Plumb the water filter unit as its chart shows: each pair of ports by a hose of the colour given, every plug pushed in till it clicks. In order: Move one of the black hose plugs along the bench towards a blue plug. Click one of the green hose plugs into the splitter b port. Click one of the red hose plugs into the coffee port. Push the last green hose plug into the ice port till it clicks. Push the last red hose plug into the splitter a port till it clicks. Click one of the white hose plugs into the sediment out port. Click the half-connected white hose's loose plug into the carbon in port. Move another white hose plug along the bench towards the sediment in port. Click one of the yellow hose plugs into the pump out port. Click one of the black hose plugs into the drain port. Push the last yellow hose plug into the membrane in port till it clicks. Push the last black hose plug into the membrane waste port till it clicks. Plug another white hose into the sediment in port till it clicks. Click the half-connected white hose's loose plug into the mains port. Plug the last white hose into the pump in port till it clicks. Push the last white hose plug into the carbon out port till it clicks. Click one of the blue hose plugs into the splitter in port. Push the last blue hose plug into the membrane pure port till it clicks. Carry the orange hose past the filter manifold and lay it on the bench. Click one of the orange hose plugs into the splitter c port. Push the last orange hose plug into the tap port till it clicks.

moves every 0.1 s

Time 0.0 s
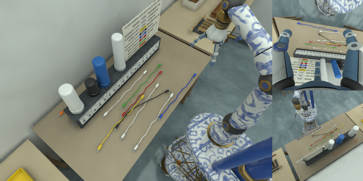C559 R590662407500600500415500448142t500418647i571541647m429541647e622628339

hold
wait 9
R500505500t500506500i495497500m505497500
R500509500t500512500i490494500m510494500
Rt500511500i490494500m510494500
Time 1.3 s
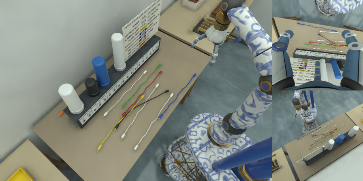C559 R590664407500600500415500448135t500424647i566538647m434538647e622628338

R500502500t500509499i491495499m509495499
Rt500506500i491495500m509495500
Rt500505500i490495500m510495500
Rt500506500i490494500m510494500
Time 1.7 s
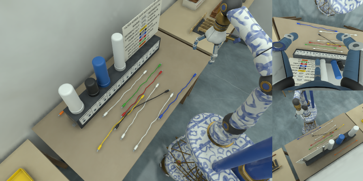C559 R590665407500600500415500448111t500434647i554531647m446531647e622628338

Rt500507500i490494500m510494500
Rt500508500i490494500m510494500 B501500503
Rt500508500i490494500m510494500 B504502513
Rt500508500i490494500m510494500 B509505529
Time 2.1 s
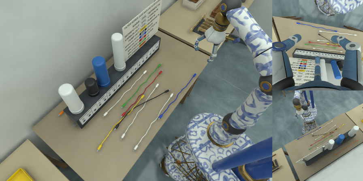C559 R588665407500600500416500446086t500443647i542524647m458524647e622628338

Rt500508500i490494500m510494500 B513507545
Rt500509500i489494500m511494500 B517509559
Rt500510500i489494500m511494500 B519511567
Rt500512500i489494500m511494500 B520512569
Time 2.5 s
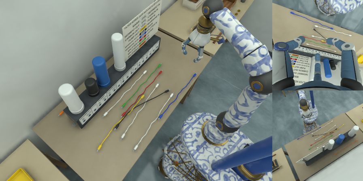C559 R568665402500600500425500434061t500454647i530517647m470517647e612628340

Rt500512500i489494500m511494500 B519511566
Rt500512500i491494500m509494500 B517509559
Rt500513500i495497500m505497500 B513507546
Rt500513500i496498500m504498500 B509505530
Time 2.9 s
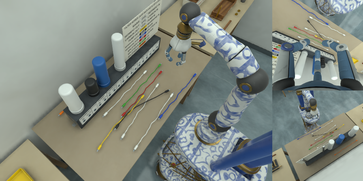C559 R549665394500600500436500423036t500467647i520511647m480511647e602628339

Rt500502500i497498499m503498499 B504502513
Rt500507496i488493494m512493494
Rt500504500i500500499m500500499
Rt500506499i496497498m504497498
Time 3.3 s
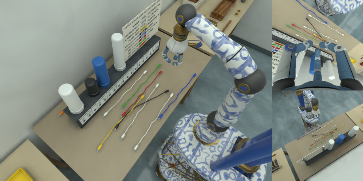C559 R545665392500600500439500420017t500478645i512507644m488507644e600628339

Rt500510497i490494495m510494495
Rt500516492i482489489m518489489
Rt500498502i506504503m494504503
hold
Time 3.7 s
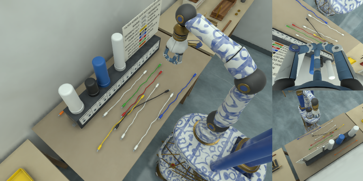C559 R545665392500600500439500421001t500489642i506502641m494502641e600628339

hold
hold
R500504500e500504500
R500510500e500510500
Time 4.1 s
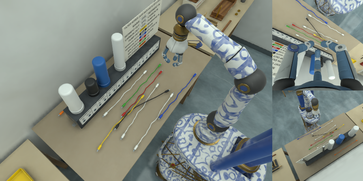C559 R545665392500600500439500421023t500480647i517510646m483510646e600629339

R500517500e500517500
R500522500e501521499
R500527500e501522498
R500525500e501521499
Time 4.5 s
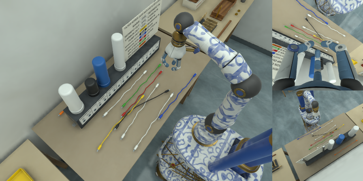C559 R545675392500600500439500420023t500480647i517510646m483510646e600637339

R500522500e500521500
R500520500e500521500
R500521500e500521500
R500520500e500521500
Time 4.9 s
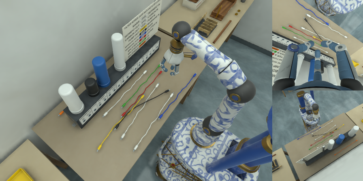C559 R545684392500600500439500421023t500480647i517510646m483510646e601646339

R500520500e500521500
R500520500e500521500
R500520500e500521500
R500521500e500521500
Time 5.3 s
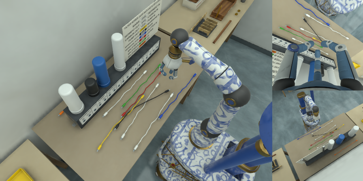C559 R545693392500600500439500421023t500480647i517510646m483510646e601654339

R500520500e500521500
R500519500e500521501
R500514500e499521502
R500507500e499513501
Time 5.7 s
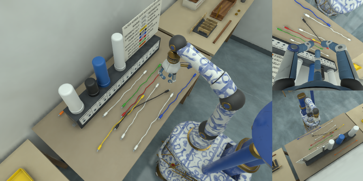C559 R544700392500600500439500420023t500480647i517510646m483510646e600663339

hold
hold
hold
hold
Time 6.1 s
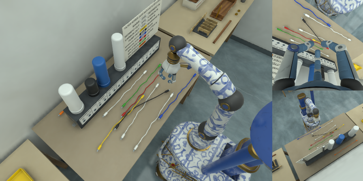C559 R545701392500600500439500421023t500480647i517510646m483510646e600664339

R500506502503501498500
R500513504506503495500
R499524506510505491500
R498533509514507488500
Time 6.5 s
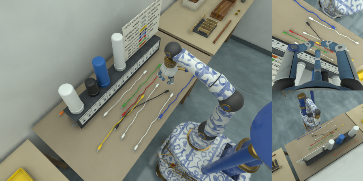C559 R545708394510599511436514425023t500480647i517510646m483510646e600664338

R497540510516508486500
R497542511517509484500
R497547512517509483500
R496550512516509483500
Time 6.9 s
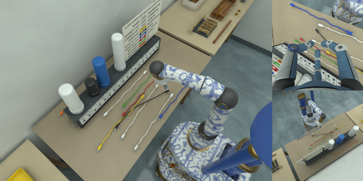C559 R544726399534589530434545440023t500480647i517510646m483510646e596665341

R496555512515509482500
R496558512515509482500
R497561512515509481500
R497561511513508482500
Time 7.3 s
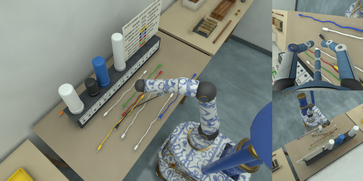C559 R544747404557572540441569458023t500480647i517510646m483510646e578671353

R499556511510507485500
R502547509508505489500
R504531506504502494500e479519516
R503518503
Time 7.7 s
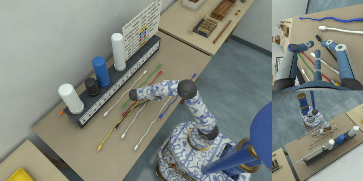C559 R544766408571556542452583471023t500480647i517510646m483510646e562682363

R502508502500500500500
hold
hold
hold
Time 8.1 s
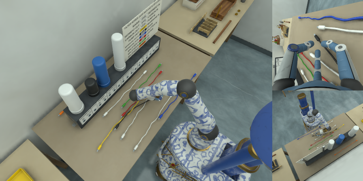C559 R545768408571556543452583471023t500480647i517510646m483510646e561683364

R507502505500501500500
R515506511500502500500
R523510517500503500500
R526513519500503500500
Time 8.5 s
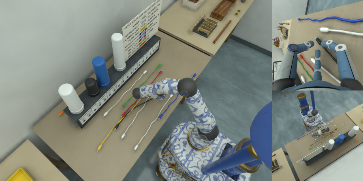C559 R552771414573556540451583473023t500480647i517510646m483510646e563683366

R521516515500503500500
R513516508
R505513503
R502509501
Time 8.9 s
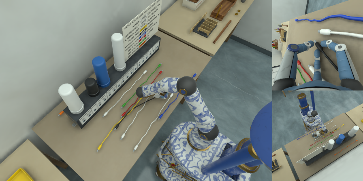C559 R556776417573556539451583474022t500480647i517507646m484507646e563684369

hold
Rt500504500i498502501m501502501
Rt500506499i496502501m503502501
Rm504502501
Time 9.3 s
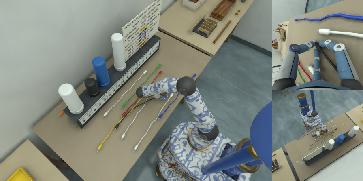C559 R556777417573556539451583474015t500484646i515504646m485504645e563685369

Rt500505500i496502501m504502501
Rt500504500i500504501m500504501
Rt500500499i498503500m502503500
Rt500502498i494501498m506501498
Rt500505497i490498496m510498496
R501500501
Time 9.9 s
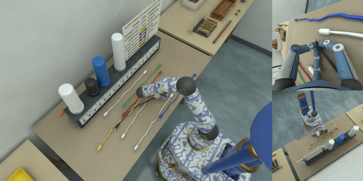C559 R556777417573556539451583474010t500488645i513503645m487503645e563685369

R501492500
R500482500
R500476500t500502499i490498496
R500477500
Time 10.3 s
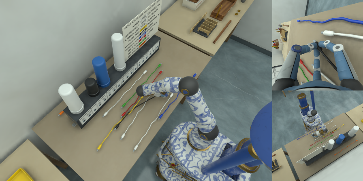C559 R557771417573556539451583474009t500490645i513504646m487504646e565682367

R500485500
hold
Rm510498495
hold
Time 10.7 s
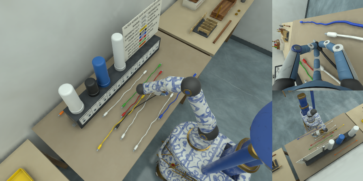C559 R557768417573556539451583474009t500490645i513504646m487504646e567681366

hold
hold
Ri490497495
hold
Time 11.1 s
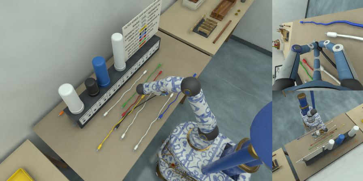C559 R557768417573556539451583474009t500490645i513504646m487504645e567681366

R504500504t500501499
R510500510500499500500i490498495
R521500521500497500500
R531499531500495500500
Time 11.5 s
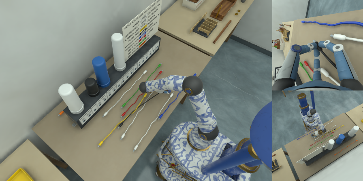C559 R562768423572556541452583472009t500490644i513504645m487504645e569680367

R538499538500494501500
R541499541500494501500
R541500542500494500500
R541500542501494500500
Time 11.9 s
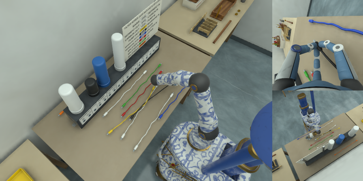C559 R577768438569556545453583468009t500490644i513504645m487504645e577677369

R542499542501494500500
R542499542501494500500t500501500e519500511
R542499542501494500500m510499496
R543500543500494500500
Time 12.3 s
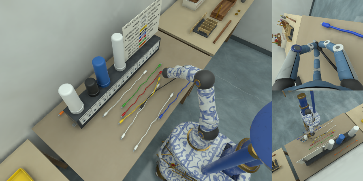C559 R594768456566556551456583466009t500490645i513504645m487504645e584677374

R542499542500494500500
R541500542501494500500
R537502538501495500500
R531506532501496500500
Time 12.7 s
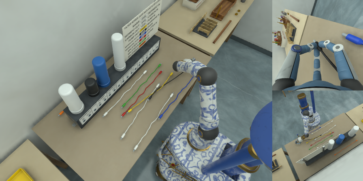C559 R610769474562556555458583462009t500490645i513504645m487504645e589680381

R524509524501497500500
R518512518
R514514515
R513515514
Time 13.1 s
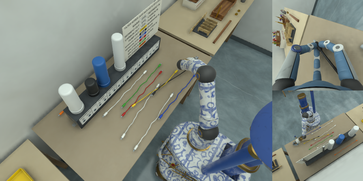C559 R619774483561556556459583462009t500490645i513504645m487504645e591684387

R511512512
R507508508m509498496
R504503504i496499498m504499498
Rt500499500i501500500m500501500
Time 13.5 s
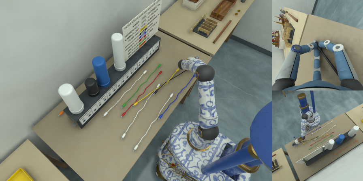C559 R622777486560556557459583462010t500490645i513504646m486504645e591688391

Ri501501500m499501500
Rt500498500i501501500m499501500
Rt500497500i501501500m498501500
Rt500496500i503502500m497502500
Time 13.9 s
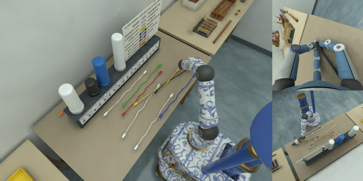C559 R622777486560556557459583462014t500487645i515505646m484506646e591688391

Ri502501500
Rt500496501i501502500m499502500
hold
Rm500502501
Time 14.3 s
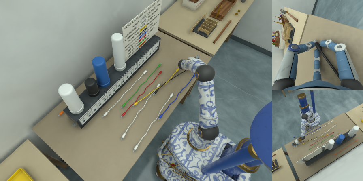C559 R622777486560556557459583462019t500483645i516507646m483507646e591687391

R499496499i501502500
R498489498m500502501
R497480497t500499500
R496472496t500498501i500501501m500501500
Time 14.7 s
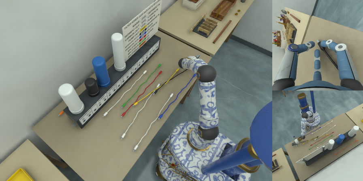C559 R621771485560556557459583462021t500482646i517508646m483509647e592685388

R496473496i500501501m500501500
R497478497i500501501
R498487499i500501500
R499495499m500501500
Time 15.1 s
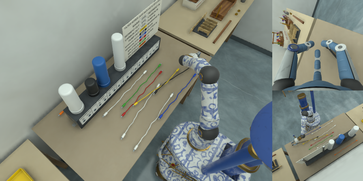C559 R619764484560556557459583462023t500481646i517509647m483509647e593681384

hold
Rt500499500
hold
R499495499
R497489497
R488484494
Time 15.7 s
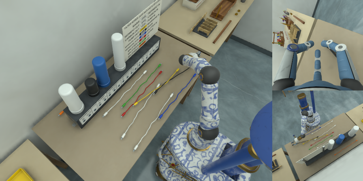C559 R619761483560556557459583462024t500480647i517510646m483510647e593680382

R476481491
R461483488500499500500e494493489
R448491486501497499500e489496491
R440497486501495499500
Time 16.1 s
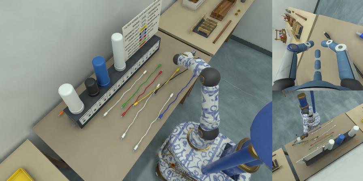C559 R607755479560556558460583462024t500480647i517510646m483510647e590677377

R436500485500493499500
R436501485500492499500
R436504484500492500500
R437507485500493500500
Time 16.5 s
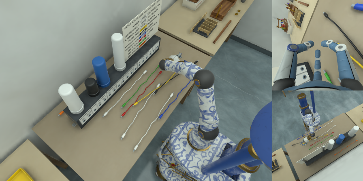C559 R581755473554554564465584458024t500480647i517510646m483510647e582678375

R436509485500494501500
R438512486499496501500
R438512486499497501500
R447515489
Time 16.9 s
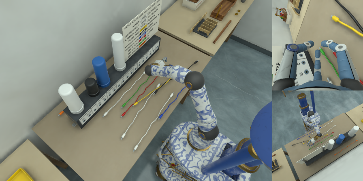C559 R551760466548555568468583455024t500480647i517510646m483510647e572683376

R460518493499499501500
R477518497
R491514501
R499508502
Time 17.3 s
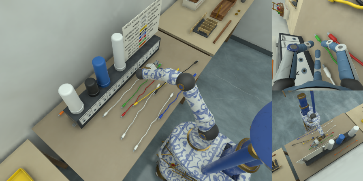C559 R539767464548556568468583454024t500480647i517510646m483510647e564690379

hold
hold
R500500500
hold
R503502505
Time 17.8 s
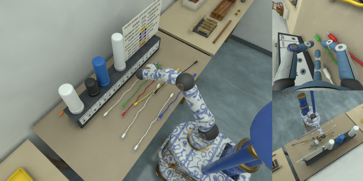C559 R539768464547556568467583454024t500480647i517510646m483510647e564690379

R508505513500501500500
R513510523500502500500e503511516
R517515530500502500500
R516517527
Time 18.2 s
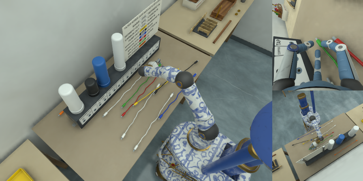C559 R545773474549556566466583455024t500480647i517510646m483510647e565694385

R510517517501501500500
R505514507
R502511503500500500500
R501508501m499502501
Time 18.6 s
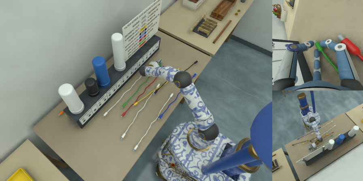C559 R547777477550556566466583456021t500480647i517506645m484506645e564698388

Rt500504500i497502501m502502501
Rt500505500i496503501m503502501
Rt500505500m504503501
Rt500505500i495503501m504503501
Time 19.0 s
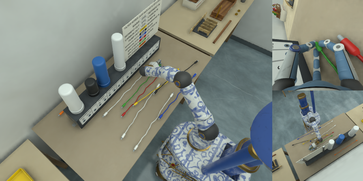C559 R547778477550556566466583455014t500485647i515503645m486503645e564698388

Rt500505500i498504501m502504501
Rt500501499i498504500m502504500
Rt500503498i494502498m506502498
Rt500506496i490500496m510499496
R501500501
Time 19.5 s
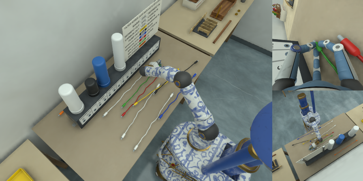C559 R547778477550556566466583455010t500487646i513502645m487502645e564698388

R501492501t500506497
R501482501t500505498
R500476500i491498496m510498496
R500478499t500501499i490497495m510497495
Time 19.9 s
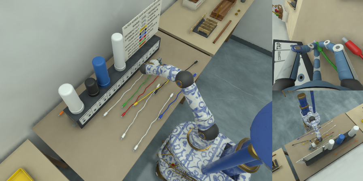C559 R547771477550556566466583455009t500490644i513504645m487504646e565696387

R500487500t500501500
R500495500
hold
hold
hold
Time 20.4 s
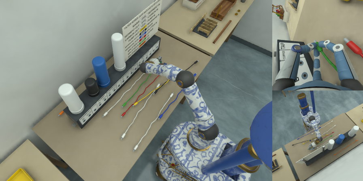C559 R547768477550556566466583455009t500490645i513504645m487504645e566694386

Rm511498495
hold
hold
hold
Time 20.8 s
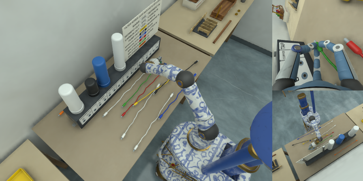C559 R547769477550556566466583455009t500490645i513504645m487504645e566694386

Rm511497495
hold
Rt500501500
Ri489498495
R500499500
R500494500500498500500
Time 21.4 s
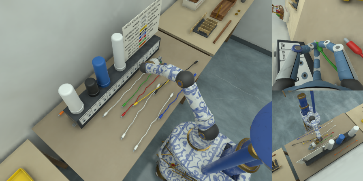C559 R547768477550556566466583455009t500490645i513504645m487504645e566694386

R499487499500495500500
R498479498501489499500
R497473498502484499500
R497476499504480498500
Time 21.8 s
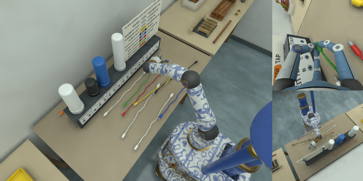C559 R546761477540555574474584452009t500490645i513504645m487504645e571687381

R498485499504477498500
R498494499503475499500
R499497499501474500500t500500499
R498500499498474501500e526485489
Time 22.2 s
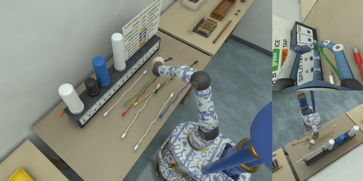C559 R544757477513550585493586450009t500490645i513504645m487504646e579678373

R498501499495475501500m512498494
R498500501493475500500
R498499501491474499500t500501500
R499500501491477498500m511498495
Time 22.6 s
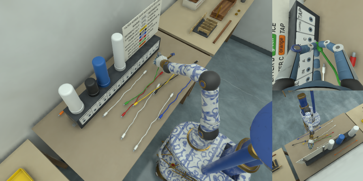C559 R542757476480560578515580442009t500489645i513504645m487504645e588674370

R499500501493481498500e497498495
R496497502496483499500e484500493
R496497502497481499500e493501500
R498500500497477499500m512498494e509502509
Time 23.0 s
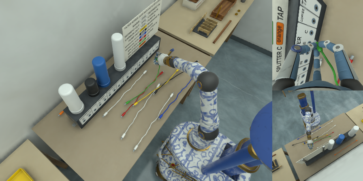C559 R540757476462565566533576444009t500490645i513504645m487504645e586674369

R500501501500476500500
R498500501503475503500
R496503502504478505500
R494507504505483506500i489497495
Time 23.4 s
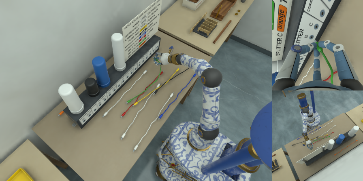C559 R538758476440561552546579460009t500490645i513504645m487504645e592676376

R491512507505489505500
R489515509504494504500
R490514509502498503500
R492510506m512499494
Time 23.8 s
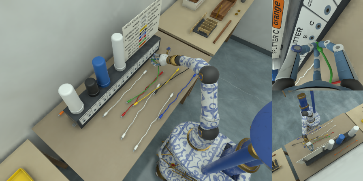C559 R533763479433555550544583467009t500490645i513504645m487504645e593681384

R496505503
hold
hold
hold
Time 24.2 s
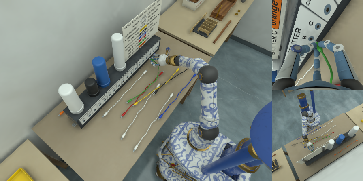C559 R533764479433555550544584467009t500490645i513504645m487504645e592682385

Ri489497494
hold
hold
hold
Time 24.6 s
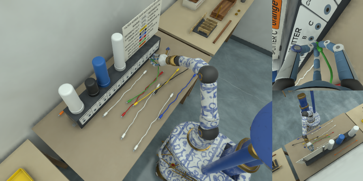C559 R533764479433555550544584467009t500490645i513504645m487504645e592682385

Ri489497495
hold
hold
hold
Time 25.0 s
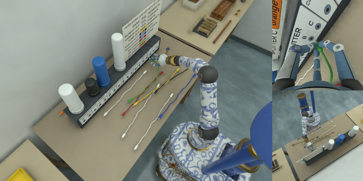C559 R533764479433555550544584467009t500490645i513504645m488504645e592682385

hold
Ri488497494
hold
hold
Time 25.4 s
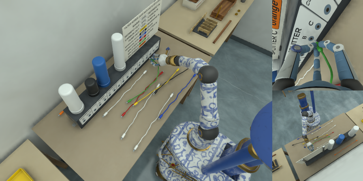C559 R533764479433555550544584467009t500490645i513504645m488504645e592682385

hold
Ri489497495
R498500501500499500500m512499495
R495499502
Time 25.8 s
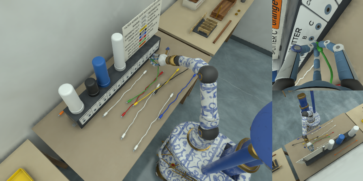C559 R532764479433555550544584467009t500490645i513504645m488504645e592682385

R492499502501498501500
R491499501501498502500
R494500502i488497494
R497500501
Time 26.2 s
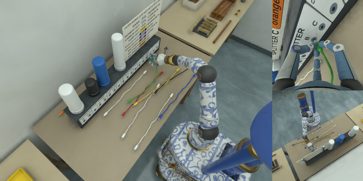C559 R529764480431553549543585469009t500490645i513504645m487504645e591683386

hold
hold
hold
hold
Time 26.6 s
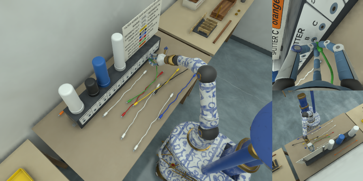C559 R529764480431553549543585469009t500490645i513504645m487504645e591683386

hold
hold
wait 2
Ri489497495
Rm512498494
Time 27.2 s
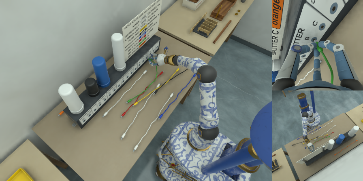C559 R529764480431553549543585469009t500490645i513504645m487504645e591683386

hold
hold
hold
Ri488497494
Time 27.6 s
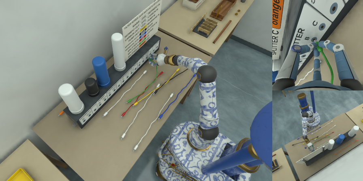C559 R529764480431553549543585469009t500490645i513504645m488504645e591683386

hold
R500500500500499500500
R499500500500498500500
R499500501500498499500
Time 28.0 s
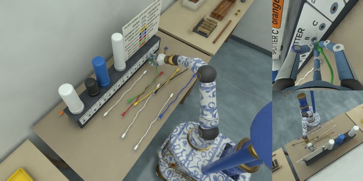C559 R529764480430553548544585469009t500490645i513504645m488504645e591684387

R498500502500498500500
R497499502500499500500
R497499503
R496499503
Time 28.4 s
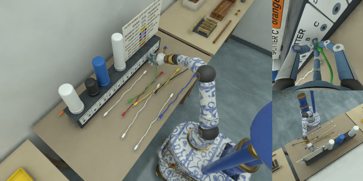C559 R528764481430554547545584470009t500490645i513504645m488504645e591685388

hold
hold
hold
R498500501
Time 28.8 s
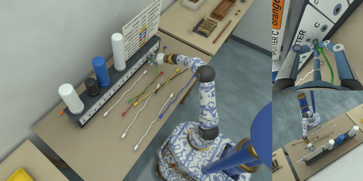C559 R527764482430554547545584470009t500490645i513504645m488504645e590685388

R497500502
Ri489497495
hold
hold
Rt500501500i486495493m514497493
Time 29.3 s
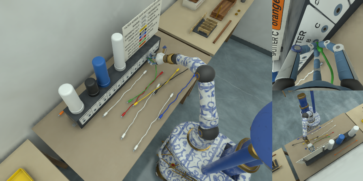C559 R527764482430554547545584470008t500490645i513504645m488504645e590685388

Rt500506497i480492488m520493488
R497500501t500507497i479492487m521493487
R497500502t500505498i484494491m516495491
Rt500501500i495498498m505499498
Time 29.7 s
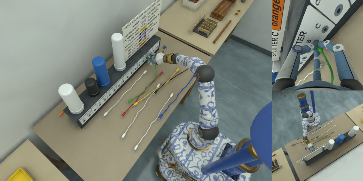C559 R527764482430554547545584470007t500491644i513503645m488503645e590685388

R500501500t500498500i501501500m499501500
R503502497500501501500t500497500i501501500m499501500
R506502495501502501500t500497500i502501500m499501500
R509502493501503502500t500497500m499501500
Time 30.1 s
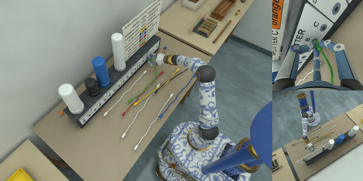C559 R528764481430553549543585470013t500488645i515504645m485504645e591685388

R510503492501503502500i501501500m499501500
R510503493501503502500t500499500
R508502494501502501500i499500500m501500500
R505501497t500499500i499501500m500501500
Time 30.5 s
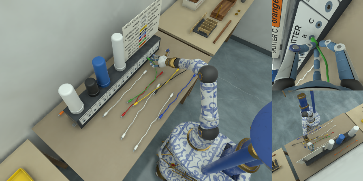C559 R532765478431550552540587470014t500486645i515505645m485505645e592683386

R502500499t500497501i500502501m500502501
Rt500496501i501503501m499503501
Rt500500501i499502501m501502501
Rt500502501i496500501m504500501
Rt500503501
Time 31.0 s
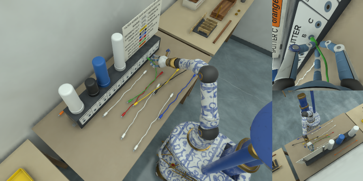C559 R532765478431550552540586470014t500485646i513507647m487507647e593683386

Rt500504500i496498500m504498500
Rt500504500i496498500m504498500
Rt500501500i498499499m503498499
Rt500506497i492495495m509495495
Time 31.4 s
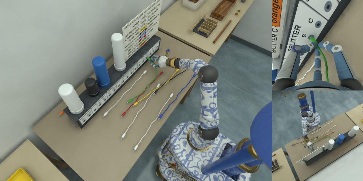C559 R532765478431550552540586470007t500488646i510505646m490506647e593682386

Rt500506497i491495495m509494495
Rt500507497m510494495
R498498501t500505498i494497497m507496497
R496496503
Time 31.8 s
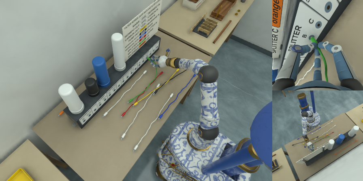C559 R532765479431550552540586470004t500490646i509504646m491505646e593682385

R493496504
R490498506i494497497
R486500508
R484500510
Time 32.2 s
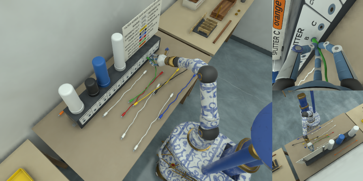C559 R529764480431551552540586469004t500492645i509506645m491507646e592683386

R487501508t500502499
hold
R491501505501500501500
hold
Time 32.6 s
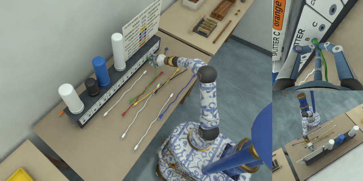C559 R529764481431550552540586470004t500493644i508508645m491508646e591684387

hold
R496501502m506493497
R501500499t500497501i498496499m503495498
R504500497t500492502i504500501m497499500
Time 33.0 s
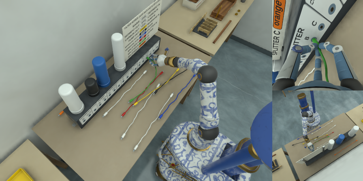C559 R530764480431550552540587470005t500492645i509507645m491508646e592683386

R505499496500500500500t500488502i508503501m492502500
R505493496499500499500i509503502m492503501
R506486495498500498500i506503501
R507476494498500497500m497501501
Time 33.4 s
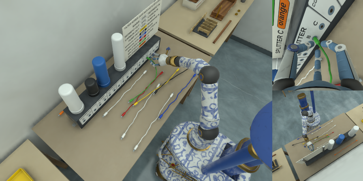C559 R532761478432551552541586469022t500481646i517509647m484510646e593681383

R507471494498500497500m499500500
R505479496
R503492499
hold
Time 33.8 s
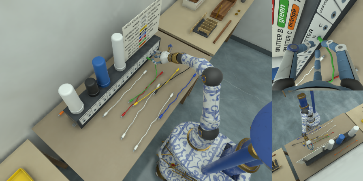C559 R534753477433554551543584467024t500480646i517510647m483510647e594677378

hold
R500500497499504499500
R499500494498508498500
R498498488497515497500
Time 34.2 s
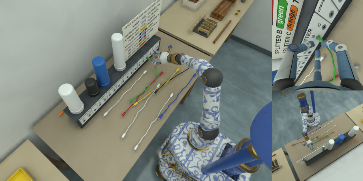C559 R534753475438556555542583462024t500480646i517510647m483510647e593676376

R499499484496520497500
R500499484496520497500
R500500488497516497500
R499500491497513497500e491496486
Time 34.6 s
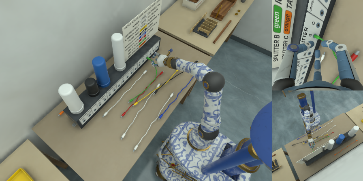C559 R535753470456562565534579448024t500480646i518510647m483510647e591672367

R499501491497512498500e479498483
R499500491498512499500e466500477
R498500491498513499500e458503472
R498499490498514499500e453508470
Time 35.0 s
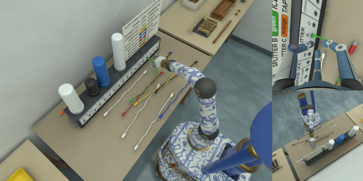C559 R535754467467565569526576441024t500480646i518510647m483510647e580672358

R499499491498514499500
R499499490498515499500
R499500486499520499500
R498499482500525499500
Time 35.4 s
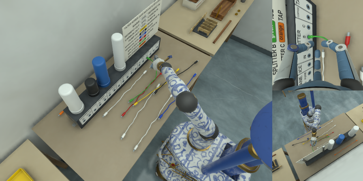C559 R536754462488568573509574433024t500480646i518510647m483510647e558679344

R497498479501528499500
R497500479503529499500
R497503479504529499500
R498504479505528498500
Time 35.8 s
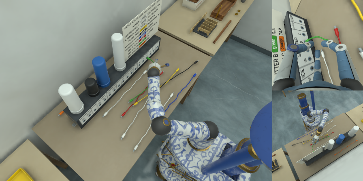C559 R537754453519564574483576438024t500480646i518510647m483510647e532708326

R499505480505527497500
R500507481505527497500
R501510484504524497500
R502515488503520497500
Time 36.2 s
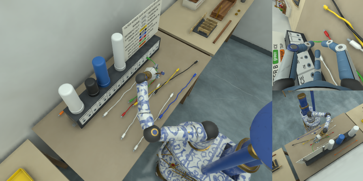C559 R538755446544558568467581452024t500480646i518510647m483510647e523733324

R503523494501513498500
R503528498500507499500
R503525501
R502518502500501500500
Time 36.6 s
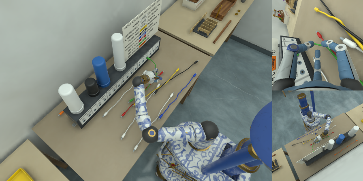C559 R539766445554556563463583458024t500480646i518510647m483510647e522743326

R502509501
R501503500
hold
hold
R505501505497501502500t500499500
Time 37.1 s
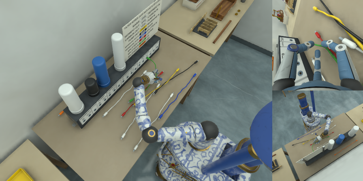C559 R540767445554556563463583458024t500480646i518510647m483510647e522744326

R510503510494501505500
R517506518490502509500
R522508523487503512500
R525510525485503513500
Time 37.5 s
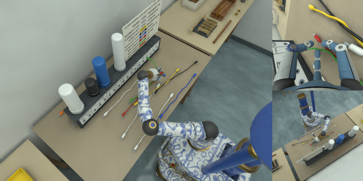C559 R544769450550567555455574451025t500480646i518510647m483510646e522734337

R523511523486502513500
R517512517491501510500
R511513511495501506500
R504512504m499501501
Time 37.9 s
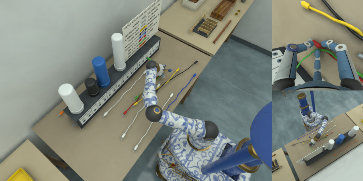C559 R552776458539582541443557441024t500479646i518510647m483508646e526726351

R502509501i499499500m499502501
R503507497502501497500i500499500
R505506493505502494500i500501500m498506502
R506505491506503493500m499508503
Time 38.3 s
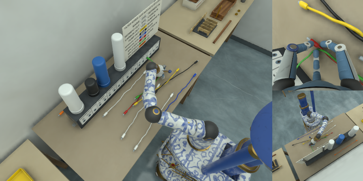C559 R553777457542580543444560443022t500479646i516508646m481503645e525728349

R507504491507503492500i502503501m501510503
R504505495508503490500i503503501m503512503
R501505499510503488500m506513502
R500507502510502487500m508514501
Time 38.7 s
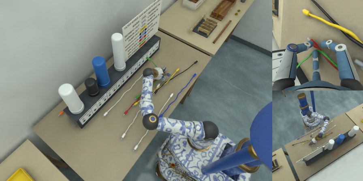C559 R554777455552568551450573454026t500479646i517509646m477505646e522738342

R500508503510502487500i502503501m508514501
R501508503506501491500m508515501
Ri501504502m507516502
R503506501500501499500i501505502m506517502
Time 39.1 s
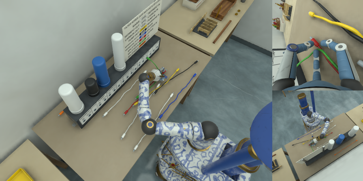C559 R553777456560556557459583462023t500479646i518507646m482505646e521749340

Ri500506502m506518502
Ri500507502m506519502
R504506501m506520501
R506506504499499499500i499507501m506521501
R508506508499498499500i499508501m506521501
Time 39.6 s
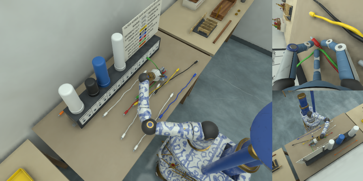C559 R553776457560556558459583462023t500479646i518508647m483507646e521749340

R510507510499498499500m505521501
R510508511499498500500m503520502
R509510511499497500500m501520502
R509511511499497499500t500502500i498502501m500510503
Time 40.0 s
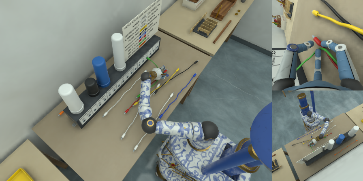C559 R555776460557556560460583460020t500479646i517509646m488509644e521747342

R508511508t500508500i496499500m499501503
Rt500510500m499500503
Rt500505500i496501501
Rt500504500i496502501m502505503
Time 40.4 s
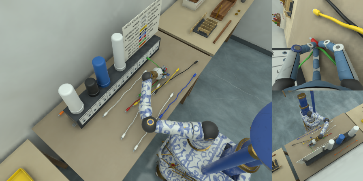C559 R556778462557556561462583459011t500487647i514503645m487501644e521748343

R503505502t500499500m503505503
Ri496503501m504505502
Rt500503498i496503499m503506500
Rt500508497i492501497m507504498
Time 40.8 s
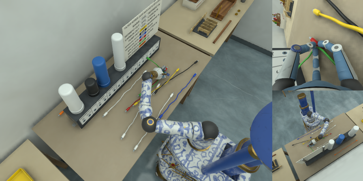C559 R557778462557556561462583459010t500487647i512502646m487499645e521748343

Ri492501497
Rt500506498i492500497m508504498
Rt500504498i493501497m507504498
hold
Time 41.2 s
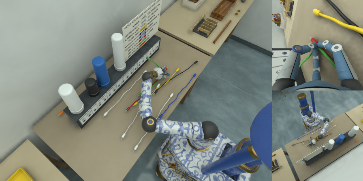C559 R557778462557555561462583460007t500490646i511502645m487499644e521748343

hold
Ri493501498
hold
hold
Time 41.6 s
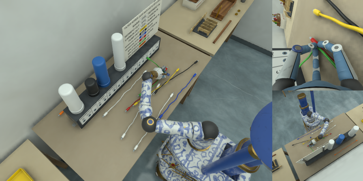C559 R557778462557555561462583460007t500490645i511502645m487500644e521748343

hold
hold
hold
hold
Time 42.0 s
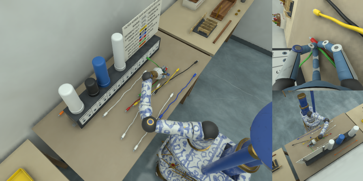C559 R557778462557555561462583460007t500490645i511502645m487499644e521748343

hold
hold
hold
hold
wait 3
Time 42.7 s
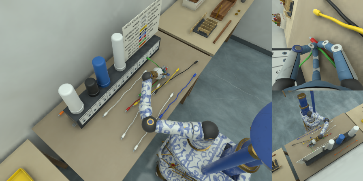C559 R557778462557555561462583460007t500490645i511502645m487499644e521748343

hold
hold
hold
hold
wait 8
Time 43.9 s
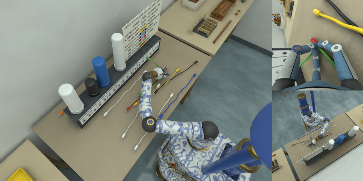C559 R557778462557555561462583460006t500490645i510501645m487500644e521748343

hold
hold
hold
hold
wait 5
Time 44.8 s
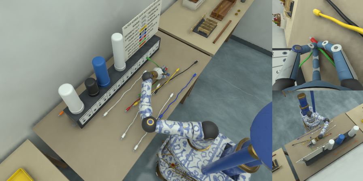C559 R557778462557555561462583460006t500490645i510501645m487500644e521748343

hold
R501503500
R501495500
R501485500
R501478500t500503499i494500498m508502498e501482501
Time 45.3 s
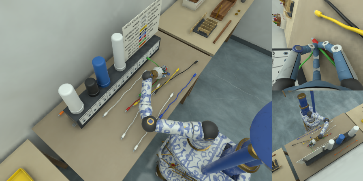C559 R557776462557556560462583459004t500493644i509503645m488502645e522746343

R500477500t500503499i494498497m508500498e501483501
R500485500t500497502i502502501m502503502e501490501
R500494500t500498501i498500500m502503500e500498500
Rt500497502i500501501m500503501e500501500
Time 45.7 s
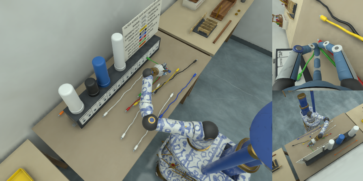C559 R557769462557556560462583459005t500492645i511505646m490504646e522741343

Rt500500501i497499499m502500499
Rt500504498i494497496m506498497
Rt500499500i499500500m501500501
Ri499500501
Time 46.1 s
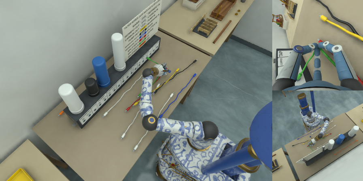C559 R557769462557556560462583459003t500493645i510505646m490504645e522741343

hold
Rt500496501i500501500m499503501
R498500498t500491500i505504499m493506500
R495500494t500491500i508505498m491507500
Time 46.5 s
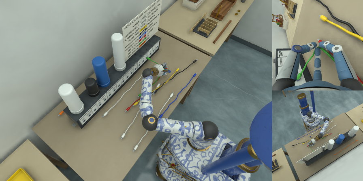C559 R557769462557556560462583459011t500487647i512507647m489507647e522741343

R489499489i508505499m493504500
R485499484i505503499m497501500
R482499481i501501500
R482499481i499499500
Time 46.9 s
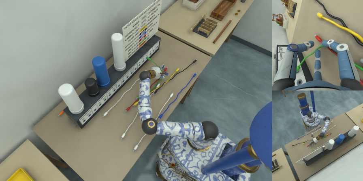C559 R551769456557556561462583459026t500480646i519511646m483510647e521743337

R485500485i498499501
R490500489
R495500495i499499500
hold
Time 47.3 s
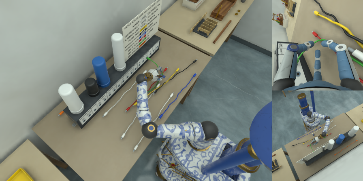C559 R547769451557556561462583459024t500480646i518510647m483510647e521744333

R500500500
hold
Rt500499500
R504501504498499502500
R510501510495498505500
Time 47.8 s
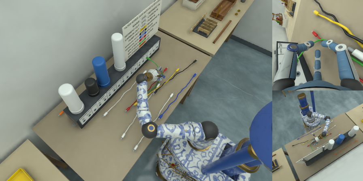C559 R547769451557556560462583459024t500480646i517510646m483510647e521743333

R518503519491497509500
R525505526487496511500
R529506529485495512500
R527506528486495512500
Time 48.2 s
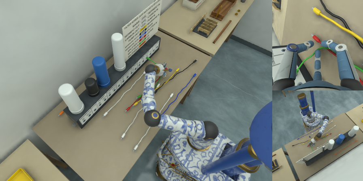C559 R556772461544574551453568443025t500479646i517510646m483510647e525727347

R521508521490496510500
R514512514494497506500
R506511507497498503500
R502509502t500501500
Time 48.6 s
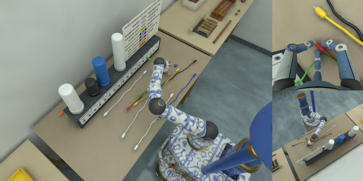C559 R561776467534583545450556434025t500479646i517510646m482510647e530720359

R504506497501502499500
R508504493503504497500
R511503490505505496500i501502501
R511502489505505495500m503504500
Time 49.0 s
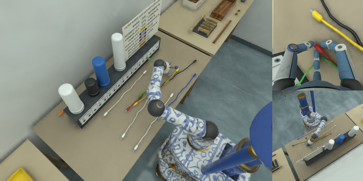C559 R564777465538580547449560439023t500480646i516508645m481507646e528722355

R511502489505505495500i502503502m503504500
R510502490505506495500i503503502m503505500
R506502494507505493500i504504502
R501503500509504490500m502505501
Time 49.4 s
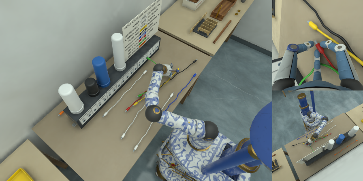C559 R568777462547573550449568448021t500480646i515508646m484509646e525729350

R498504504511504488500i504505502m501505501
R498506506512504488500i504505502
R498506505508502491500i503505502m498505502
R500505503m496505503
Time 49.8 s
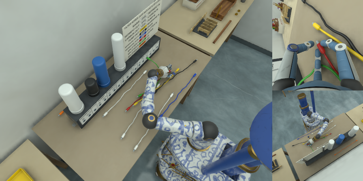C559 R567777463559557557459582460020t500480646i519507646m488508644e522744347

R501504503501500499500i501507502m494506503
R501504502i501508502m493507503
Rm492507504
Ri500509502m491508504
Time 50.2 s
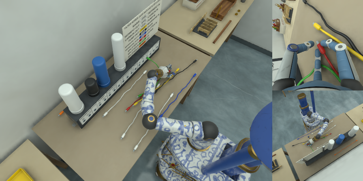C559 R567777463559556557460583461020t500480646i518507646m487508645e522745346

Ri500510502m490508504
Rm490508504
R500504502500501500500m490509504
R497506499500506500500i500511502m490509504
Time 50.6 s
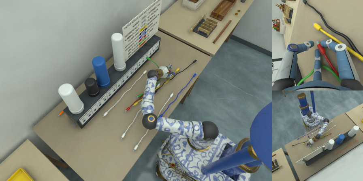C559 R568777463560556557459583461022t500480646i518508646m485508646e522745347

R494508496500511500500t500501500i499507502m494506503
R494509496500510500500t500504500i496502501m501501502
Rt500504500i496501501m504502501
Rt500504500i495503501m505503501
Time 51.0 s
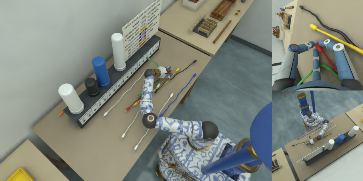C559 R566778462566556550456583466016t500483646i515502646m484502646e522749349

Rt500504501i494503501m507503501
Rt500504501
Rt500502499i495504499m505505499
Rt500507497i490501497m510501497
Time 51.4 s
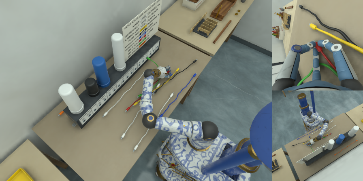C559 R566778462566556550455583466012t500485648i514501647m486501647e522749349

R500503500t500510495i486499494m514499494
R500495500i486499495
R500486500
R500478500i486497494m514498494
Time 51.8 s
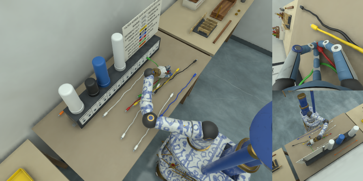C559 R566776462566556550455583466008t500490645i513503647m487503647e522748349

R500476500
R500483500
hold
hold
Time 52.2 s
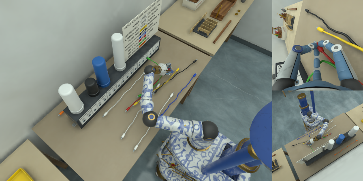C559 R566769462566556550455583466008t500491645i513503647m487504647e523744350

hold
hold
hold
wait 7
R499493502500497500500
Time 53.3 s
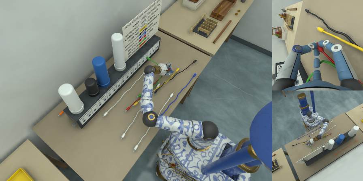C559 R566769462566556550455583466008t500491645i513503647m487504647e523744350

R498485505500494500500
R497475509501488500500
R495471512501483500500
R495475513501479499500
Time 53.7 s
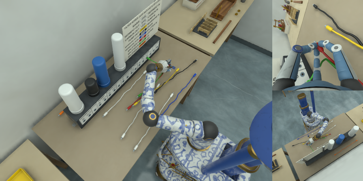C559 R564761466557556560461583460008t500491645i513503647m487504647e523736347

R495483514500476499500
R496492514499473500500
R497497514498472501500
R499499515496473502500e545414511
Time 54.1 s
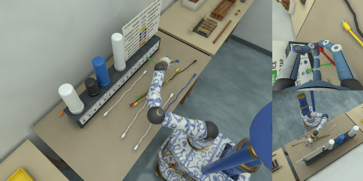C559 R561757472532557576479582447008t500491645i513503647m487504647e529714344

R499500515494473502500e565409524
R498501515492473501500
R496500516492473501500
R496497516492473501500
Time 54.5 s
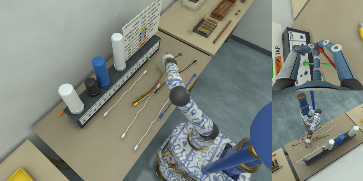C559 R559758479501566575501575434007t500491645i513503647m487504647e557684357

R496496516493474500500
R495497515495474500500t500503499i487498494
R494499515497474501500t500496503i501503501m498502501
R495498516500474502500
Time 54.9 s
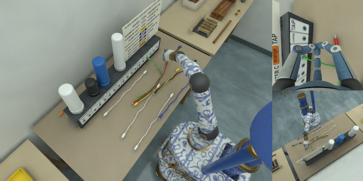C559 R556757485475571566526571434000t500493644i508503646m493504645e579677371

R495499515503475503500
R496501515506475504500
R496502515507476506500
R494504515507479507500
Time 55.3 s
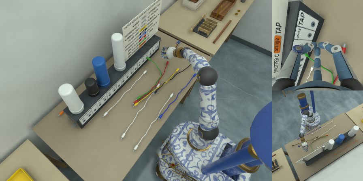C559 R553757491451565558543576451005t500490647i509505646m491505646e590680382

R492508514506484508500e511518527
R489513513505490507500
R488516512504496505500
R490514508
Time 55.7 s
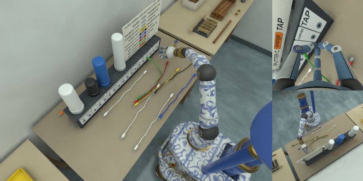C559 R548761496437556554543583464005t500489647i509505647m491505646e593687391

R494509505
R497504503
hold
hold
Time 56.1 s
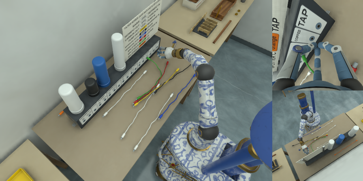C559 R546763498436555554542584464005t500489647i509505647m491505646e592689393

hold
R501498499t500494500i505503500m495503500
R501497499t500491500i509505500m492505500
R502495498
R502494498t500495500
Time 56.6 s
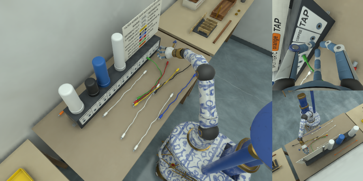C559 R547762497436555554542584464019t500482647i515509646m485508646e593689393

R502494498
R502496499
R501498499
hold
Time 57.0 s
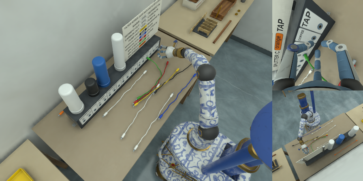C559 R548761497436555554542584464024t500480647i517510647m483510646e593688392

R500499500
hold
R500499500
R502495498
R504490495500502500500
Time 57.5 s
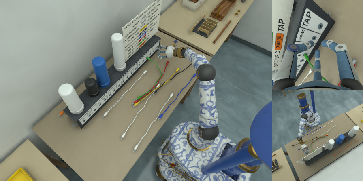C559 R548760497436555554542584464024t500480647i518510647m483510646e593687391

R506486490499510499500
R506486485498518499500
R505490480498524499500
R504495479498527499500
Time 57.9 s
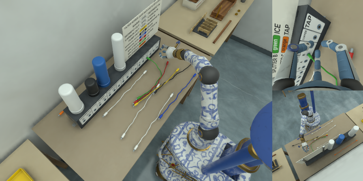C559 R551755491450556566533583454024t500480647i518510647m483510646e592679380

R503499477498524498500
R503502477498519498500
R503503476499514499500
R503502477500511500500
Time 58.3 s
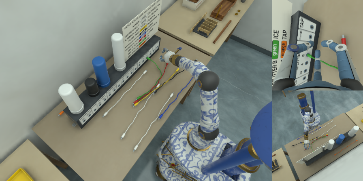C559 R553755484470558575521581446024t500480647i518510647m483510646e585674368

R504501477501512500500
R504501479502515500500
R502500479502522499500
R501499480502528499500
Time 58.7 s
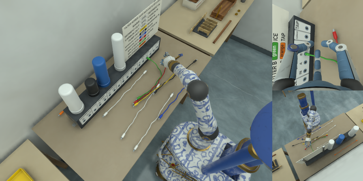C559 R556756473489557581507582443024t500480647i518510647m483510646e568676355

R499501482502533500500
R498507486502535500500e432551471
R498517492501528499500e445551487
R498526498500519499500
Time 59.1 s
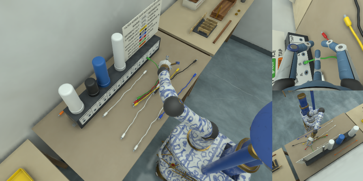C559 R557759468525556579482583447024t500480647i518510647m483510646e543692343

R501524502500510499500
R502517502
R501509501500501500500
hold
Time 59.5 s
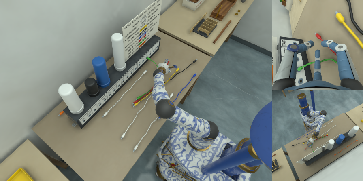C559 R558767468532556576478583449024t500480647i518510647m483510646e537700345

hold
hold
R503503506500499500500
R506506513
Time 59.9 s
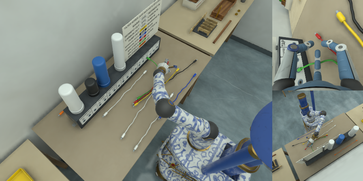C559 R559768470532556576478583448024t500480647i518510647m483510646e537701346

R511511523500498500500
R513514529500497500500
R515516528500497500500
R512516523500497500500
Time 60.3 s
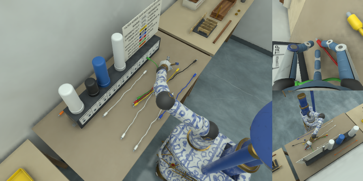C559 R564774481530556577480583448024t500480647i518510647m483510646e538703358

R507515514
R503514507
R501511502
R500510501i500503501
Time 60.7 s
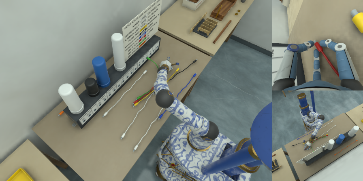C559 R565778483528556578481583448021t500480647i517504645m484504645e538706363

Rt500505500i496503502m503503502
R501507502i496504502m503504502
Rt500505500i495504501m504504502
Rt500505500i494504501m505504502
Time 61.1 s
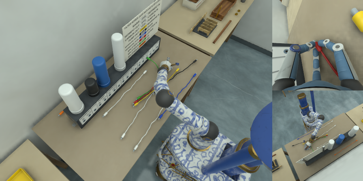C559 R565778483528556578480583447014t500484647i515501646m486501645e539706363

Rt500501500i494504501m505504501
Rt500503498i495505499m504505499
Rt500506497i492503497m508503497
Rt500509495i490501495m510501495
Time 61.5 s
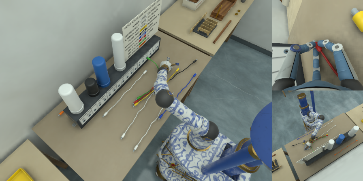C559 R565778483528556578481583448012t500485647i514501645m487501645e538706363

R501500501t500508496
R501491501
R501482500
R501475500t500503499i490497495m510498496
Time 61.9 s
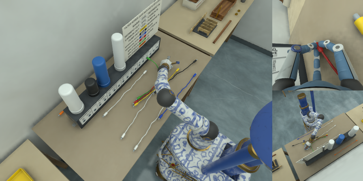C559 R565774484528556578481583447009t500490644i513504646m487504645e540704362

R501480500i489497495
R500490500m510497495
Rt500502499
hold
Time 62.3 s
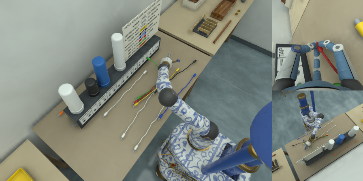C559 R565770484528556578481583447009t500490645i513503646m487504645e542700361

hold
R499492501500498500500
R498483502500495500500i489496495
R498474503501488500500t500501500
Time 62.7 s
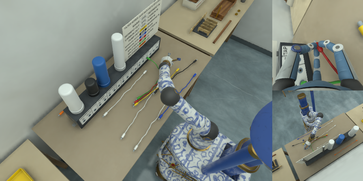C559 R564765484524556579484583447009t500490645i513503646m487503645e544697361

R497470504502481499500
R497476505503475499500m510497495
R496486507503471500500
R496495508502471501500
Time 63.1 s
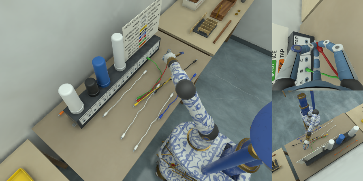C559 R562757486499553585501585447009t500489645i513503646m487503645e561683363

R495497507502472501500e563478525
R494498507502474501500
R493498507501476501500
R493500508499477500500
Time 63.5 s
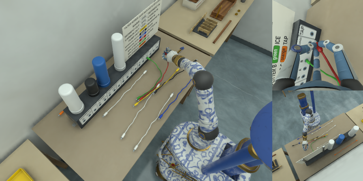C559 R557756490465550579521586454009t500489645i513503646m487503645e582677373

R493500508498478500500
R493501508498477500500
R493503509497475499500m511497494
R492506510497476498500
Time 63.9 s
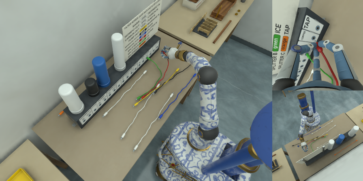C559 R553756493442553562537585462009t500489645i513503646m487503645e590681382

R490509510498479499500i489496494
R488514510498486499500
R487517511499493500500
R489514509500497500500
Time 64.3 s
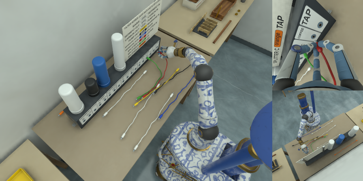C559 R548762497433555550544583467009t500489645i513503645m487502645e590689392

R493509506
R496504502
hold
Ri490497495
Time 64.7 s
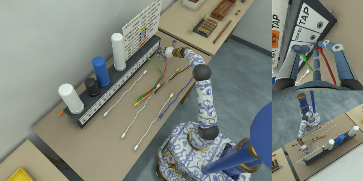C559 R546763498433555550544583467009t500489645i513502645m487502645e589691394

Ri489496495
hold
hold
Ri489496494
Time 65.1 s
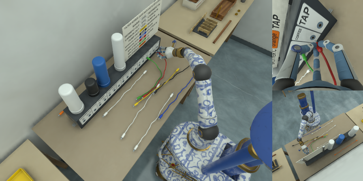C559 R546763498433555550544584467009t500489645i513502646m487502645e589691394

hold
hold
hold
hold
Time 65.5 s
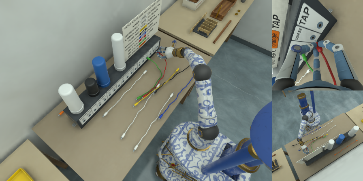C559 R546763498433555550544584467009t500489645i513502645m487502645e589691394

hold
hold
hold
hold
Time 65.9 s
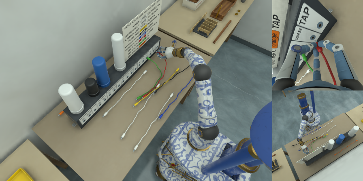C559 R546763498433555550544584467009t500489645i513502645m487502645e589691394

hold
Rm512498494
hold
R500500500
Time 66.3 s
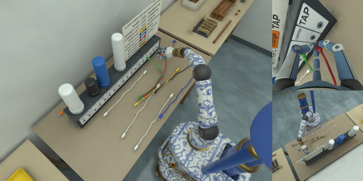C559 R546763498433555550544584467009t500489645i513502645m488502645e589691394

R498501502501499501500
R496501504502498503500
R495502505502497504500m511498495
R496502505502498504500
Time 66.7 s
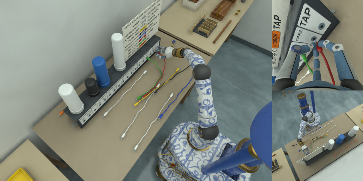C559 R545764499430551549542586470009t500489645i513502645m487502645e590693396

R497501503502499502500
hold
Rm512498494
R500500500
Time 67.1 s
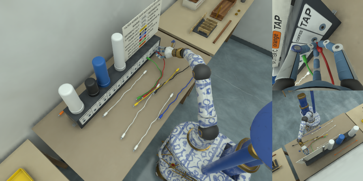C559 R544764500429550550541587472009t500489645i513502645m487503645e590694397

hold
hold
R500500500
hold
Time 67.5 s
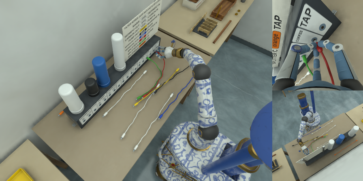C559 R544764500429550550541587472009t500489645i513502645m488503645e590694397

hold
hold
Ri488497494
Rm512497494
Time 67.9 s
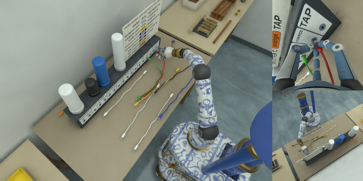C559 R544764500429550550541587472009t500489645i513502645m488502645e590694397

hold
Ri489498495m511498495
hold
Rm512497494
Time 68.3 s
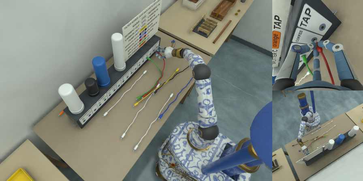C559 R544764500429550550541587472009t500489645i513502645m487502645e590694397

Rm512498494
hold
R500500500500499500500
R499500500500499501500
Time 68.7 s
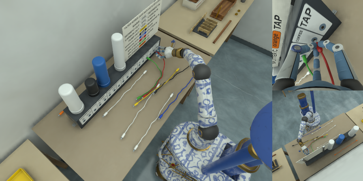C559 R544764500428549549541587472009t500489645i513502645m487502645e590694397

R498501501500499501500
R497500502
R496500503m511498495
R496499503
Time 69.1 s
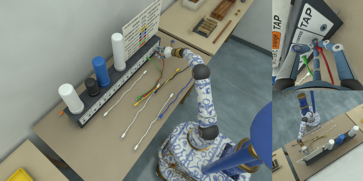C559 R542764501428549549540587472009t500489645i513502645m487502645e590696398

R497499503m512498494
R498500501
Rm511498495
hold
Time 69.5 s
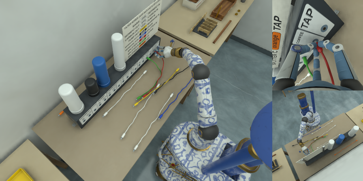C559 R542764501428549549540587472008t500489645i513502645m487502645e590696399

hold
R498500502t500502499i487495493m514496493
R497500503t500507497i481492488m520493488
R496500503t500507496i480491487m521492487
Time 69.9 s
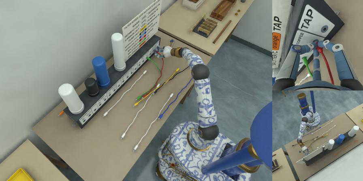C559 R541764501428549549540587472007t500490645i513502645m488502645e589696399

R496500502t500505498i485493491m516494491
R498500501t500501500i495498498m505498498
R500500500t500499500i500501500m499501500
R503501498t500498500i501501500m498501500
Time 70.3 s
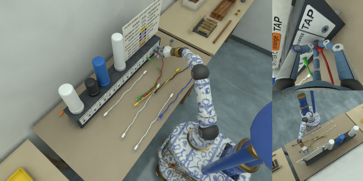C559 R541764502428549549540587472010t500489645i514502645m486502645e589697399

R506502495500502500500t500497500i502501500m498502500
R509502493500503499500t500497500i502502500
R510502492500503499500m499502500
R510502493499503499500
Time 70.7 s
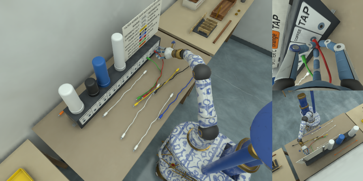C559 R544765499430549551540587471015t500486645i516504645m485504645e590694397

R508502494t500498500i500501500m500501500
R504501496500501500500
Rt500498501i500502501m500502501
R501500500t500498501i500503501m500503501
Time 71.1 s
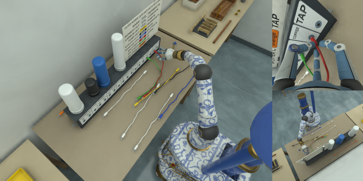C559 R546766498431550553539587470016t500484645i516505645m485505645e591692396

Rt500500501i498503501m502503501
Rt500504501i496501501m504501501
Rm504499501
Rt500505500i496498500m504498500
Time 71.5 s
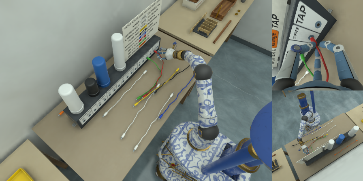C559 R547766498431550552540587470012t500486647i513507647m487507647e591692396

Rt500505500i495497500m505497500
Rt500505498i495497497m505497497
Rt500507497i493496496m509495496
Rt500508496i493496496m509494495
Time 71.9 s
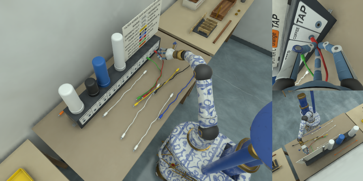C559 R547765498431549552539587470006t500489647i508505645m490507647e591692396

R499500500t500507497
R498498501
R496496503
R493497505
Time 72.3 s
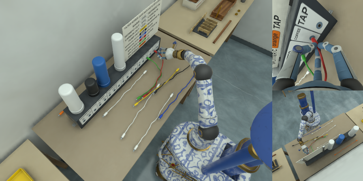C559 R546765498431550553539587470004t500490646i508505645m491507647e591692395

R489499506
R486500508
R484500510m507494496
R487500508
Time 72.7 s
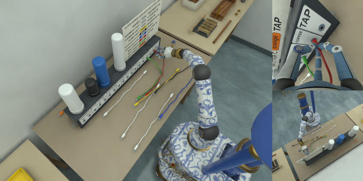C559 R544764500431550553540587470004t500493645i508507645m491509646e589694396

hold
hold
R496502502t500501499i496495498m506493497
R501501499t500495501i502498500m501496499
R503501497t500489501i507502501m494499500
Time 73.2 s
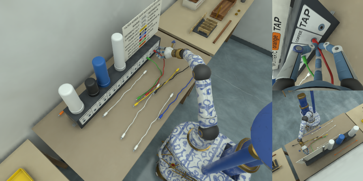C559 R544764499431550552540587470005t500492645i508506645m491509646e589693396

R504499495500500500500t500488502i509503502m492501501
R506493495499500499500t500491501i508504501m491501501
R507485495499500498500m495502501
R506476495498500497500t500499500i502501500m499501500
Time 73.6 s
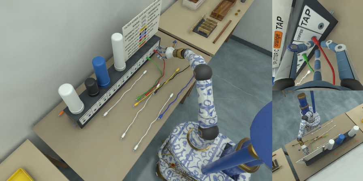C559 R547762498432551552541586469024t500480647i517510646m482510647e590690394

R507471494498500497500
R505479496498500498500
R502492498
R500499500
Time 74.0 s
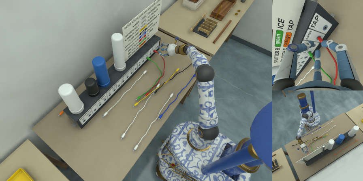C559 R549754496433554551543584467024t500480647i517510646m483510647e590687390

hold
R500500499
R497500493500496500500
R494500484500491500500
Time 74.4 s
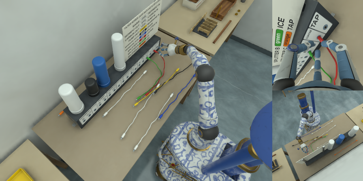C559 R549754495433555550543584467024t500480647i518510646m483510647e591686390

R489500471500485500500
R485500460500479500500
R482500453500474499500
R481500450499472499500
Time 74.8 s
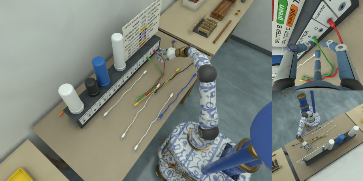C559 R543754479422555530551584482024t500480647i517510646m483510647e592684387

R480500449499472500500
R480500449499472500500
R479501448499472499500
R479502448499471499500
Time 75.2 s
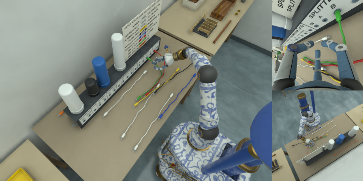C559 R534754456417555498555583502024t500480647i517510646m483510647e591683385

R479502449499471500500
R479502449499471500500
R478503448499472499500
R478503448500472499500
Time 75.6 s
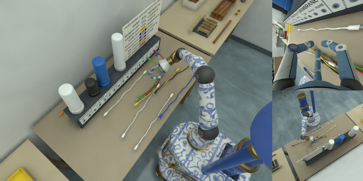C559 R526755434424556466550583523024t500480647i517510646m483510647e588683385

R480507453500475500500
R482512460499478500500
R486520472499486499500
R491526484500493499500
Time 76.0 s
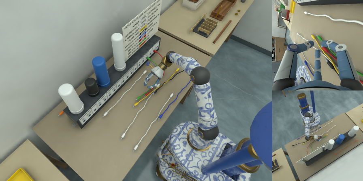C559 R520758418437556446542583537024t500480647i517510646m483510647e582685385

R495523492500497500500
R498516497
R499508499
hold
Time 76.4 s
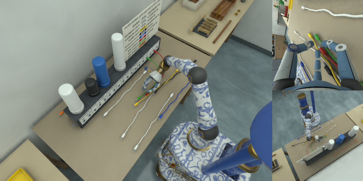C559 R518767414439556443541583538024t500480647i517510646m483510647e580687387

hold
hold
R496501496502500497500m499500500
R491502491505500494500
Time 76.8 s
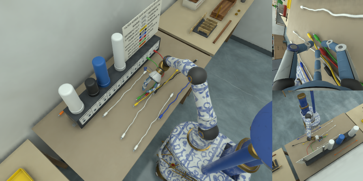C559 R517768413441558444543581540024t500480647i517510646m483510647e580687386

R484503484509500490500
R480505480513500487500
R478507478514500486500
R479508480513500487500
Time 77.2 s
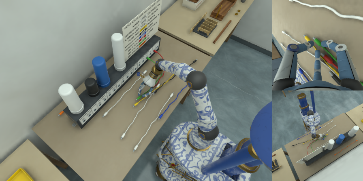C559 R510771405453577456556564553025t500480647i517510646m482510647e575681375

R484510485509500490500
R491512490505500494500
R497511496
R498508499m501500500
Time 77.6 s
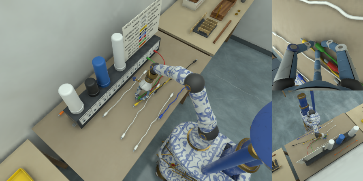C559 R506776402459583461560556557024t500480647i517510646m482510646e572680371

R497504505498502503500
R495502510496503506500
R494502512494504507500
R494502511493504508500
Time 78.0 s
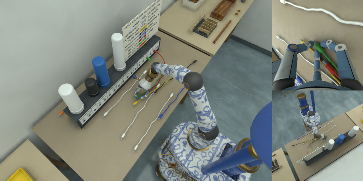C559 R504776405453578459559563551022t500480647i516509646m483508646e572683375

R497502506492503510500i502502501m500503501
R500503500490502512500m501504501
R501504496490502514500i502503502
R501505496490502513500m501505501
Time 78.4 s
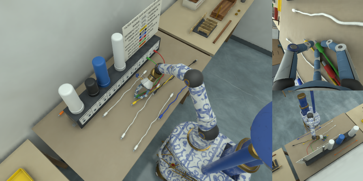C559 R504776406439562451548579539022t500480647i518509647m485507646e574686382

R500505496493501509500
Ri500503501m497507502
Rm496508502
Ri499504500m495509502
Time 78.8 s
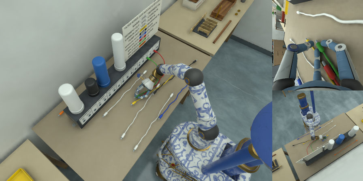C559 R504776406436557448544582535021t500480647i518508647m487506645e575688385

Rm494510503
R497505497500501501500i499505500m493511503
R500506499500505501500
R502508501500509501500t500503500i497502500m498506503
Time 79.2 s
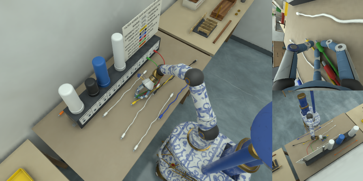C559 R504776406434557451546582533020t500480647i517508646m486506645e576687384

Rt500505500i495500500m501502502
R500507499500503501500t500505500i496500501m501503502
Rt500505500i498503501m503503502
Rt500505500i500505501m499507502
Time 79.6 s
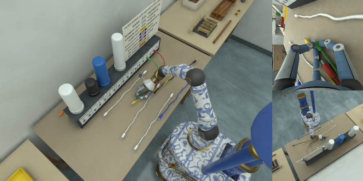C559 R505777406432557454547582532012t500486647i516504646m488500645e577686383

Rt500502499i495502499m503505500
Rt500505498i489499497m507502498
Rt500507496i486497495m510501496
R497502499m510501497
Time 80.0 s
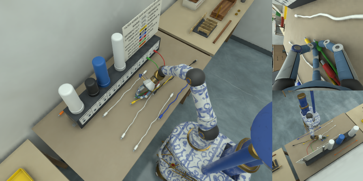C559 R505777406432557454547582531009t500488646i514503646m489499644e577686383

R497494499
R498485498
R499478499
R500477500
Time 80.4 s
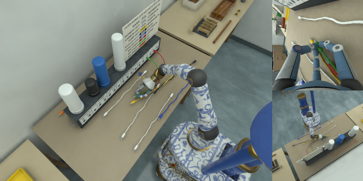C559 R505770406431557454547582532006t500492644i513505646m489501645e578684381

R500484500
hold
hold
hold
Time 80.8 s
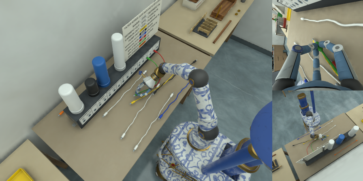C559 R505768406431556454547583531006t500492644i513505646m489501645e579682379

R501493504499502501500
R502486508499504501500
R505478513500509500500
R506474518500513500500
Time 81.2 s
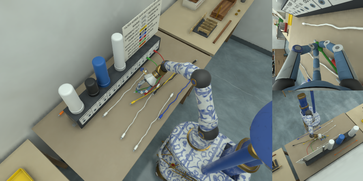C559 R506761410427556460549583526006t500492644i513505646m489501645e581680377

R508479523500518500500
R509488526500522501500
R510494526500524501500
R509497526500525500500
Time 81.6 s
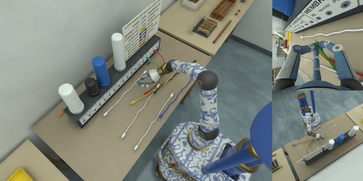C559 R509756421418555485554583510006t500492644i513505646m489501645e586675371

R508499527500526500500m510500496
R508499527501527500500
R509499527501527500500
R508500526500526500500
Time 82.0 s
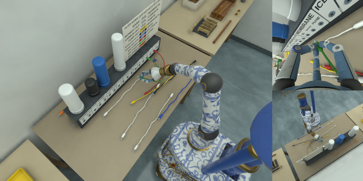C559 R512756432417555512555583492006t500492644i513505646m489501645e589672366

R508500527500526500500
R507500526501526500500
R503503523501522500500
R499508520500517500500
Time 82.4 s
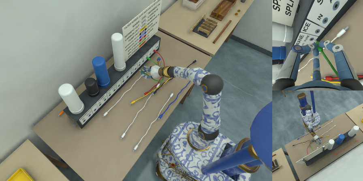C559 R514757445428555542547584472006t500492644i513505646m489501645e588671363

R492513517500510500500
R488515513501505499500
R489513508
R493509505
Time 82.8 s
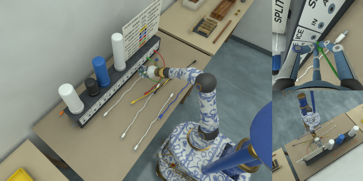C559 R510763450431555547546583469006t500492644i513505646m489501645e583674367

R497504502
hold
hold
hold
R497500502499500500500
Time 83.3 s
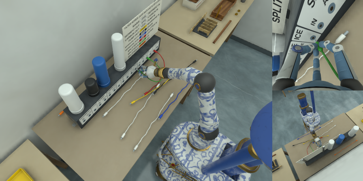C559 R510763450431555547546583469006t500492644i513505646m489501645e582675368

R495500503499499499500
R494501503
R495501503499499499500
hold
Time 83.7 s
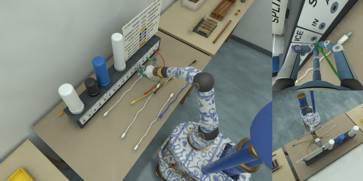C559 R508764451431557545547582469006t500492644i513505646m489501645e581676370

hold
hold
R500500501
R499500501
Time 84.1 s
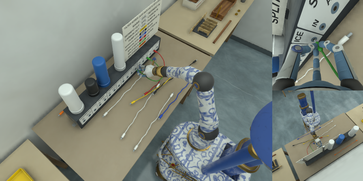C559 R507764452431557545547582469006t500492644i513505646m489501645e581676370

R497499502
R496499503
R496500503i490495495
R495500504
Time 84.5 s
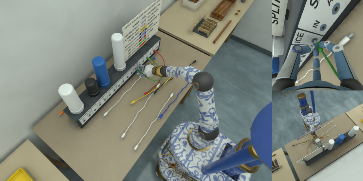C559 R506764453431557545548582468005t500493643i512505646m489501645e581676371

Rt500501500
Ri491497495
Rt500502500i494498497
Rt500502499i494498497m507498497
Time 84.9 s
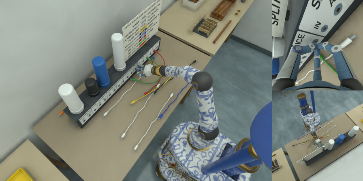C559 R505764453431557545547582469000t500493644i507503644m492503644e580677371

Rt500496502i503503502m498503502
Rt500499501i498500500m503500500
Rt500502499i494497497m507498496
Rt500498502i502501502m499501501
R501499499i502501502
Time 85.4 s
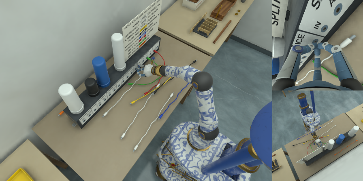C559 R505764453431557545547582469000t500492645i507504645m493504645e580677371

R503498498t500495502i505503502m495503502
R506497496t500492501i507504501m493504501
R509494493t500491500i508505500m492505500
R511493491m494504500
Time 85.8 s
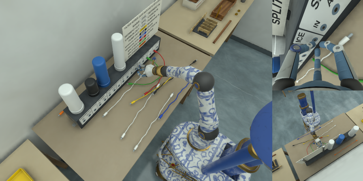C559 R507763452431557545547582468013t500485647i513507647m488507647e582675369

R510494492
R507496495
R503499497
hold
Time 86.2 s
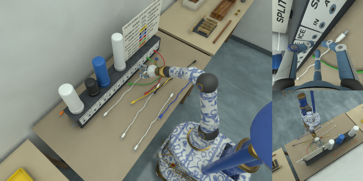C559 R511761449431557545547582469024t500480647i517510647m483510647e584673367

hold
hold
R499501497500497500500
R498502493500493500500
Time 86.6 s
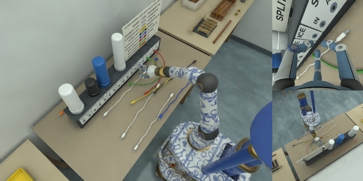C559 R511761449431557544548582469024t500480647i517510647m483510647e584673367

R498505488500487500500
R497507483500483500500
R497508480500480500500
R496509478500479500500
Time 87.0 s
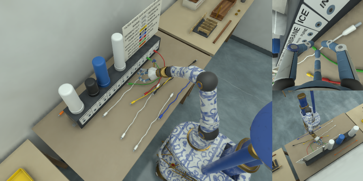C559 R509764440422557525554582483024t500480647i517510647m483510647e585675370

R496509480500479501500
R495508481500480501500
R497506485500485500500
R498504490500490500500
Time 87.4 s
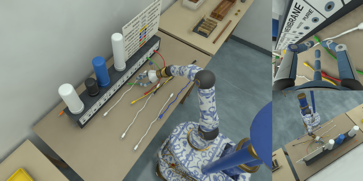C559 R507767433418556506556583497024t500480647i517510647m483510647e584677374

R499502495499494500500
hold
hold
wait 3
R499499501
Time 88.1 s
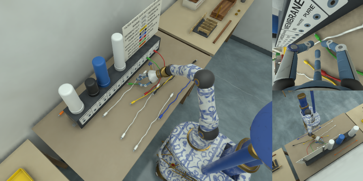C559 R507767432417556502556583498024t500480647i517510647m483510647e584678375

hold
R500500500
hold
hold
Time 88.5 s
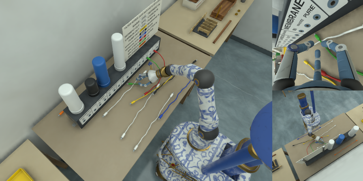C559 R507767432417556502556583498024t500480647i517510647m483510647e584678375

R496501500500500497500
R491502501500500493500
R484504502500500487500
R480505503499500482500
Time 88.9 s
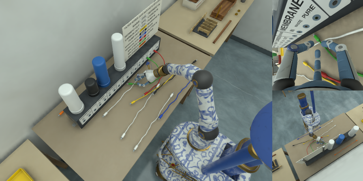C559 R504768432423564502564577498024t500480647i517510647m483510647e581678374

R478507503499499480500
R480508503500500482500
R485510502501500487500
R490511501501500493500
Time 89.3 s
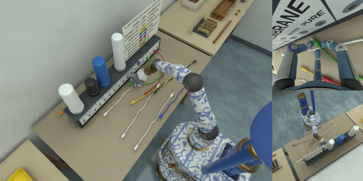C559 R497773433442581501581558499024t500480647i517510647m483510647e570682373

R495511501500500497500
R498508500t500497500i502501500m498501500
R499504497t500492500i507504500m492505500
R497502495t500492500i508504500m489508501
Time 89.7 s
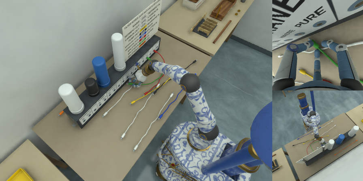C559 R496776433444583501583556499026t500477647i519511647m484508645e568684373

R495501494i506503500m488509502
R496500493i504503500m487509503
R496501492m487509504
R496501492500500501500t500504500i498499501m494504504
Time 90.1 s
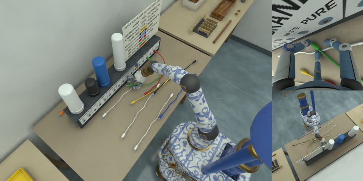C559 R494775431444583501583556499038t500472647i525514646m479512644e568683372

R497502496500500507500t500506500i497498500m500501503
R497503500500500514500i496497500
R498503503500500517500t500505500i495497500m500500502
R498504504500500518500m501500502
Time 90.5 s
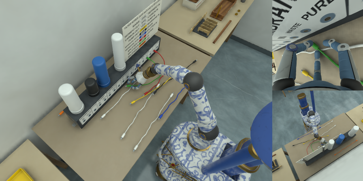C559 R493775430432573501573568499030t500478647i521512647m481510645e572683375

R498505504501500518500i496498500m502500502
R498506504501500517500t500504499i496498498m502501500
R499505503500500511500t500508497i492496496m507499498
Rt500499500i500501500m501504501
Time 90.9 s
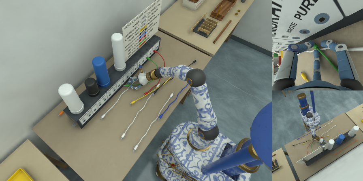C559 R491776432418557501557582499020t500483646i516508645m482506645e577685382

Rt500497501i501502502m501506502
Ri503503503m500507503
R500502501m500507503
Ri502503502m500508502
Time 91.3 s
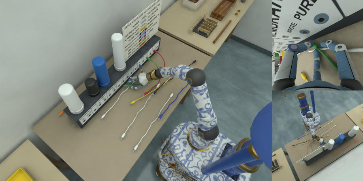C559 R491776432417556501556583499021t500480647i516508646m483506646e577685383

Ri502504502m500509502
R500503501m499510502
R500505501i503504502m499511502
R500507501t500505500i497500501m504504502
Ri495499500m505502501
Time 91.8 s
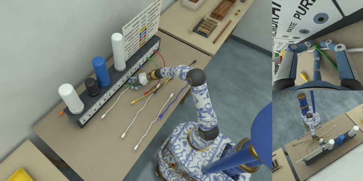C559 R492776432417556501556583499020t500481647i516507646m483505646e577686383

Rt500505500i495500500m505502501
R498504501t500505500i494500500m506503501
Rt500502499i496502499m505504499
Rt500505497i492499497m509502497
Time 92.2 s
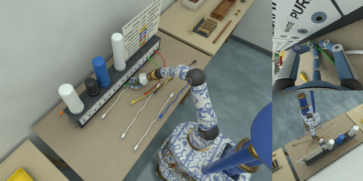C559 R492777432417556501556583499011t500487647i513503647m486501646e577686383

Rt500508496i488497495m513500495
hold
Rt500503499i493499497m510502497
Rt500501500m509502498
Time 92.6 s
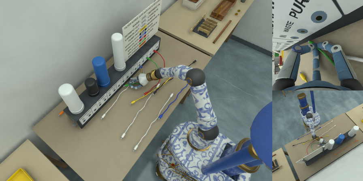C559 R491777432417556501556583499004t500491644i508502645m487500645e577686383

R500498501i495500498
R500489501
R500480501t500502499
R500475500501501501500t500502499i494498497m509500496
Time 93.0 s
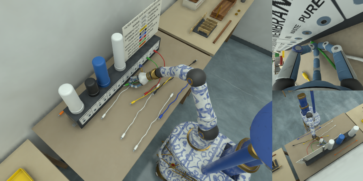C559 R491774432417556501556583499003t500492645i508504645m489502646e578684381

R500478501t500503499i493497497m510499496
R500488500500500500500t500496502i501502501m502503500
Rt500499501i497499499m506500498
Rt500503498i493497496m511497495
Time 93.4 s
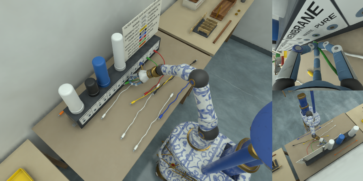C559 R491767432417556502556583499005t500491645i509505646m489504647e579682379

Rt500505497i491495495
Ri492496496
Rt500503499
hold
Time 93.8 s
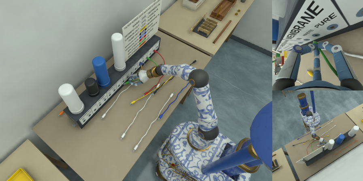C559 R491768432417556501556583499002t500493644i508504645m490502646e579682379

R503500500t500500499i495498498m507499496
R508500500t500494501i502502500m500503499
R515499500t500488502i508506501m494507500
R522499500t500489503i509506502m493507501
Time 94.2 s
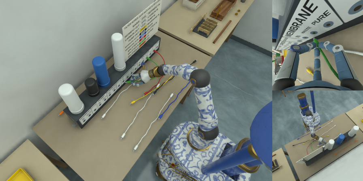C559 R496767432417556502556583499013t500485646i512507645m487506646e580681378

R527499499i508505502m493506501
R527499499i504502501m497503501
R521499500t500499500m499501500
R514500500
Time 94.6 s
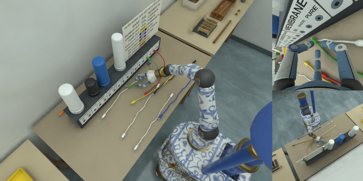C559 R506767432417556502556583499024t500480647i518510647m482510647e585678377

R508501500
hold
hold
hold
R494500498500499496500t500502499i498499499m502499499
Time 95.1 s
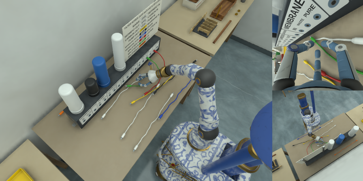C559 R507767432417556502556583499024t500480647i518510647m483510647e586678377

R486501496500498492500t500505498i493496497m506496497
R476502494500496487500t500502499i498499499m502499499
R470503493500495483500t500503499i495497498m505497498
R468504493501496481500t500505498i493496497m507496497
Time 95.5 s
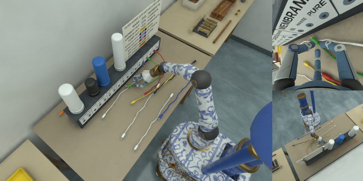C559 R499769429428569497569572502016t500484645i514508645m486508645e579679375

R469505493501496482500
R476508494501497487500t500497502i504503503m496502503
R485511496501498492500i507504504m493504504
R494510498i507504503
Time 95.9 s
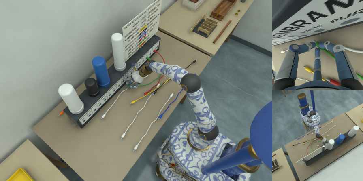C559 R489773427443582495582557507014t500484646i513507646m487507646e568683373

R498508500500500499500t500496501i505503501m495503501
R500504500t500492500i508504500m493504500
R501500500t500487500i511507500m489507500
Rt500484500i514508500m485508500
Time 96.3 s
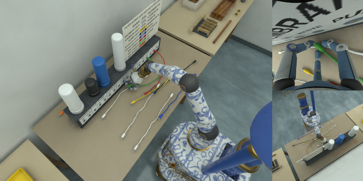C559 R489775427444583495583556507032t500475647i521512647m480512646e567684373

R502499500t500485500i514508500m486508500
hold
R501499500
R501499500m497502500
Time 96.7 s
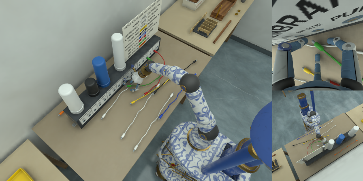C559 R489775427444583495582556507060t500461647i533519647m467518646e567684373

R502499500
R502498500
hold
R501499499
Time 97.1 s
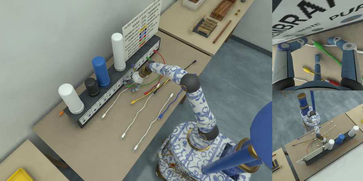C559 R490774427444583495582556507063t500461647i534520647m465520646e568683373

hold
R501499500
R501499500
R502499500
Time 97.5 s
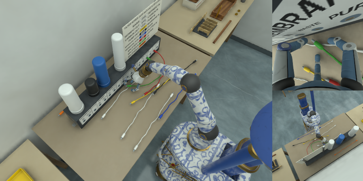C559 R490774427444583495582556507064t500461647i534520647m465520646e568683373

Rt500503500i498499500m502499500
R501499500500500503500t500509500i493496500m507496500
R500500500500500506500t500512500i490494500m510494500
R501500500499500507500t500513500i490494500m510494500
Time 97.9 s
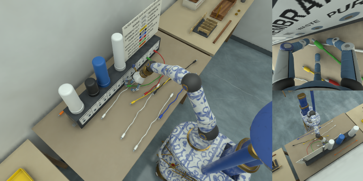C559 R491774426441580495580560507050t500468647i529517647m470517646e570683373

R501500500499500507500t500512500i489494500m510494500
R500500500499500508500t500506500i494497500m509495500
R500500500500500508500t500504500i495497500m504498500
R500501500500500508500i499499500
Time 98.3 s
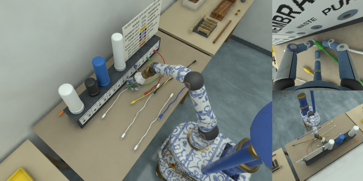C559 R490773426432573494573568506029t500479647i520512647m481511647e573683376

R501500501499500507500t500505498i495497498m504498498
R500500500499500507500t500501500i498499500m502499500
R500501500499500508500t500503499i496498499m503498499
R501501500499500508500t500505498i494497497m506496497
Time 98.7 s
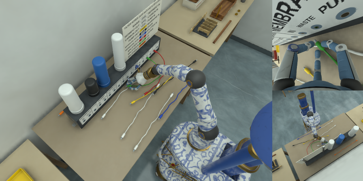C559 R490773426425566494566575505023t500481646i517510646m483510646e576683379

R500501500499500508500t500499500i500500501m500500501
R500505500500500507500t500497501i502501501
R500508500500500507500m497502502
R500506500
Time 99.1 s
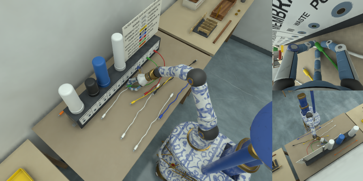C559 R490775427418557494557582505022t500481646i517510646m483509647e578685383

hold
hold
hold
R499502500i501502501
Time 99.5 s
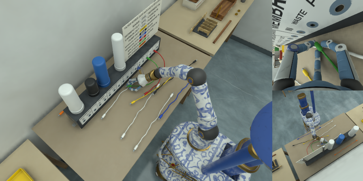C559 R490775426418556493556583505023t500480646i517509646m483510647e578685383

R498504500500499501500t500503500i498500501m502499500
Rt500505500i496499501m504498500
hold
R499502500t500505500i495499500m504499500
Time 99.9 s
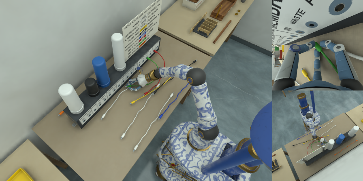C559 R489776426417556493555583505016t500484647i515507647m486507646e578686384

Rt500499500i494499500m502500500
Rt500503499i495499498m504499499
Rt500508496i490497495m508497496
Rt500510496i489496494m510496495
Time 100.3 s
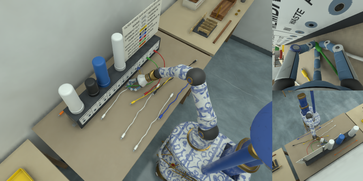C559 R489776426417556493555583505012t500486646i513505646m487506646e578686384

R500499500m510496495
R500491500
R500481500
R500476500
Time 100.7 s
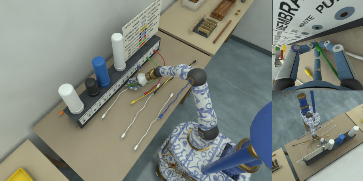C559 R489771426417556493555583505011t500487646i512506646m487506646e578685383

R500477500i490495495
R500485500
hold
hold
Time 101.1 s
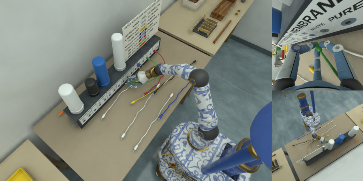C559 R489766426417556493556583505011t500487646i512506646m487506646e580682380

hold
hold
R502493502500502500500
R505486504500504500500
R512479507500507500500
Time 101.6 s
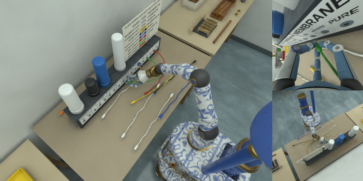C559 R490764427417556495556583504011t500487646i512506646m487506646e581681378

R517477511500511500500
R522482515500516500500
R525489517500521500500
R527495519500523500500
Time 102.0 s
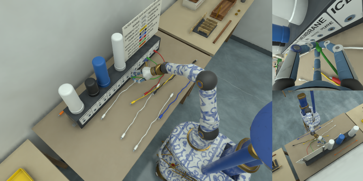C559 R499757434418556513555583491011t500487646i512506646m487506646e586675370

R528498519500524500500
R528500519500525500500
R526501518500524500500
R519505517500520500500
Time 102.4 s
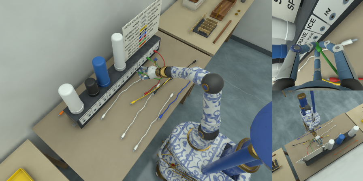C559 R510756443427555540548583473011t500487646i512506646m487506646e589671364

R510508516500515500500
R500513514500509499500
R493514512501504499500
R491513509
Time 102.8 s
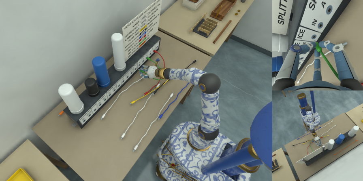C559 R511761449434556550544583466011t500487646i512506646m487506646e585673366

R493508505
R497503502
R499501501
hold
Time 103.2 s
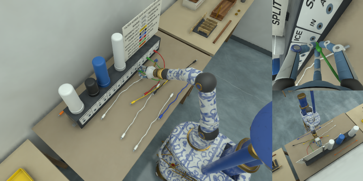C559 R510764451434555551544583466011t500487646i512506646m487506646e583674368

hold
R498501500501500502500
R496502502503501504500
R495504503504501506500
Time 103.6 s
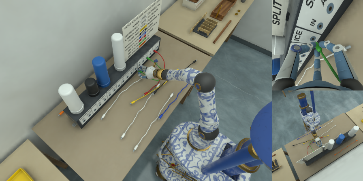C559 R509764451433553552541585468011t500487646i512506646m487506646e582675368

R496503503504500505500e494505506
R499502502503500503500
hold
hold
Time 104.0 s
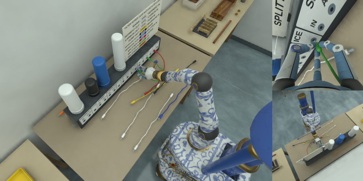C559 R508765452430547554537588471011t500487646i512506646m487506646e580676370

hold
R500499501
R499498502500499500500
R498498502
R498499502
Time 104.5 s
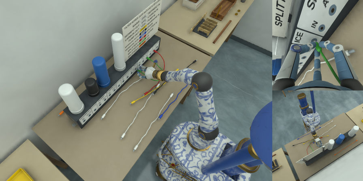C559 R507764453430547554537588471011t500487646i512506646m487506646e580677370

R497500502
R497500503
hold
R499500501
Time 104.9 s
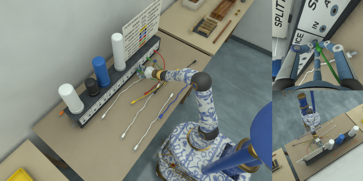C559 R506764453430547554537588471011t500487646i512506646m487506646e579677371

hold
hold
R499500501t500508496i487495493m512494494
R497500502t500513493i481492489m517490490
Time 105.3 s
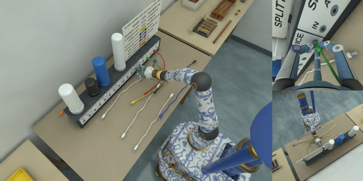C559 R506764453430547554537588471011t500488646i512506646m487506646e579677371

R496500503i480491488m518490489
R497500503t500510495i485493492m514492492
Rt500503499i495497498m505497498
R501499500t500499500i501500500m500501500
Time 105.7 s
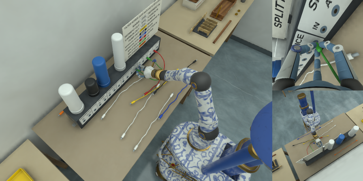C559 R505764454430547554537588471011t500488646i512507647m487507646e579678371

R503500498t500498500i502500500m499501500
R506501496499500499500t500497500i502501500m499501500
R508501493t500497500i502501499m499501499
R509501492499500498500m499501499
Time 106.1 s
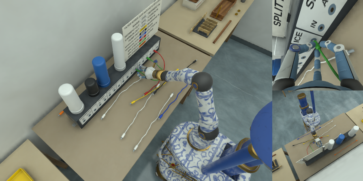C559 R508765452431548553538588471016t500485646i515507646m485508646e580677370

R508501493499499498500i501501500
R507501494t500498500m500501500
R504501496t500498501i501501501m500501501
hold
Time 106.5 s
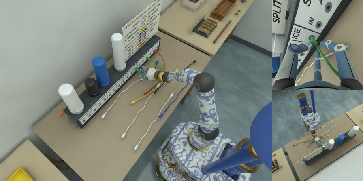C559 R510765450431550553540587470020t500482646i516508647m484509646e582675369

R500500500i500501500
Rt500502500i497499500m502499500
Rt500505500i495498500m504498500
Rt500505500m504497500
Rt500505500i495497500m504497500
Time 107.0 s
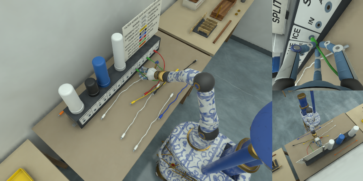C559 R510765450431550552540587470012t500487647i512507647m488507647e582675369

Rt500504500i496498500m504497500
Rt500503499i496498498m503498498
Rt500506497i492496496m508496496
Rt500507497i492496496m508495496
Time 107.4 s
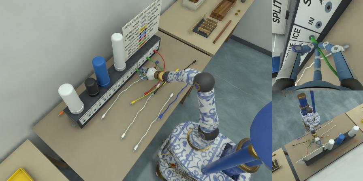C559 R510765450431550553540587470005t500489646i508505646m490506646e582675369

hold
R499498501
R496496503
R493496505
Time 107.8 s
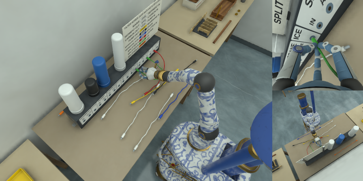C559 R510764450431550552540587470004t500491646i508505646m490506646e582675369

R490498507
R488500509
R486501510
R489500508
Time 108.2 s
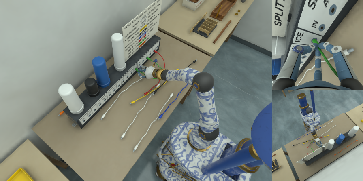C559 R508764452431550552540587470004t500494644i508507646m490509646e581676370

hold
R491501506
hold
R492501505t500501500
R496501502t500497501i497495498m503494498
R501501499t500491502i504499500m497498500
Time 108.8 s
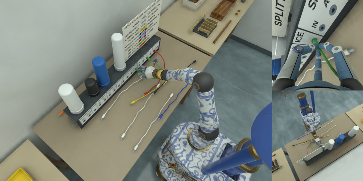C559 R508764452431550552540587470004t500494645i508508646m490509646e581676370

R503500497t500487502i509502501m493501501
R505498496500500500500t500488502i509503501m492502501
R507493495499500499500t500493500i507503500
R508486495498500498500t500498500m497501500
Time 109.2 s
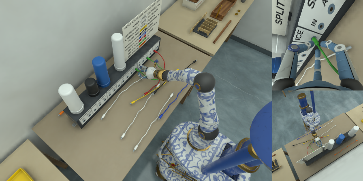C559 R510763450431550552540586470023t500480647i516509647m483510647e582674368

R508477494498500498500i501501500
R507471494498500497500
R505479497
R502491500
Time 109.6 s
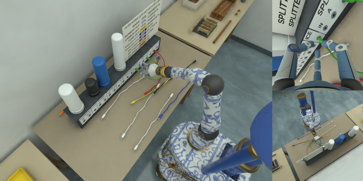C559 R513753448433554551543584468024t500480647i518510647m482510647e589670362

hold
hold
hold
hold
R502500498500497500500
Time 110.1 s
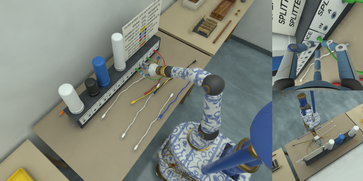C559 R513753448433554551543584468024t500480647i518510647m482510647e589670362

R505500496500492500500
R509499492500485500500
R512500489500479500500
R514500487499475500500
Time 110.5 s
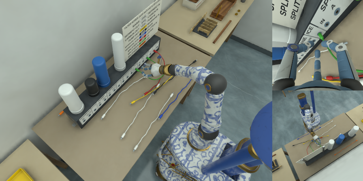C559 R516753445425554537549584477024t500480647i517510647m482510647e592670364

R515501486499473499500
R515501486499473499500
R515501486500473499500
R514502486500473500500
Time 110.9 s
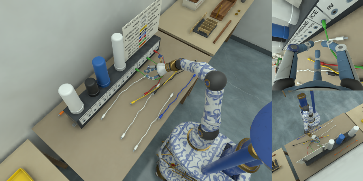C559 R522753438417555507555583496024t500480647i517510647m482510647e594673370

R513502485499473500500e505512524
R514503486499473499500
R514503486500472499500
R513503485500472500500
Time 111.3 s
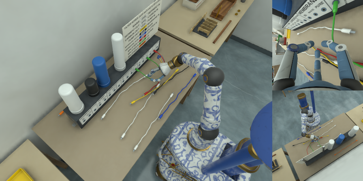C559 R528754431421556475553583517024t500480647i517510647m482510647e595678379

R512504485499473500500
R510508487499476500500
R507513489499480500500
R503520491500487500500
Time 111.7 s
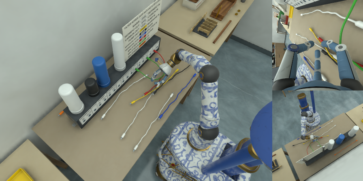C559 R533757425434556450545583533024t500480647i517510647m482510647e594684387

R499526493500493500500
R498523495
R498517498
R499508499
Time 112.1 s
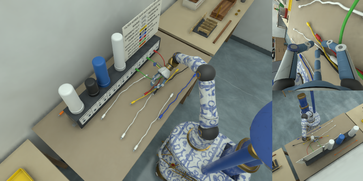C559 R532766423437556446542583536024t500480647i517510647m482510647e592688391

hold
hold
hold
R496501498503500497500
R492502496505500494500
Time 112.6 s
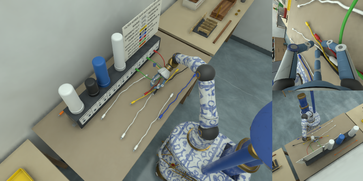C559 R532767422437557447544582537024t500480647i517510647m482510647e592687391

R486504492509500489500
R483506490511500486500
R481506489512499485500
R482508490512499486500
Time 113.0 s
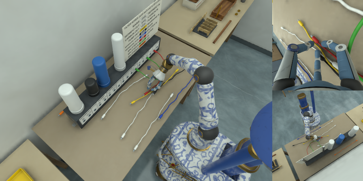C559 R526770419450574456556567548024t500480647i517510647m482510647e586682383

R486510492509499490500
R492512495505500494500
R496511498
R498508499
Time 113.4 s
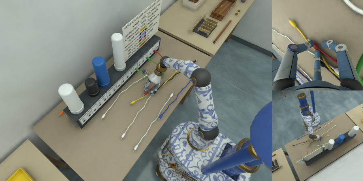C559 R522775417458583463563556554024t500480647i517510647m482509646e582681379

R494505502499502502500
R488504504498505504500m500503501
R485504506497506506500
R485504506496506507500m502506502
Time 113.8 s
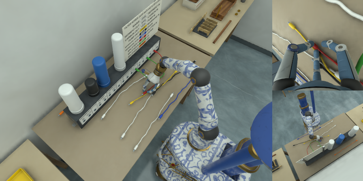C559 R519776418453580463563560549024t500480647i517510646m481508646e581683381

R485503507496506506500
R487501507496506506500m502505501
R491499505496504507500i502501501
R498495502496502508500m502505501
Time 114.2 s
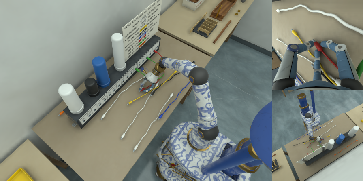C559 R514776420445575462562567542023t500480647i516509646m483509647e581685385

R505489502495501509500
R511485505494502510500m499500500
R521486508494503510500m499497499
R528489509495503509500
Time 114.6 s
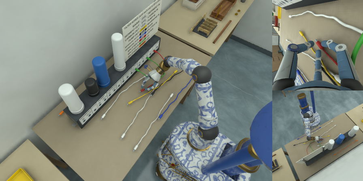C559 R517770422434563458553578534024t500480647i518510647m483512647e587686387

R528492509496503507500
R521495507497502504500i499500500
R511497504498501502500
hold
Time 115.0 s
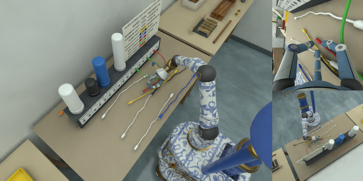C559 R526767425429556458548583529024t500480647i517510647m483510647e592685389

R500500500
hold
hold
hold
R497501497502499497500t500499500i501500500m499500500
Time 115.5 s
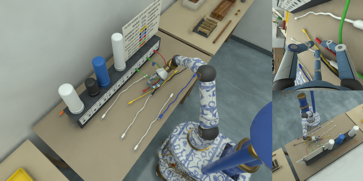C559 R526767425429556458548583528024t500480647i517510647m483510647e592686389

R493502495504498493500
R487503491507496489500
R483504489509495485500
R482505487511494484500
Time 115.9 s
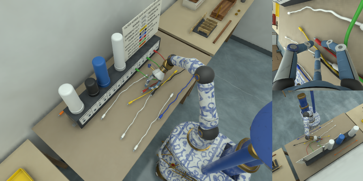C559 R522769422440569460558572538025t500479647i518510647m482510647e587683384

R483506488511494485500
R487508491508496489500
R492511494505498493500
R496511497
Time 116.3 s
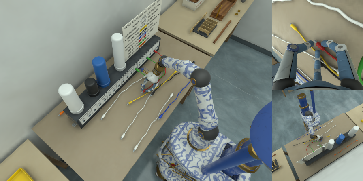C559 R517773418455582466565557550025t500479647i518510647m482510647e581681379

R498508499t500501500m501500500
R498505504498502502500
R497502508497503504500
R496501511497503505500
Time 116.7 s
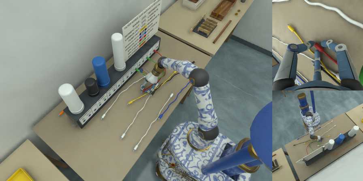C559 R516776419453581465565559548024t500480647i517509646m483509646e580683381

R495500511497504506500i500501500
R496500510496504506500
R496501509496504506500
R498501504494503509500
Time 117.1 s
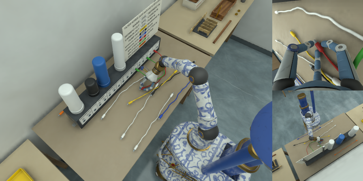C559 R514776423445575464563566541023t500480647i517510646m483509646e581686386

R500502498493502513500
R501503495492502514500
R501503495492502514500m499502501
R501503497494502509500
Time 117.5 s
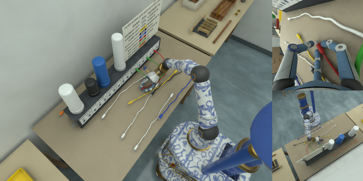C559 R513776422433561459552579532022t500480647i517509646m484509646e586689391

Rm498503501
Rm497504502
Ri500503501
R500502499500501500500m496505502
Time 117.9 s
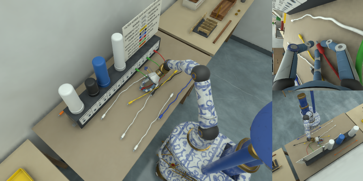C559 R513776422429556458548583529022t500480647i518508646m485508646e586690392

R503503501500507500500
R506505503500513500500i500504501m496506502
R505505503500511500500i500505501m496507502
Rt500503500i498503501m501505502
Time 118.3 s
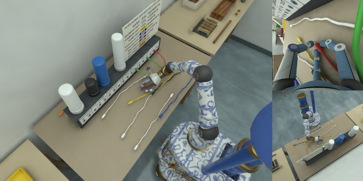C559 R514776423424556466551583523021t500480647i517506646m483506646e589687390

Rt500505500i496501501m504502501
R501503500t500505500i496501501
Rt500505500i495501501m506502501
Rt500505500i495501501m506502501
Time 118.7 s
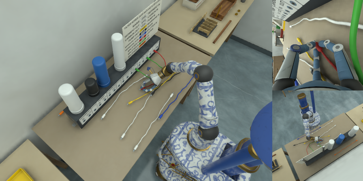C559 R515777423424556467551583522013t500486647i514504646m485503646e589687390

Rt500503499i495502499m505502499
Rt500506497i490499496m510499496
Rt500509496i486496494m514497494
R500500500
R500492500
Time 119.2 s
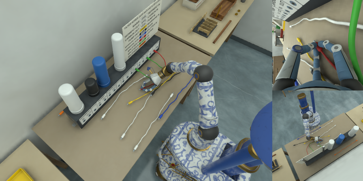C559 R515777423424556467551583522009t500489646i512503647m487503647e589687390

R500482500
R500476500
R500477500t500504498i488496494m512497494
R500486500i489497495m511498495
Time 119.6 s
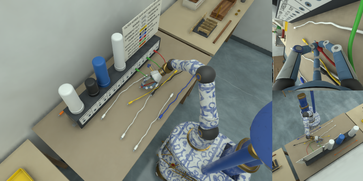C559 R515769423424556468551583522007t500492645i512504647m487504647e590683386

R500494499t500503498i490497495
Rt500503499m510498496
Rt500502499
Rt500503499
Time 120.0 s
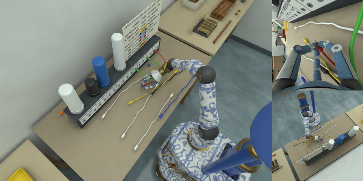C559 R515767423424556467551583522008t500492645i512504647m486504647e590683385

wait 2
Rt500502499i491498496
Rm509498496
Ri492498496
R502496500t500501500i492498497m508499497
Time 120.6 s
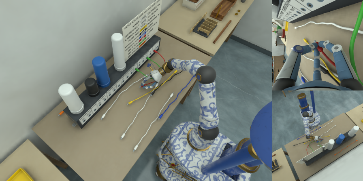C559 R515767423424556467551583522008t500492646i513505648m486504647e590683385

R506490500
R515483500501502499500t500501499
R525476499501504498500i492498497
R539475499501506497500t500500499i493498497m507499497
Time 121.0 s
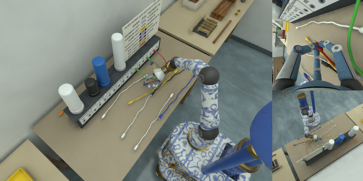C559 R521761423424557470553582521008t500491645i513505648m486505648e593678380

R552483499501508495500t500501500
R560492499501510494500t500502499i491497495m509498496
R564496498501512494500t500504498i489496494m511496495
R555499503500514495500i489496495
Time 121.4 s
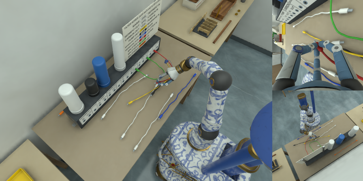C559 R544756423424563483561578514008t500492645i513504647m486505647e601671367

R538500513500516497500
R514501526500520499500t500504498i488496494m512496494
R491500536500523502500
R476500543500525504500i488496494
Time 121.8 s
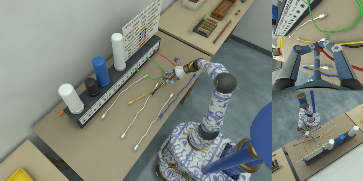C559 R551756433423564504564577496007t500492645i512504647m487504647e603670364

R470500546501527505500
R468500546502527505500
R467499546503528504500
R468501544503526504500
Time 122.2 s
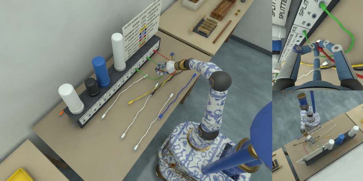C559 R539756453426559533553581475007t500492645i512504647m487504647e598672368

R470505539503522504500e489508515
R475510531502516502500
R480514522501509501500
R484514513501504501500
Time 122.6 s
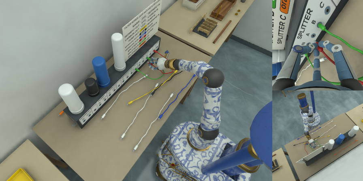C559 R528760467434556550544583466007t500492645i512504647m487504647e593676376

R489512509501502500500
R494507504
Rt500503499
Rm513497494
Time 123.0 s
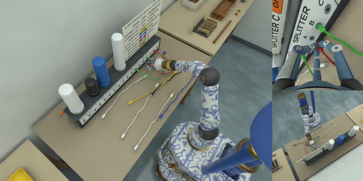C559 R525763469435555551544583466007t500492645i512504647m487504647e591678379

R500499501
Rm512497495
R500500500t500502499i489497495
Ri490497495m511498495
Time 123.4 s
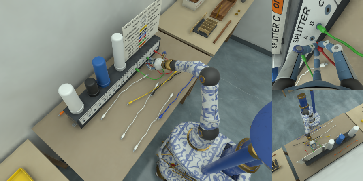C559 R525763469435555552543583466007t500492645i512504647m486504647e591678379

Ri491497496
Rt500501499m510498495
Ri491498496m510498496
hold
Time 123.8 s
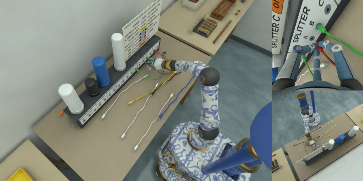C559 R525763469435555552543583466007t500492645i512504647m487504647e591678379

Rt500502499i490497495m511498495
Rt500504499i488496494m513496494
hold
Rt500504498m514496493
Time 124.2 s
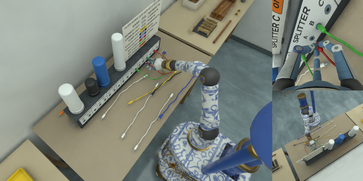C559 R525763469435555552543583466007t500493645i512504647m486504647e591678379

Rt500502499m512497495
Rt500495502i501502501m499502501
hold
hold
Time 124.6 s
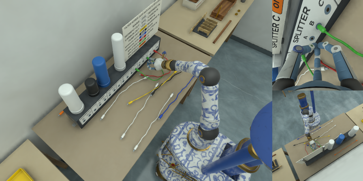C559 R525763469435555552543583466003t500491646i508505646m492504646e591678379

R496500502
R493501503
R491501503499501499500
R492501503
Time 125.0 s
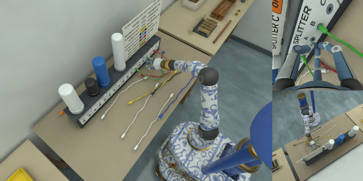C559 R523764470435556552544583465005t500489646i509505646m491505646e590679380

R495500502
hold
hold
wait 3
R500500499
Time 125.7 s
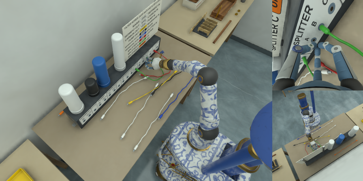C559 R522764471436556552544583465005t500489646i509505646m491505646e590679380

hold
hold
hold
R501499499t500494500i506503500m494503500
R503497497t500491500i509505500m491505500
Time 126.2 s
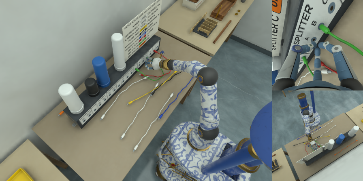C559 R522764470436556552544583465007t500488647i509506646m490505646e590679380

R506494495t500492500
R508493494m495503501
R507495495
R505496497
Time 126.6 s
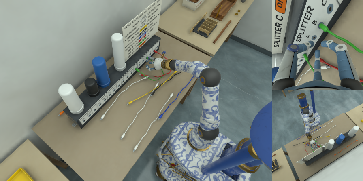C559 R525761468436556552544583465024t500480647i517510646m482510647e591677377

R503498499
hold
hold
hold
R501501497500497500500
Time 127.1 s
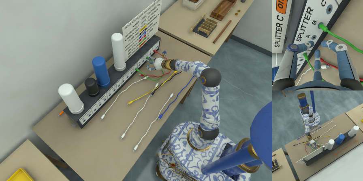C559 R525761468436556552544583465024t500480647i517510646m482510647e592677377

R502502493500493500500
R504505488500488500500
R506507483500483500500
R507508479500480500500
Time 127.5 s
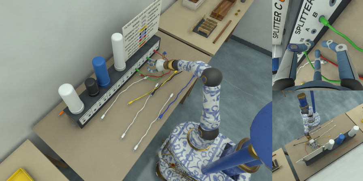C559 R526763463428556541549583472024t500480647i517510646m482510647e594677378

R507509478500479500500
R507509479500479500500
R506508481499480500500
R505506485499484500500
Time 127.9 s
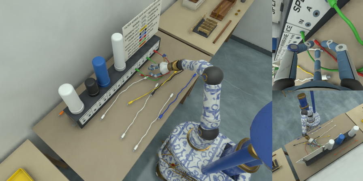C559 R529766454420556519555583488024t500480647i517510646m482510647e596679381

R503505490499490500500
R502502495500495501500
hold
hold
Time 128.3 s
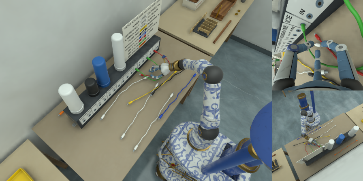C559 R530767451418555512555583493024t500480647i517510646m482510647e597680383

hold
R494501500499500496500
R489502501498500492500
R481503502498500487500
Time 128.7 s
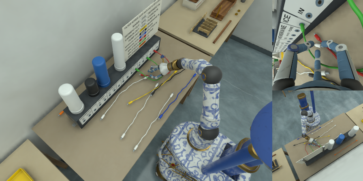C559 R528768451421560511560580492024t500480647i517510646m482510647e595680383

R476503502498500482500
R471504502497500480500
R471504503497500480500
R474506503498500481500
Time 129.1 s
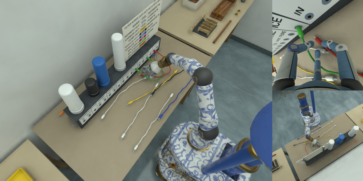C559 R518770452439579507578561489024t500480647i517510646m482510647e583682381

R478508501499500484500
R486511500499500490500
R493513500500500495500
R495515500t500495502
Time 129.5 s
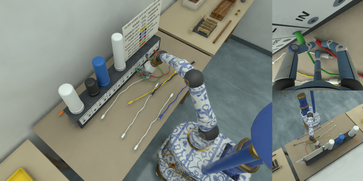C559 R514774452452588506587548489021t500485645i517510646m482510647e574686381

R495513499t500498502i498499500m503498500
Rt500500502i493496500m505498500
Ri492495500m505499500
Rt500501502i496497500m505500500
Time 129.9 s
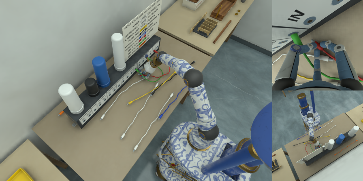C559 R513776453452588507587548488012t500489645i513508647m486506646e574687382

Rt500501502i500500499m501502500
Rt500500501i495497497m506499498
Rt500502499i490495496m509496496
R497504495499498498500
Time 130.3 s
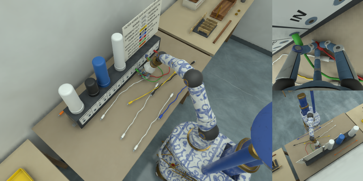C559 R513776453452588507587548489009t500490645i513506646m488506647e574686382

R496501491499497498500
R496497485500494499500t500502499
R496494479500491499500
R497495472500488499500
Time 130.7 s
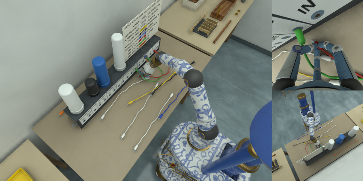C559 R512775449453588503588547493005t500492644i511504646m488504646e574685380

R497497465500486500500t500501500m508499497
R496499463500485500500
R497501466500485500500i492498497
R498502469500486500500
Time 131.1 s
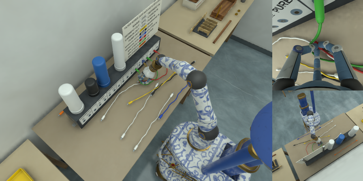C559 R512774435453588494587547510004t500494644i511504646m489504646e576681376

R498503471500487500500
R498504478500490499500t500499500i491498496
R499505486m508498497
R499505491499497500500
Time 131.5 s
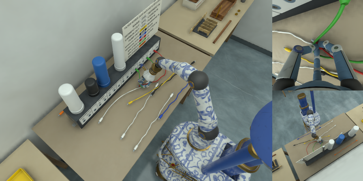C559 R512775428455588490586547521002t500496643i512503647m490503646e577680374

hold
hold
hold
hold
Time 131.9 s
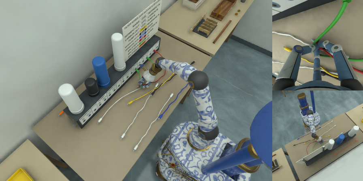C559 R512775428454588489585547522002t500495642i512503647m490503646e577680374

Rt500498502
Rt500496502i493500497m505501497
Rt500490503i499503499m499504499
Rt500486504i504506500m494507500
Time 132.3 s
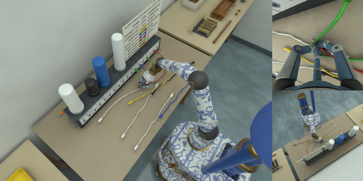C559 R512775428454588489585547522004t500494643i513504646m490503645e577680374

Rt500485504i505507500m493507501
Rt500484504i505507500m491508502
Rt500485504i504505500m491509503
Rt500485504i502501500m491509503
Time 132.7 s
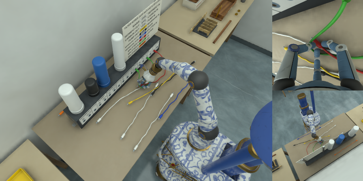C559 R512775428454588489586547522017t500486644i517511646m487505644e577680374

R498501494t500486505i500499500m490510504
R498497494t500485505
R499492494t500492504i498499499m496506503
R502487495499499502500t500498501i494497497m502502500
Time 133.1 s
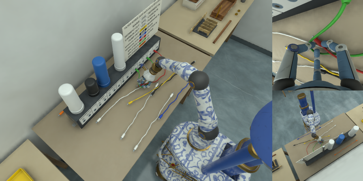C559 R512773428454588489585547521017t500484644i517510646m487505644e577679374

R507485497498499506500t500500501i494496497m503501500
R516489500497498513500i495497498
R525494504495499519500i498499500m500500501
R532497507494499522500i501501501
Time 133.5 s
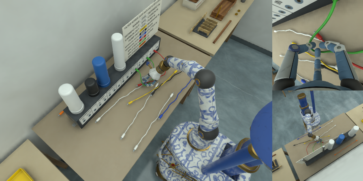C559 R519769429438577484574564519010t500485644i512507644m490506644e585678375

R532498508494499523500m498501502
R526498507495499520500t500498501i502501501m497502502
R521499504497500516500t500498501i502501501
R513499501498500509500
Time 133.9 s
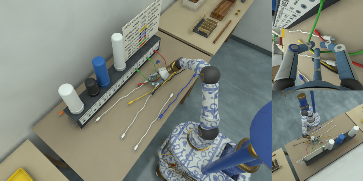C559 R528767432420557481556582514014t500483646i514508645m489505644e594680383

R507499498499499504500i501501501
R503499497
Rm497504502
R502499497
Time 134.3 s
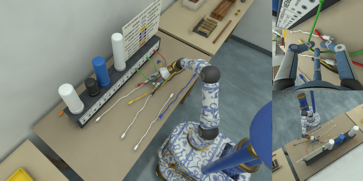C559 R528767432420556480554583513015t500482646i515509646m489504644e595681384

R497500497501499498500
R489501497502499494500i501500500
R477502497503499488500
R467503499504500483500
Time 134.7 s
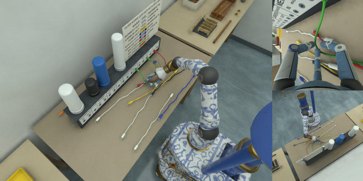C559 R522769431427566481564575516017t500483646i515509646m487508646e591680382

R462504500505500482500t500497501i502501501m495503502
R461505501506501482500
R470508500505501486500
R481510500503501492500i502500500m498501500
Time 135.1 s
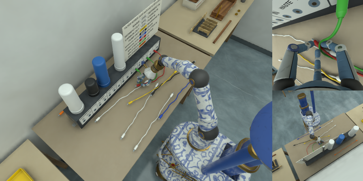C559 R509772432444582486579558520022t500480647i516510646m484510647e580681379

R491510500501500496500i502500500e494505503
R496509500
R499506504500501503500
R500503507499503507500
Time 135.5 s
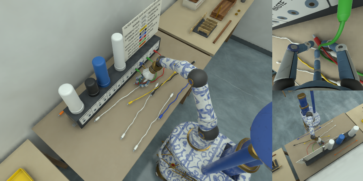C559 R508775432445582486580557520023t500480647i518510646m484508646e578683380

R501503510498504509500m498503501
R501503511498504510500m500504501
R501503507498503512500m502505501
R500503501498502515500i499500500m504506501
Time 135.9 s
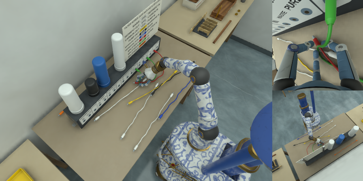C559 R508775435433573486572568514026t500480647i518510647m478506646e582685384

R500504498498502517500m505507501
R499506497498502517500m505508501
R499505498498501512500
Rm502509502
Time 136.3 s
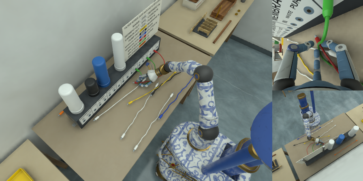C559 R508775434419557485556582510022t500480647i517510646m484506645e588687389

Rm501510503
Rm500511503
hold
R495503502501504501500m499512503
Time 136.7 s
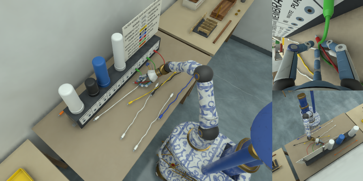C559 R508775434418556485555583509022t500480647i517510646m485507645e589687389

R492503503501508501500m498512504
R490505502500510500500m498513504
R489507503500510500500t500502500i499499500m499508503
R491507502t500505500i496497500m503502502
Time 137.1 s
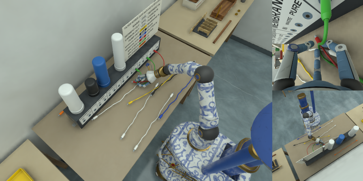C559 R505775435417556496556583502019t500481647i517509646m486506645e588685388

R494506501501503500500t500505500m502501502
Rt500505500i496498500m502502502
Rt500505500i495499500m503503502
R498503501i495499500
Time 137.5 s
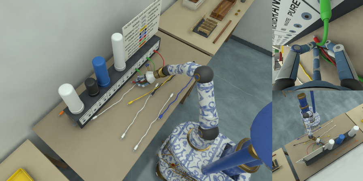C559 R504776435417556497556583502011t500486647i514507647m488501645e588685387

Rt500503498i495499498m503504500
Rt500507497i490496496m508501498
Rt500509496i488494494m511500496
R499495501t500507497i491496495m508501498
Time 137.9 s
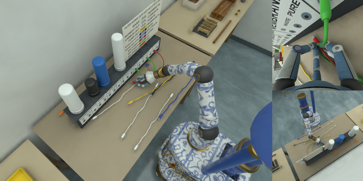C559 R504776435417556497556583502007t500489646i512506647m489500645e588685387

R499485501t500505498i492496496
R499478500
R500475500t500502499i495496498m505501499
R500482500m503501499
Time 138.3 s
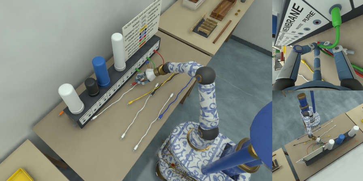C559 R503767435417556497556583502004t500491646i510507647m492502645e588682383

R500492501t500503499i494496497m504500499
hold
hold
hold
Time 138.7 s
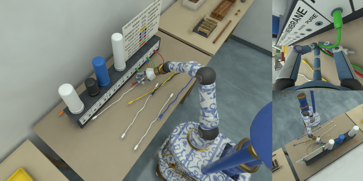C559 R503767435417556497556583502004t500491646i510507647m492502645e589681382

R504500501
R510500501t500501499i496497498m502501499
R518499500t500495500i502500499m496504500
R524499500t500490501i506503500m492507501
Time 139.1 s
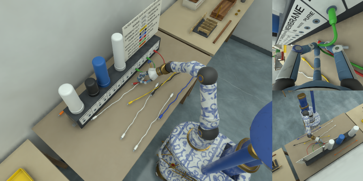C559 R509766435417556498556583502007t500489646i511507646m490504645e590680382

R526499501t500490501i507503500m491507502
R526500501t500493500i507503500m492506501
R520499500t500497500i505502500m496503500
R514499500i501500500m499501500
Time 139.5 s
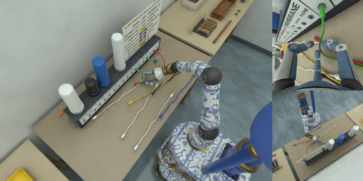C559 R517766436417556498556583502025t500480646i518510646m482510647e594679380

hold
hold
R500500500
hold
R501500500500500499500t500503500i498499500m502499500
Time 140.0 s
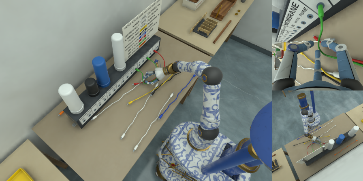C559 R519766436417556498556583502025t500480647i517510646m482510647e595679380

R502498500500498495500t500503499i497499499m503498499
R503496501500496490500t500506498i493496497m507496497
R504496502501494483500t500501500i499500500m501500500
R505497503502492477500t500503499i497498499m503498499
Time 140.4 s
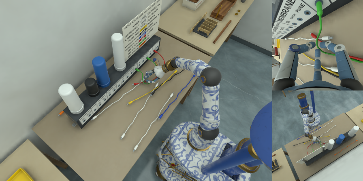C559 R521765436429570493570572507015t500484646i513508645m487508645e592678378

R504499503503492474500t500499501i502501502m498501502
R502503504503493475500t500501500i499499500m502499500
R500504504503494479500t500498501i502501501m499501501
R500503503503496484500
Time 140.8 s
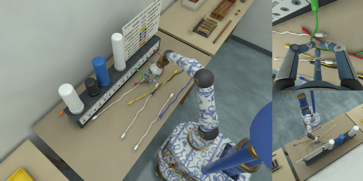C559 R523767438455589491587546518016t500484646i514508646m487508646e584679377

R500501501502498491500i501501501
hold
Rm499500500
R500500500
R499501500
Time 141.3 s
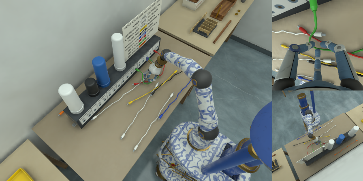C559 R523767438460591491589541519018t500483646i515509647m486508646e582679376

R497506499
R494512499
R494518499
R495520499
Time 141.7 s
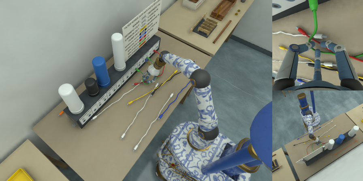C559 R521772437460591491589541519018t500483647i515509647m485508646e580681378

R497515499
R500509500
R504505503500503500500
R508502507500507500500
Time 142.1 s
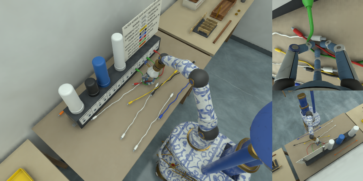C559 R521776438460591492589541518017t500483647i514507646m485507646e579682379

R513501512500511500500
R516501516500515500500m500502501
R517500517500517500500m500503501
R517500518501519500500i502503501
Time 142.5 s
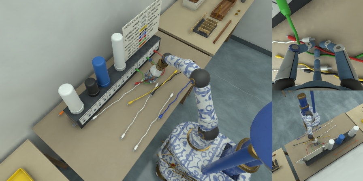C559 R526777444459591499591541500016t500483647i513507646m485507646e581681379

R516500518501521500500m500504501
R514500517500522500500
R513500517500523500500i502502501
R513501517500522500500i502502501m501504501
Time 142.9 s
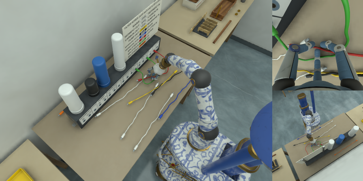C559 R532776450460591510588541476018t500483647i514509646m485508647e581680377

R511501514500519499500
R508501511501514499500
R504501506501508500500
R502500503t500497500i505503501m498505501
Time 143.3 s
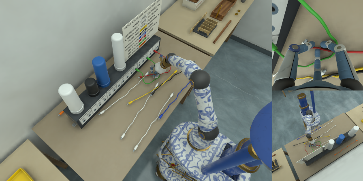C559 R536776456464591520579541455019t500483647i515509647m485508647e579680376

R501497501m498505500
R501493500m498505500
R501487499502499503500i501500500m498503500
R502482498504497507500i499499499
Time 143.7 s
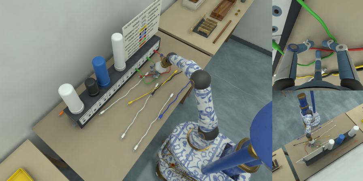C559 R536775456464591520579541455027t500480647i519512647m483513647e581679374

R504481497507494513500m500498499
R504482496509493518500m501497499
R505488496509492520500i499499500
R504493496509492520500
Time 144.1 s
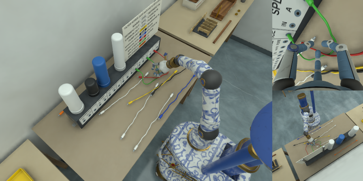C559 R537766454442577526570564468025t500480647i518511647m482511646e592675372

R503496498508493517500
R502498498506494513500m500499500
R501499499503497508500
R500500500
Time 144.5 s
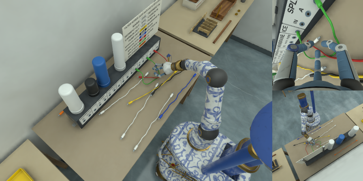C559 R537765454426562527558578479024t500480647i517510647m483510646e598675375

hold
hold
R495503497499496500500t500503500i497498500m502499500e503503506
R489506494500491500500t500502499i497498499m503499499
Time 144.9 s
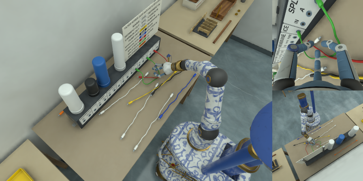C559 R536765453425561525558579480023t500480647i517510647m483510646e599676376

R480511491500484500500t500506498i493496497m507496497
R474515488500480500500t500501500i499500500m501500500
R475518489500482500500t500502499i496498498m503498499
R480517491500486500500t500499502i502501502m498501502
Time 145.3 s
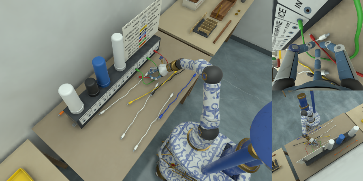C559 R528770449422562509561579493015t500484646i513508645m487508645e596681384

R488515494500492500500t500501500i498499500m501499500
R493513498t500504499i495497498m505497498
R497510499t500499500i502501500m499500500
R498507500t500501501i500500501m500500501
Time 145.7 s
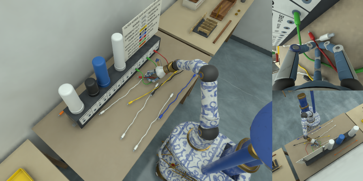C559 R523776446421561501561579500010t500486645i510506645m489507645e594685389

Rt500502501i499500502m501500502
Ri499500502
Rt500505500i497500501m502501501
Rt500505500i496499501m503500501
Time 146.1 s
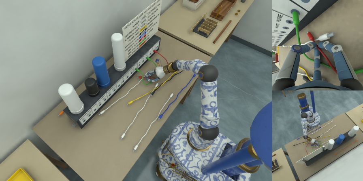C559 R523777446421561501561579500007t500488647i510504646m490504646e594685389

Rt500505500m504500501
Rt500507499i495499500
Rt500508499i498501500m502502500
Rt500505498i495499498m505500498
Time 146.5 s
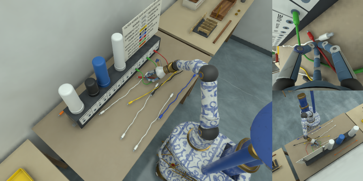C559 R523777447421561501561579500004t500490649i509504648m490503647e594685389

Rt500509495i490496495m510497495
Rt500511494i487494493m513495494
R502499500
R505496500
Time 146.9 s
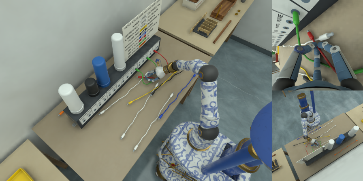C559 R523777446421561501561579500003t500490648i508503647m490503647e594685389

R511491500
R516487500500499500500t500510495
R521486500500497500500
R523487500500496500500
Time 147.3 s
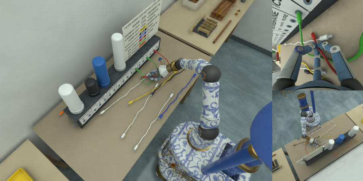C559 R528773446421561501561579500003t500491648i508504648m490504647e597683386

R521489500500497500500
R516492500499498500500
R508496500
hold
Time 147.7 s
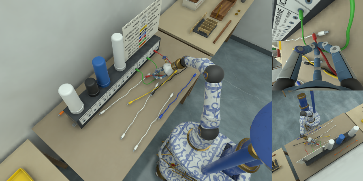C559 R536769446421561497561579502003t500491648i508504648m490504647e599681385

hold
hold
hold
R505496500500497500500
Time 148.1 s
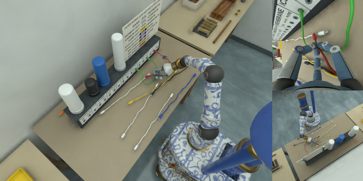C559 R536769446421561497561579502003t500491648i508504648m490504647e599681385

R511491499500493500500
R520485498500487500500
R526483497500482500500
R533485495500478499500
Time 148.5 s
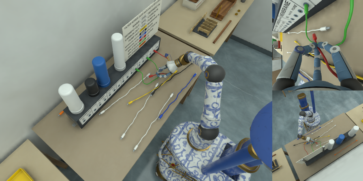C559 R544763445423561484560579513003t500491648i508504648m490504647e602683387

R536491494500477499500
R537498492499475500500
R536503491499474500500
R536506490499473500500
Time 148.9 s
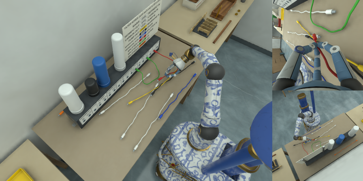C559 R559761442433562459553579532003t500491648i508504648m490504648e605689394

R535507490499474500500
R531510492499477500500
R526513493500482500500
R518517494500487500500
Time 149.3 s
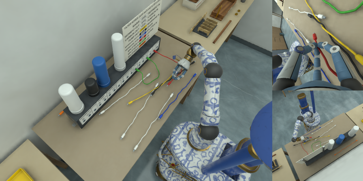C559 R573765438448562440540579547003t500491648i508504648m490504648e607696400

R512520495500492499500
R507522497500496499500
R505520498500498500500
R504516499
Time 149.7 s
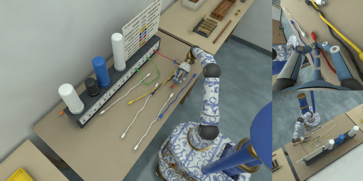C559 R577774437453561436536579550003t500491648i508504648m490504648e608700403

R502510499500499500500m512495494
R501505499t500504497i493497496m507497496
Rt500495498i502502498m499502498
Rt500490499i508506499m493506499
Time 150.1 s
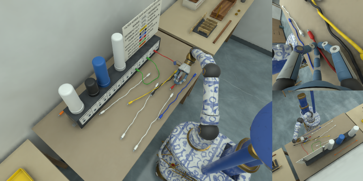C559 R578776436454561436535579550004t500490647i508503647m490503647e608701404

Rt500489500i510507500m492507500
Rt500491501i510508501m492508501
Rt500497500i509508501m492508501
Ri508508502m493508502
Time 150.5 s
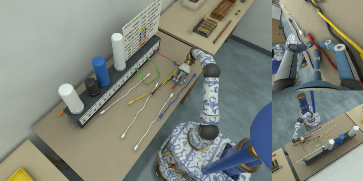C559 R578776436454561436535579550020t500479647i515507645m485506645e608701404

R500500500i507508502m493509502
R501497501499500500500i507508503m494509503
R501492502498500501500
R502485504497500502500i504506503m496507503
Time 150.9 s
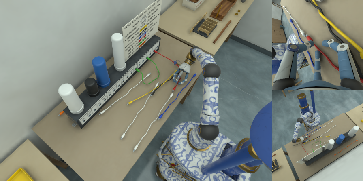C559 R578774437454560435535580549030t500480647i521513647m480513646e608701404

R502479504497500502500i499500501m499502501
R502481504497500502500i496496500m503496500
R501486502497500502500i495495499m504495499
R501493501m504495499
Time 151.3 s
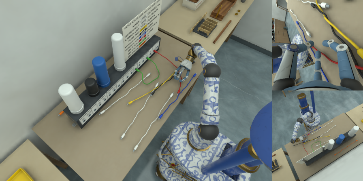C559 R579767438452556433533583546028t500480647i519512647m480513647e609702405

hold
hold
hold
R500494500
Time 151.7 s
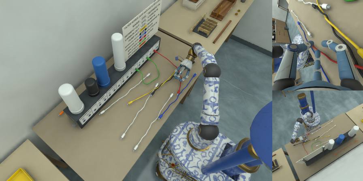C559 R579766438452556433533583545025t500480647i518510647m482510647e609702405

R500487500
R500479500
R500474500
R500477500
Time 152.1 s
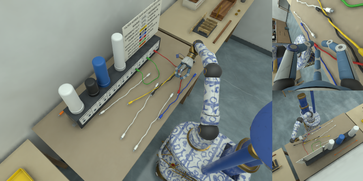C559 R579758438452556433533583546025t500480647i518510647m482510647e609700403

R500483500
R499492500
hold
hold
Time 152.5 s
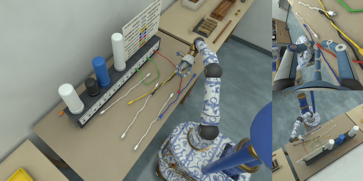C559 R579754438452556433533583546025t500480647i518510647m482510647e609698402

hold
B500498500
B498494500
R501500500 B495487500
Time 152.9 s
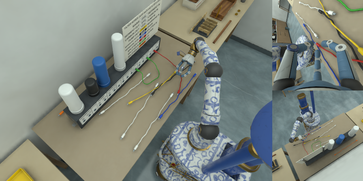C559 R580754439452556432533583545025t500480647i518510647m482510647e610698403

B493480500
B491473500
B489467500
B487463500
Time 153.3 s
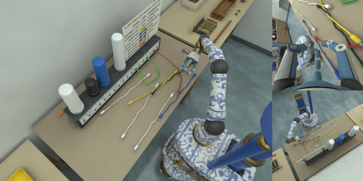C559 R591754446452556433533583545025t500480647i518510647m482510647e619698409

B486460500
B484456500
B484454500
B484454500
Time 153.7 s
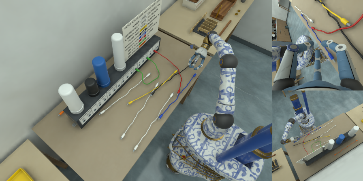C559 R607754457452556433533583545025t500480647i518510647m482510647e635698420

B484455499
B485457499
B486460500
B488463500
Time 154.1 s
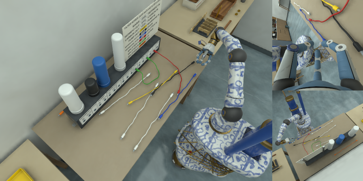C559 R623754467452556433533583545025t500480647i518510647m482510647e651698430

B489469500
B491475500
B494482500
B497489500
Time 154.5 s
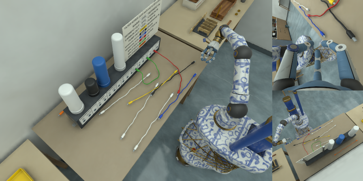C559 R631754473452556433533583545025t500480647i518510647m482510647e661698436

hold
hold
hold
hold
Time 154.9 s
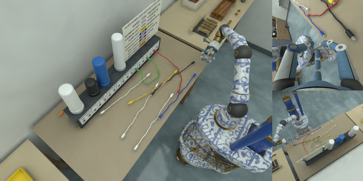C559 R631754473452556433533583545025t500480647i518510647m482510647e661698437

hold
R494500494501500499500
R486499487503500498500
R474498476505501497500
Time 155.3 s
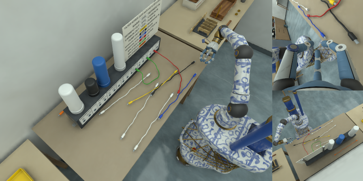C559 R627754469453558434534581547025t500480647i518510647m482510647e660695435

R465498468506501496500
R458499462506500496500
R456499460504500497500
R455500460501499499500
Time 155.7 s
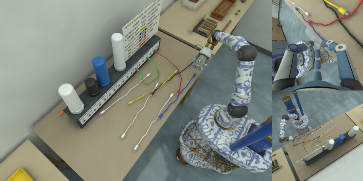C559 R610754453455565438538576552025t500480647i518510647m482510647e653682421

R455500460499497501500
R456502462497494503500
R457503462495492504500
R462508467494492503500
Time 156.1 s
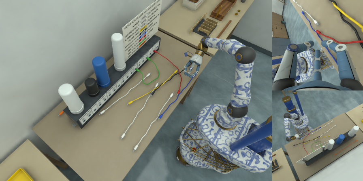C559 R593756437459560431531580552025t500480647i518510647m482510647e647678415

R469514473495492503500
R481521483497494502500
R490525490498496502500
R497521495499498501500
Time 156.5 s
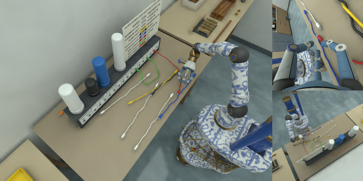C559 R586763430464556426525583550025t500480647i518510647m482510647e642682419

R499515498
R500507499
hold
hold
hold
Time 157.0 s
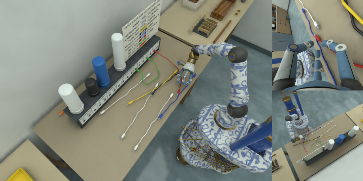C559 R586767429464556425524583550025t500480647i518510647m482510647e641684420

hold
hold
hold
R500500501
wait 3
R498500496504500498500
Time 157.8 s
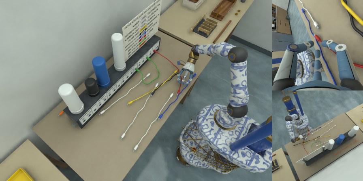C559 R586767429464556425524583550025t500480647i518510647m482510647e641684420

R495501491508499496500
R491502483513498494500
R488504480518497492500
R486504477521497491500
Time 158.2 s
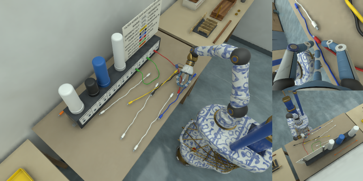C559 R583769425469568433528574562025t500480647i518510647m482510647e640677411

R487505478520497491500
R491508482515498493500
R494511488509499496500
R497511494505499498500
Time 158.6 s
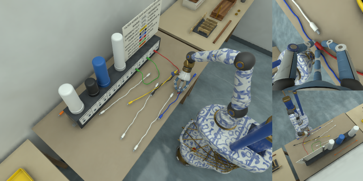C559 R579773417480586452533552579025t500480647i518510647m482510647e638673400

R498509498502500499500
R495505502500502500500
R492502505499504500500
R490501505499505501500m501502500
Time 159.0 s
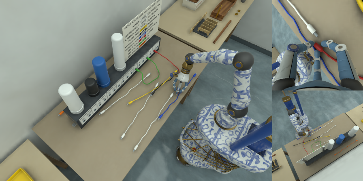C559 R578776417480586454534550579025t500480647i518510647m482509647e636673401

R490500505500505501500
R490500506500504501500
R489500506500504500500
R490500506499505500500
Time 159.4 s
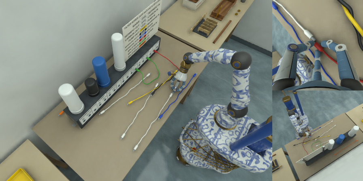C559 R573776419477586455540551576024t500480647i517510647m483510646e635674402

R491500504498505501500
R495500502493504505500
R500501499487503509500
R503501498484503511500
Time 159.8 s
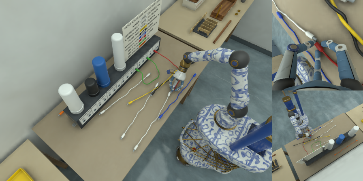C559 R570776420471582450541558570024t500480647i517510647m483510646e635677407

R504502498483502511500
R504503497483502511500
R503504497484502510500
R502503498490502507500m499501501
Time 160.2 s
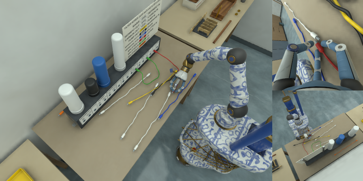C559 R571776418456560433532580550023t500480647i518509647m484509646e637682417

hold
R500501499499500500500m498503502
Ri500503500m497503502
Rm497504502
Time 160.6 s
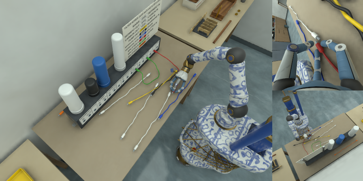C559 R571776418454556431531583547022t500480647i517508646m484508646e637683419

Ri500504500
R502503501500503500500
R503505503500505500500t500503500i498502501m501502501
R503505503500504500500t500505500i493498501m504500501
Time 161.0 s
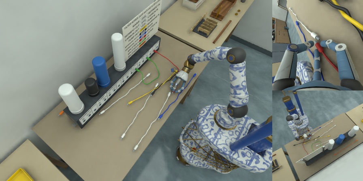C559 R572776419452556432532583545021t500480647i517507645m484506646e638683418

Rt500505500i492499501m504501501
Rt500505500i495502501m505502501
Rt500505500i499504500m502504500
Rt500501499i495502499m505503499
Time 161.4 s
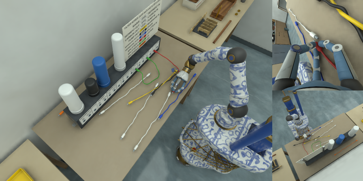C559 R572777419451556433533583545012t500487647i514503647m486503647e639683419

Rt500503498i491499497m509500497
Rt500505497i488497495m512498495
R500499500t500506497
R500491500i489498495
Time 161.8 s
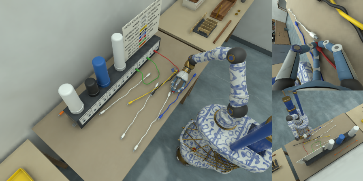C559 R572777419451556433533583545009t500489645i512503646m486503646e639683419

R500482500t500503498
R500476500
R500477500i488497494
R500485500t500502499
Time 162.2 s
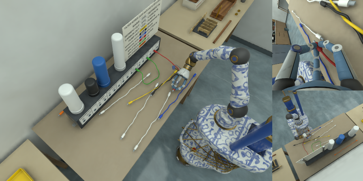C559 R572769419451556433533583545009t500489644i512503646m487503646e640679414

hold
hold
hold
hold
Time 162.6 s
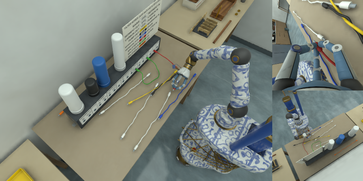C559 R572767419451556433533583545009t500489644i512503646m487503646e640679413

Rt500501500
hold
Ri488498494
hold
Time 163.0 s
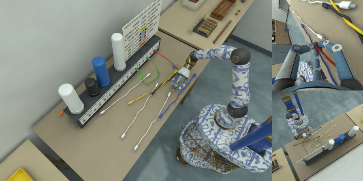C559 R572767419451556433533583545009t500489645i512503646m486503646e640679413

hold
hold
hold
R497494503500503500500
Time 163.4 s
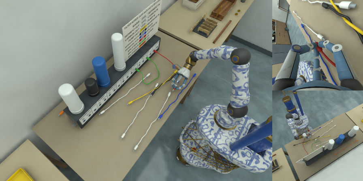C559 R572767419451556433533583545009t500489645i512503646m486503646e640679413

R493488508500506500500m512498494
R488480514501511500500
R483476519501516499500
R480479521502521498500
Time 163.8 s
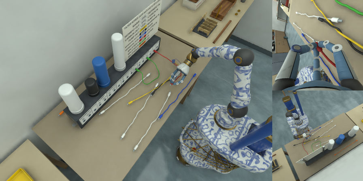C559 R566759426440557444542582539009t500489645i512503646m486503646e642676409

R479486522502525497500
R479493522503527496500
R478496522504528495500
R478498521504528493500
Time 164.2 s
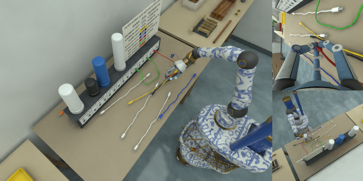C559 R556756436429564471560577523009t500489645i512503646m486503646e643672402

R477499522503529491500
R477499523502528491500
R476499523501527492500
R476499523501527495500
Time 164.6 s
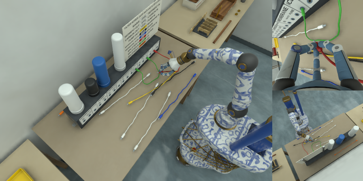C559 R546757446432573500573568498009t500489645i512504646m486503646e639671396

R477499522501526498500
R478500522502525502500
R478500522503525505500i487497494
R479500522504525508500
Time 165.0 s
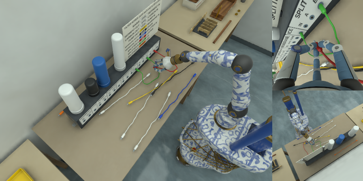C559 R538757455434572522568570476009t500489645i512504646m486503646e633672395

R479501521505524510500
R480505520507521510500
R482510518507516509500e494513527
R484513516506510507500e495516532
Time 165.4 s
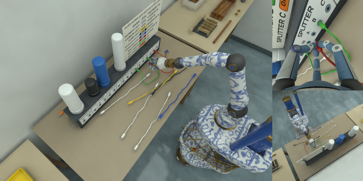C559 R529759465435559548547581465009t500489645i512504646m486503646e628676400

R484514512504504505500e495517530
R489513509502502503500
R493509505i487496493
R496504502m513499494
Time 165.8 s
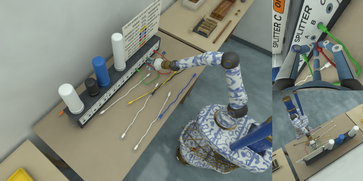C559 R525763469435555552543583465009t500489645i512504646m486503646e626681409

hold
hold
hold
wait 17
R499501502500499500500
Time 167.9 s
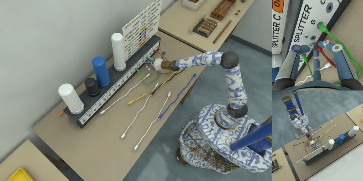C559 R524764469435555552543583466009t500489645i512503646m486503646e626682410

R497501504
R496502505500499500500
R496502504
hold
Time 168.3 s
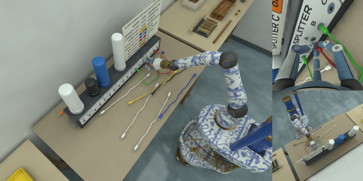C559 R523764470434555551544583466009t500489645i512503646m486503646e625683411

hold
hold
hold
Rm514499494
hold
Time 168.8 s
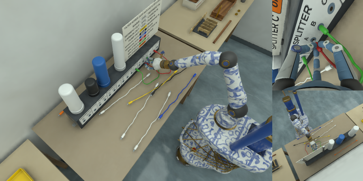C559 R523765471434555551544583466009t500489645i512503646m487503646e625683411

hold
hold
hold
hold
hold
Rm514498494
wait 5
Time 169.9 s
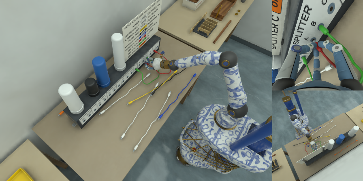C559 R523765471434555551544583466009t500489645i512503646m487503646e625683411

R499500501500499499500
R497500502
R496500503
R497499503
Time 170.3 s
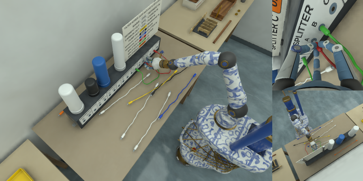C559 R521765471434556550545583467009t500489645i512503646m487503646e624684411

R497499503
hold
hold
hold
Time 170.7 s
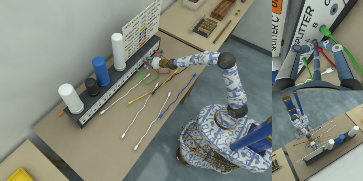C559 R521764472434556550545583466009t500489645i512503646m487503646e623684411

R501500499
R504500497
R505500496
R504500497
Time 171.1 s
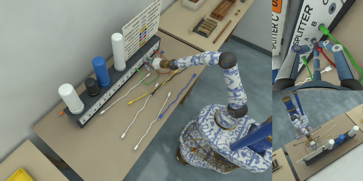C559 R522765471434556550545583467009t500489645i512503646m487503646e624684411

hold
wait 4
Ri487497493
Rm514497493
hold
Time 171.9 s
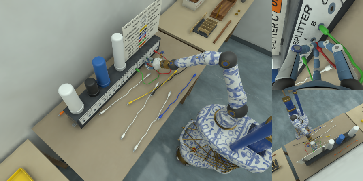C559 R523765471434556550545583467009t500489645i512503646m487503646e624683411

hold
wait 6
R500500500
R499501501
R497500502
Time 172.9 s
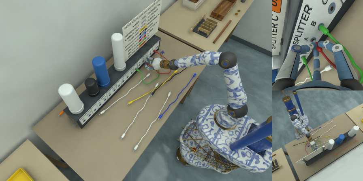C559 R522765471434556550545583467009t500489645i512503646m487503646e624684411

R496500502
R496500502
R497500503
hold
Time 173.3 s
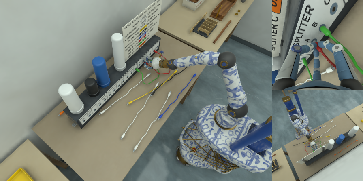C559 R521765472434556550545583467009t500489645i512503646m487503646e623684411

R498500501
hold
hold
hold
R498500502i484495492m516496492
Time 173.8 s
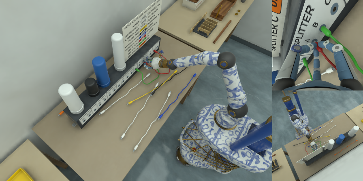C559 R521765472434556550545583467009t500490645i512504646m487503646e623684411

R497500503t500506497i479492487m522493487
R496501503t500507497i478491486m523492486
R497501502t500505498i483494490m517494490
Rt500501500i494498498m506498498
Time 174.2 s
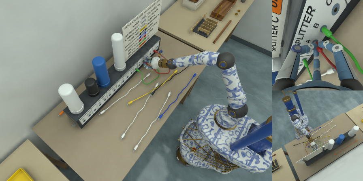C559 R520765472434556550545583466007t500491644i512504645m487503646e622685411

R500501501t500498500i501500500m499500500
R503502498t500497500i501501500m499501500
R506503496501500502500t500497500i502501500m499501500
R509504494502500503500t500497500i502502500m498502500
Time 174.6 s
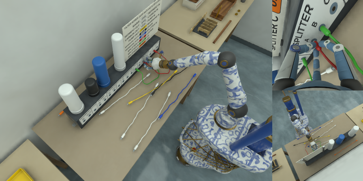C559 R521765471433554551543584467014t500487645i514504646m484503646e624685413

R510503493502500503500t500498500
R509502492502499503500m499502500
R507501494m500501500
R504500497501500502500
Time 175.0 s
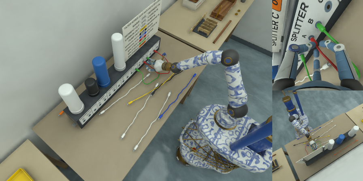C559 R525766469431551552541586470017t500485645i515505646m483505646e629685416

Rt500499501i501502500m500501500
R501500500500500500500t500498501i501503500m501502500
Rt500499502i497502501m504502501
Rt500503501i496500501m505501501
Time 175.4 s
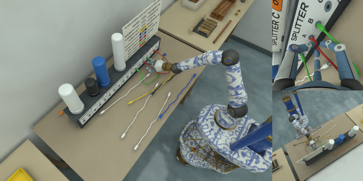C559 R525766469431550552540587470017t500483646i515508647m485507647e630685417

Rm505499500
Rt500505500i495497500m505497500
Rt500501500i498499499m502499499
Rt500505497i493496496m507496496
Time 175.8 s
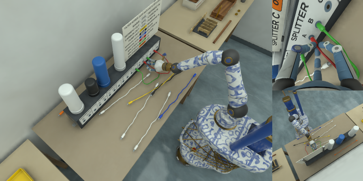C559 R525766469431550552540587470009t500487647i510506646m489506647e630685416

Rt500506497i492496496m508495496
hold
R500500500
R498498501
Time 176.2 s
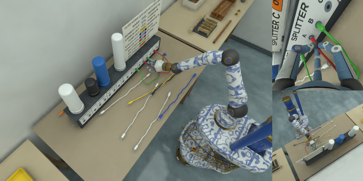C559 R525766469431550552540587470005t500489646i508505646m490505646e630685417

R496496503
R494496505
R491498507
R488500509
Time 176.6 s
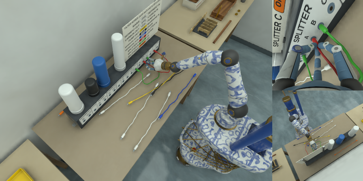C559 R523764470431550552540586470004t500491645i508505646m491506646e628685416

R487501511
R490500509i495496497
R491501507
hold
hold
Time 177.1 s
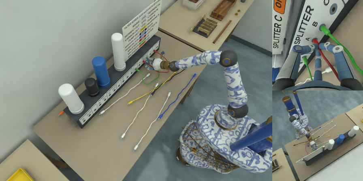C559 R522764471431551552540586470005t500493643i508508645m491508646e627686416

hold
R497501503
R502501499t500498501i497495499m504494497
R505501497t500493502i503499501m498498499
R506499496t500489502i508502502m493502500
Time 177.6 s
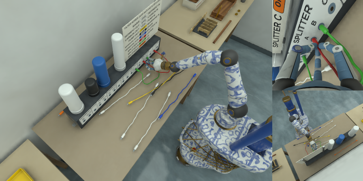C559 R523765470431550552540586470006t500490645i509506645m490507646e628685416

R506492495499500500500t500489502i509504502m492504501
R506485494499500498500t500493501m493504501
R507477494498500497500m497502500
R507471494497500497500
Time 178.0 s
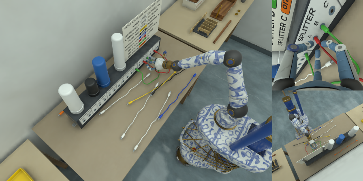C559 R525761468432552551542586469024t500480647i517510647m483510647e630680410

R505478496498500498500
R502491498
hold
hold
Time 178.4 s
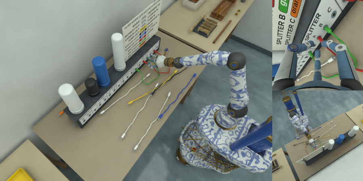C559 R527754467433554550543584467025t500480647i518510647m483510646e631677404

R503500497
R508500494
R514499489
R517500486
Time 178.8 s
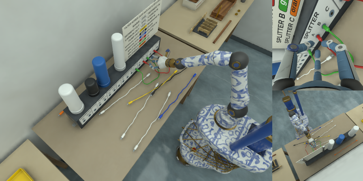C559 R531754464433554550543584467025t500480647i518510647m483510646e633675403

R516500488
R511500492
R506500495
hold
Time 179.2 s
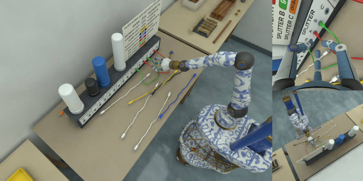C559 R536754460433554551544584467025t500480647i518510647m483510646e638673401

hold
hold
B500501500
B501506500
B501513500
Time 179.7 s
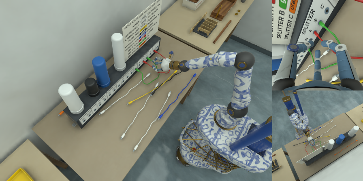C559 R535754460433555550544584467025t500480647i518510647m483510646e637673400

B502521500
B503528500
B504534501
B504541501
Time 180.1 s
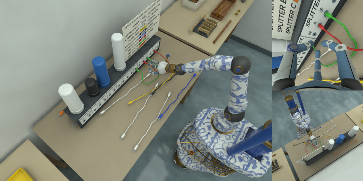C559 R529754453433555550544584467025t500480647i518510647m483510646e629673392

B504546500
B505551500
B506556501
B506558501
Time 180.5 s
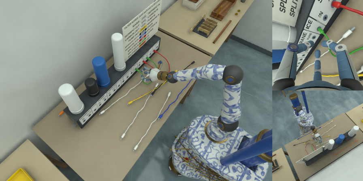C559 R515754438433555550544584467025t500480647i518510647m483510646e615673376

B506561500
B506562500
B506563501
B506562501
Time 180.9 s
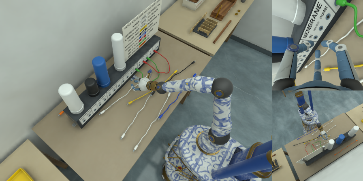C559 R495754416433555550544584467025t500480647i518510647m483510646e597673357

B506561501
B507560501
B506556501
B505553500
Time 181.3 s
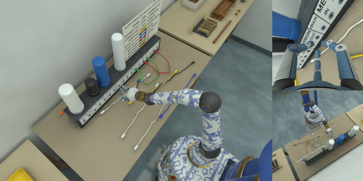C559 R479754400433555550544584468025t500480647i518510647m483510646e580673339

B505547500
B505542500
B504537500
B503530501
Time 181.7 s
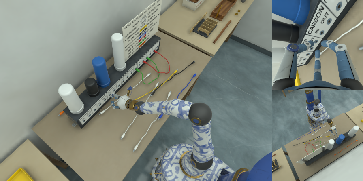C559 R465754384433555550544584468025t500480647i518510647m483510646e567673326

B502524501
B501517500
B501509500
hold
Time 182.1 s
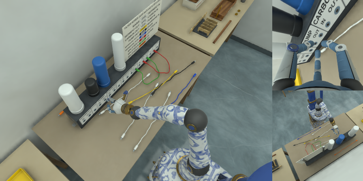C559 R460754378433555550544584468025t500480647i518510647m483510646e562673320

hold
hold
hold
hold
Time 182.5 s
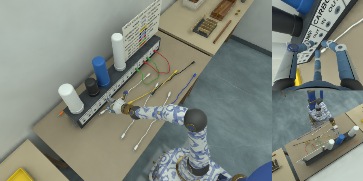C559 R460754379433555550544584468025t500480647i518510647m483510646e562673320

R503500503498497497500t500497500i502501500m497501501
R505500507495494493500t500492500i507504500m493504501
R509499512493487489500t500493500
R512497515493480487500m495503500
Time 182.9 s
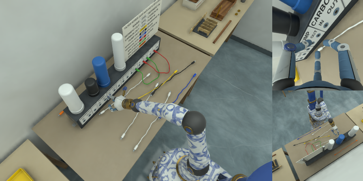C559 R462754382434565537557576469038t500473647i523513647m477513647e560672317

R518499518495473487500
R520502519497469491500
R522504520499467499500
R522505519500468506500
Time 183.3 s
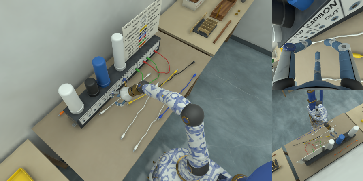C559 R470755388430572505571570496040t500472647i525514647m476514647e561676327

R521507519499472512500
R518510517498478514500
R512515512498486513500
R506520507499492509500
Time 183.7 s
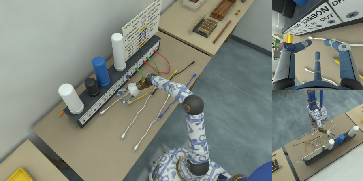C559 R476759394421558483557581512040t500472647i525514647m476514647e568686344

R501520503499497505500
R498516501
R499508500
R499503500500500500500
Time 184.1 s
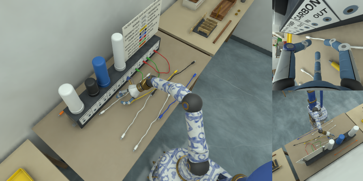C559 R475764394419556481554583513040t500472647i525514647m475514647e568691349

R500500500
hold
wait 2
R493503499
R486506497
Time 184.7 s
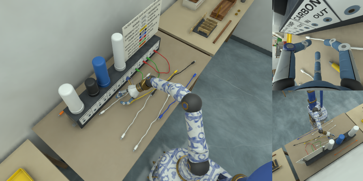C559 R474765394419556481554583513040t500472647i525514647m475514647e568691349

R477510495
R474513495
R478515496
R487516498
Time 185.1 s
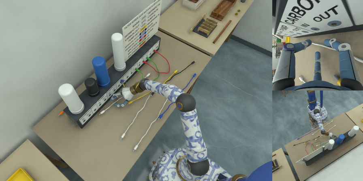C559 R464771392419556481555583513040t500472647i525514647m476514647e562695351

R494512499
R499509499500500500500
R505505496500497500500
R512501492500494500500
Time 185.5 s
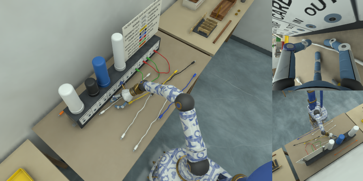C559 R465774391420556479554583514040t500472647i525514647m475514647e562698353

R519500486500490500500
R524500481500488500500
R526500479500486500500
R526499479500486500500
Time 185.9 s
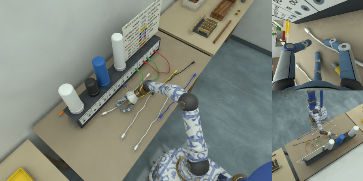C559 R475774383424556466550583524040t500472647i525514647m475514647e566696352

R521494484500488499500
R512488488499491499500t500503500i497498500m503498500
R495485491499495500500t500505500i495497500m505497500
R479485493t500505500i495497500
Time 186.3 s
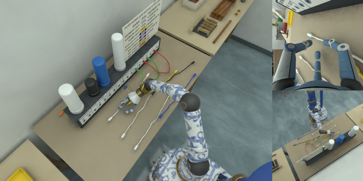C559 R477770378428556458548583529034t500476647i522513647m478512647e567693350

R472488494t500505500i495497500m505497500
R474493495t500503499i495497498m504498498
R485497497t500508497i489494495m510494495
Rt500502499i497498499m503498499
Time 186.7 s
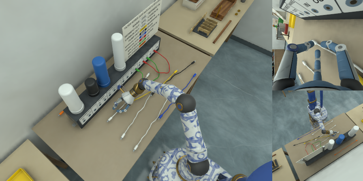C559 R469767376429556458548583529017t500482645i514508644m486508644e562694350

Rt500505499i494497498m506496498
Rt500497502i505503503m496502503
R499500500500499500500
R496502496500496500500
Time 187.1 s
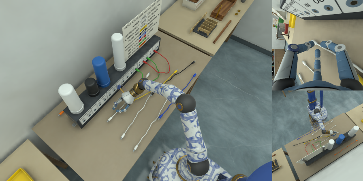C559 R469767376429556457548583529020t500481646i515509646m485509646e562694350

R492504490500492500500
R486506483500486500500
R481508477500481500500
R481511477500480500500
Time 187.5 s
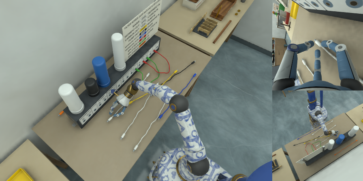C559 R464769369438556445542583537024t500480647i517510647m483510647e555700352

R484512480500484500500
R490513487500490500500
R495514493
R498511498500499500500
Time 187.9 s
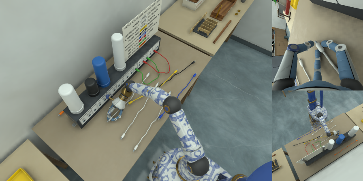C559 R459775363448556435535583543023t500480647i517510647m483509647e548708354

R499507499t500503500i497498500m503499500
R499505500t500505500i495498500m505499500
Rt500505500
Rt500505500i495500501m505501501
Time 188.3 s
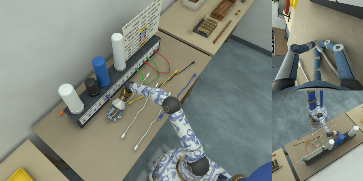C559 R459776363448556435535583544015t500484647i514505646m486505646e547709354

Rt500505500i499503500m500504500
Rt500502498i495501498m505501498
Rt500504497i491498495m509499496
Rt500505497i489497495m511498496
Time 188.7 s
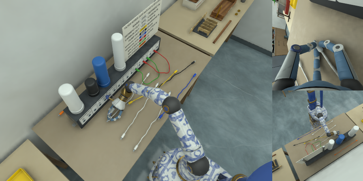C559 R459776363448556435535583544011t500488645i514504646m486504646e547709354

R500500499m510498496
R501495499t500503499
R502489498
R503483498
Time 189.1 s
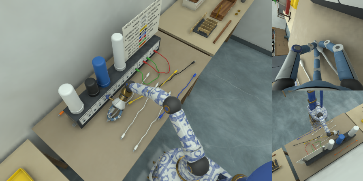C559 R460774362448556435535583544009t500489645i513504646m487504646e548707353

R503481498
R502482498e507491497
R502485498
R502491499
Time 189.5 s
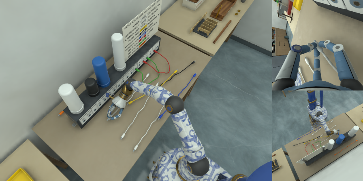C559 R461767361448556436535583544009t500489645i513504646m487504646e550703352

hold
Ri489498495
hold
Rt500502499m510498495
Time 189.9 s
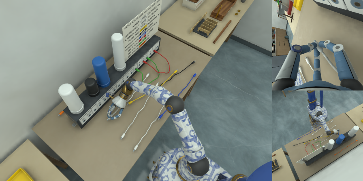C559 R461767361448556436535583544009t500489645i513505646m487504646e550703352

hold
hold
R499500500
hold
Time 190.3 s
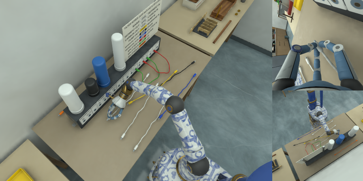C559 R461767361448556435535583544009t500489645i513505646m487504646e550703352

hold
hold
Rt500501499
hold
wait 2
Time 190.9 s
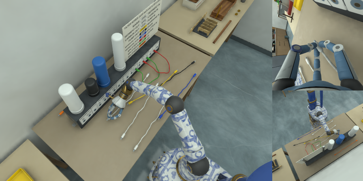C559 R460767361448556435535583544010t500489645i513505646m487504645e550703352

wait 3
R500498499500501500500
R499492498500503500500
R497485498500507500500
R494478496500514500500t500501500
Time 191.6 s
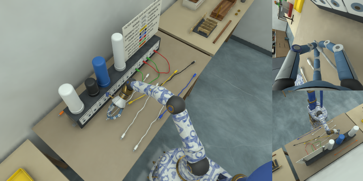C559 R460764361445556438537583542010t500489645i513505646m487504645e551700350

R491474493501520499500
R490480492502525498500
R490489492502528497500
R491495493502528496500
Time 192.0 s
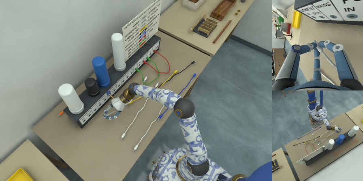C559 R455757358429559460551581528010t500489645i513504646m487504645e557685338

R490498492503526494500
R489499492502523493500i488497494
R489499492502522493500
R489498492501521495500m511498495
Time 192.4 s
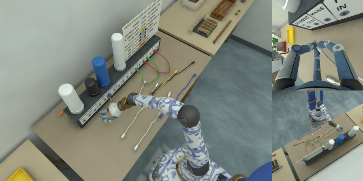C559 R451757356426566488565575510010t500489645i513504646m487504645e557677325

R488498492501520496500i489498495
R489499492501521499500
R489499492501524502500
R490500491501527505500
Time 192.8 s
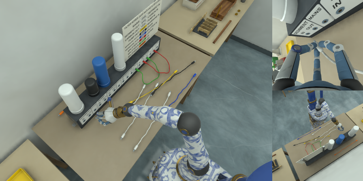C559 R446756354427568511567574489010t500489645i513504646m487505645e554673315

R489501491502529507500
R488504494504528508500e478501469
R487507497505524507500m510497495
R486512502504516506500i488498495
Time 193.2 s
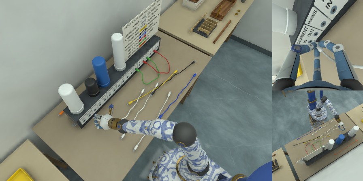C559 R442757352430560538553580471010t500489645i513504646m488505645e547673304

R487516506503509504500
R489515507502504502500
R492510504
R496505502
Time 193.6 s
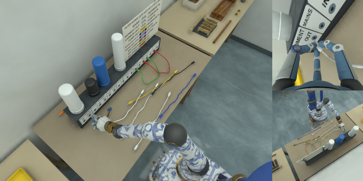C559 R437763355432555548545583468010t500489645i513504646m488505645e540678306

hold
Ri487498494
hold
hold
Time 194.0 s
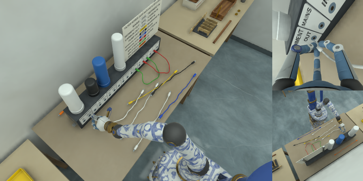C559 R437763355432555548545583468009t500489645i513504646m487504645e540678306

Rm510497495
Ri488499494
hold
hold
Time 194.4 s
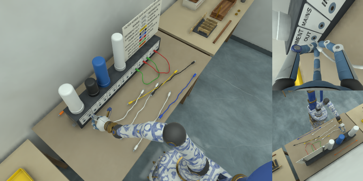C559 R437763355432555548545583468009t500489645i513504646m487504645e540678306

hold
hold
hold
hold
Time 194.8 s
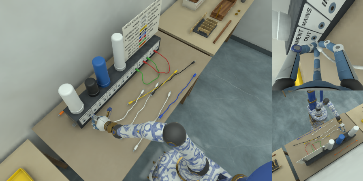C559 R437763355432555548545583468009t500489645i513504646m487504645e540678306

hold
Ri488499495
Rm511497495
hold
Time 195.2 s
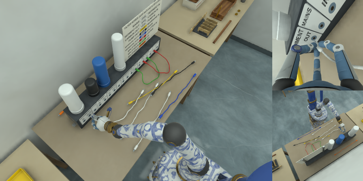C559 R437763355432555548545583468009t500489645i513504646m487504645e540678306

hold
hold
R498500501500503499500
R496501503499505498500
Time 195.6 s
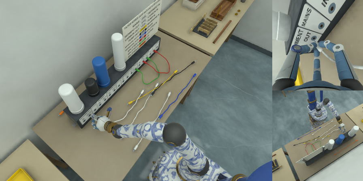C559 R437763355433556549545583467009t500489645i513504646m487504645e539678305

R495502503498505498500
R497503503498505498500
R498501502i487498494
hold
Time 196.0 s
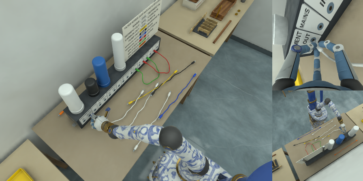C559 R435764356438558552545581463009t500489645i513504646m487504645e536680303

hold
hold
hold
hold
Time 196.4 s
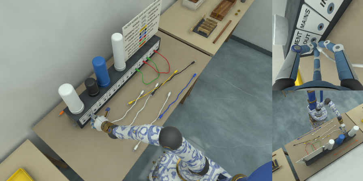C559 R435764357438558552545581462009t500489645i513504646m487504645e536680303

hold
hold
hold
hold
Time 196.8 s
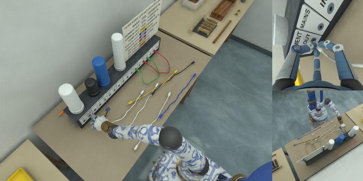C559 R435764357438558552545581463009t500489645i513504646m487504645e536680303

hold
hold
hold
hold
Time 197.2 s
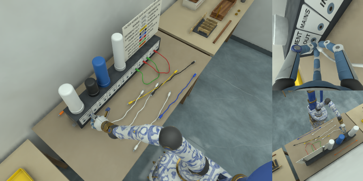C559 R435764357438558552545581463009t500489645i513504646m487504645e536680303

hold
R500501501499500499500
R499501502499499499500
R497501502
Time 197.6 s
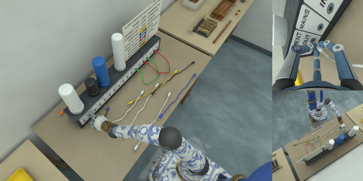C559 R435765357438559552545581462009t500489645i513504646m487504645e536680303

R496500502
R496500503
R497500503
R498500502m512497494
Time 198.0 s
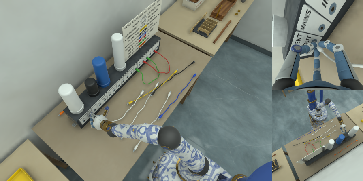C559 R433765358438559551546580462009t500489645i513504646m487504645e535681303

hold
hold
hold
R498500501t500502499i485497493m514496493
R497500502t500506496i480493488m519493488
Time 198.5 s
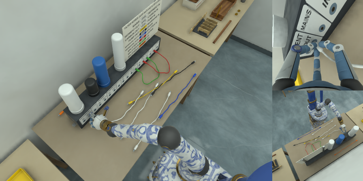C559 R433765358438559551546580462009t500490645i513505646m487504645e534681303

R496500503t500507496i479493487m520492487
R496500503t500505498i484494491m516494491
R498500502t500501500i494498498m505498498
R501500500t500498501i501501501m499501501
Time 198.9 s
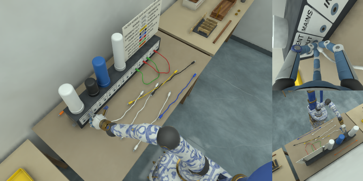C559 R432765359438559551546580462008t500491644i513504645m487503645e534681304

R503501499501500501500t500498500i501501500m499501500
R506502496502499502500t500497500i502502500m499502500e503497497
R510504494504498504500t500498500m499502500e506496500
R511503491504497505500t500498500
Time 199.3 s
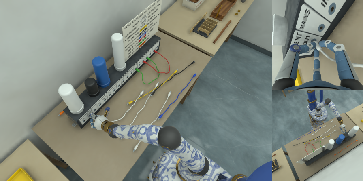C559 R435765357436556552544583465014t500487645i515506646m485505645e535680303

R509502492503498505500
R507502492503498504500
R504501495
R502500499t500498500i500501500m500501500
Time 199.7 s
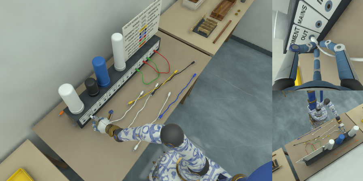C559 R438766354431550552540587470015t500486645i515506646m485506645e538679305

Rt500497501i501502500m500502500
R500500500t500499502i498501501m502502501
Rt500501502i496499501m503501501
Rt500503501m503500501
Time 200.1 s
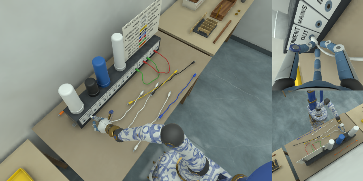C559 R438766354431550552540586470015t500485647i513507647m487508646e538679305

Rt500505500i495498500m504498500
Rt500505500i495498500m504498500
Rt500501500i497499499m501499500
Rt500505498i492495496m506496497
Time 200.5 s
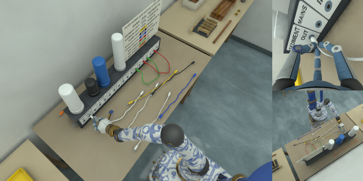C559 R438766354431550552540586470008t500488647i510506647m490506646e538679305

Rt500506497i491494495m507496496
hold
R498498501
R496496503
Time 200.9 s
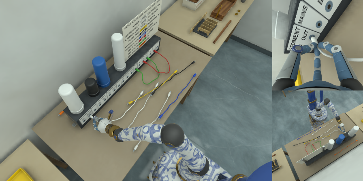C559 R438765354431550552540586470004t500490646i509505647m491505646e538679305

R494496505
R492499508
R489500510
R486500512
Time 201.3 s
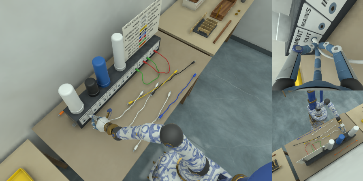C559 R436765356431550552540586470004t500491645i509506646m491506645e537680306

R489501509
hold
hold
R497501503t500500501i494493497m505495498
R501501499t500495502i500496499m499498500
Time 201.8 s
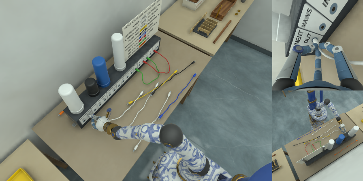C559 R435765356431551552541586470005t500493645i509508646m491508645e537680306

R504501497t500489502i506500500m494501501
R505499496t500489501i508502500m492503501
R506493495499500500500t500491500i508503500m492503501
R507486495498500499500t500496500i505502501m496502501
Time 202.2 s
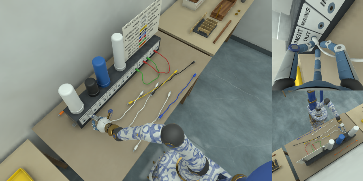C559 R437764355431550552540586470018t500482646i514508646m486509646e539678305

R508477495498500497500
R508471495498500496500
R505479496
Ri499500500
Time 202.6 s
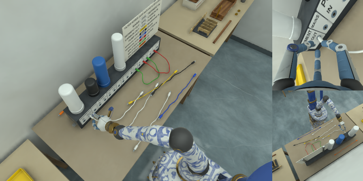C559 R440754352433554550543584467025t500480646i518510647m483510647e545674299

R500499501
hold
hold
R505500503500503501500
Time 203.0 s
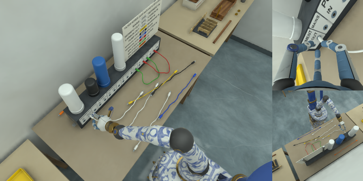C559 R440754353433554551544584467024t500480646i517510647m483510647e545674299

R512500507501507501500
R522500513501513501500
R529500517502518502500
R533500521502522502500
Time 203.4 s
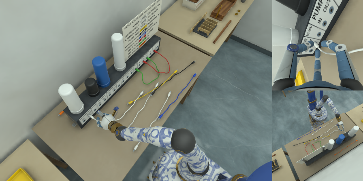C559 R449754358441552562536585462024t500480646i517510647m483510647e547673298

R535500523502524501500
R536501523501524500500
R537501523500525500500
R537501524499526499500
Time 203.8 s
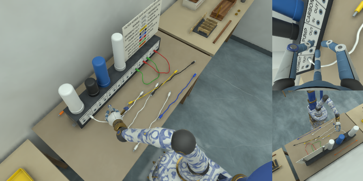C559 R464754368464550579520586454024t500480646i517510647m483510647e546673297

R536501525498527499500
R536502525497528499500
R536503525497528499500
R536503525497528499500
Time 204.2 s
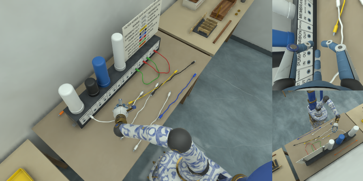C559 R479755379496554584502584446024t500480646i517510647m483510647e543675299

R536502526497528500500
R536502525498528500500
R535503525499528500500
R531508523500524500500
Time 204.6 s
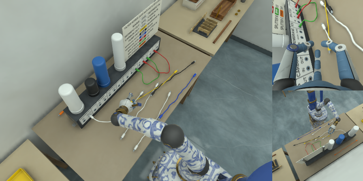C559 R495756389529556577480583447024t500480646i517510647m483510647e537680305

R526513520500519500500
R518520514500512500500
R510525509500506499500
R504522505
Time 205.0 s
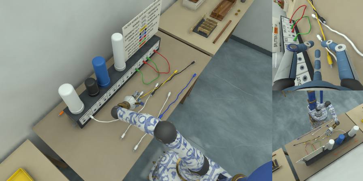C559 R503762395543556571471583452024t500480646i517510647m483510647e531685311

R502516503
R501507501
hold
R500500500
hold
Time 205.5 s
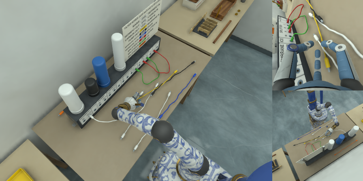C559 R504768397544556570471583452024t500480646i517510647m483510647e530687312

R501500501500500501500
R503501505497501503500
R505502511493501505500
R508504519487501508500
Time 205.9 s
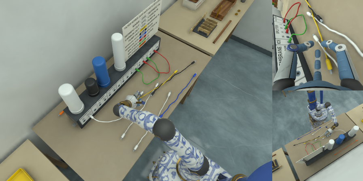C559 R505769399542563566466578447024t500480646i517510647m483510647e531687314

R511506525483501511500
R514507529481501512500
R513507528482501513500
R510509521487501510500
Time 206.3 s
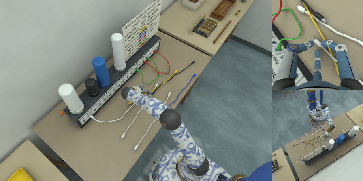C559 R510772410531583546454556431024t500480646i517510647m483510647e539686326

R506512513492500507500
R503512506496500503500
R502509503t500497500i503501500m497501500
R501504498501500500500t500492500i508504500m493504500
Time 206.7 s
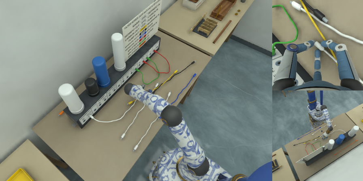C559 R511776412528586542452550429024t500478646i517509646m483509646e541688331

R502502496502500499500t500492500i510506500m491506500
R503501495502500498500i511508501m490507501
R502501494503500498500i511508502m492507501
R502501493503500498500i510508502m493507501
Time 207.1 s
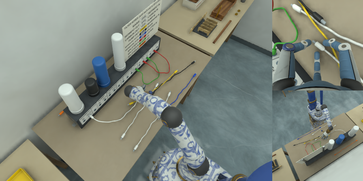C559 R512776411530585544452553430038t500471646i523512645m475512646e541687329

R502501493503500497500t500503500i503504502m500503501
R500502496507500494500t500505500i496500502m507498501
R498502499512500491500i493497501m510497501
R497502501515500490500t500505500i497499501m504500501
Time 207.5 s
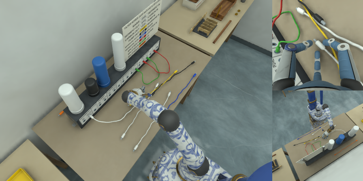C559 R512776409537575554458566437031t500476646i522510646m480511647e537687325

R497503503515500490500t500504500i495499500m505498500
R497504503516500489500t500502499i496500499m503499498
R497506503515500490500t500506498i490497497m510495496
R498504502510500494500t500511495i484494493m516491492
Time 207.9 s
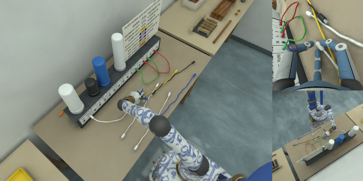C559 R511777411546558567468581452018t500481645i516505644m486508644e528693321

R499502502t500513494i482494491m517491491
Rt500509496i486497494m512493494
Rt500491504i505507504m493506504
R500500500t500488506i507509505m492508504
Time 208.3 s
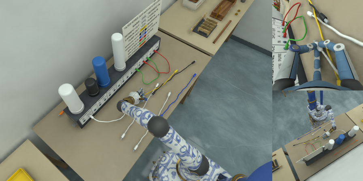C559 R511777411546556568468583453013t500486643i514503644m486506645e526694320

Rt500488506i507510505m492509504
Rt500496502i507511504
Rt500500501i507512504
Rt500501499i507512504
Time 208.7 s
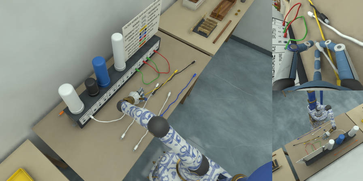C559 R511776411546556569468583454022t500479647i515506645m483509646e526694320

Ri508512504m497505502
Ri508513504
R500503499500499500500m497505502
R500505501500497500500i509513504
R501507501500496500500t500503500i500504502m502500501
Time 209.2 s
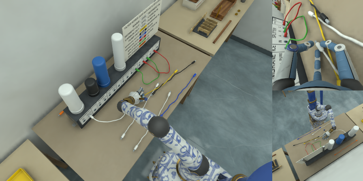C559 R511776411545556570469583453022t500480646i516507646m483509646e527694320

Rt500509500i497501501m504499500
Rt500509500i496500501m505499500
R501504502500499500500t500504500i496501501m506500500
Ri499504501m502502500
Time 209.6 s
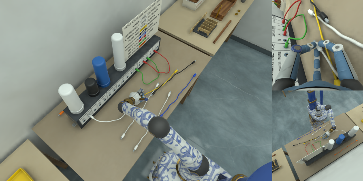C559 R511777411543556571470583452011t500488646i513502646m486505646e527693319

R501503502t500503498i494502498m507500497
Rt500507497i490500496m511497495
Rt500508497i489499496
R501499502
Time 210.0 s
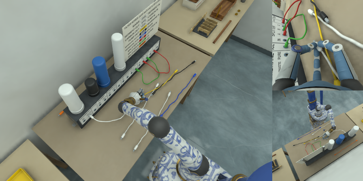C559 R511778411543556571470583452008t500490645i512501645m487504646e527693319

R500491501
R500482501m511497495
R500476500m511496495
R501478500
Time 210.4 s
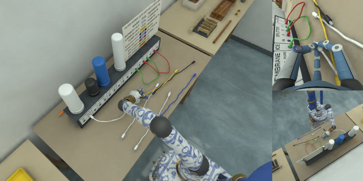C559 R511771412543556571471583452007t500492645i512503646m487506646e529690318

R501487500
hold
hold
hold
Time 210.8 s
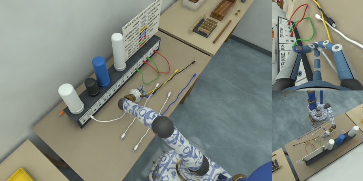C559 R511768412543556571471583452007t500492645i512503646m487506646e531689318

R495502501500496500500
R489504502500491500500
R482506504500485500500
R478507506500481500500
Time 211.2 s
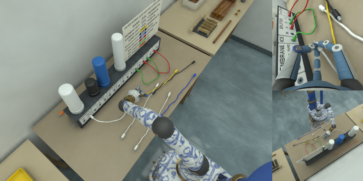C559 R505770413532556577478583448007t500492645i512503646m487506646e531689317

R478509506500480500500
R481510505500482500500
R487511503500488500500
R494512501500494500500
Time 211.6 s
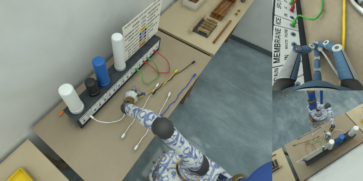C559 R498774415516556581489583445007t500492645i512503646m487506646e530689316

R498510500
R500507500t500503499i492499497m509497496
Rt500501500i497500499m503499499
R500501500t500499500i501500500m499500500
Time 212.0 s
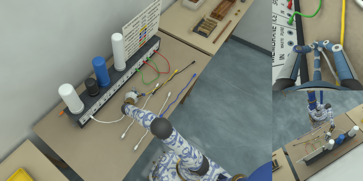C559 R498777415515556582490583445008t500492645i513503646m486506647e529690317

Rt500498500i501501500m499501500
Rt500498500i502501500m499501500
Rt500497500i502502500m498502500
Rt500494500i504504500m496503500
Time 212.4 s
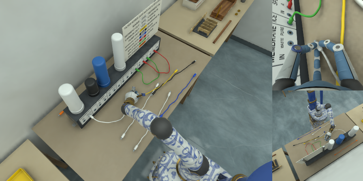C559 R498777415515556582490583445013t500489645i515504646m485506647e529690317

Rt500493501i503505500m496504500
Rt500494501i501504500m496505500
Rt500496501m496506500
Ri500502501m497506501
Ri500503501
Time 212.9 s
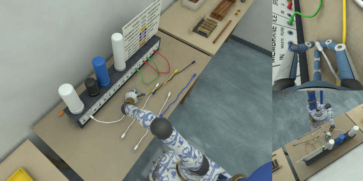C559 R498777415515556582490583445021t500482646i517507646m482508645e529690317

R500501500m498506502
Rm498506502
Ri500503500m498507502
Ri500504500
R501503500i500504501m498507503
R502505500t500502500i498501501m500504502
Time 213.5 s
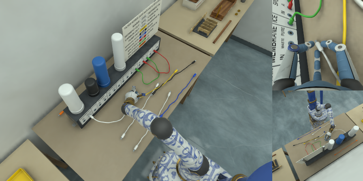C559 R498777415515556582490583445022t500481646i516508646m482509646e529690317

Rt500504500i497499501m506499501
R501505500i496499501m509498501
Rt500504500i495500500m505501500
Rt500504500i499503500m501503500
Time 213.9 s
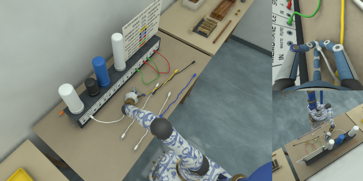C559 R498778414515556582490583445013t500486646i514504647m486504647e529690316

Rt500501500i497502499m504502499
Rt500503498i493499497m509499497
Rt500506497i488497495m513497495
R500500501t500506497m513497495
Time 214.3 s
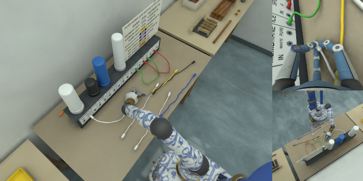C559 R498778415515556582490583445010t500488646i513504646m487503646e529690317

R500492501
R501483500
R501476500
R501477500
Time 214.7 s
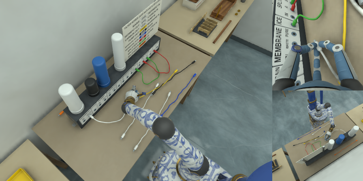C559 R498772415515556582490583445009t500490645i513504646m487504647e532687316

R500485500
hold
hold
hold
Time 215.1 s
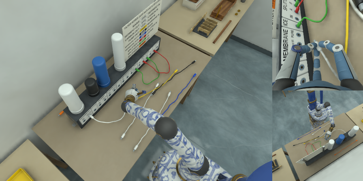C559 R498768415515556582490583445009t500490645i513504646m487504647e533685315

hold
hold
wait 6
R498494498500498500500
R496487496500496500500
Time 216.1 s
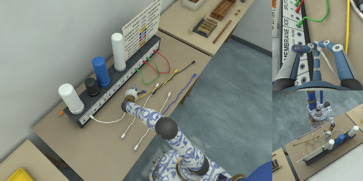C559 R498767414513556582491583445009t500490645i513504646m487504647e534685315

R492478491499493500500
R489475487498489500500
R487479485497484500500
R485487484496480500500
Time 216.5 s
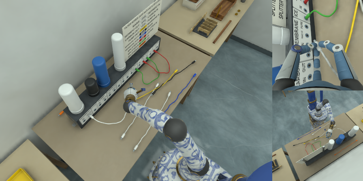C559 R492758409498558581502581442009t500490645i513504646m487504647e541678311

R484494483495477500500
R483498483494475499500
R484500483493474498500
R484501483494473498500
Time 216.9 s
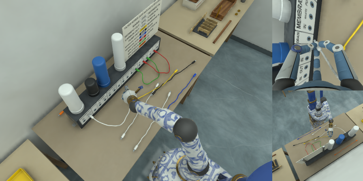C559 R485757401472565571525576440009t500490645i513504646m487504647e550673309

R484500483496472499500
R483500483499473500500
R483501483502474502500e503497497
R483502483503476504500e490500489
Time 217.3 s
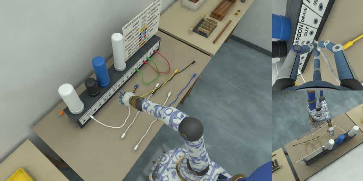C559 R477757393447564555545577454009t500490645i513504646m487504647e556671309

R483505487504481506500e482504489
R485509493504486506500
R485512501505493505500
R487514506504498504500i489496495
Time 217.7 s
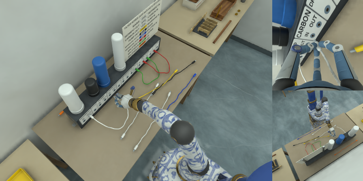C559 R470761391434557549546582467009t500490645i513504646m487504647e547674307

R490512507
R494508506
R497504503
hold
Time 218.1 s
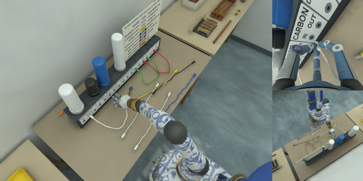C559 R468764393433555550545583467009t500490645i513504646m487504647e541678308

hold
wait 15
R498500501501499501500
R495500503502499502500
R493501504502499503500
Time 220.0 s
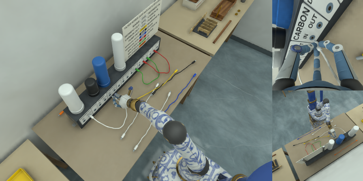C559 R467764393432554550544584468009t500490645i513504646m487504647e540678308

R494501503502500503500
R497500502
hold
hold
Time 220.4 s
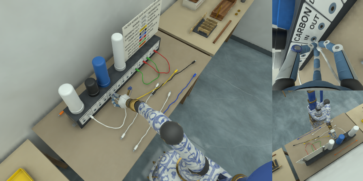C559 R465765394431551551541586470009t500490645i513504646m487504647e538680308

Ri488497494
hold
hold
Ri488497495
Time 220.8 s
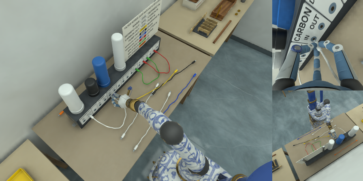C559 R465765394431551551541586470009t500490645i513504646m487504647e538680308

hold
hold
hold
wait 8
R499500501
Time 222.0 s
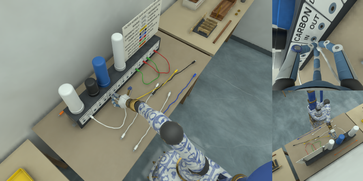C559 R465765394431551551541586470009t500490645i513504646m487504647e538680308

Rt500503499
R498500502
R497499503
R496500503
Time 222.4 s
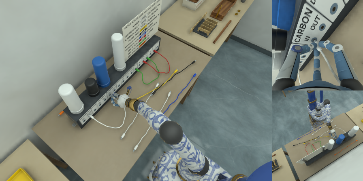C559 R464765395431551551541586470009t500490645i513505646m487504647e537680309

R497500503
R498500502i488496494m513497494
hold
R499500501
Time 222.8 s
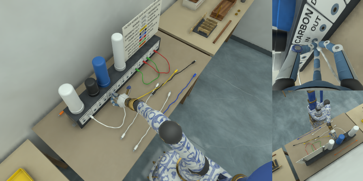C559 R463765396431551551541586470009t500490645i513505646m487504647e537681309

hold
hold
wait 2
R498500501t500504498i486495493m515495493
R497500502t500508495i480491488m521492488
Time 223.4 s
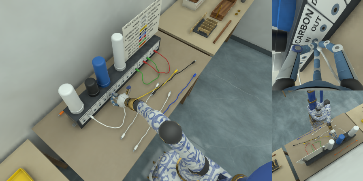C559 R463764396431551551541586470009t500490645i512505646m487504647e537681309

R496500503t500509495i479491487m522491487
R497501503t500507496i484493491m517493491
Rt500502500i495498498m506498498
R500500500t500499500i501501500m499500500
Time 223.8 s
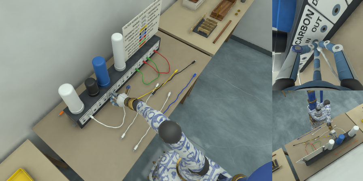C559 R462764396431551551541586470008t500491644i513505646m487504647e536681310

R502501498t500498500i501501500m499501500
R505502496t500497500i501501500m498501500
R508502494500501501500t500497500i501501499
R509502493t500496500i502502499m497502499
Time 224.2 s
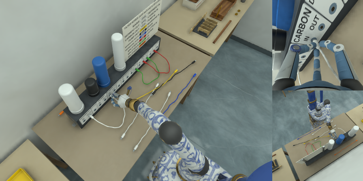C559 R464765395431551551541586470014t500488645i515506646m485505647e537681308

R508502493500501500500i502502500
R507502494501501500500t500499500m498501500
Rt500499501m500502501
Rt500498501i500501500m501502500
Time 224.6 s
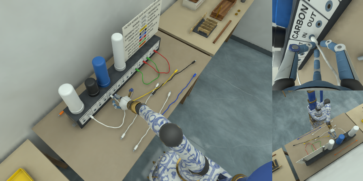C559 R467766393431550553540587470019t500485645i516508646m483507647e537680306

Rt500497501i500501500
Rt500500501i497500500m504500499
Rt500503501i496499500m505499500
hold
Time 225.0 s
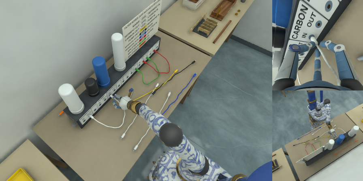C559 R467766393431550553540587470015t500485647i514508646m487508646e537680306

Rt500504500i496498500m504498500
Rt500505500i496498500m504497500
Ri496498500
Rt500502499i497498499m503498499
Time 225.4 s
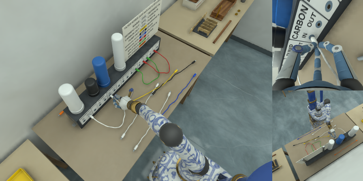C559 R467766393431550553540587470007t500489647i510506647m490506647e537680306

Rt500506497i492496496m508496496
Rt500507497
R499498501i493496496m507496496
R497496503
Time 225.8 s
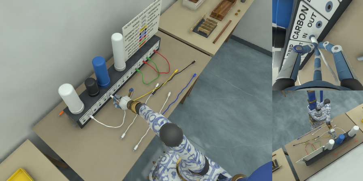C559 R467765393431550553540587470004t500491646i509505646m491505646e537680306

R494496505
R490498507t500504498
R487500508
R486501509
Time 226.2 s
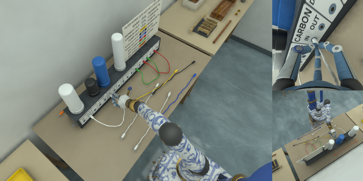C559 R464764395431550553540587470004t500493645i509507646m492507646e536680307

R489500508
hold
hold
hold
R497502502t500499500i495494498m505494498
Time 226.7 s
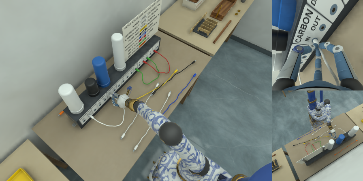C559 R464764395431550553540586470004t500494644i509508646m492508645e536681308

R501501498t500494501i500497499m500497499
R504501496t500489502i506501501m493501501
R505498496t500488502i508503501m491503501
R506493495499500499500i508503501m491503501
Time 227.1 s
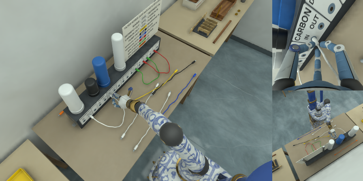C559 R466764394431550553540587470016t500484646i514508646m487508646e537680306

R507486495498500498500i504502501m496502501
R507477495497500498500i501501500
R507472494498500497500
R505479496
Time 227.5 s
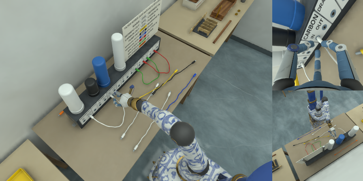C559 R469756391433554551543584467024t500480647i517510647m482510647e547674305

R502491499499500499500
hold
hold
R502500497500496500500
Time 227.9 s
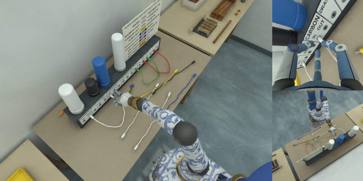C559 R469754391433555550544584467024t500480647i517510646m483510647e550673305

R504500494500492500500
R507500489500485500500
R509500485500480500500
R511501482500476499500
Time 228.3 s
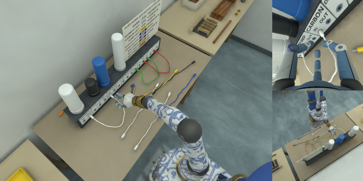C559 R471754386425554537549584476024t500480647i517510646m483510647e554672308

R512501480500474499500
R512500480499473499500
R512501480499473500500
R512501481499473500500
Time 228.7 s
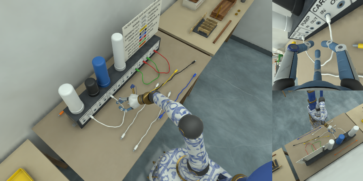C559 R477754376416555504555584498024t500480647i517510646m483510647e556672312

R511501481499473499500
R511501480499473499500
R511502480499473499500
R511502480500473500500
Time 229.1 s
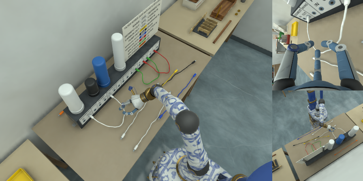C559 R481754368420556477553583516024t500480647i517510646m483510647e554675318

R510503480500472500500
R509503479499472500500
R509503479499473499500
R509503480500473499500
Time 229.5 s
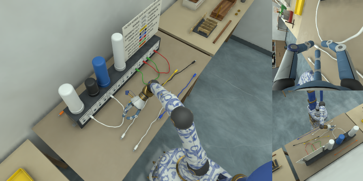C559 R487755357438556446542583537024t500480647i517510646m483510647e550679325

R509503480500474500500
R507507481499476500500
R505512482499480500500
R502521487500487500500
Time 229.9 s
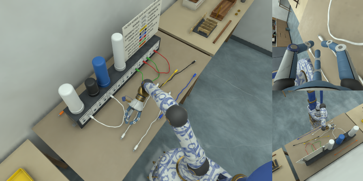C559 R490759350457556429529583548024t500480647i517510646m483510647e546684329

R500526491500494500500
R499523495
R498516497500499500500
R499508499
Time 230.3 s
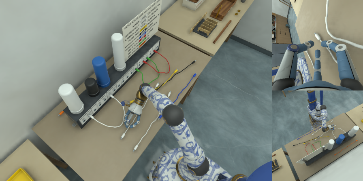C559 R490767347460556427527583549024t500480647i517510646m483510647e543687331

hold
hold
hold
R496502493
R491506485500501500500
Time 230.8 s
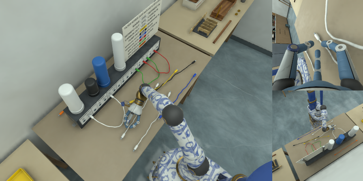C559 R489768347460556428527583549024t500480647i517510646m483510647e542688331

R485510476500502500500
R482514472
R486516477e490501491
R492516488500501500500
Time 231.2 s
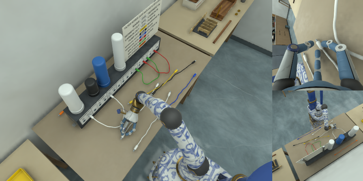C559 R483773336459556428528583548024t500480647i517510646m483510647e540687327

R497513496
R499509498
R500507498i501503501
Rt500506500i497502502m504503502
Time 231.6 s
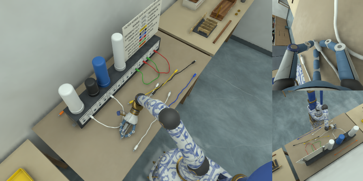C559 R483777336458556429528583548020t500480647i517504645m484504645e538688327

Rm504503502
Rt500506500i496503502m504503502
Rt500504500i499505501m501505501
Rt500505498i494503499m506502499
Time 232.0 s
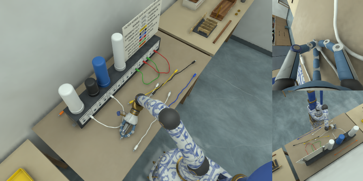C559 R483777335458556429528583548012t500486647i515502646m487502646e538688327

Rt500508496i489500496m510500496
R499498499t500509495i488499495m512499495
R499489499i489499496
R499480500t500507497
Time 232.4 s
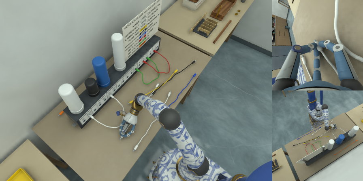C559 R482774335458556429528583548008t500491644i514504646m488504646e539687326

R500475500
R500480500
R500490500
hold
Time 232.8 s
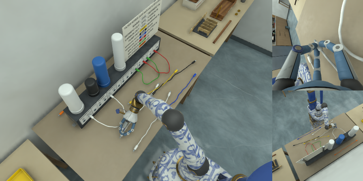C559 R482768335458556429528583548008t500491645i514504646m488504646e542684324

hold
hold
hold
R496501495500502500500
R490502490500505500500
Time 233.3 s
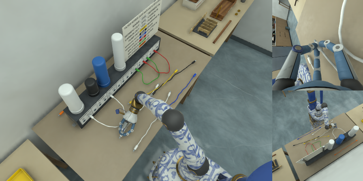C559 R482768335457556429529583548008t500491645i514504646m488504646e542684324

R483503483500509500500
R478505479500511500500
R476506476500512500500
R476506476500512500500
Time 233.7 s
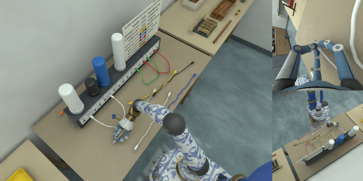C559 R472771325447556436537583542008t500491645i514504646m488504646e542681318

R477506477501512501500
R480506480501511501500
R487509487500507500500
R494511494500504500500
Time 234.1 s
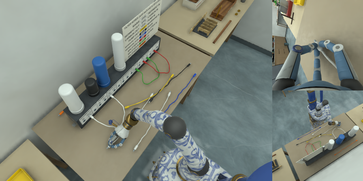C559 R465774318439556444541583538008t500491645i514504646m488504646e541679314

R498510498
R500508499t500502499i491498497m508497497
Rt500501500i497499499m503499499
Rt500499500i501500500m499500500
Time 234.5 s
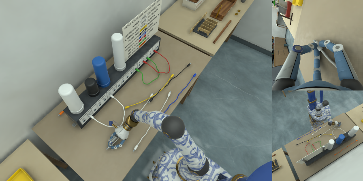C559 R464776318438556445541583537009t500491645i515504647m487504646e540680314

Rt500499500i501501500m499501500
Rt500498500i501502500m499502500
Rt500498500i502502500m498502500
Rt500496500i504503500m496503500
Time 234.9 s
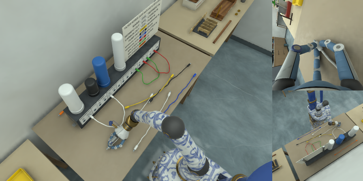C559 R464777318438556445541583537012t500489645i516505646m486504646e540680314

Rt500496500
Ri504504500m496504500
Rt500499500
Ri503504501m497504501
R500501500i503504501m497504501
Rm497504502
Rm497505502
Ri503504502
R500502500500499500500i502505502
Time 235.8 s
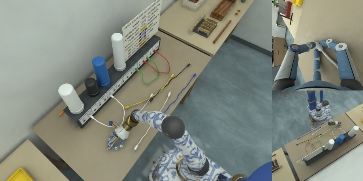C559 R464776318438556445541583537019t500485645i519506645m484506645e540680314

R499504500500495500500
R498506500500491499500m497506503
R498507500500492499500t500500501i499506502m500506502
Rt500502502i494503502m504504502
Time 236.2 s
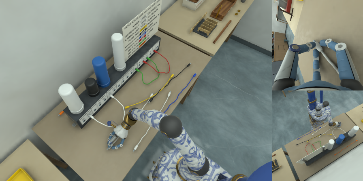C559 R464777318443556440539583541018t500485645i518504645m482504645e538683316

Ri491501502m505504501
Rt500504500i495504501m506504501
R499504499500500500500t500499500i494503501m506504501
Ri499506500m506504501
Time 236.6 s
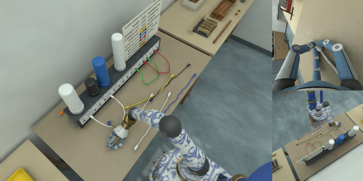C559 R464777318444556439538583541012t500486647i514502646m486501646e538683316

Rt500505498i493502498m505504499
Rt500509496i489501496m508502497
R499502499t500511496i487499496m509501496
R499494499t500509496m509501496
R499484499i489499495m509500496
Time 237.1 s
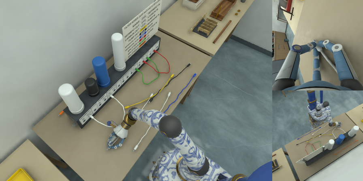C559 R464777318444556439538583541009t500489646i513503647m487503646e538683316

R500477499i488496494m510497495
R500477500t500503498
R500485500t500503499m511496494
R500494500
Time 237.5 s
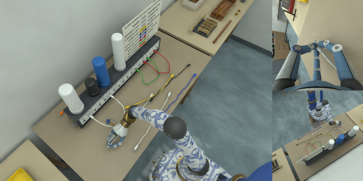C559 R464768318444556439538583541008t500491645i512504646m487504646e542679313

hold
hold
hold
Rt500503499
hold
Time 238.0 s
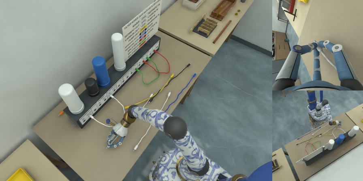C559 R464768318444556439538583541008t500491645i512504646m487504646e542679313

hold
hold
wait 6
Rt500502499i488495493m511496494
hold
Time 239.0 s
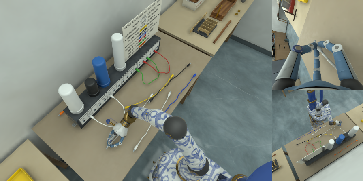C559 R464768318444556439538583541008t500490646i512504646m487504646e542679313

hold
hold
hold
hold
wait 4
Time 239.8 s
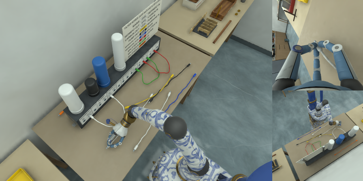C559 R464768318444556439538583541008t500490646i512503646m487503646e542679313

hold
R500504500
R500509500
R500515500e490506502
R500517500
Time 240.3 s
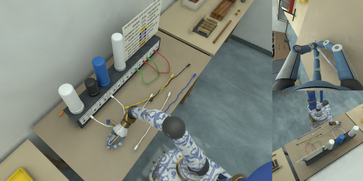C559 R464771318444556439538583541008t500490646i512503646m487503646e540680314

R500516500
R500512500t500502499i491497495m509497495
R501507500t500501500i497499499m503499499
Rt500499500i501500500m499500500
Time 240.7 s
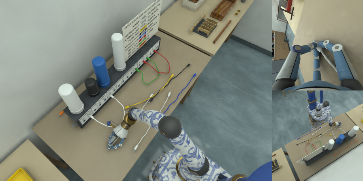C559 R464777318444556439538583541009t500490646i513503646m486503646e537683316

Rt500499500i501501500m499501500
Rt500498500i501501500m499501500
R499500500t500497500i502502500m498502500
Rt500493500i504504500m495504500
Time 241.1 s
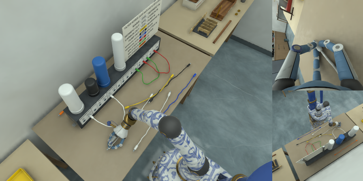C559 R464777318444556439538583541013t500487646i515504646m485503646e537683316

Rt500491500i504506500m495507500
Rt500494500i504508500m495508501
Rt500498501i504508501m495509502
R501500500i503508501m495509502
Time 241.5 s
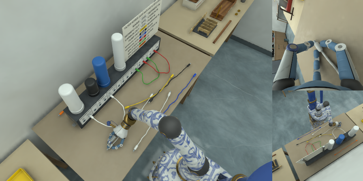C559 R464776318444556439538583541022t500480646i517507645m482506645e537683315

R502495501i503508502m495510502
R503488503i503508502m496511503
R504478504i502506502
R504471504i499499501m501500501
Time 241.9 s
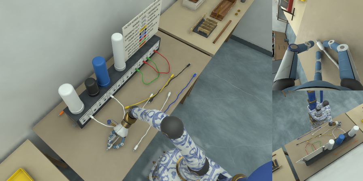C559 R465772319444556439538583541032t500480647i520515647m478517647e540680314

R503473504i498496500m504494500
R502480503m504493499
R502490502i498497499
R501496501m502498499
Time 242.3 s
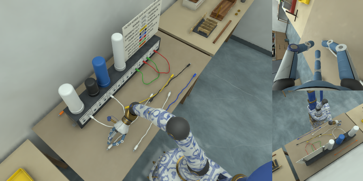C559 R466763320444556439538583541026t500480647i518511647m481511647e544677312

hold
hold
R502495501
R504488504
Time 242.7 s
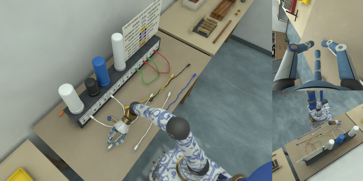C559 R466762320444556439538583541024t500480647i517510646m482510647e545677312

R509483513500502500500
R515481523500503500500
R522486535500506500500
R527493545500508500500
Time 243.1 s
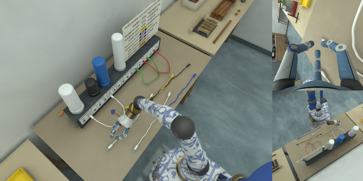C559 R472756330441556442540583539024t500480647i517510646m482510647e550675313

R529498551500509500500
R530499553500510500500
R531500553500510500500
R531501552500510500500
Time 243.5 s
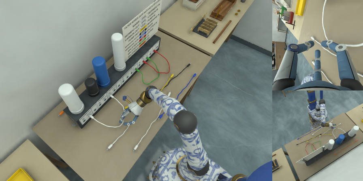C559 R484755352433556451545583533024t500480647i517510646m482510647e552676320

R531501553500510500500
R531502553500510500500e501512522
R530502553500510500500
R528503551500510500500
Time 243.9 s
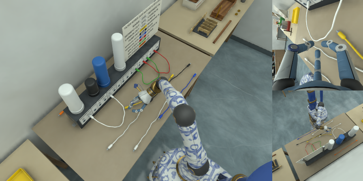C559 R496755374427556461549583526024t500480647i517510646m482510647e553681329

R525507544500509500500
R519513534501507500500
R509520520501504500500
R502525509
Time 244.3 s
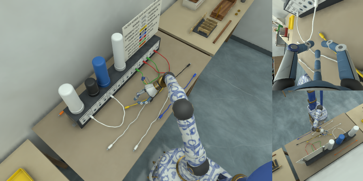C559 R504760390423556468552583521024t500480647i517510646m482510647e554687338

R498523502500501500500
R498515499
R498507499
R499502499
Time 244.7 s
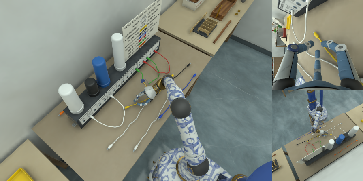C559 R503768390423556469552583521024t500480647i517510646m482510647e553689341

hold
hold
R493501498
R485504495
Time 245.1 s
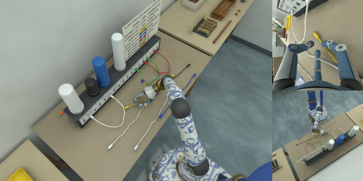C559 R502768390423556469552583521024t500480647i517510646m482510647e553689341

R475507492
R469509490
R470510490
R476511491500499500500
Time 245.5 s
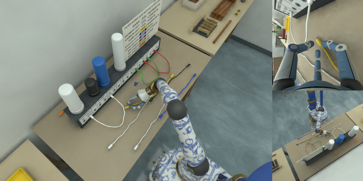C559 R492771386423556469552583521024t500480647i517510646m482510647e548691339

R486512495
R493513497
R498511499
R499508500
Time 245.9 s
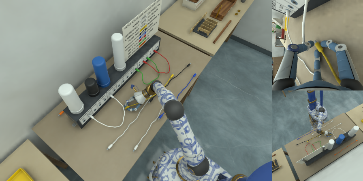C559 R487776384424556468552583522022t500480647i517508646m483507646e546693340

hold
Rt500506500i496501502m504502502
Ri497502502
Rt500506499i496502501m504503501
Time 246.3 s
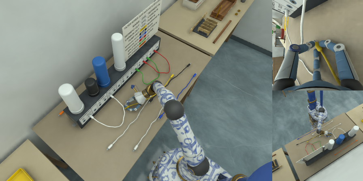C559 R487777384424556468552583522015t500484647i515504646m485504646e546693340

Rt500505500i495501501m506502501
Rt500503499i496502499m505502499
Rt500505497i492500496m509500496
Rt500507496i490499495m511499495
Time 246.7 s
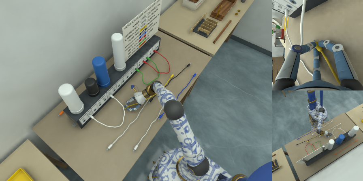C559 R487777384423556468552583522011t500487647i514503646m486503646e546693340

R499502499m510499495
R501499500t500505497
R505493501
R509486503m509499496
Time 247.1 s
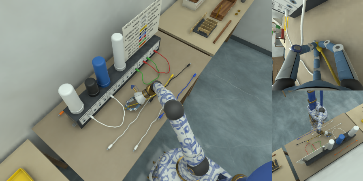C559 R487777384424556468552583521010t500489645i513504646m487503646e546693340

R511482504t500503499i490497496m510498496
R511482504i490497495
R510483504m510498495
R507488503t500502499
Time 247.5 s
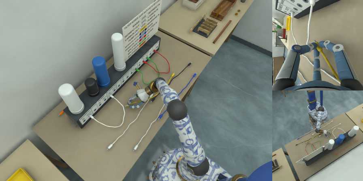C559 R492769386424556468552583521009t500490645i513505646m487504646e549690339

R503494502
hold
hold
hold
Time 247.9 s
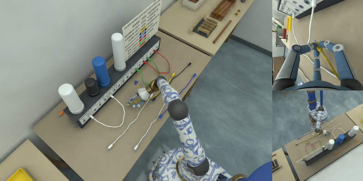C559 R492767387424556468552583521009t500490645i513505646m487504646e550689339

R497493499500502500500m511498495
R494485498500506501500
R490478496499512503500
R485475495499519505500
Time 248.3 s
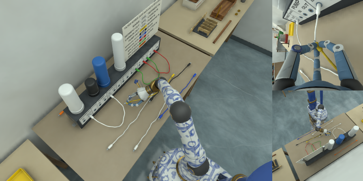C559 R489761386419554477552584514009t500490645i513505646m487504646e551685334

R481480493499525508500t500501500e507475466
R480488492499527510500
R480495492500526509500i489497495
R480498492501525507500
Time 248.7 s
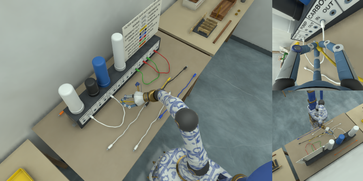C559 R480756383410543509542590496009t500490645i513504646m487504646e554676321

R478500491501522503500
R477501491500521500500m510497495
R476501492499521497500
R477501493498522494500
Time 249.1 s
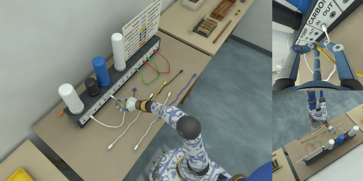C559 R471756381417544535540590483009t500490645i513505646m487504645e554672311

R476503495496522492500
R477507497495519492500i488497494
R479513502496513493500
R483515507497508495500
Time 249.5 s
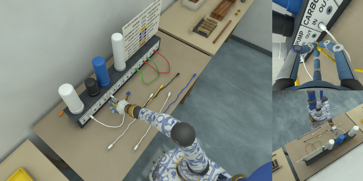C559 R463761382432554550544584468009t500490645i513504646m487504645e548673305

R488513508
R492509506
R496504503
hold
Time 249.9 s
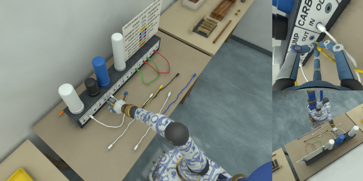C559 R460764384434555550544583466009t500490645i513504646m487504645e542676306

hold
Rt500501500
hold
Ri488498494
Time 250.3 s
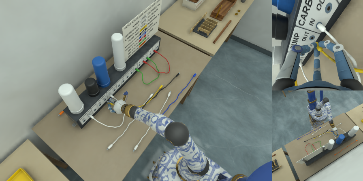C559 R460764384434555551544583466009t500490645i513504646m487504645e542676306

hold
hold
hold
hold
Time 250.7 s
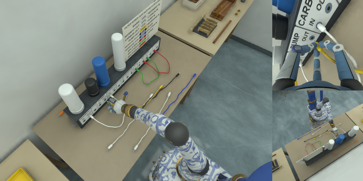C559 R460764384434555551544583466009t500490645i513504646m487504645e542676306

hold
hold
hold
hold
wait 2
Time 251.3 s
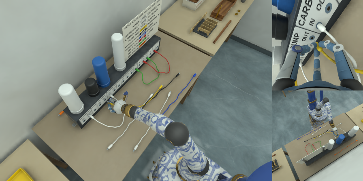C559 R460764384434555551544583466009t500490645i513504646m487504645e542676306

hold
hold
R497500501501502501500
R494500503502505502500
R493501503502506502500
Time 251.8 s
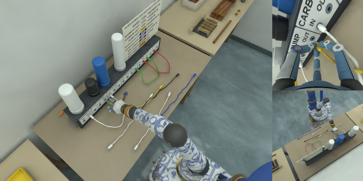C559 R459764384435554553542584466009t500490645i513504646m487504645e540678304

R494500502502505502500i487498494
R496500502
R498499501
hold
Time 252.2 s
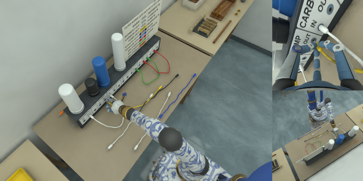C559 R457764385436552557539585466009t500490645i513505646m487504645e536679301

hold
hold
hold
hold
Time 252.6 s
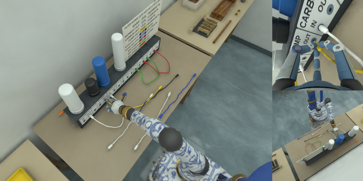C559 R457764385436552557539585466009t500490645i513505646m487504645e536679301

hold
hold
hold
hold
hold
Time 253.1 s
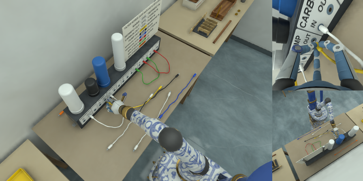C559 R457764385436552557539585466009t500490645i513505646m487504645e536679301

hold
hold
hold
hold
hold
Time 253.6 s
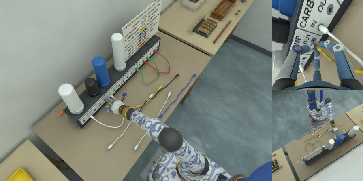C559 R457764385436552557539585466009t500490645i513505646m487504645e536679301

R500500500501500501500
R499501501
R498501502501500501500
R497500503
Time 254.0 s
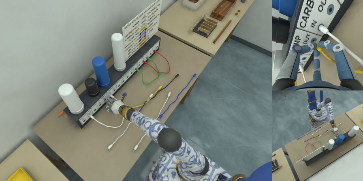C559 R457765386436551557538586467009t500490645i513505646m487504645e535680301

R497499503i488497494
R497499503
hold
hold
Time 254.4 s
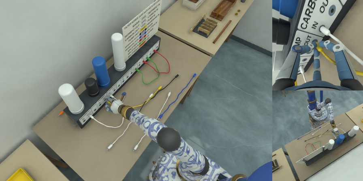C559 R456764387435550558538586467009t500490645i513505646m487504645e534681302

hold
hold
R498500501m510498495
R497500502t500504498i482494490m516495492
R496500503t500508496i479492487m519493489
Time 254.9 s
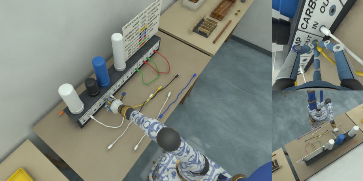C559 R455764387435550558538586467009t500490645i513505645m487504645e534681302

R496500503t500505497i484494490m515494492
R498501501t500501500i495498498m505498498
R501501499t500498501i501501501m499500501
R503501497500499500500t500497500i501501500m499501500
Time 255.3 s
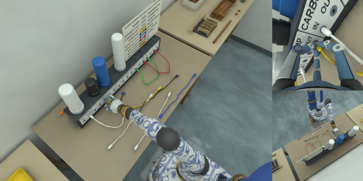C559 R455764387435550558538587467010t500490645i514505646m486504646e534681302

R505502495500498500500t500497500i501502500m498501500
R508503494500497500500t500497500i502502499m498502499
R510503492500496500500
R509502493500496500500m499501500
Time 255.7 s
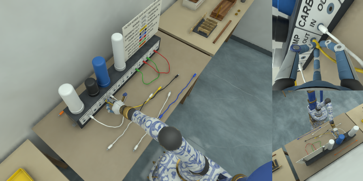C559 R458765385433550555539587469015t500486646i516506645m484505645e536679302

R508502494500497500500t500499500i500500501m501500500
Ri499500500
Rt500497501i499501501m501501501
Rt500497501i500502501m500502501
Rt500501501i498502501m501502501
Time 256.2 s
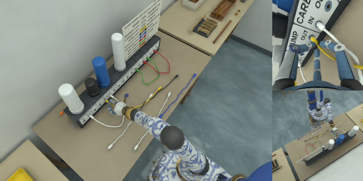C559 R460766383432550553540587470017t500484646i515507646m485507646e538678303

Rt500504501i496499501m504500501
Rt500505500i495498500
Rt500505500i495497500m504498500
Rt500502499i497499499
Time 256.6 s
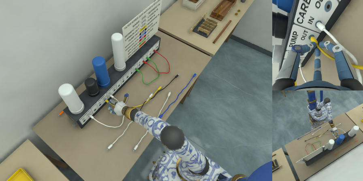C559 R460766383432550553540587470010t500488647i512507647m488507647e538678303

Rt500505498i494496497m506497497
Rt500507496i492495495m507496496
R499498501
R497496503t500506497
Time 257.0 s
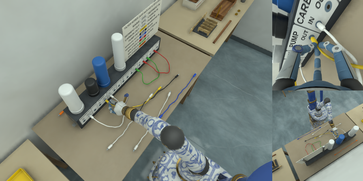C559 R460765383432550553540587470005t500490646i510506646m492505645e538678303

R494496505t500505498
R491498506
R488500508i493495497
R487501510
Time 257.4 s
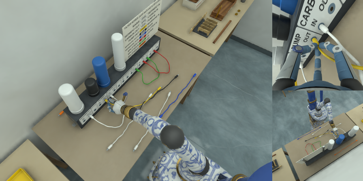C559 R457764385432550553540587470004t500492645i510508646m492506645e537679304

R490501509
R491501507
hold
hold
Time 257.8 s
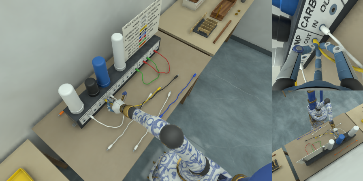C559 R457764386432550553540586469005t500494644i509510646m492508644e537679305

hold
R497501502
R502501498t500499500i495494497m502495499
R504501496t500493501i501497499m497498501
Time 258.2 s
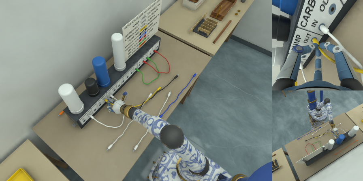C559 R457764385432550553540586469005t500493645i510509646m492507645e537679304

R505499496t500489502i506501500m492502502
R506493495499500499500t500488502i508502500m491503502
R507485495498500498500i507503500
R508477494497500497500t500497500i504501500
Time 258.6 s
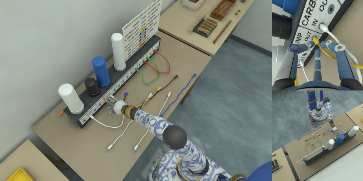C559 R460762383432551553541586469022t500481647i516510646m484509646e541676303

R508472494497500497500m499501500
R506479496i500500501
R502491499
hold
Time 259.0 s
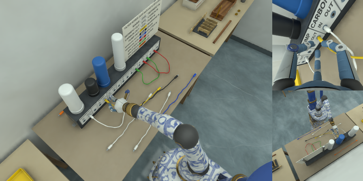C559 R462754381434554551543584467024t500480646i518510647m483510646e550672302

hold
hold
B500494500
B500483500
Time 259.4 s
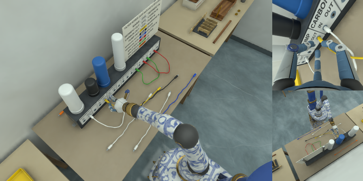C559 R463754382434555551543584467024t500480646i517510647m483510646e550672303

B499471500
B499460500
B499452501
B499447501
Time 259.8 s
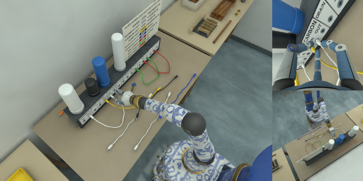C559 R473754396434555551543584467024t500480646i517510647m483510646e560672315

B499444500
B499445500
B499447501
B499454500
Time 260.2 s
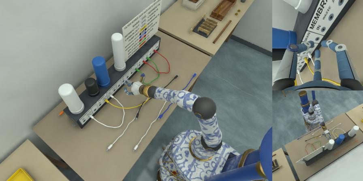C559 R487754413433555551543584467024t500480646i517510647m483510646e574672333

B499463500
B499474500
B500486500
hold
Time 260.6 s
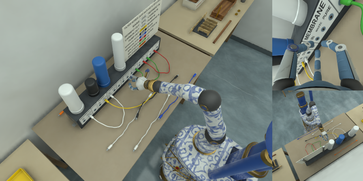C559 R493754421433554551543584467024t500480646i517510647m483510646e581672342

hold
hold
hold
hold
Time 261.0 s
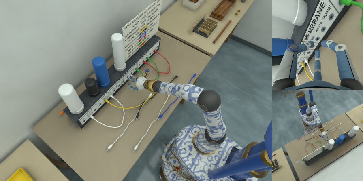C559 R493754421433555551543584467024t500480646i517510647m483510646e581672342

R502500498501496501500
R504500495501491502500
R507499492502484503500
R509499488503478504500
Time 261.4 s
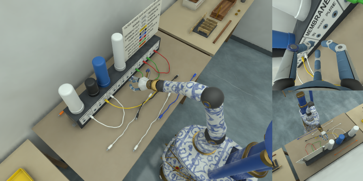C559 R495753418424551541545586476024t500480646i517510647m483510646e585671346

R511500485502474505500
R511501483501471504500
R511501483500470503500
R510501483500469502500
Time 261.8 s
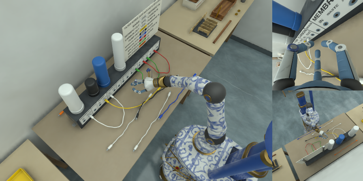C559 R498753411412546513546589494024t500480646i517510647m483510646e589672352

R510501484500469499500
R509502484500469497500
R509502484500469495500
R509503484501470494500
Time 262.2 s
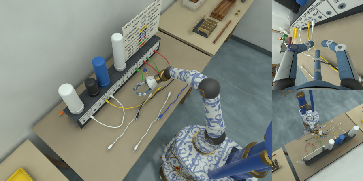C559 R503753402418550472547587517024t500480646i517510647m483510646e586675360

R508503483502470493500
R507502483502471494500
R508502483502472495500
R508503482502473497500
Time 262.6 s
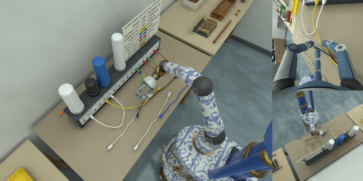C559 R507755394439557445542582538024t500480646i517510647m483510646e581681366

R508503482501474498500
R507503482500474499500
R506506483499477500500
R505512485499481501500
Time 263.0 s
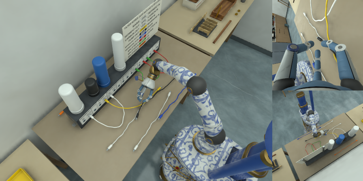C559 R511757387462557428527582551024t500480646i517510647m483510646e576686370

R502520488498488501500
R500526491498494500500
R499524494499497500500
R499517497e493506501
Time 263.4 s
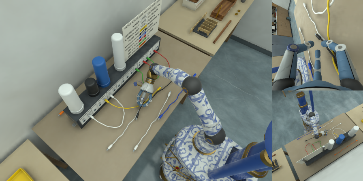C559 R511765383468556423522583551024t500480646i517510647m483510646e572691374

R500509499e495503499
hold
hold
R500499500
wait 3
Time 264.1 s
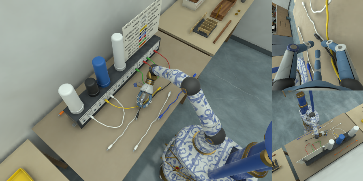C559 R511767383468556423522583551024t500480646i517510647m483510646e571692373

R500499501
hold
hold
hold
R498500495503499499500
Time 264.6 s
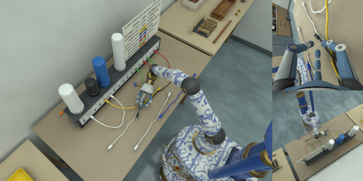C559 R511767383468556424522583551024t500480646i517510647m483510646e571692373

R495501490507498497500
R491501482513497495500
R488502478517496493500
R487502475518495493500
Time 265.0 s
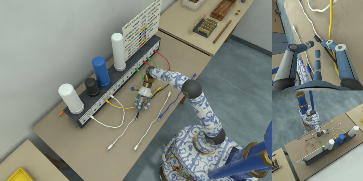C559 R508769377475569433524572565024t500480646i517510647m483510646e570686365

R488503476517495494500
R491506483513496496500
R495509489508498498500
R497509495504499499500
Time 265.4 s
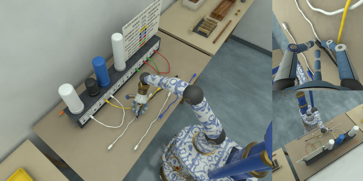C559 R505772370483582446524557579024t500480646i517510647m483510646e568683356

R500506497
R505504498500498500500
R510502497500495499500
R512500497501494499500
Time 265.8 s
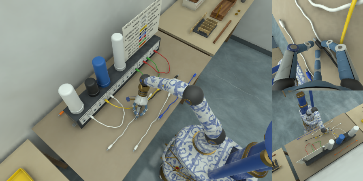C559 R507774369485583446522556580024t500480646i517510647m483510646e568683355

R512500497502494500500
R512501498501494500500
R512503499501493499500
R512504500501492499500
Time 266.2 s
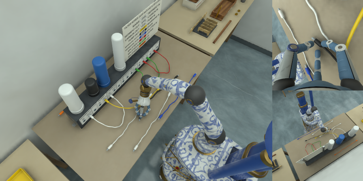C559 R511774368490584447515554583024t500480646i517510647m483510646e570681354

R512504500501492500500
R512504500501493500500
R510504500499494500500
R506503501493495500500
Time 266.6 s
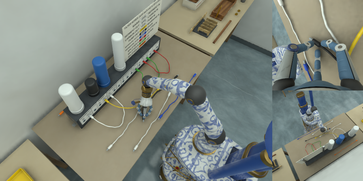C559 R516776368496584447505554584023t500480646i518508647m484509646e570681355

R502503502485498500500i499502500
R499503502481500500500i499503500m498502501
R498504502480500501500m498502502
R498504502481500501500i500504500m497503502
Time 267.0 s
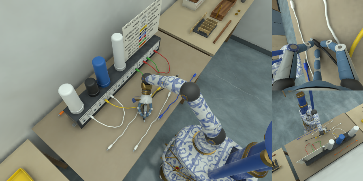C559 R517776368496572431504569572022t500480646i517508646m484508646e566689364

R499505501482500501500i501504501
R499505500487500501500
Ri502505502m498505502
Ri502506502m498507502
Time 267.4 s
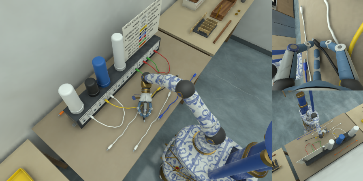C559 R516776369496556417502583556021t500480646i516507645m483506646e564695371

Ri503507502
Ri503508503m497509502
hold
R499503495500497500500i504509503m497510503
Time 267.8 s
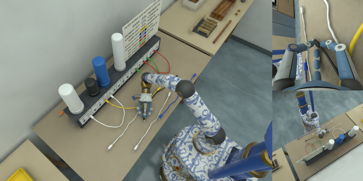C559 R516776369496556417502583556021t500480646i516508645m483507646e564695371

R498504491500493500500i504509503m497510503
R498506489500491499500i504509503m497510503
R499508489500491499500t500502500i501504502m500505502
R499508492t500504500i498501501m503501501
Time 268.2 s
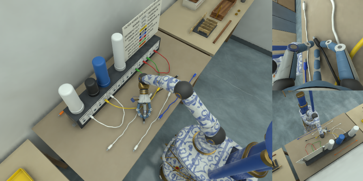C559 R516776366505556418496583556020t500480646i516507645m484506645e562697370

R499507494t500504500i497501501m503501501
Rt500505500i497502502m503503502
Rt500504500i498503502m504503502
Rt500505500i497503502
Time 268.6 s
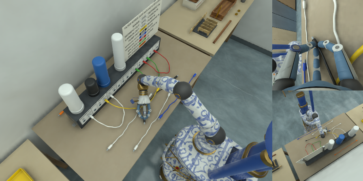C559 R516777365506556418496583556010t500485647i512502645m488502645e561697370

Rt500502499i498504500m503504500
Rt500505497i494501498m506502497
R500502498500499500500
R500493498t500507497i493501498m507501498
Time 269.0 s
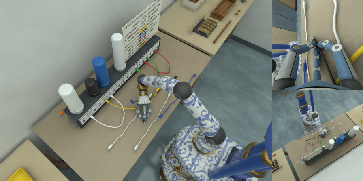C559 R516777365507556417495583556008t500486646i511502645m489502645e561697370

R499484499
R499477499
R500477500t500501500i495499498
R500485500
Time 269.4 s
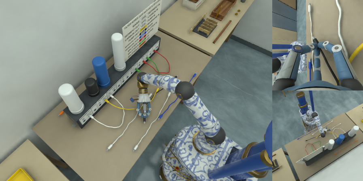C559 R516769365507556418495583556003t500492644i510504645m490503645e563694368

hold
Rt500501500m506499498
Ri494499498
hold
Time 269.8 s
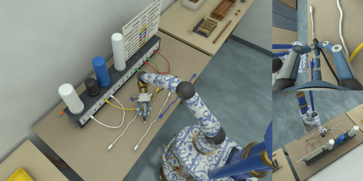C559 R516768365507556418495583556003t500492645i510504645m491504646e564693368

R500500504t500498500i497500499m503500498
R500499509t500492501i503504500m497504500
R499499517t500489502i507506501m493506501
R499500523i508506501m492506501
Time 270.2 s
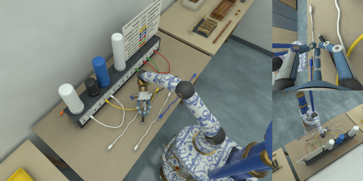C559 R516767367507556418495583556007t500487645i510505645m490505645e563695370

R499500526t500495501
R499500525
R499500519
R499500513
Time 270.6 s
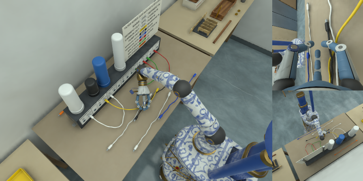C559 R515767379507556418495583556024t500480647i517510646m483510646e562701376

hold
R500500502
R500500500
hold
R500500500500501500500
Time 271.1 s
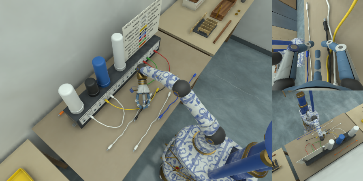C559 R515767380507556418495583556024t500480647i517510646m483510646e562703377

R499500500500503500500
R498500501500507500500
R497499501500513500500
R497499501500518500500
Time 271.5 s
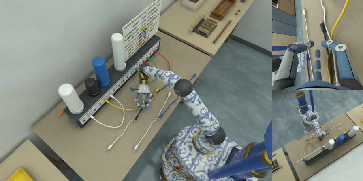C559 R514767380496556417503583556024t500480647i517510646m483510646e564700376

R497499501500521500500
R496499502500522501500
R496499501500522501500
R496500501500521500500
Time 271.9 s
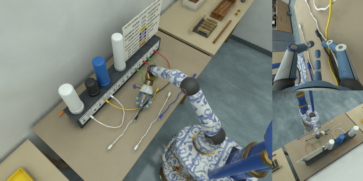C559 R511767381470556422520583552024t500480647i517510646m483510646e570692374

R497500501500516500500
R498499501500510500500
hold
hold
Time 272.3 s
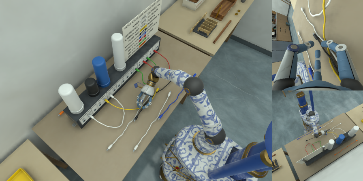C559 R510767381461556427527583549024t500480647i517510646m483510646e573688371

hold
R497500495504501498500
R494501488507503496500
R490501480512504494500
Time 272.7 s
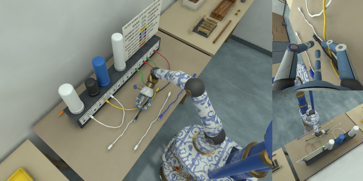C559 R508768378461562432531579553024t500480647i517510646m483510646e573686368

R487501475515505491500
R485501472517505490500
R485503473516505490500
R489506481511503493500
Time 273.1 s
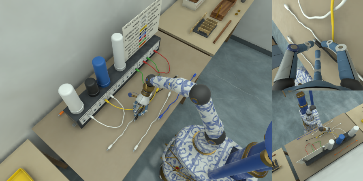C559 R503770367467580450544560567024t500480647i517510646m483510646e575678354

R494509488507502496500
R498509495
R500507497501500499500
R504504497501498499500
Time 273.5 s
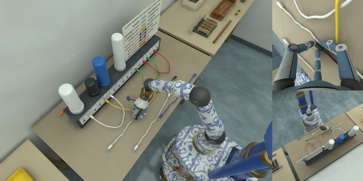C559 R502774365469583453546556569024t500480647i517510646m483510646e574678351

R508502495501496499500
R511500493501494500500
R511501493501494500500
R511502495501493499500
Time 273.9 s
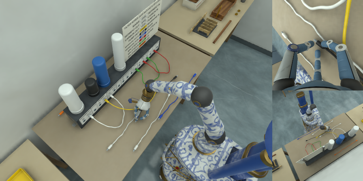C559 R506774363472584453542555573024t500480647i517510646m483510646e575676350

R511503496501493499500
R510503496500493499500
R511504496500493499500
R511504496501492499500
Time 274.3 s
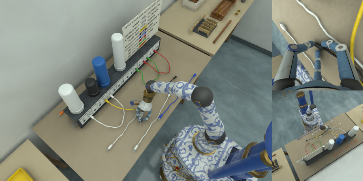C559 R511775361478584451534554577024t500480647i517510646m483510646e576676350

R510504497500493500500e498501498
R506503499493495503500
R502503501486498505500i500501501
R500503503482500506500m498501502
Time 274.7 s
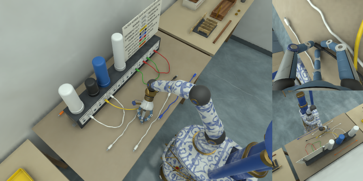C559 R513776361478577440526564572022t500480647i517508646m484508645e574678353

R499503502482500506500m498502502
R499504503482500507500i501503501m497503502
R499505502482500507500
R499505501488500504500
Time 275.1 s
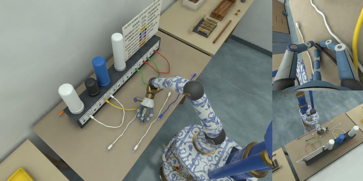C559 R513776361472558423520582554021t500480647i516507645m483506646e571685363

R498504500495500502500i502505502m498506502
Rm498507502
Ri503507503m498508502
R499503499500499500500i504507503m498509502
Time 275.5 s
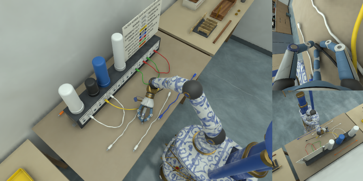C559 R513776362471556422519583553021t500480647i515507645m483506646e570686365

R499505499500493500500i504508503
R500507499500487499500t500503500i500504502m502505502
R500507499500489499500t500505500i497501501m504502501
Rt500505500i496502501m504503501
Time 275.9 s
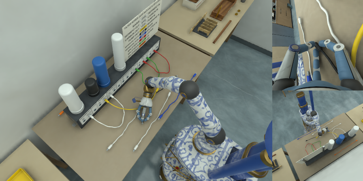C559 R513777362482556419512583555015t500484647i515503645m485502645e567690367

Rt500505500i495503501m505503501
Ri499505501m501506501
Rt500503498i495503499m505504499
Rt500506496i491501496m509501496
Rt500507496i490500496m510500496
R499501499
R499493499m509501497
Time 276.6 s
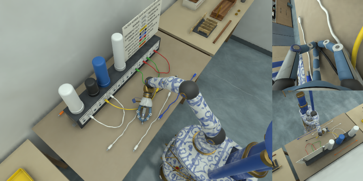C559 R513777361483556419512583555011t500487646i513502645m487502645e567690367

R499484499
R499477499t500503499i491498496m510498496
R500477500t500501499i490497495m511497495
R500485500
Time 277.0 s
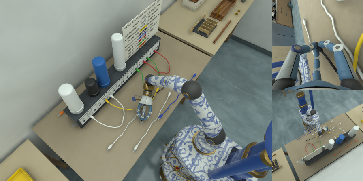C559 R513769361482556419512583555009t500490645i513504645m487504646e570686364

R500494500
Rt500501500
hold
Rm511498495
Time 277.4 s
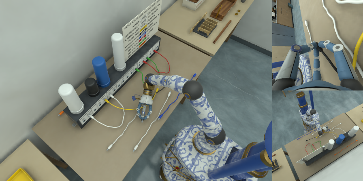C559 R513768361482556419512583555009t500489645i513504645m487503646e570686364

hold
hold
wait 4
Rm512498494
hold
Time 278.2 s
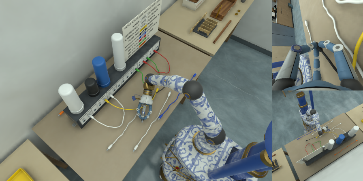C559 R513768361482556419512583555009t500489645i513504645m487503645e570686364

R499495503500502500500
R497489507500506500500m511498495
R494480513500512500500t500501500
R491474518500518500500i490497495
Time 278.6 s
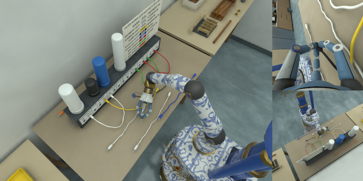C559 R511763364476556421517583554009t500489645i513504645m487503645e573684363

R491477521500523500500
R491485521501526500500m512498495
R490492520502528500500m512498494
R491497519503529499500
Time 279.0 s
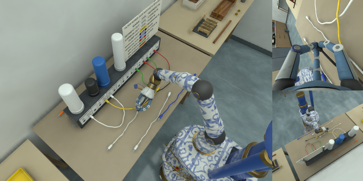C559 R506757373450557435535582545009t500489645i513504645m487503645e580678359

R491499518503530497500
R490498517504530495500
R490498517505530493500m511498495
R490498517504530492500
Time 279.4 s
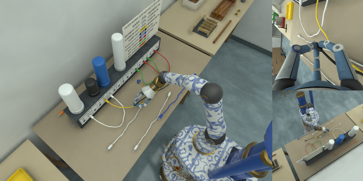C559 R502757380434563460554578532009t500489645i513503645m487503645e587672351

R489499518503530492500
R488499518503530492500i489497495
R488498517502529493500
R488499517501528495500
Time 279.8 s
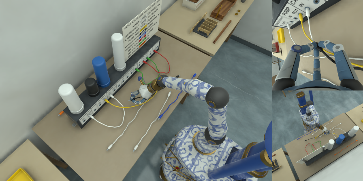C559 R497757389432573495573568504009t500489645i513503645m487503645e589669344

R488499518501527498500m512498494
R488499518502526501500
R489499517502525504500
R490499517503524507500
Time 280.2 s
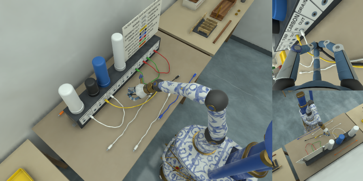C559 R493757397434573518571568480009t500489645i513503645m487503645e587670341

R490500517505523508500
R491502515505521508500e498503512
R491505514505519507500i488497494e500505525
R490505516506516508500m511498495
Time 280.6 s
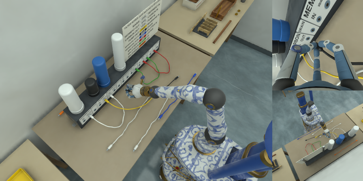C559 R489757405436565542554576464009t500489645i513503646m487503645e586671345

R487508514506511507500
R485512512505505505500i488498494
R488514510503502503500
R492512508
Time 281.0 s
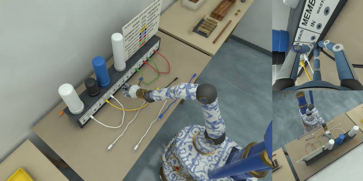C559 R483762411438556555542583463009t500489645i513503645m487504645e580675354

R495507504
hold
hold
hold
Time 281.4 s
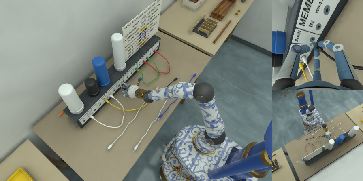C559 R482764412438555555541583463009t500489645i513503645m487504645e579677356

hold
hold
hold
Rm511497494
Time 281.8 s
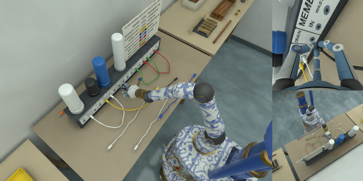C559 R482764412438555555541583463009t500489645i513503645m487504645e579677356

hold
Ri488499494
hold
hold
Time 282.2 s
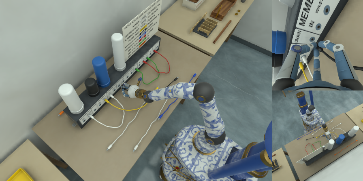C559 R482764412438555555541583463009t500489645i513504645m487503645e579677356

hold
hold
hold
hold
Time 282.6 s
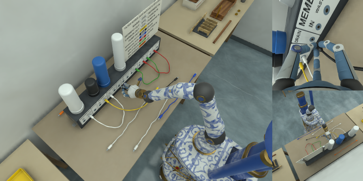C559 R482764412438555555541583463009t500489645i513504645m487503645e579677356

hold
hold
hold
hold
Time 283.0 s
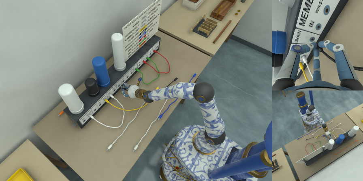C559 R482764412438555555541583463009t500489645i513504645m487503645e579677356

hold
hold
hold
hold
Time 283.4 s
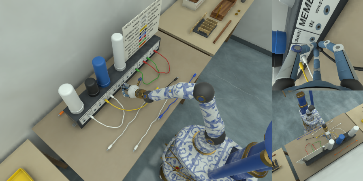C559 R482764412438555555541583463009t500489645i513504645m487503645e579677356

hold
hold
Ri488498495
hold
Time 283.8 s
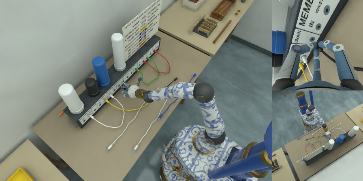C559 R482764412438555555541583463009t500489645i513504645m487503645e579677356

hold
hold
Ri488497494
Rm511498495
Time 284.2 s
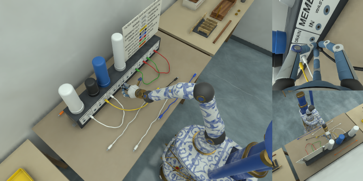C559 R482764412438555555541583463009t500489645i513504645m487503645e579677356

hold
hold
hold
hold
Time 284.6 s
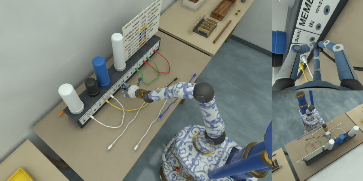C559 R482764412438555555541583463009t500489645i513504645m487503645e579677356

R498501502498501498500
R496501504496501496500
R494501503496501495500
R494500502496500495500
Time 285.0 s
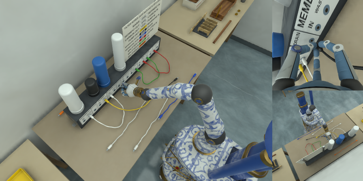C559 R480764414441560554545580460009t500489645i513504645m487503645e576677354

R495500501
R498499500
hold
hold
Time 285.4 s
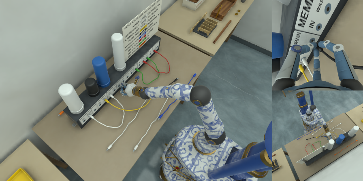C559 R479764414442563552547578458009t500489645i513504645m487503645e574678352

hold
hold
hold
hold
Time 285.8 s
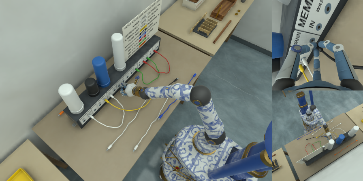C559 R479764414442563552547578458009t500489645i513504645m487503645e574678352

hold
Rm512498495
hold
hold
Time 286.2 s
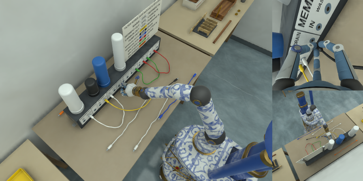C559 R479764414442563552547578458009t500489645i513504645m487504645e574678352

hold
hold
hold
hold
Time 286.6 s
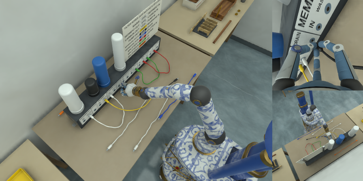C559 R479764414442563552547578458009t500489645i513504645m487504645e574678352

hold
hold
R500500500501502501500
R500500499503504503500
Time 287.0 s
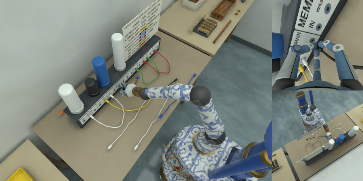C559 R479764414443562554545579458009t500489645i513504645m487504645e574678352

R500500499504504504500
R500499499504503504500
R501499500502502503500
R500499500
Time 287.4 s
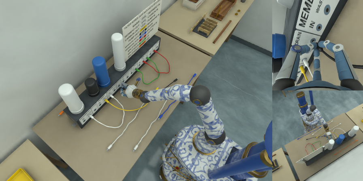C559 R479764413442557558540582460009t500489645i513504645m487504645e574678353

Ri488498494
Rm511497494
hold
hold
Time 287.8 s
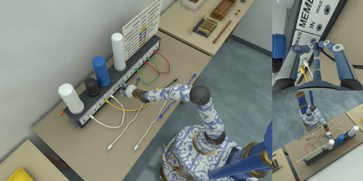C559 R479764413442557558540582460009t500489645i513503645m487504645e574678353

hold
hold
hold
hold
hold
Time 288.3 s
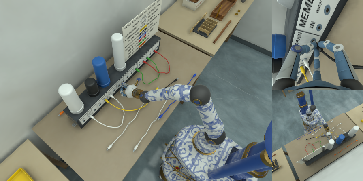C559 R479764413442557558540582460009t500489645i513503645m487504645e574678353

hold
hold
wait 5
R500500501500499499500
R499501502
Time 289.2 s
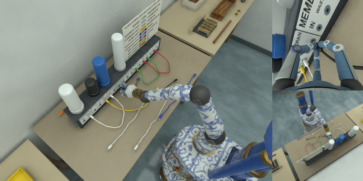C559 R479764414442557558541582460009t500489645i513503645m487503645e574678353

R498501502
R497500502
R496500503
R496500503
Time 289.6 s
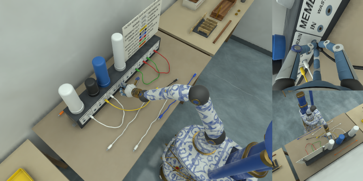C559 R478764415442557558541582460009t500489645i513503645m487504645e573679353

hold
hold
hold
hold
hold
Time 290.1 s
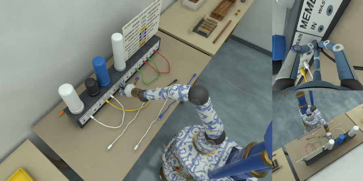C559 R477764415442557558541582460009t500489645i513503645m487504645e573679353

R498500502
R497500502t500504498i483495490m517494490
R497500503t500507496i479493487m520491487
R497500503t500505497i484495491m516493491
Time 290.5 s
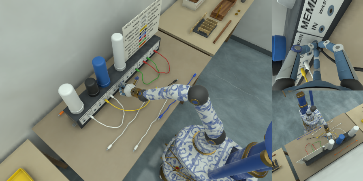C559 R477764416442557558541582460007t500491644i512503644m487503644e572679354

R498501502t500501500i495498498m505498498
R501501500500499500500t500498501i501501501m499501501
R504501498501498501500i502501500
R507502496502496502500t500497500i502501500m499502500
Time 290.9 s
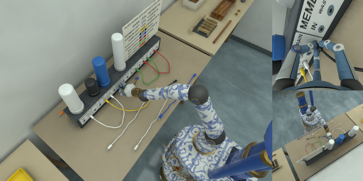C559 R477765415441557557541582461011t500489645i514504645m485504645e573679354

R509503494503494503500i501501500m499501500
R510504493502493504500t500498500m499501499
R509503494502494503500
R508502494502494503500m500500499
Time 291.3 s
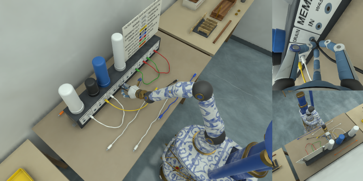C559 R481766412433551554540586468015t500486645i515505645m485505644e578678359

R504502496m501500500
Rt500498500i500501500m501501501
Rt500497501i500503501m500503502
Rt500500501i498503501m500504502
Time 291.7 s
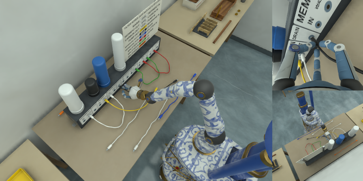C559 R482766412431550552540587470016t500485645i515506645m485506645e580678361

Rt500503501i497501501m503501501
Ri496499501m504499501
Rt500504500i496498500m504498500
Rt500499500i496498500m504497500
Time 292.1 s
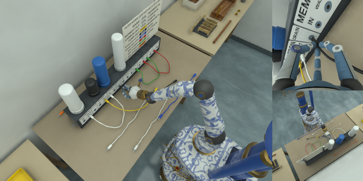C559 R482766412431550552540587470010t500487647i511506647m489507647e580678361

Rt500503499i497498498m503498498
Rt500507497i492496496m507496496
Ri493496496
R500500499
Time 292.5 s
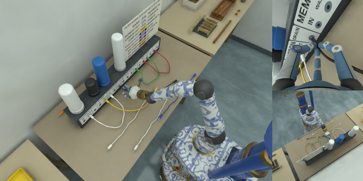C559 R482766412431550552540587470006t500488646i509505646m491505645e580678361

hold
R500500500
R499498501
R497496502
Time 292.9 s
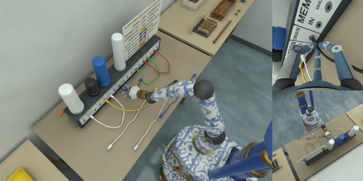C559 R481765412431550552540587470005t500490646i509506646m491505645e580678361

R494496505
R491498507
R489500510
R487500511
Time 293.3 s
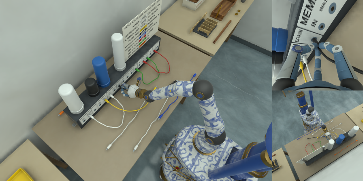C559 R479765414431550552540586470005t500492645i509508646m491507645e579679361

R490500509
Rt500501500
hold
hold
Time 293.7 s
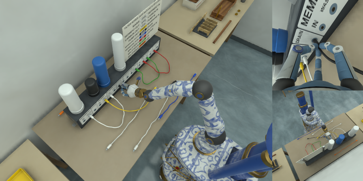C559 R479764414431551552540586469005t500493644i509509646m491508645e578679361

R497501503t500499501i496494498m503495499
R502501499t500494502i501497499m499497500
R505500497t500489502i506500500m493501501
R506498496t500489502i508502501m491502502
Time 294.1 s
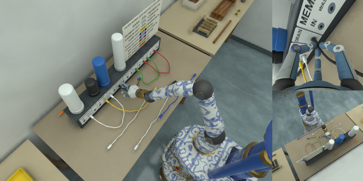C559 R480765413431550552540586470009t500488646i511508645m490507645e579679361

R507493495500500499500t500492501i508503501m492503501
R507486495499500498500i504502501m496502501
R507476495498500497500t500499500
R507471495497500497500
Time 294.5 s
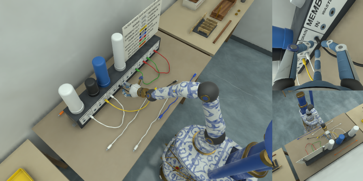C559 R483758411432553551542585468024t500480647i517510647m483510647e583675355

R505479496
R502491498
hold
hold
hold
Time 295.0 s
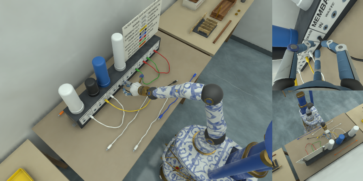C559 R484754410433554550543584467024t500480647i517510647m483510647e585672351

hold
hold
R500501501
hold
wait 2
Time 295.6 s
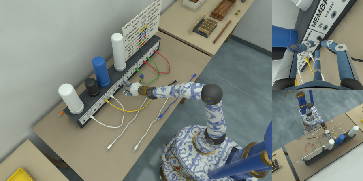C559 R484754410433554551543584467024t500480647i517510647m483510647e585672351

R505499498501503501500
R510499497501508502500e499497488
R517499495502514502500
R522500494503519503500
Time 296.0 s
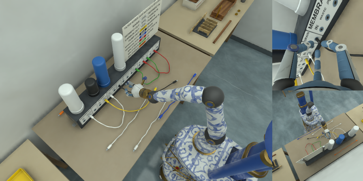C559 R489754409439551561536586463024t500480647i517510647m483510647e585671347

R527500493504523503500
R529501492504526503500
R529501492504527502500
R529501492503528500500
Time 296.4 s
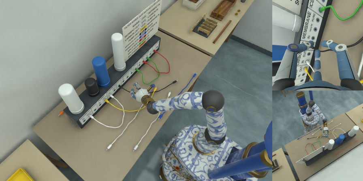C559 R502754407463545581518589458024t500480647i517510647m483510647e584671341

R528501493501529499500
R528503493499530499500
R528503493497530499500
R528504494495530499500
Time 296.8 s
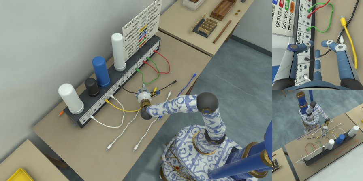C559 R515754405499547588500588453024t500480647i517510647m483510647e578673340

R528503495494529500500
R527504496494528500500
R525508497495525500500
R521513499496521501500
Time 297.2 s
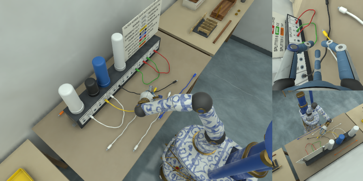C559 R527757403530554579481584450024t500480647i517510647m483510647e573676342

R516521501497514501500
R509525503498507501500
R505523503
R502516502
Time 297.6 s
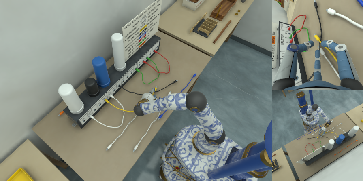C559 R530766404536556575475583450024t500480647i517510647m483510647e569679345

R501508501
R500503501
hold
hold
R502500505496500501500t500501500m501500500
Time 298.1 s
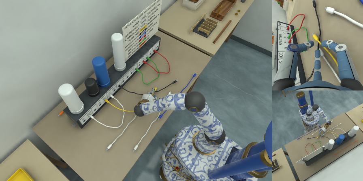C559 R530768405536556575475583450024t500480647i517510647m483510647e568680345

R505501511492500503500i499499500
R508502519487500507500
R510504524484500509500
R512504527482500510500
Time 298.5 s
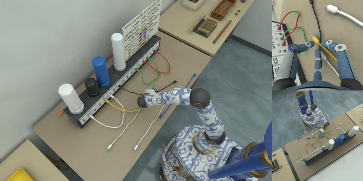C559 R533769411532570564469571437022t500481647i517509647m483510647e574677349

R512505526481500509500
R510506522484500508500
R508509517489500507500
R504511509494500504500
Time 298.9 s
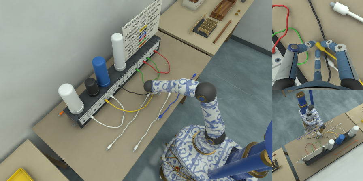C559 R537773420523585546462552423022t500481647i516509646m483510647e581676356

R502513503
R500511500
R500508500t500503500i498500501m503498500
Rt500505500i497501502m504497500
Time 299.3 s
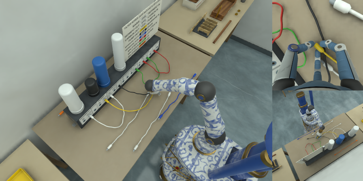C559 R537776420522587544461550422020t500481647i516506645m484509647e580677357

Rt500505500i501504502m504498500
Rt500504498i498503500m504499498
Rt500508496i493500498m509496496
hold
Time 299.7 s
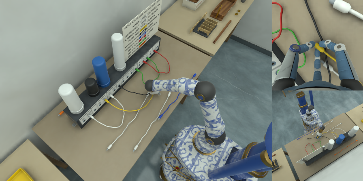C559 R537776420522587544461549422015t500484647i514504644m486507646e580677357

hold
R501501500501501500500
R503497499501502500500
R505492495501505500500
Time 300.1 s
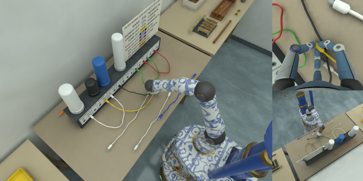C559 R538776420523587544460550423012t500487645i513504645m487507646e580677357

R508489491500508500500
R511492486500512500500t500500501i495500498m505498497
R515497483500515500500m504499498
R517500480500517500500t500501500i495499498m505499498
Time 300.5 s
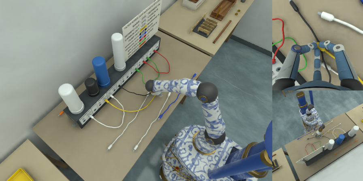C559 R542773415529587540448550430007t500490645i512505645m489504645e582675354

R517502480500517500500t500501499
R512506485500514499500
R507508491499509499500
R503509496
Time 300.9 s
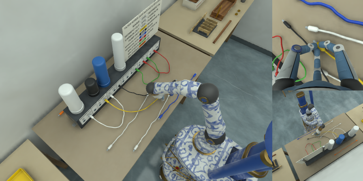C559 R548775408537587534436550442007t500491644i512505645m489504645e582674353

R501507499500501500500
R501505500t500497501i498502499m502502499
Rt500493502i502505501m497505501
Rt500490502i505507502m494507502
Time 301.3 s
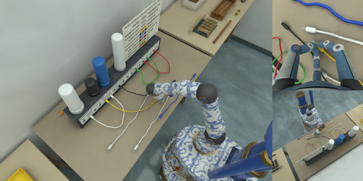C559 R548776408537586534435550443007t500489644i512503644m488502644e581675353

Rt500490503i506507503m494508503
Rt500493502i505506503m495508503
Rt500497501i505505503m496507502
Rt500501500m496507502
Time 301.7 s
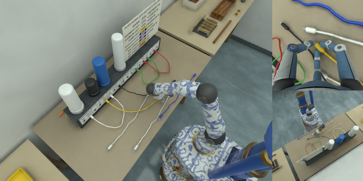C559 R548777408537586534435550443021t500479647i514508645m484507646e581675354

Rt500501500i506505503m496508502
Ri507506503m495508502
hold
Ri508506504m495508503
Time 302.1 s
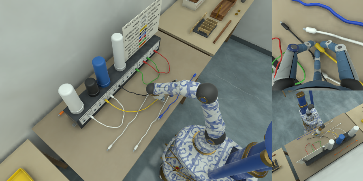C559 R548776408537586534435550443022t500480647i515508645m483509645e581675353

R499502499500500499500
R497502498505500494500i508507503m495508503
R496503497510500488500i508507503
R495504496513500484500
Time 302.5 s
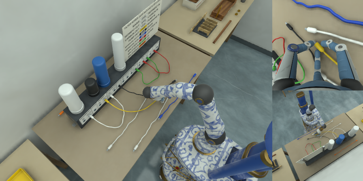C559 R548776407547578541441562448024t500480647i518509646m483510646e577677353

R495504496514499484500
R495505496514499484500i506507503m496508503
R496505496513500485500i505508503
R497505498509500490500
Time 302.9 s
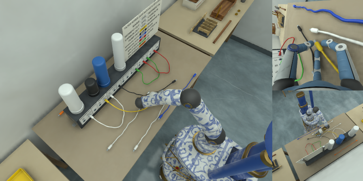C559 R547776406560560553455580460025t500480647i519508647m482509646e565684352

hold
Ri503509503m496509503
Ri503510503m497510503
hold
R501506502499502500500i502511502
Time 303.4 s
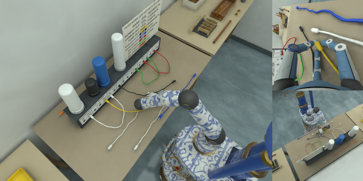C559 R547776406562556555458583463025t500480647i519508647m482509647e563685351

R502507504499504500500t500504500i497505501m502504502
R503507504t500506500i493501500m505500500
Rt500506500i493500500m506500500
R502505502t500506500i493501500m506500500
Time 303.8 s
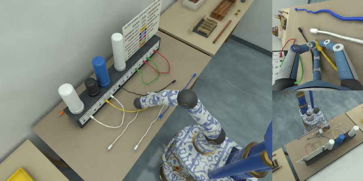C559 R547777407564556553457583464013t500486647i514503646m486504646e562687352

Rt500502499i497503500m502503500
Rt500504497i493502497m506501497
R501503502t500507496i489499495m510499495
hold
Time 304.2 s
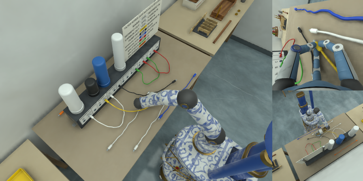C559 R547778407564556553457583464010t500487646i514502645m487503645e562687352

R500501501i490500496
R500493501
R500483501
R501476500t500503498i490498495m510498495
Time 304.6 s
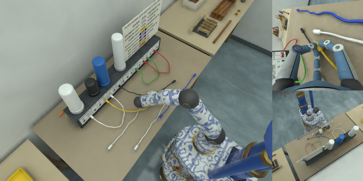C559 R547773407564556553457583464009t500490645i513504646m487504646e563685352

R500477500t500502499m511497495
R500486500t500501499
Rm510497495
hold
hold
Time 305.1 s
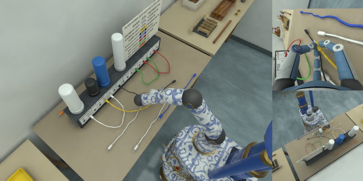C559 R547768407564556553457583464009t500490645i513504645m487504645e566683350

Rm511497495
R500499500i489498495
R497495501500498500500
R492489501500495500500m511498495
R486481502501490499500
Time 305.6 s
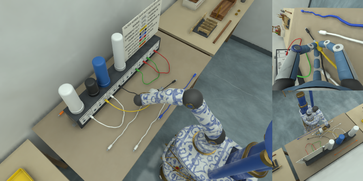C559 R546766407562556555458583463009t500490645i513504645m487504645e567682350

R480475503503486497500
R476478503504482497500
R476486503505479496500t500501500
R477493503505476497500
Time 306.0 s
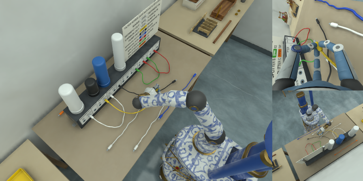C559 R536758409549551571471586458009t500490645i513504645m487504645e569679346

R477497503505474498500
R478499504503473499500
R478499505501472500500
R479500505498470500500
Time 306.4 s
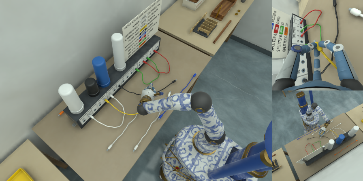C559 R525757411519546587490589455009t500489645i513504645m487504646e574675342

R479500505495469500500
R479500506493469500500
R478500507492470500500
R478500508493470499500
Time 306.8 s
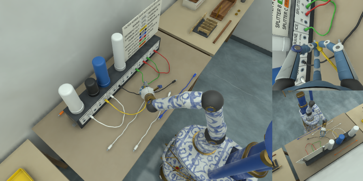C559 R515757413482554582512584448009t500490645i513504645m487504646e584671341

R478500508493471499500
R478499507495472499500
R477498507497473499500
R477499507499476500500
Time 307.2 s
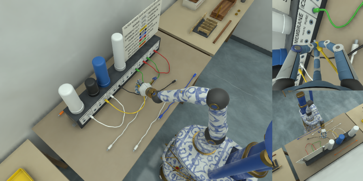C559 R504757415454559566535580452009t500490645i513504645m487504646e589669344

R478500507501477501500m512498495
R479504507502481502500
R481508508501486503500m512497494e505510538
R481511510501491504500
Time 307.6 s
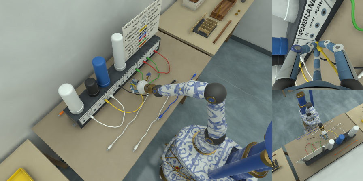C559 R495759417437558552545582464009t500490645i513504645m487504646e589672354

R484513512
R487512509501499502500
R492510506
R497505504
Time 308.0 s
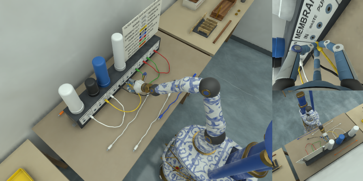C559 R489764421434555551544583467009t500490645i513504645m488504646e587676363

R499502501
hold
R500500500
Ri488499495
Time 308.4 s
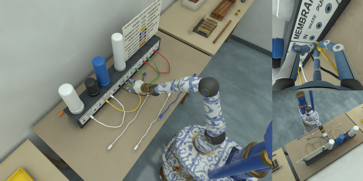C559 R489764421434555551544583467009t500490645i513504645m488504646e586677363

hold
hold
hold
Rm512498494
R499500500
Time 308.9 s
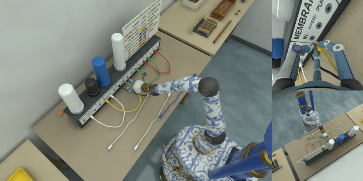C559 R489764421434555551544583467009t500490645i513504646m488504646e586677363

R497500502
R495501503500499501500e501504509
R494501503e502505511
R495500503e501504509
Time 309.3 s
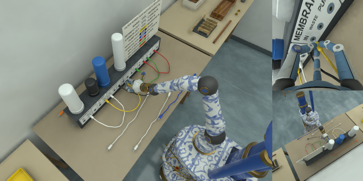C559 R487765422433555550543584467009t500490645i513504646m487504645e586678366

R497500501e500502505
Re500501502
Rt500504498i490498496m510497496
hold
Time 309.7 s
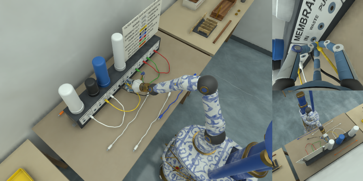C559 R486765423433555550544584467009t500490645i513504646m487504646e586679367

hold
R500499501501499501500
R499499502
R497499502
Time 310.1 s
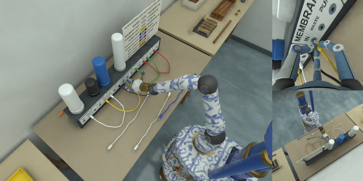C559 R486764423432554550543584468008t500491644i513504646m487504646e587679368

R496500502
R496500503
R497500503
R498500501
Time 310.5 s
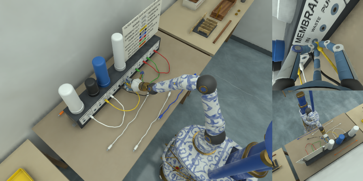C559 R485764424432554550543584468008t500491644i513505646m487505646e586680369

hold
hold
hold
R498500502t500506497i485494492m515494492
R497500503t500509495i481492489m519492489
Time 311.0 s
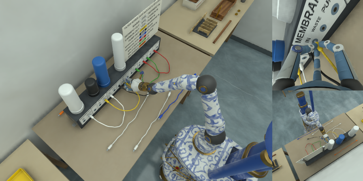C559 R484764424432554550543584468007t500492644i513504646m488505646e585680369

R496499503m519491488
R497499503t500506497i485494492m515493492
Rt500501500i495498498m505498498
R501500500t500497501i502502501m498503501
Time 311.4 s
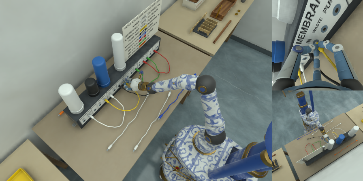C559 R484764425432554550543584468004t500494643i512503645m489502645e585680369

R503501498t500496501m498503501
R506503496501501501500t500496501i503503501m497503501
R509503494t500496500i503503500m497503500
R509503493501500502500t500497500m498503500
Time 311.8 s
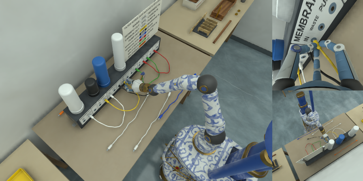C559 R486765423432552551542585468012t500490644i515505646m485505646e586680369

R508502493502500502500m498503500
R507502494t500496501i500501500m498504500
R504501496t500495502i500502501m499504501
R502500499500500501500t500495502m499504501
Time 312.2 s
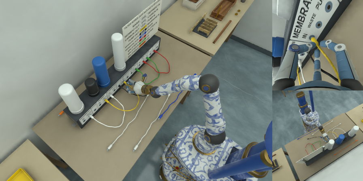C559 R489766421431550552540587470018t500485645i516507646m484509646e588679369

Ri500502501m499504501
Rt500502501i495499500m504499500
Rm504498500
Rt500504501i495498500m504497500
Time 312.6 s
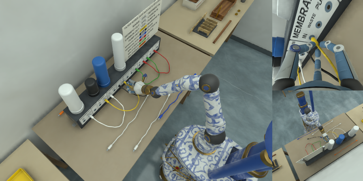C559 R489766421431550552540587470014t500485646i513507647m486509646e589679370

R500500500t500504500i496498500m504497500
Rt500505500i496498500m504497500
Ri497498500m504497500
Rt500504498i495497497m505497497
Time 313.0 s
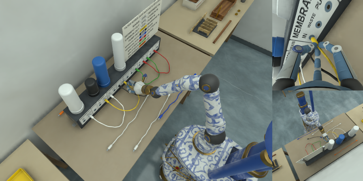C559 R489766421431550552540587470006t500490646i510506647m490506647e589679370

Rt500501500i498499500m502499500
R499499501m502499500
R497497502i498500499m502500499
R495496504i498499499m503499499
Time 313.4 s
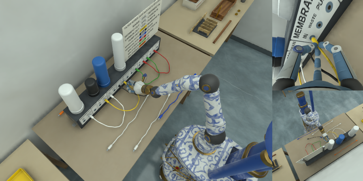C559 R489765421431550552540587470005t500491646i510506647m490506647e589679370

R492497506t500499500m503498499
R490499508
R488500510i498498499
R488500510t500499501i497497499m503496499
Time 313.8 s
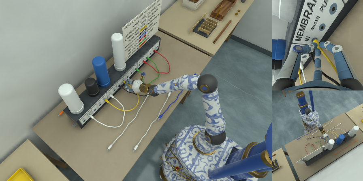C559 R485764424431550552540587470010t500490646i512507648m488507648e587680370

Rt500502499i494496497m506496497
Rt500506497i488494494m512494494
Rt500507497i487494493m513494493
Rt500506497
R501500499t500503499i493497497m507497497
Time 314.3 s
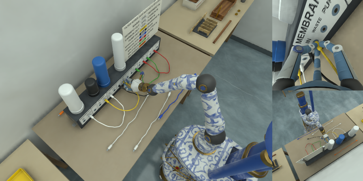C559 R484764425431550552540587470009t500492646i513506648m487506648e586681371

R506500495t500499500i500500501m500500501
R510500492t500499500i501501500m499501500
R511499491t500498500i501502500m499502500
R509496493499500499500i502502499m498502499
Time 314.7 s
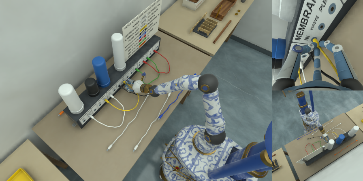C559 R487764422431550552540587470011t500490646i514506648m486506649e588679370

R506490495499500498500t500494500i504503499m496503499
R506481495498500498500t500492500i504503499m496503499
R507472494498500497500t500493500
R507474495498500497500
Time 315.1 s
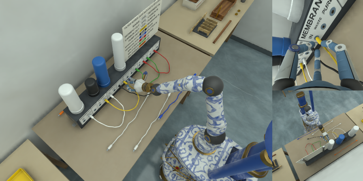C559 R490757420432553551542585468022t500482646i518509647m483509647e591674362

R503485497t500498500i500501499m500501499
hold
Ri499500500
hold
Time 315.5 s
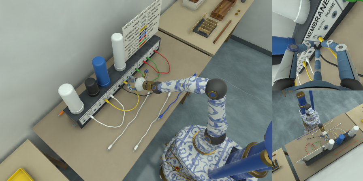C559 R491754419433554550543584467024t500480646i517510646m483510646e592672358

R499504501t500501500i499499500m501499500
R497510503501500501500t500506498i493496497m507496497
R495518504502500502500t500501499i497498499m502499499
R495524505502500503500t500505498i492496497m507496497
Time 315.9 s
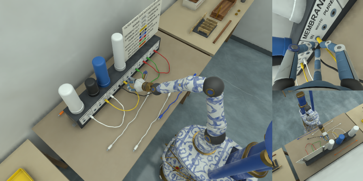C559 R490759420432552551542585469016t500483645i513508645m486508645e591675362

R495522504502500503500t500498502i503502502m498501502
R497515502
R499509500m496502502
Rt500499500
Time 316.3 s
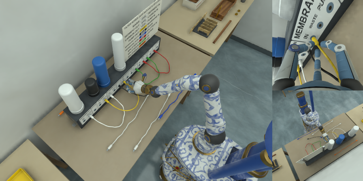C559 R488765421431550552540586470020t500482647i516509647m485508646e589679369

hold
hold
Rt500505500i495497500m504498500
hold
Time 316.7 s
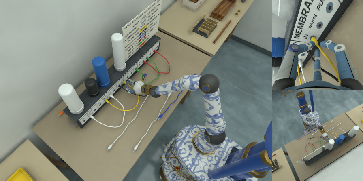C559 R488765421431550552540586470017t500484647i514509647m486508647e589679369

Rt500505500m504498500
Rt500505500i495497499m504498500
Rt500502500i498499499
Rt500504498i494496497m505497497
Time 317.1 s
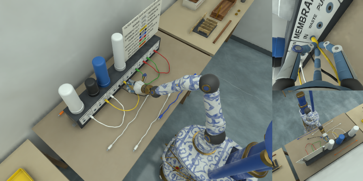C559 R488765421431550552540586470008t500489647i510506647m489506647e589679369

Rt500502500i498499500m502499500
Rt500504498i494497497m505497497
Rt500508496i488494493m512494493
Rt500499501i498500500m502500500
R499498501t500501500i496499499m504499499
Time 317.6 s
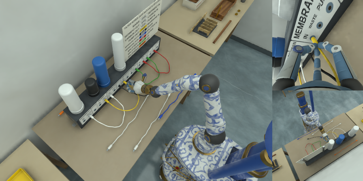C559 R488765421431550552540586470002t500493645i508504646m491504646e589679369

R498495502t500505498i491496496m509496496
R495494503t500509495i485492491m515492491
R493496506t500507497i488493493m512493493
R490498508t500504498i491494495m510495495
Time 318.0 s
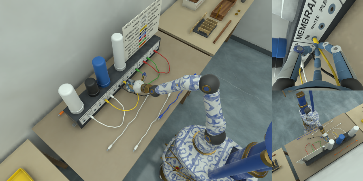C559 R487763422431551552540586470001t500495645i508505646m491505646e588679369

R487499510i492495495m509495495
R488499510t500502499i493495496m508495496
R490500509t500499501i495495498m505495498
Rt500499500i494493497m506493497
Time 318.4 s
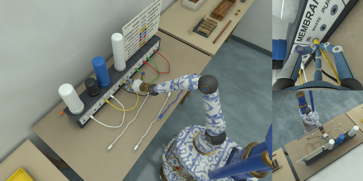C559 R486763423431551551541586469002t500497644i507509645m491508646e587680369

hold
hold
hold
R497500502t500499500i496494498m506494497
R503500498t500493502i501497500m500497499
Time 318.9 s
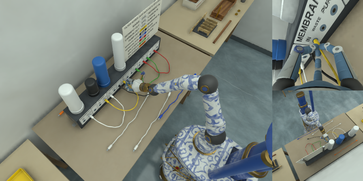C559 R486763423431551552541586469003t500496644i507509645m490508646e587680369

R505500496t500487503i507501501m495501500
R506498495t500486502i510502501m493503500
R506493494500500500500i509502501m493504500
R507486495499500499500i505501501m496502501
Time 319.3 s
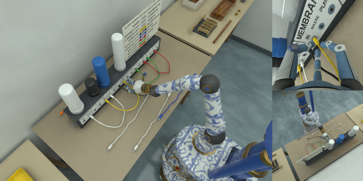C559 R488762421431550552540586470021t500481646i516510646m484509646e589678368

R507477495498500497500
R508471494497500497500
R505478495498500498500
R502491499
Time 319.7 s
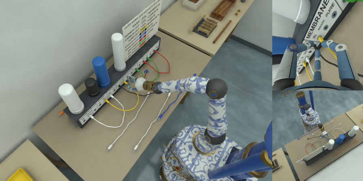C559 R491753419433554550543584467024t500480646i518510647m483510647e592672358

hold
hold
R504500499500504500500
R509500500500508500500
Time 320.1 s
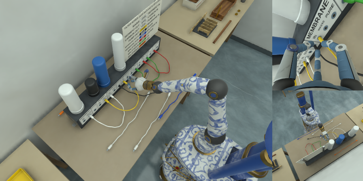C559 R492753419433554551543584467024t500480646i518510647m483510647e592672356

R518499500500515500500
R525500501500521500500
R529500500500524499500
R532501501499526499500
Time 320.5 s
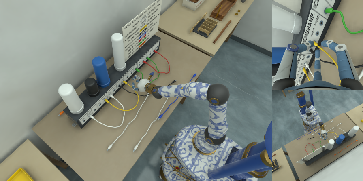C559 R501753420449554567532584456024t500480646i517510647m483510647e591670348

R532501501499527499500
R532502501500528499500
R531501501500527499500
R531501502499527499500
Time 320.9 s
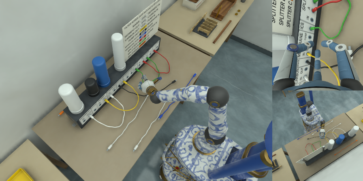C559 R515753421478555581513584447024t500480646i517510647m483510647e589670346

R531501502499527499500
R530502502500527499500
R531502502500528499500
R531503502499528499500
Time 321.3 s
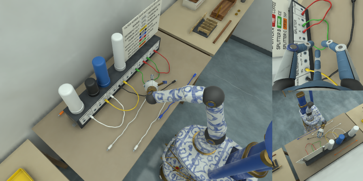C559 R527753422505555583496583445024t500480646i517510647m483510647e585671347

R530503503499527499500
R530503503500527499500
R531503504500527500500
R532503504500527500500
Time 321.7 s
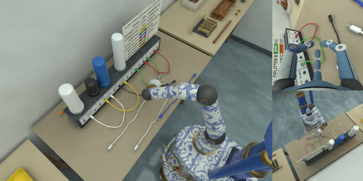C559 R541754423536556575476583450024t500480646i517510647m483510647e580675351

R531503504500526500500
R531504504500527499500
R527508504500523499500
R524513505500519500500
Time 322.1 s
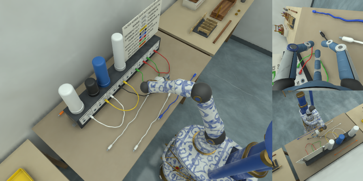C559 R555756425561556556459583462024t500480646i517510647m483510647e576678357

R517520504500512500500
R511525504500506500500
R506523502
R503516501500501500500
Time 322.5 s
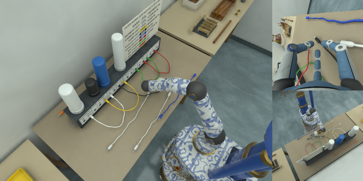C559 R561766426569556546453583469024t500480646i517510647m483510647e573682362

R501507501
hold
R500500500
hold
R500500500
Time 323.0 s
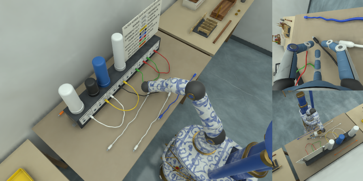C559 R562768426569556546453583469024t500480646i517510647m483510647e572683362

hold
R503501503
R509504509500499500500
R516508518
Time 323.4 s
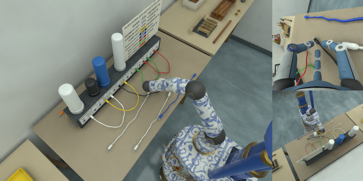C559 R564769429569556546453583469024t500480646i517510647m483510647e573683363

R522511524500499500500
R521515523500499500500
R514516515
R507515508500499500500
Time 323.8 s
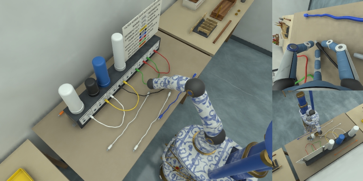C559 R571774437569556546454583468024t500480646i517510647m483510647e573685368

R502511503
R501506500
R501504500
Ri500504501m500505501
Rt500504501i496502501m505501501
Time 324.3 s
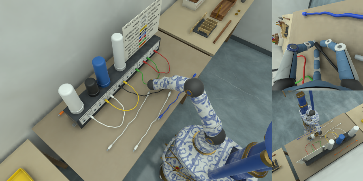C559 R571777437568556547454583468021t500480646i517506646m483506646e573687368

Rt500509501
Rt500505500i496501501
Rt500506500i498502501
Rt500502498i496501499m505501498
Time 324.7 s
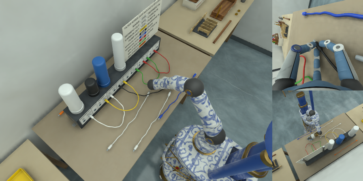C559 R571777437568556547454583468013t500486647i515505646m486504647e573687369

Rt500505497i492499496m509499496
Rt500506496i490498495m511497495
Rt500505498
R500496500
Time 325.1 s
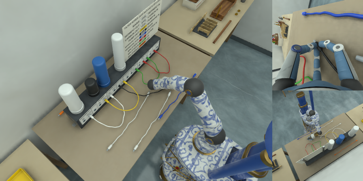C559 R572777437568556547454583468009t500489645i513504645m487504646e573687369

R500487499t500503498
R500478499
R500475499m510497495
R500481500t500502499
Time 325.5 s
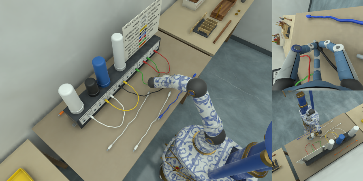C559 R572770437568556547454583468009t500490644i513505645m487504646e575683366

hold
hold
R500499500
R500499500i490498496
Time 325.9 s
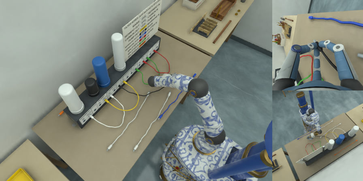C559 R572768437568556547454583468009t500490644i513504645m487504646e576682365

hold
hold
Rt500501500
Rm511498495
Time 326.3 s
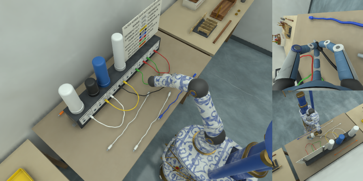C559 R572768437568556547454583468009t500490645i513505646m487504646e576682365

hold
hold
Ri490497495
hold
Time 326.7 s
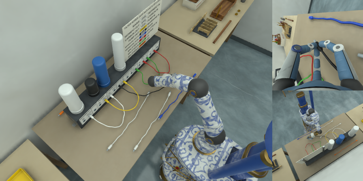C559 R572768437568556547454583468009t500490645i514505646m488504646e576682365

hold
R497496500500498500500
R492491499500496500500
R483484496500491500500
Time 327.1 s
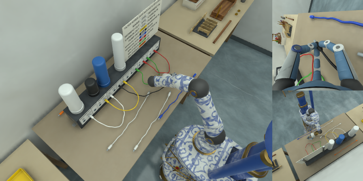C559 R570766437567556549455583467009t500490645i514504646m488504646e577682364

R474478495501486499500
R469477494501480499500
R469484494501476499500i489498495
R469491494501473500500m511497495
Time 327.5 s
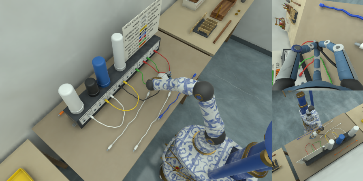C559 R559758436555555563464584458009t500490645i514504646m488504646e580677357

R470497494500470500500
R470499495498467501500
R471499496496465502500t500501500
R471499496494463501500
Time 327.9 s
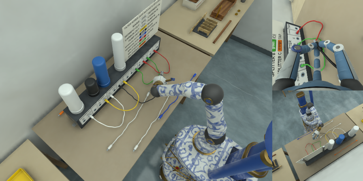C559 R546757433523556580485583446009t500490645i514504646m488504646e587671350

R471499496493461501500
R471499497492461500500
R470499498492462499500
R470499498494465498500m511497494
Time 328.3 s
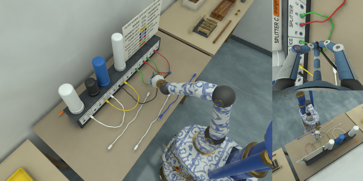C559 R530757431475565572522576439009t500490645i514504646m488504646e596668346

R469500498496467499500
R469499497498472500500
R469499498501477502500e493504508
R470500497502481503500e480505499
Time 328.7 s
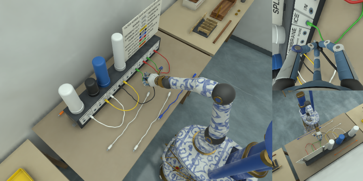C559 R516757429450567555546574451009t500490645i514504646m488504646e596669349

R472500496503485504500e473505493
R471498497505488506500e474506494
R473503500505492507500
R476508503505495506500
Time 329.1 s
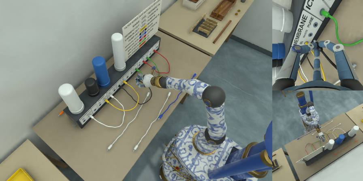C559 R504758427436560548548580464009t500490645i514504646m488504646e585671347

R479512507504499504500
R484514509503501503500
R489512507
R494508504500501501500
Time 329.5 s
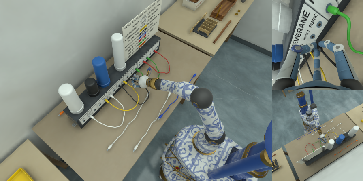C559 R497763430433555550544583467009t500490645i514504646m488504645e574676348

R498503502
Ri488499495
hold
hold
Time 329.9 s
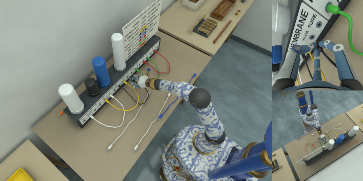C559 R496764431433555550544583467009t500490645i513505646m488504645e573677348

hold
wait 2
R500500500
hold
hold
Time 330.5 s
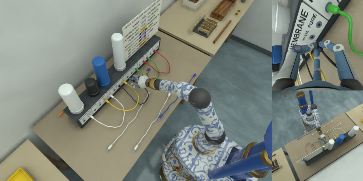C559 R496764431433555550544583467009t500490645i513505646m488504645e573677348

Ri489498494
hold
hold
hold
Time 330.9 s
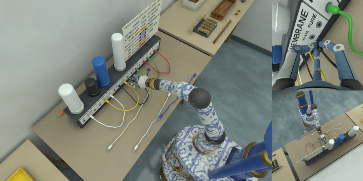C559 R496764431433555550544583467009t500490645i513505645m488504645e573677348

hold
hold
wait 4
R498500502500501500500
R495500504
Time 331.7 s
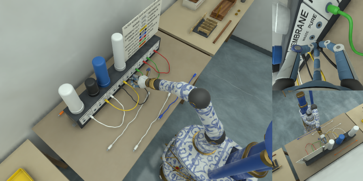C559 R496764431434555550544583466009t500490645i513505645m488504645e573677348

R493500504500502500500
R494499504i488497495
hold
hold
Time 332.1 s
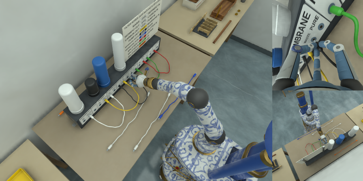C559 R494764433434555551543583466009t500490645i513505645m488504645e571678349

R500500500
hold
hold
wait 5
Rm512498494
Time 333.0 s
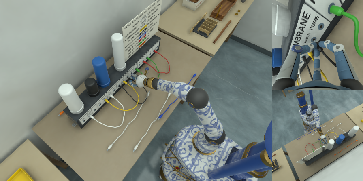C559 R494764433434555551543583466009t500490645i513505646m488504645e571679349

Ri488497494
hold
Rm511498495
hold
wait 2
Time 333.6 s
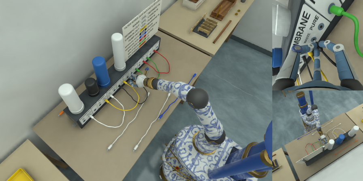C559 R494764433434555551543583466009t500490645i514504645m488504645e571679349

hold
R500500501
R499500501
R498500502
R497500502
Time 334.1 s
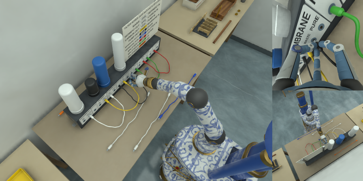C559 R493764433434555552543583466009t500490645i513504645m488504645e571679349

R496500503
R496499503501500501500i488498494
R497499502
R499500500500500500500
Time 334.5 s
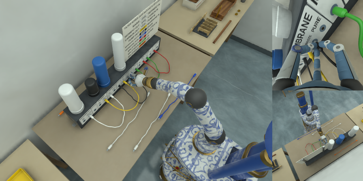C559 R492764434434554552543584466009t500490645i513504645m488505645e570680349

hold
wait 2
R498500501t501502499i485496493m513496493
R497500502t501507496i480493488m519493488
R497500503i479492487m520492488
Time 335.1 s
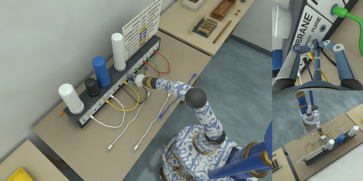C559 R492764434434555552543584466008t500491645i513504645m488504645e570680350

R497500503t500505498i484494491m515494492
Rt500501500i494498498m505498498
R500500500t500499500i501501500m499501500
R503501497501500501500t500498500i501501500m499501500
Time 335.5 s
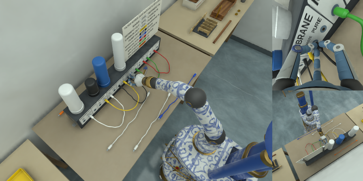C559 R491764435434555552543584466009t500491645i514504646m487505646e570680350

R505502495501499501500t500497500i501501500m498501500
R508503493502499502500t500497500i501502500m498501500
R509503493502499502500i501502500
R508503493502499502500m499501500
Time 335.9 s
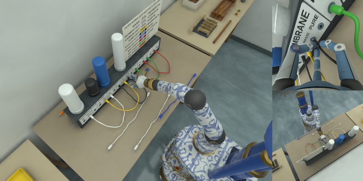C559 R494765432432552552541586469015t500487645i516506646m485506645e569680347

R507502495501499502500i499500500
R504502497i499499500
Rt500497501i499501500m500501500
Rt500496502i500502501m499502501
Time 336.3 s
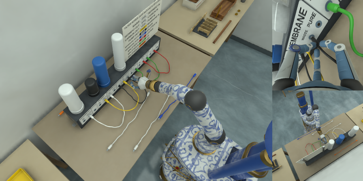C559 R496766431431550552540587470015t500486645i516506646m485506645e569680346

Rt500499502i498502501m501502501
Rt500503501i496500501m503500501
Rt500505500
Rt500505500i495498500m504498500
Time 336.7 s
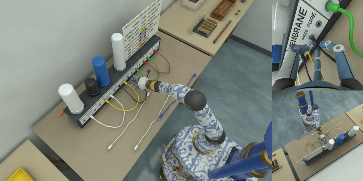C559 R496766431431550552540587470013t500486647i513508647m487507647e569679346

Rt500504500i495497500m504498500
Rt500502499i497498499m502499499
R500500500t500508496i491494495m508496496
Rm507496496
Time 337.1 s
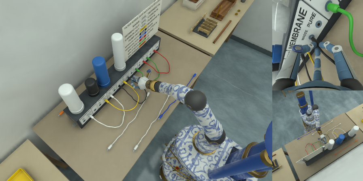C559 R496766431431550552540587470007t500488647i510507647m491505645e569679346

hold
R499498501t500507497
R497496503
R494496505
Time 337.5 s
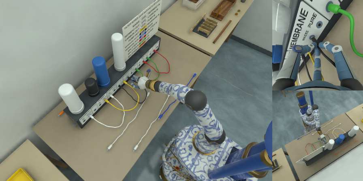C559 R496765431431550552540587470005t500490646i510507647m492505645e569679346

R491498507
R488500509
R486501510
R489501508
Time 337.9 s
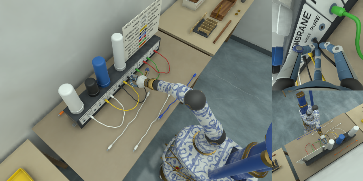C559 R493764433431550552540586470004t500493645i509509646m492507645e568680348

hold
R491502506
hold
R492502506i493492497
R496501502t500498501i496494498m501496500
R501501499t500491502i503498500m495499501
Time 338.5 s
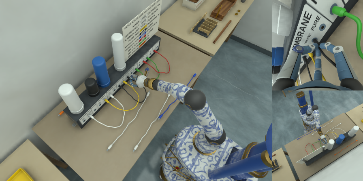C559 R493764433431551552540586469005t500493645i509510646m492508645e568680348

R504501497t500487502i508500500m491502502
R506499495t500488502i509500501
R507493495500500499500m494503501
R507486495499501498500
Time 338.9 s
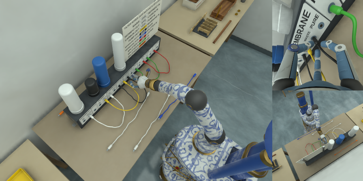C559 R495764431431550552540586470021t500481647i516509646m484509647e570679346

R507477495497501498500i501501500m499501500
R508471494497500497500
R506478497
hold
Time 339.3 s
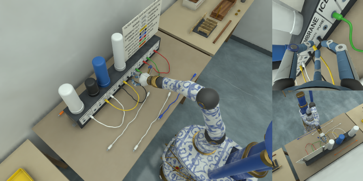C559 R498754429433554551543584467025t500479647i518510647m483510647e581673345

Rt500501500
hold
R500500498
R498500491501498502500
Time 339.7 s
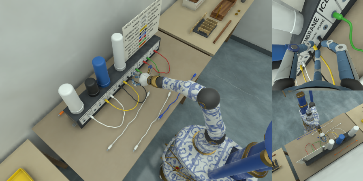C559 R498754429433554551543584467024t500480647i518510647m483510647e581673345

R496499482503495504500
R493499467505490507500
R491499455506486509500
R489499447506483512500
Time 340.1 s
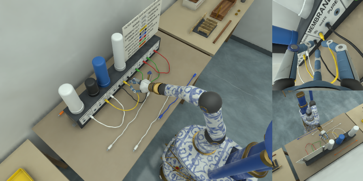C559 R495753416422545544539589478024t500480647i518510647m483510647e581671340

R488500444506481512500
R487500443505479511500
R487500442503477510500
R486501443501475506500
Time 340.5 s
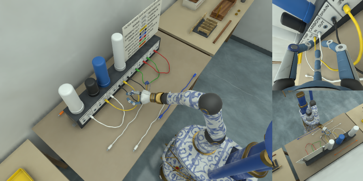C559 R490753389406528519527596495024t500480647i518510647m483510647e581671338

R485501444500472501500
R484502444500470496500
R484503445500469493500
R483503443501469490500
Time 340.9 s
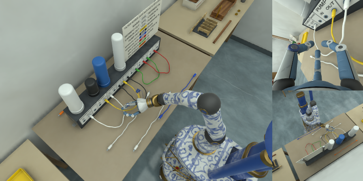C559 R483753364408533480532594508024t500480647i518510647m483510647e580672339

R483503444503469488500
R483503443504469488500
R483504444505471489500
R484509450506475491500
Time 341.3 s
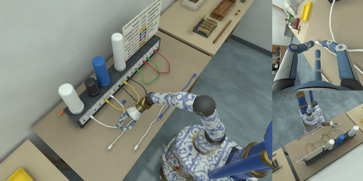C559 R477755340430549448539587529024t500480647i518510647m483510647e575674337

R486514460506480493500
R490521473504488495500
R493525485502494497500
R496522493
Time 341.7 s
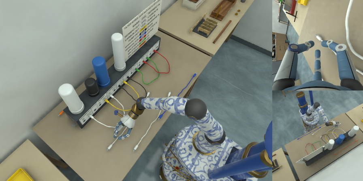C559 R474765329442556440539583540024t500480647i518510647m483510647e567679335

R498515498
R500508499
hold
hold
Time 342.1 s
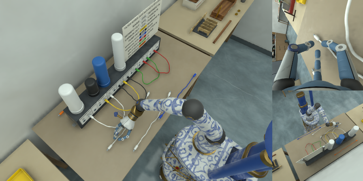C559 R474768329442555440539583540024t500480647i518510647m483510647e564681335

hold
hold
R494502494500498500500
R487505487500496500500
R480510478500494500500
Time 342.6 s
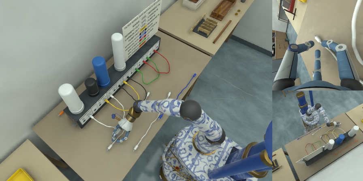C559 R470769325444556438537583541024t500480647i518510647m483510647e562682335

R478513475500493500500
R483515480500495500500
R490516488500497500500
R496513495
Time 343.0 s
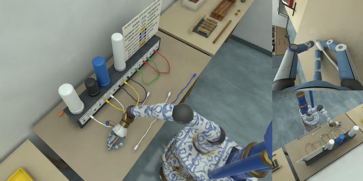C559 R464775318449556434534583544024t500480647i518510647m483510647e554689334

R498509499
R500505500
Ri500502501
Ri500503501m500504501
Rt500506500i496501501m504502501
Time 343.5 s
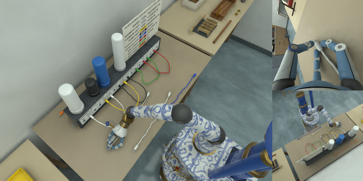C559 R464776318449556434534583544022t500480647i517507646m483506646e553690334

Rm504501501
Rt500506500i496500501m504501501
Rt500505500i495500501m505501501
Rt500502499i498502500m502502500
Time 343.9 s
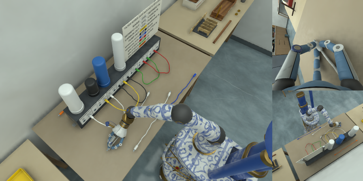C559 R464777318449556434534583544012t500487647i514505647m486505647e553690334

Rt500504497i494500497m506500497
Rt500506496i490497494m510498495
Rm510498495
R500496500i491498496
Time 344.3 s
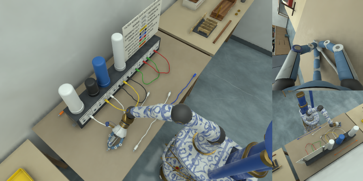C559 R464777318449556434534583544009t500490645i513504646m487504646e553690334

R500487500
R500478500
R501474500
R501480500
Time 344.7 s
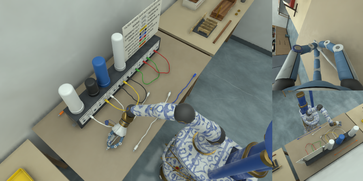C559 R464770317449556435534583544009t500491645i513505646m487505646e557687333

R500490500
Rt500503499
hold
Ri490497496
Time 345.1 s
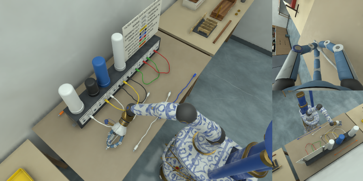C559 R464767317449556435535583544009t500491645i513505646m487505646e558686333

Ri490497495
hold
hold
hold
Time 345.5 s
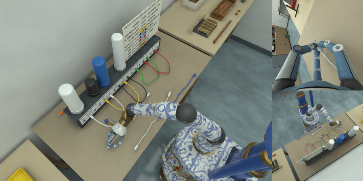C559 R464767317449556435534583544009t500491645i513505646m487505646e558686333

Ri490498495
hold
Rm510497495
hold
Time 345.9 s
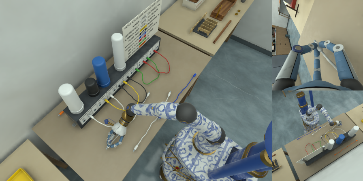C559 R464767317449556435534583544009t500491645i513505646m487505646e558686333

hold
R500493497501501500500
R500485492501502500500t500502499
R500478480501505499500
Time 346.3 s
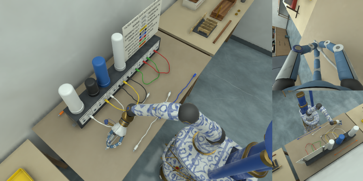C559 R464763315448556436536583544009t500491645i513505646m487505646e559684332

R500475467502509498500
R500481452502513498500
R499488443501517499500
R497496450500519500500
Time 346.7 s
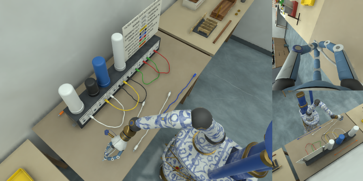C559 R463757296437559449546581537009t500491645i513505646m487505646e569677323

R495498465500520501500e514494478
R489500495499522501500
R484500519499524501500
R481500537500527500500
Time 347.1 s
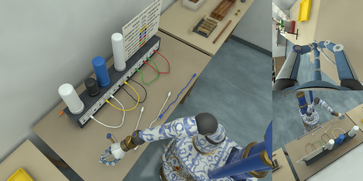C559 R458757296424558471554582520009t500491645i513505646m487505646e573676317

R479500542501528498500m510498495
R477501545501530496500
R476499546501531495500
R477498547500532496500e478512515
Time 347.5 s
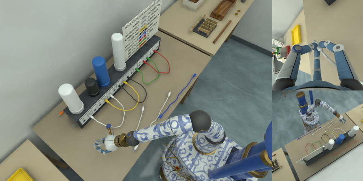C559 R448757316422563505562578495009t500491645i513505646m487505645e568678320

R478499545500532498500e476517502
R477500544501531501500e474521491
R477500544502530504500
R478502540503525506500
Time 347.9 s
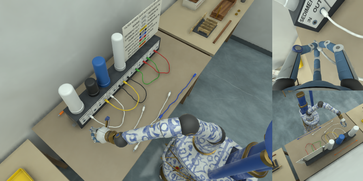C559 R439757335431561538554579470009t500491645i513505646m487505645e558686319

R479507534504520506500
R481512527504512505500
R483515518503505504500
R488513511
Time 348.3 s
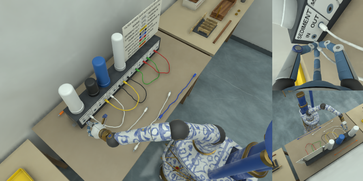C559 R431762345434556550544583466009t500491645i513505646m487505645e549696317

R492509507501501501500
R496504504
hold
hold
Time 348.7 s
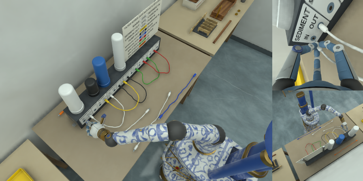C559 R429764346434555551544583466009t500491645i513505646m487505645e546699317

hold
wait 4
R499500501m511498495
R498501503
R497501504i489498495
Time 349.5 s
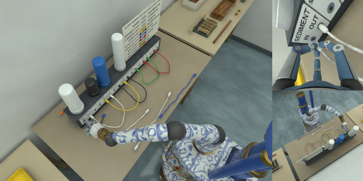C559 R429764347434555551544583466009t500491645i513505646m487505645e546700317

R497501503
Rt500501499
Rm510497495
hold
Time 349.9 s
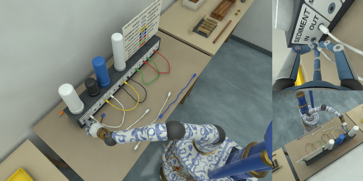C559 R428764347434555551544583466009t500491645i513505646m487505645e545700318

hold
hold
hold
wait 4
Rt500501500
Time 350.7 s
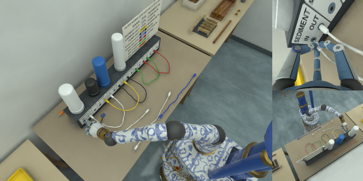C559 R428764347434555551544583466009t500491645i513505646m487505645e545700317

hold
hold
hold
hold
R500499501499501499500
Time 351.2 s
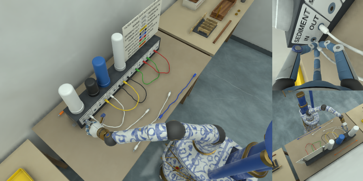C559 R428764347434555551544583466009t500491645i513505646m487505645e545700317

R499499501
R498499502
R497499502
R496500503
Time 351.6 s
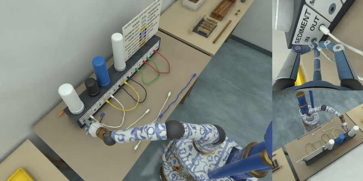C559 R427764348435556551544583465009t500491645i513505646m487505645e545701319

R496500503
hold
hold
R500500501
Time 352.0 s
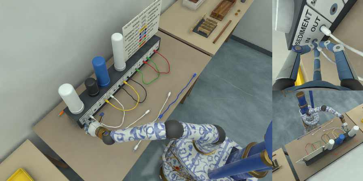C559 R427764349435556551544583465009t500491645i513506646m487505645e544702319

hold
R499500501t500503499i487496493m513496494
R498500501t500507496i481493489m518493490
R497500502t500508496i480492488m519492489
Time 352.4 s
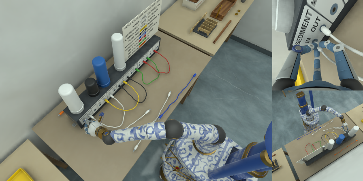C559 R426764349435556551544583465008t500492645i513505645m487505645e544702319

R497500503
R497500503t500505498i485494492m515494492
Rt500501500i495498498m505498498
R501501500t500499500i501500500m499500500
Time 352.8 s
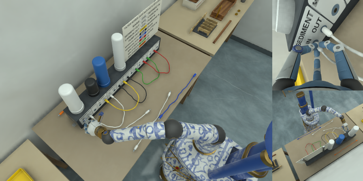C559 R426764349435556551544583465008t500492645i513505645m487505645e543703320

R503502498501500501500t500498500i501501500m499501500
R506502495502500502500t500498500i501501500m499501500
R508502493502499503500t500498500i501502500m498502500
R510502492502499503500t500498499i501502499
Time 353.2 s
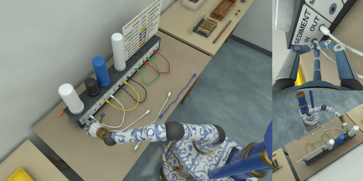C559 R428765348433553552542584467013t500489645i515506646m485506646e545701317

R509503493502499503500
R508502494502499502500i500499500m501499500
R505501497t500497501i500500501m501500500
Rt500496502i500501501m500501501
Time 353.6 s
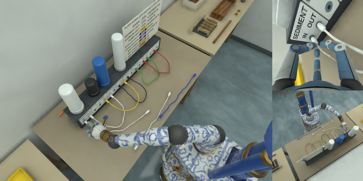C559 R431766346431550552540586470015t500488644i516507645m484507646e547699312

Rt500495502m500502501
R500500500t500499502i498501501m502501501
Rt500503501i496499501m504499501
Rm505498500
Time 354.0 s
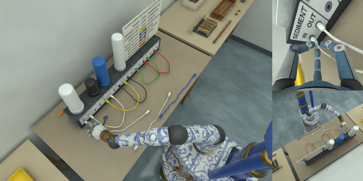C559 R431766346431550552540586470016t500484647i514508647m486508647e547699312

Rt500506500i495497500m505497500
Rt500502499i497498498m503498498
Rt500507497i491495495m509495495
Rt500502499i497498499m503499499
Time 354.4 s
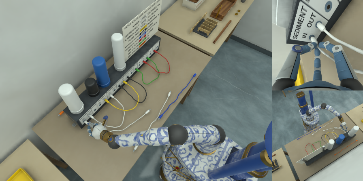C559 R431766346431550552540586470006t500489646i510506646m491505646e547699312

R499497501t500507497i491495496m509496496
R497495502i492496496m508496496
R494496505i491495495m509495495
R492499508t500506497i490494495m510495495
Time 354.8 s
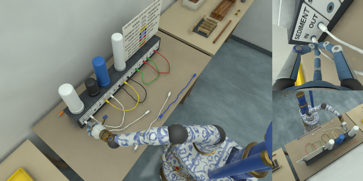C559 R430764346431550552540586470003t500491645i509505646m491505646e547699313

R489500511t500507497i489494494m511494494
R488500513t500503499i494496497m506496497
R490501510
hold
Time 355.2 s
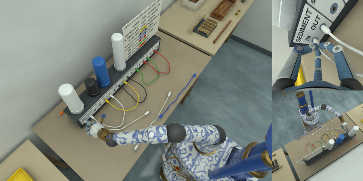C559 R428764347431551552541586469004t500494644i510508646m492508646e545701315

hold
hold
R498501504501500501500t500499500i495494498m505494498
R503501500t500494501i500497499m499498499
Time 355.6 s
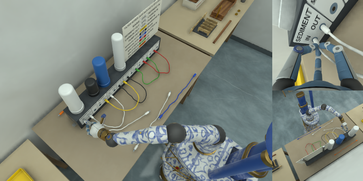C559 R428764347431550552540586470004t500493644i510508646m492507646e546701315

R505500498t500488502i506500501m493501501
R506498497t500487502i508502501m491503501
R506493496499500499500i507503501m492503501
R507487494498500498500m496502500
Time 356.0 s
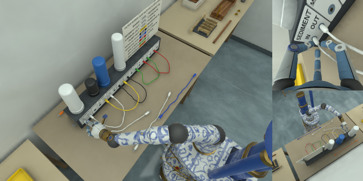C559 R431763346431551551541586469023t500480647i517510647m483510647e548698313

R508477495498501497500t500499500i501501500
R508471494498500497500
R505479497
R502493499499500499500
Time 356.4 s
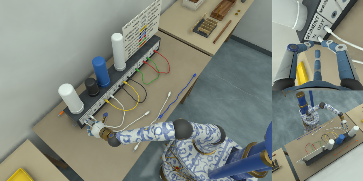C559 R433754344432554550543584468024t500480646i517510647m483510646e552693316

hold
hold
hold
B500503500
B499508500
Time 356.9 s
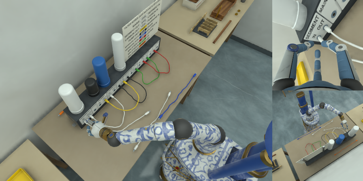C559 R433754344433554550543584467024t500480646i517510647m483510646e551692316

B498514500
B498520500
B498526500
B497532501
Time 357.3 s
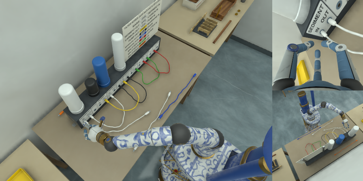C559 R429754337433554550543584467024t500480646i517510647m483510646e547692309

B496537501
B496540500
B496543500
B495546501
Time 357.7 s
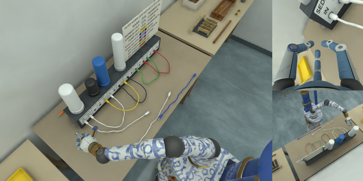C559 R422754324433554550543584467024t500480646i517510647m483510646e539692295

B495549501
B495550500
B495549500
B495549500
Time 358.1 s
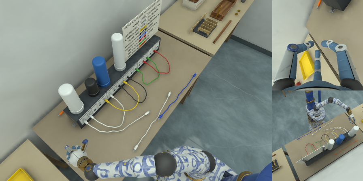C559 R411754307433554550544584467024t500480646i517510647m483510646e528692277

B495548501
B495545501
B495542501
B496538500
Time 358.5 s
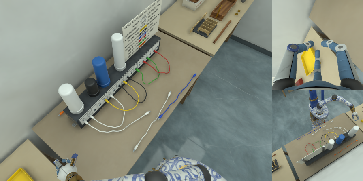C559 R401754289432554550544584467024t500480646i517510647m483510646e518692260

B497534500
B497530500
B498524501
B498518500
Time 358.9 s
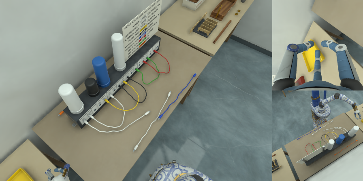C559 R393754276432554550544584468024t500480646i517510647m483510646e512692250

B499512500
hold
hold
hold
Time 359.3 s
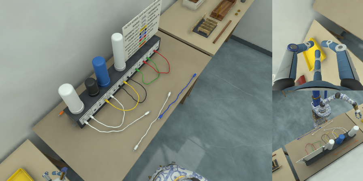C559 R392754274432554550544584467024t500480646i517510647m483510646e510692247

hold
R507500505500504500500
R517499513500508500500
R531499523500515499500
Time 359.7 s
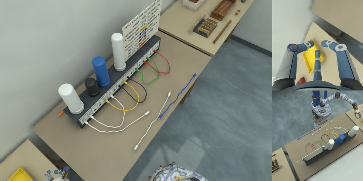C559 R395754276435554553542584465024t500480646i517510647m483510646e511691246

R541499530499521499500
R548500536499525499500
R551499538500526499500
R553500540500527499500
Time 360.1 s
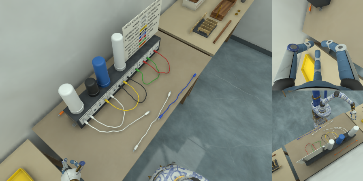C559 R414754291456555570529583453024t500480646i517510647m483510646e516687246

R554500540500528499500
R553500540500528499500
R552499540500528499500
R553500542500528500500
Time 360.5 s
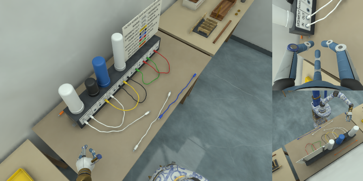C559 R437754308486556582509583445024t500480646i517510647m483510646e519684249

R553500541500527500500
R552501541501527499500
R553502541501527499500
R552502541500527499500
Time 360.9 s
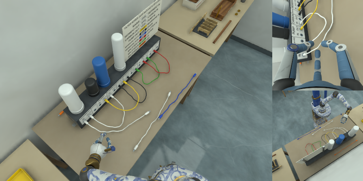C559 R459754326517555582488584446024t500480646i517510647m483510646e519684254

R554501542500527499500
R553502543500527499500e492507519
R552501543500527500500
R552501542500526500500
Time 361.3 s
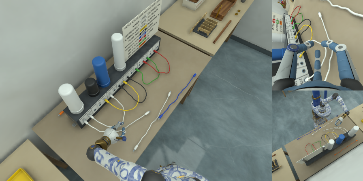C559 R482755343546555570469584454024t500480646i517510647m483510646e516686263

R552502542499526500500
R547507537499523500500
R540512532500519500500
R528519522500512500500
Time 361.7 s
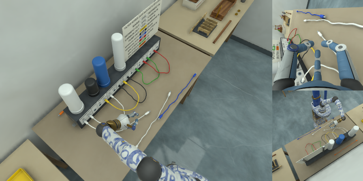C559 R502758359566556550456583466024t500480646i517510647m483510646e513690275

R517525513500506500500
R508523506
R503516502
R501508500500500501500
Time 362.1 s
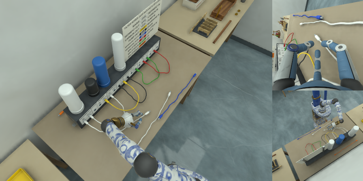C559 R507767362569555546454583469024t500480646i517510647m483510646e511694279

hold
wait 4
R500499500
hold
hold
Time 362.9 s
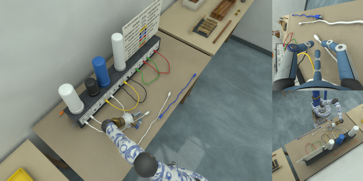C559 R507767362569556546453583469024t500480646i517510647m483510646e511694279

hold
R507502505500499500500
R515505512500498500500
R524510519500497500500
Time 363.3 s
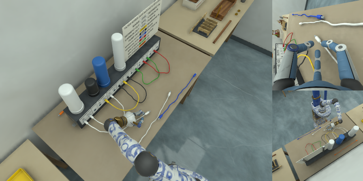C559 R511769366568556547454583468024t500480646i517510647m483510646e512694280

R528514522500496500500
R523516518500496500500
R513516511
R506514505
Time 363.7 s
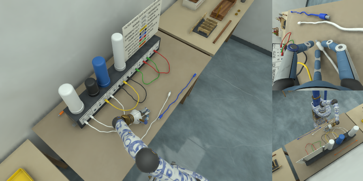C559 R519775372566556550456583466024t500480646i517510647m483510646e512694284

R503510502
hold
R500503500m500502501
Rt500503500i498502501m502502501
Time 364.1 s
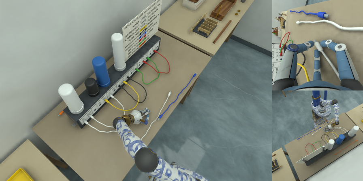C559 R519777372566556550455583466022t500480646i517507646m483507646e512695284

Rt500505500i496501501m506499501
Ri496501501m504501501
Rt500505500i496500500m505500500
Rt500505500i500503500m501502500
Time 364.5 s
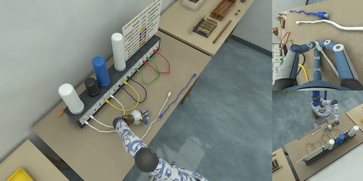C559 R519777372566556550455583466014t500486647i514505646m486505647e512695284

Rt500501500i498502500m502502500
Rt500502499i494500498m506499498
Rt500504497i490497496m510497496
Rt500505497i489497495m511497495
Rm510497495
R500498500
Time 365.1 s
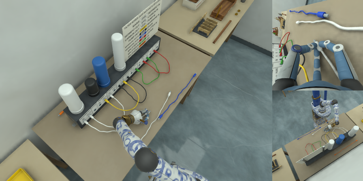C559 R519777372566556550455583466009t500490645i513504646m487504646e512695284

R500490500
R500481499
R501476499t500502499m510498495
R501478500
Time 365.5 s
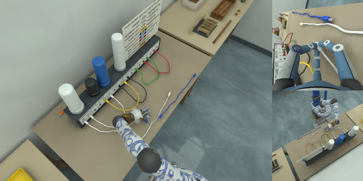C559 R519770372566556550455583466009t500490644i513504646m487504646e514692283

R500485501
hold
hold
hold
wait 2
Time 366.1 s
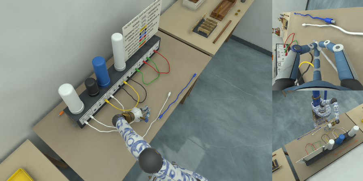C559 R519767372566556550455583466009t500490644i513504646m487504646e516690283

R495494499500497500500i489498495e499498493
R489488497500494500500e502494489
R480480495500490501500
R475476495499486501500t500501499
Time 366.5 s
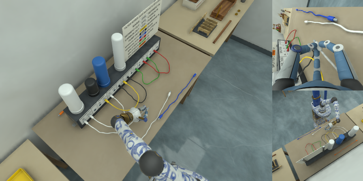C559 R515763372561556555458583462009t500490644i513505646m487504646e517688279

R471479494497481502500m511498495
R469486494496478503500
R469493495495476504500
R471498496493475504500
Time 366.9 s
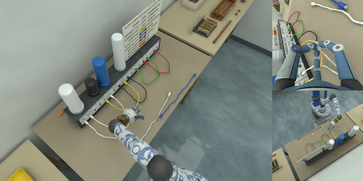C559 R501757369540562567469579447009t500490644i513505646m487504646e525680274

R470499496491473504500t500501500
R470499496491471503500
R470499496491471502500
R470500496491470502500
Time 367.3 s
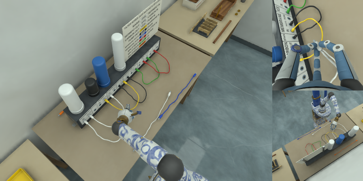C559 R488757367510571569491570429009t500490644i513505646m487504646e534675274

R470500497493469501500
R470499497496469500500
R469500496499470501500
R469501495501470502500
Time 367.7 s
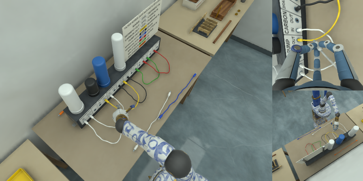C559 R474757365481576563523565428009t500490644i513505646m487504646e540673278

R470501495504472503500
R470500495507473504500
R470501495508475506500
R471502496508476508500
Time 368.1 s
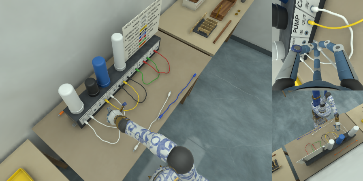C559 R462757363457570557543571445009t500490644i513505646m487504646e542673281

R473505498508481509500i488498495
R475509501507485509500
R478513504505491507500
R484515509504497505500
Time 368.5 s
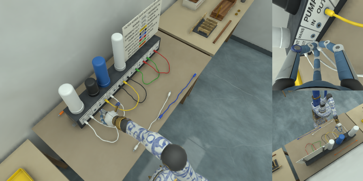C559 R450759362436558550546581464009t500490644i513505646m487504646e535676283

R489513508
R493509506
R497505504
Rm511499495
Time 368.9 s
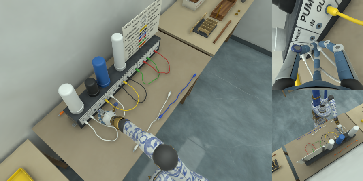C559 R445764365434555551544583466009t500490644i513505646m487504646e529680284

hold
hold
Rm511498495
Ri488498494
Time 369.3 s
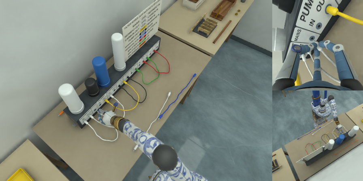C559 R445764365434555551544583466009t500490644i513505646m487505646e529680284

hold
hold
hold
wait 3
Rt500500501
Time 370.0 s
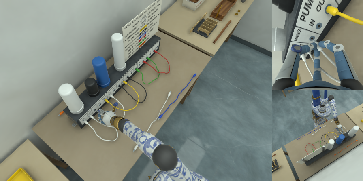C559 R445764365434555551544583466009t500490644i513504646m487505646e529680284

hold
hold
Rt500500499
Ri487499494
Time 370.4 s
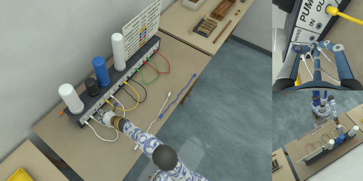C559 R445764365434555551544583466009t500490645i513504646m487505646e529680284

hold
hold
hold
hold
R497500501499500499500
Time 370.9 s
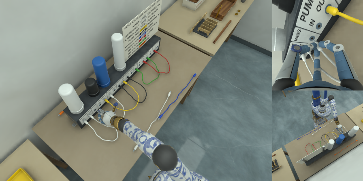C559 R445764365434555551544583466009t500490644i513505646m487505646e529680284

R495500502499501499500
R494500503499502499500
R494500502499502499500
hold
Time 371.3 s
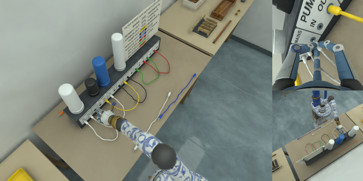C559 R443764366436557552544582464009t500490644i513505646m487505646e528681285

hold
hold
Rm511497495
hold
hold
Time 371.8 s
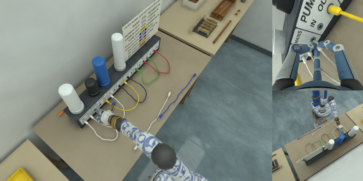C559 R443764366436557552544582464009t500490644i513505645m487505646e528681285

hold
Rm511498495
hold
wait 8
R499500500499500499500
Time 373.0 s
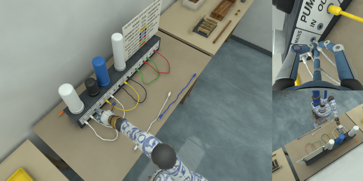C559 R443764366436557552544582464009t500490644i513505645m487504646e528681285

R498500501
R497499502499500499500
R496500502
R497500503
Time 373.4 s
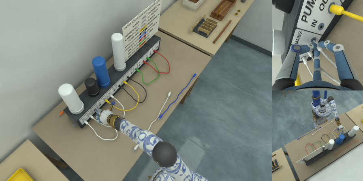C559 R442764366437559551546581463009t500490644i513505645m487504646e529682288

R497500503
R498499502
hold
Ri488498494
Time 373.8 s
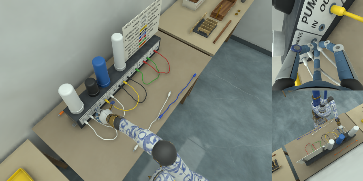C559 R441764367437559551546581463009t500490644i512505645m487505646e529682289

hold
R499500501t500501500i486497493m514496493
R498500502t500506497i480494488m520493488
R497500502t500507497i479493488m521492488
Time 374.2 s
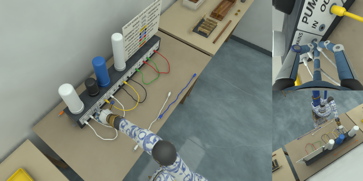C559 R441764367437559551546581463008t500491644i512505645m487504645e529682289

R497500503
R496500503t500504498i484494491m516494491
R498500501t500501500i494498498m506498498
R500500499t500499500i501500500m499500500
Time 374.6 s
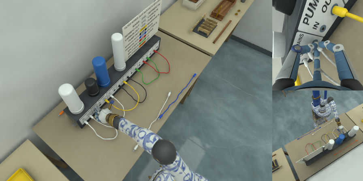C559 R440764368437559551546581463008t500491644i512504645m487504645e529683290

R503502497501499501500t500498500i501501500m499501500
R505503495502499503500t500498499i501501499m499501499
R508503493503499504500t500498499m499501499
R509503492504499504500t500499500i500501500m499501500
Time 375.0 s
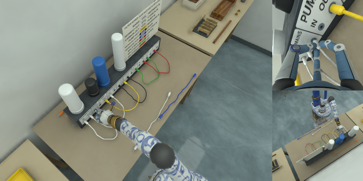C559 R442765366434555551543583465012t500488644i515505645m486505645e526682285

R509502493504498504500i500501500
R508502495503499503500
R505501498t500498501m499502501
Rt500496502i501502501m499504501
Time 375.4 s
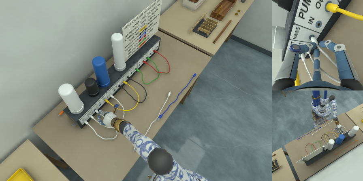C559 R445765364431550553540586469014t500487644i515506645m485506645e525682281

Rt500495502i501503501m499505501
R500500500t500499502i499502501m502502501
Rt500503501i497500501m503499501
Rm504498500
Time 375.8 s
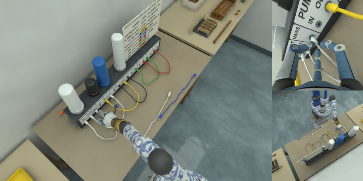C559 R445766364432550553540586469016t500485647i514508646m486509647e525682280

Rt500505500i496498500m505497500
Rt500504500i496497500m505497500
Rt500501499i498499499m502499499
Rt500506497i492495496m507496496
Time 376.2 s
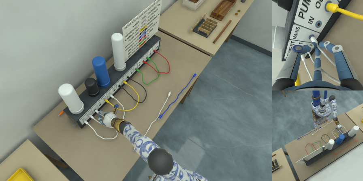C559 R445766364432550553540586469007t500489647i511507647m491506647e525682280

Rt500507497i491495496m507495496
Ri492495496m508496496
R498498501i493496497m506497497
R496496503
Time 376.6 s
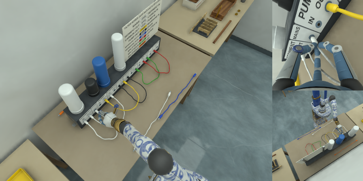C559 R445765364432550553540586469004t500491646i510506646m491505646e525682281

R494496505
R491498507
R488500509
R486501510
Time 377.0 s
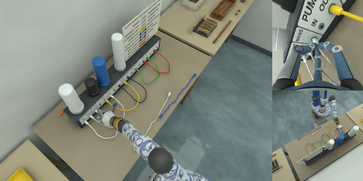C559 R443764366432551553540586469004t500493645i509507646m491506646e524683282

R489501508
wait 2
Rt500501500
hold
R492502505
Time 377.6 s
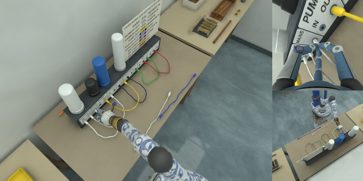C559 R442764367432551553540586469004t500495644i510509646m492509645e524683283

R497502502t500497501i497495498m502495499
R501501498t500490502i503499500m496499501
R504501496t500487502i507501500m491501501
R506499495t500488501i507502500m490502501
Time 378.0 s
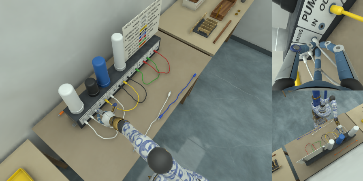C559 R443764365432550553540586469015t500484646i514508646m487508646e524683282

R507493495i506502500m493502501
R507486495499500498500i503501500
R508477494497500497500m499501500
R508472494497500497500
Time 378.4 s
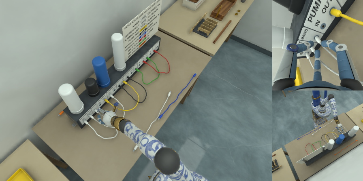C559 R446757363433553552542585467025t500479646i518510646m482510646e530678281

R505479497
R502492499t500501500
R500499500
hold
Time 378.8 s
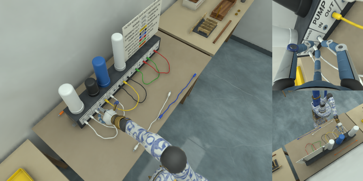C559 R447754362433554551543584467024t500480646i518510646m482510646e536675281

R501500500500499500500
R506500498500496500500
R513500496500492500500
R523499491500485500500e533492516
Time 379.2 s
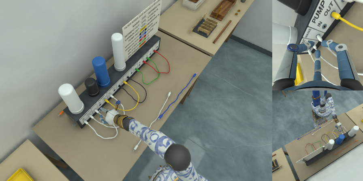C559 R451753361429554546546584471024t500480646i518510646m482510646e540674283

R531499488500479500500
R538499485500475500500i499500500
R539502482499473499500
R540502482499473499500
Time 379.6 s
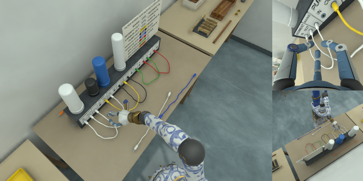C559 R466753353418554519553584489024t500480646i517510646m482510646e553671287

R541502482499472499500
R541502482499472499500
R540502483499472498500
R540502483499472499500
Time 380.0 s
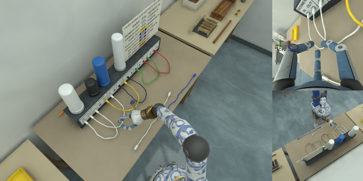C559 R482754345418555488555583510024t500480646i517510646m482510646e558672291

R540503482499472499500
R539503483499472499500
R539502483499472499500
R539503483499472499500
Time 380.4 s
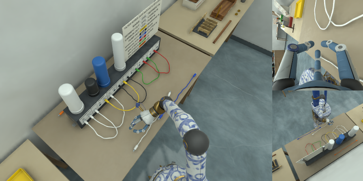C559 R499754337429556457547583530024t500480646i517510646m482510646e559674297

R538504482499472499500
R532507483499475499500
R525512486499480499500
R515520489499487499500
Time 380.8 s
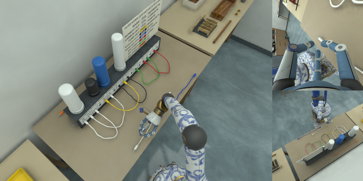C559 R511757331444556439537583542024t500480646i517510646m482510646e560677303

R506526492500493500500
R501523495500496500500
R499516498
R499508499
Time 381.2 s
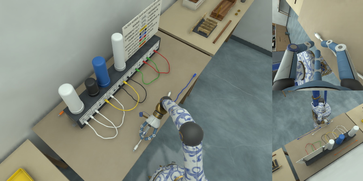C559 R513766329449556435534583544024t500480646i517510646m482510646e558681308

hold
hold
R500500500
R499501499
R494503494500499500500
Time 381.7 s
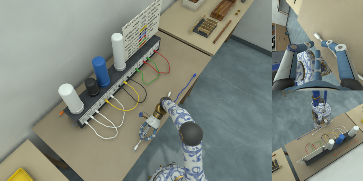C559 R513767328449556435534583544024t500480646i517510646m482510646e558681308

R487505487500498500500
R480508478500496500500
R476512474500495500500
R480515479500496500500
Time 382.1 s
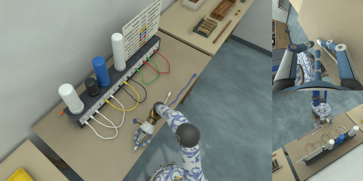C559 R505771320452556432532583546024t500480646i517510646m482510646e554681306

R489516487500498500500
R496513494
R498509498
R499505500
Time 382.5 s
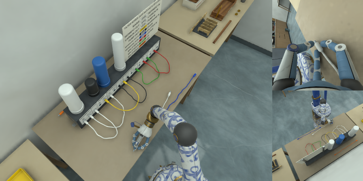C559 R503776317454556431531583546021t500480646i516507645m482507645e552682308

Ri501503501m500503501
Rt500504500i497501501m504502501
Rt500509500m509499501
Rt500504500i497501501
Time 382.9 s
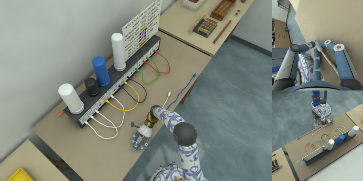C559 R502776317454556431531583546013t500486646i514505646m486504646e552683308

R500501499t500504500i496501501m504501501
Rt500500499i498502500m503502499
Rt500504498i493500497m506500496
Rt500506497i490498495m510498495
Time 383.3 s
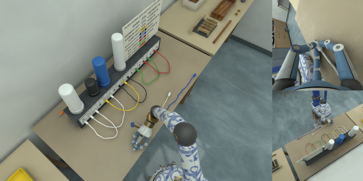C559 R502776316454556431531583546010t500488645i514504646m487504646e552682308

hold
hold
hold
R500495500
R500486500
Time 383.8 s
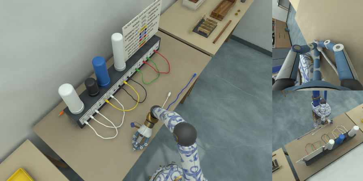C559 R502776316454556431531583546009t500490644i514504646m488504646e552682308

R500478500t500502499
R500475500m510498495
R500481500
R500490500
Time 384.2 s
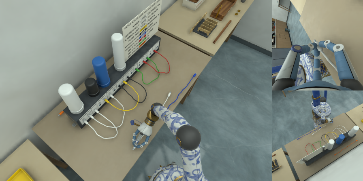C559 R502767316454556431531583547009t500490644i514505646m488504646e554678303

Ri490498496
hold
hold
hold
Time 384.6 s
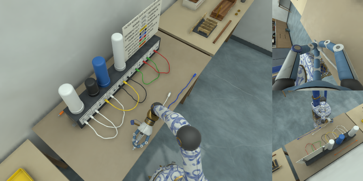C559 R502766316454556431531583546009t500490644i514505646m488504646e554678303

hold
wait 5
R497495504500502500500
R493489509500505500500
R487481516500510500500
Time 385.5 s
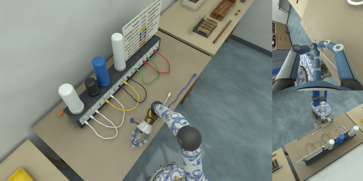C559 R500764319451556433534583545009t500490644i514505646m488504646e554678302

R483476521500515500500i489498495
R480479525500519501500
R479487527500522501500
R478494528500525501500
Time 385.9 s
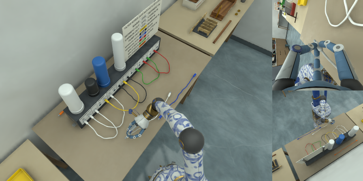C559 R491756330434556449544583534009t500490644i514505646m488504646e556676299

R478497527500527501500
R478499527500528501500m511499495
R479500527501527500500
R478500527501527500500
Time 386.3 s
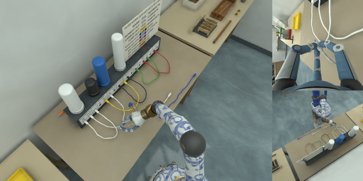C559 R481756342420556477554583515009t500490644i514505646m488505646e556674296

R477499526501527501500i490498495
R478500526501527501500t500501500
R477500526500528500500m510498495
R477500527500528500500i489498495
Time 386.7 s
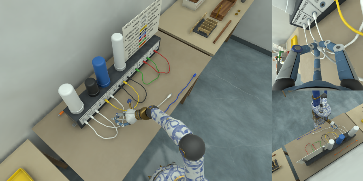C559 R471756354417555508555583493009t500491645i514505646m488505646e554673292

R477499526501528500500
R477500526501528500500
R477501525501527500500
R478504524501523500500
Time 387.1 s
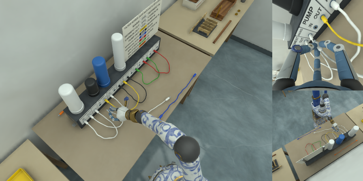C559 R461756366426555539548583474009t500491645i514505646m488505646e549673290

R479508520500518500500
R481512516500511499500
R484515513501506499500m510497495
R488513510
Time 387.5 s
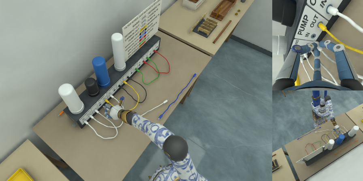C559 R454762373432555549545583468009t500491645i514505646m488505646e540678292

R492509506
hold
R499501501500500500500
R500500500i488498495
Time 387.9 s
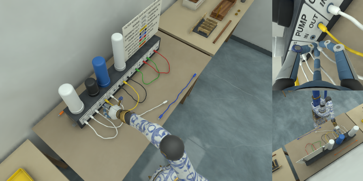C559 R452763374432555549545583468009t500491645i514505646m488505646e537680293

hold
hold
hold
Ri489499495
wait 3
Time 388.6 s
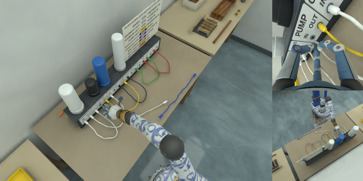C559 R452763374432555549545583468009t500491645i514505646m488505646e537680294

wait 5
Rm511498495
hold
hold
hold
hold
R497500501500501500500
R495501503500502500500
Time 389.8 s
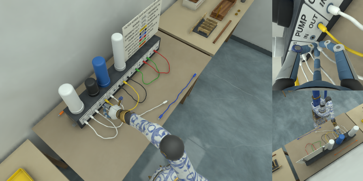C559 R452763374433555549545583467009t500491645i514505646m488505646e536680294

R493501503499503499500
R494500503499503499500
R497499502
R499500501
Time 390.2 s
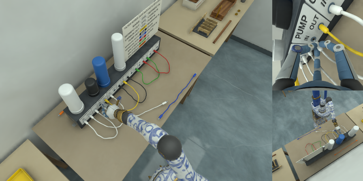C559 R450764375435557551545582465009t500491645i514505646m488505646e535681294

hold
Ri488499495
hold
hold
Ri489499495
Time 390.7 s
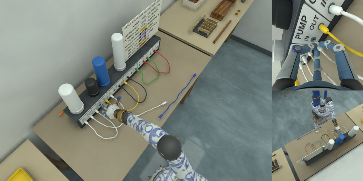C559 R450764375435556551544583465009t500491645i514505646m488505646e534681294

hold
hold
hold
hold
hold
Ri488499495
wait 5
R499499501
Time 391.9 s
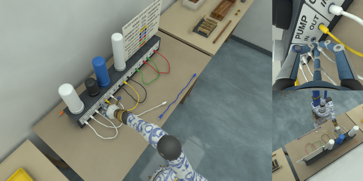C559 R450764375435556551544583465009t500491645i514506646m488505646e534681294

R498499502
R497500502
R497500502
R496500503t501500500
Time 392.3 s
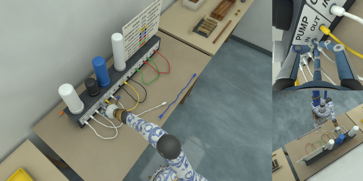C559 R449764376435557551544582465009t500491645i514506646m488505646e534682295

R496499503
hold
Ri489498495
hold
hold
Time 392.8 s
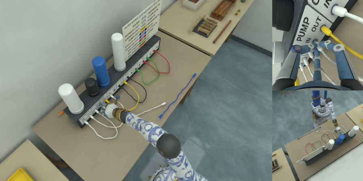C559 R448764377435557551545582465009t500491645i514506646m488505646e534683296

R499500502t500504498i483495491m516495491
R497500503t500507496i480493488m519493488
R496500503i479493488m520493488
R496500502t500504498i484494492m515495492
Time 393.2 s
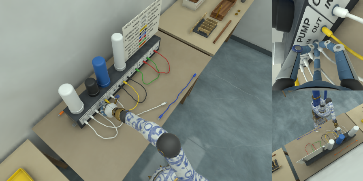C559 R447764377435557551545582465007t500493643i513505645m489505645e534683297

R498500501t500501500i494498498m505498498
R500501499t500499500i500501500m499500500
R503502497t500498500i501501500m499501500
R506502495501499502500t500497500i501501500m499501500
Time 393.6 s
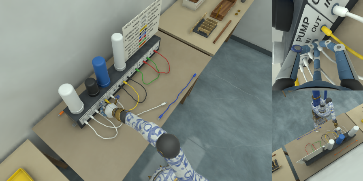C559 R448764377435556551544583465011t500491644i515506646m487505645e534683296

R509503493502499503500i501502500m498502500
R509503493503499503500t500498500
R509503494503500503500m499501500
R508502495502500503500i499499500
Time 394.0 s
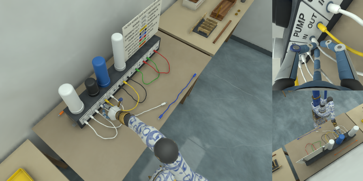C559 R451765374432552552541586468014t500488644i516507646m485506645e531682291

R504501497t500499500
Rt500496501i499500500m500501500
Rt500495502i500502500m499502501
R500500500501500500500t500498502i498501500m501501501
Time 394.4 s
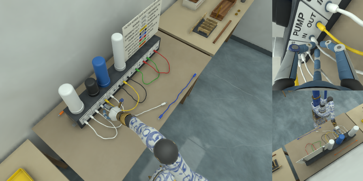C559 R452765374431550552540586469016t500485645i515507646m485507646e531682290

Rt500501502i496499501m503500501
Rt500503501i497499501
Rt500504500i496498500m504498500
Rt500505500i496498500m504498500
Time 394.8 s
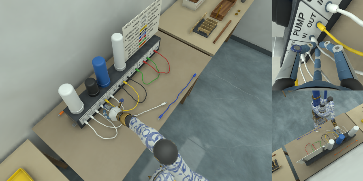C559 R452765374431550553540587470011t500487647i512507647m488507647e530682290

Rt500502499i497498499m503499499
Rt500506497i492495496m507496496
Rt500506497i492495495m507496496
hold
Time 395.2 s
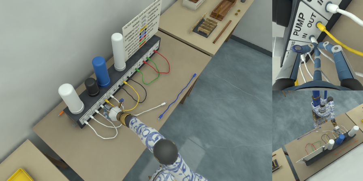C559 R452765374431550553540587470004t500490646i509505646m491505646e530682290

hold
Ri493496497
R499498501
R497496502
R494496505
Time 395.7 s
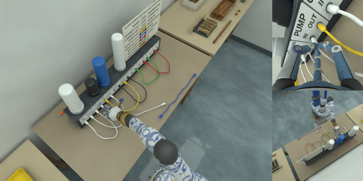C559 R452765374431550553540587470004t500491646i509505646m491505646e531682290

R491498507
R488500509
R486500510
R489500508
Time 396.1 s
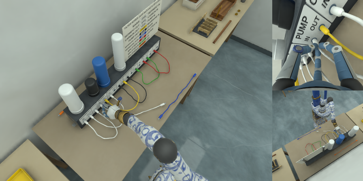C559 R449764376431550553540586470004t500493644i509508646m491508645e530683291

hold
hold
hold
R496501501t500499501i495494497m505494498
R501501498t500493502i500497499m500497500
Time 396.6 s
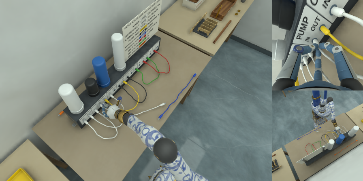C559 R449764376432550553540586469004t500494644i509508646m491508645e530683291

R504500496t500488502i506501500m494500501
R505498496t500488502i508502501m492502502
R506492495499500499500i508503500m492503501
R507486495498500498500i505502500m496502500
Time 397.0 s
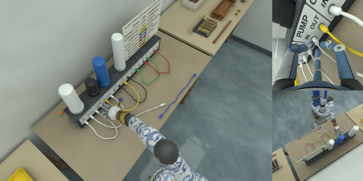C559 R451763374431550552540586469021t500481647i516509647m484509647e532681290

R508478495497500497500i502501500
R508472494497500497500
R506478497
hold
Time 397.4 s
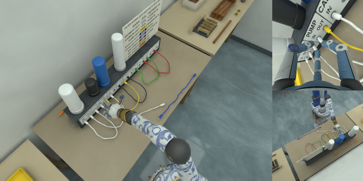C559 R455753372433554551543584467024t500480647i518510646m483510646e542676289

hold
hold
R504500500499503499500
R510500500498507497500
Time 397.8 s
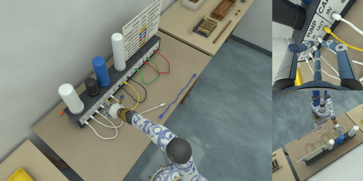C559 R455753372434555551543583466024t500480647i518510646m483510646e542676289

R518499501496512495500
R524499503493517493500
R528499504491520492500
R530499504490521492500
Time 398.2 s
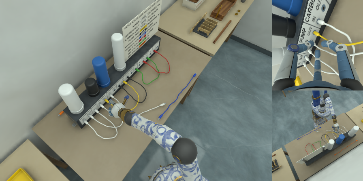C559 R463753373449563558542577452024t500480647i518510646m483510646e547674289

R530499502489521493500
R531500503489522494500
R531500503491523496500
R531500503493525497500
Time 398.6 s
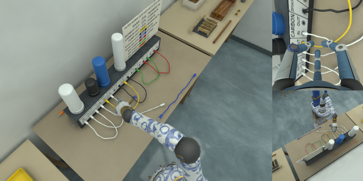C559 R478754375476576560527565429024t500480647i518510646m483510646e549673289

R531499503496526499500
R532500503499528499500
R532500503503529499500
R531501502506531499500
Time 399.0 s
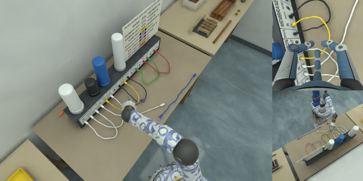C559 R492754377501578563498563422024t500480647i518510646m483510646e547673287

R531502502508531498500
R531502502509532496500
R530502503510531495500
R530502503510531494500
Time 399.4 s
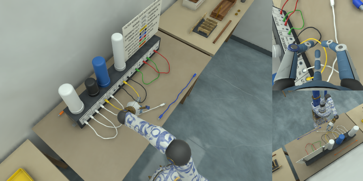C559 R506754378532570564469572438024t500480647i518510646m483510646e540676288

R530502503508530494500
R530502503507530494500
R530503503505529494500
R530503504503527495500
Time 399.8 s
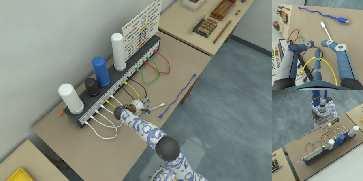C559 R520755379562560550453580462024t500480647i518510646m483510646e532683294

R528507505502524496500
R524512504502520497500
R517521503501512498500
R512526503500506499500
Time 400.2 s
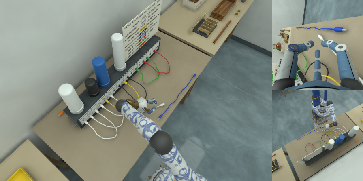C559 R530760380576556532448583478024t500480647i518510646m483510646e528691302

R506523502
R503515501
R502508500
hold
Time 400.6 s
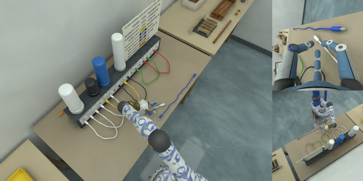C559 R532767381577556530448583479024t500480647i518510646m483510646e526694304

hold
hold
R505502503500499500500
R512505507500498500500
R522508512500497500500
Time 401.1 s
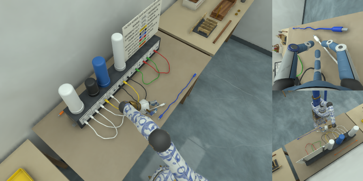C559 R534768382577556532448583478024t500480647i518510646m483510646e527693304

R528511515501496500500
R527513515501496500500
R521514511500497500500
R512514506
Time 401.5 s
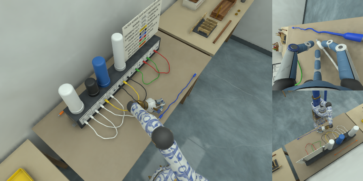C559 R544773388575556535449583476024t500480647i518510646m483510646e530693307

R506513503
R502510501
R501507500
Rm500503501
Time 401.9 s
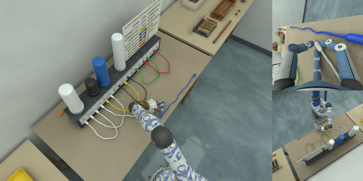C559 R546777389575556536450583476021t500480647i517506645m483506645e530694308

R501504501t500503500i498503502m502503502
Rt500506500i496502502m506500502
Ri496502501m504502501
Rt500506500i495502501m505501501
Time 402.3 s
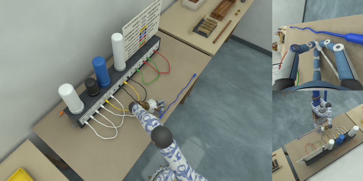C559 R546777389575556536449583476014t500485647i515504646m486504646e530695308

Rt500502499i497503499m503503499
Rt500504497i493501497m507500497
Rt500506496i489499495m511498495
hold
R500500500t500504498i490499496
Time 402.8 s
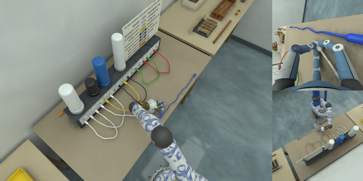C559 R546778389575556536450583476009t500489645i513503645m487503646e530695308

R500492500
R500483500
R500477499i490498496
R500477499t500502499m511497495
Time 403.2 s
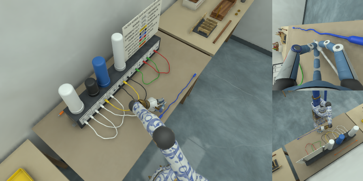C559 R546771389575556536449583476009t500490644i513504646m487504646e531692307

R500485500
hold
hold
Rt500501500i489498495
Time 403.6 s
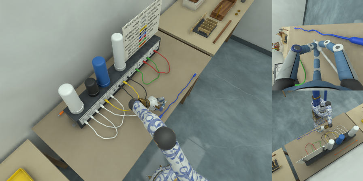C559 R546768389575556536449583476009t500490644i513504646m487504646e532691306

R500499500
R496494500500497500500
R490487501500494500500m511498495
R482479501500489500500
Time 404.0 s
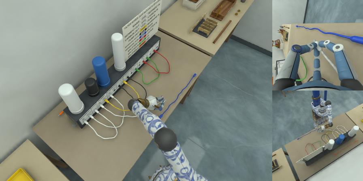C559 R543765389572556540451583473009t500489645i513504646m487504646e533689304

R475474503500485500500
R472477503500481500500
R472485503500479500500
R473492503500478500500
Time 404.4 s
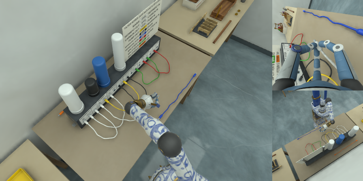C559 R531757391559556559461583460009t500490645i513504646m487504646e535683297

R473497503499478501500
R474499504498477502500
R474499504498476502500
R475500504497475502500
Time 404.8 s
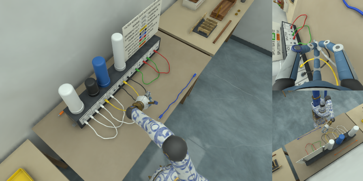C559 R519756393535559573475581447009t500490645i513504646m487504646e539678292

R474500504496474502500
R475499504496474501500m511497494
R474499505497473501500
R475500505497473501500
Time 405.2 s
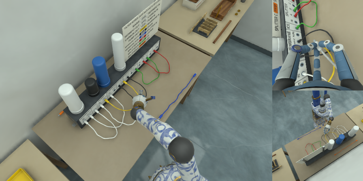C559 R507756394506563578496578437009t500490645i513504646m488504645e544675290

R474499505498472501500
R475499505499471500500i488498495
R475500506500470500500
R475500506502469501500
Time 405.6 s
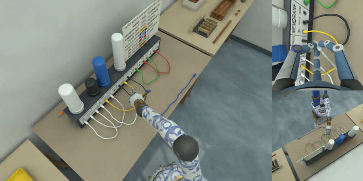C559 R495756396474564573522577441009t500490645i513504646m488504645e549674292

R475500507503470502500e512504516
R475500506503470503500i488498494m511498495e508507519
R476500507503470503500
R475503507503474503500
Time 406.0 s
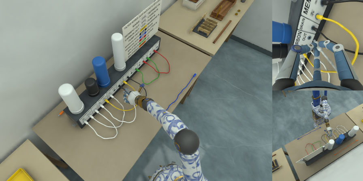C559 R484757397444559558542580458009t500490645i513504646m487504645e551677299

R478507510503480504500
R481512511502487504500
R485515511502493503500
R489513509
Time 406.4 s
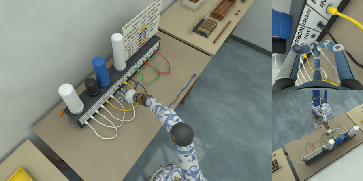C559 R475762401433555549545583468009t500490645i513504646m487504645e549683308

R493508507
R497504504
hold
hold
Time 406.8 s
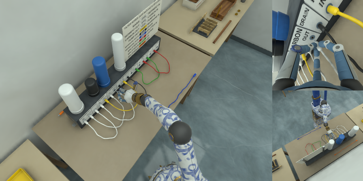C559 R474763402433555549545583468009t500490645i513504646m487504645e548686310

R500499500
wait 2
Rm512498495
hold
Rm512498494
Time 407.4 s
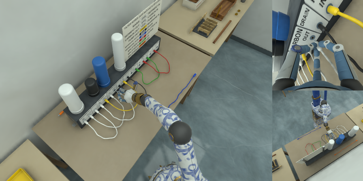C559 R474763402433555550544584468009t500490645i513504645m487504646e548686310

hold
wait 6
Ri487498494
hold
hold
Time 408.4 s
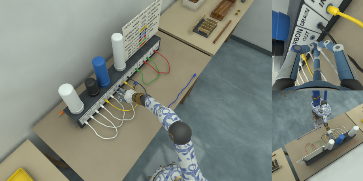C559 R474763402433555550544584468009t500490645i513504646m488504645e548686310

R498500501500501500500
R495501502500502501500
R493501503500502501500
R494501503501502501500
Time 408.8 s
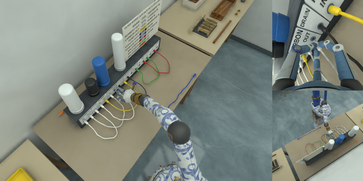C559 R472764403433554551543584467009t500490645i513504646m488504645e547686311

hold
hold
hold
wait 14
R499500501
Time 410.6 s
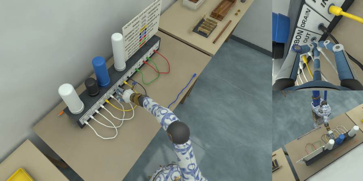C559 R472764403433554552542584467009t500490645i513504646m488504645e547687311

R498500501
R497500502
R496500502
R496500503
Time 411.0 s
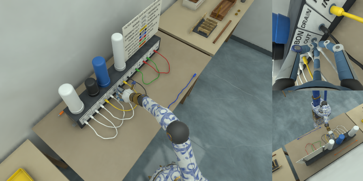C559 R471764404433554552542584467009t500490645i513504646m488504645e546688312

R496500503
hold
Ri488498494
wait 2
R498500501t500504498i482494490m518495490
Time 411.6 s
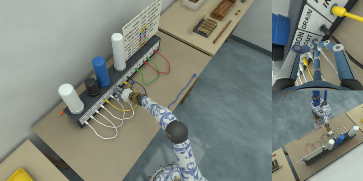C559 R470764405434554552542584467009t500490645i513504645m488504645e545688312

R497500502t500507497i479492487m521493487
R496500503m521492487
R496500503t500504498i483494491m516494491
R498500501t500501500i494498498m506498498
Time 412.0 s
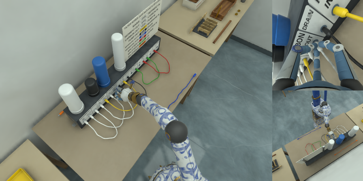C559 R469764406434554552542584467007t500491644i513504645m488504645e545689313

R501500499t500499500i501500500m499500500
R503501498t500498500i501501500m499501500
R506502496501500501500t500497500i501501500m499501500
R508503494501499502500t500497500i501502500m499502500
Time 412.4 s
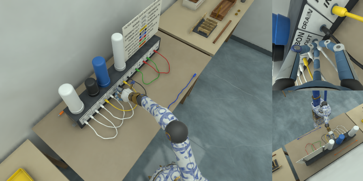C559 R470764405433553552542585467012t500489645i515504646m486504645e546688312

R509503493501499502500
R509503494501499501500
R508502494501499501500m500500499
Rt500499500m500500499
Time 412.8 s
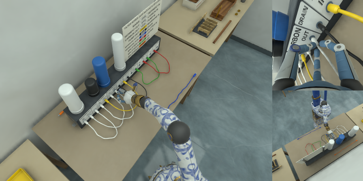C559 R473765403431551552540586469014t500487645i515505646m485506646e547687311

Rt500497501i500503500m499502501
R500500500t500496501i501504500
Rt500502502i496501501m502501502
Rt500503501i497500501m503500501
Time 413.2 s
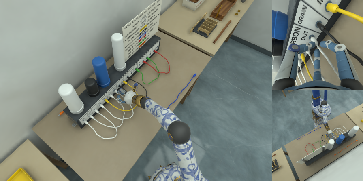C559 R474765402431550552540586470017t500484646i515508646m485508646e547687311

Rm504499500
Rt500504500i496498500m505498500
Ri496498500m504498500
Rt500501499i499499499m501499499
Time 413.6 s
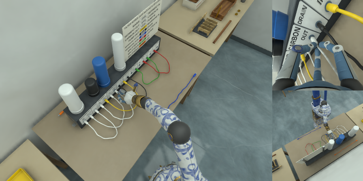C559 R474765402431550552540586470009t500488647i511507647m489506647e547687311

Rt500506498i494496497m507496497
Rt500507497i493496496m508495496
R499499501t500506498
R498497502
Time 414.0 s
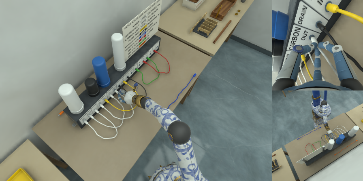C559 R474765402431550552540586470004t500491646i510505646m491505646e547687311

R495496503
R492497505
R488499507
R486501509
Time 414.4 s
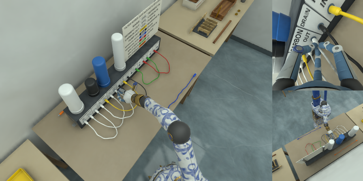C559 R472764403431550552540586469004t500492646i510506646m492506646e547687312

R486501509
hold
hold
R492502505501500501500
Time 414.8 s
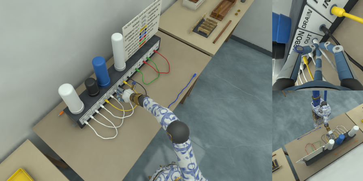C559 R471764404431551552540586469004t500495644i510508646m492509646e546688312

hold
hold
hold
R496501502t500499500i494494498m504494498
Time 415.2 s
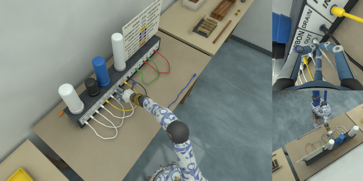C559 R471764404431550553540586470004t500495644i510508646m492509645e546688312

R501501498t500494501i500497499m499497499
R504501497t500488502i505501501m493500501
R505499496500500500500t500488502i507503501m491502501
R506493495499500499500t500491501i507503500m491503501
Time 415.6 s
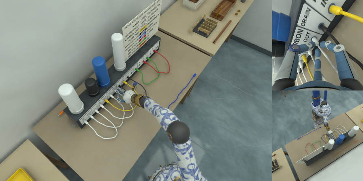C559 R472764403431550552540587470015t500484646i513508646m487508646e547687311

R507486495498500498500i504502500m495502500
R508476495498500497500m498501500
R508471494498500497500
R505478496
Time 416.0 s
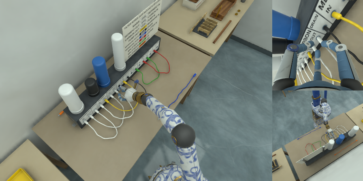C559 R476754400433554551543584468024t500480646i517510646m483510646e550682306

R502492499
hold
hold
hold
B500498500
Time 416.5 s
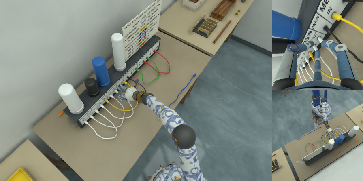C559 R476753400433554551543584467024t500480646i517510646m483510646e550681305

B500494500
B500490500
B499485500
B499481500
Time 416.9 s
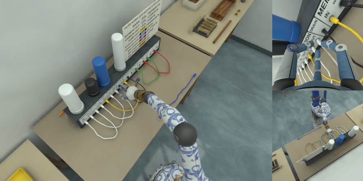C559 R478754403433554551543584467024t500480646i517510646m483510646e553681308

B499477500
B500473500
B499468500
B499464500
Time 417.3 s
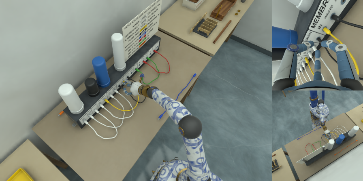C559 R485754412433554551543584467024t500480646i517510646m483510646e560681317

B499461501
B499457501
B498453500
B498450500
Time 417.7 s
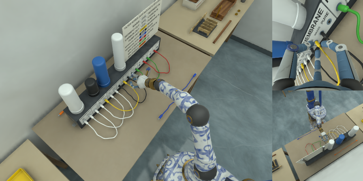C559 R496753426433554551543584467024t500480646i517510646m483510646e571681331

B498448500
B499445500
B498443500
B498440501
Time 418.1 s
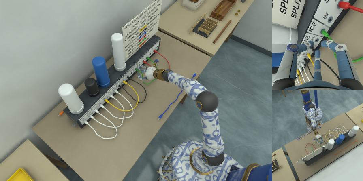C559 R510754444433554551544584467024t500480646i517510646m483510646e585681349

B498440501
B498438500
B498438500
R500499499 B498435500
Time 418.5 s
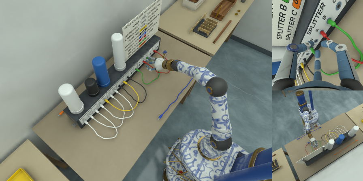C559 R526753464433554551544584467024t500480646i517510646m483510646e601681369

B498436500
B498435501
B498435501
B498435500
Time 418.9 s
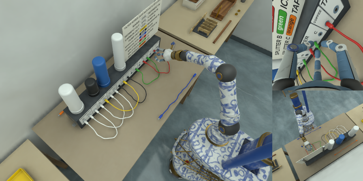C559 R542753485433554551544584467024t500480646i517510646m483510646e617681390

B498436500
B498437500
B498439500
B498441500
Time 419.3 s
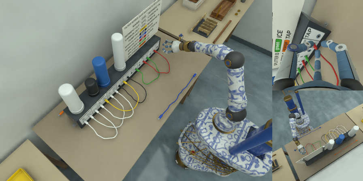C559 R559754506433554551543584467024t500480646i517510646m483510646e633681411

B499442501
B499444501
B498448500
B498450500
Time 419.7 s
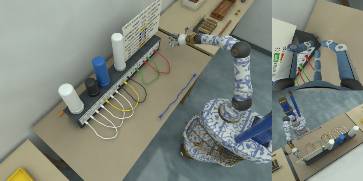C559 R573753524433554550544584468024t500480646i517510646m483510646e648681429

B499453500
B499455501
B498460500
B498463500
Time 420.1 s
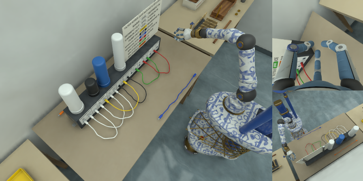C559 R583754537433554550544584467024t500480646i517510646m483510646e659681444

B499467500
B500471500
B500476500
B499480500
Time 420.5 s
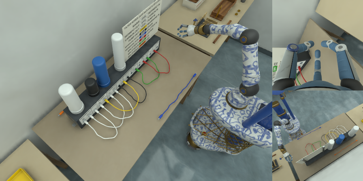C559 R592753548433554550544584467024t500480646i517510646m483510646e667681454

B499484500
B499487500
B500492500
hold
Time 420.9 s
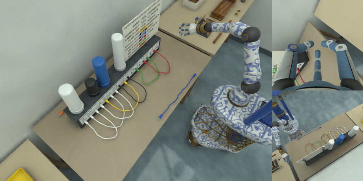C559 R596753553433554550544584467024t500480646i517510646m483510646e671681458

hold
hold
hold
hold
hold
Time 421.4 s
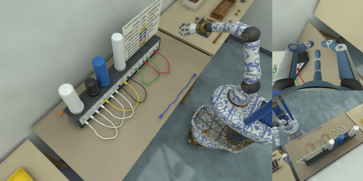C559 R596753553433554550544584468024t500480646i517510646m483510646e670681458

R500499491499504499500
R500499480498510498500
R500498463496517497500
R501499450495524495500
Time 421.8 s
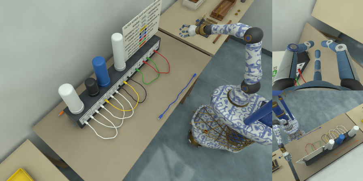C559 R596753548439556555542583462024t500480646i517510646m483510646e671676451

R501500439494527495500e493481450
R501502435494528496500e494485454
R502503435495527497500
R503502435497526498500
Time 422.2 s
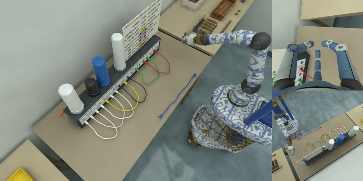C559 R598753520469565570525576441024t500480646i517510646m483510646e669670432

R503501435500523499500
R502501434504520500500
R502502434507519500500
R501503434508518500500
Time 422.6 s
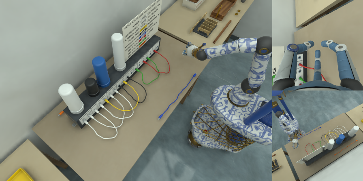C559 R600753497488562578509579439024t500480646i517510646m483510646e669668423

R501503436508518500500
R502502436508519499500
R501502434507522498500
R501503436504524499500
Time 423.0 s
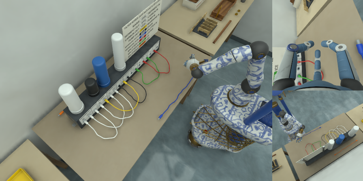C559 R602754467513551585492586449024t500480646i517510646m483510646e658672417

R501504437501526499500
R501504439498528500500
R501508447497526501500
R502513460496522501500
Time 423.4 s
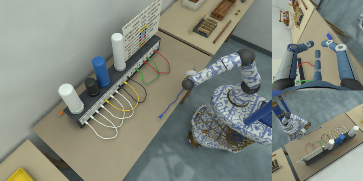C559 R604756442542552574474585455024t500480646i517510646m483510646e644679412

R503521478497515501500
R503526492498509502500
R502523499
R501516501
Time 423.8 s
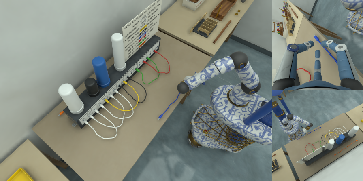C559 R606765436551555566466583457024t500480646i517510646m483510646e638684411

R501508501499500500500
hold
R500500500
hold
R500500501
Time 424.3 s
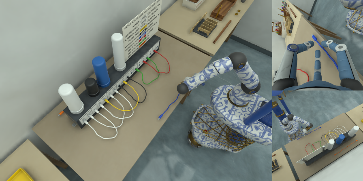C559 R606767436551556565466583456024t500480646i517510646m483510646e637685411

R503502507
R507505514
R512508525
R516511532
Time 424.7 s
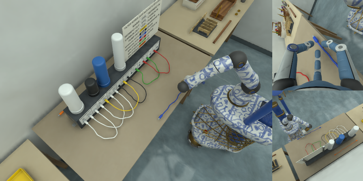C559 R608769440551556565466583456024t500480646i517510646m483510646e639684414

R516512533
R514513527
R509514517
R505514508
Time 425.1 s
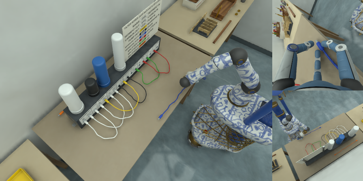C559 R614775453551556565466583456024t500480646i517510646m483510646e640683418

R502511503
R501508501m500501501
R501506501t500505500i497502501m503501501
Rt500510500i497503502m508501502
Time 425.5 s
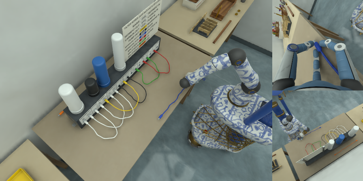C559 R614777453551556565465583456020t500480646i517504645m483504645e638684418

Rt500505500i497504502m504504502
Rt500505500i496504502m505503501
Rt500502499i497504500m504504499
Rt500506497i493502498m508502497
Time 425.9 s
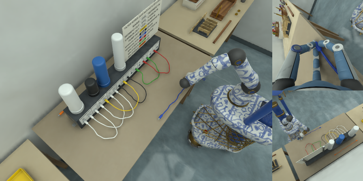C559 R614778453551556565466583456012t500486647i514502645m486502646e638684418

Rt500507496i491501496m511500495
Rm510500496
R500497501
R500488501
R501480500i491499497
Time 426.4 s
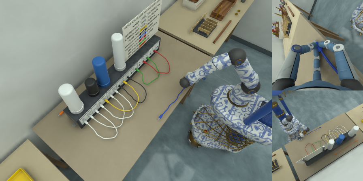C559 R614776454551556565465583456009t500490645i513504645m487503646e639683418

R501476500t500502499i491497495m510497495
R500480500i490497495
hold
hold
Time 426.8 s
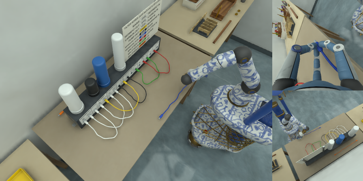C559 R615768454551556565465583456009t500490645i513504645m487503646e644680418

hold
hold
Rt500501500
hold
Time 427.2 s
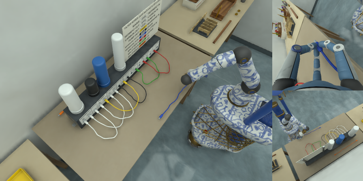C559 R615768454551556565466583456009t500490645i513504645m487503646e643680418

hold
Ri490497495
hold
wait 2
R494494500500499500500
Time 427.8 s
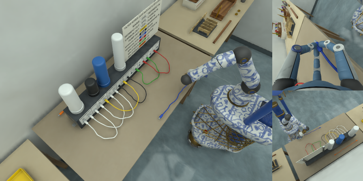C559 R614768454551556565466583456009t500490645i513504645m487503646e643680418

R488488500500496500500
R478481500500492500500
R469475499500488500500
R462477499500484500500t500501500
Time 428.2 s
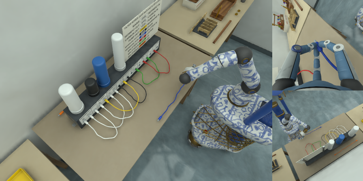C559 R603760453542556571472583451009t500490645i513504645m487503646e644680416

R459483499501480500500
R456491500501476500500
R453497500501474500500
R452500500500472500500m511497494
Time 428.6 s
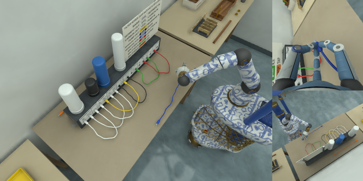C559 R584756453517556581490583445009t500490646i513504645m487503646e643681415

R452500500500472500500
R452500500500472501500
R452500501500472501500
R452500501500471501500i489497495
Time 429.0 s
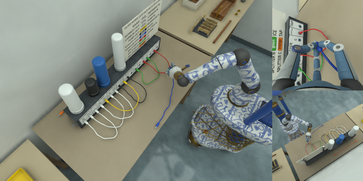C559 R563756453485556582511583445009t500489646i514504645m488503645e642681415

R452500501500471501500
R452501501500471501500
R453501502500471501500
R453500502500471501500i490497495
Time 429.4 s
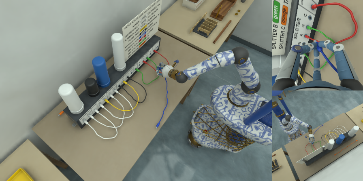C559 R542757453454556569532583454009t500489646i513504645m488503645e641682418

R454501502500473501500
R457504504500476501500
R462507506500480501500i489497495
R471511508500487501500
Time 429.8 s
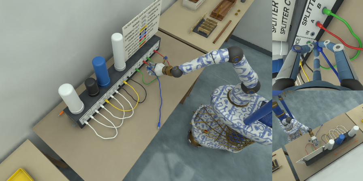C559 R524758454435555552544583466009t500489646i513504645m488503645e637686424

R479515509500493501500
R486514509
R492510507
R497505503
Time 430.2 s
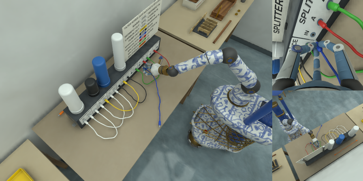C559 R519763457433555550545583468009t500489646i513504645m488503645e633691426

R499502501
hold
hold
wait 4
Ri489497494
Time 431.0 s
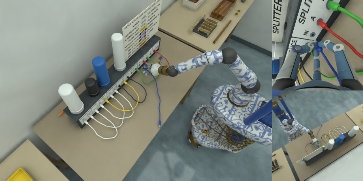C559 R519764457433555550544584468009t500489646i513504645m488503645e632691426

hold
hold
Ri490498495
hold
hold
Ri489497495
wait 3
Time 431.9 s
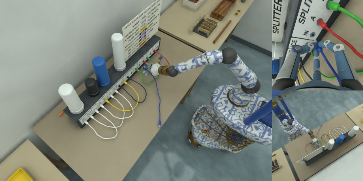C559 R519764457433555550544584468009t500489646i513504645m488503645e632691426

R499500502
R497500504501499501500
R496501507502499503500
R495501508502498504500
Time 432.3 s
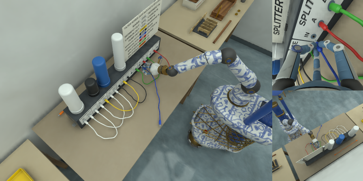C559 R517764459431552550542585469009t500489646i513504645m487503645e632692427

R495501508502499503500
R496501507502499502500
hold
hold
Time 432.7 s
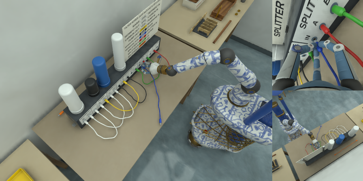C559 R516764461429550550541587472009t500489646i513504645m487503645e631693427

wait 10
Ri489498495
hold
hold
hold
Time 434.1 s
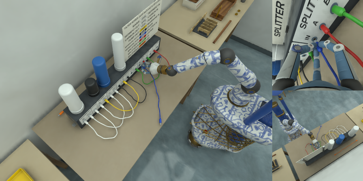C559 R516764461429550550541587472009t500489646i513504645m487503645e631693427

hold
R500500501500499501500
R500500502501498501500
R498500503
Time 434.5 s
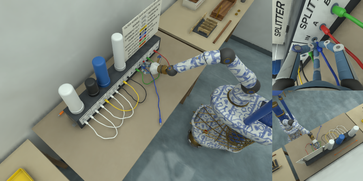C559 R516764462428549549541587473009t500489646i513504645m487503645e631693427

R497500503m511498495
R496500504
R497499503500500501500
R498499502t500505497i491498497m510498496
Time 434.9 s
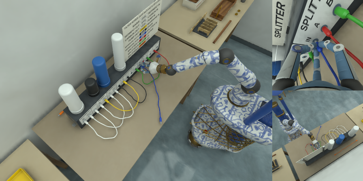C559 R514764463427548549540588473009t500490645i513504645m487503645e630694428

hold
Ri491498497
hold
hold
R498500501t500504498i489496495m512496494
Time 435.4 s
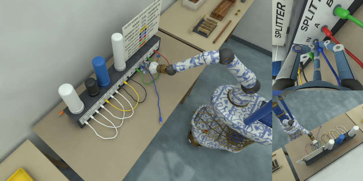C559 R514764463427548549540588473008t500492644i513505645m487504646e630694428

R497500502t500509496i483493491m518493490
R497500503t500509495i482492490m519492489
R497500503
R498501502t500503498i487495493m514496493
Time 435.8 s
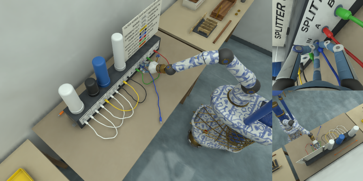C559 R513764463427548549540588473005t500494643i512505645m488503646e629695428

R501501500t500494501i496500498m504501498
R503501498500501499500t500488503i503503501m497506501
R506502496500502499500t500488503i504504501m496506501
R509502493499502499500i504505502m497507501
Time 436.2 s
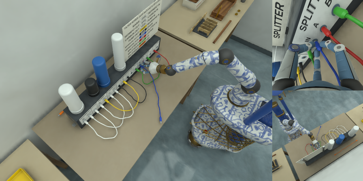C559 R515765462429549550540587472019t500482646i515508646m484508647e630694427

R510502492499503499500t500497501i503504501m498505500
R509502493499503499500i502503501m500502500
R507502495i500501500m500499500
R504501497500501500500t500501500i499499500
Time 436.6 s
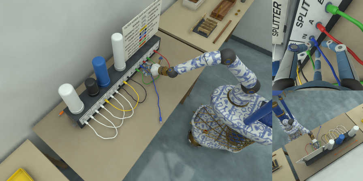C559 R518766460431550552540587470023t500481647i517511647m483510647e631693426

hold
hold
Rt500503500i497498500m503499500
Rt500505500i495497500m505498500
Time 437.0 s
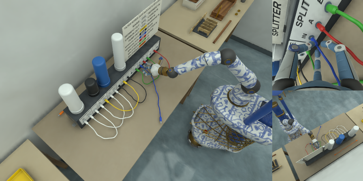C559 R518766460431550552540587470019t500483647i515509647m485509647e631692425

Rt500505500m505497500
Rt500505500i495497500m505497500
Rt500505500i496497500m505497500
Rt500504498i494496497m505497497
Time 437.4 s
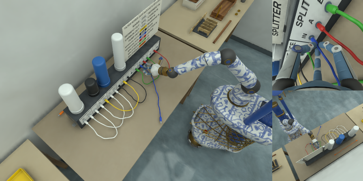C559 R518766460431550552540587470007t500489647i510506647m490506647e631692425

Rt500506497i491495495m508495495
Rt500502500i498499500m502499500
Rt500502499i496498498m504498498
Rt500505498i493496496m508496496
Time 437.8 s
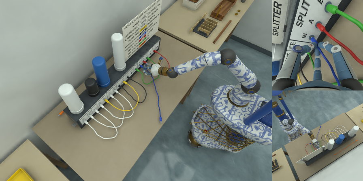C559 R518766460431550552540587470005t500490646i509505647m490506647e631692425

Rt500506497i492495495
R499498501
R497496503m508496496
R494497505
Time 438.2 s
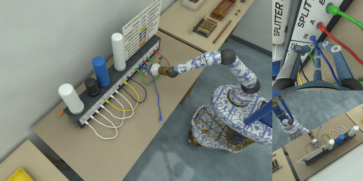C559 R518765460431550552540587470004t500491646i509505646m491505646e631692426

R492499508
R489500511
R488500512
R491501510
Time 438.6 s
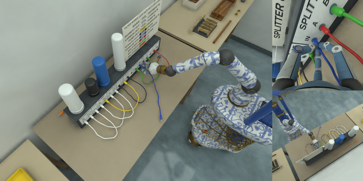C559 R515764462431550552540587470004t500494644i509507646m491508646e629694427

hold
hold
R498501503t500501500
R502501500t500497501i496495498m503495498
R505501498t500491502i503499500m497499500
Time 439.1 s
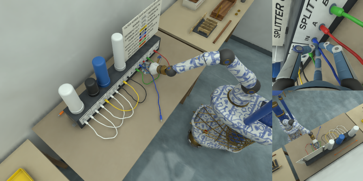C559 R516764461431550552540587470004t500492645i509507646m491507646e630694426

R506499497t500488501i508503500m492502500
R506493496499500499500t500490501i509504500m492503500
R507486494498500498500m493503500
R508477494498501497500i503502501m497502501
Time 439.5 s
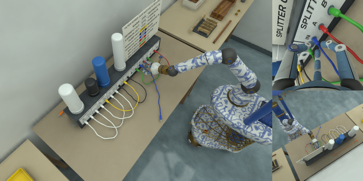C559 R518763460431551552541586469021t500481646i516509646m484509646e632691426

R508471494498500496500
R505479496498500497500
hold
hold
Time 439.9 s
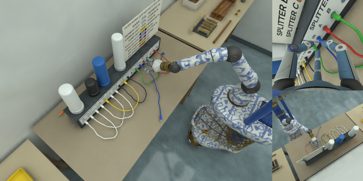C559 R521754458433555551544584467025t500480646i518510647m482511647e637687426

R500500500
R501499499500499500500
R501500496500496500500
R503500491500492500500
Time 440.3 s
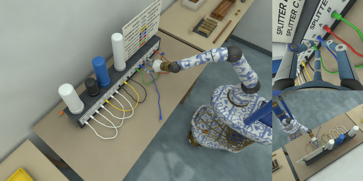C559 R521754457432555549545584468025t500480646i518510647m482510647e637686426

R506500484500486500500
R508498477499480499500
R509499473499476498500
R509500471499474498500
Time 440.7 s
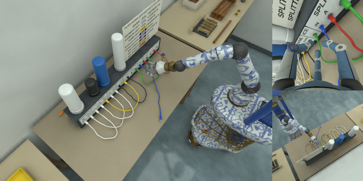C559 R523754449424555534551583478025t500480646i518510647m482510647e644681426

R509501471499474497500e514491500
R508501473499475497500e506493480
R506498472499474497500e501495475
R508499470500473496500e500498487
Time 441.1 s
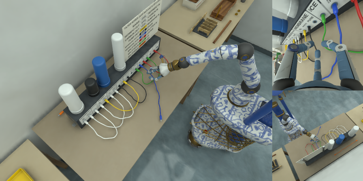C559 R526754437419558504558581498025t500480646i518510647m482510647e647678421

R509500471500471495500
R508500470501470495500
R508500470501470496500
R507501470501470497500
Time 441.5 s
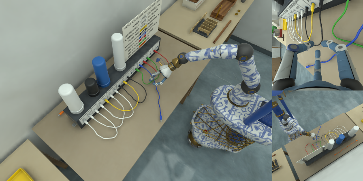C559 R531754421430564469558577526025t500480646i518510647m482510647e646679422

R507502470501469498500
R507502469500469498500
R507502469499470500500
R506502469499471501500
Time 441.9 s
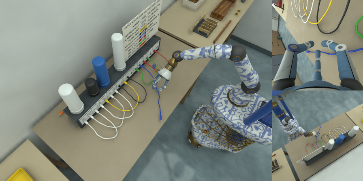C559 R535755408450566444544575550025t500480646i518510647m482510647e640684425

R506502469497471501500
R507503468496472501500
R507503468495473502500
R507502467495473502500
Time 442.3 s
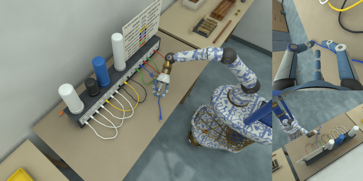C559 R539756394476563426520578559025t500480646i518510647m482510647e631693426

R506505471495476501500
R505510473495478501500
R504518479495485501500
R502525486497492500500
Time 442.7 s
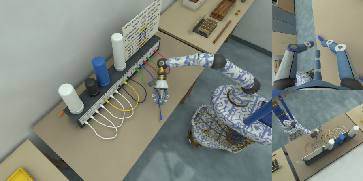C559 R542760383499557418501582557025t500480646i518510647m482510647e622705426

R501524492498497500500
R501518495
R501511498
hold
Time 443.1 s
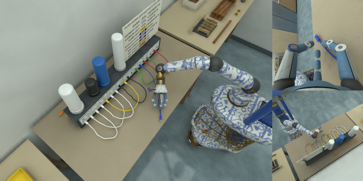C559 R543767381501556417499583556025t500480646i518510647m482510647e619709425

hold
hold
R501503492
R501506482
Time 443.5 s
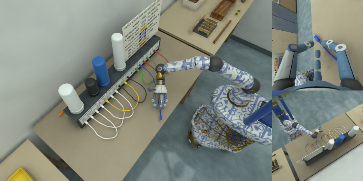C559 R543768380501556417499583556025t500480646i518510647m482510647e619709425

R502510472
R503514468
R503516475
R501516486500501500500
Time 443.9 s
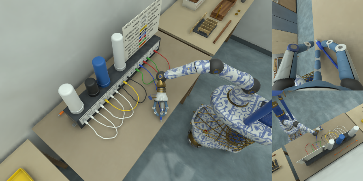C559 R544773369501556417499583556025t500480646i518510647m482510647e619709420

R500513495
R501509498
R501507498
R500506498t500505500i495501501m504502501
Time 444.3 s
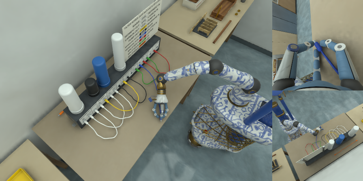C559 R544776367500556417500583556021t500480646i517505646m484505645e618709420

hold
Rt500505500m504503501
Rt500505500i499504501m500505501
Rt500501500i498504500m502504501
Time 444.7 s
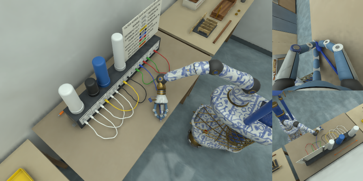C559 R544777367500556417500583556012t500487647i514503646m486503645e618710420

Rt500503498i493501498m506502498
Rt500505496i489499495m510500496
Rt500506497m510500496
R500498500i490499496
R500489500
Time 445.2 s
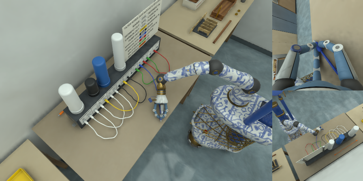C559 R544776367501556417500583556009t500489645i513504646m487504645e618710420

R500480500t500503498m510499496
R501475500i490497495
R500480500t500501499i489497495m510497495
R500490500t500501500
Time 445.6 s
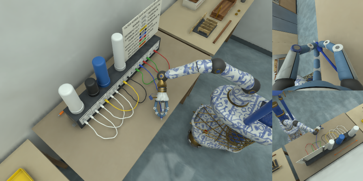C559 R544768367500556417500583556009t500490644i513504646m487504645e620706419

hold
hold
hold
hold
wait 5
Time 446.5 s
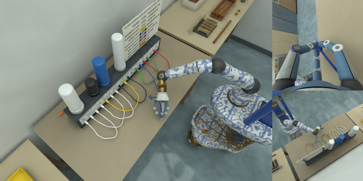C559 R544768367500556417500583556009t500489645i513504646m487503645e620706419

Rt500501500m511498495
R499497503500501500500
R497492508500504500500
R494485515500509500500
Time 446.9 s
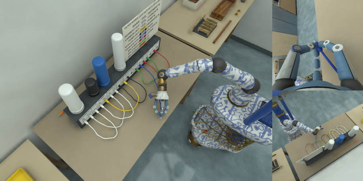C559 R543766369497556417502583556009t500489645i513504646m487504645e621705420

R490478523500514500500
R488476529500518500500
R487481530500521500500
R488489529501522500500
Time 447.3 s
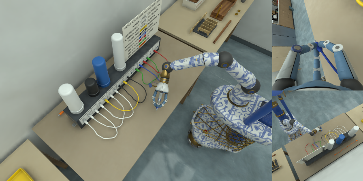C559 R537758380475556421517583553009t500489645i513504646m487504645e628696423

R488495527501524500500
R489498526501525500500
R489499526501527500500
R489499527501528500500t500500499
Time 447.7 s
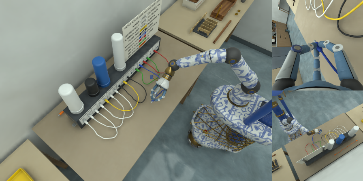C559 R531757392449557436536582544009t500489645i513504646m487504645e635688423

R489499527501529499500i488497495
R489499525501530499500
R489499524501532499500
R489499524501533500500i489498495
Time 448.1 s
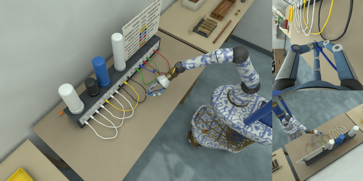C559 R526757403427558464553581525009t500489644i512504646m487503645e641682420

R488499524501532500500
R488500522501530500500
R489499520501527500500t500501500e497501481
R490500519501525500500i489497494e493505461
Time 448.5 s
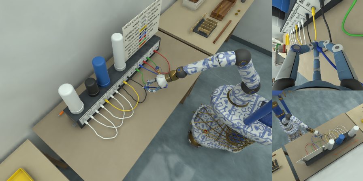C559 R521758414419559496559581502009t500489644i512504646m487503645e642681414

R488500518501523501500e489513439
R487499516501522502500e487525426
R487496517501522502500m512498494e485538424
R486495518501522502500e481552427
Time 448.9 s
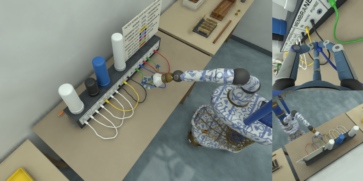C559 R516758424422559522556581483009t500489645i513503645m487503645e637690388

R485496519502522502500e478562440
R485498519502522502500m511498495e476567457
R485501518502519502500e476563477
R485506518502515502500e478551494
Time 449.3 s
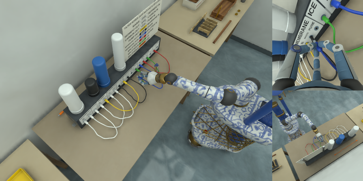C559 R510757434431557545547582468009t500489645i513503645m487503645e628715371

R485512517502510501500
R486516515i488498494m512498495
R488516511
R491511507
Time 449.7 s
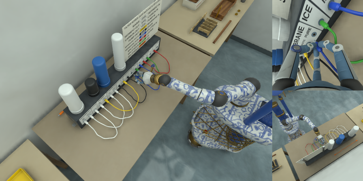C559 R504763440434556550544583466009t500489645i512503645m487503645e621726375

R495506504
R498502501t500504498i490498496m510499496
hold
hold
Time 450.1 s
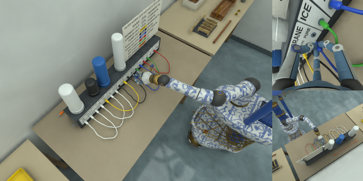C559 R503764441434555550544583467009t500490644i513504646m487504646e620728376

hold
hold
Rt500502499
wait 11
R499500504
R497501508
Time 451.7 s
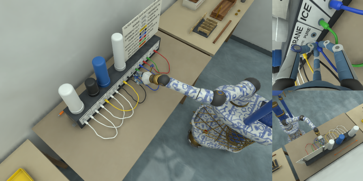C559 R503764441434555550544583467008t500490644i513504646m487504646e619728376

R497502510
R497502509499499499500
R498500507
hold
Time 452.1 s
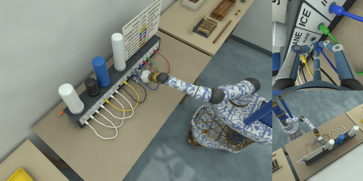C559 R502765445434557549545583466009t500490644i513504646m487504646e618728380

hold
hold
hold
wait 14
R500500500500500499500
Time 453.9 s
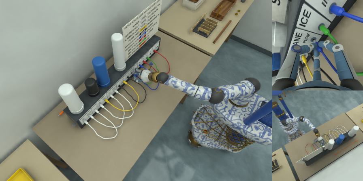C559 R502765445434556549545583466008t500490644i513504646m487504646e618728380

R499499501
R498499502499500499500
R497500502
R496500503
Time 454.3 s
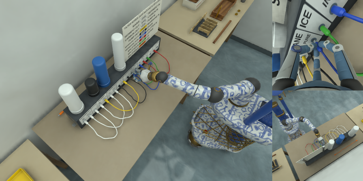C559 R501765445435558549546582465008t500490644i513504646m487504646e617728382

R496500503
hold
hold
hold
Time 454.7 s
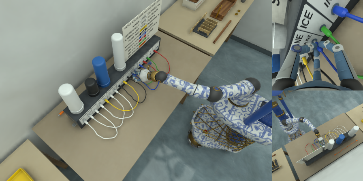C559 R500765446435558549546582466008t500491644i513504646m487504646e616729383

R499500501
R498500502
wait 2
Rm510497496
hold
Rt500503499i488496494m512496494
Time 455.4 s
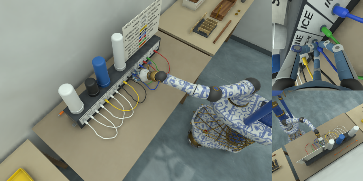C559 R500765446435558549546582466008t500491644i512504646m487504646e616729384

Rt500508497i482492490m518493490
R498500502t500508496i481491489m519492489
Rm519492489
R497500503t500505497i486494492m515494492
R499500502t500502499i495498498m505498498
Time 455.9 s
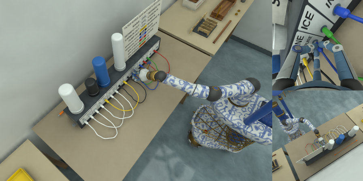C559 R499765447435558549546582466006t500493643i512504646m487504646e615729385

R501500500t500499500i501500500m500501500
R503501498501501501500t500498500i501501500m499501500
R506502495502501503500t500498500i501501500m499502500
R508503492503501504500t500498500i502502500m499502500
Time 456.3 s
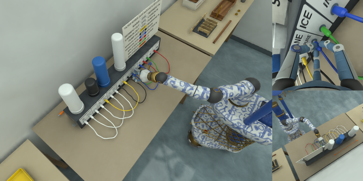C559 R501765446433555550544584467012t500489644i514505646m484505646e617729382

R510503492503501504500t500498500m499502500
R509503493503502503500
R508502494502502502500i502502500
R505501496501501501500
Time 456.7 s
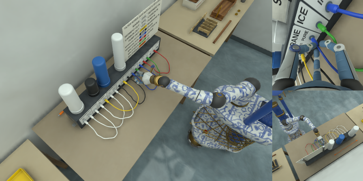C559 R504766443432551553540586469014t500488644i515506646m484506646e620730374

Rt500497501i502504500m500503500
Rt500495502i501504501m500504500
Rt500498503i498503501m502503501
Rt500501502i497500501m503500501
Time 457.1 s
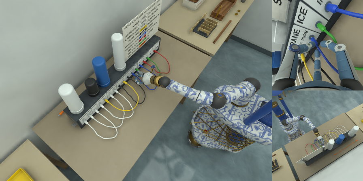C559 R504766443432550554540586469018t500484646i515508646m485509646e620730374

Rt500503501i496499501
Rt500505500i496498500m504497500
Rt500505500i495498500m505497500
Rt500502499i497499499m502498499
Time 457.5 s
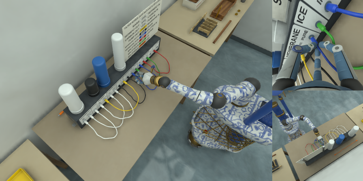C559 R505766443432550554540586469008t500490647i511506647m489507647e620730373

Rt500506497i491496496m509495496
Rt500509495i488494493m512493493
Rt500511495i486492492m515491492
R499497501t500508496i490495494m511494494
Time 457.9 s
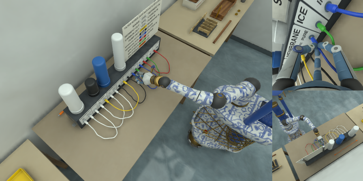C559 R505766443432550554540586469003t500492646i508504646m491505646e620730373

R497496503t500504498i494497497m506496496
R494497506
R492499509t500504498m507496496
R490500511t500505498i493496496m508495496
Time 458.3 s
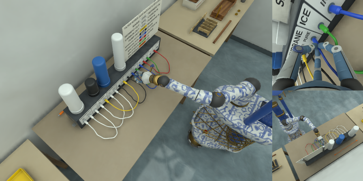C559 R503765444432550554540586469003t500492645i508505645m491506646e619731376

R488501512t500503499i495496498m507496497
R490501509
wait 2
Rm506493497
R494502507
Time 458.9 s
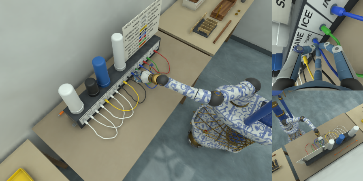C559 R501764445432551553540586469003t500494644i508507645m491509646e618732378

R498502503t500497501i498496499m503495499
R502501499t500491501i504500500m496499500
R504501497t500487502i509502501m492501501
R506499496t500489501i509503501m492502500
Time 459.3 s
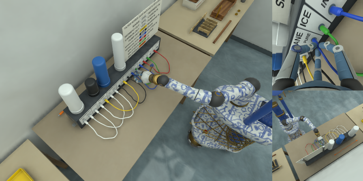C559 R502765445432551554540586469009t500489645i510507645m489508646e619731376

R507493494m494503501
R507486495499500498500i503502501m497502501
R508476495498500497500m499501500
R508471495497500497500
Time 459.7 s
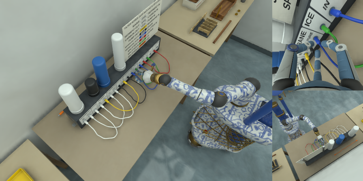C559 R505759442433552553541585468024t500480646i518510647m482510647e621726374

R505479496
R502492499
hold
hold
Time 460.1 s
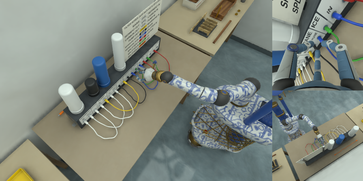C559 R507754441434554552543584466024t500480646i518510647m482510646e622723374

R506495504499499498500t500497501i502501500m498501501
R515489510498496496500
R528480518496493493500t500497500m498501500
R539473524495489490500
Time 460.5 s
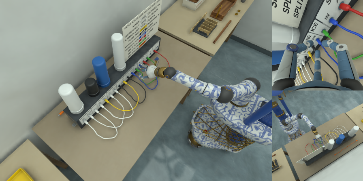C559 R513750444434559546549580467029t500478647i519511647m481511647e625713376

R545469527494487488500
R547468528494486487500
R546468529495486486500
R547467531496485486500
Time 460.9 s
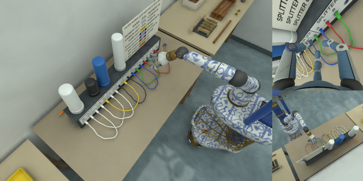C559 R532738455438573528568568473030t500477646i520511647m480511646e636690389

R547468530498484485500
R547469530499484485500
R546472530500484484500
R547475531501483484500
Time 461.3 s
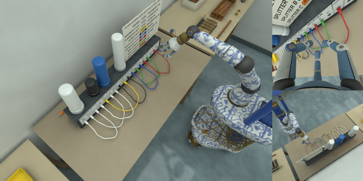C559 R551725466449585514584553491030t500477646i520511647m480511646e643681403

R548477531502483484500
R548477531503483484500
R547478531504484484500
R547479531506485484500
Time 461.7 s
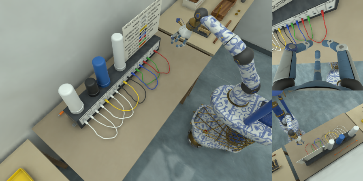C559 R571716479465593507593534515030t500477646i520511647m480511646e645679416

R545480530507486485500
R541482528508487487500
R529487523508490490500
R517491516507494494500
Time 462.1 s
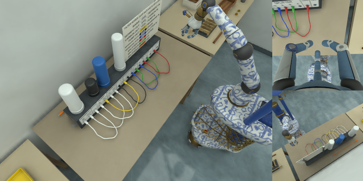C559 R588708490479597512592516536030t500477646i520511647m480511646e647679423

R507496509504498497500
hold
hold
hold
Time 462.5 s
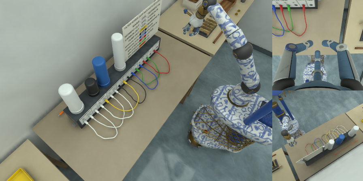C559 R590707493481597515592512538030t500477646i520511647m480511646e647679424

Ri501501500
Rt500492503i508505502m493504503
Rt500476505i524514505m476514505
Rt500458504i540523503m460523503
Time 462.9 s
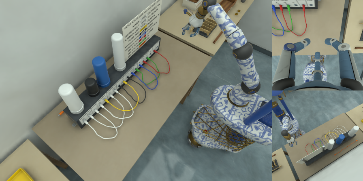C559 R590707493481597515592512538061t500462651i534519651m467519651e646679424

Rt500452498i542524498m457525498
Rt500467496i530518495m469518495
Rt500480495i516509495
hold
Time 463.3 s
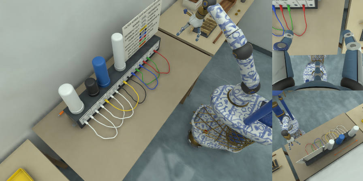C559 R590707493481597515592512538142t500421648i569540648m431540648e646679424

hold
hold
R500495500t500506500i498499500m502499500
R501491500t500512500i493496500m507496500
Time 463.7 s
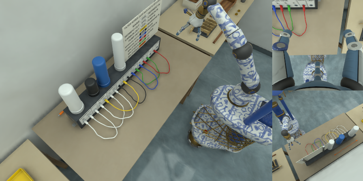C559 R590706493481597515592512538142t500418647i571541647m430540647e646679424

R501493500t500512500i490494500m510495500
Rt500510499i491495499m509495499
Rt500507500i491495499m508495499
Rt500506500i491495500m509495500
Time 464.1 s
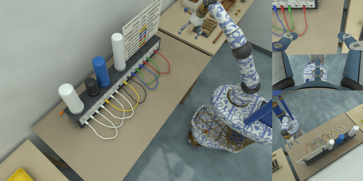C559 R590705493481597515592512538117t500434647i557533646m442533647e646679425

Rt500505500i489494500m510494500
Rt500505500i489494500m510494500
R500499500t500506500i490494500m510494500
R500496500t500507500i490494500m510494500e500497500
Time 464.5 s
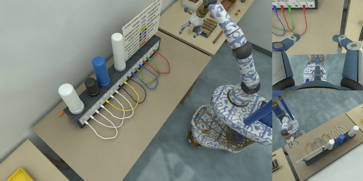C559 R590704493481597515592512538094t500441647i545526647m454526647e646679426

R500491500t500508500i490494497m510494498e500491500
R500485500t500508500i490494494m510494495e500484499
R500479500t500509500i490494490m510494490e500480500
R500475500t500509500i489494489m511494488e499479502
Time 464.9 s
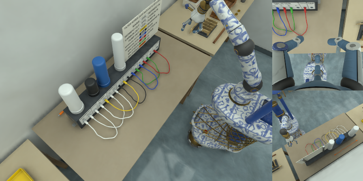C559 R590699493481597515592512538070t500449647i534519641m466520642e646674426

R500473500t500511495i490494492m510494491e499480504
R500475500t500512490i491495495m510495495e500479503
R500478500t500512487i492495498m509495498e500479501
R501479500t500512490i495497499m505497499e500479500
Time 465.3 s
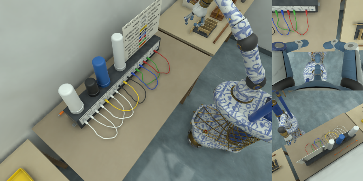C559 R590687493481597515592512538039t500466636i521512632m479512633e646665427

R501480500t500509495i496498500m504497500e500479500
R500481500t500507498e500480499
R500479500t500505500m502499500e500480500
R500479500t500505500e500479500
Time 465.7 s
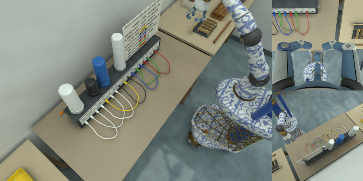C559 R590678493481597515592512538029t500475633i519511633m482510633e646656427

R500479500t500505500e500479500
R500478500t500503499i497498498m503499498e500479500
R500479501t500504498i495497497m506497497e500479501
R500480501t500501500i500500501m499500500e500479500
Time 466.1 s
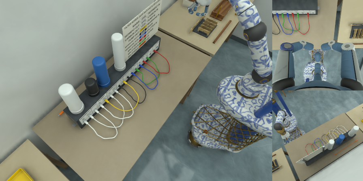C559 R590670493481597515592512538021t500480631i515509631m485509631e646648427

R500479500t500500501i502501501m498501501e500478499
R500479499e500478499
R500479500e500479499
R500479500e500479500
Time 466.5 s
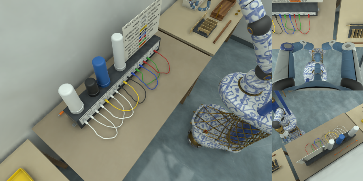C559 R590662493481597515592512538025t500480632i518510632m482510632e646639427

R500481500e500479499
R501485500e501478496
R501491500e501485496
R500496500e500493498
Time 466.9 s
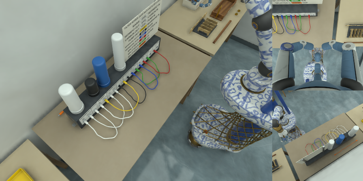C559 R590656493481597515592512538025t500480633i518510632m482510632e646630425

hold
hold
hold
hold
B500502500
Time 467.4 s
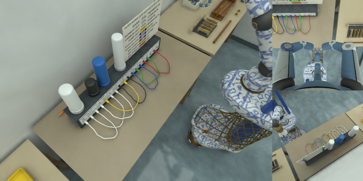C559 R590656493481597515592512538025t500480633i518510632m482510632e646630425

B501505500
B502510500
B503515500
B503520500
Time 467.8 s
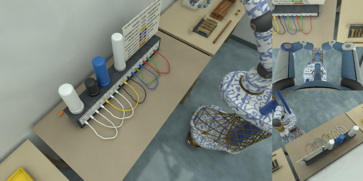C559 R587656490481597515592512538025t500480633i518510632m482510632e643630423

B504524500
B505529500
B506533500
B506537500
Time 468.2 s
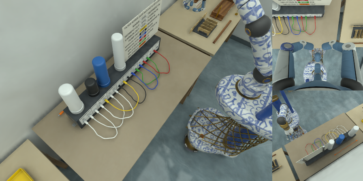C559 R577656481481597515592512538025t500480633i518510632m482510632e635630414

B507542501
B507545501
B508548500
B509551500
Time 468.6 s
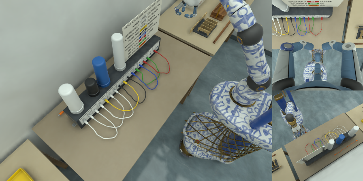C559 R563656467481597515592512538025t500480633i518510632m482510632e622630401

B509554500
B509556500
B510559500
B510560501
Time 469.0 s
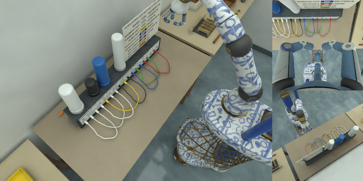C559 R545656450481597515592512538025t500480633i518510632m482510632e604630384

B510562501
B510562500
B511564500
B511564501
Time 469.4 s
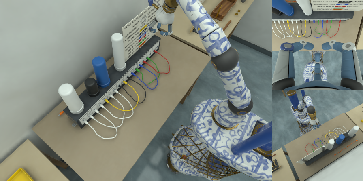C559 R529656433481597515592512538025t500480633i518510632m482510632e586630366

B511564500
B511564500
B511564500
B510561501
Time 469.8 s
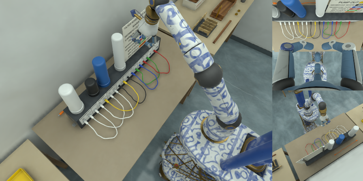C559 R509656414481597515592512538025t500480633i518510632m482510632e566630347

B510560501
B509558500
B509556500
B509552500
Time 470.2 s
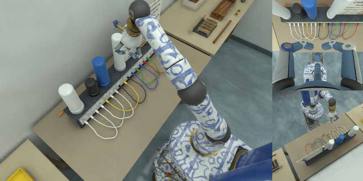C559 R489656394481597515592512538025t500480633i518510632m482510632e548630329

B509551500
B508548500
B507544501
B506539501
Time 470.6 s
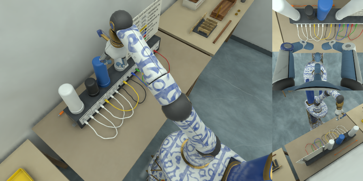C559 R475656380481597515592512538025t500479633i518510632m482510632e534630315

B506536500
B506532500
B505528500
B504523500
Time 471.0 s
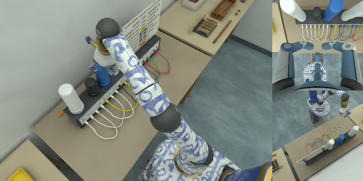C559 R467656372481597515592512538025t500479633i518510632m482510632e524630305

B503518500
B502514500
B501509500
B501505500
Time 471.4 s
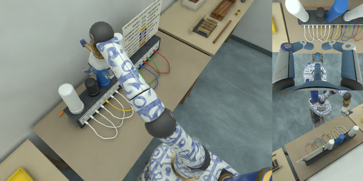C559 R462656367481597515592512538025t500479633i518510632m482510632e519630300

B503501500
B507500500
B513499500
B519499500
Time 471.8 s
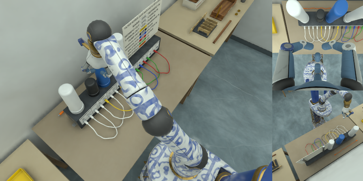C559 R460656369481597515592512538025t500480633i518510632m482510632e517630302

B525499500
B530499500
B535498500
B538498500
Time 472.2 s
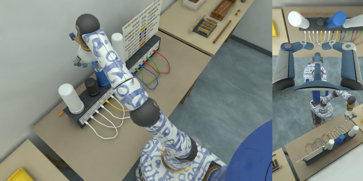C559 R449656378481597515592512538025t500480633i518510632m482510632e507630309

B541499500
B543499499
B546498499
B545498500
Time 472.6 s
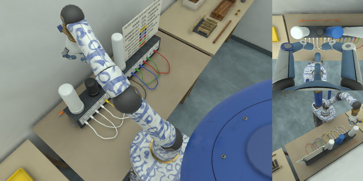C559 R434656389481597515592512538025t500480633i518510632m482510632e493630321

B545499500
B543499500
B540499500
B538498500
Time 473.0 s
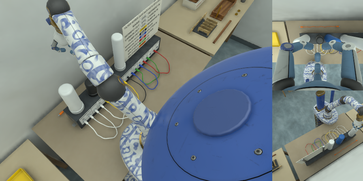C559 R421656400481597515592512538025t500480633i518510632m482510632e479630331

B535498499
B529499499
B524500500
B518500500
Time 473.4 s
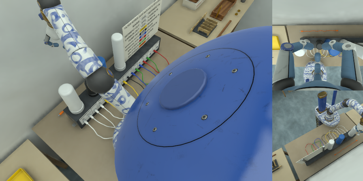C559 R411656407481597515592512538025t500479633i518510632m482510632e469630339

B513499500
B507499500
hold
hold
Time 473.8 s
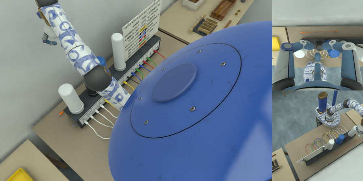C559 R409656409481597515592512538025t500479633i518510632m482510632e466630342

hold
hold
R500508501500497500500
R500517501500494500500
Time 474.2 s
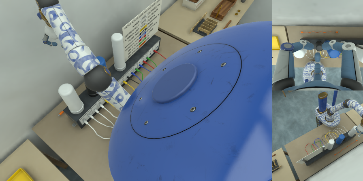C559 R409658409481597514591512541025t500479633i518510632m482510632e466630341

R500532503501490499500
R500544504502486498500
R500551503502484497500
R500553503502483497500
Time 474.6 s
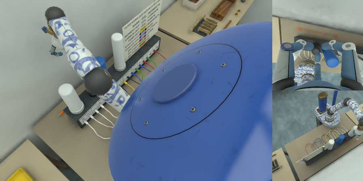C559 R409677410481597512581509558025t500479633i518510632m482510632e467629337

R500555503502482496500
R500557503503483495500
R500556502503484494500
R500556501502484493500
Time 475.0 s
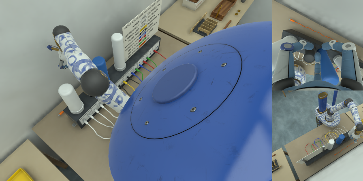C559 R409701411485598511564501577025t500479633i518510632m482510632e464631337

R499556502502484492500
R499556501502484492500
R499556501501485492500
R499555501500486493500e478522508
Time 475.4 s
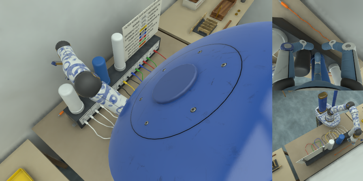C559 R409724411495599510545494589025t500479633i518510632m482510632e456638339

R498557501499487495500e478524510
R498557501498487496500
R498555501497488497500
R498555502497488498500
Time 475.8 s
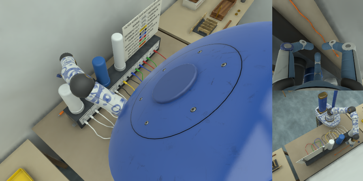C559 R408748411499600505527495596025t500479633i518510632m482510632e448648345

R497554502497489499500
R498550502497490499500
R499537501497492500500
R499525500498495500500
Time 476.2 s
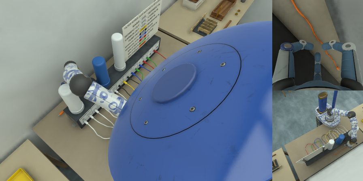C559 R408767412500600501514499599025t500479633i518510632m482510632e443659353

R500512500
R500503500500499501500
hold
hold
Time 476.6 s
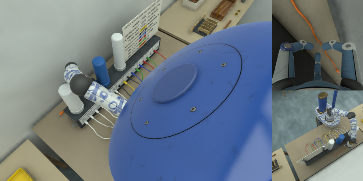C559 R408769412500600501513499599025t500479633i518510632m482510632e442660354

R500500500
Re504496506
Re509492513
Re513490516
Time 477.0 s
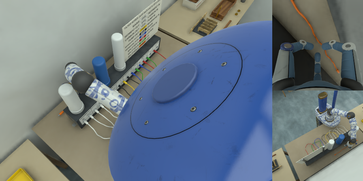C559 R408769412500600501513499599025t500479633i518510632m482510632e444659356

Re513492517
Re509495512
hold
hold
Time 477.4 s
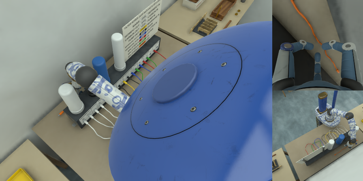C559 R408769412500600501512499599025t500479633i518510632m482510632e448656361

R500506500
R500513500
R499519501e491514499
R499522501e488518497
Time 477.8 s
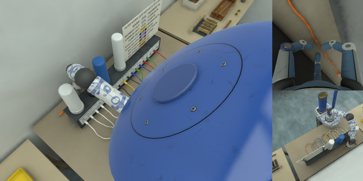C559 R407775412500600500512500599025t500479633i518510632m482510632e446660362

R500519500e490515497
R501514500e493511498
R501510500e496507499
R500508500e498505501
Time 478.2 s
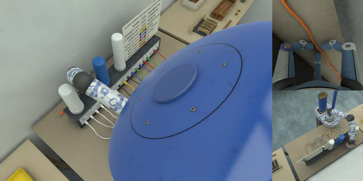C559 R407780412500600501513500599025t500479633i518510632m482510632e442665361

R500506500e499504501
R500504500e499503501
Rt500499501e499502501
Rm499500501
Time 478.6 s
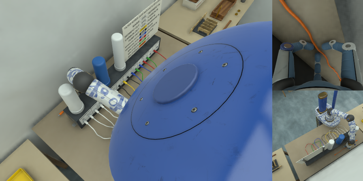C559 R407781412500600500513500599025t500480632i518510632m482510632e442666361

Ri500500501
R500503500
Rt500499502m499500502
Rt500498502e503500505
Re506498510
Rt500498502e506498510
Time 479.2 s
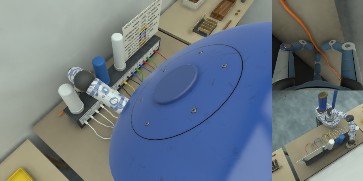C559 R407781412500600501512499599025t500479632i518510632m482510632e444665363

hold
Rt500498503
Ri501501501m498501502
hold
R500504500
Rm498501502
R500503500i501501501
Rt500502501i497498500m503499501
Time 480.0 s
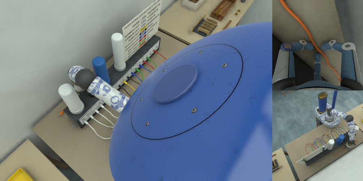C559 R407781412500600500512500599025t500480632i518510633m482510632e444664364

Rt500504500i496498500m504498500
Ri495497500
Rt500504500i496498500m504497500
Rt500503501i496498501m504498501
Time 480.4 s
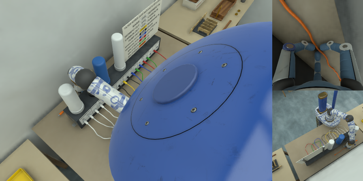C559 R407781412500600501512499599015t500484632i513507632m487508632e444664364

Rt500503501i496498501m503498501
Rt500503501i496498501m504498501
Rt500504500i496498500m504498500
Ri496497500m504498500
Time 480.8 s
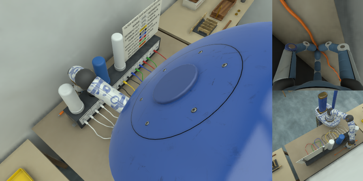C559 R407781412500600501512499599008t500488632i510506633m490506633e444664364

Rt500504500i495497500m504497500
Rt500505500m505497500
Rt500501500i498499499m502499499
Rt500503497i494497496m505497496
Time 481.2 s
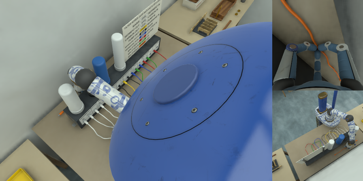C559 R407781412500600501512499599006t500489633i509505634m490506634e444664364

Rt500505497i493496495m507496495
hold
R500501499t500505498e496502495
R500499500e495502493
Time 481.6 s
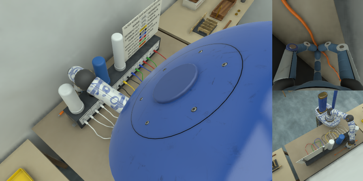C559 R407781412500600501513499599006t500489633i509505634m490506633e444664363

R500496500e497500493
R501492500e499497494
R501491499e499496493
R500489500e498496492
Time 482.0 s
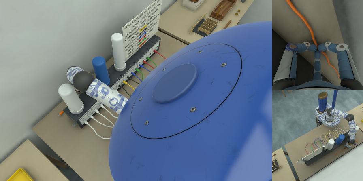C559 R407778412500600501512499599006t500489633i509505634m490505633e443664360

R499486500e499495492
R500479500
R500467500
R500457500
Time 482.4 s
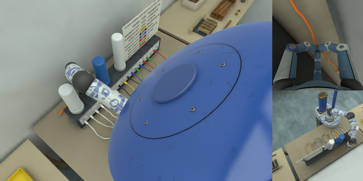C559 R407767412499600501513499599005t500489633i509505634m491505633e444659357

R500453500
R500451500
R500451500500500499500e508482486
R500451500e506485485
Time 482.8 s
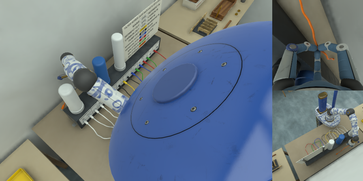C559 R407747412500600501512499599005t500489633i509504634m491505633e449649352

R499451499e508485488
R500451499
R500451500
R500451500e506491492
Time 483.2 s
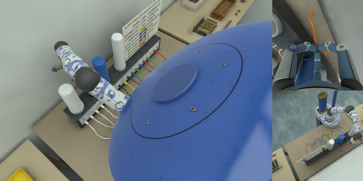C559 R407729412500600501512499599004t500490633i509504634m491504633e453643348

R500451500e505493493
R500455499e506494497
R501463500
R500475500
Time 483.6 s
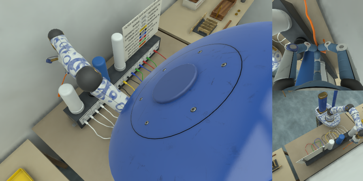C559 R407708412500600501512499599004t500490633i509504634m491504633e456640347

R500488500
hold
hold
hold
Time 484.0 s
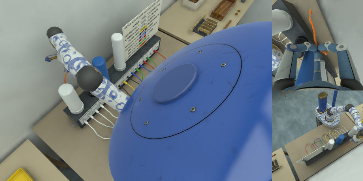C559 R407707412500600501513499599004t500490633i509504634m491504633e456639347

hold
hold
hold
hold
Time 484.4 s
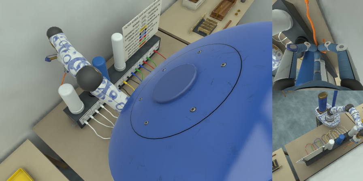C559 R407707412500600501513499599004t500490633i509504634m491504633e456639347

hold
hold
hold
hold
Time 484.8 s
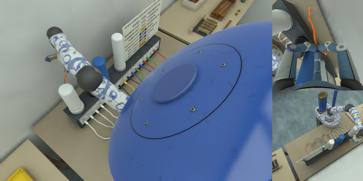C559 R407707412500600501513499599004t500490633i509504634m491504633e456639347

hold
hold
hold
R500491500502500502500
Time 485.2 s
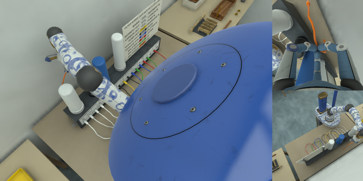C559 R407707412500600501513499599004t500490633i509504634m491504633e456639347

R501480500503500504500
R503465500506500507500e513485485
R504453501508500510500e519480480
R504444499509500512500e526476481
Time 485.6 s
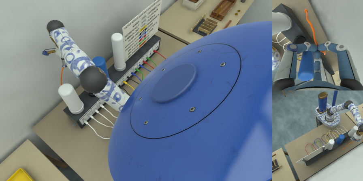C559 R408691412488599510513491599004t500490633i509504634m491504633e462633342

R505440499510500512500e531477483
R504441499510500512500e527482482
R502442497510500513500e525484482
R498444491509499513500e523486480
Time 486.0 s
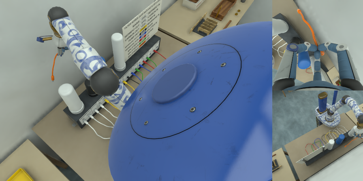C559 R409669412472593522515482597004t500490633i509504634m491504633e474625334

R495446486509498514500e520490478
R489448480509497515500e518492475
R486449475508496515500e517494475
R485450473507496516500e516495477
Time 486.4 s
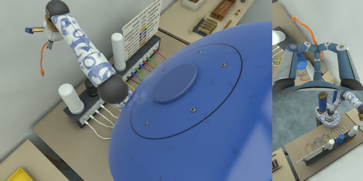C559 R404647405453582531516473595004t500490633i509504634m491504633e482621325

R486451473506497516500e513497478
R492455471504497513500e514497480
R499460468502497510500e516497483
R510467464499497506500
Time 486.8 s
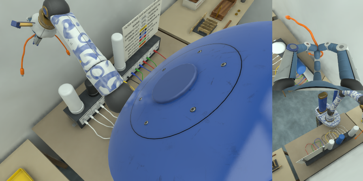C559 R401626391436569533518471594004t500490633i509504634m491504633e488620316

R519473462497497502500
R523477461496497500500
R522480463496497499500
R517486472496498498500
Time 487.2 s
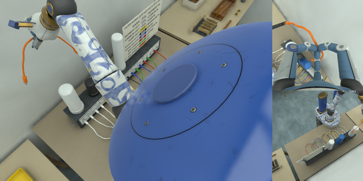C559 R410616376434570528515476596004t500490633i509504634m491504633e494620308

R511492482
R505497492
R502500497499499499500
hold
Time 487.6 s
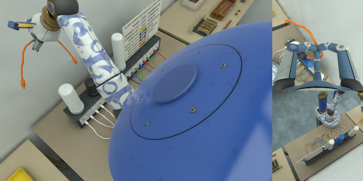C559 R412615372434571526513477596004t500490633i509504634m491504633e495620306

hold
hold
hold
hold
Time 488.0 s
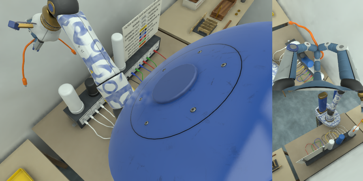C559 R412615372434571525513478597004t500490633i509504634m491504633e495620307

hold
B495500500
B485500500
B473501500
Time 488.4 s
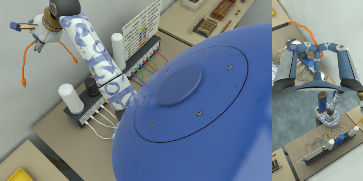C559 R415615370435571525513478597004t500490633i509504634m491504633e497620305

R503498498 B461502500
B450502500
B442501500
B437502500
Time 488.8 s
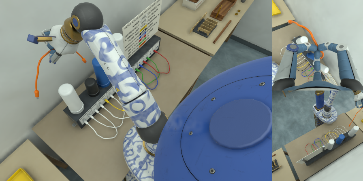C559 R429615359434571525513478597004t500490633i509504634m491504633e513620293

B433502500
B434502500
B436502500
B442502500
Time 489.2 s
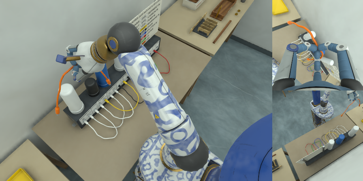C559 R454615340434571526513478597004t500490633i509504634m491504633e535620276

B449501500
B459501500
B470501500
B483501500
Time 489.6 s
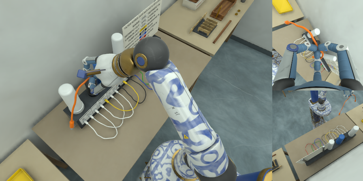C559 R467615330434571526513477597004t500490633i509504634m491504633e549620266

B493499500
B498496500
B499492500
B499487500
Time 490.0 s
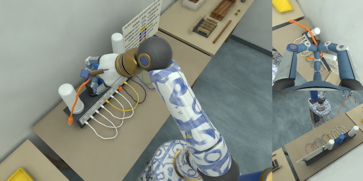C559 R468615331434571526513478597004t500490633i509504634m491504633e551620266

B498482500
B497478500
B496474500
B495469500
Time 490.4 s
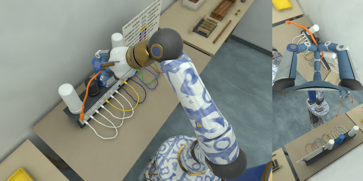C559 R475615338434571526513477597004t500490633i509504634m491504633e557620272

B494464500
B494462500
B493458501
B492455501
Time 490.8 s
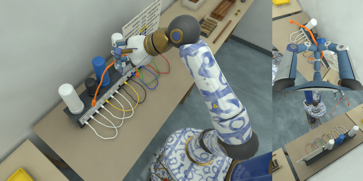C559 R487615350434571525513477597004t500490633i509504634m491504633e569620283

B492451500
B492449500
B491447500
B491445500
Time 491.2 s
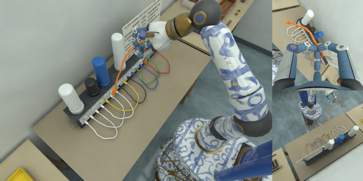C559 R503615366434571525513478597004t500490633i509504634m491504633e584620299

B491444500
B491442501
B490442501
B490441500
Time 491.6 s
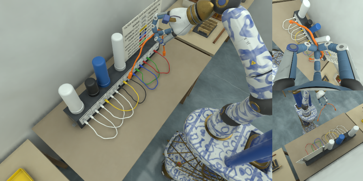C559 R520615383434571525513477597004t500490633i509504634m491504633e602620316

B490440500
B491442500
B491443500
B491445500
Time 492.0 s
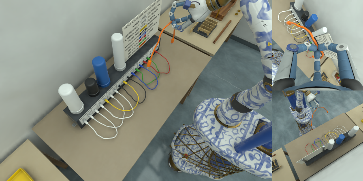C559 R536615398434571525513478597004t500490633i509504634m491504633e619620333

B491446501
B491448501
B492450500
B492453500
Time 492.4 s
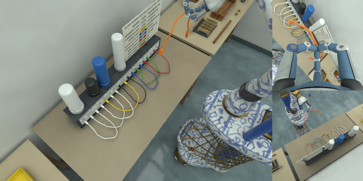C559 R554615416434571525513478597004t500490633i509504634m491504633e635620349

B493456500
B493460500
B494463500
B494467500
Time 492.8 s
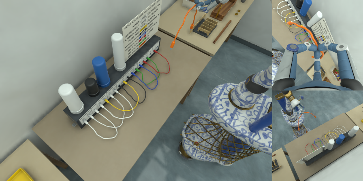C559 R564615427434571525513478597004t500490633i509504634m491504633e648620361

B495471500
B496475500
B497480500
B498484500
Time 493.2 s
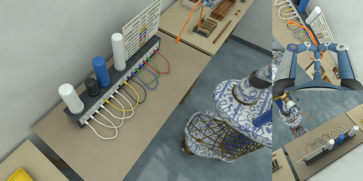C559 R573615435434571525513478597004t500490633i509504634m491504633e655620369

B498489500
B499494501
hold
hold
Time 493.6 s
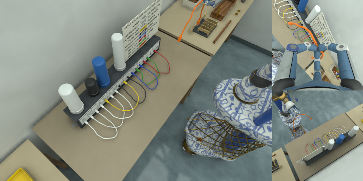C559 R574615436434571525513478597004t500490633i509504634m491504633e658620371

hold
hold
hold
hold
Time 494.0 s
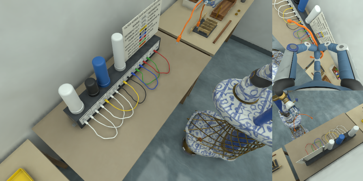C559 R574615436434571525513478597004t500490633i509504634m491504633e658620371

hold
hold
hold
hold
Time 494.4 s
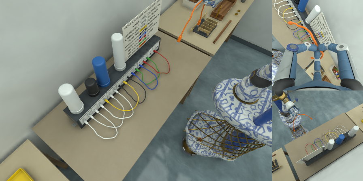C559 R574615436434571525513478597004t500490633i509504634m491504633e657620371

hold
R500501500
R500504500e500505500
R500510500e500510501
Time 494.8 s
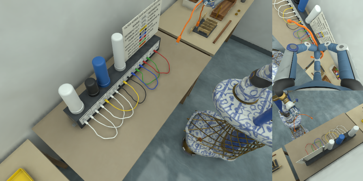C559 R574616436434571525513478597004t500490633i509504634m491504633e657620371

R500515500e500516501
R500520500e500520499
R501525500e500522497
R501526500e500523496
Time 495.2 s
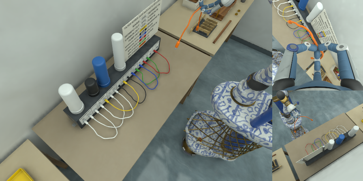C559 R574626436434571525513478597004t500490633i509504634m491504633e658628370

R500523500e500522499
R500522500e500522501
R500522500e500522500
R500521500e500522500
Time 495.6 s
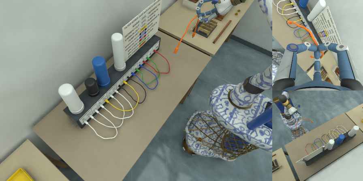C559 R574635436434571525513478597004t500490633i509504634m491504633e658638370

R500521500e500521500
R500521501e500521500
R500521500e500521500
R500521500e500521500
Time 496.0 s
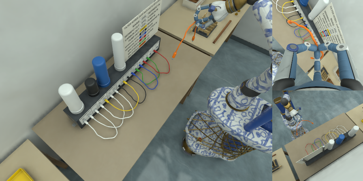C559 R574644436434571525513478597004t500490633i509504634m491504633e658647370

R501521500e500521500
R501520500e500521500
R500519500e500521501
R500520500e500521501
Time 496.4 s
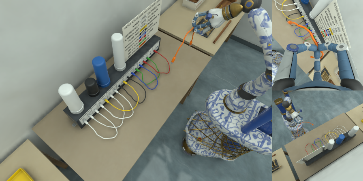C559 R574652436434571525513477597004t500490633i509504634m491504633e658656370

R500521500e500521500
R500521500e500521500
R500520500e500521501
R500517500e500521503
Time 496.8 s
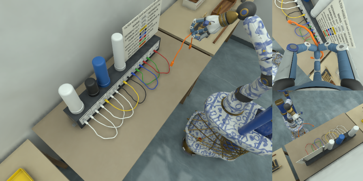C559 R574661436434571525513478597004t500490633i509504634m491504633e658664370

R500512500e500517505
R500506501e500509503
hold
R500500500
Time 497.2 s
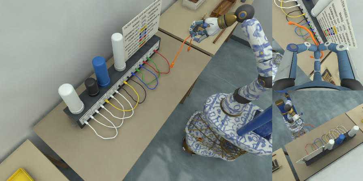C559 R574664436434571525513478597004t500490633i509504634m491504633e657669371

hold
hold
hold
hold
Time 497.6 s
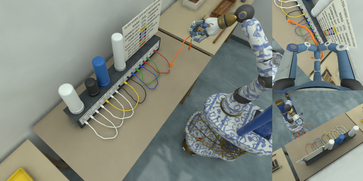C559 R574664436434571525513478597004t500490633i509504634m491504633e657669371

hold
hold
R504505504500500498500
R509512510499501496500
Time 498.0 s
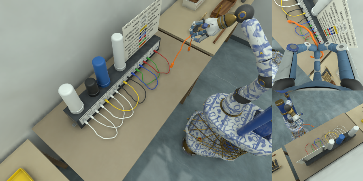C559 R575665437436572525512477597004t500490633i509504634m491504633e657669371

R515522519498501492500
R521530526498502489500
R525536531497502487500
R526537531496502486500e501496517
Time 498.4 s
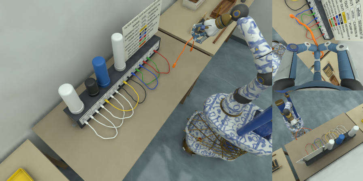C559 R584679448448582523511479597004t500490633i509504634m491504633e657668374

R526539533496503485500e497497518
R526539533496503485500e492499517
R526539532496504486500e488501517
R527538533495504486500e487502520
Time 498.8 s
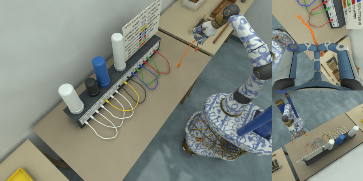C559 R595696461467592520511483598004t500490633i509504634m491504633e654667382

R526538532495504486500e482503521
R525538532495503486500e476506520
R520539526495503487500
R513538517495503488500
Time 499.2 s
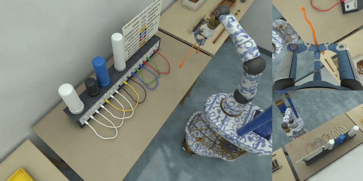C559 R604710472483598514512488599004t500490633i509504634m491504633e646669391

R499535500495502491500
R487532485495501493500
R479530474494501494500
R475530470494500495500
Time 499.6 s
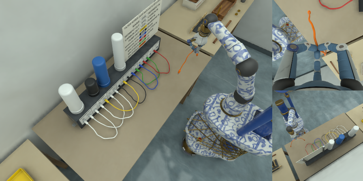C559 R600725466496600505513496599004t500490633i509504634m491504633e638673390

R475531470495500496500
R476532470496500498500e486509484
R479532474498500499500
R481534476499500500500
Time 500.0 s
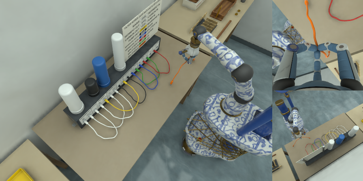C559 R591739454500600501513499599004t500490633i509504634m491504633e632676384

R483535478
R483535480
R485536483
R488536486e488510489
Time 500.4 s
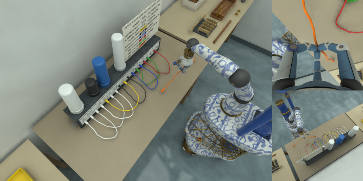C559 R584755446500600500513500599004t500490633i509504634m491504633e629680378

R491536488
R492535490
R494533493
R496530495
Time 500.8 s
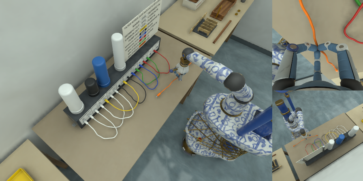C559 R581769442500600500513500599004t500490633i509504634m491504633e624684375

R498528496
R499525498
R499518499
R499512499
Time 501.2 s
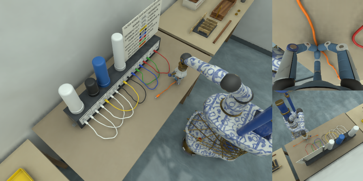C559 R581778441500600500513500599004t500490633i509504634m491504633e620687376

R499506499
hold
hold
hold
Rt500502498i494498496m505499497
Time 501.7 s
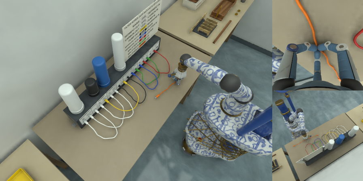C559 R581780441500600500513500599004t500490633i509504634m491504633e620687376

Rt500496499i500502498m499502499
Rt500490500i507506499m492506500
Rt500488501i509507499m490507500
Ri509506500m491506500
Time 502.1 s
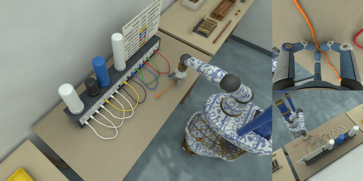C559 R581780441500600500513500599021t500480633i515509632m484509633e620687376

Rt500496500i505503500
Rm498501500
hold
R500497500
R500490500
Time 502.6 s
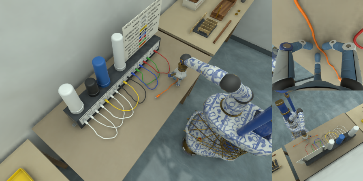C559 R581779441500600500513500599028t500478633i519511633m481511632e620687376

R501483500500497500500
R501477499500492500500
R502478499500482499500
R503484501500468499500
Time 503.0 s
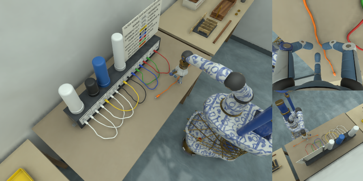C559 R581772440500600501505499600028t500478633i519511633m481511632e625683376

R503490501500461499500
R503493501500461499500
R503495501499464499500e529479534
R502495501499470499500e536476546
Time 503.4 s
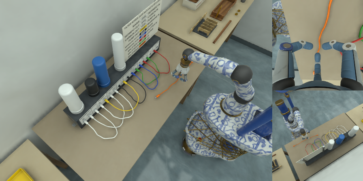C559 R582768440501600500447501585028t500478633i519511633m481511632e633676385

R501493502500483501500e526485530
Re510495510
R499500499500499500500
hold
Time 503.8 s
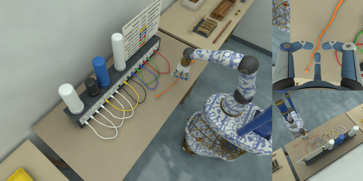C559 R582766441500600500434500575028t500478633i519511633m481511632e640672393

hold
hold
Rt500498502i502501502m498501502
Rt500485511i513507511m487508511
Rt500465516i532518516m468518516
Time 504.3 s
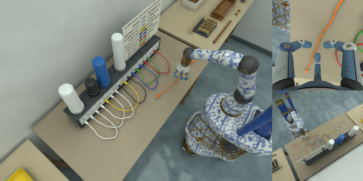C559 R582766441500600500434500575044t500469640i526515639m474515639e640672393

Rt500451512i545526512m455526512
Rt500457503i540523503m461523503
Rt500473498m476514498
hold
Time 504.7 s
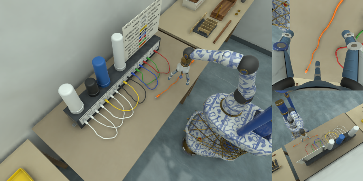C559 R582766441500600500434500575142t500420647i569540647m431540647e640672393

Rt500496499
hold
R500497500t500508500i495497500m505497500
R500493500t500512500i490494500m510494500
R500492500t500511500i490494500
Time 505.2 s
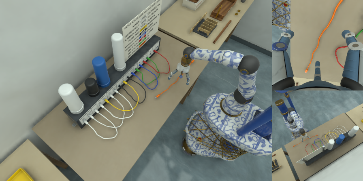C559 R582765441500600500434500575135t500425647i566538647m434538647e640672393

R500495500t500508499i490494499m509495499
Rt500506500i490494500m509495500
Rt500505500i490494500m509495500
Rt500505500i489494500m510494500
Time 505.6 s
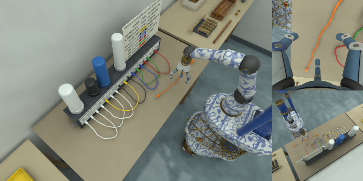C559 R582764441500600500434500575113t500434647i555531646m444532647e641671393

Rt500506500i489494500m509494500
Rt500507500i490494500m510494500
Rt500508500i489494500m510494500
R501501500t500509500i490494500m510494500
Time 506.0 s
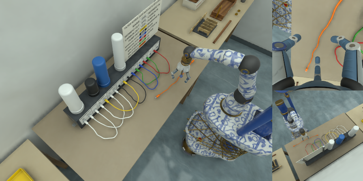C559 R582764441500600500434500575087t500443647i541524647m457525647e641671393

Rt500509500i490494500m510494500
R500500500t500509500i490494500m511494500
Rt500509500i490494500m511494500
Rt500512500i490494500m511494500
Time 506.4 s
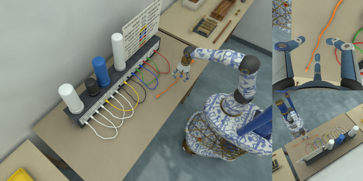C559 R582764441500600500434500575064t500453647i530518647m467519647e641671393

Rt500512500i490494500m511494500
Rt500513500i494497500m511494500
Rt500513500i495497500m505497500
Rt500513500i496498500m505497500
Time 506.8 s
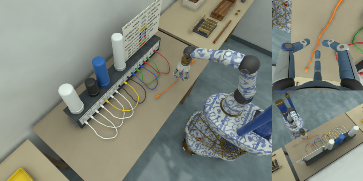C559 R582764441500600500434500575035t500470647i520512647m480511647e641671393

Rt500503499i496498499m504498498
Rt500504498i492495497m509495497
R500498500t500504500i499500500m501500500
R500494500t500505499i498499499m503498499e499500495
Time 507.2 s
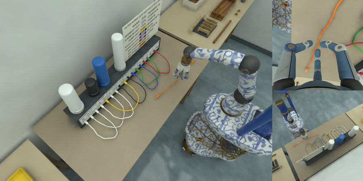C559 R582764441500600500434500575021t500477646i514508645m486508645e641671393

R501488500t500506498i497498498m504498498e500500493
R500481499t500501500i502501501m497501501e503499493
R500478500e504498495
R500481500501500499500m495503502
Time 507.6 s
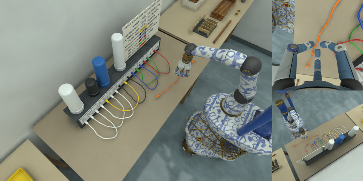C559 R582757441499600500434500575020t500480646i515509646m485508646e642671391

R500488500i502501501
hold
R500499500
hold
hold
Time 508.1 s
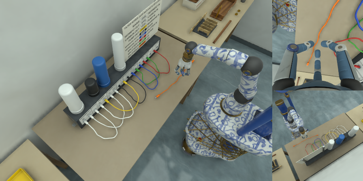C559 R582754441500600501434500575024t500480646i517510647m483510647e643670390

R500500500499501501500
R498503495496505502500
R494508486491513504500
R488514475483523506500
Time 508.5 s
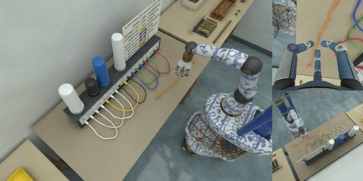C559 R581756438497600495441503581024t500480646i517510647m483510647e642671391

R482515467476532509500e498501509
R477512464470541509500e500501513
R473505465464547508500e500500515
R469498470461549506500e500501515
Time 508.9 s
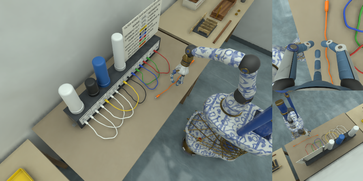C559 R571760422475590463490536593024t500480646i517510647m483510647e641671395

R468492480460547505500e500501515
R471488489462543503500e501501514
R477487498467536502500e501500511
R483488502474528502500e501500508
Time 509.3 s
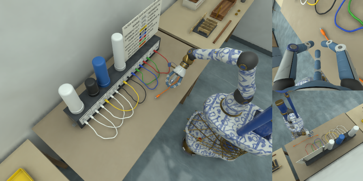C559 R559755416445565447537576554024t500480646i517510647m483510647e641672400

R490492503483517501500e501500506
R496496502492507501500
hold
R500500500
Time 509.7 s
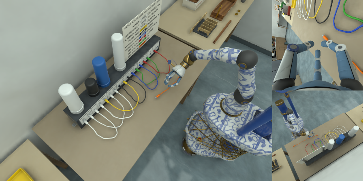C559 R556753417436556447543583536024t500480646i517510647m483510647e641672402

hold
R500501500
R502508501
R504517503
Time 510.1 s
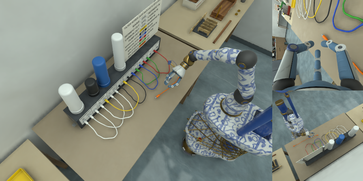C559 R556755417436556447543583536024t500480646i517510647m483510647e641672402

R503527503501501500500
R501532501
R499528499
R497518497
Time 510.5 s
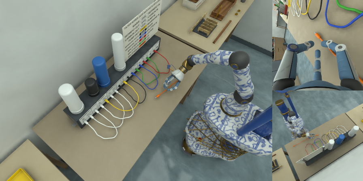C559 R556767418436556448543583536024t500480646i517510647m483510647e634675404

R497508497
hold
R500500500
hold
R499500499
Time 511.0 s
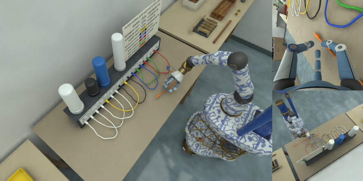C559 R555768417436556448543583536024t500480646i517510647m483510647e632676404

R493502495
R486505490
R476509484500499500500
R470512480
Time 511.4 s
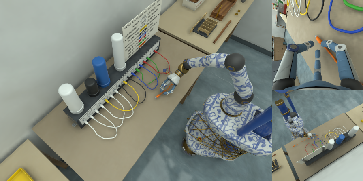C559 R550770413436556447543583536024t500480646i517510647m483510647e629678403

R475515483
R485516489e483512495
R494514496
R497510498
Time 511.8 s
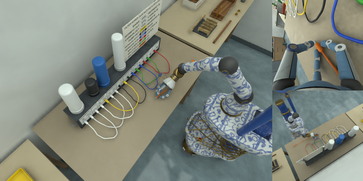C559 R542776408436556447543583536022t500480646i517507646m483506646e622683401

R500506499
R499505499t500504500i496501501m504502501
Rt500510500
Rt500504500i495502501m504503501
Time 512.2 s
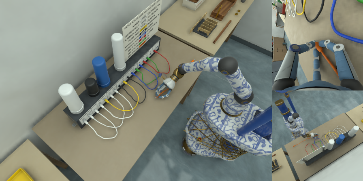C559 R542777408436556447543583536013t500486646i514504646m485503645e622683401

Rt500505500i495502501m504503501
Rt500501499i496502499m503503500
Rt500505498i493500497m507501498
Rt500506497i490499495m510500496
Rt500506497
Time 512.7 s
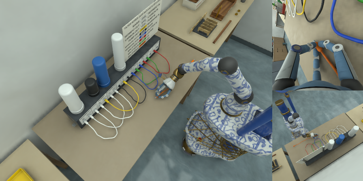C559 R542777408436556447543583536010t500488646i513503646m486502645e622683401

R500498500
R500489500
R500480500t500504498m509499496
R500475500t500502499i490497495m510498495
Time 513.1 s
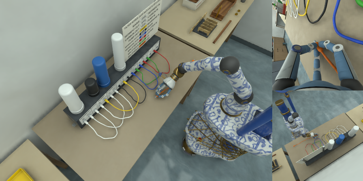C559 R542774408436556447543583536009t500490645i513504646m487504646e624681401

R500479500
R500489500
hold
Rt500501499
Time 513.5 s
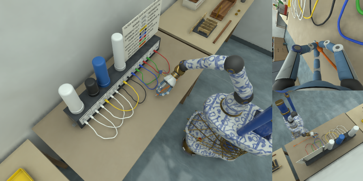C559 R542768408436556447543583536009t500490645i513504646m487504645e628679400

hold
Ri490498495
hold
hold
hold
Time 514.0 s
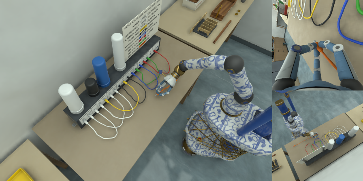C559 R542768408436556447543583536009t500490644i513504646m487504645e628679400

Rt500501500
Ri489498495
hold
R500499500
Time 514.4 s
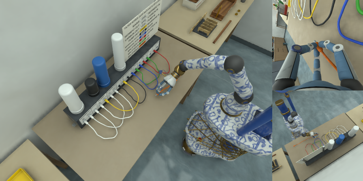C559 R542768408436556447543583536009t500490645i513504645m487504645e628679400

R501495504500501500500m510497495
R501490510499503500500
R502483520499508501500
R503478529499512501500
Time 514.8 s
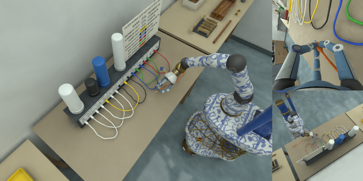C559 R542763414432555452545583532009t500489645i513504645m487504645e630677401

R504478536499517502500
R504484540499521503500
R505491543499526504500
R505496544499529505500m511498495
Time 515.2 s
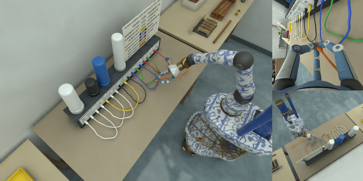C559 R544757431418551476549586515009t500490645i513504645m487504645e637673402

R505499544499530505500
R504500544500530504500
R504500545500530503500e500499492
R504499544500529501500e496501490
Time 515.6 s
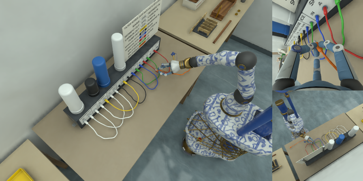C559 R545757451412547511546588494009t500490645i513504645m487504645e640672400

R503499544500528500500
R503499545500526499500
R502500545500524497500
R501500544499523496500
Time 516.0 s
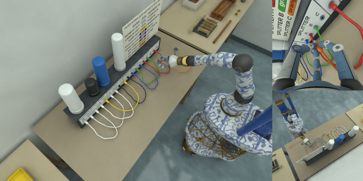C559 R546757471423550541544587477009t500490645i513504645m487504645e636674398

R498503540498519496500
R495506536498514497500i489499495
R491511528499508497500m511498494
R488515519499503498500
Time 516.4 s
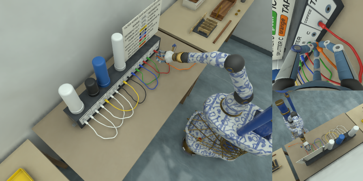C559 R544760485434554551543584467009t500490645i513505645m487504645e628678401

R488514512
R492510507i490499496
R496504502
hold
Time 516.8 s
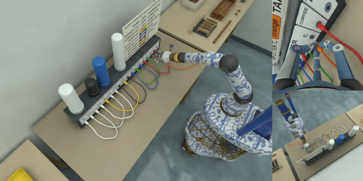C559 R541764488434555551543584466009t500490645i513505646m487504645e624682404

R500500500i489498495
hold
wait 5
Rm512498495
hold
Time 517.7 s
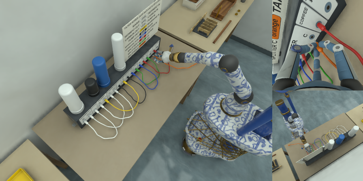C559 R541764488434555551543584466009t500490645i513505646m487504645e623682404

hold
hold
hold
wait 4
R498500502
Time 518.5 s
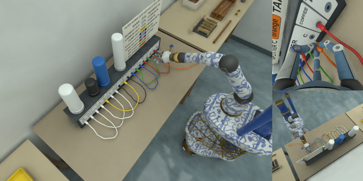C559 R541764488434555551543584466009t500490645i513505646m487504645e623682404

R496500503
R494500505500501499500
R494500505
R494500504500501500500
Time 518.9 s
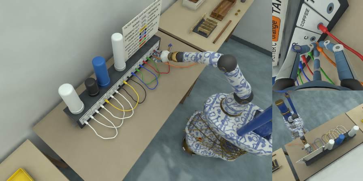C559 R538764490435555552544583466009t500490645i513505646m487504645e622684406

R496501504
hold
R499500501
hold
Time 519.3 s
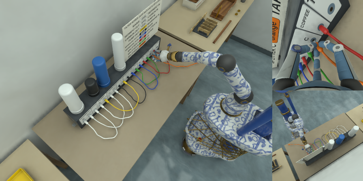C559 R537765490435555552543583466009t500490645i513505646m487504645e622684407

hold
hold
hold
Ri488498494
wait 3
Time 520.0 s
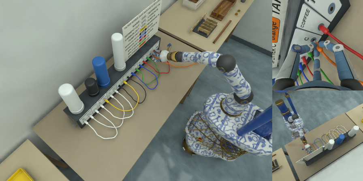C559 R537765490435555552543583466009t500490645i513505646m487504645e622684407

hold
hold
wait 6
R500499500
R499498501499501499500
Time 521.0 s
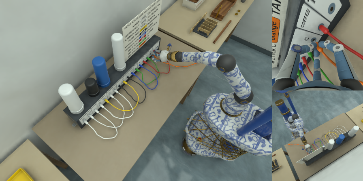C559 R537765490435555552543583466009t500490645i513505645m487504645e622684407

R498498502
R497499503
R496500503
R496500502
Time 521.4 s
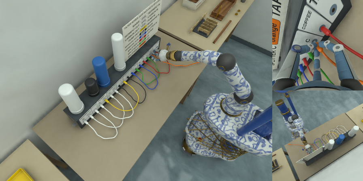C559 R536764491436556552544583465009t500490645i513505645m487504645e622684409

R498500501
hold
hold
R499500502m511497494
R498500502
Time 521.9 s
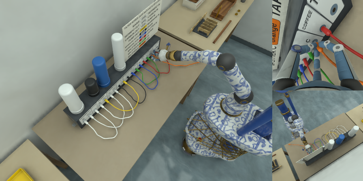C559 R535764492436556552544583465009t500490645i513505645m487504645e622685409

hold
hold
Ri485497492m514496493
R498500501t500506497i479493488m519493489
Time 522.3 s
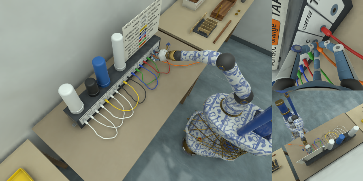C559 R535764492436556552544583465009t500490645i513505645m487504645e622685409

R497500502t500507497i479493487m520492488
R497500503t500505498i484494491m516494491
R498500501t500501500i494498498m505498498
R500500499t500498500i501500500m499500500
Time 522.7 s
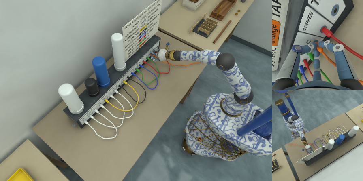C559 R535764492436556552544583465008t500491645i513505646m487504645e622685410

R503501497501500501500t500497500i501501500m499501500
R506502495502499502500t500497500i501501500m498502500
R508503492502499503500i501501500
R510503492502499503500
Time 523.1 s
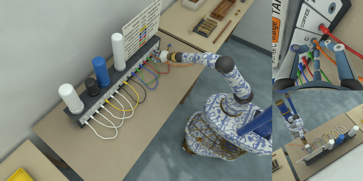C559 R537765491434553553542585467013t500488645i515505646m485505645e620686405

R509502492503499503500t500499500i500501499
R508502494502499502500m501499500
R504501497501499501500t500497500i500501500m501500500
Rt500496501i501502501m500502501
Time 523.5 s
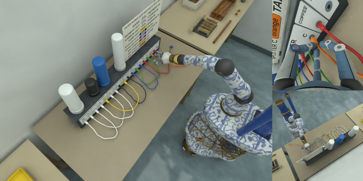C559 R540766488431550553540587470015t500486645i515506645m485505645e619686400

R500500500i501502501m499503501
Rt500499502i499502502m501502502
Rt500502501i497500501m503500501
Rt500503501i496499501
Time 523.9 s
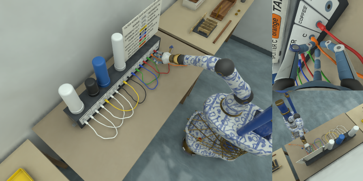C559 R540766488432550553540587470016t500485646i514508647m486508647e619686400

Rt500505500i495497500m505498500
Rt500505500i495497500m504498500
Rt500501499i497498498m502499499
Rt500506497i491495495m508495496
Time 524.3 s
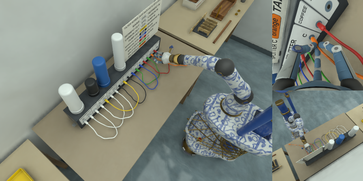C559 R540766488432550553540587470007t500489646i510506647m490506647e619686400

Rt500502499i496498498m503498498
Rt500506498i491495496m508496496
Rt500505498i492496496m506497497
hold
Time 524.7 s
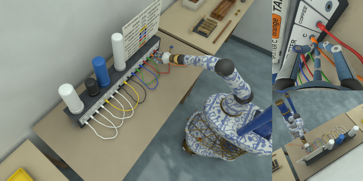C559 R540766488432550553540587470004t500490646i509505646m491505646e619686400

R499498501
R497496503
R494496505
R491498507
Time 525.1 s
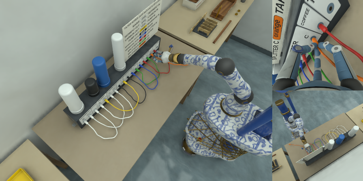C559 R539764489432550553540587469004t500491645i509506646m491505645e619686401

R488500509
R486500510
R489501508
Rt500501500i493493497
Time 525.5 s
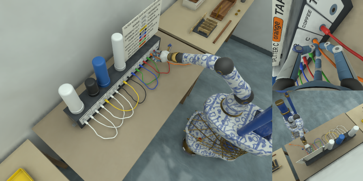C559 R537764491432550553540586469004t500494644i509509646m491508645e618687404

hold
hold
R497501501t500499501i494493497m505494498
R502500498t500493502i500496499m499497500
R504500496t500489502i506500500m494501501
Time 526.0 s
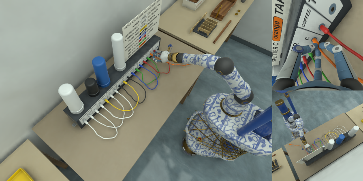C559 R538764490432550553540586469005t500492645i509508646m491507645e619686403

R505498495t500488502i508502501m492503502
R506493495500500499500t500492501i508503500m492503501
R507486495499500498500i504502500m495502500
R508478494497500497500m498500500
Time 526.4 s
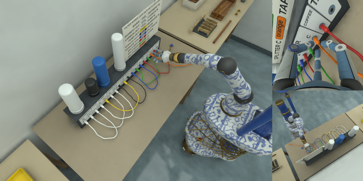C559 R540762488432551553540586469022t500481647i517509646m484510647e622683401

R508472494497500497500
R505479497
R502491499
hold
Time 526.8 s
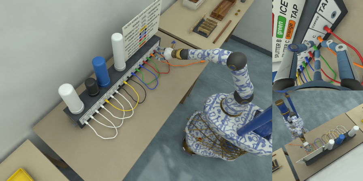C559 R542754486434554551543584467024t500480647i517510646m482510647e631677404

hold
R505500500499504499500
R510500499497507497500
R518499497495512495500
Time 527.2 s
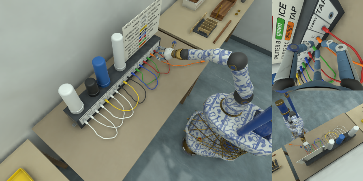C559 R544754486437556554543583464024t500480647i517510646m482510647e633676403

R525499499493517494500
R529499497491521493500
R530499498490522492500
R531500498489522492500
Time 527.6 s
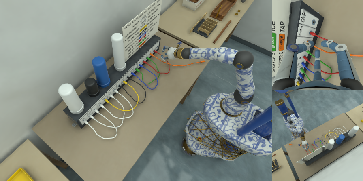C559 R556754486458568561538574444024t500480647i517510646m482510647e638673403

R532500498489523494500e503499499
R532500498490525496500
R532499497493526497500
R533500498496527498500
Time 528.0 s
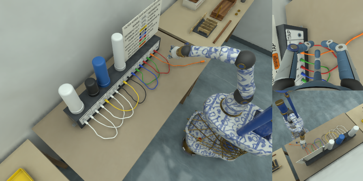C559 R568754485481577561522564426024t500480647i517510646m482510647e639673402

R533500497499528500500
R533500497503530500500
R532501497506531499500
R531502496508532497500
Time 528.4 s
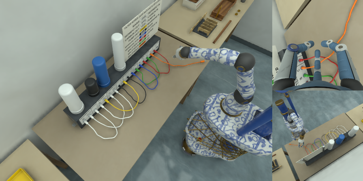C559 R585754485510576564487565425024t500480647i517510646m482510647e637673398

R531502496509532496500
R531502497509532495500e471517492
R531502497509532495500
R531503497508531494500
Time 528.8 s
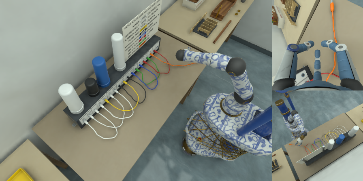C559 R599755483543567561461574446024t500480647i517510646m482510647e627679395

R531503498506530494500
R531502499505530494500
R531503499503529495500
R529507500502525496500
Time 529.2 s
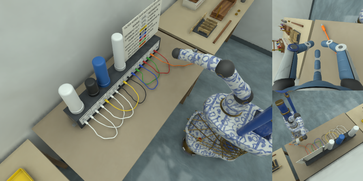C559 R613755482570559542449581471024t500480647i517510646m482510647e618687399

R526512501501520497500
R519520501500513498500
R512525501500507499500
R506523501
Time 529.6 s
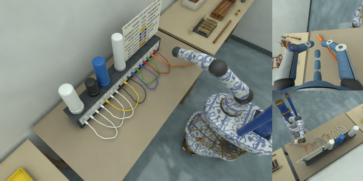C559 R621762482578556527447583482024t500480647i517510646m482510647e613693405

R503516501
R502508501
hold
hold
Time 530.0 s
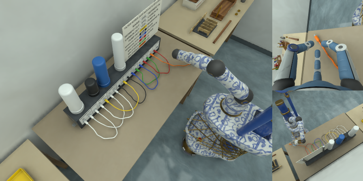C559 R622767482579556526447583483024t500480647i517510646m482510647e611694405

hold
hold
R507503504500501500500e498502500
R516507508500502500500
R527511513500504500500
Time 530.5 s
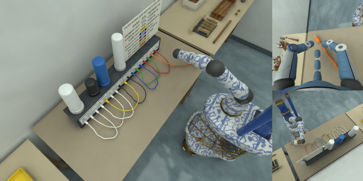C559 R626769484579556525447583483024t500480647i517510646m482510647e611695406

R532514516500505500500
R526517513
R515517507500501500500
R507513503
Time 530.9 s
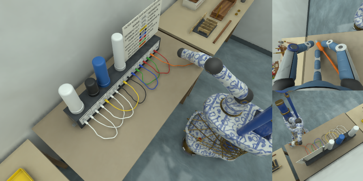C559 R636776489580556521446583486024t500480647i517510646m482510647e610697412

R503509501
R501505500i500502501m500502500
Rm500504501
Rt500505500i497502502m504502501
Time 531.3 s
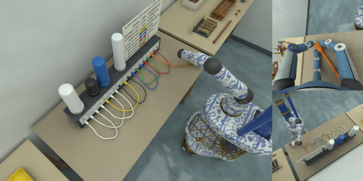C559 R636777489580556521446583486021t500480647i517505645m483505645e610698412

hold
Rt500505500i496502501m504502501
Rt500505500i495502501m505502501
Rt500501499i498503500m502503500
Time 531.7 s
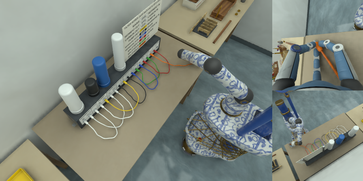C559 R636778489580556521446583486012t500487647i514503646m486504646e610698412

Rt500503498i494501498m506501498
Rt500505496i490499495m510499495
hold
R500496500t500504498
R500487500t500503499
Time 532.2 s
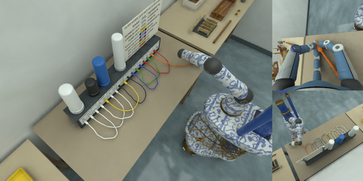C559 R637777489580556521446583486009t500490644i513504645m487504645e610698412

R500478500m509498496
R500475499i490498496
R499481500500501500500
R500490500
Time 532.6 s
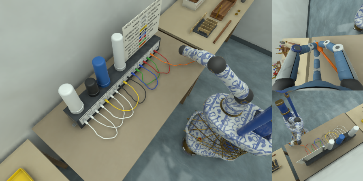C559 R636769489580556521446583486009t500490644i513504646m487504645e614693411

Rt500501500m510498496
Ri490498495
hold
R497497501500498500500
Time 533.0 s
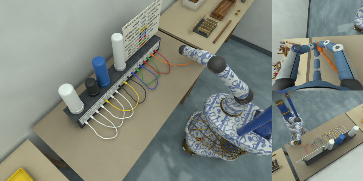C559 R636768489580556521446583486009t500490645i513504645m487504646e614693411

R492492501500495500500
R485485502500491500500m510498495
R476478503500485499500e505490483
R471476504501480500500e508487479
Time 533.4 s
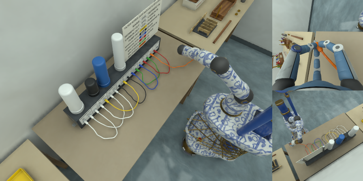C559 R630762490577556531448583479009t500490645i513504645m487504645e615690407

R469481504500476500500e512485478
R470488504500473500500
R472494504500472500500
R473498504499471501500
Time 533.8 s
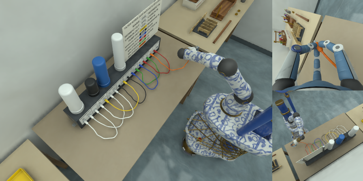C559 R616757493557556560461583459009t500490645i513504645m487504645e621684399

R473499505498470502500i489498495
R474499506497470502500
R474500506496470502500
R474500506495470502500
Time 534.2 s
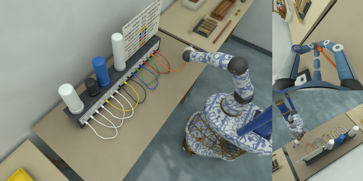C559 R603757496526561575481579442009t500490645i513504645m487504645e631677396

R473499506494470502500
R474499507494471501500
R474500508495471501500i489499495
R473500507496472500500
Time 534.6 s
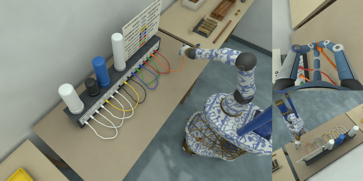C559 R591757498494567574506574433009t500490645i513504645m487504645e639672399

R473500507497473500500
R473500508499474500500
R473500508501475501500
R473500507502476502500
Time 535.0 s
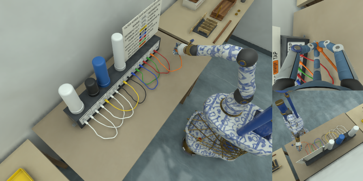C559 R580757500471568568528574438009t500490645i513504645m487504645e642671405

R474500507503477503500
R474500507505478504500
R474501507505478505500
R474503508505479505500
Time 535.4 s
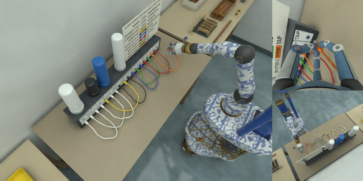C559 R567757501448562558542578454009t500490645i513504645m487504645e642673412

R477506511504483505500e492510522
R479510510503489504500e486513518
R482514512503494503500m511498495e481515514
R486515511e480514509
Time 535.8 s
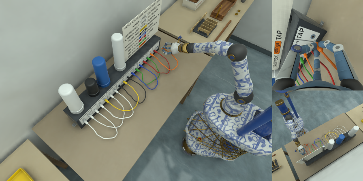C559 R558760505435556551545583466009t500490645i513504645m487504645e637678420

R491512508e485510506
R495506505500500501500e492506504
Re497503502
hold
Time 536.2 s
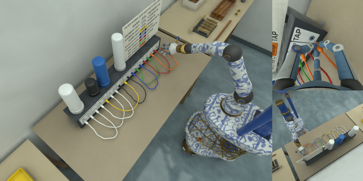C559 R555764508434555551544583467009t500490645i513504646m487504645e633681422

hold
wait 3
Rt500500499
Rt500500499
Rt500500501
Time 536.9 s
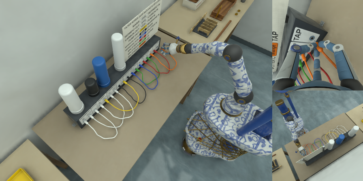C559 R555764508434555551544583467009t500489644i513504645m487504645e633681422

Rt500500501
hold
hold
hold
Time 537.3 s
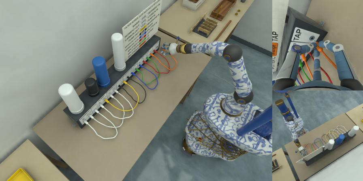C559 R555764508434555551544583467009t500490645i513504646m487504645e633681422

hold
hold
R497500501500501500500
R494500503
R493501503500502500500
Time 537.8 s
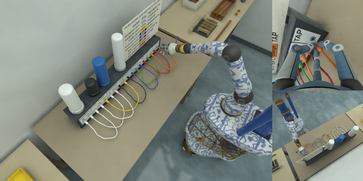C559 R553764508434555551544583466009t500490645i513504646m487504645e632681422

R494501503
hold
Ri488498495
hold
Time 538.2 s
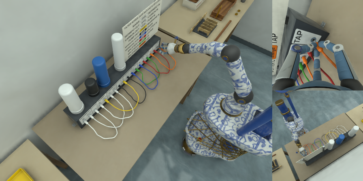C559 R552764509435555552543583466009t500489645i513504646m487504645e631682422

hold
hold
Rm510498495
hold
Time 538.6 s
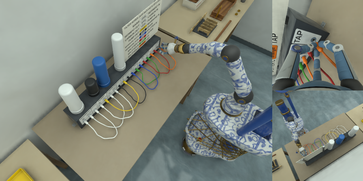C559 R552764509435555552543583466009t500489645i513504646m487504645e631682422

hold
hold
hold
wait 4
Ri488498494m510498496
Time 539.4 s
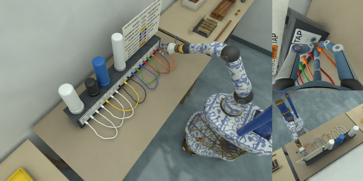C559 R552764509435555552543583466009t500489645i513504646m487504645e631682422

hold
R498500501
R497500502500501501500m511498495
R497500503
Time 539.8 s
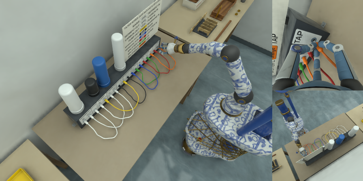C559 R552764509435555552543583466009t500489645i512504645m487504645e630683422

R497499502
R496500503
R496500503
hold
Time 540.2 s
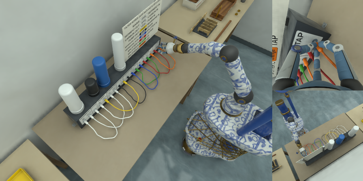C559 R550764510435555553542584465009t500490645i512504645m487505645e630684423

Rt500503498i491498496m509498496
hold
hold
R498499501t500503499i489497495m511497495
R497500502t500507496i483493490m517493490
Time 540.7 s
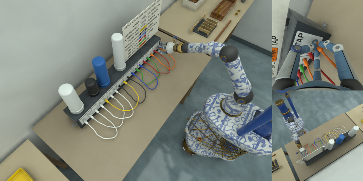C559 R550764511435555553542584465008t500491644i513504646m487505645e630684423

R497500503t500508496i481493489m518492490
R497500503t500505497i486495492m514494493
R498500501t500501500i495498498m504498498
R500500499t500498500i501501500m499501500
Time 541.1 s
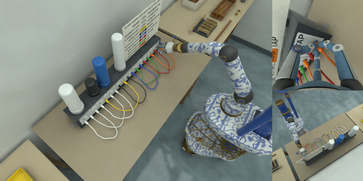C559 R549764511435555553542584465007t500492643i513504645m487505645e629684424

R503501497501499500500t500497500i501501500m498501500
R506502495501499501500t500497500i502502500m498501500
R508502493502499502500t500497501m498501500
R510503492502499502500
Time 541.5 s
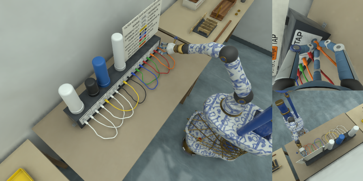C559 R551764510434553553542585467013t500489644i515505646m485506645e629684421

R509503492502499502500m500501500
R508502494501499502500t500496501i501502500
R505501497t500495502i501503501m500502501
Rt500495502m500502501
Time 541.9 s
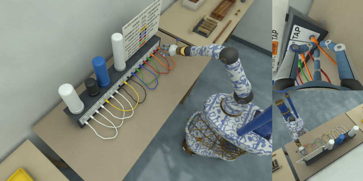C559 R554765507432550553540587469017t500485645i516507646m484507645e628683419

Rm500502501
Rt500501501i498500501m502500501
Rt500504500i495498500m504499500
Rt500505500m504498500
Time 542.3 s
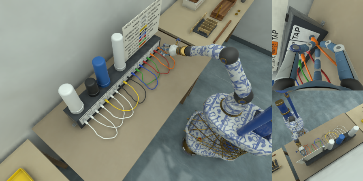C559 R554765507432550553540586469015t500485647i514507647m486508647e628683419

Rt500505500i494497500m505497500
Rt500504500m504497500
Rt500501500i498499499m502499499
Rt500506497i491495495m508496496
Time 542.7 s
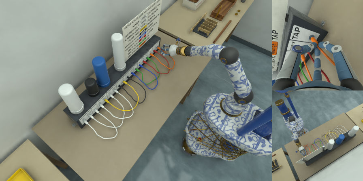C559 R555765507432550553540586469007t500489647i510506647m489506647e628683419

Rt500502499i496498498m503498498
Rt500506498i491495496m509496496
R498498501t500510495i485492491m514492492
R496496502t500512493i482490488m517491489
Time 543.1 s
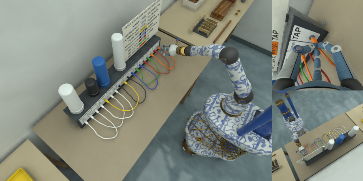C559 R554765507432550553540586469003t500492646i508504646m491505646e628683419

R494496505t500508496i487493493m512494493
R491498507501500500500t500503498i492496496m507496496
R488500509i494497497m506497497
R486500510t500502499
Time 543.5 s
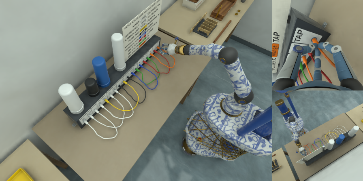C559 R552764509432550553540586470003t500493644i508506646m491507646e628684420

R489500508500500501500
R491500506
hold
hold
R497501502t500499501i495494498m505494498
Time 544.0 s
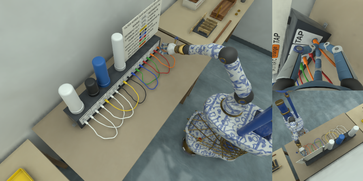C559 R552764510432550553540586469003t500495644i508508646m491508645e628684421

R501500498t500493502i501497500m500497500
R504500496t500488502i507501501m494501501
R505498496t500487502i508503501m492502501
R506493496500500499500i508503500m492503501
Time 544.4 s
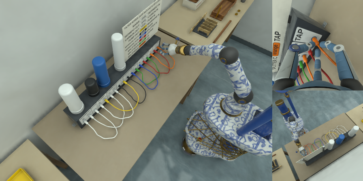C559 R553764508431550553539587470015t500484646i513508647m487508646e628683419

R507486495499500498500i505502500m496502500
R508477494497500497500t500499500i502501500
R508472494497500497500
R506478497
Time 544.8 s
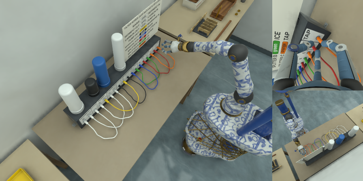C559 R557754505433554552543584467024t500480647i518510647m483510646e637677418

R502491499
hold
hold
R504495497t500497500i502501500m497501501
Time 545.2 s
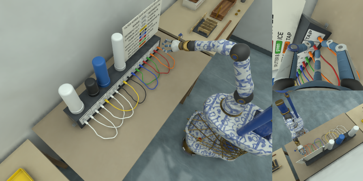C559 R557753505433554551543584467024t500480647i518510647m483510646e640676418

R508489493t500492500i507504500m493504501
R516480488i506504500m493504500
R521473484
R525468480
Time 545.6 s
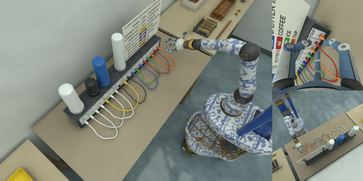C559 R564744500433554552543584467039t500472647i524514647m476514646e648671414

R526467479
R525468480
R523470481
R518478486
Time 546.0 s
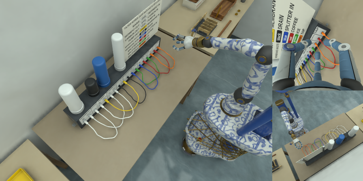C559 R574731491433554552543584468040t500472647i524514647m476514646e664666404

R512486491
R506494496499501500500
hold
R500500500500500500500
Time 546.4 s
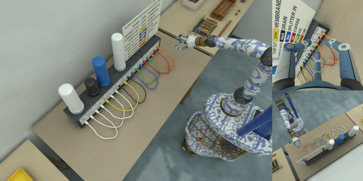C559 R577728490434554552543584467040t500472647i524514647m476514646e668665401

hold
hold
hold
hold
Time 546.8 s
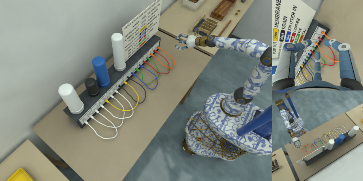C559 R576728490434554552543584467040t500472647i524514647m476514646e668665401

hold
hold
hold
hold
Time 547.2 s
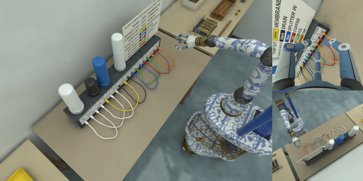C559 R576728490434554552543584467040t500472647i524514647m476514646e668665401

done
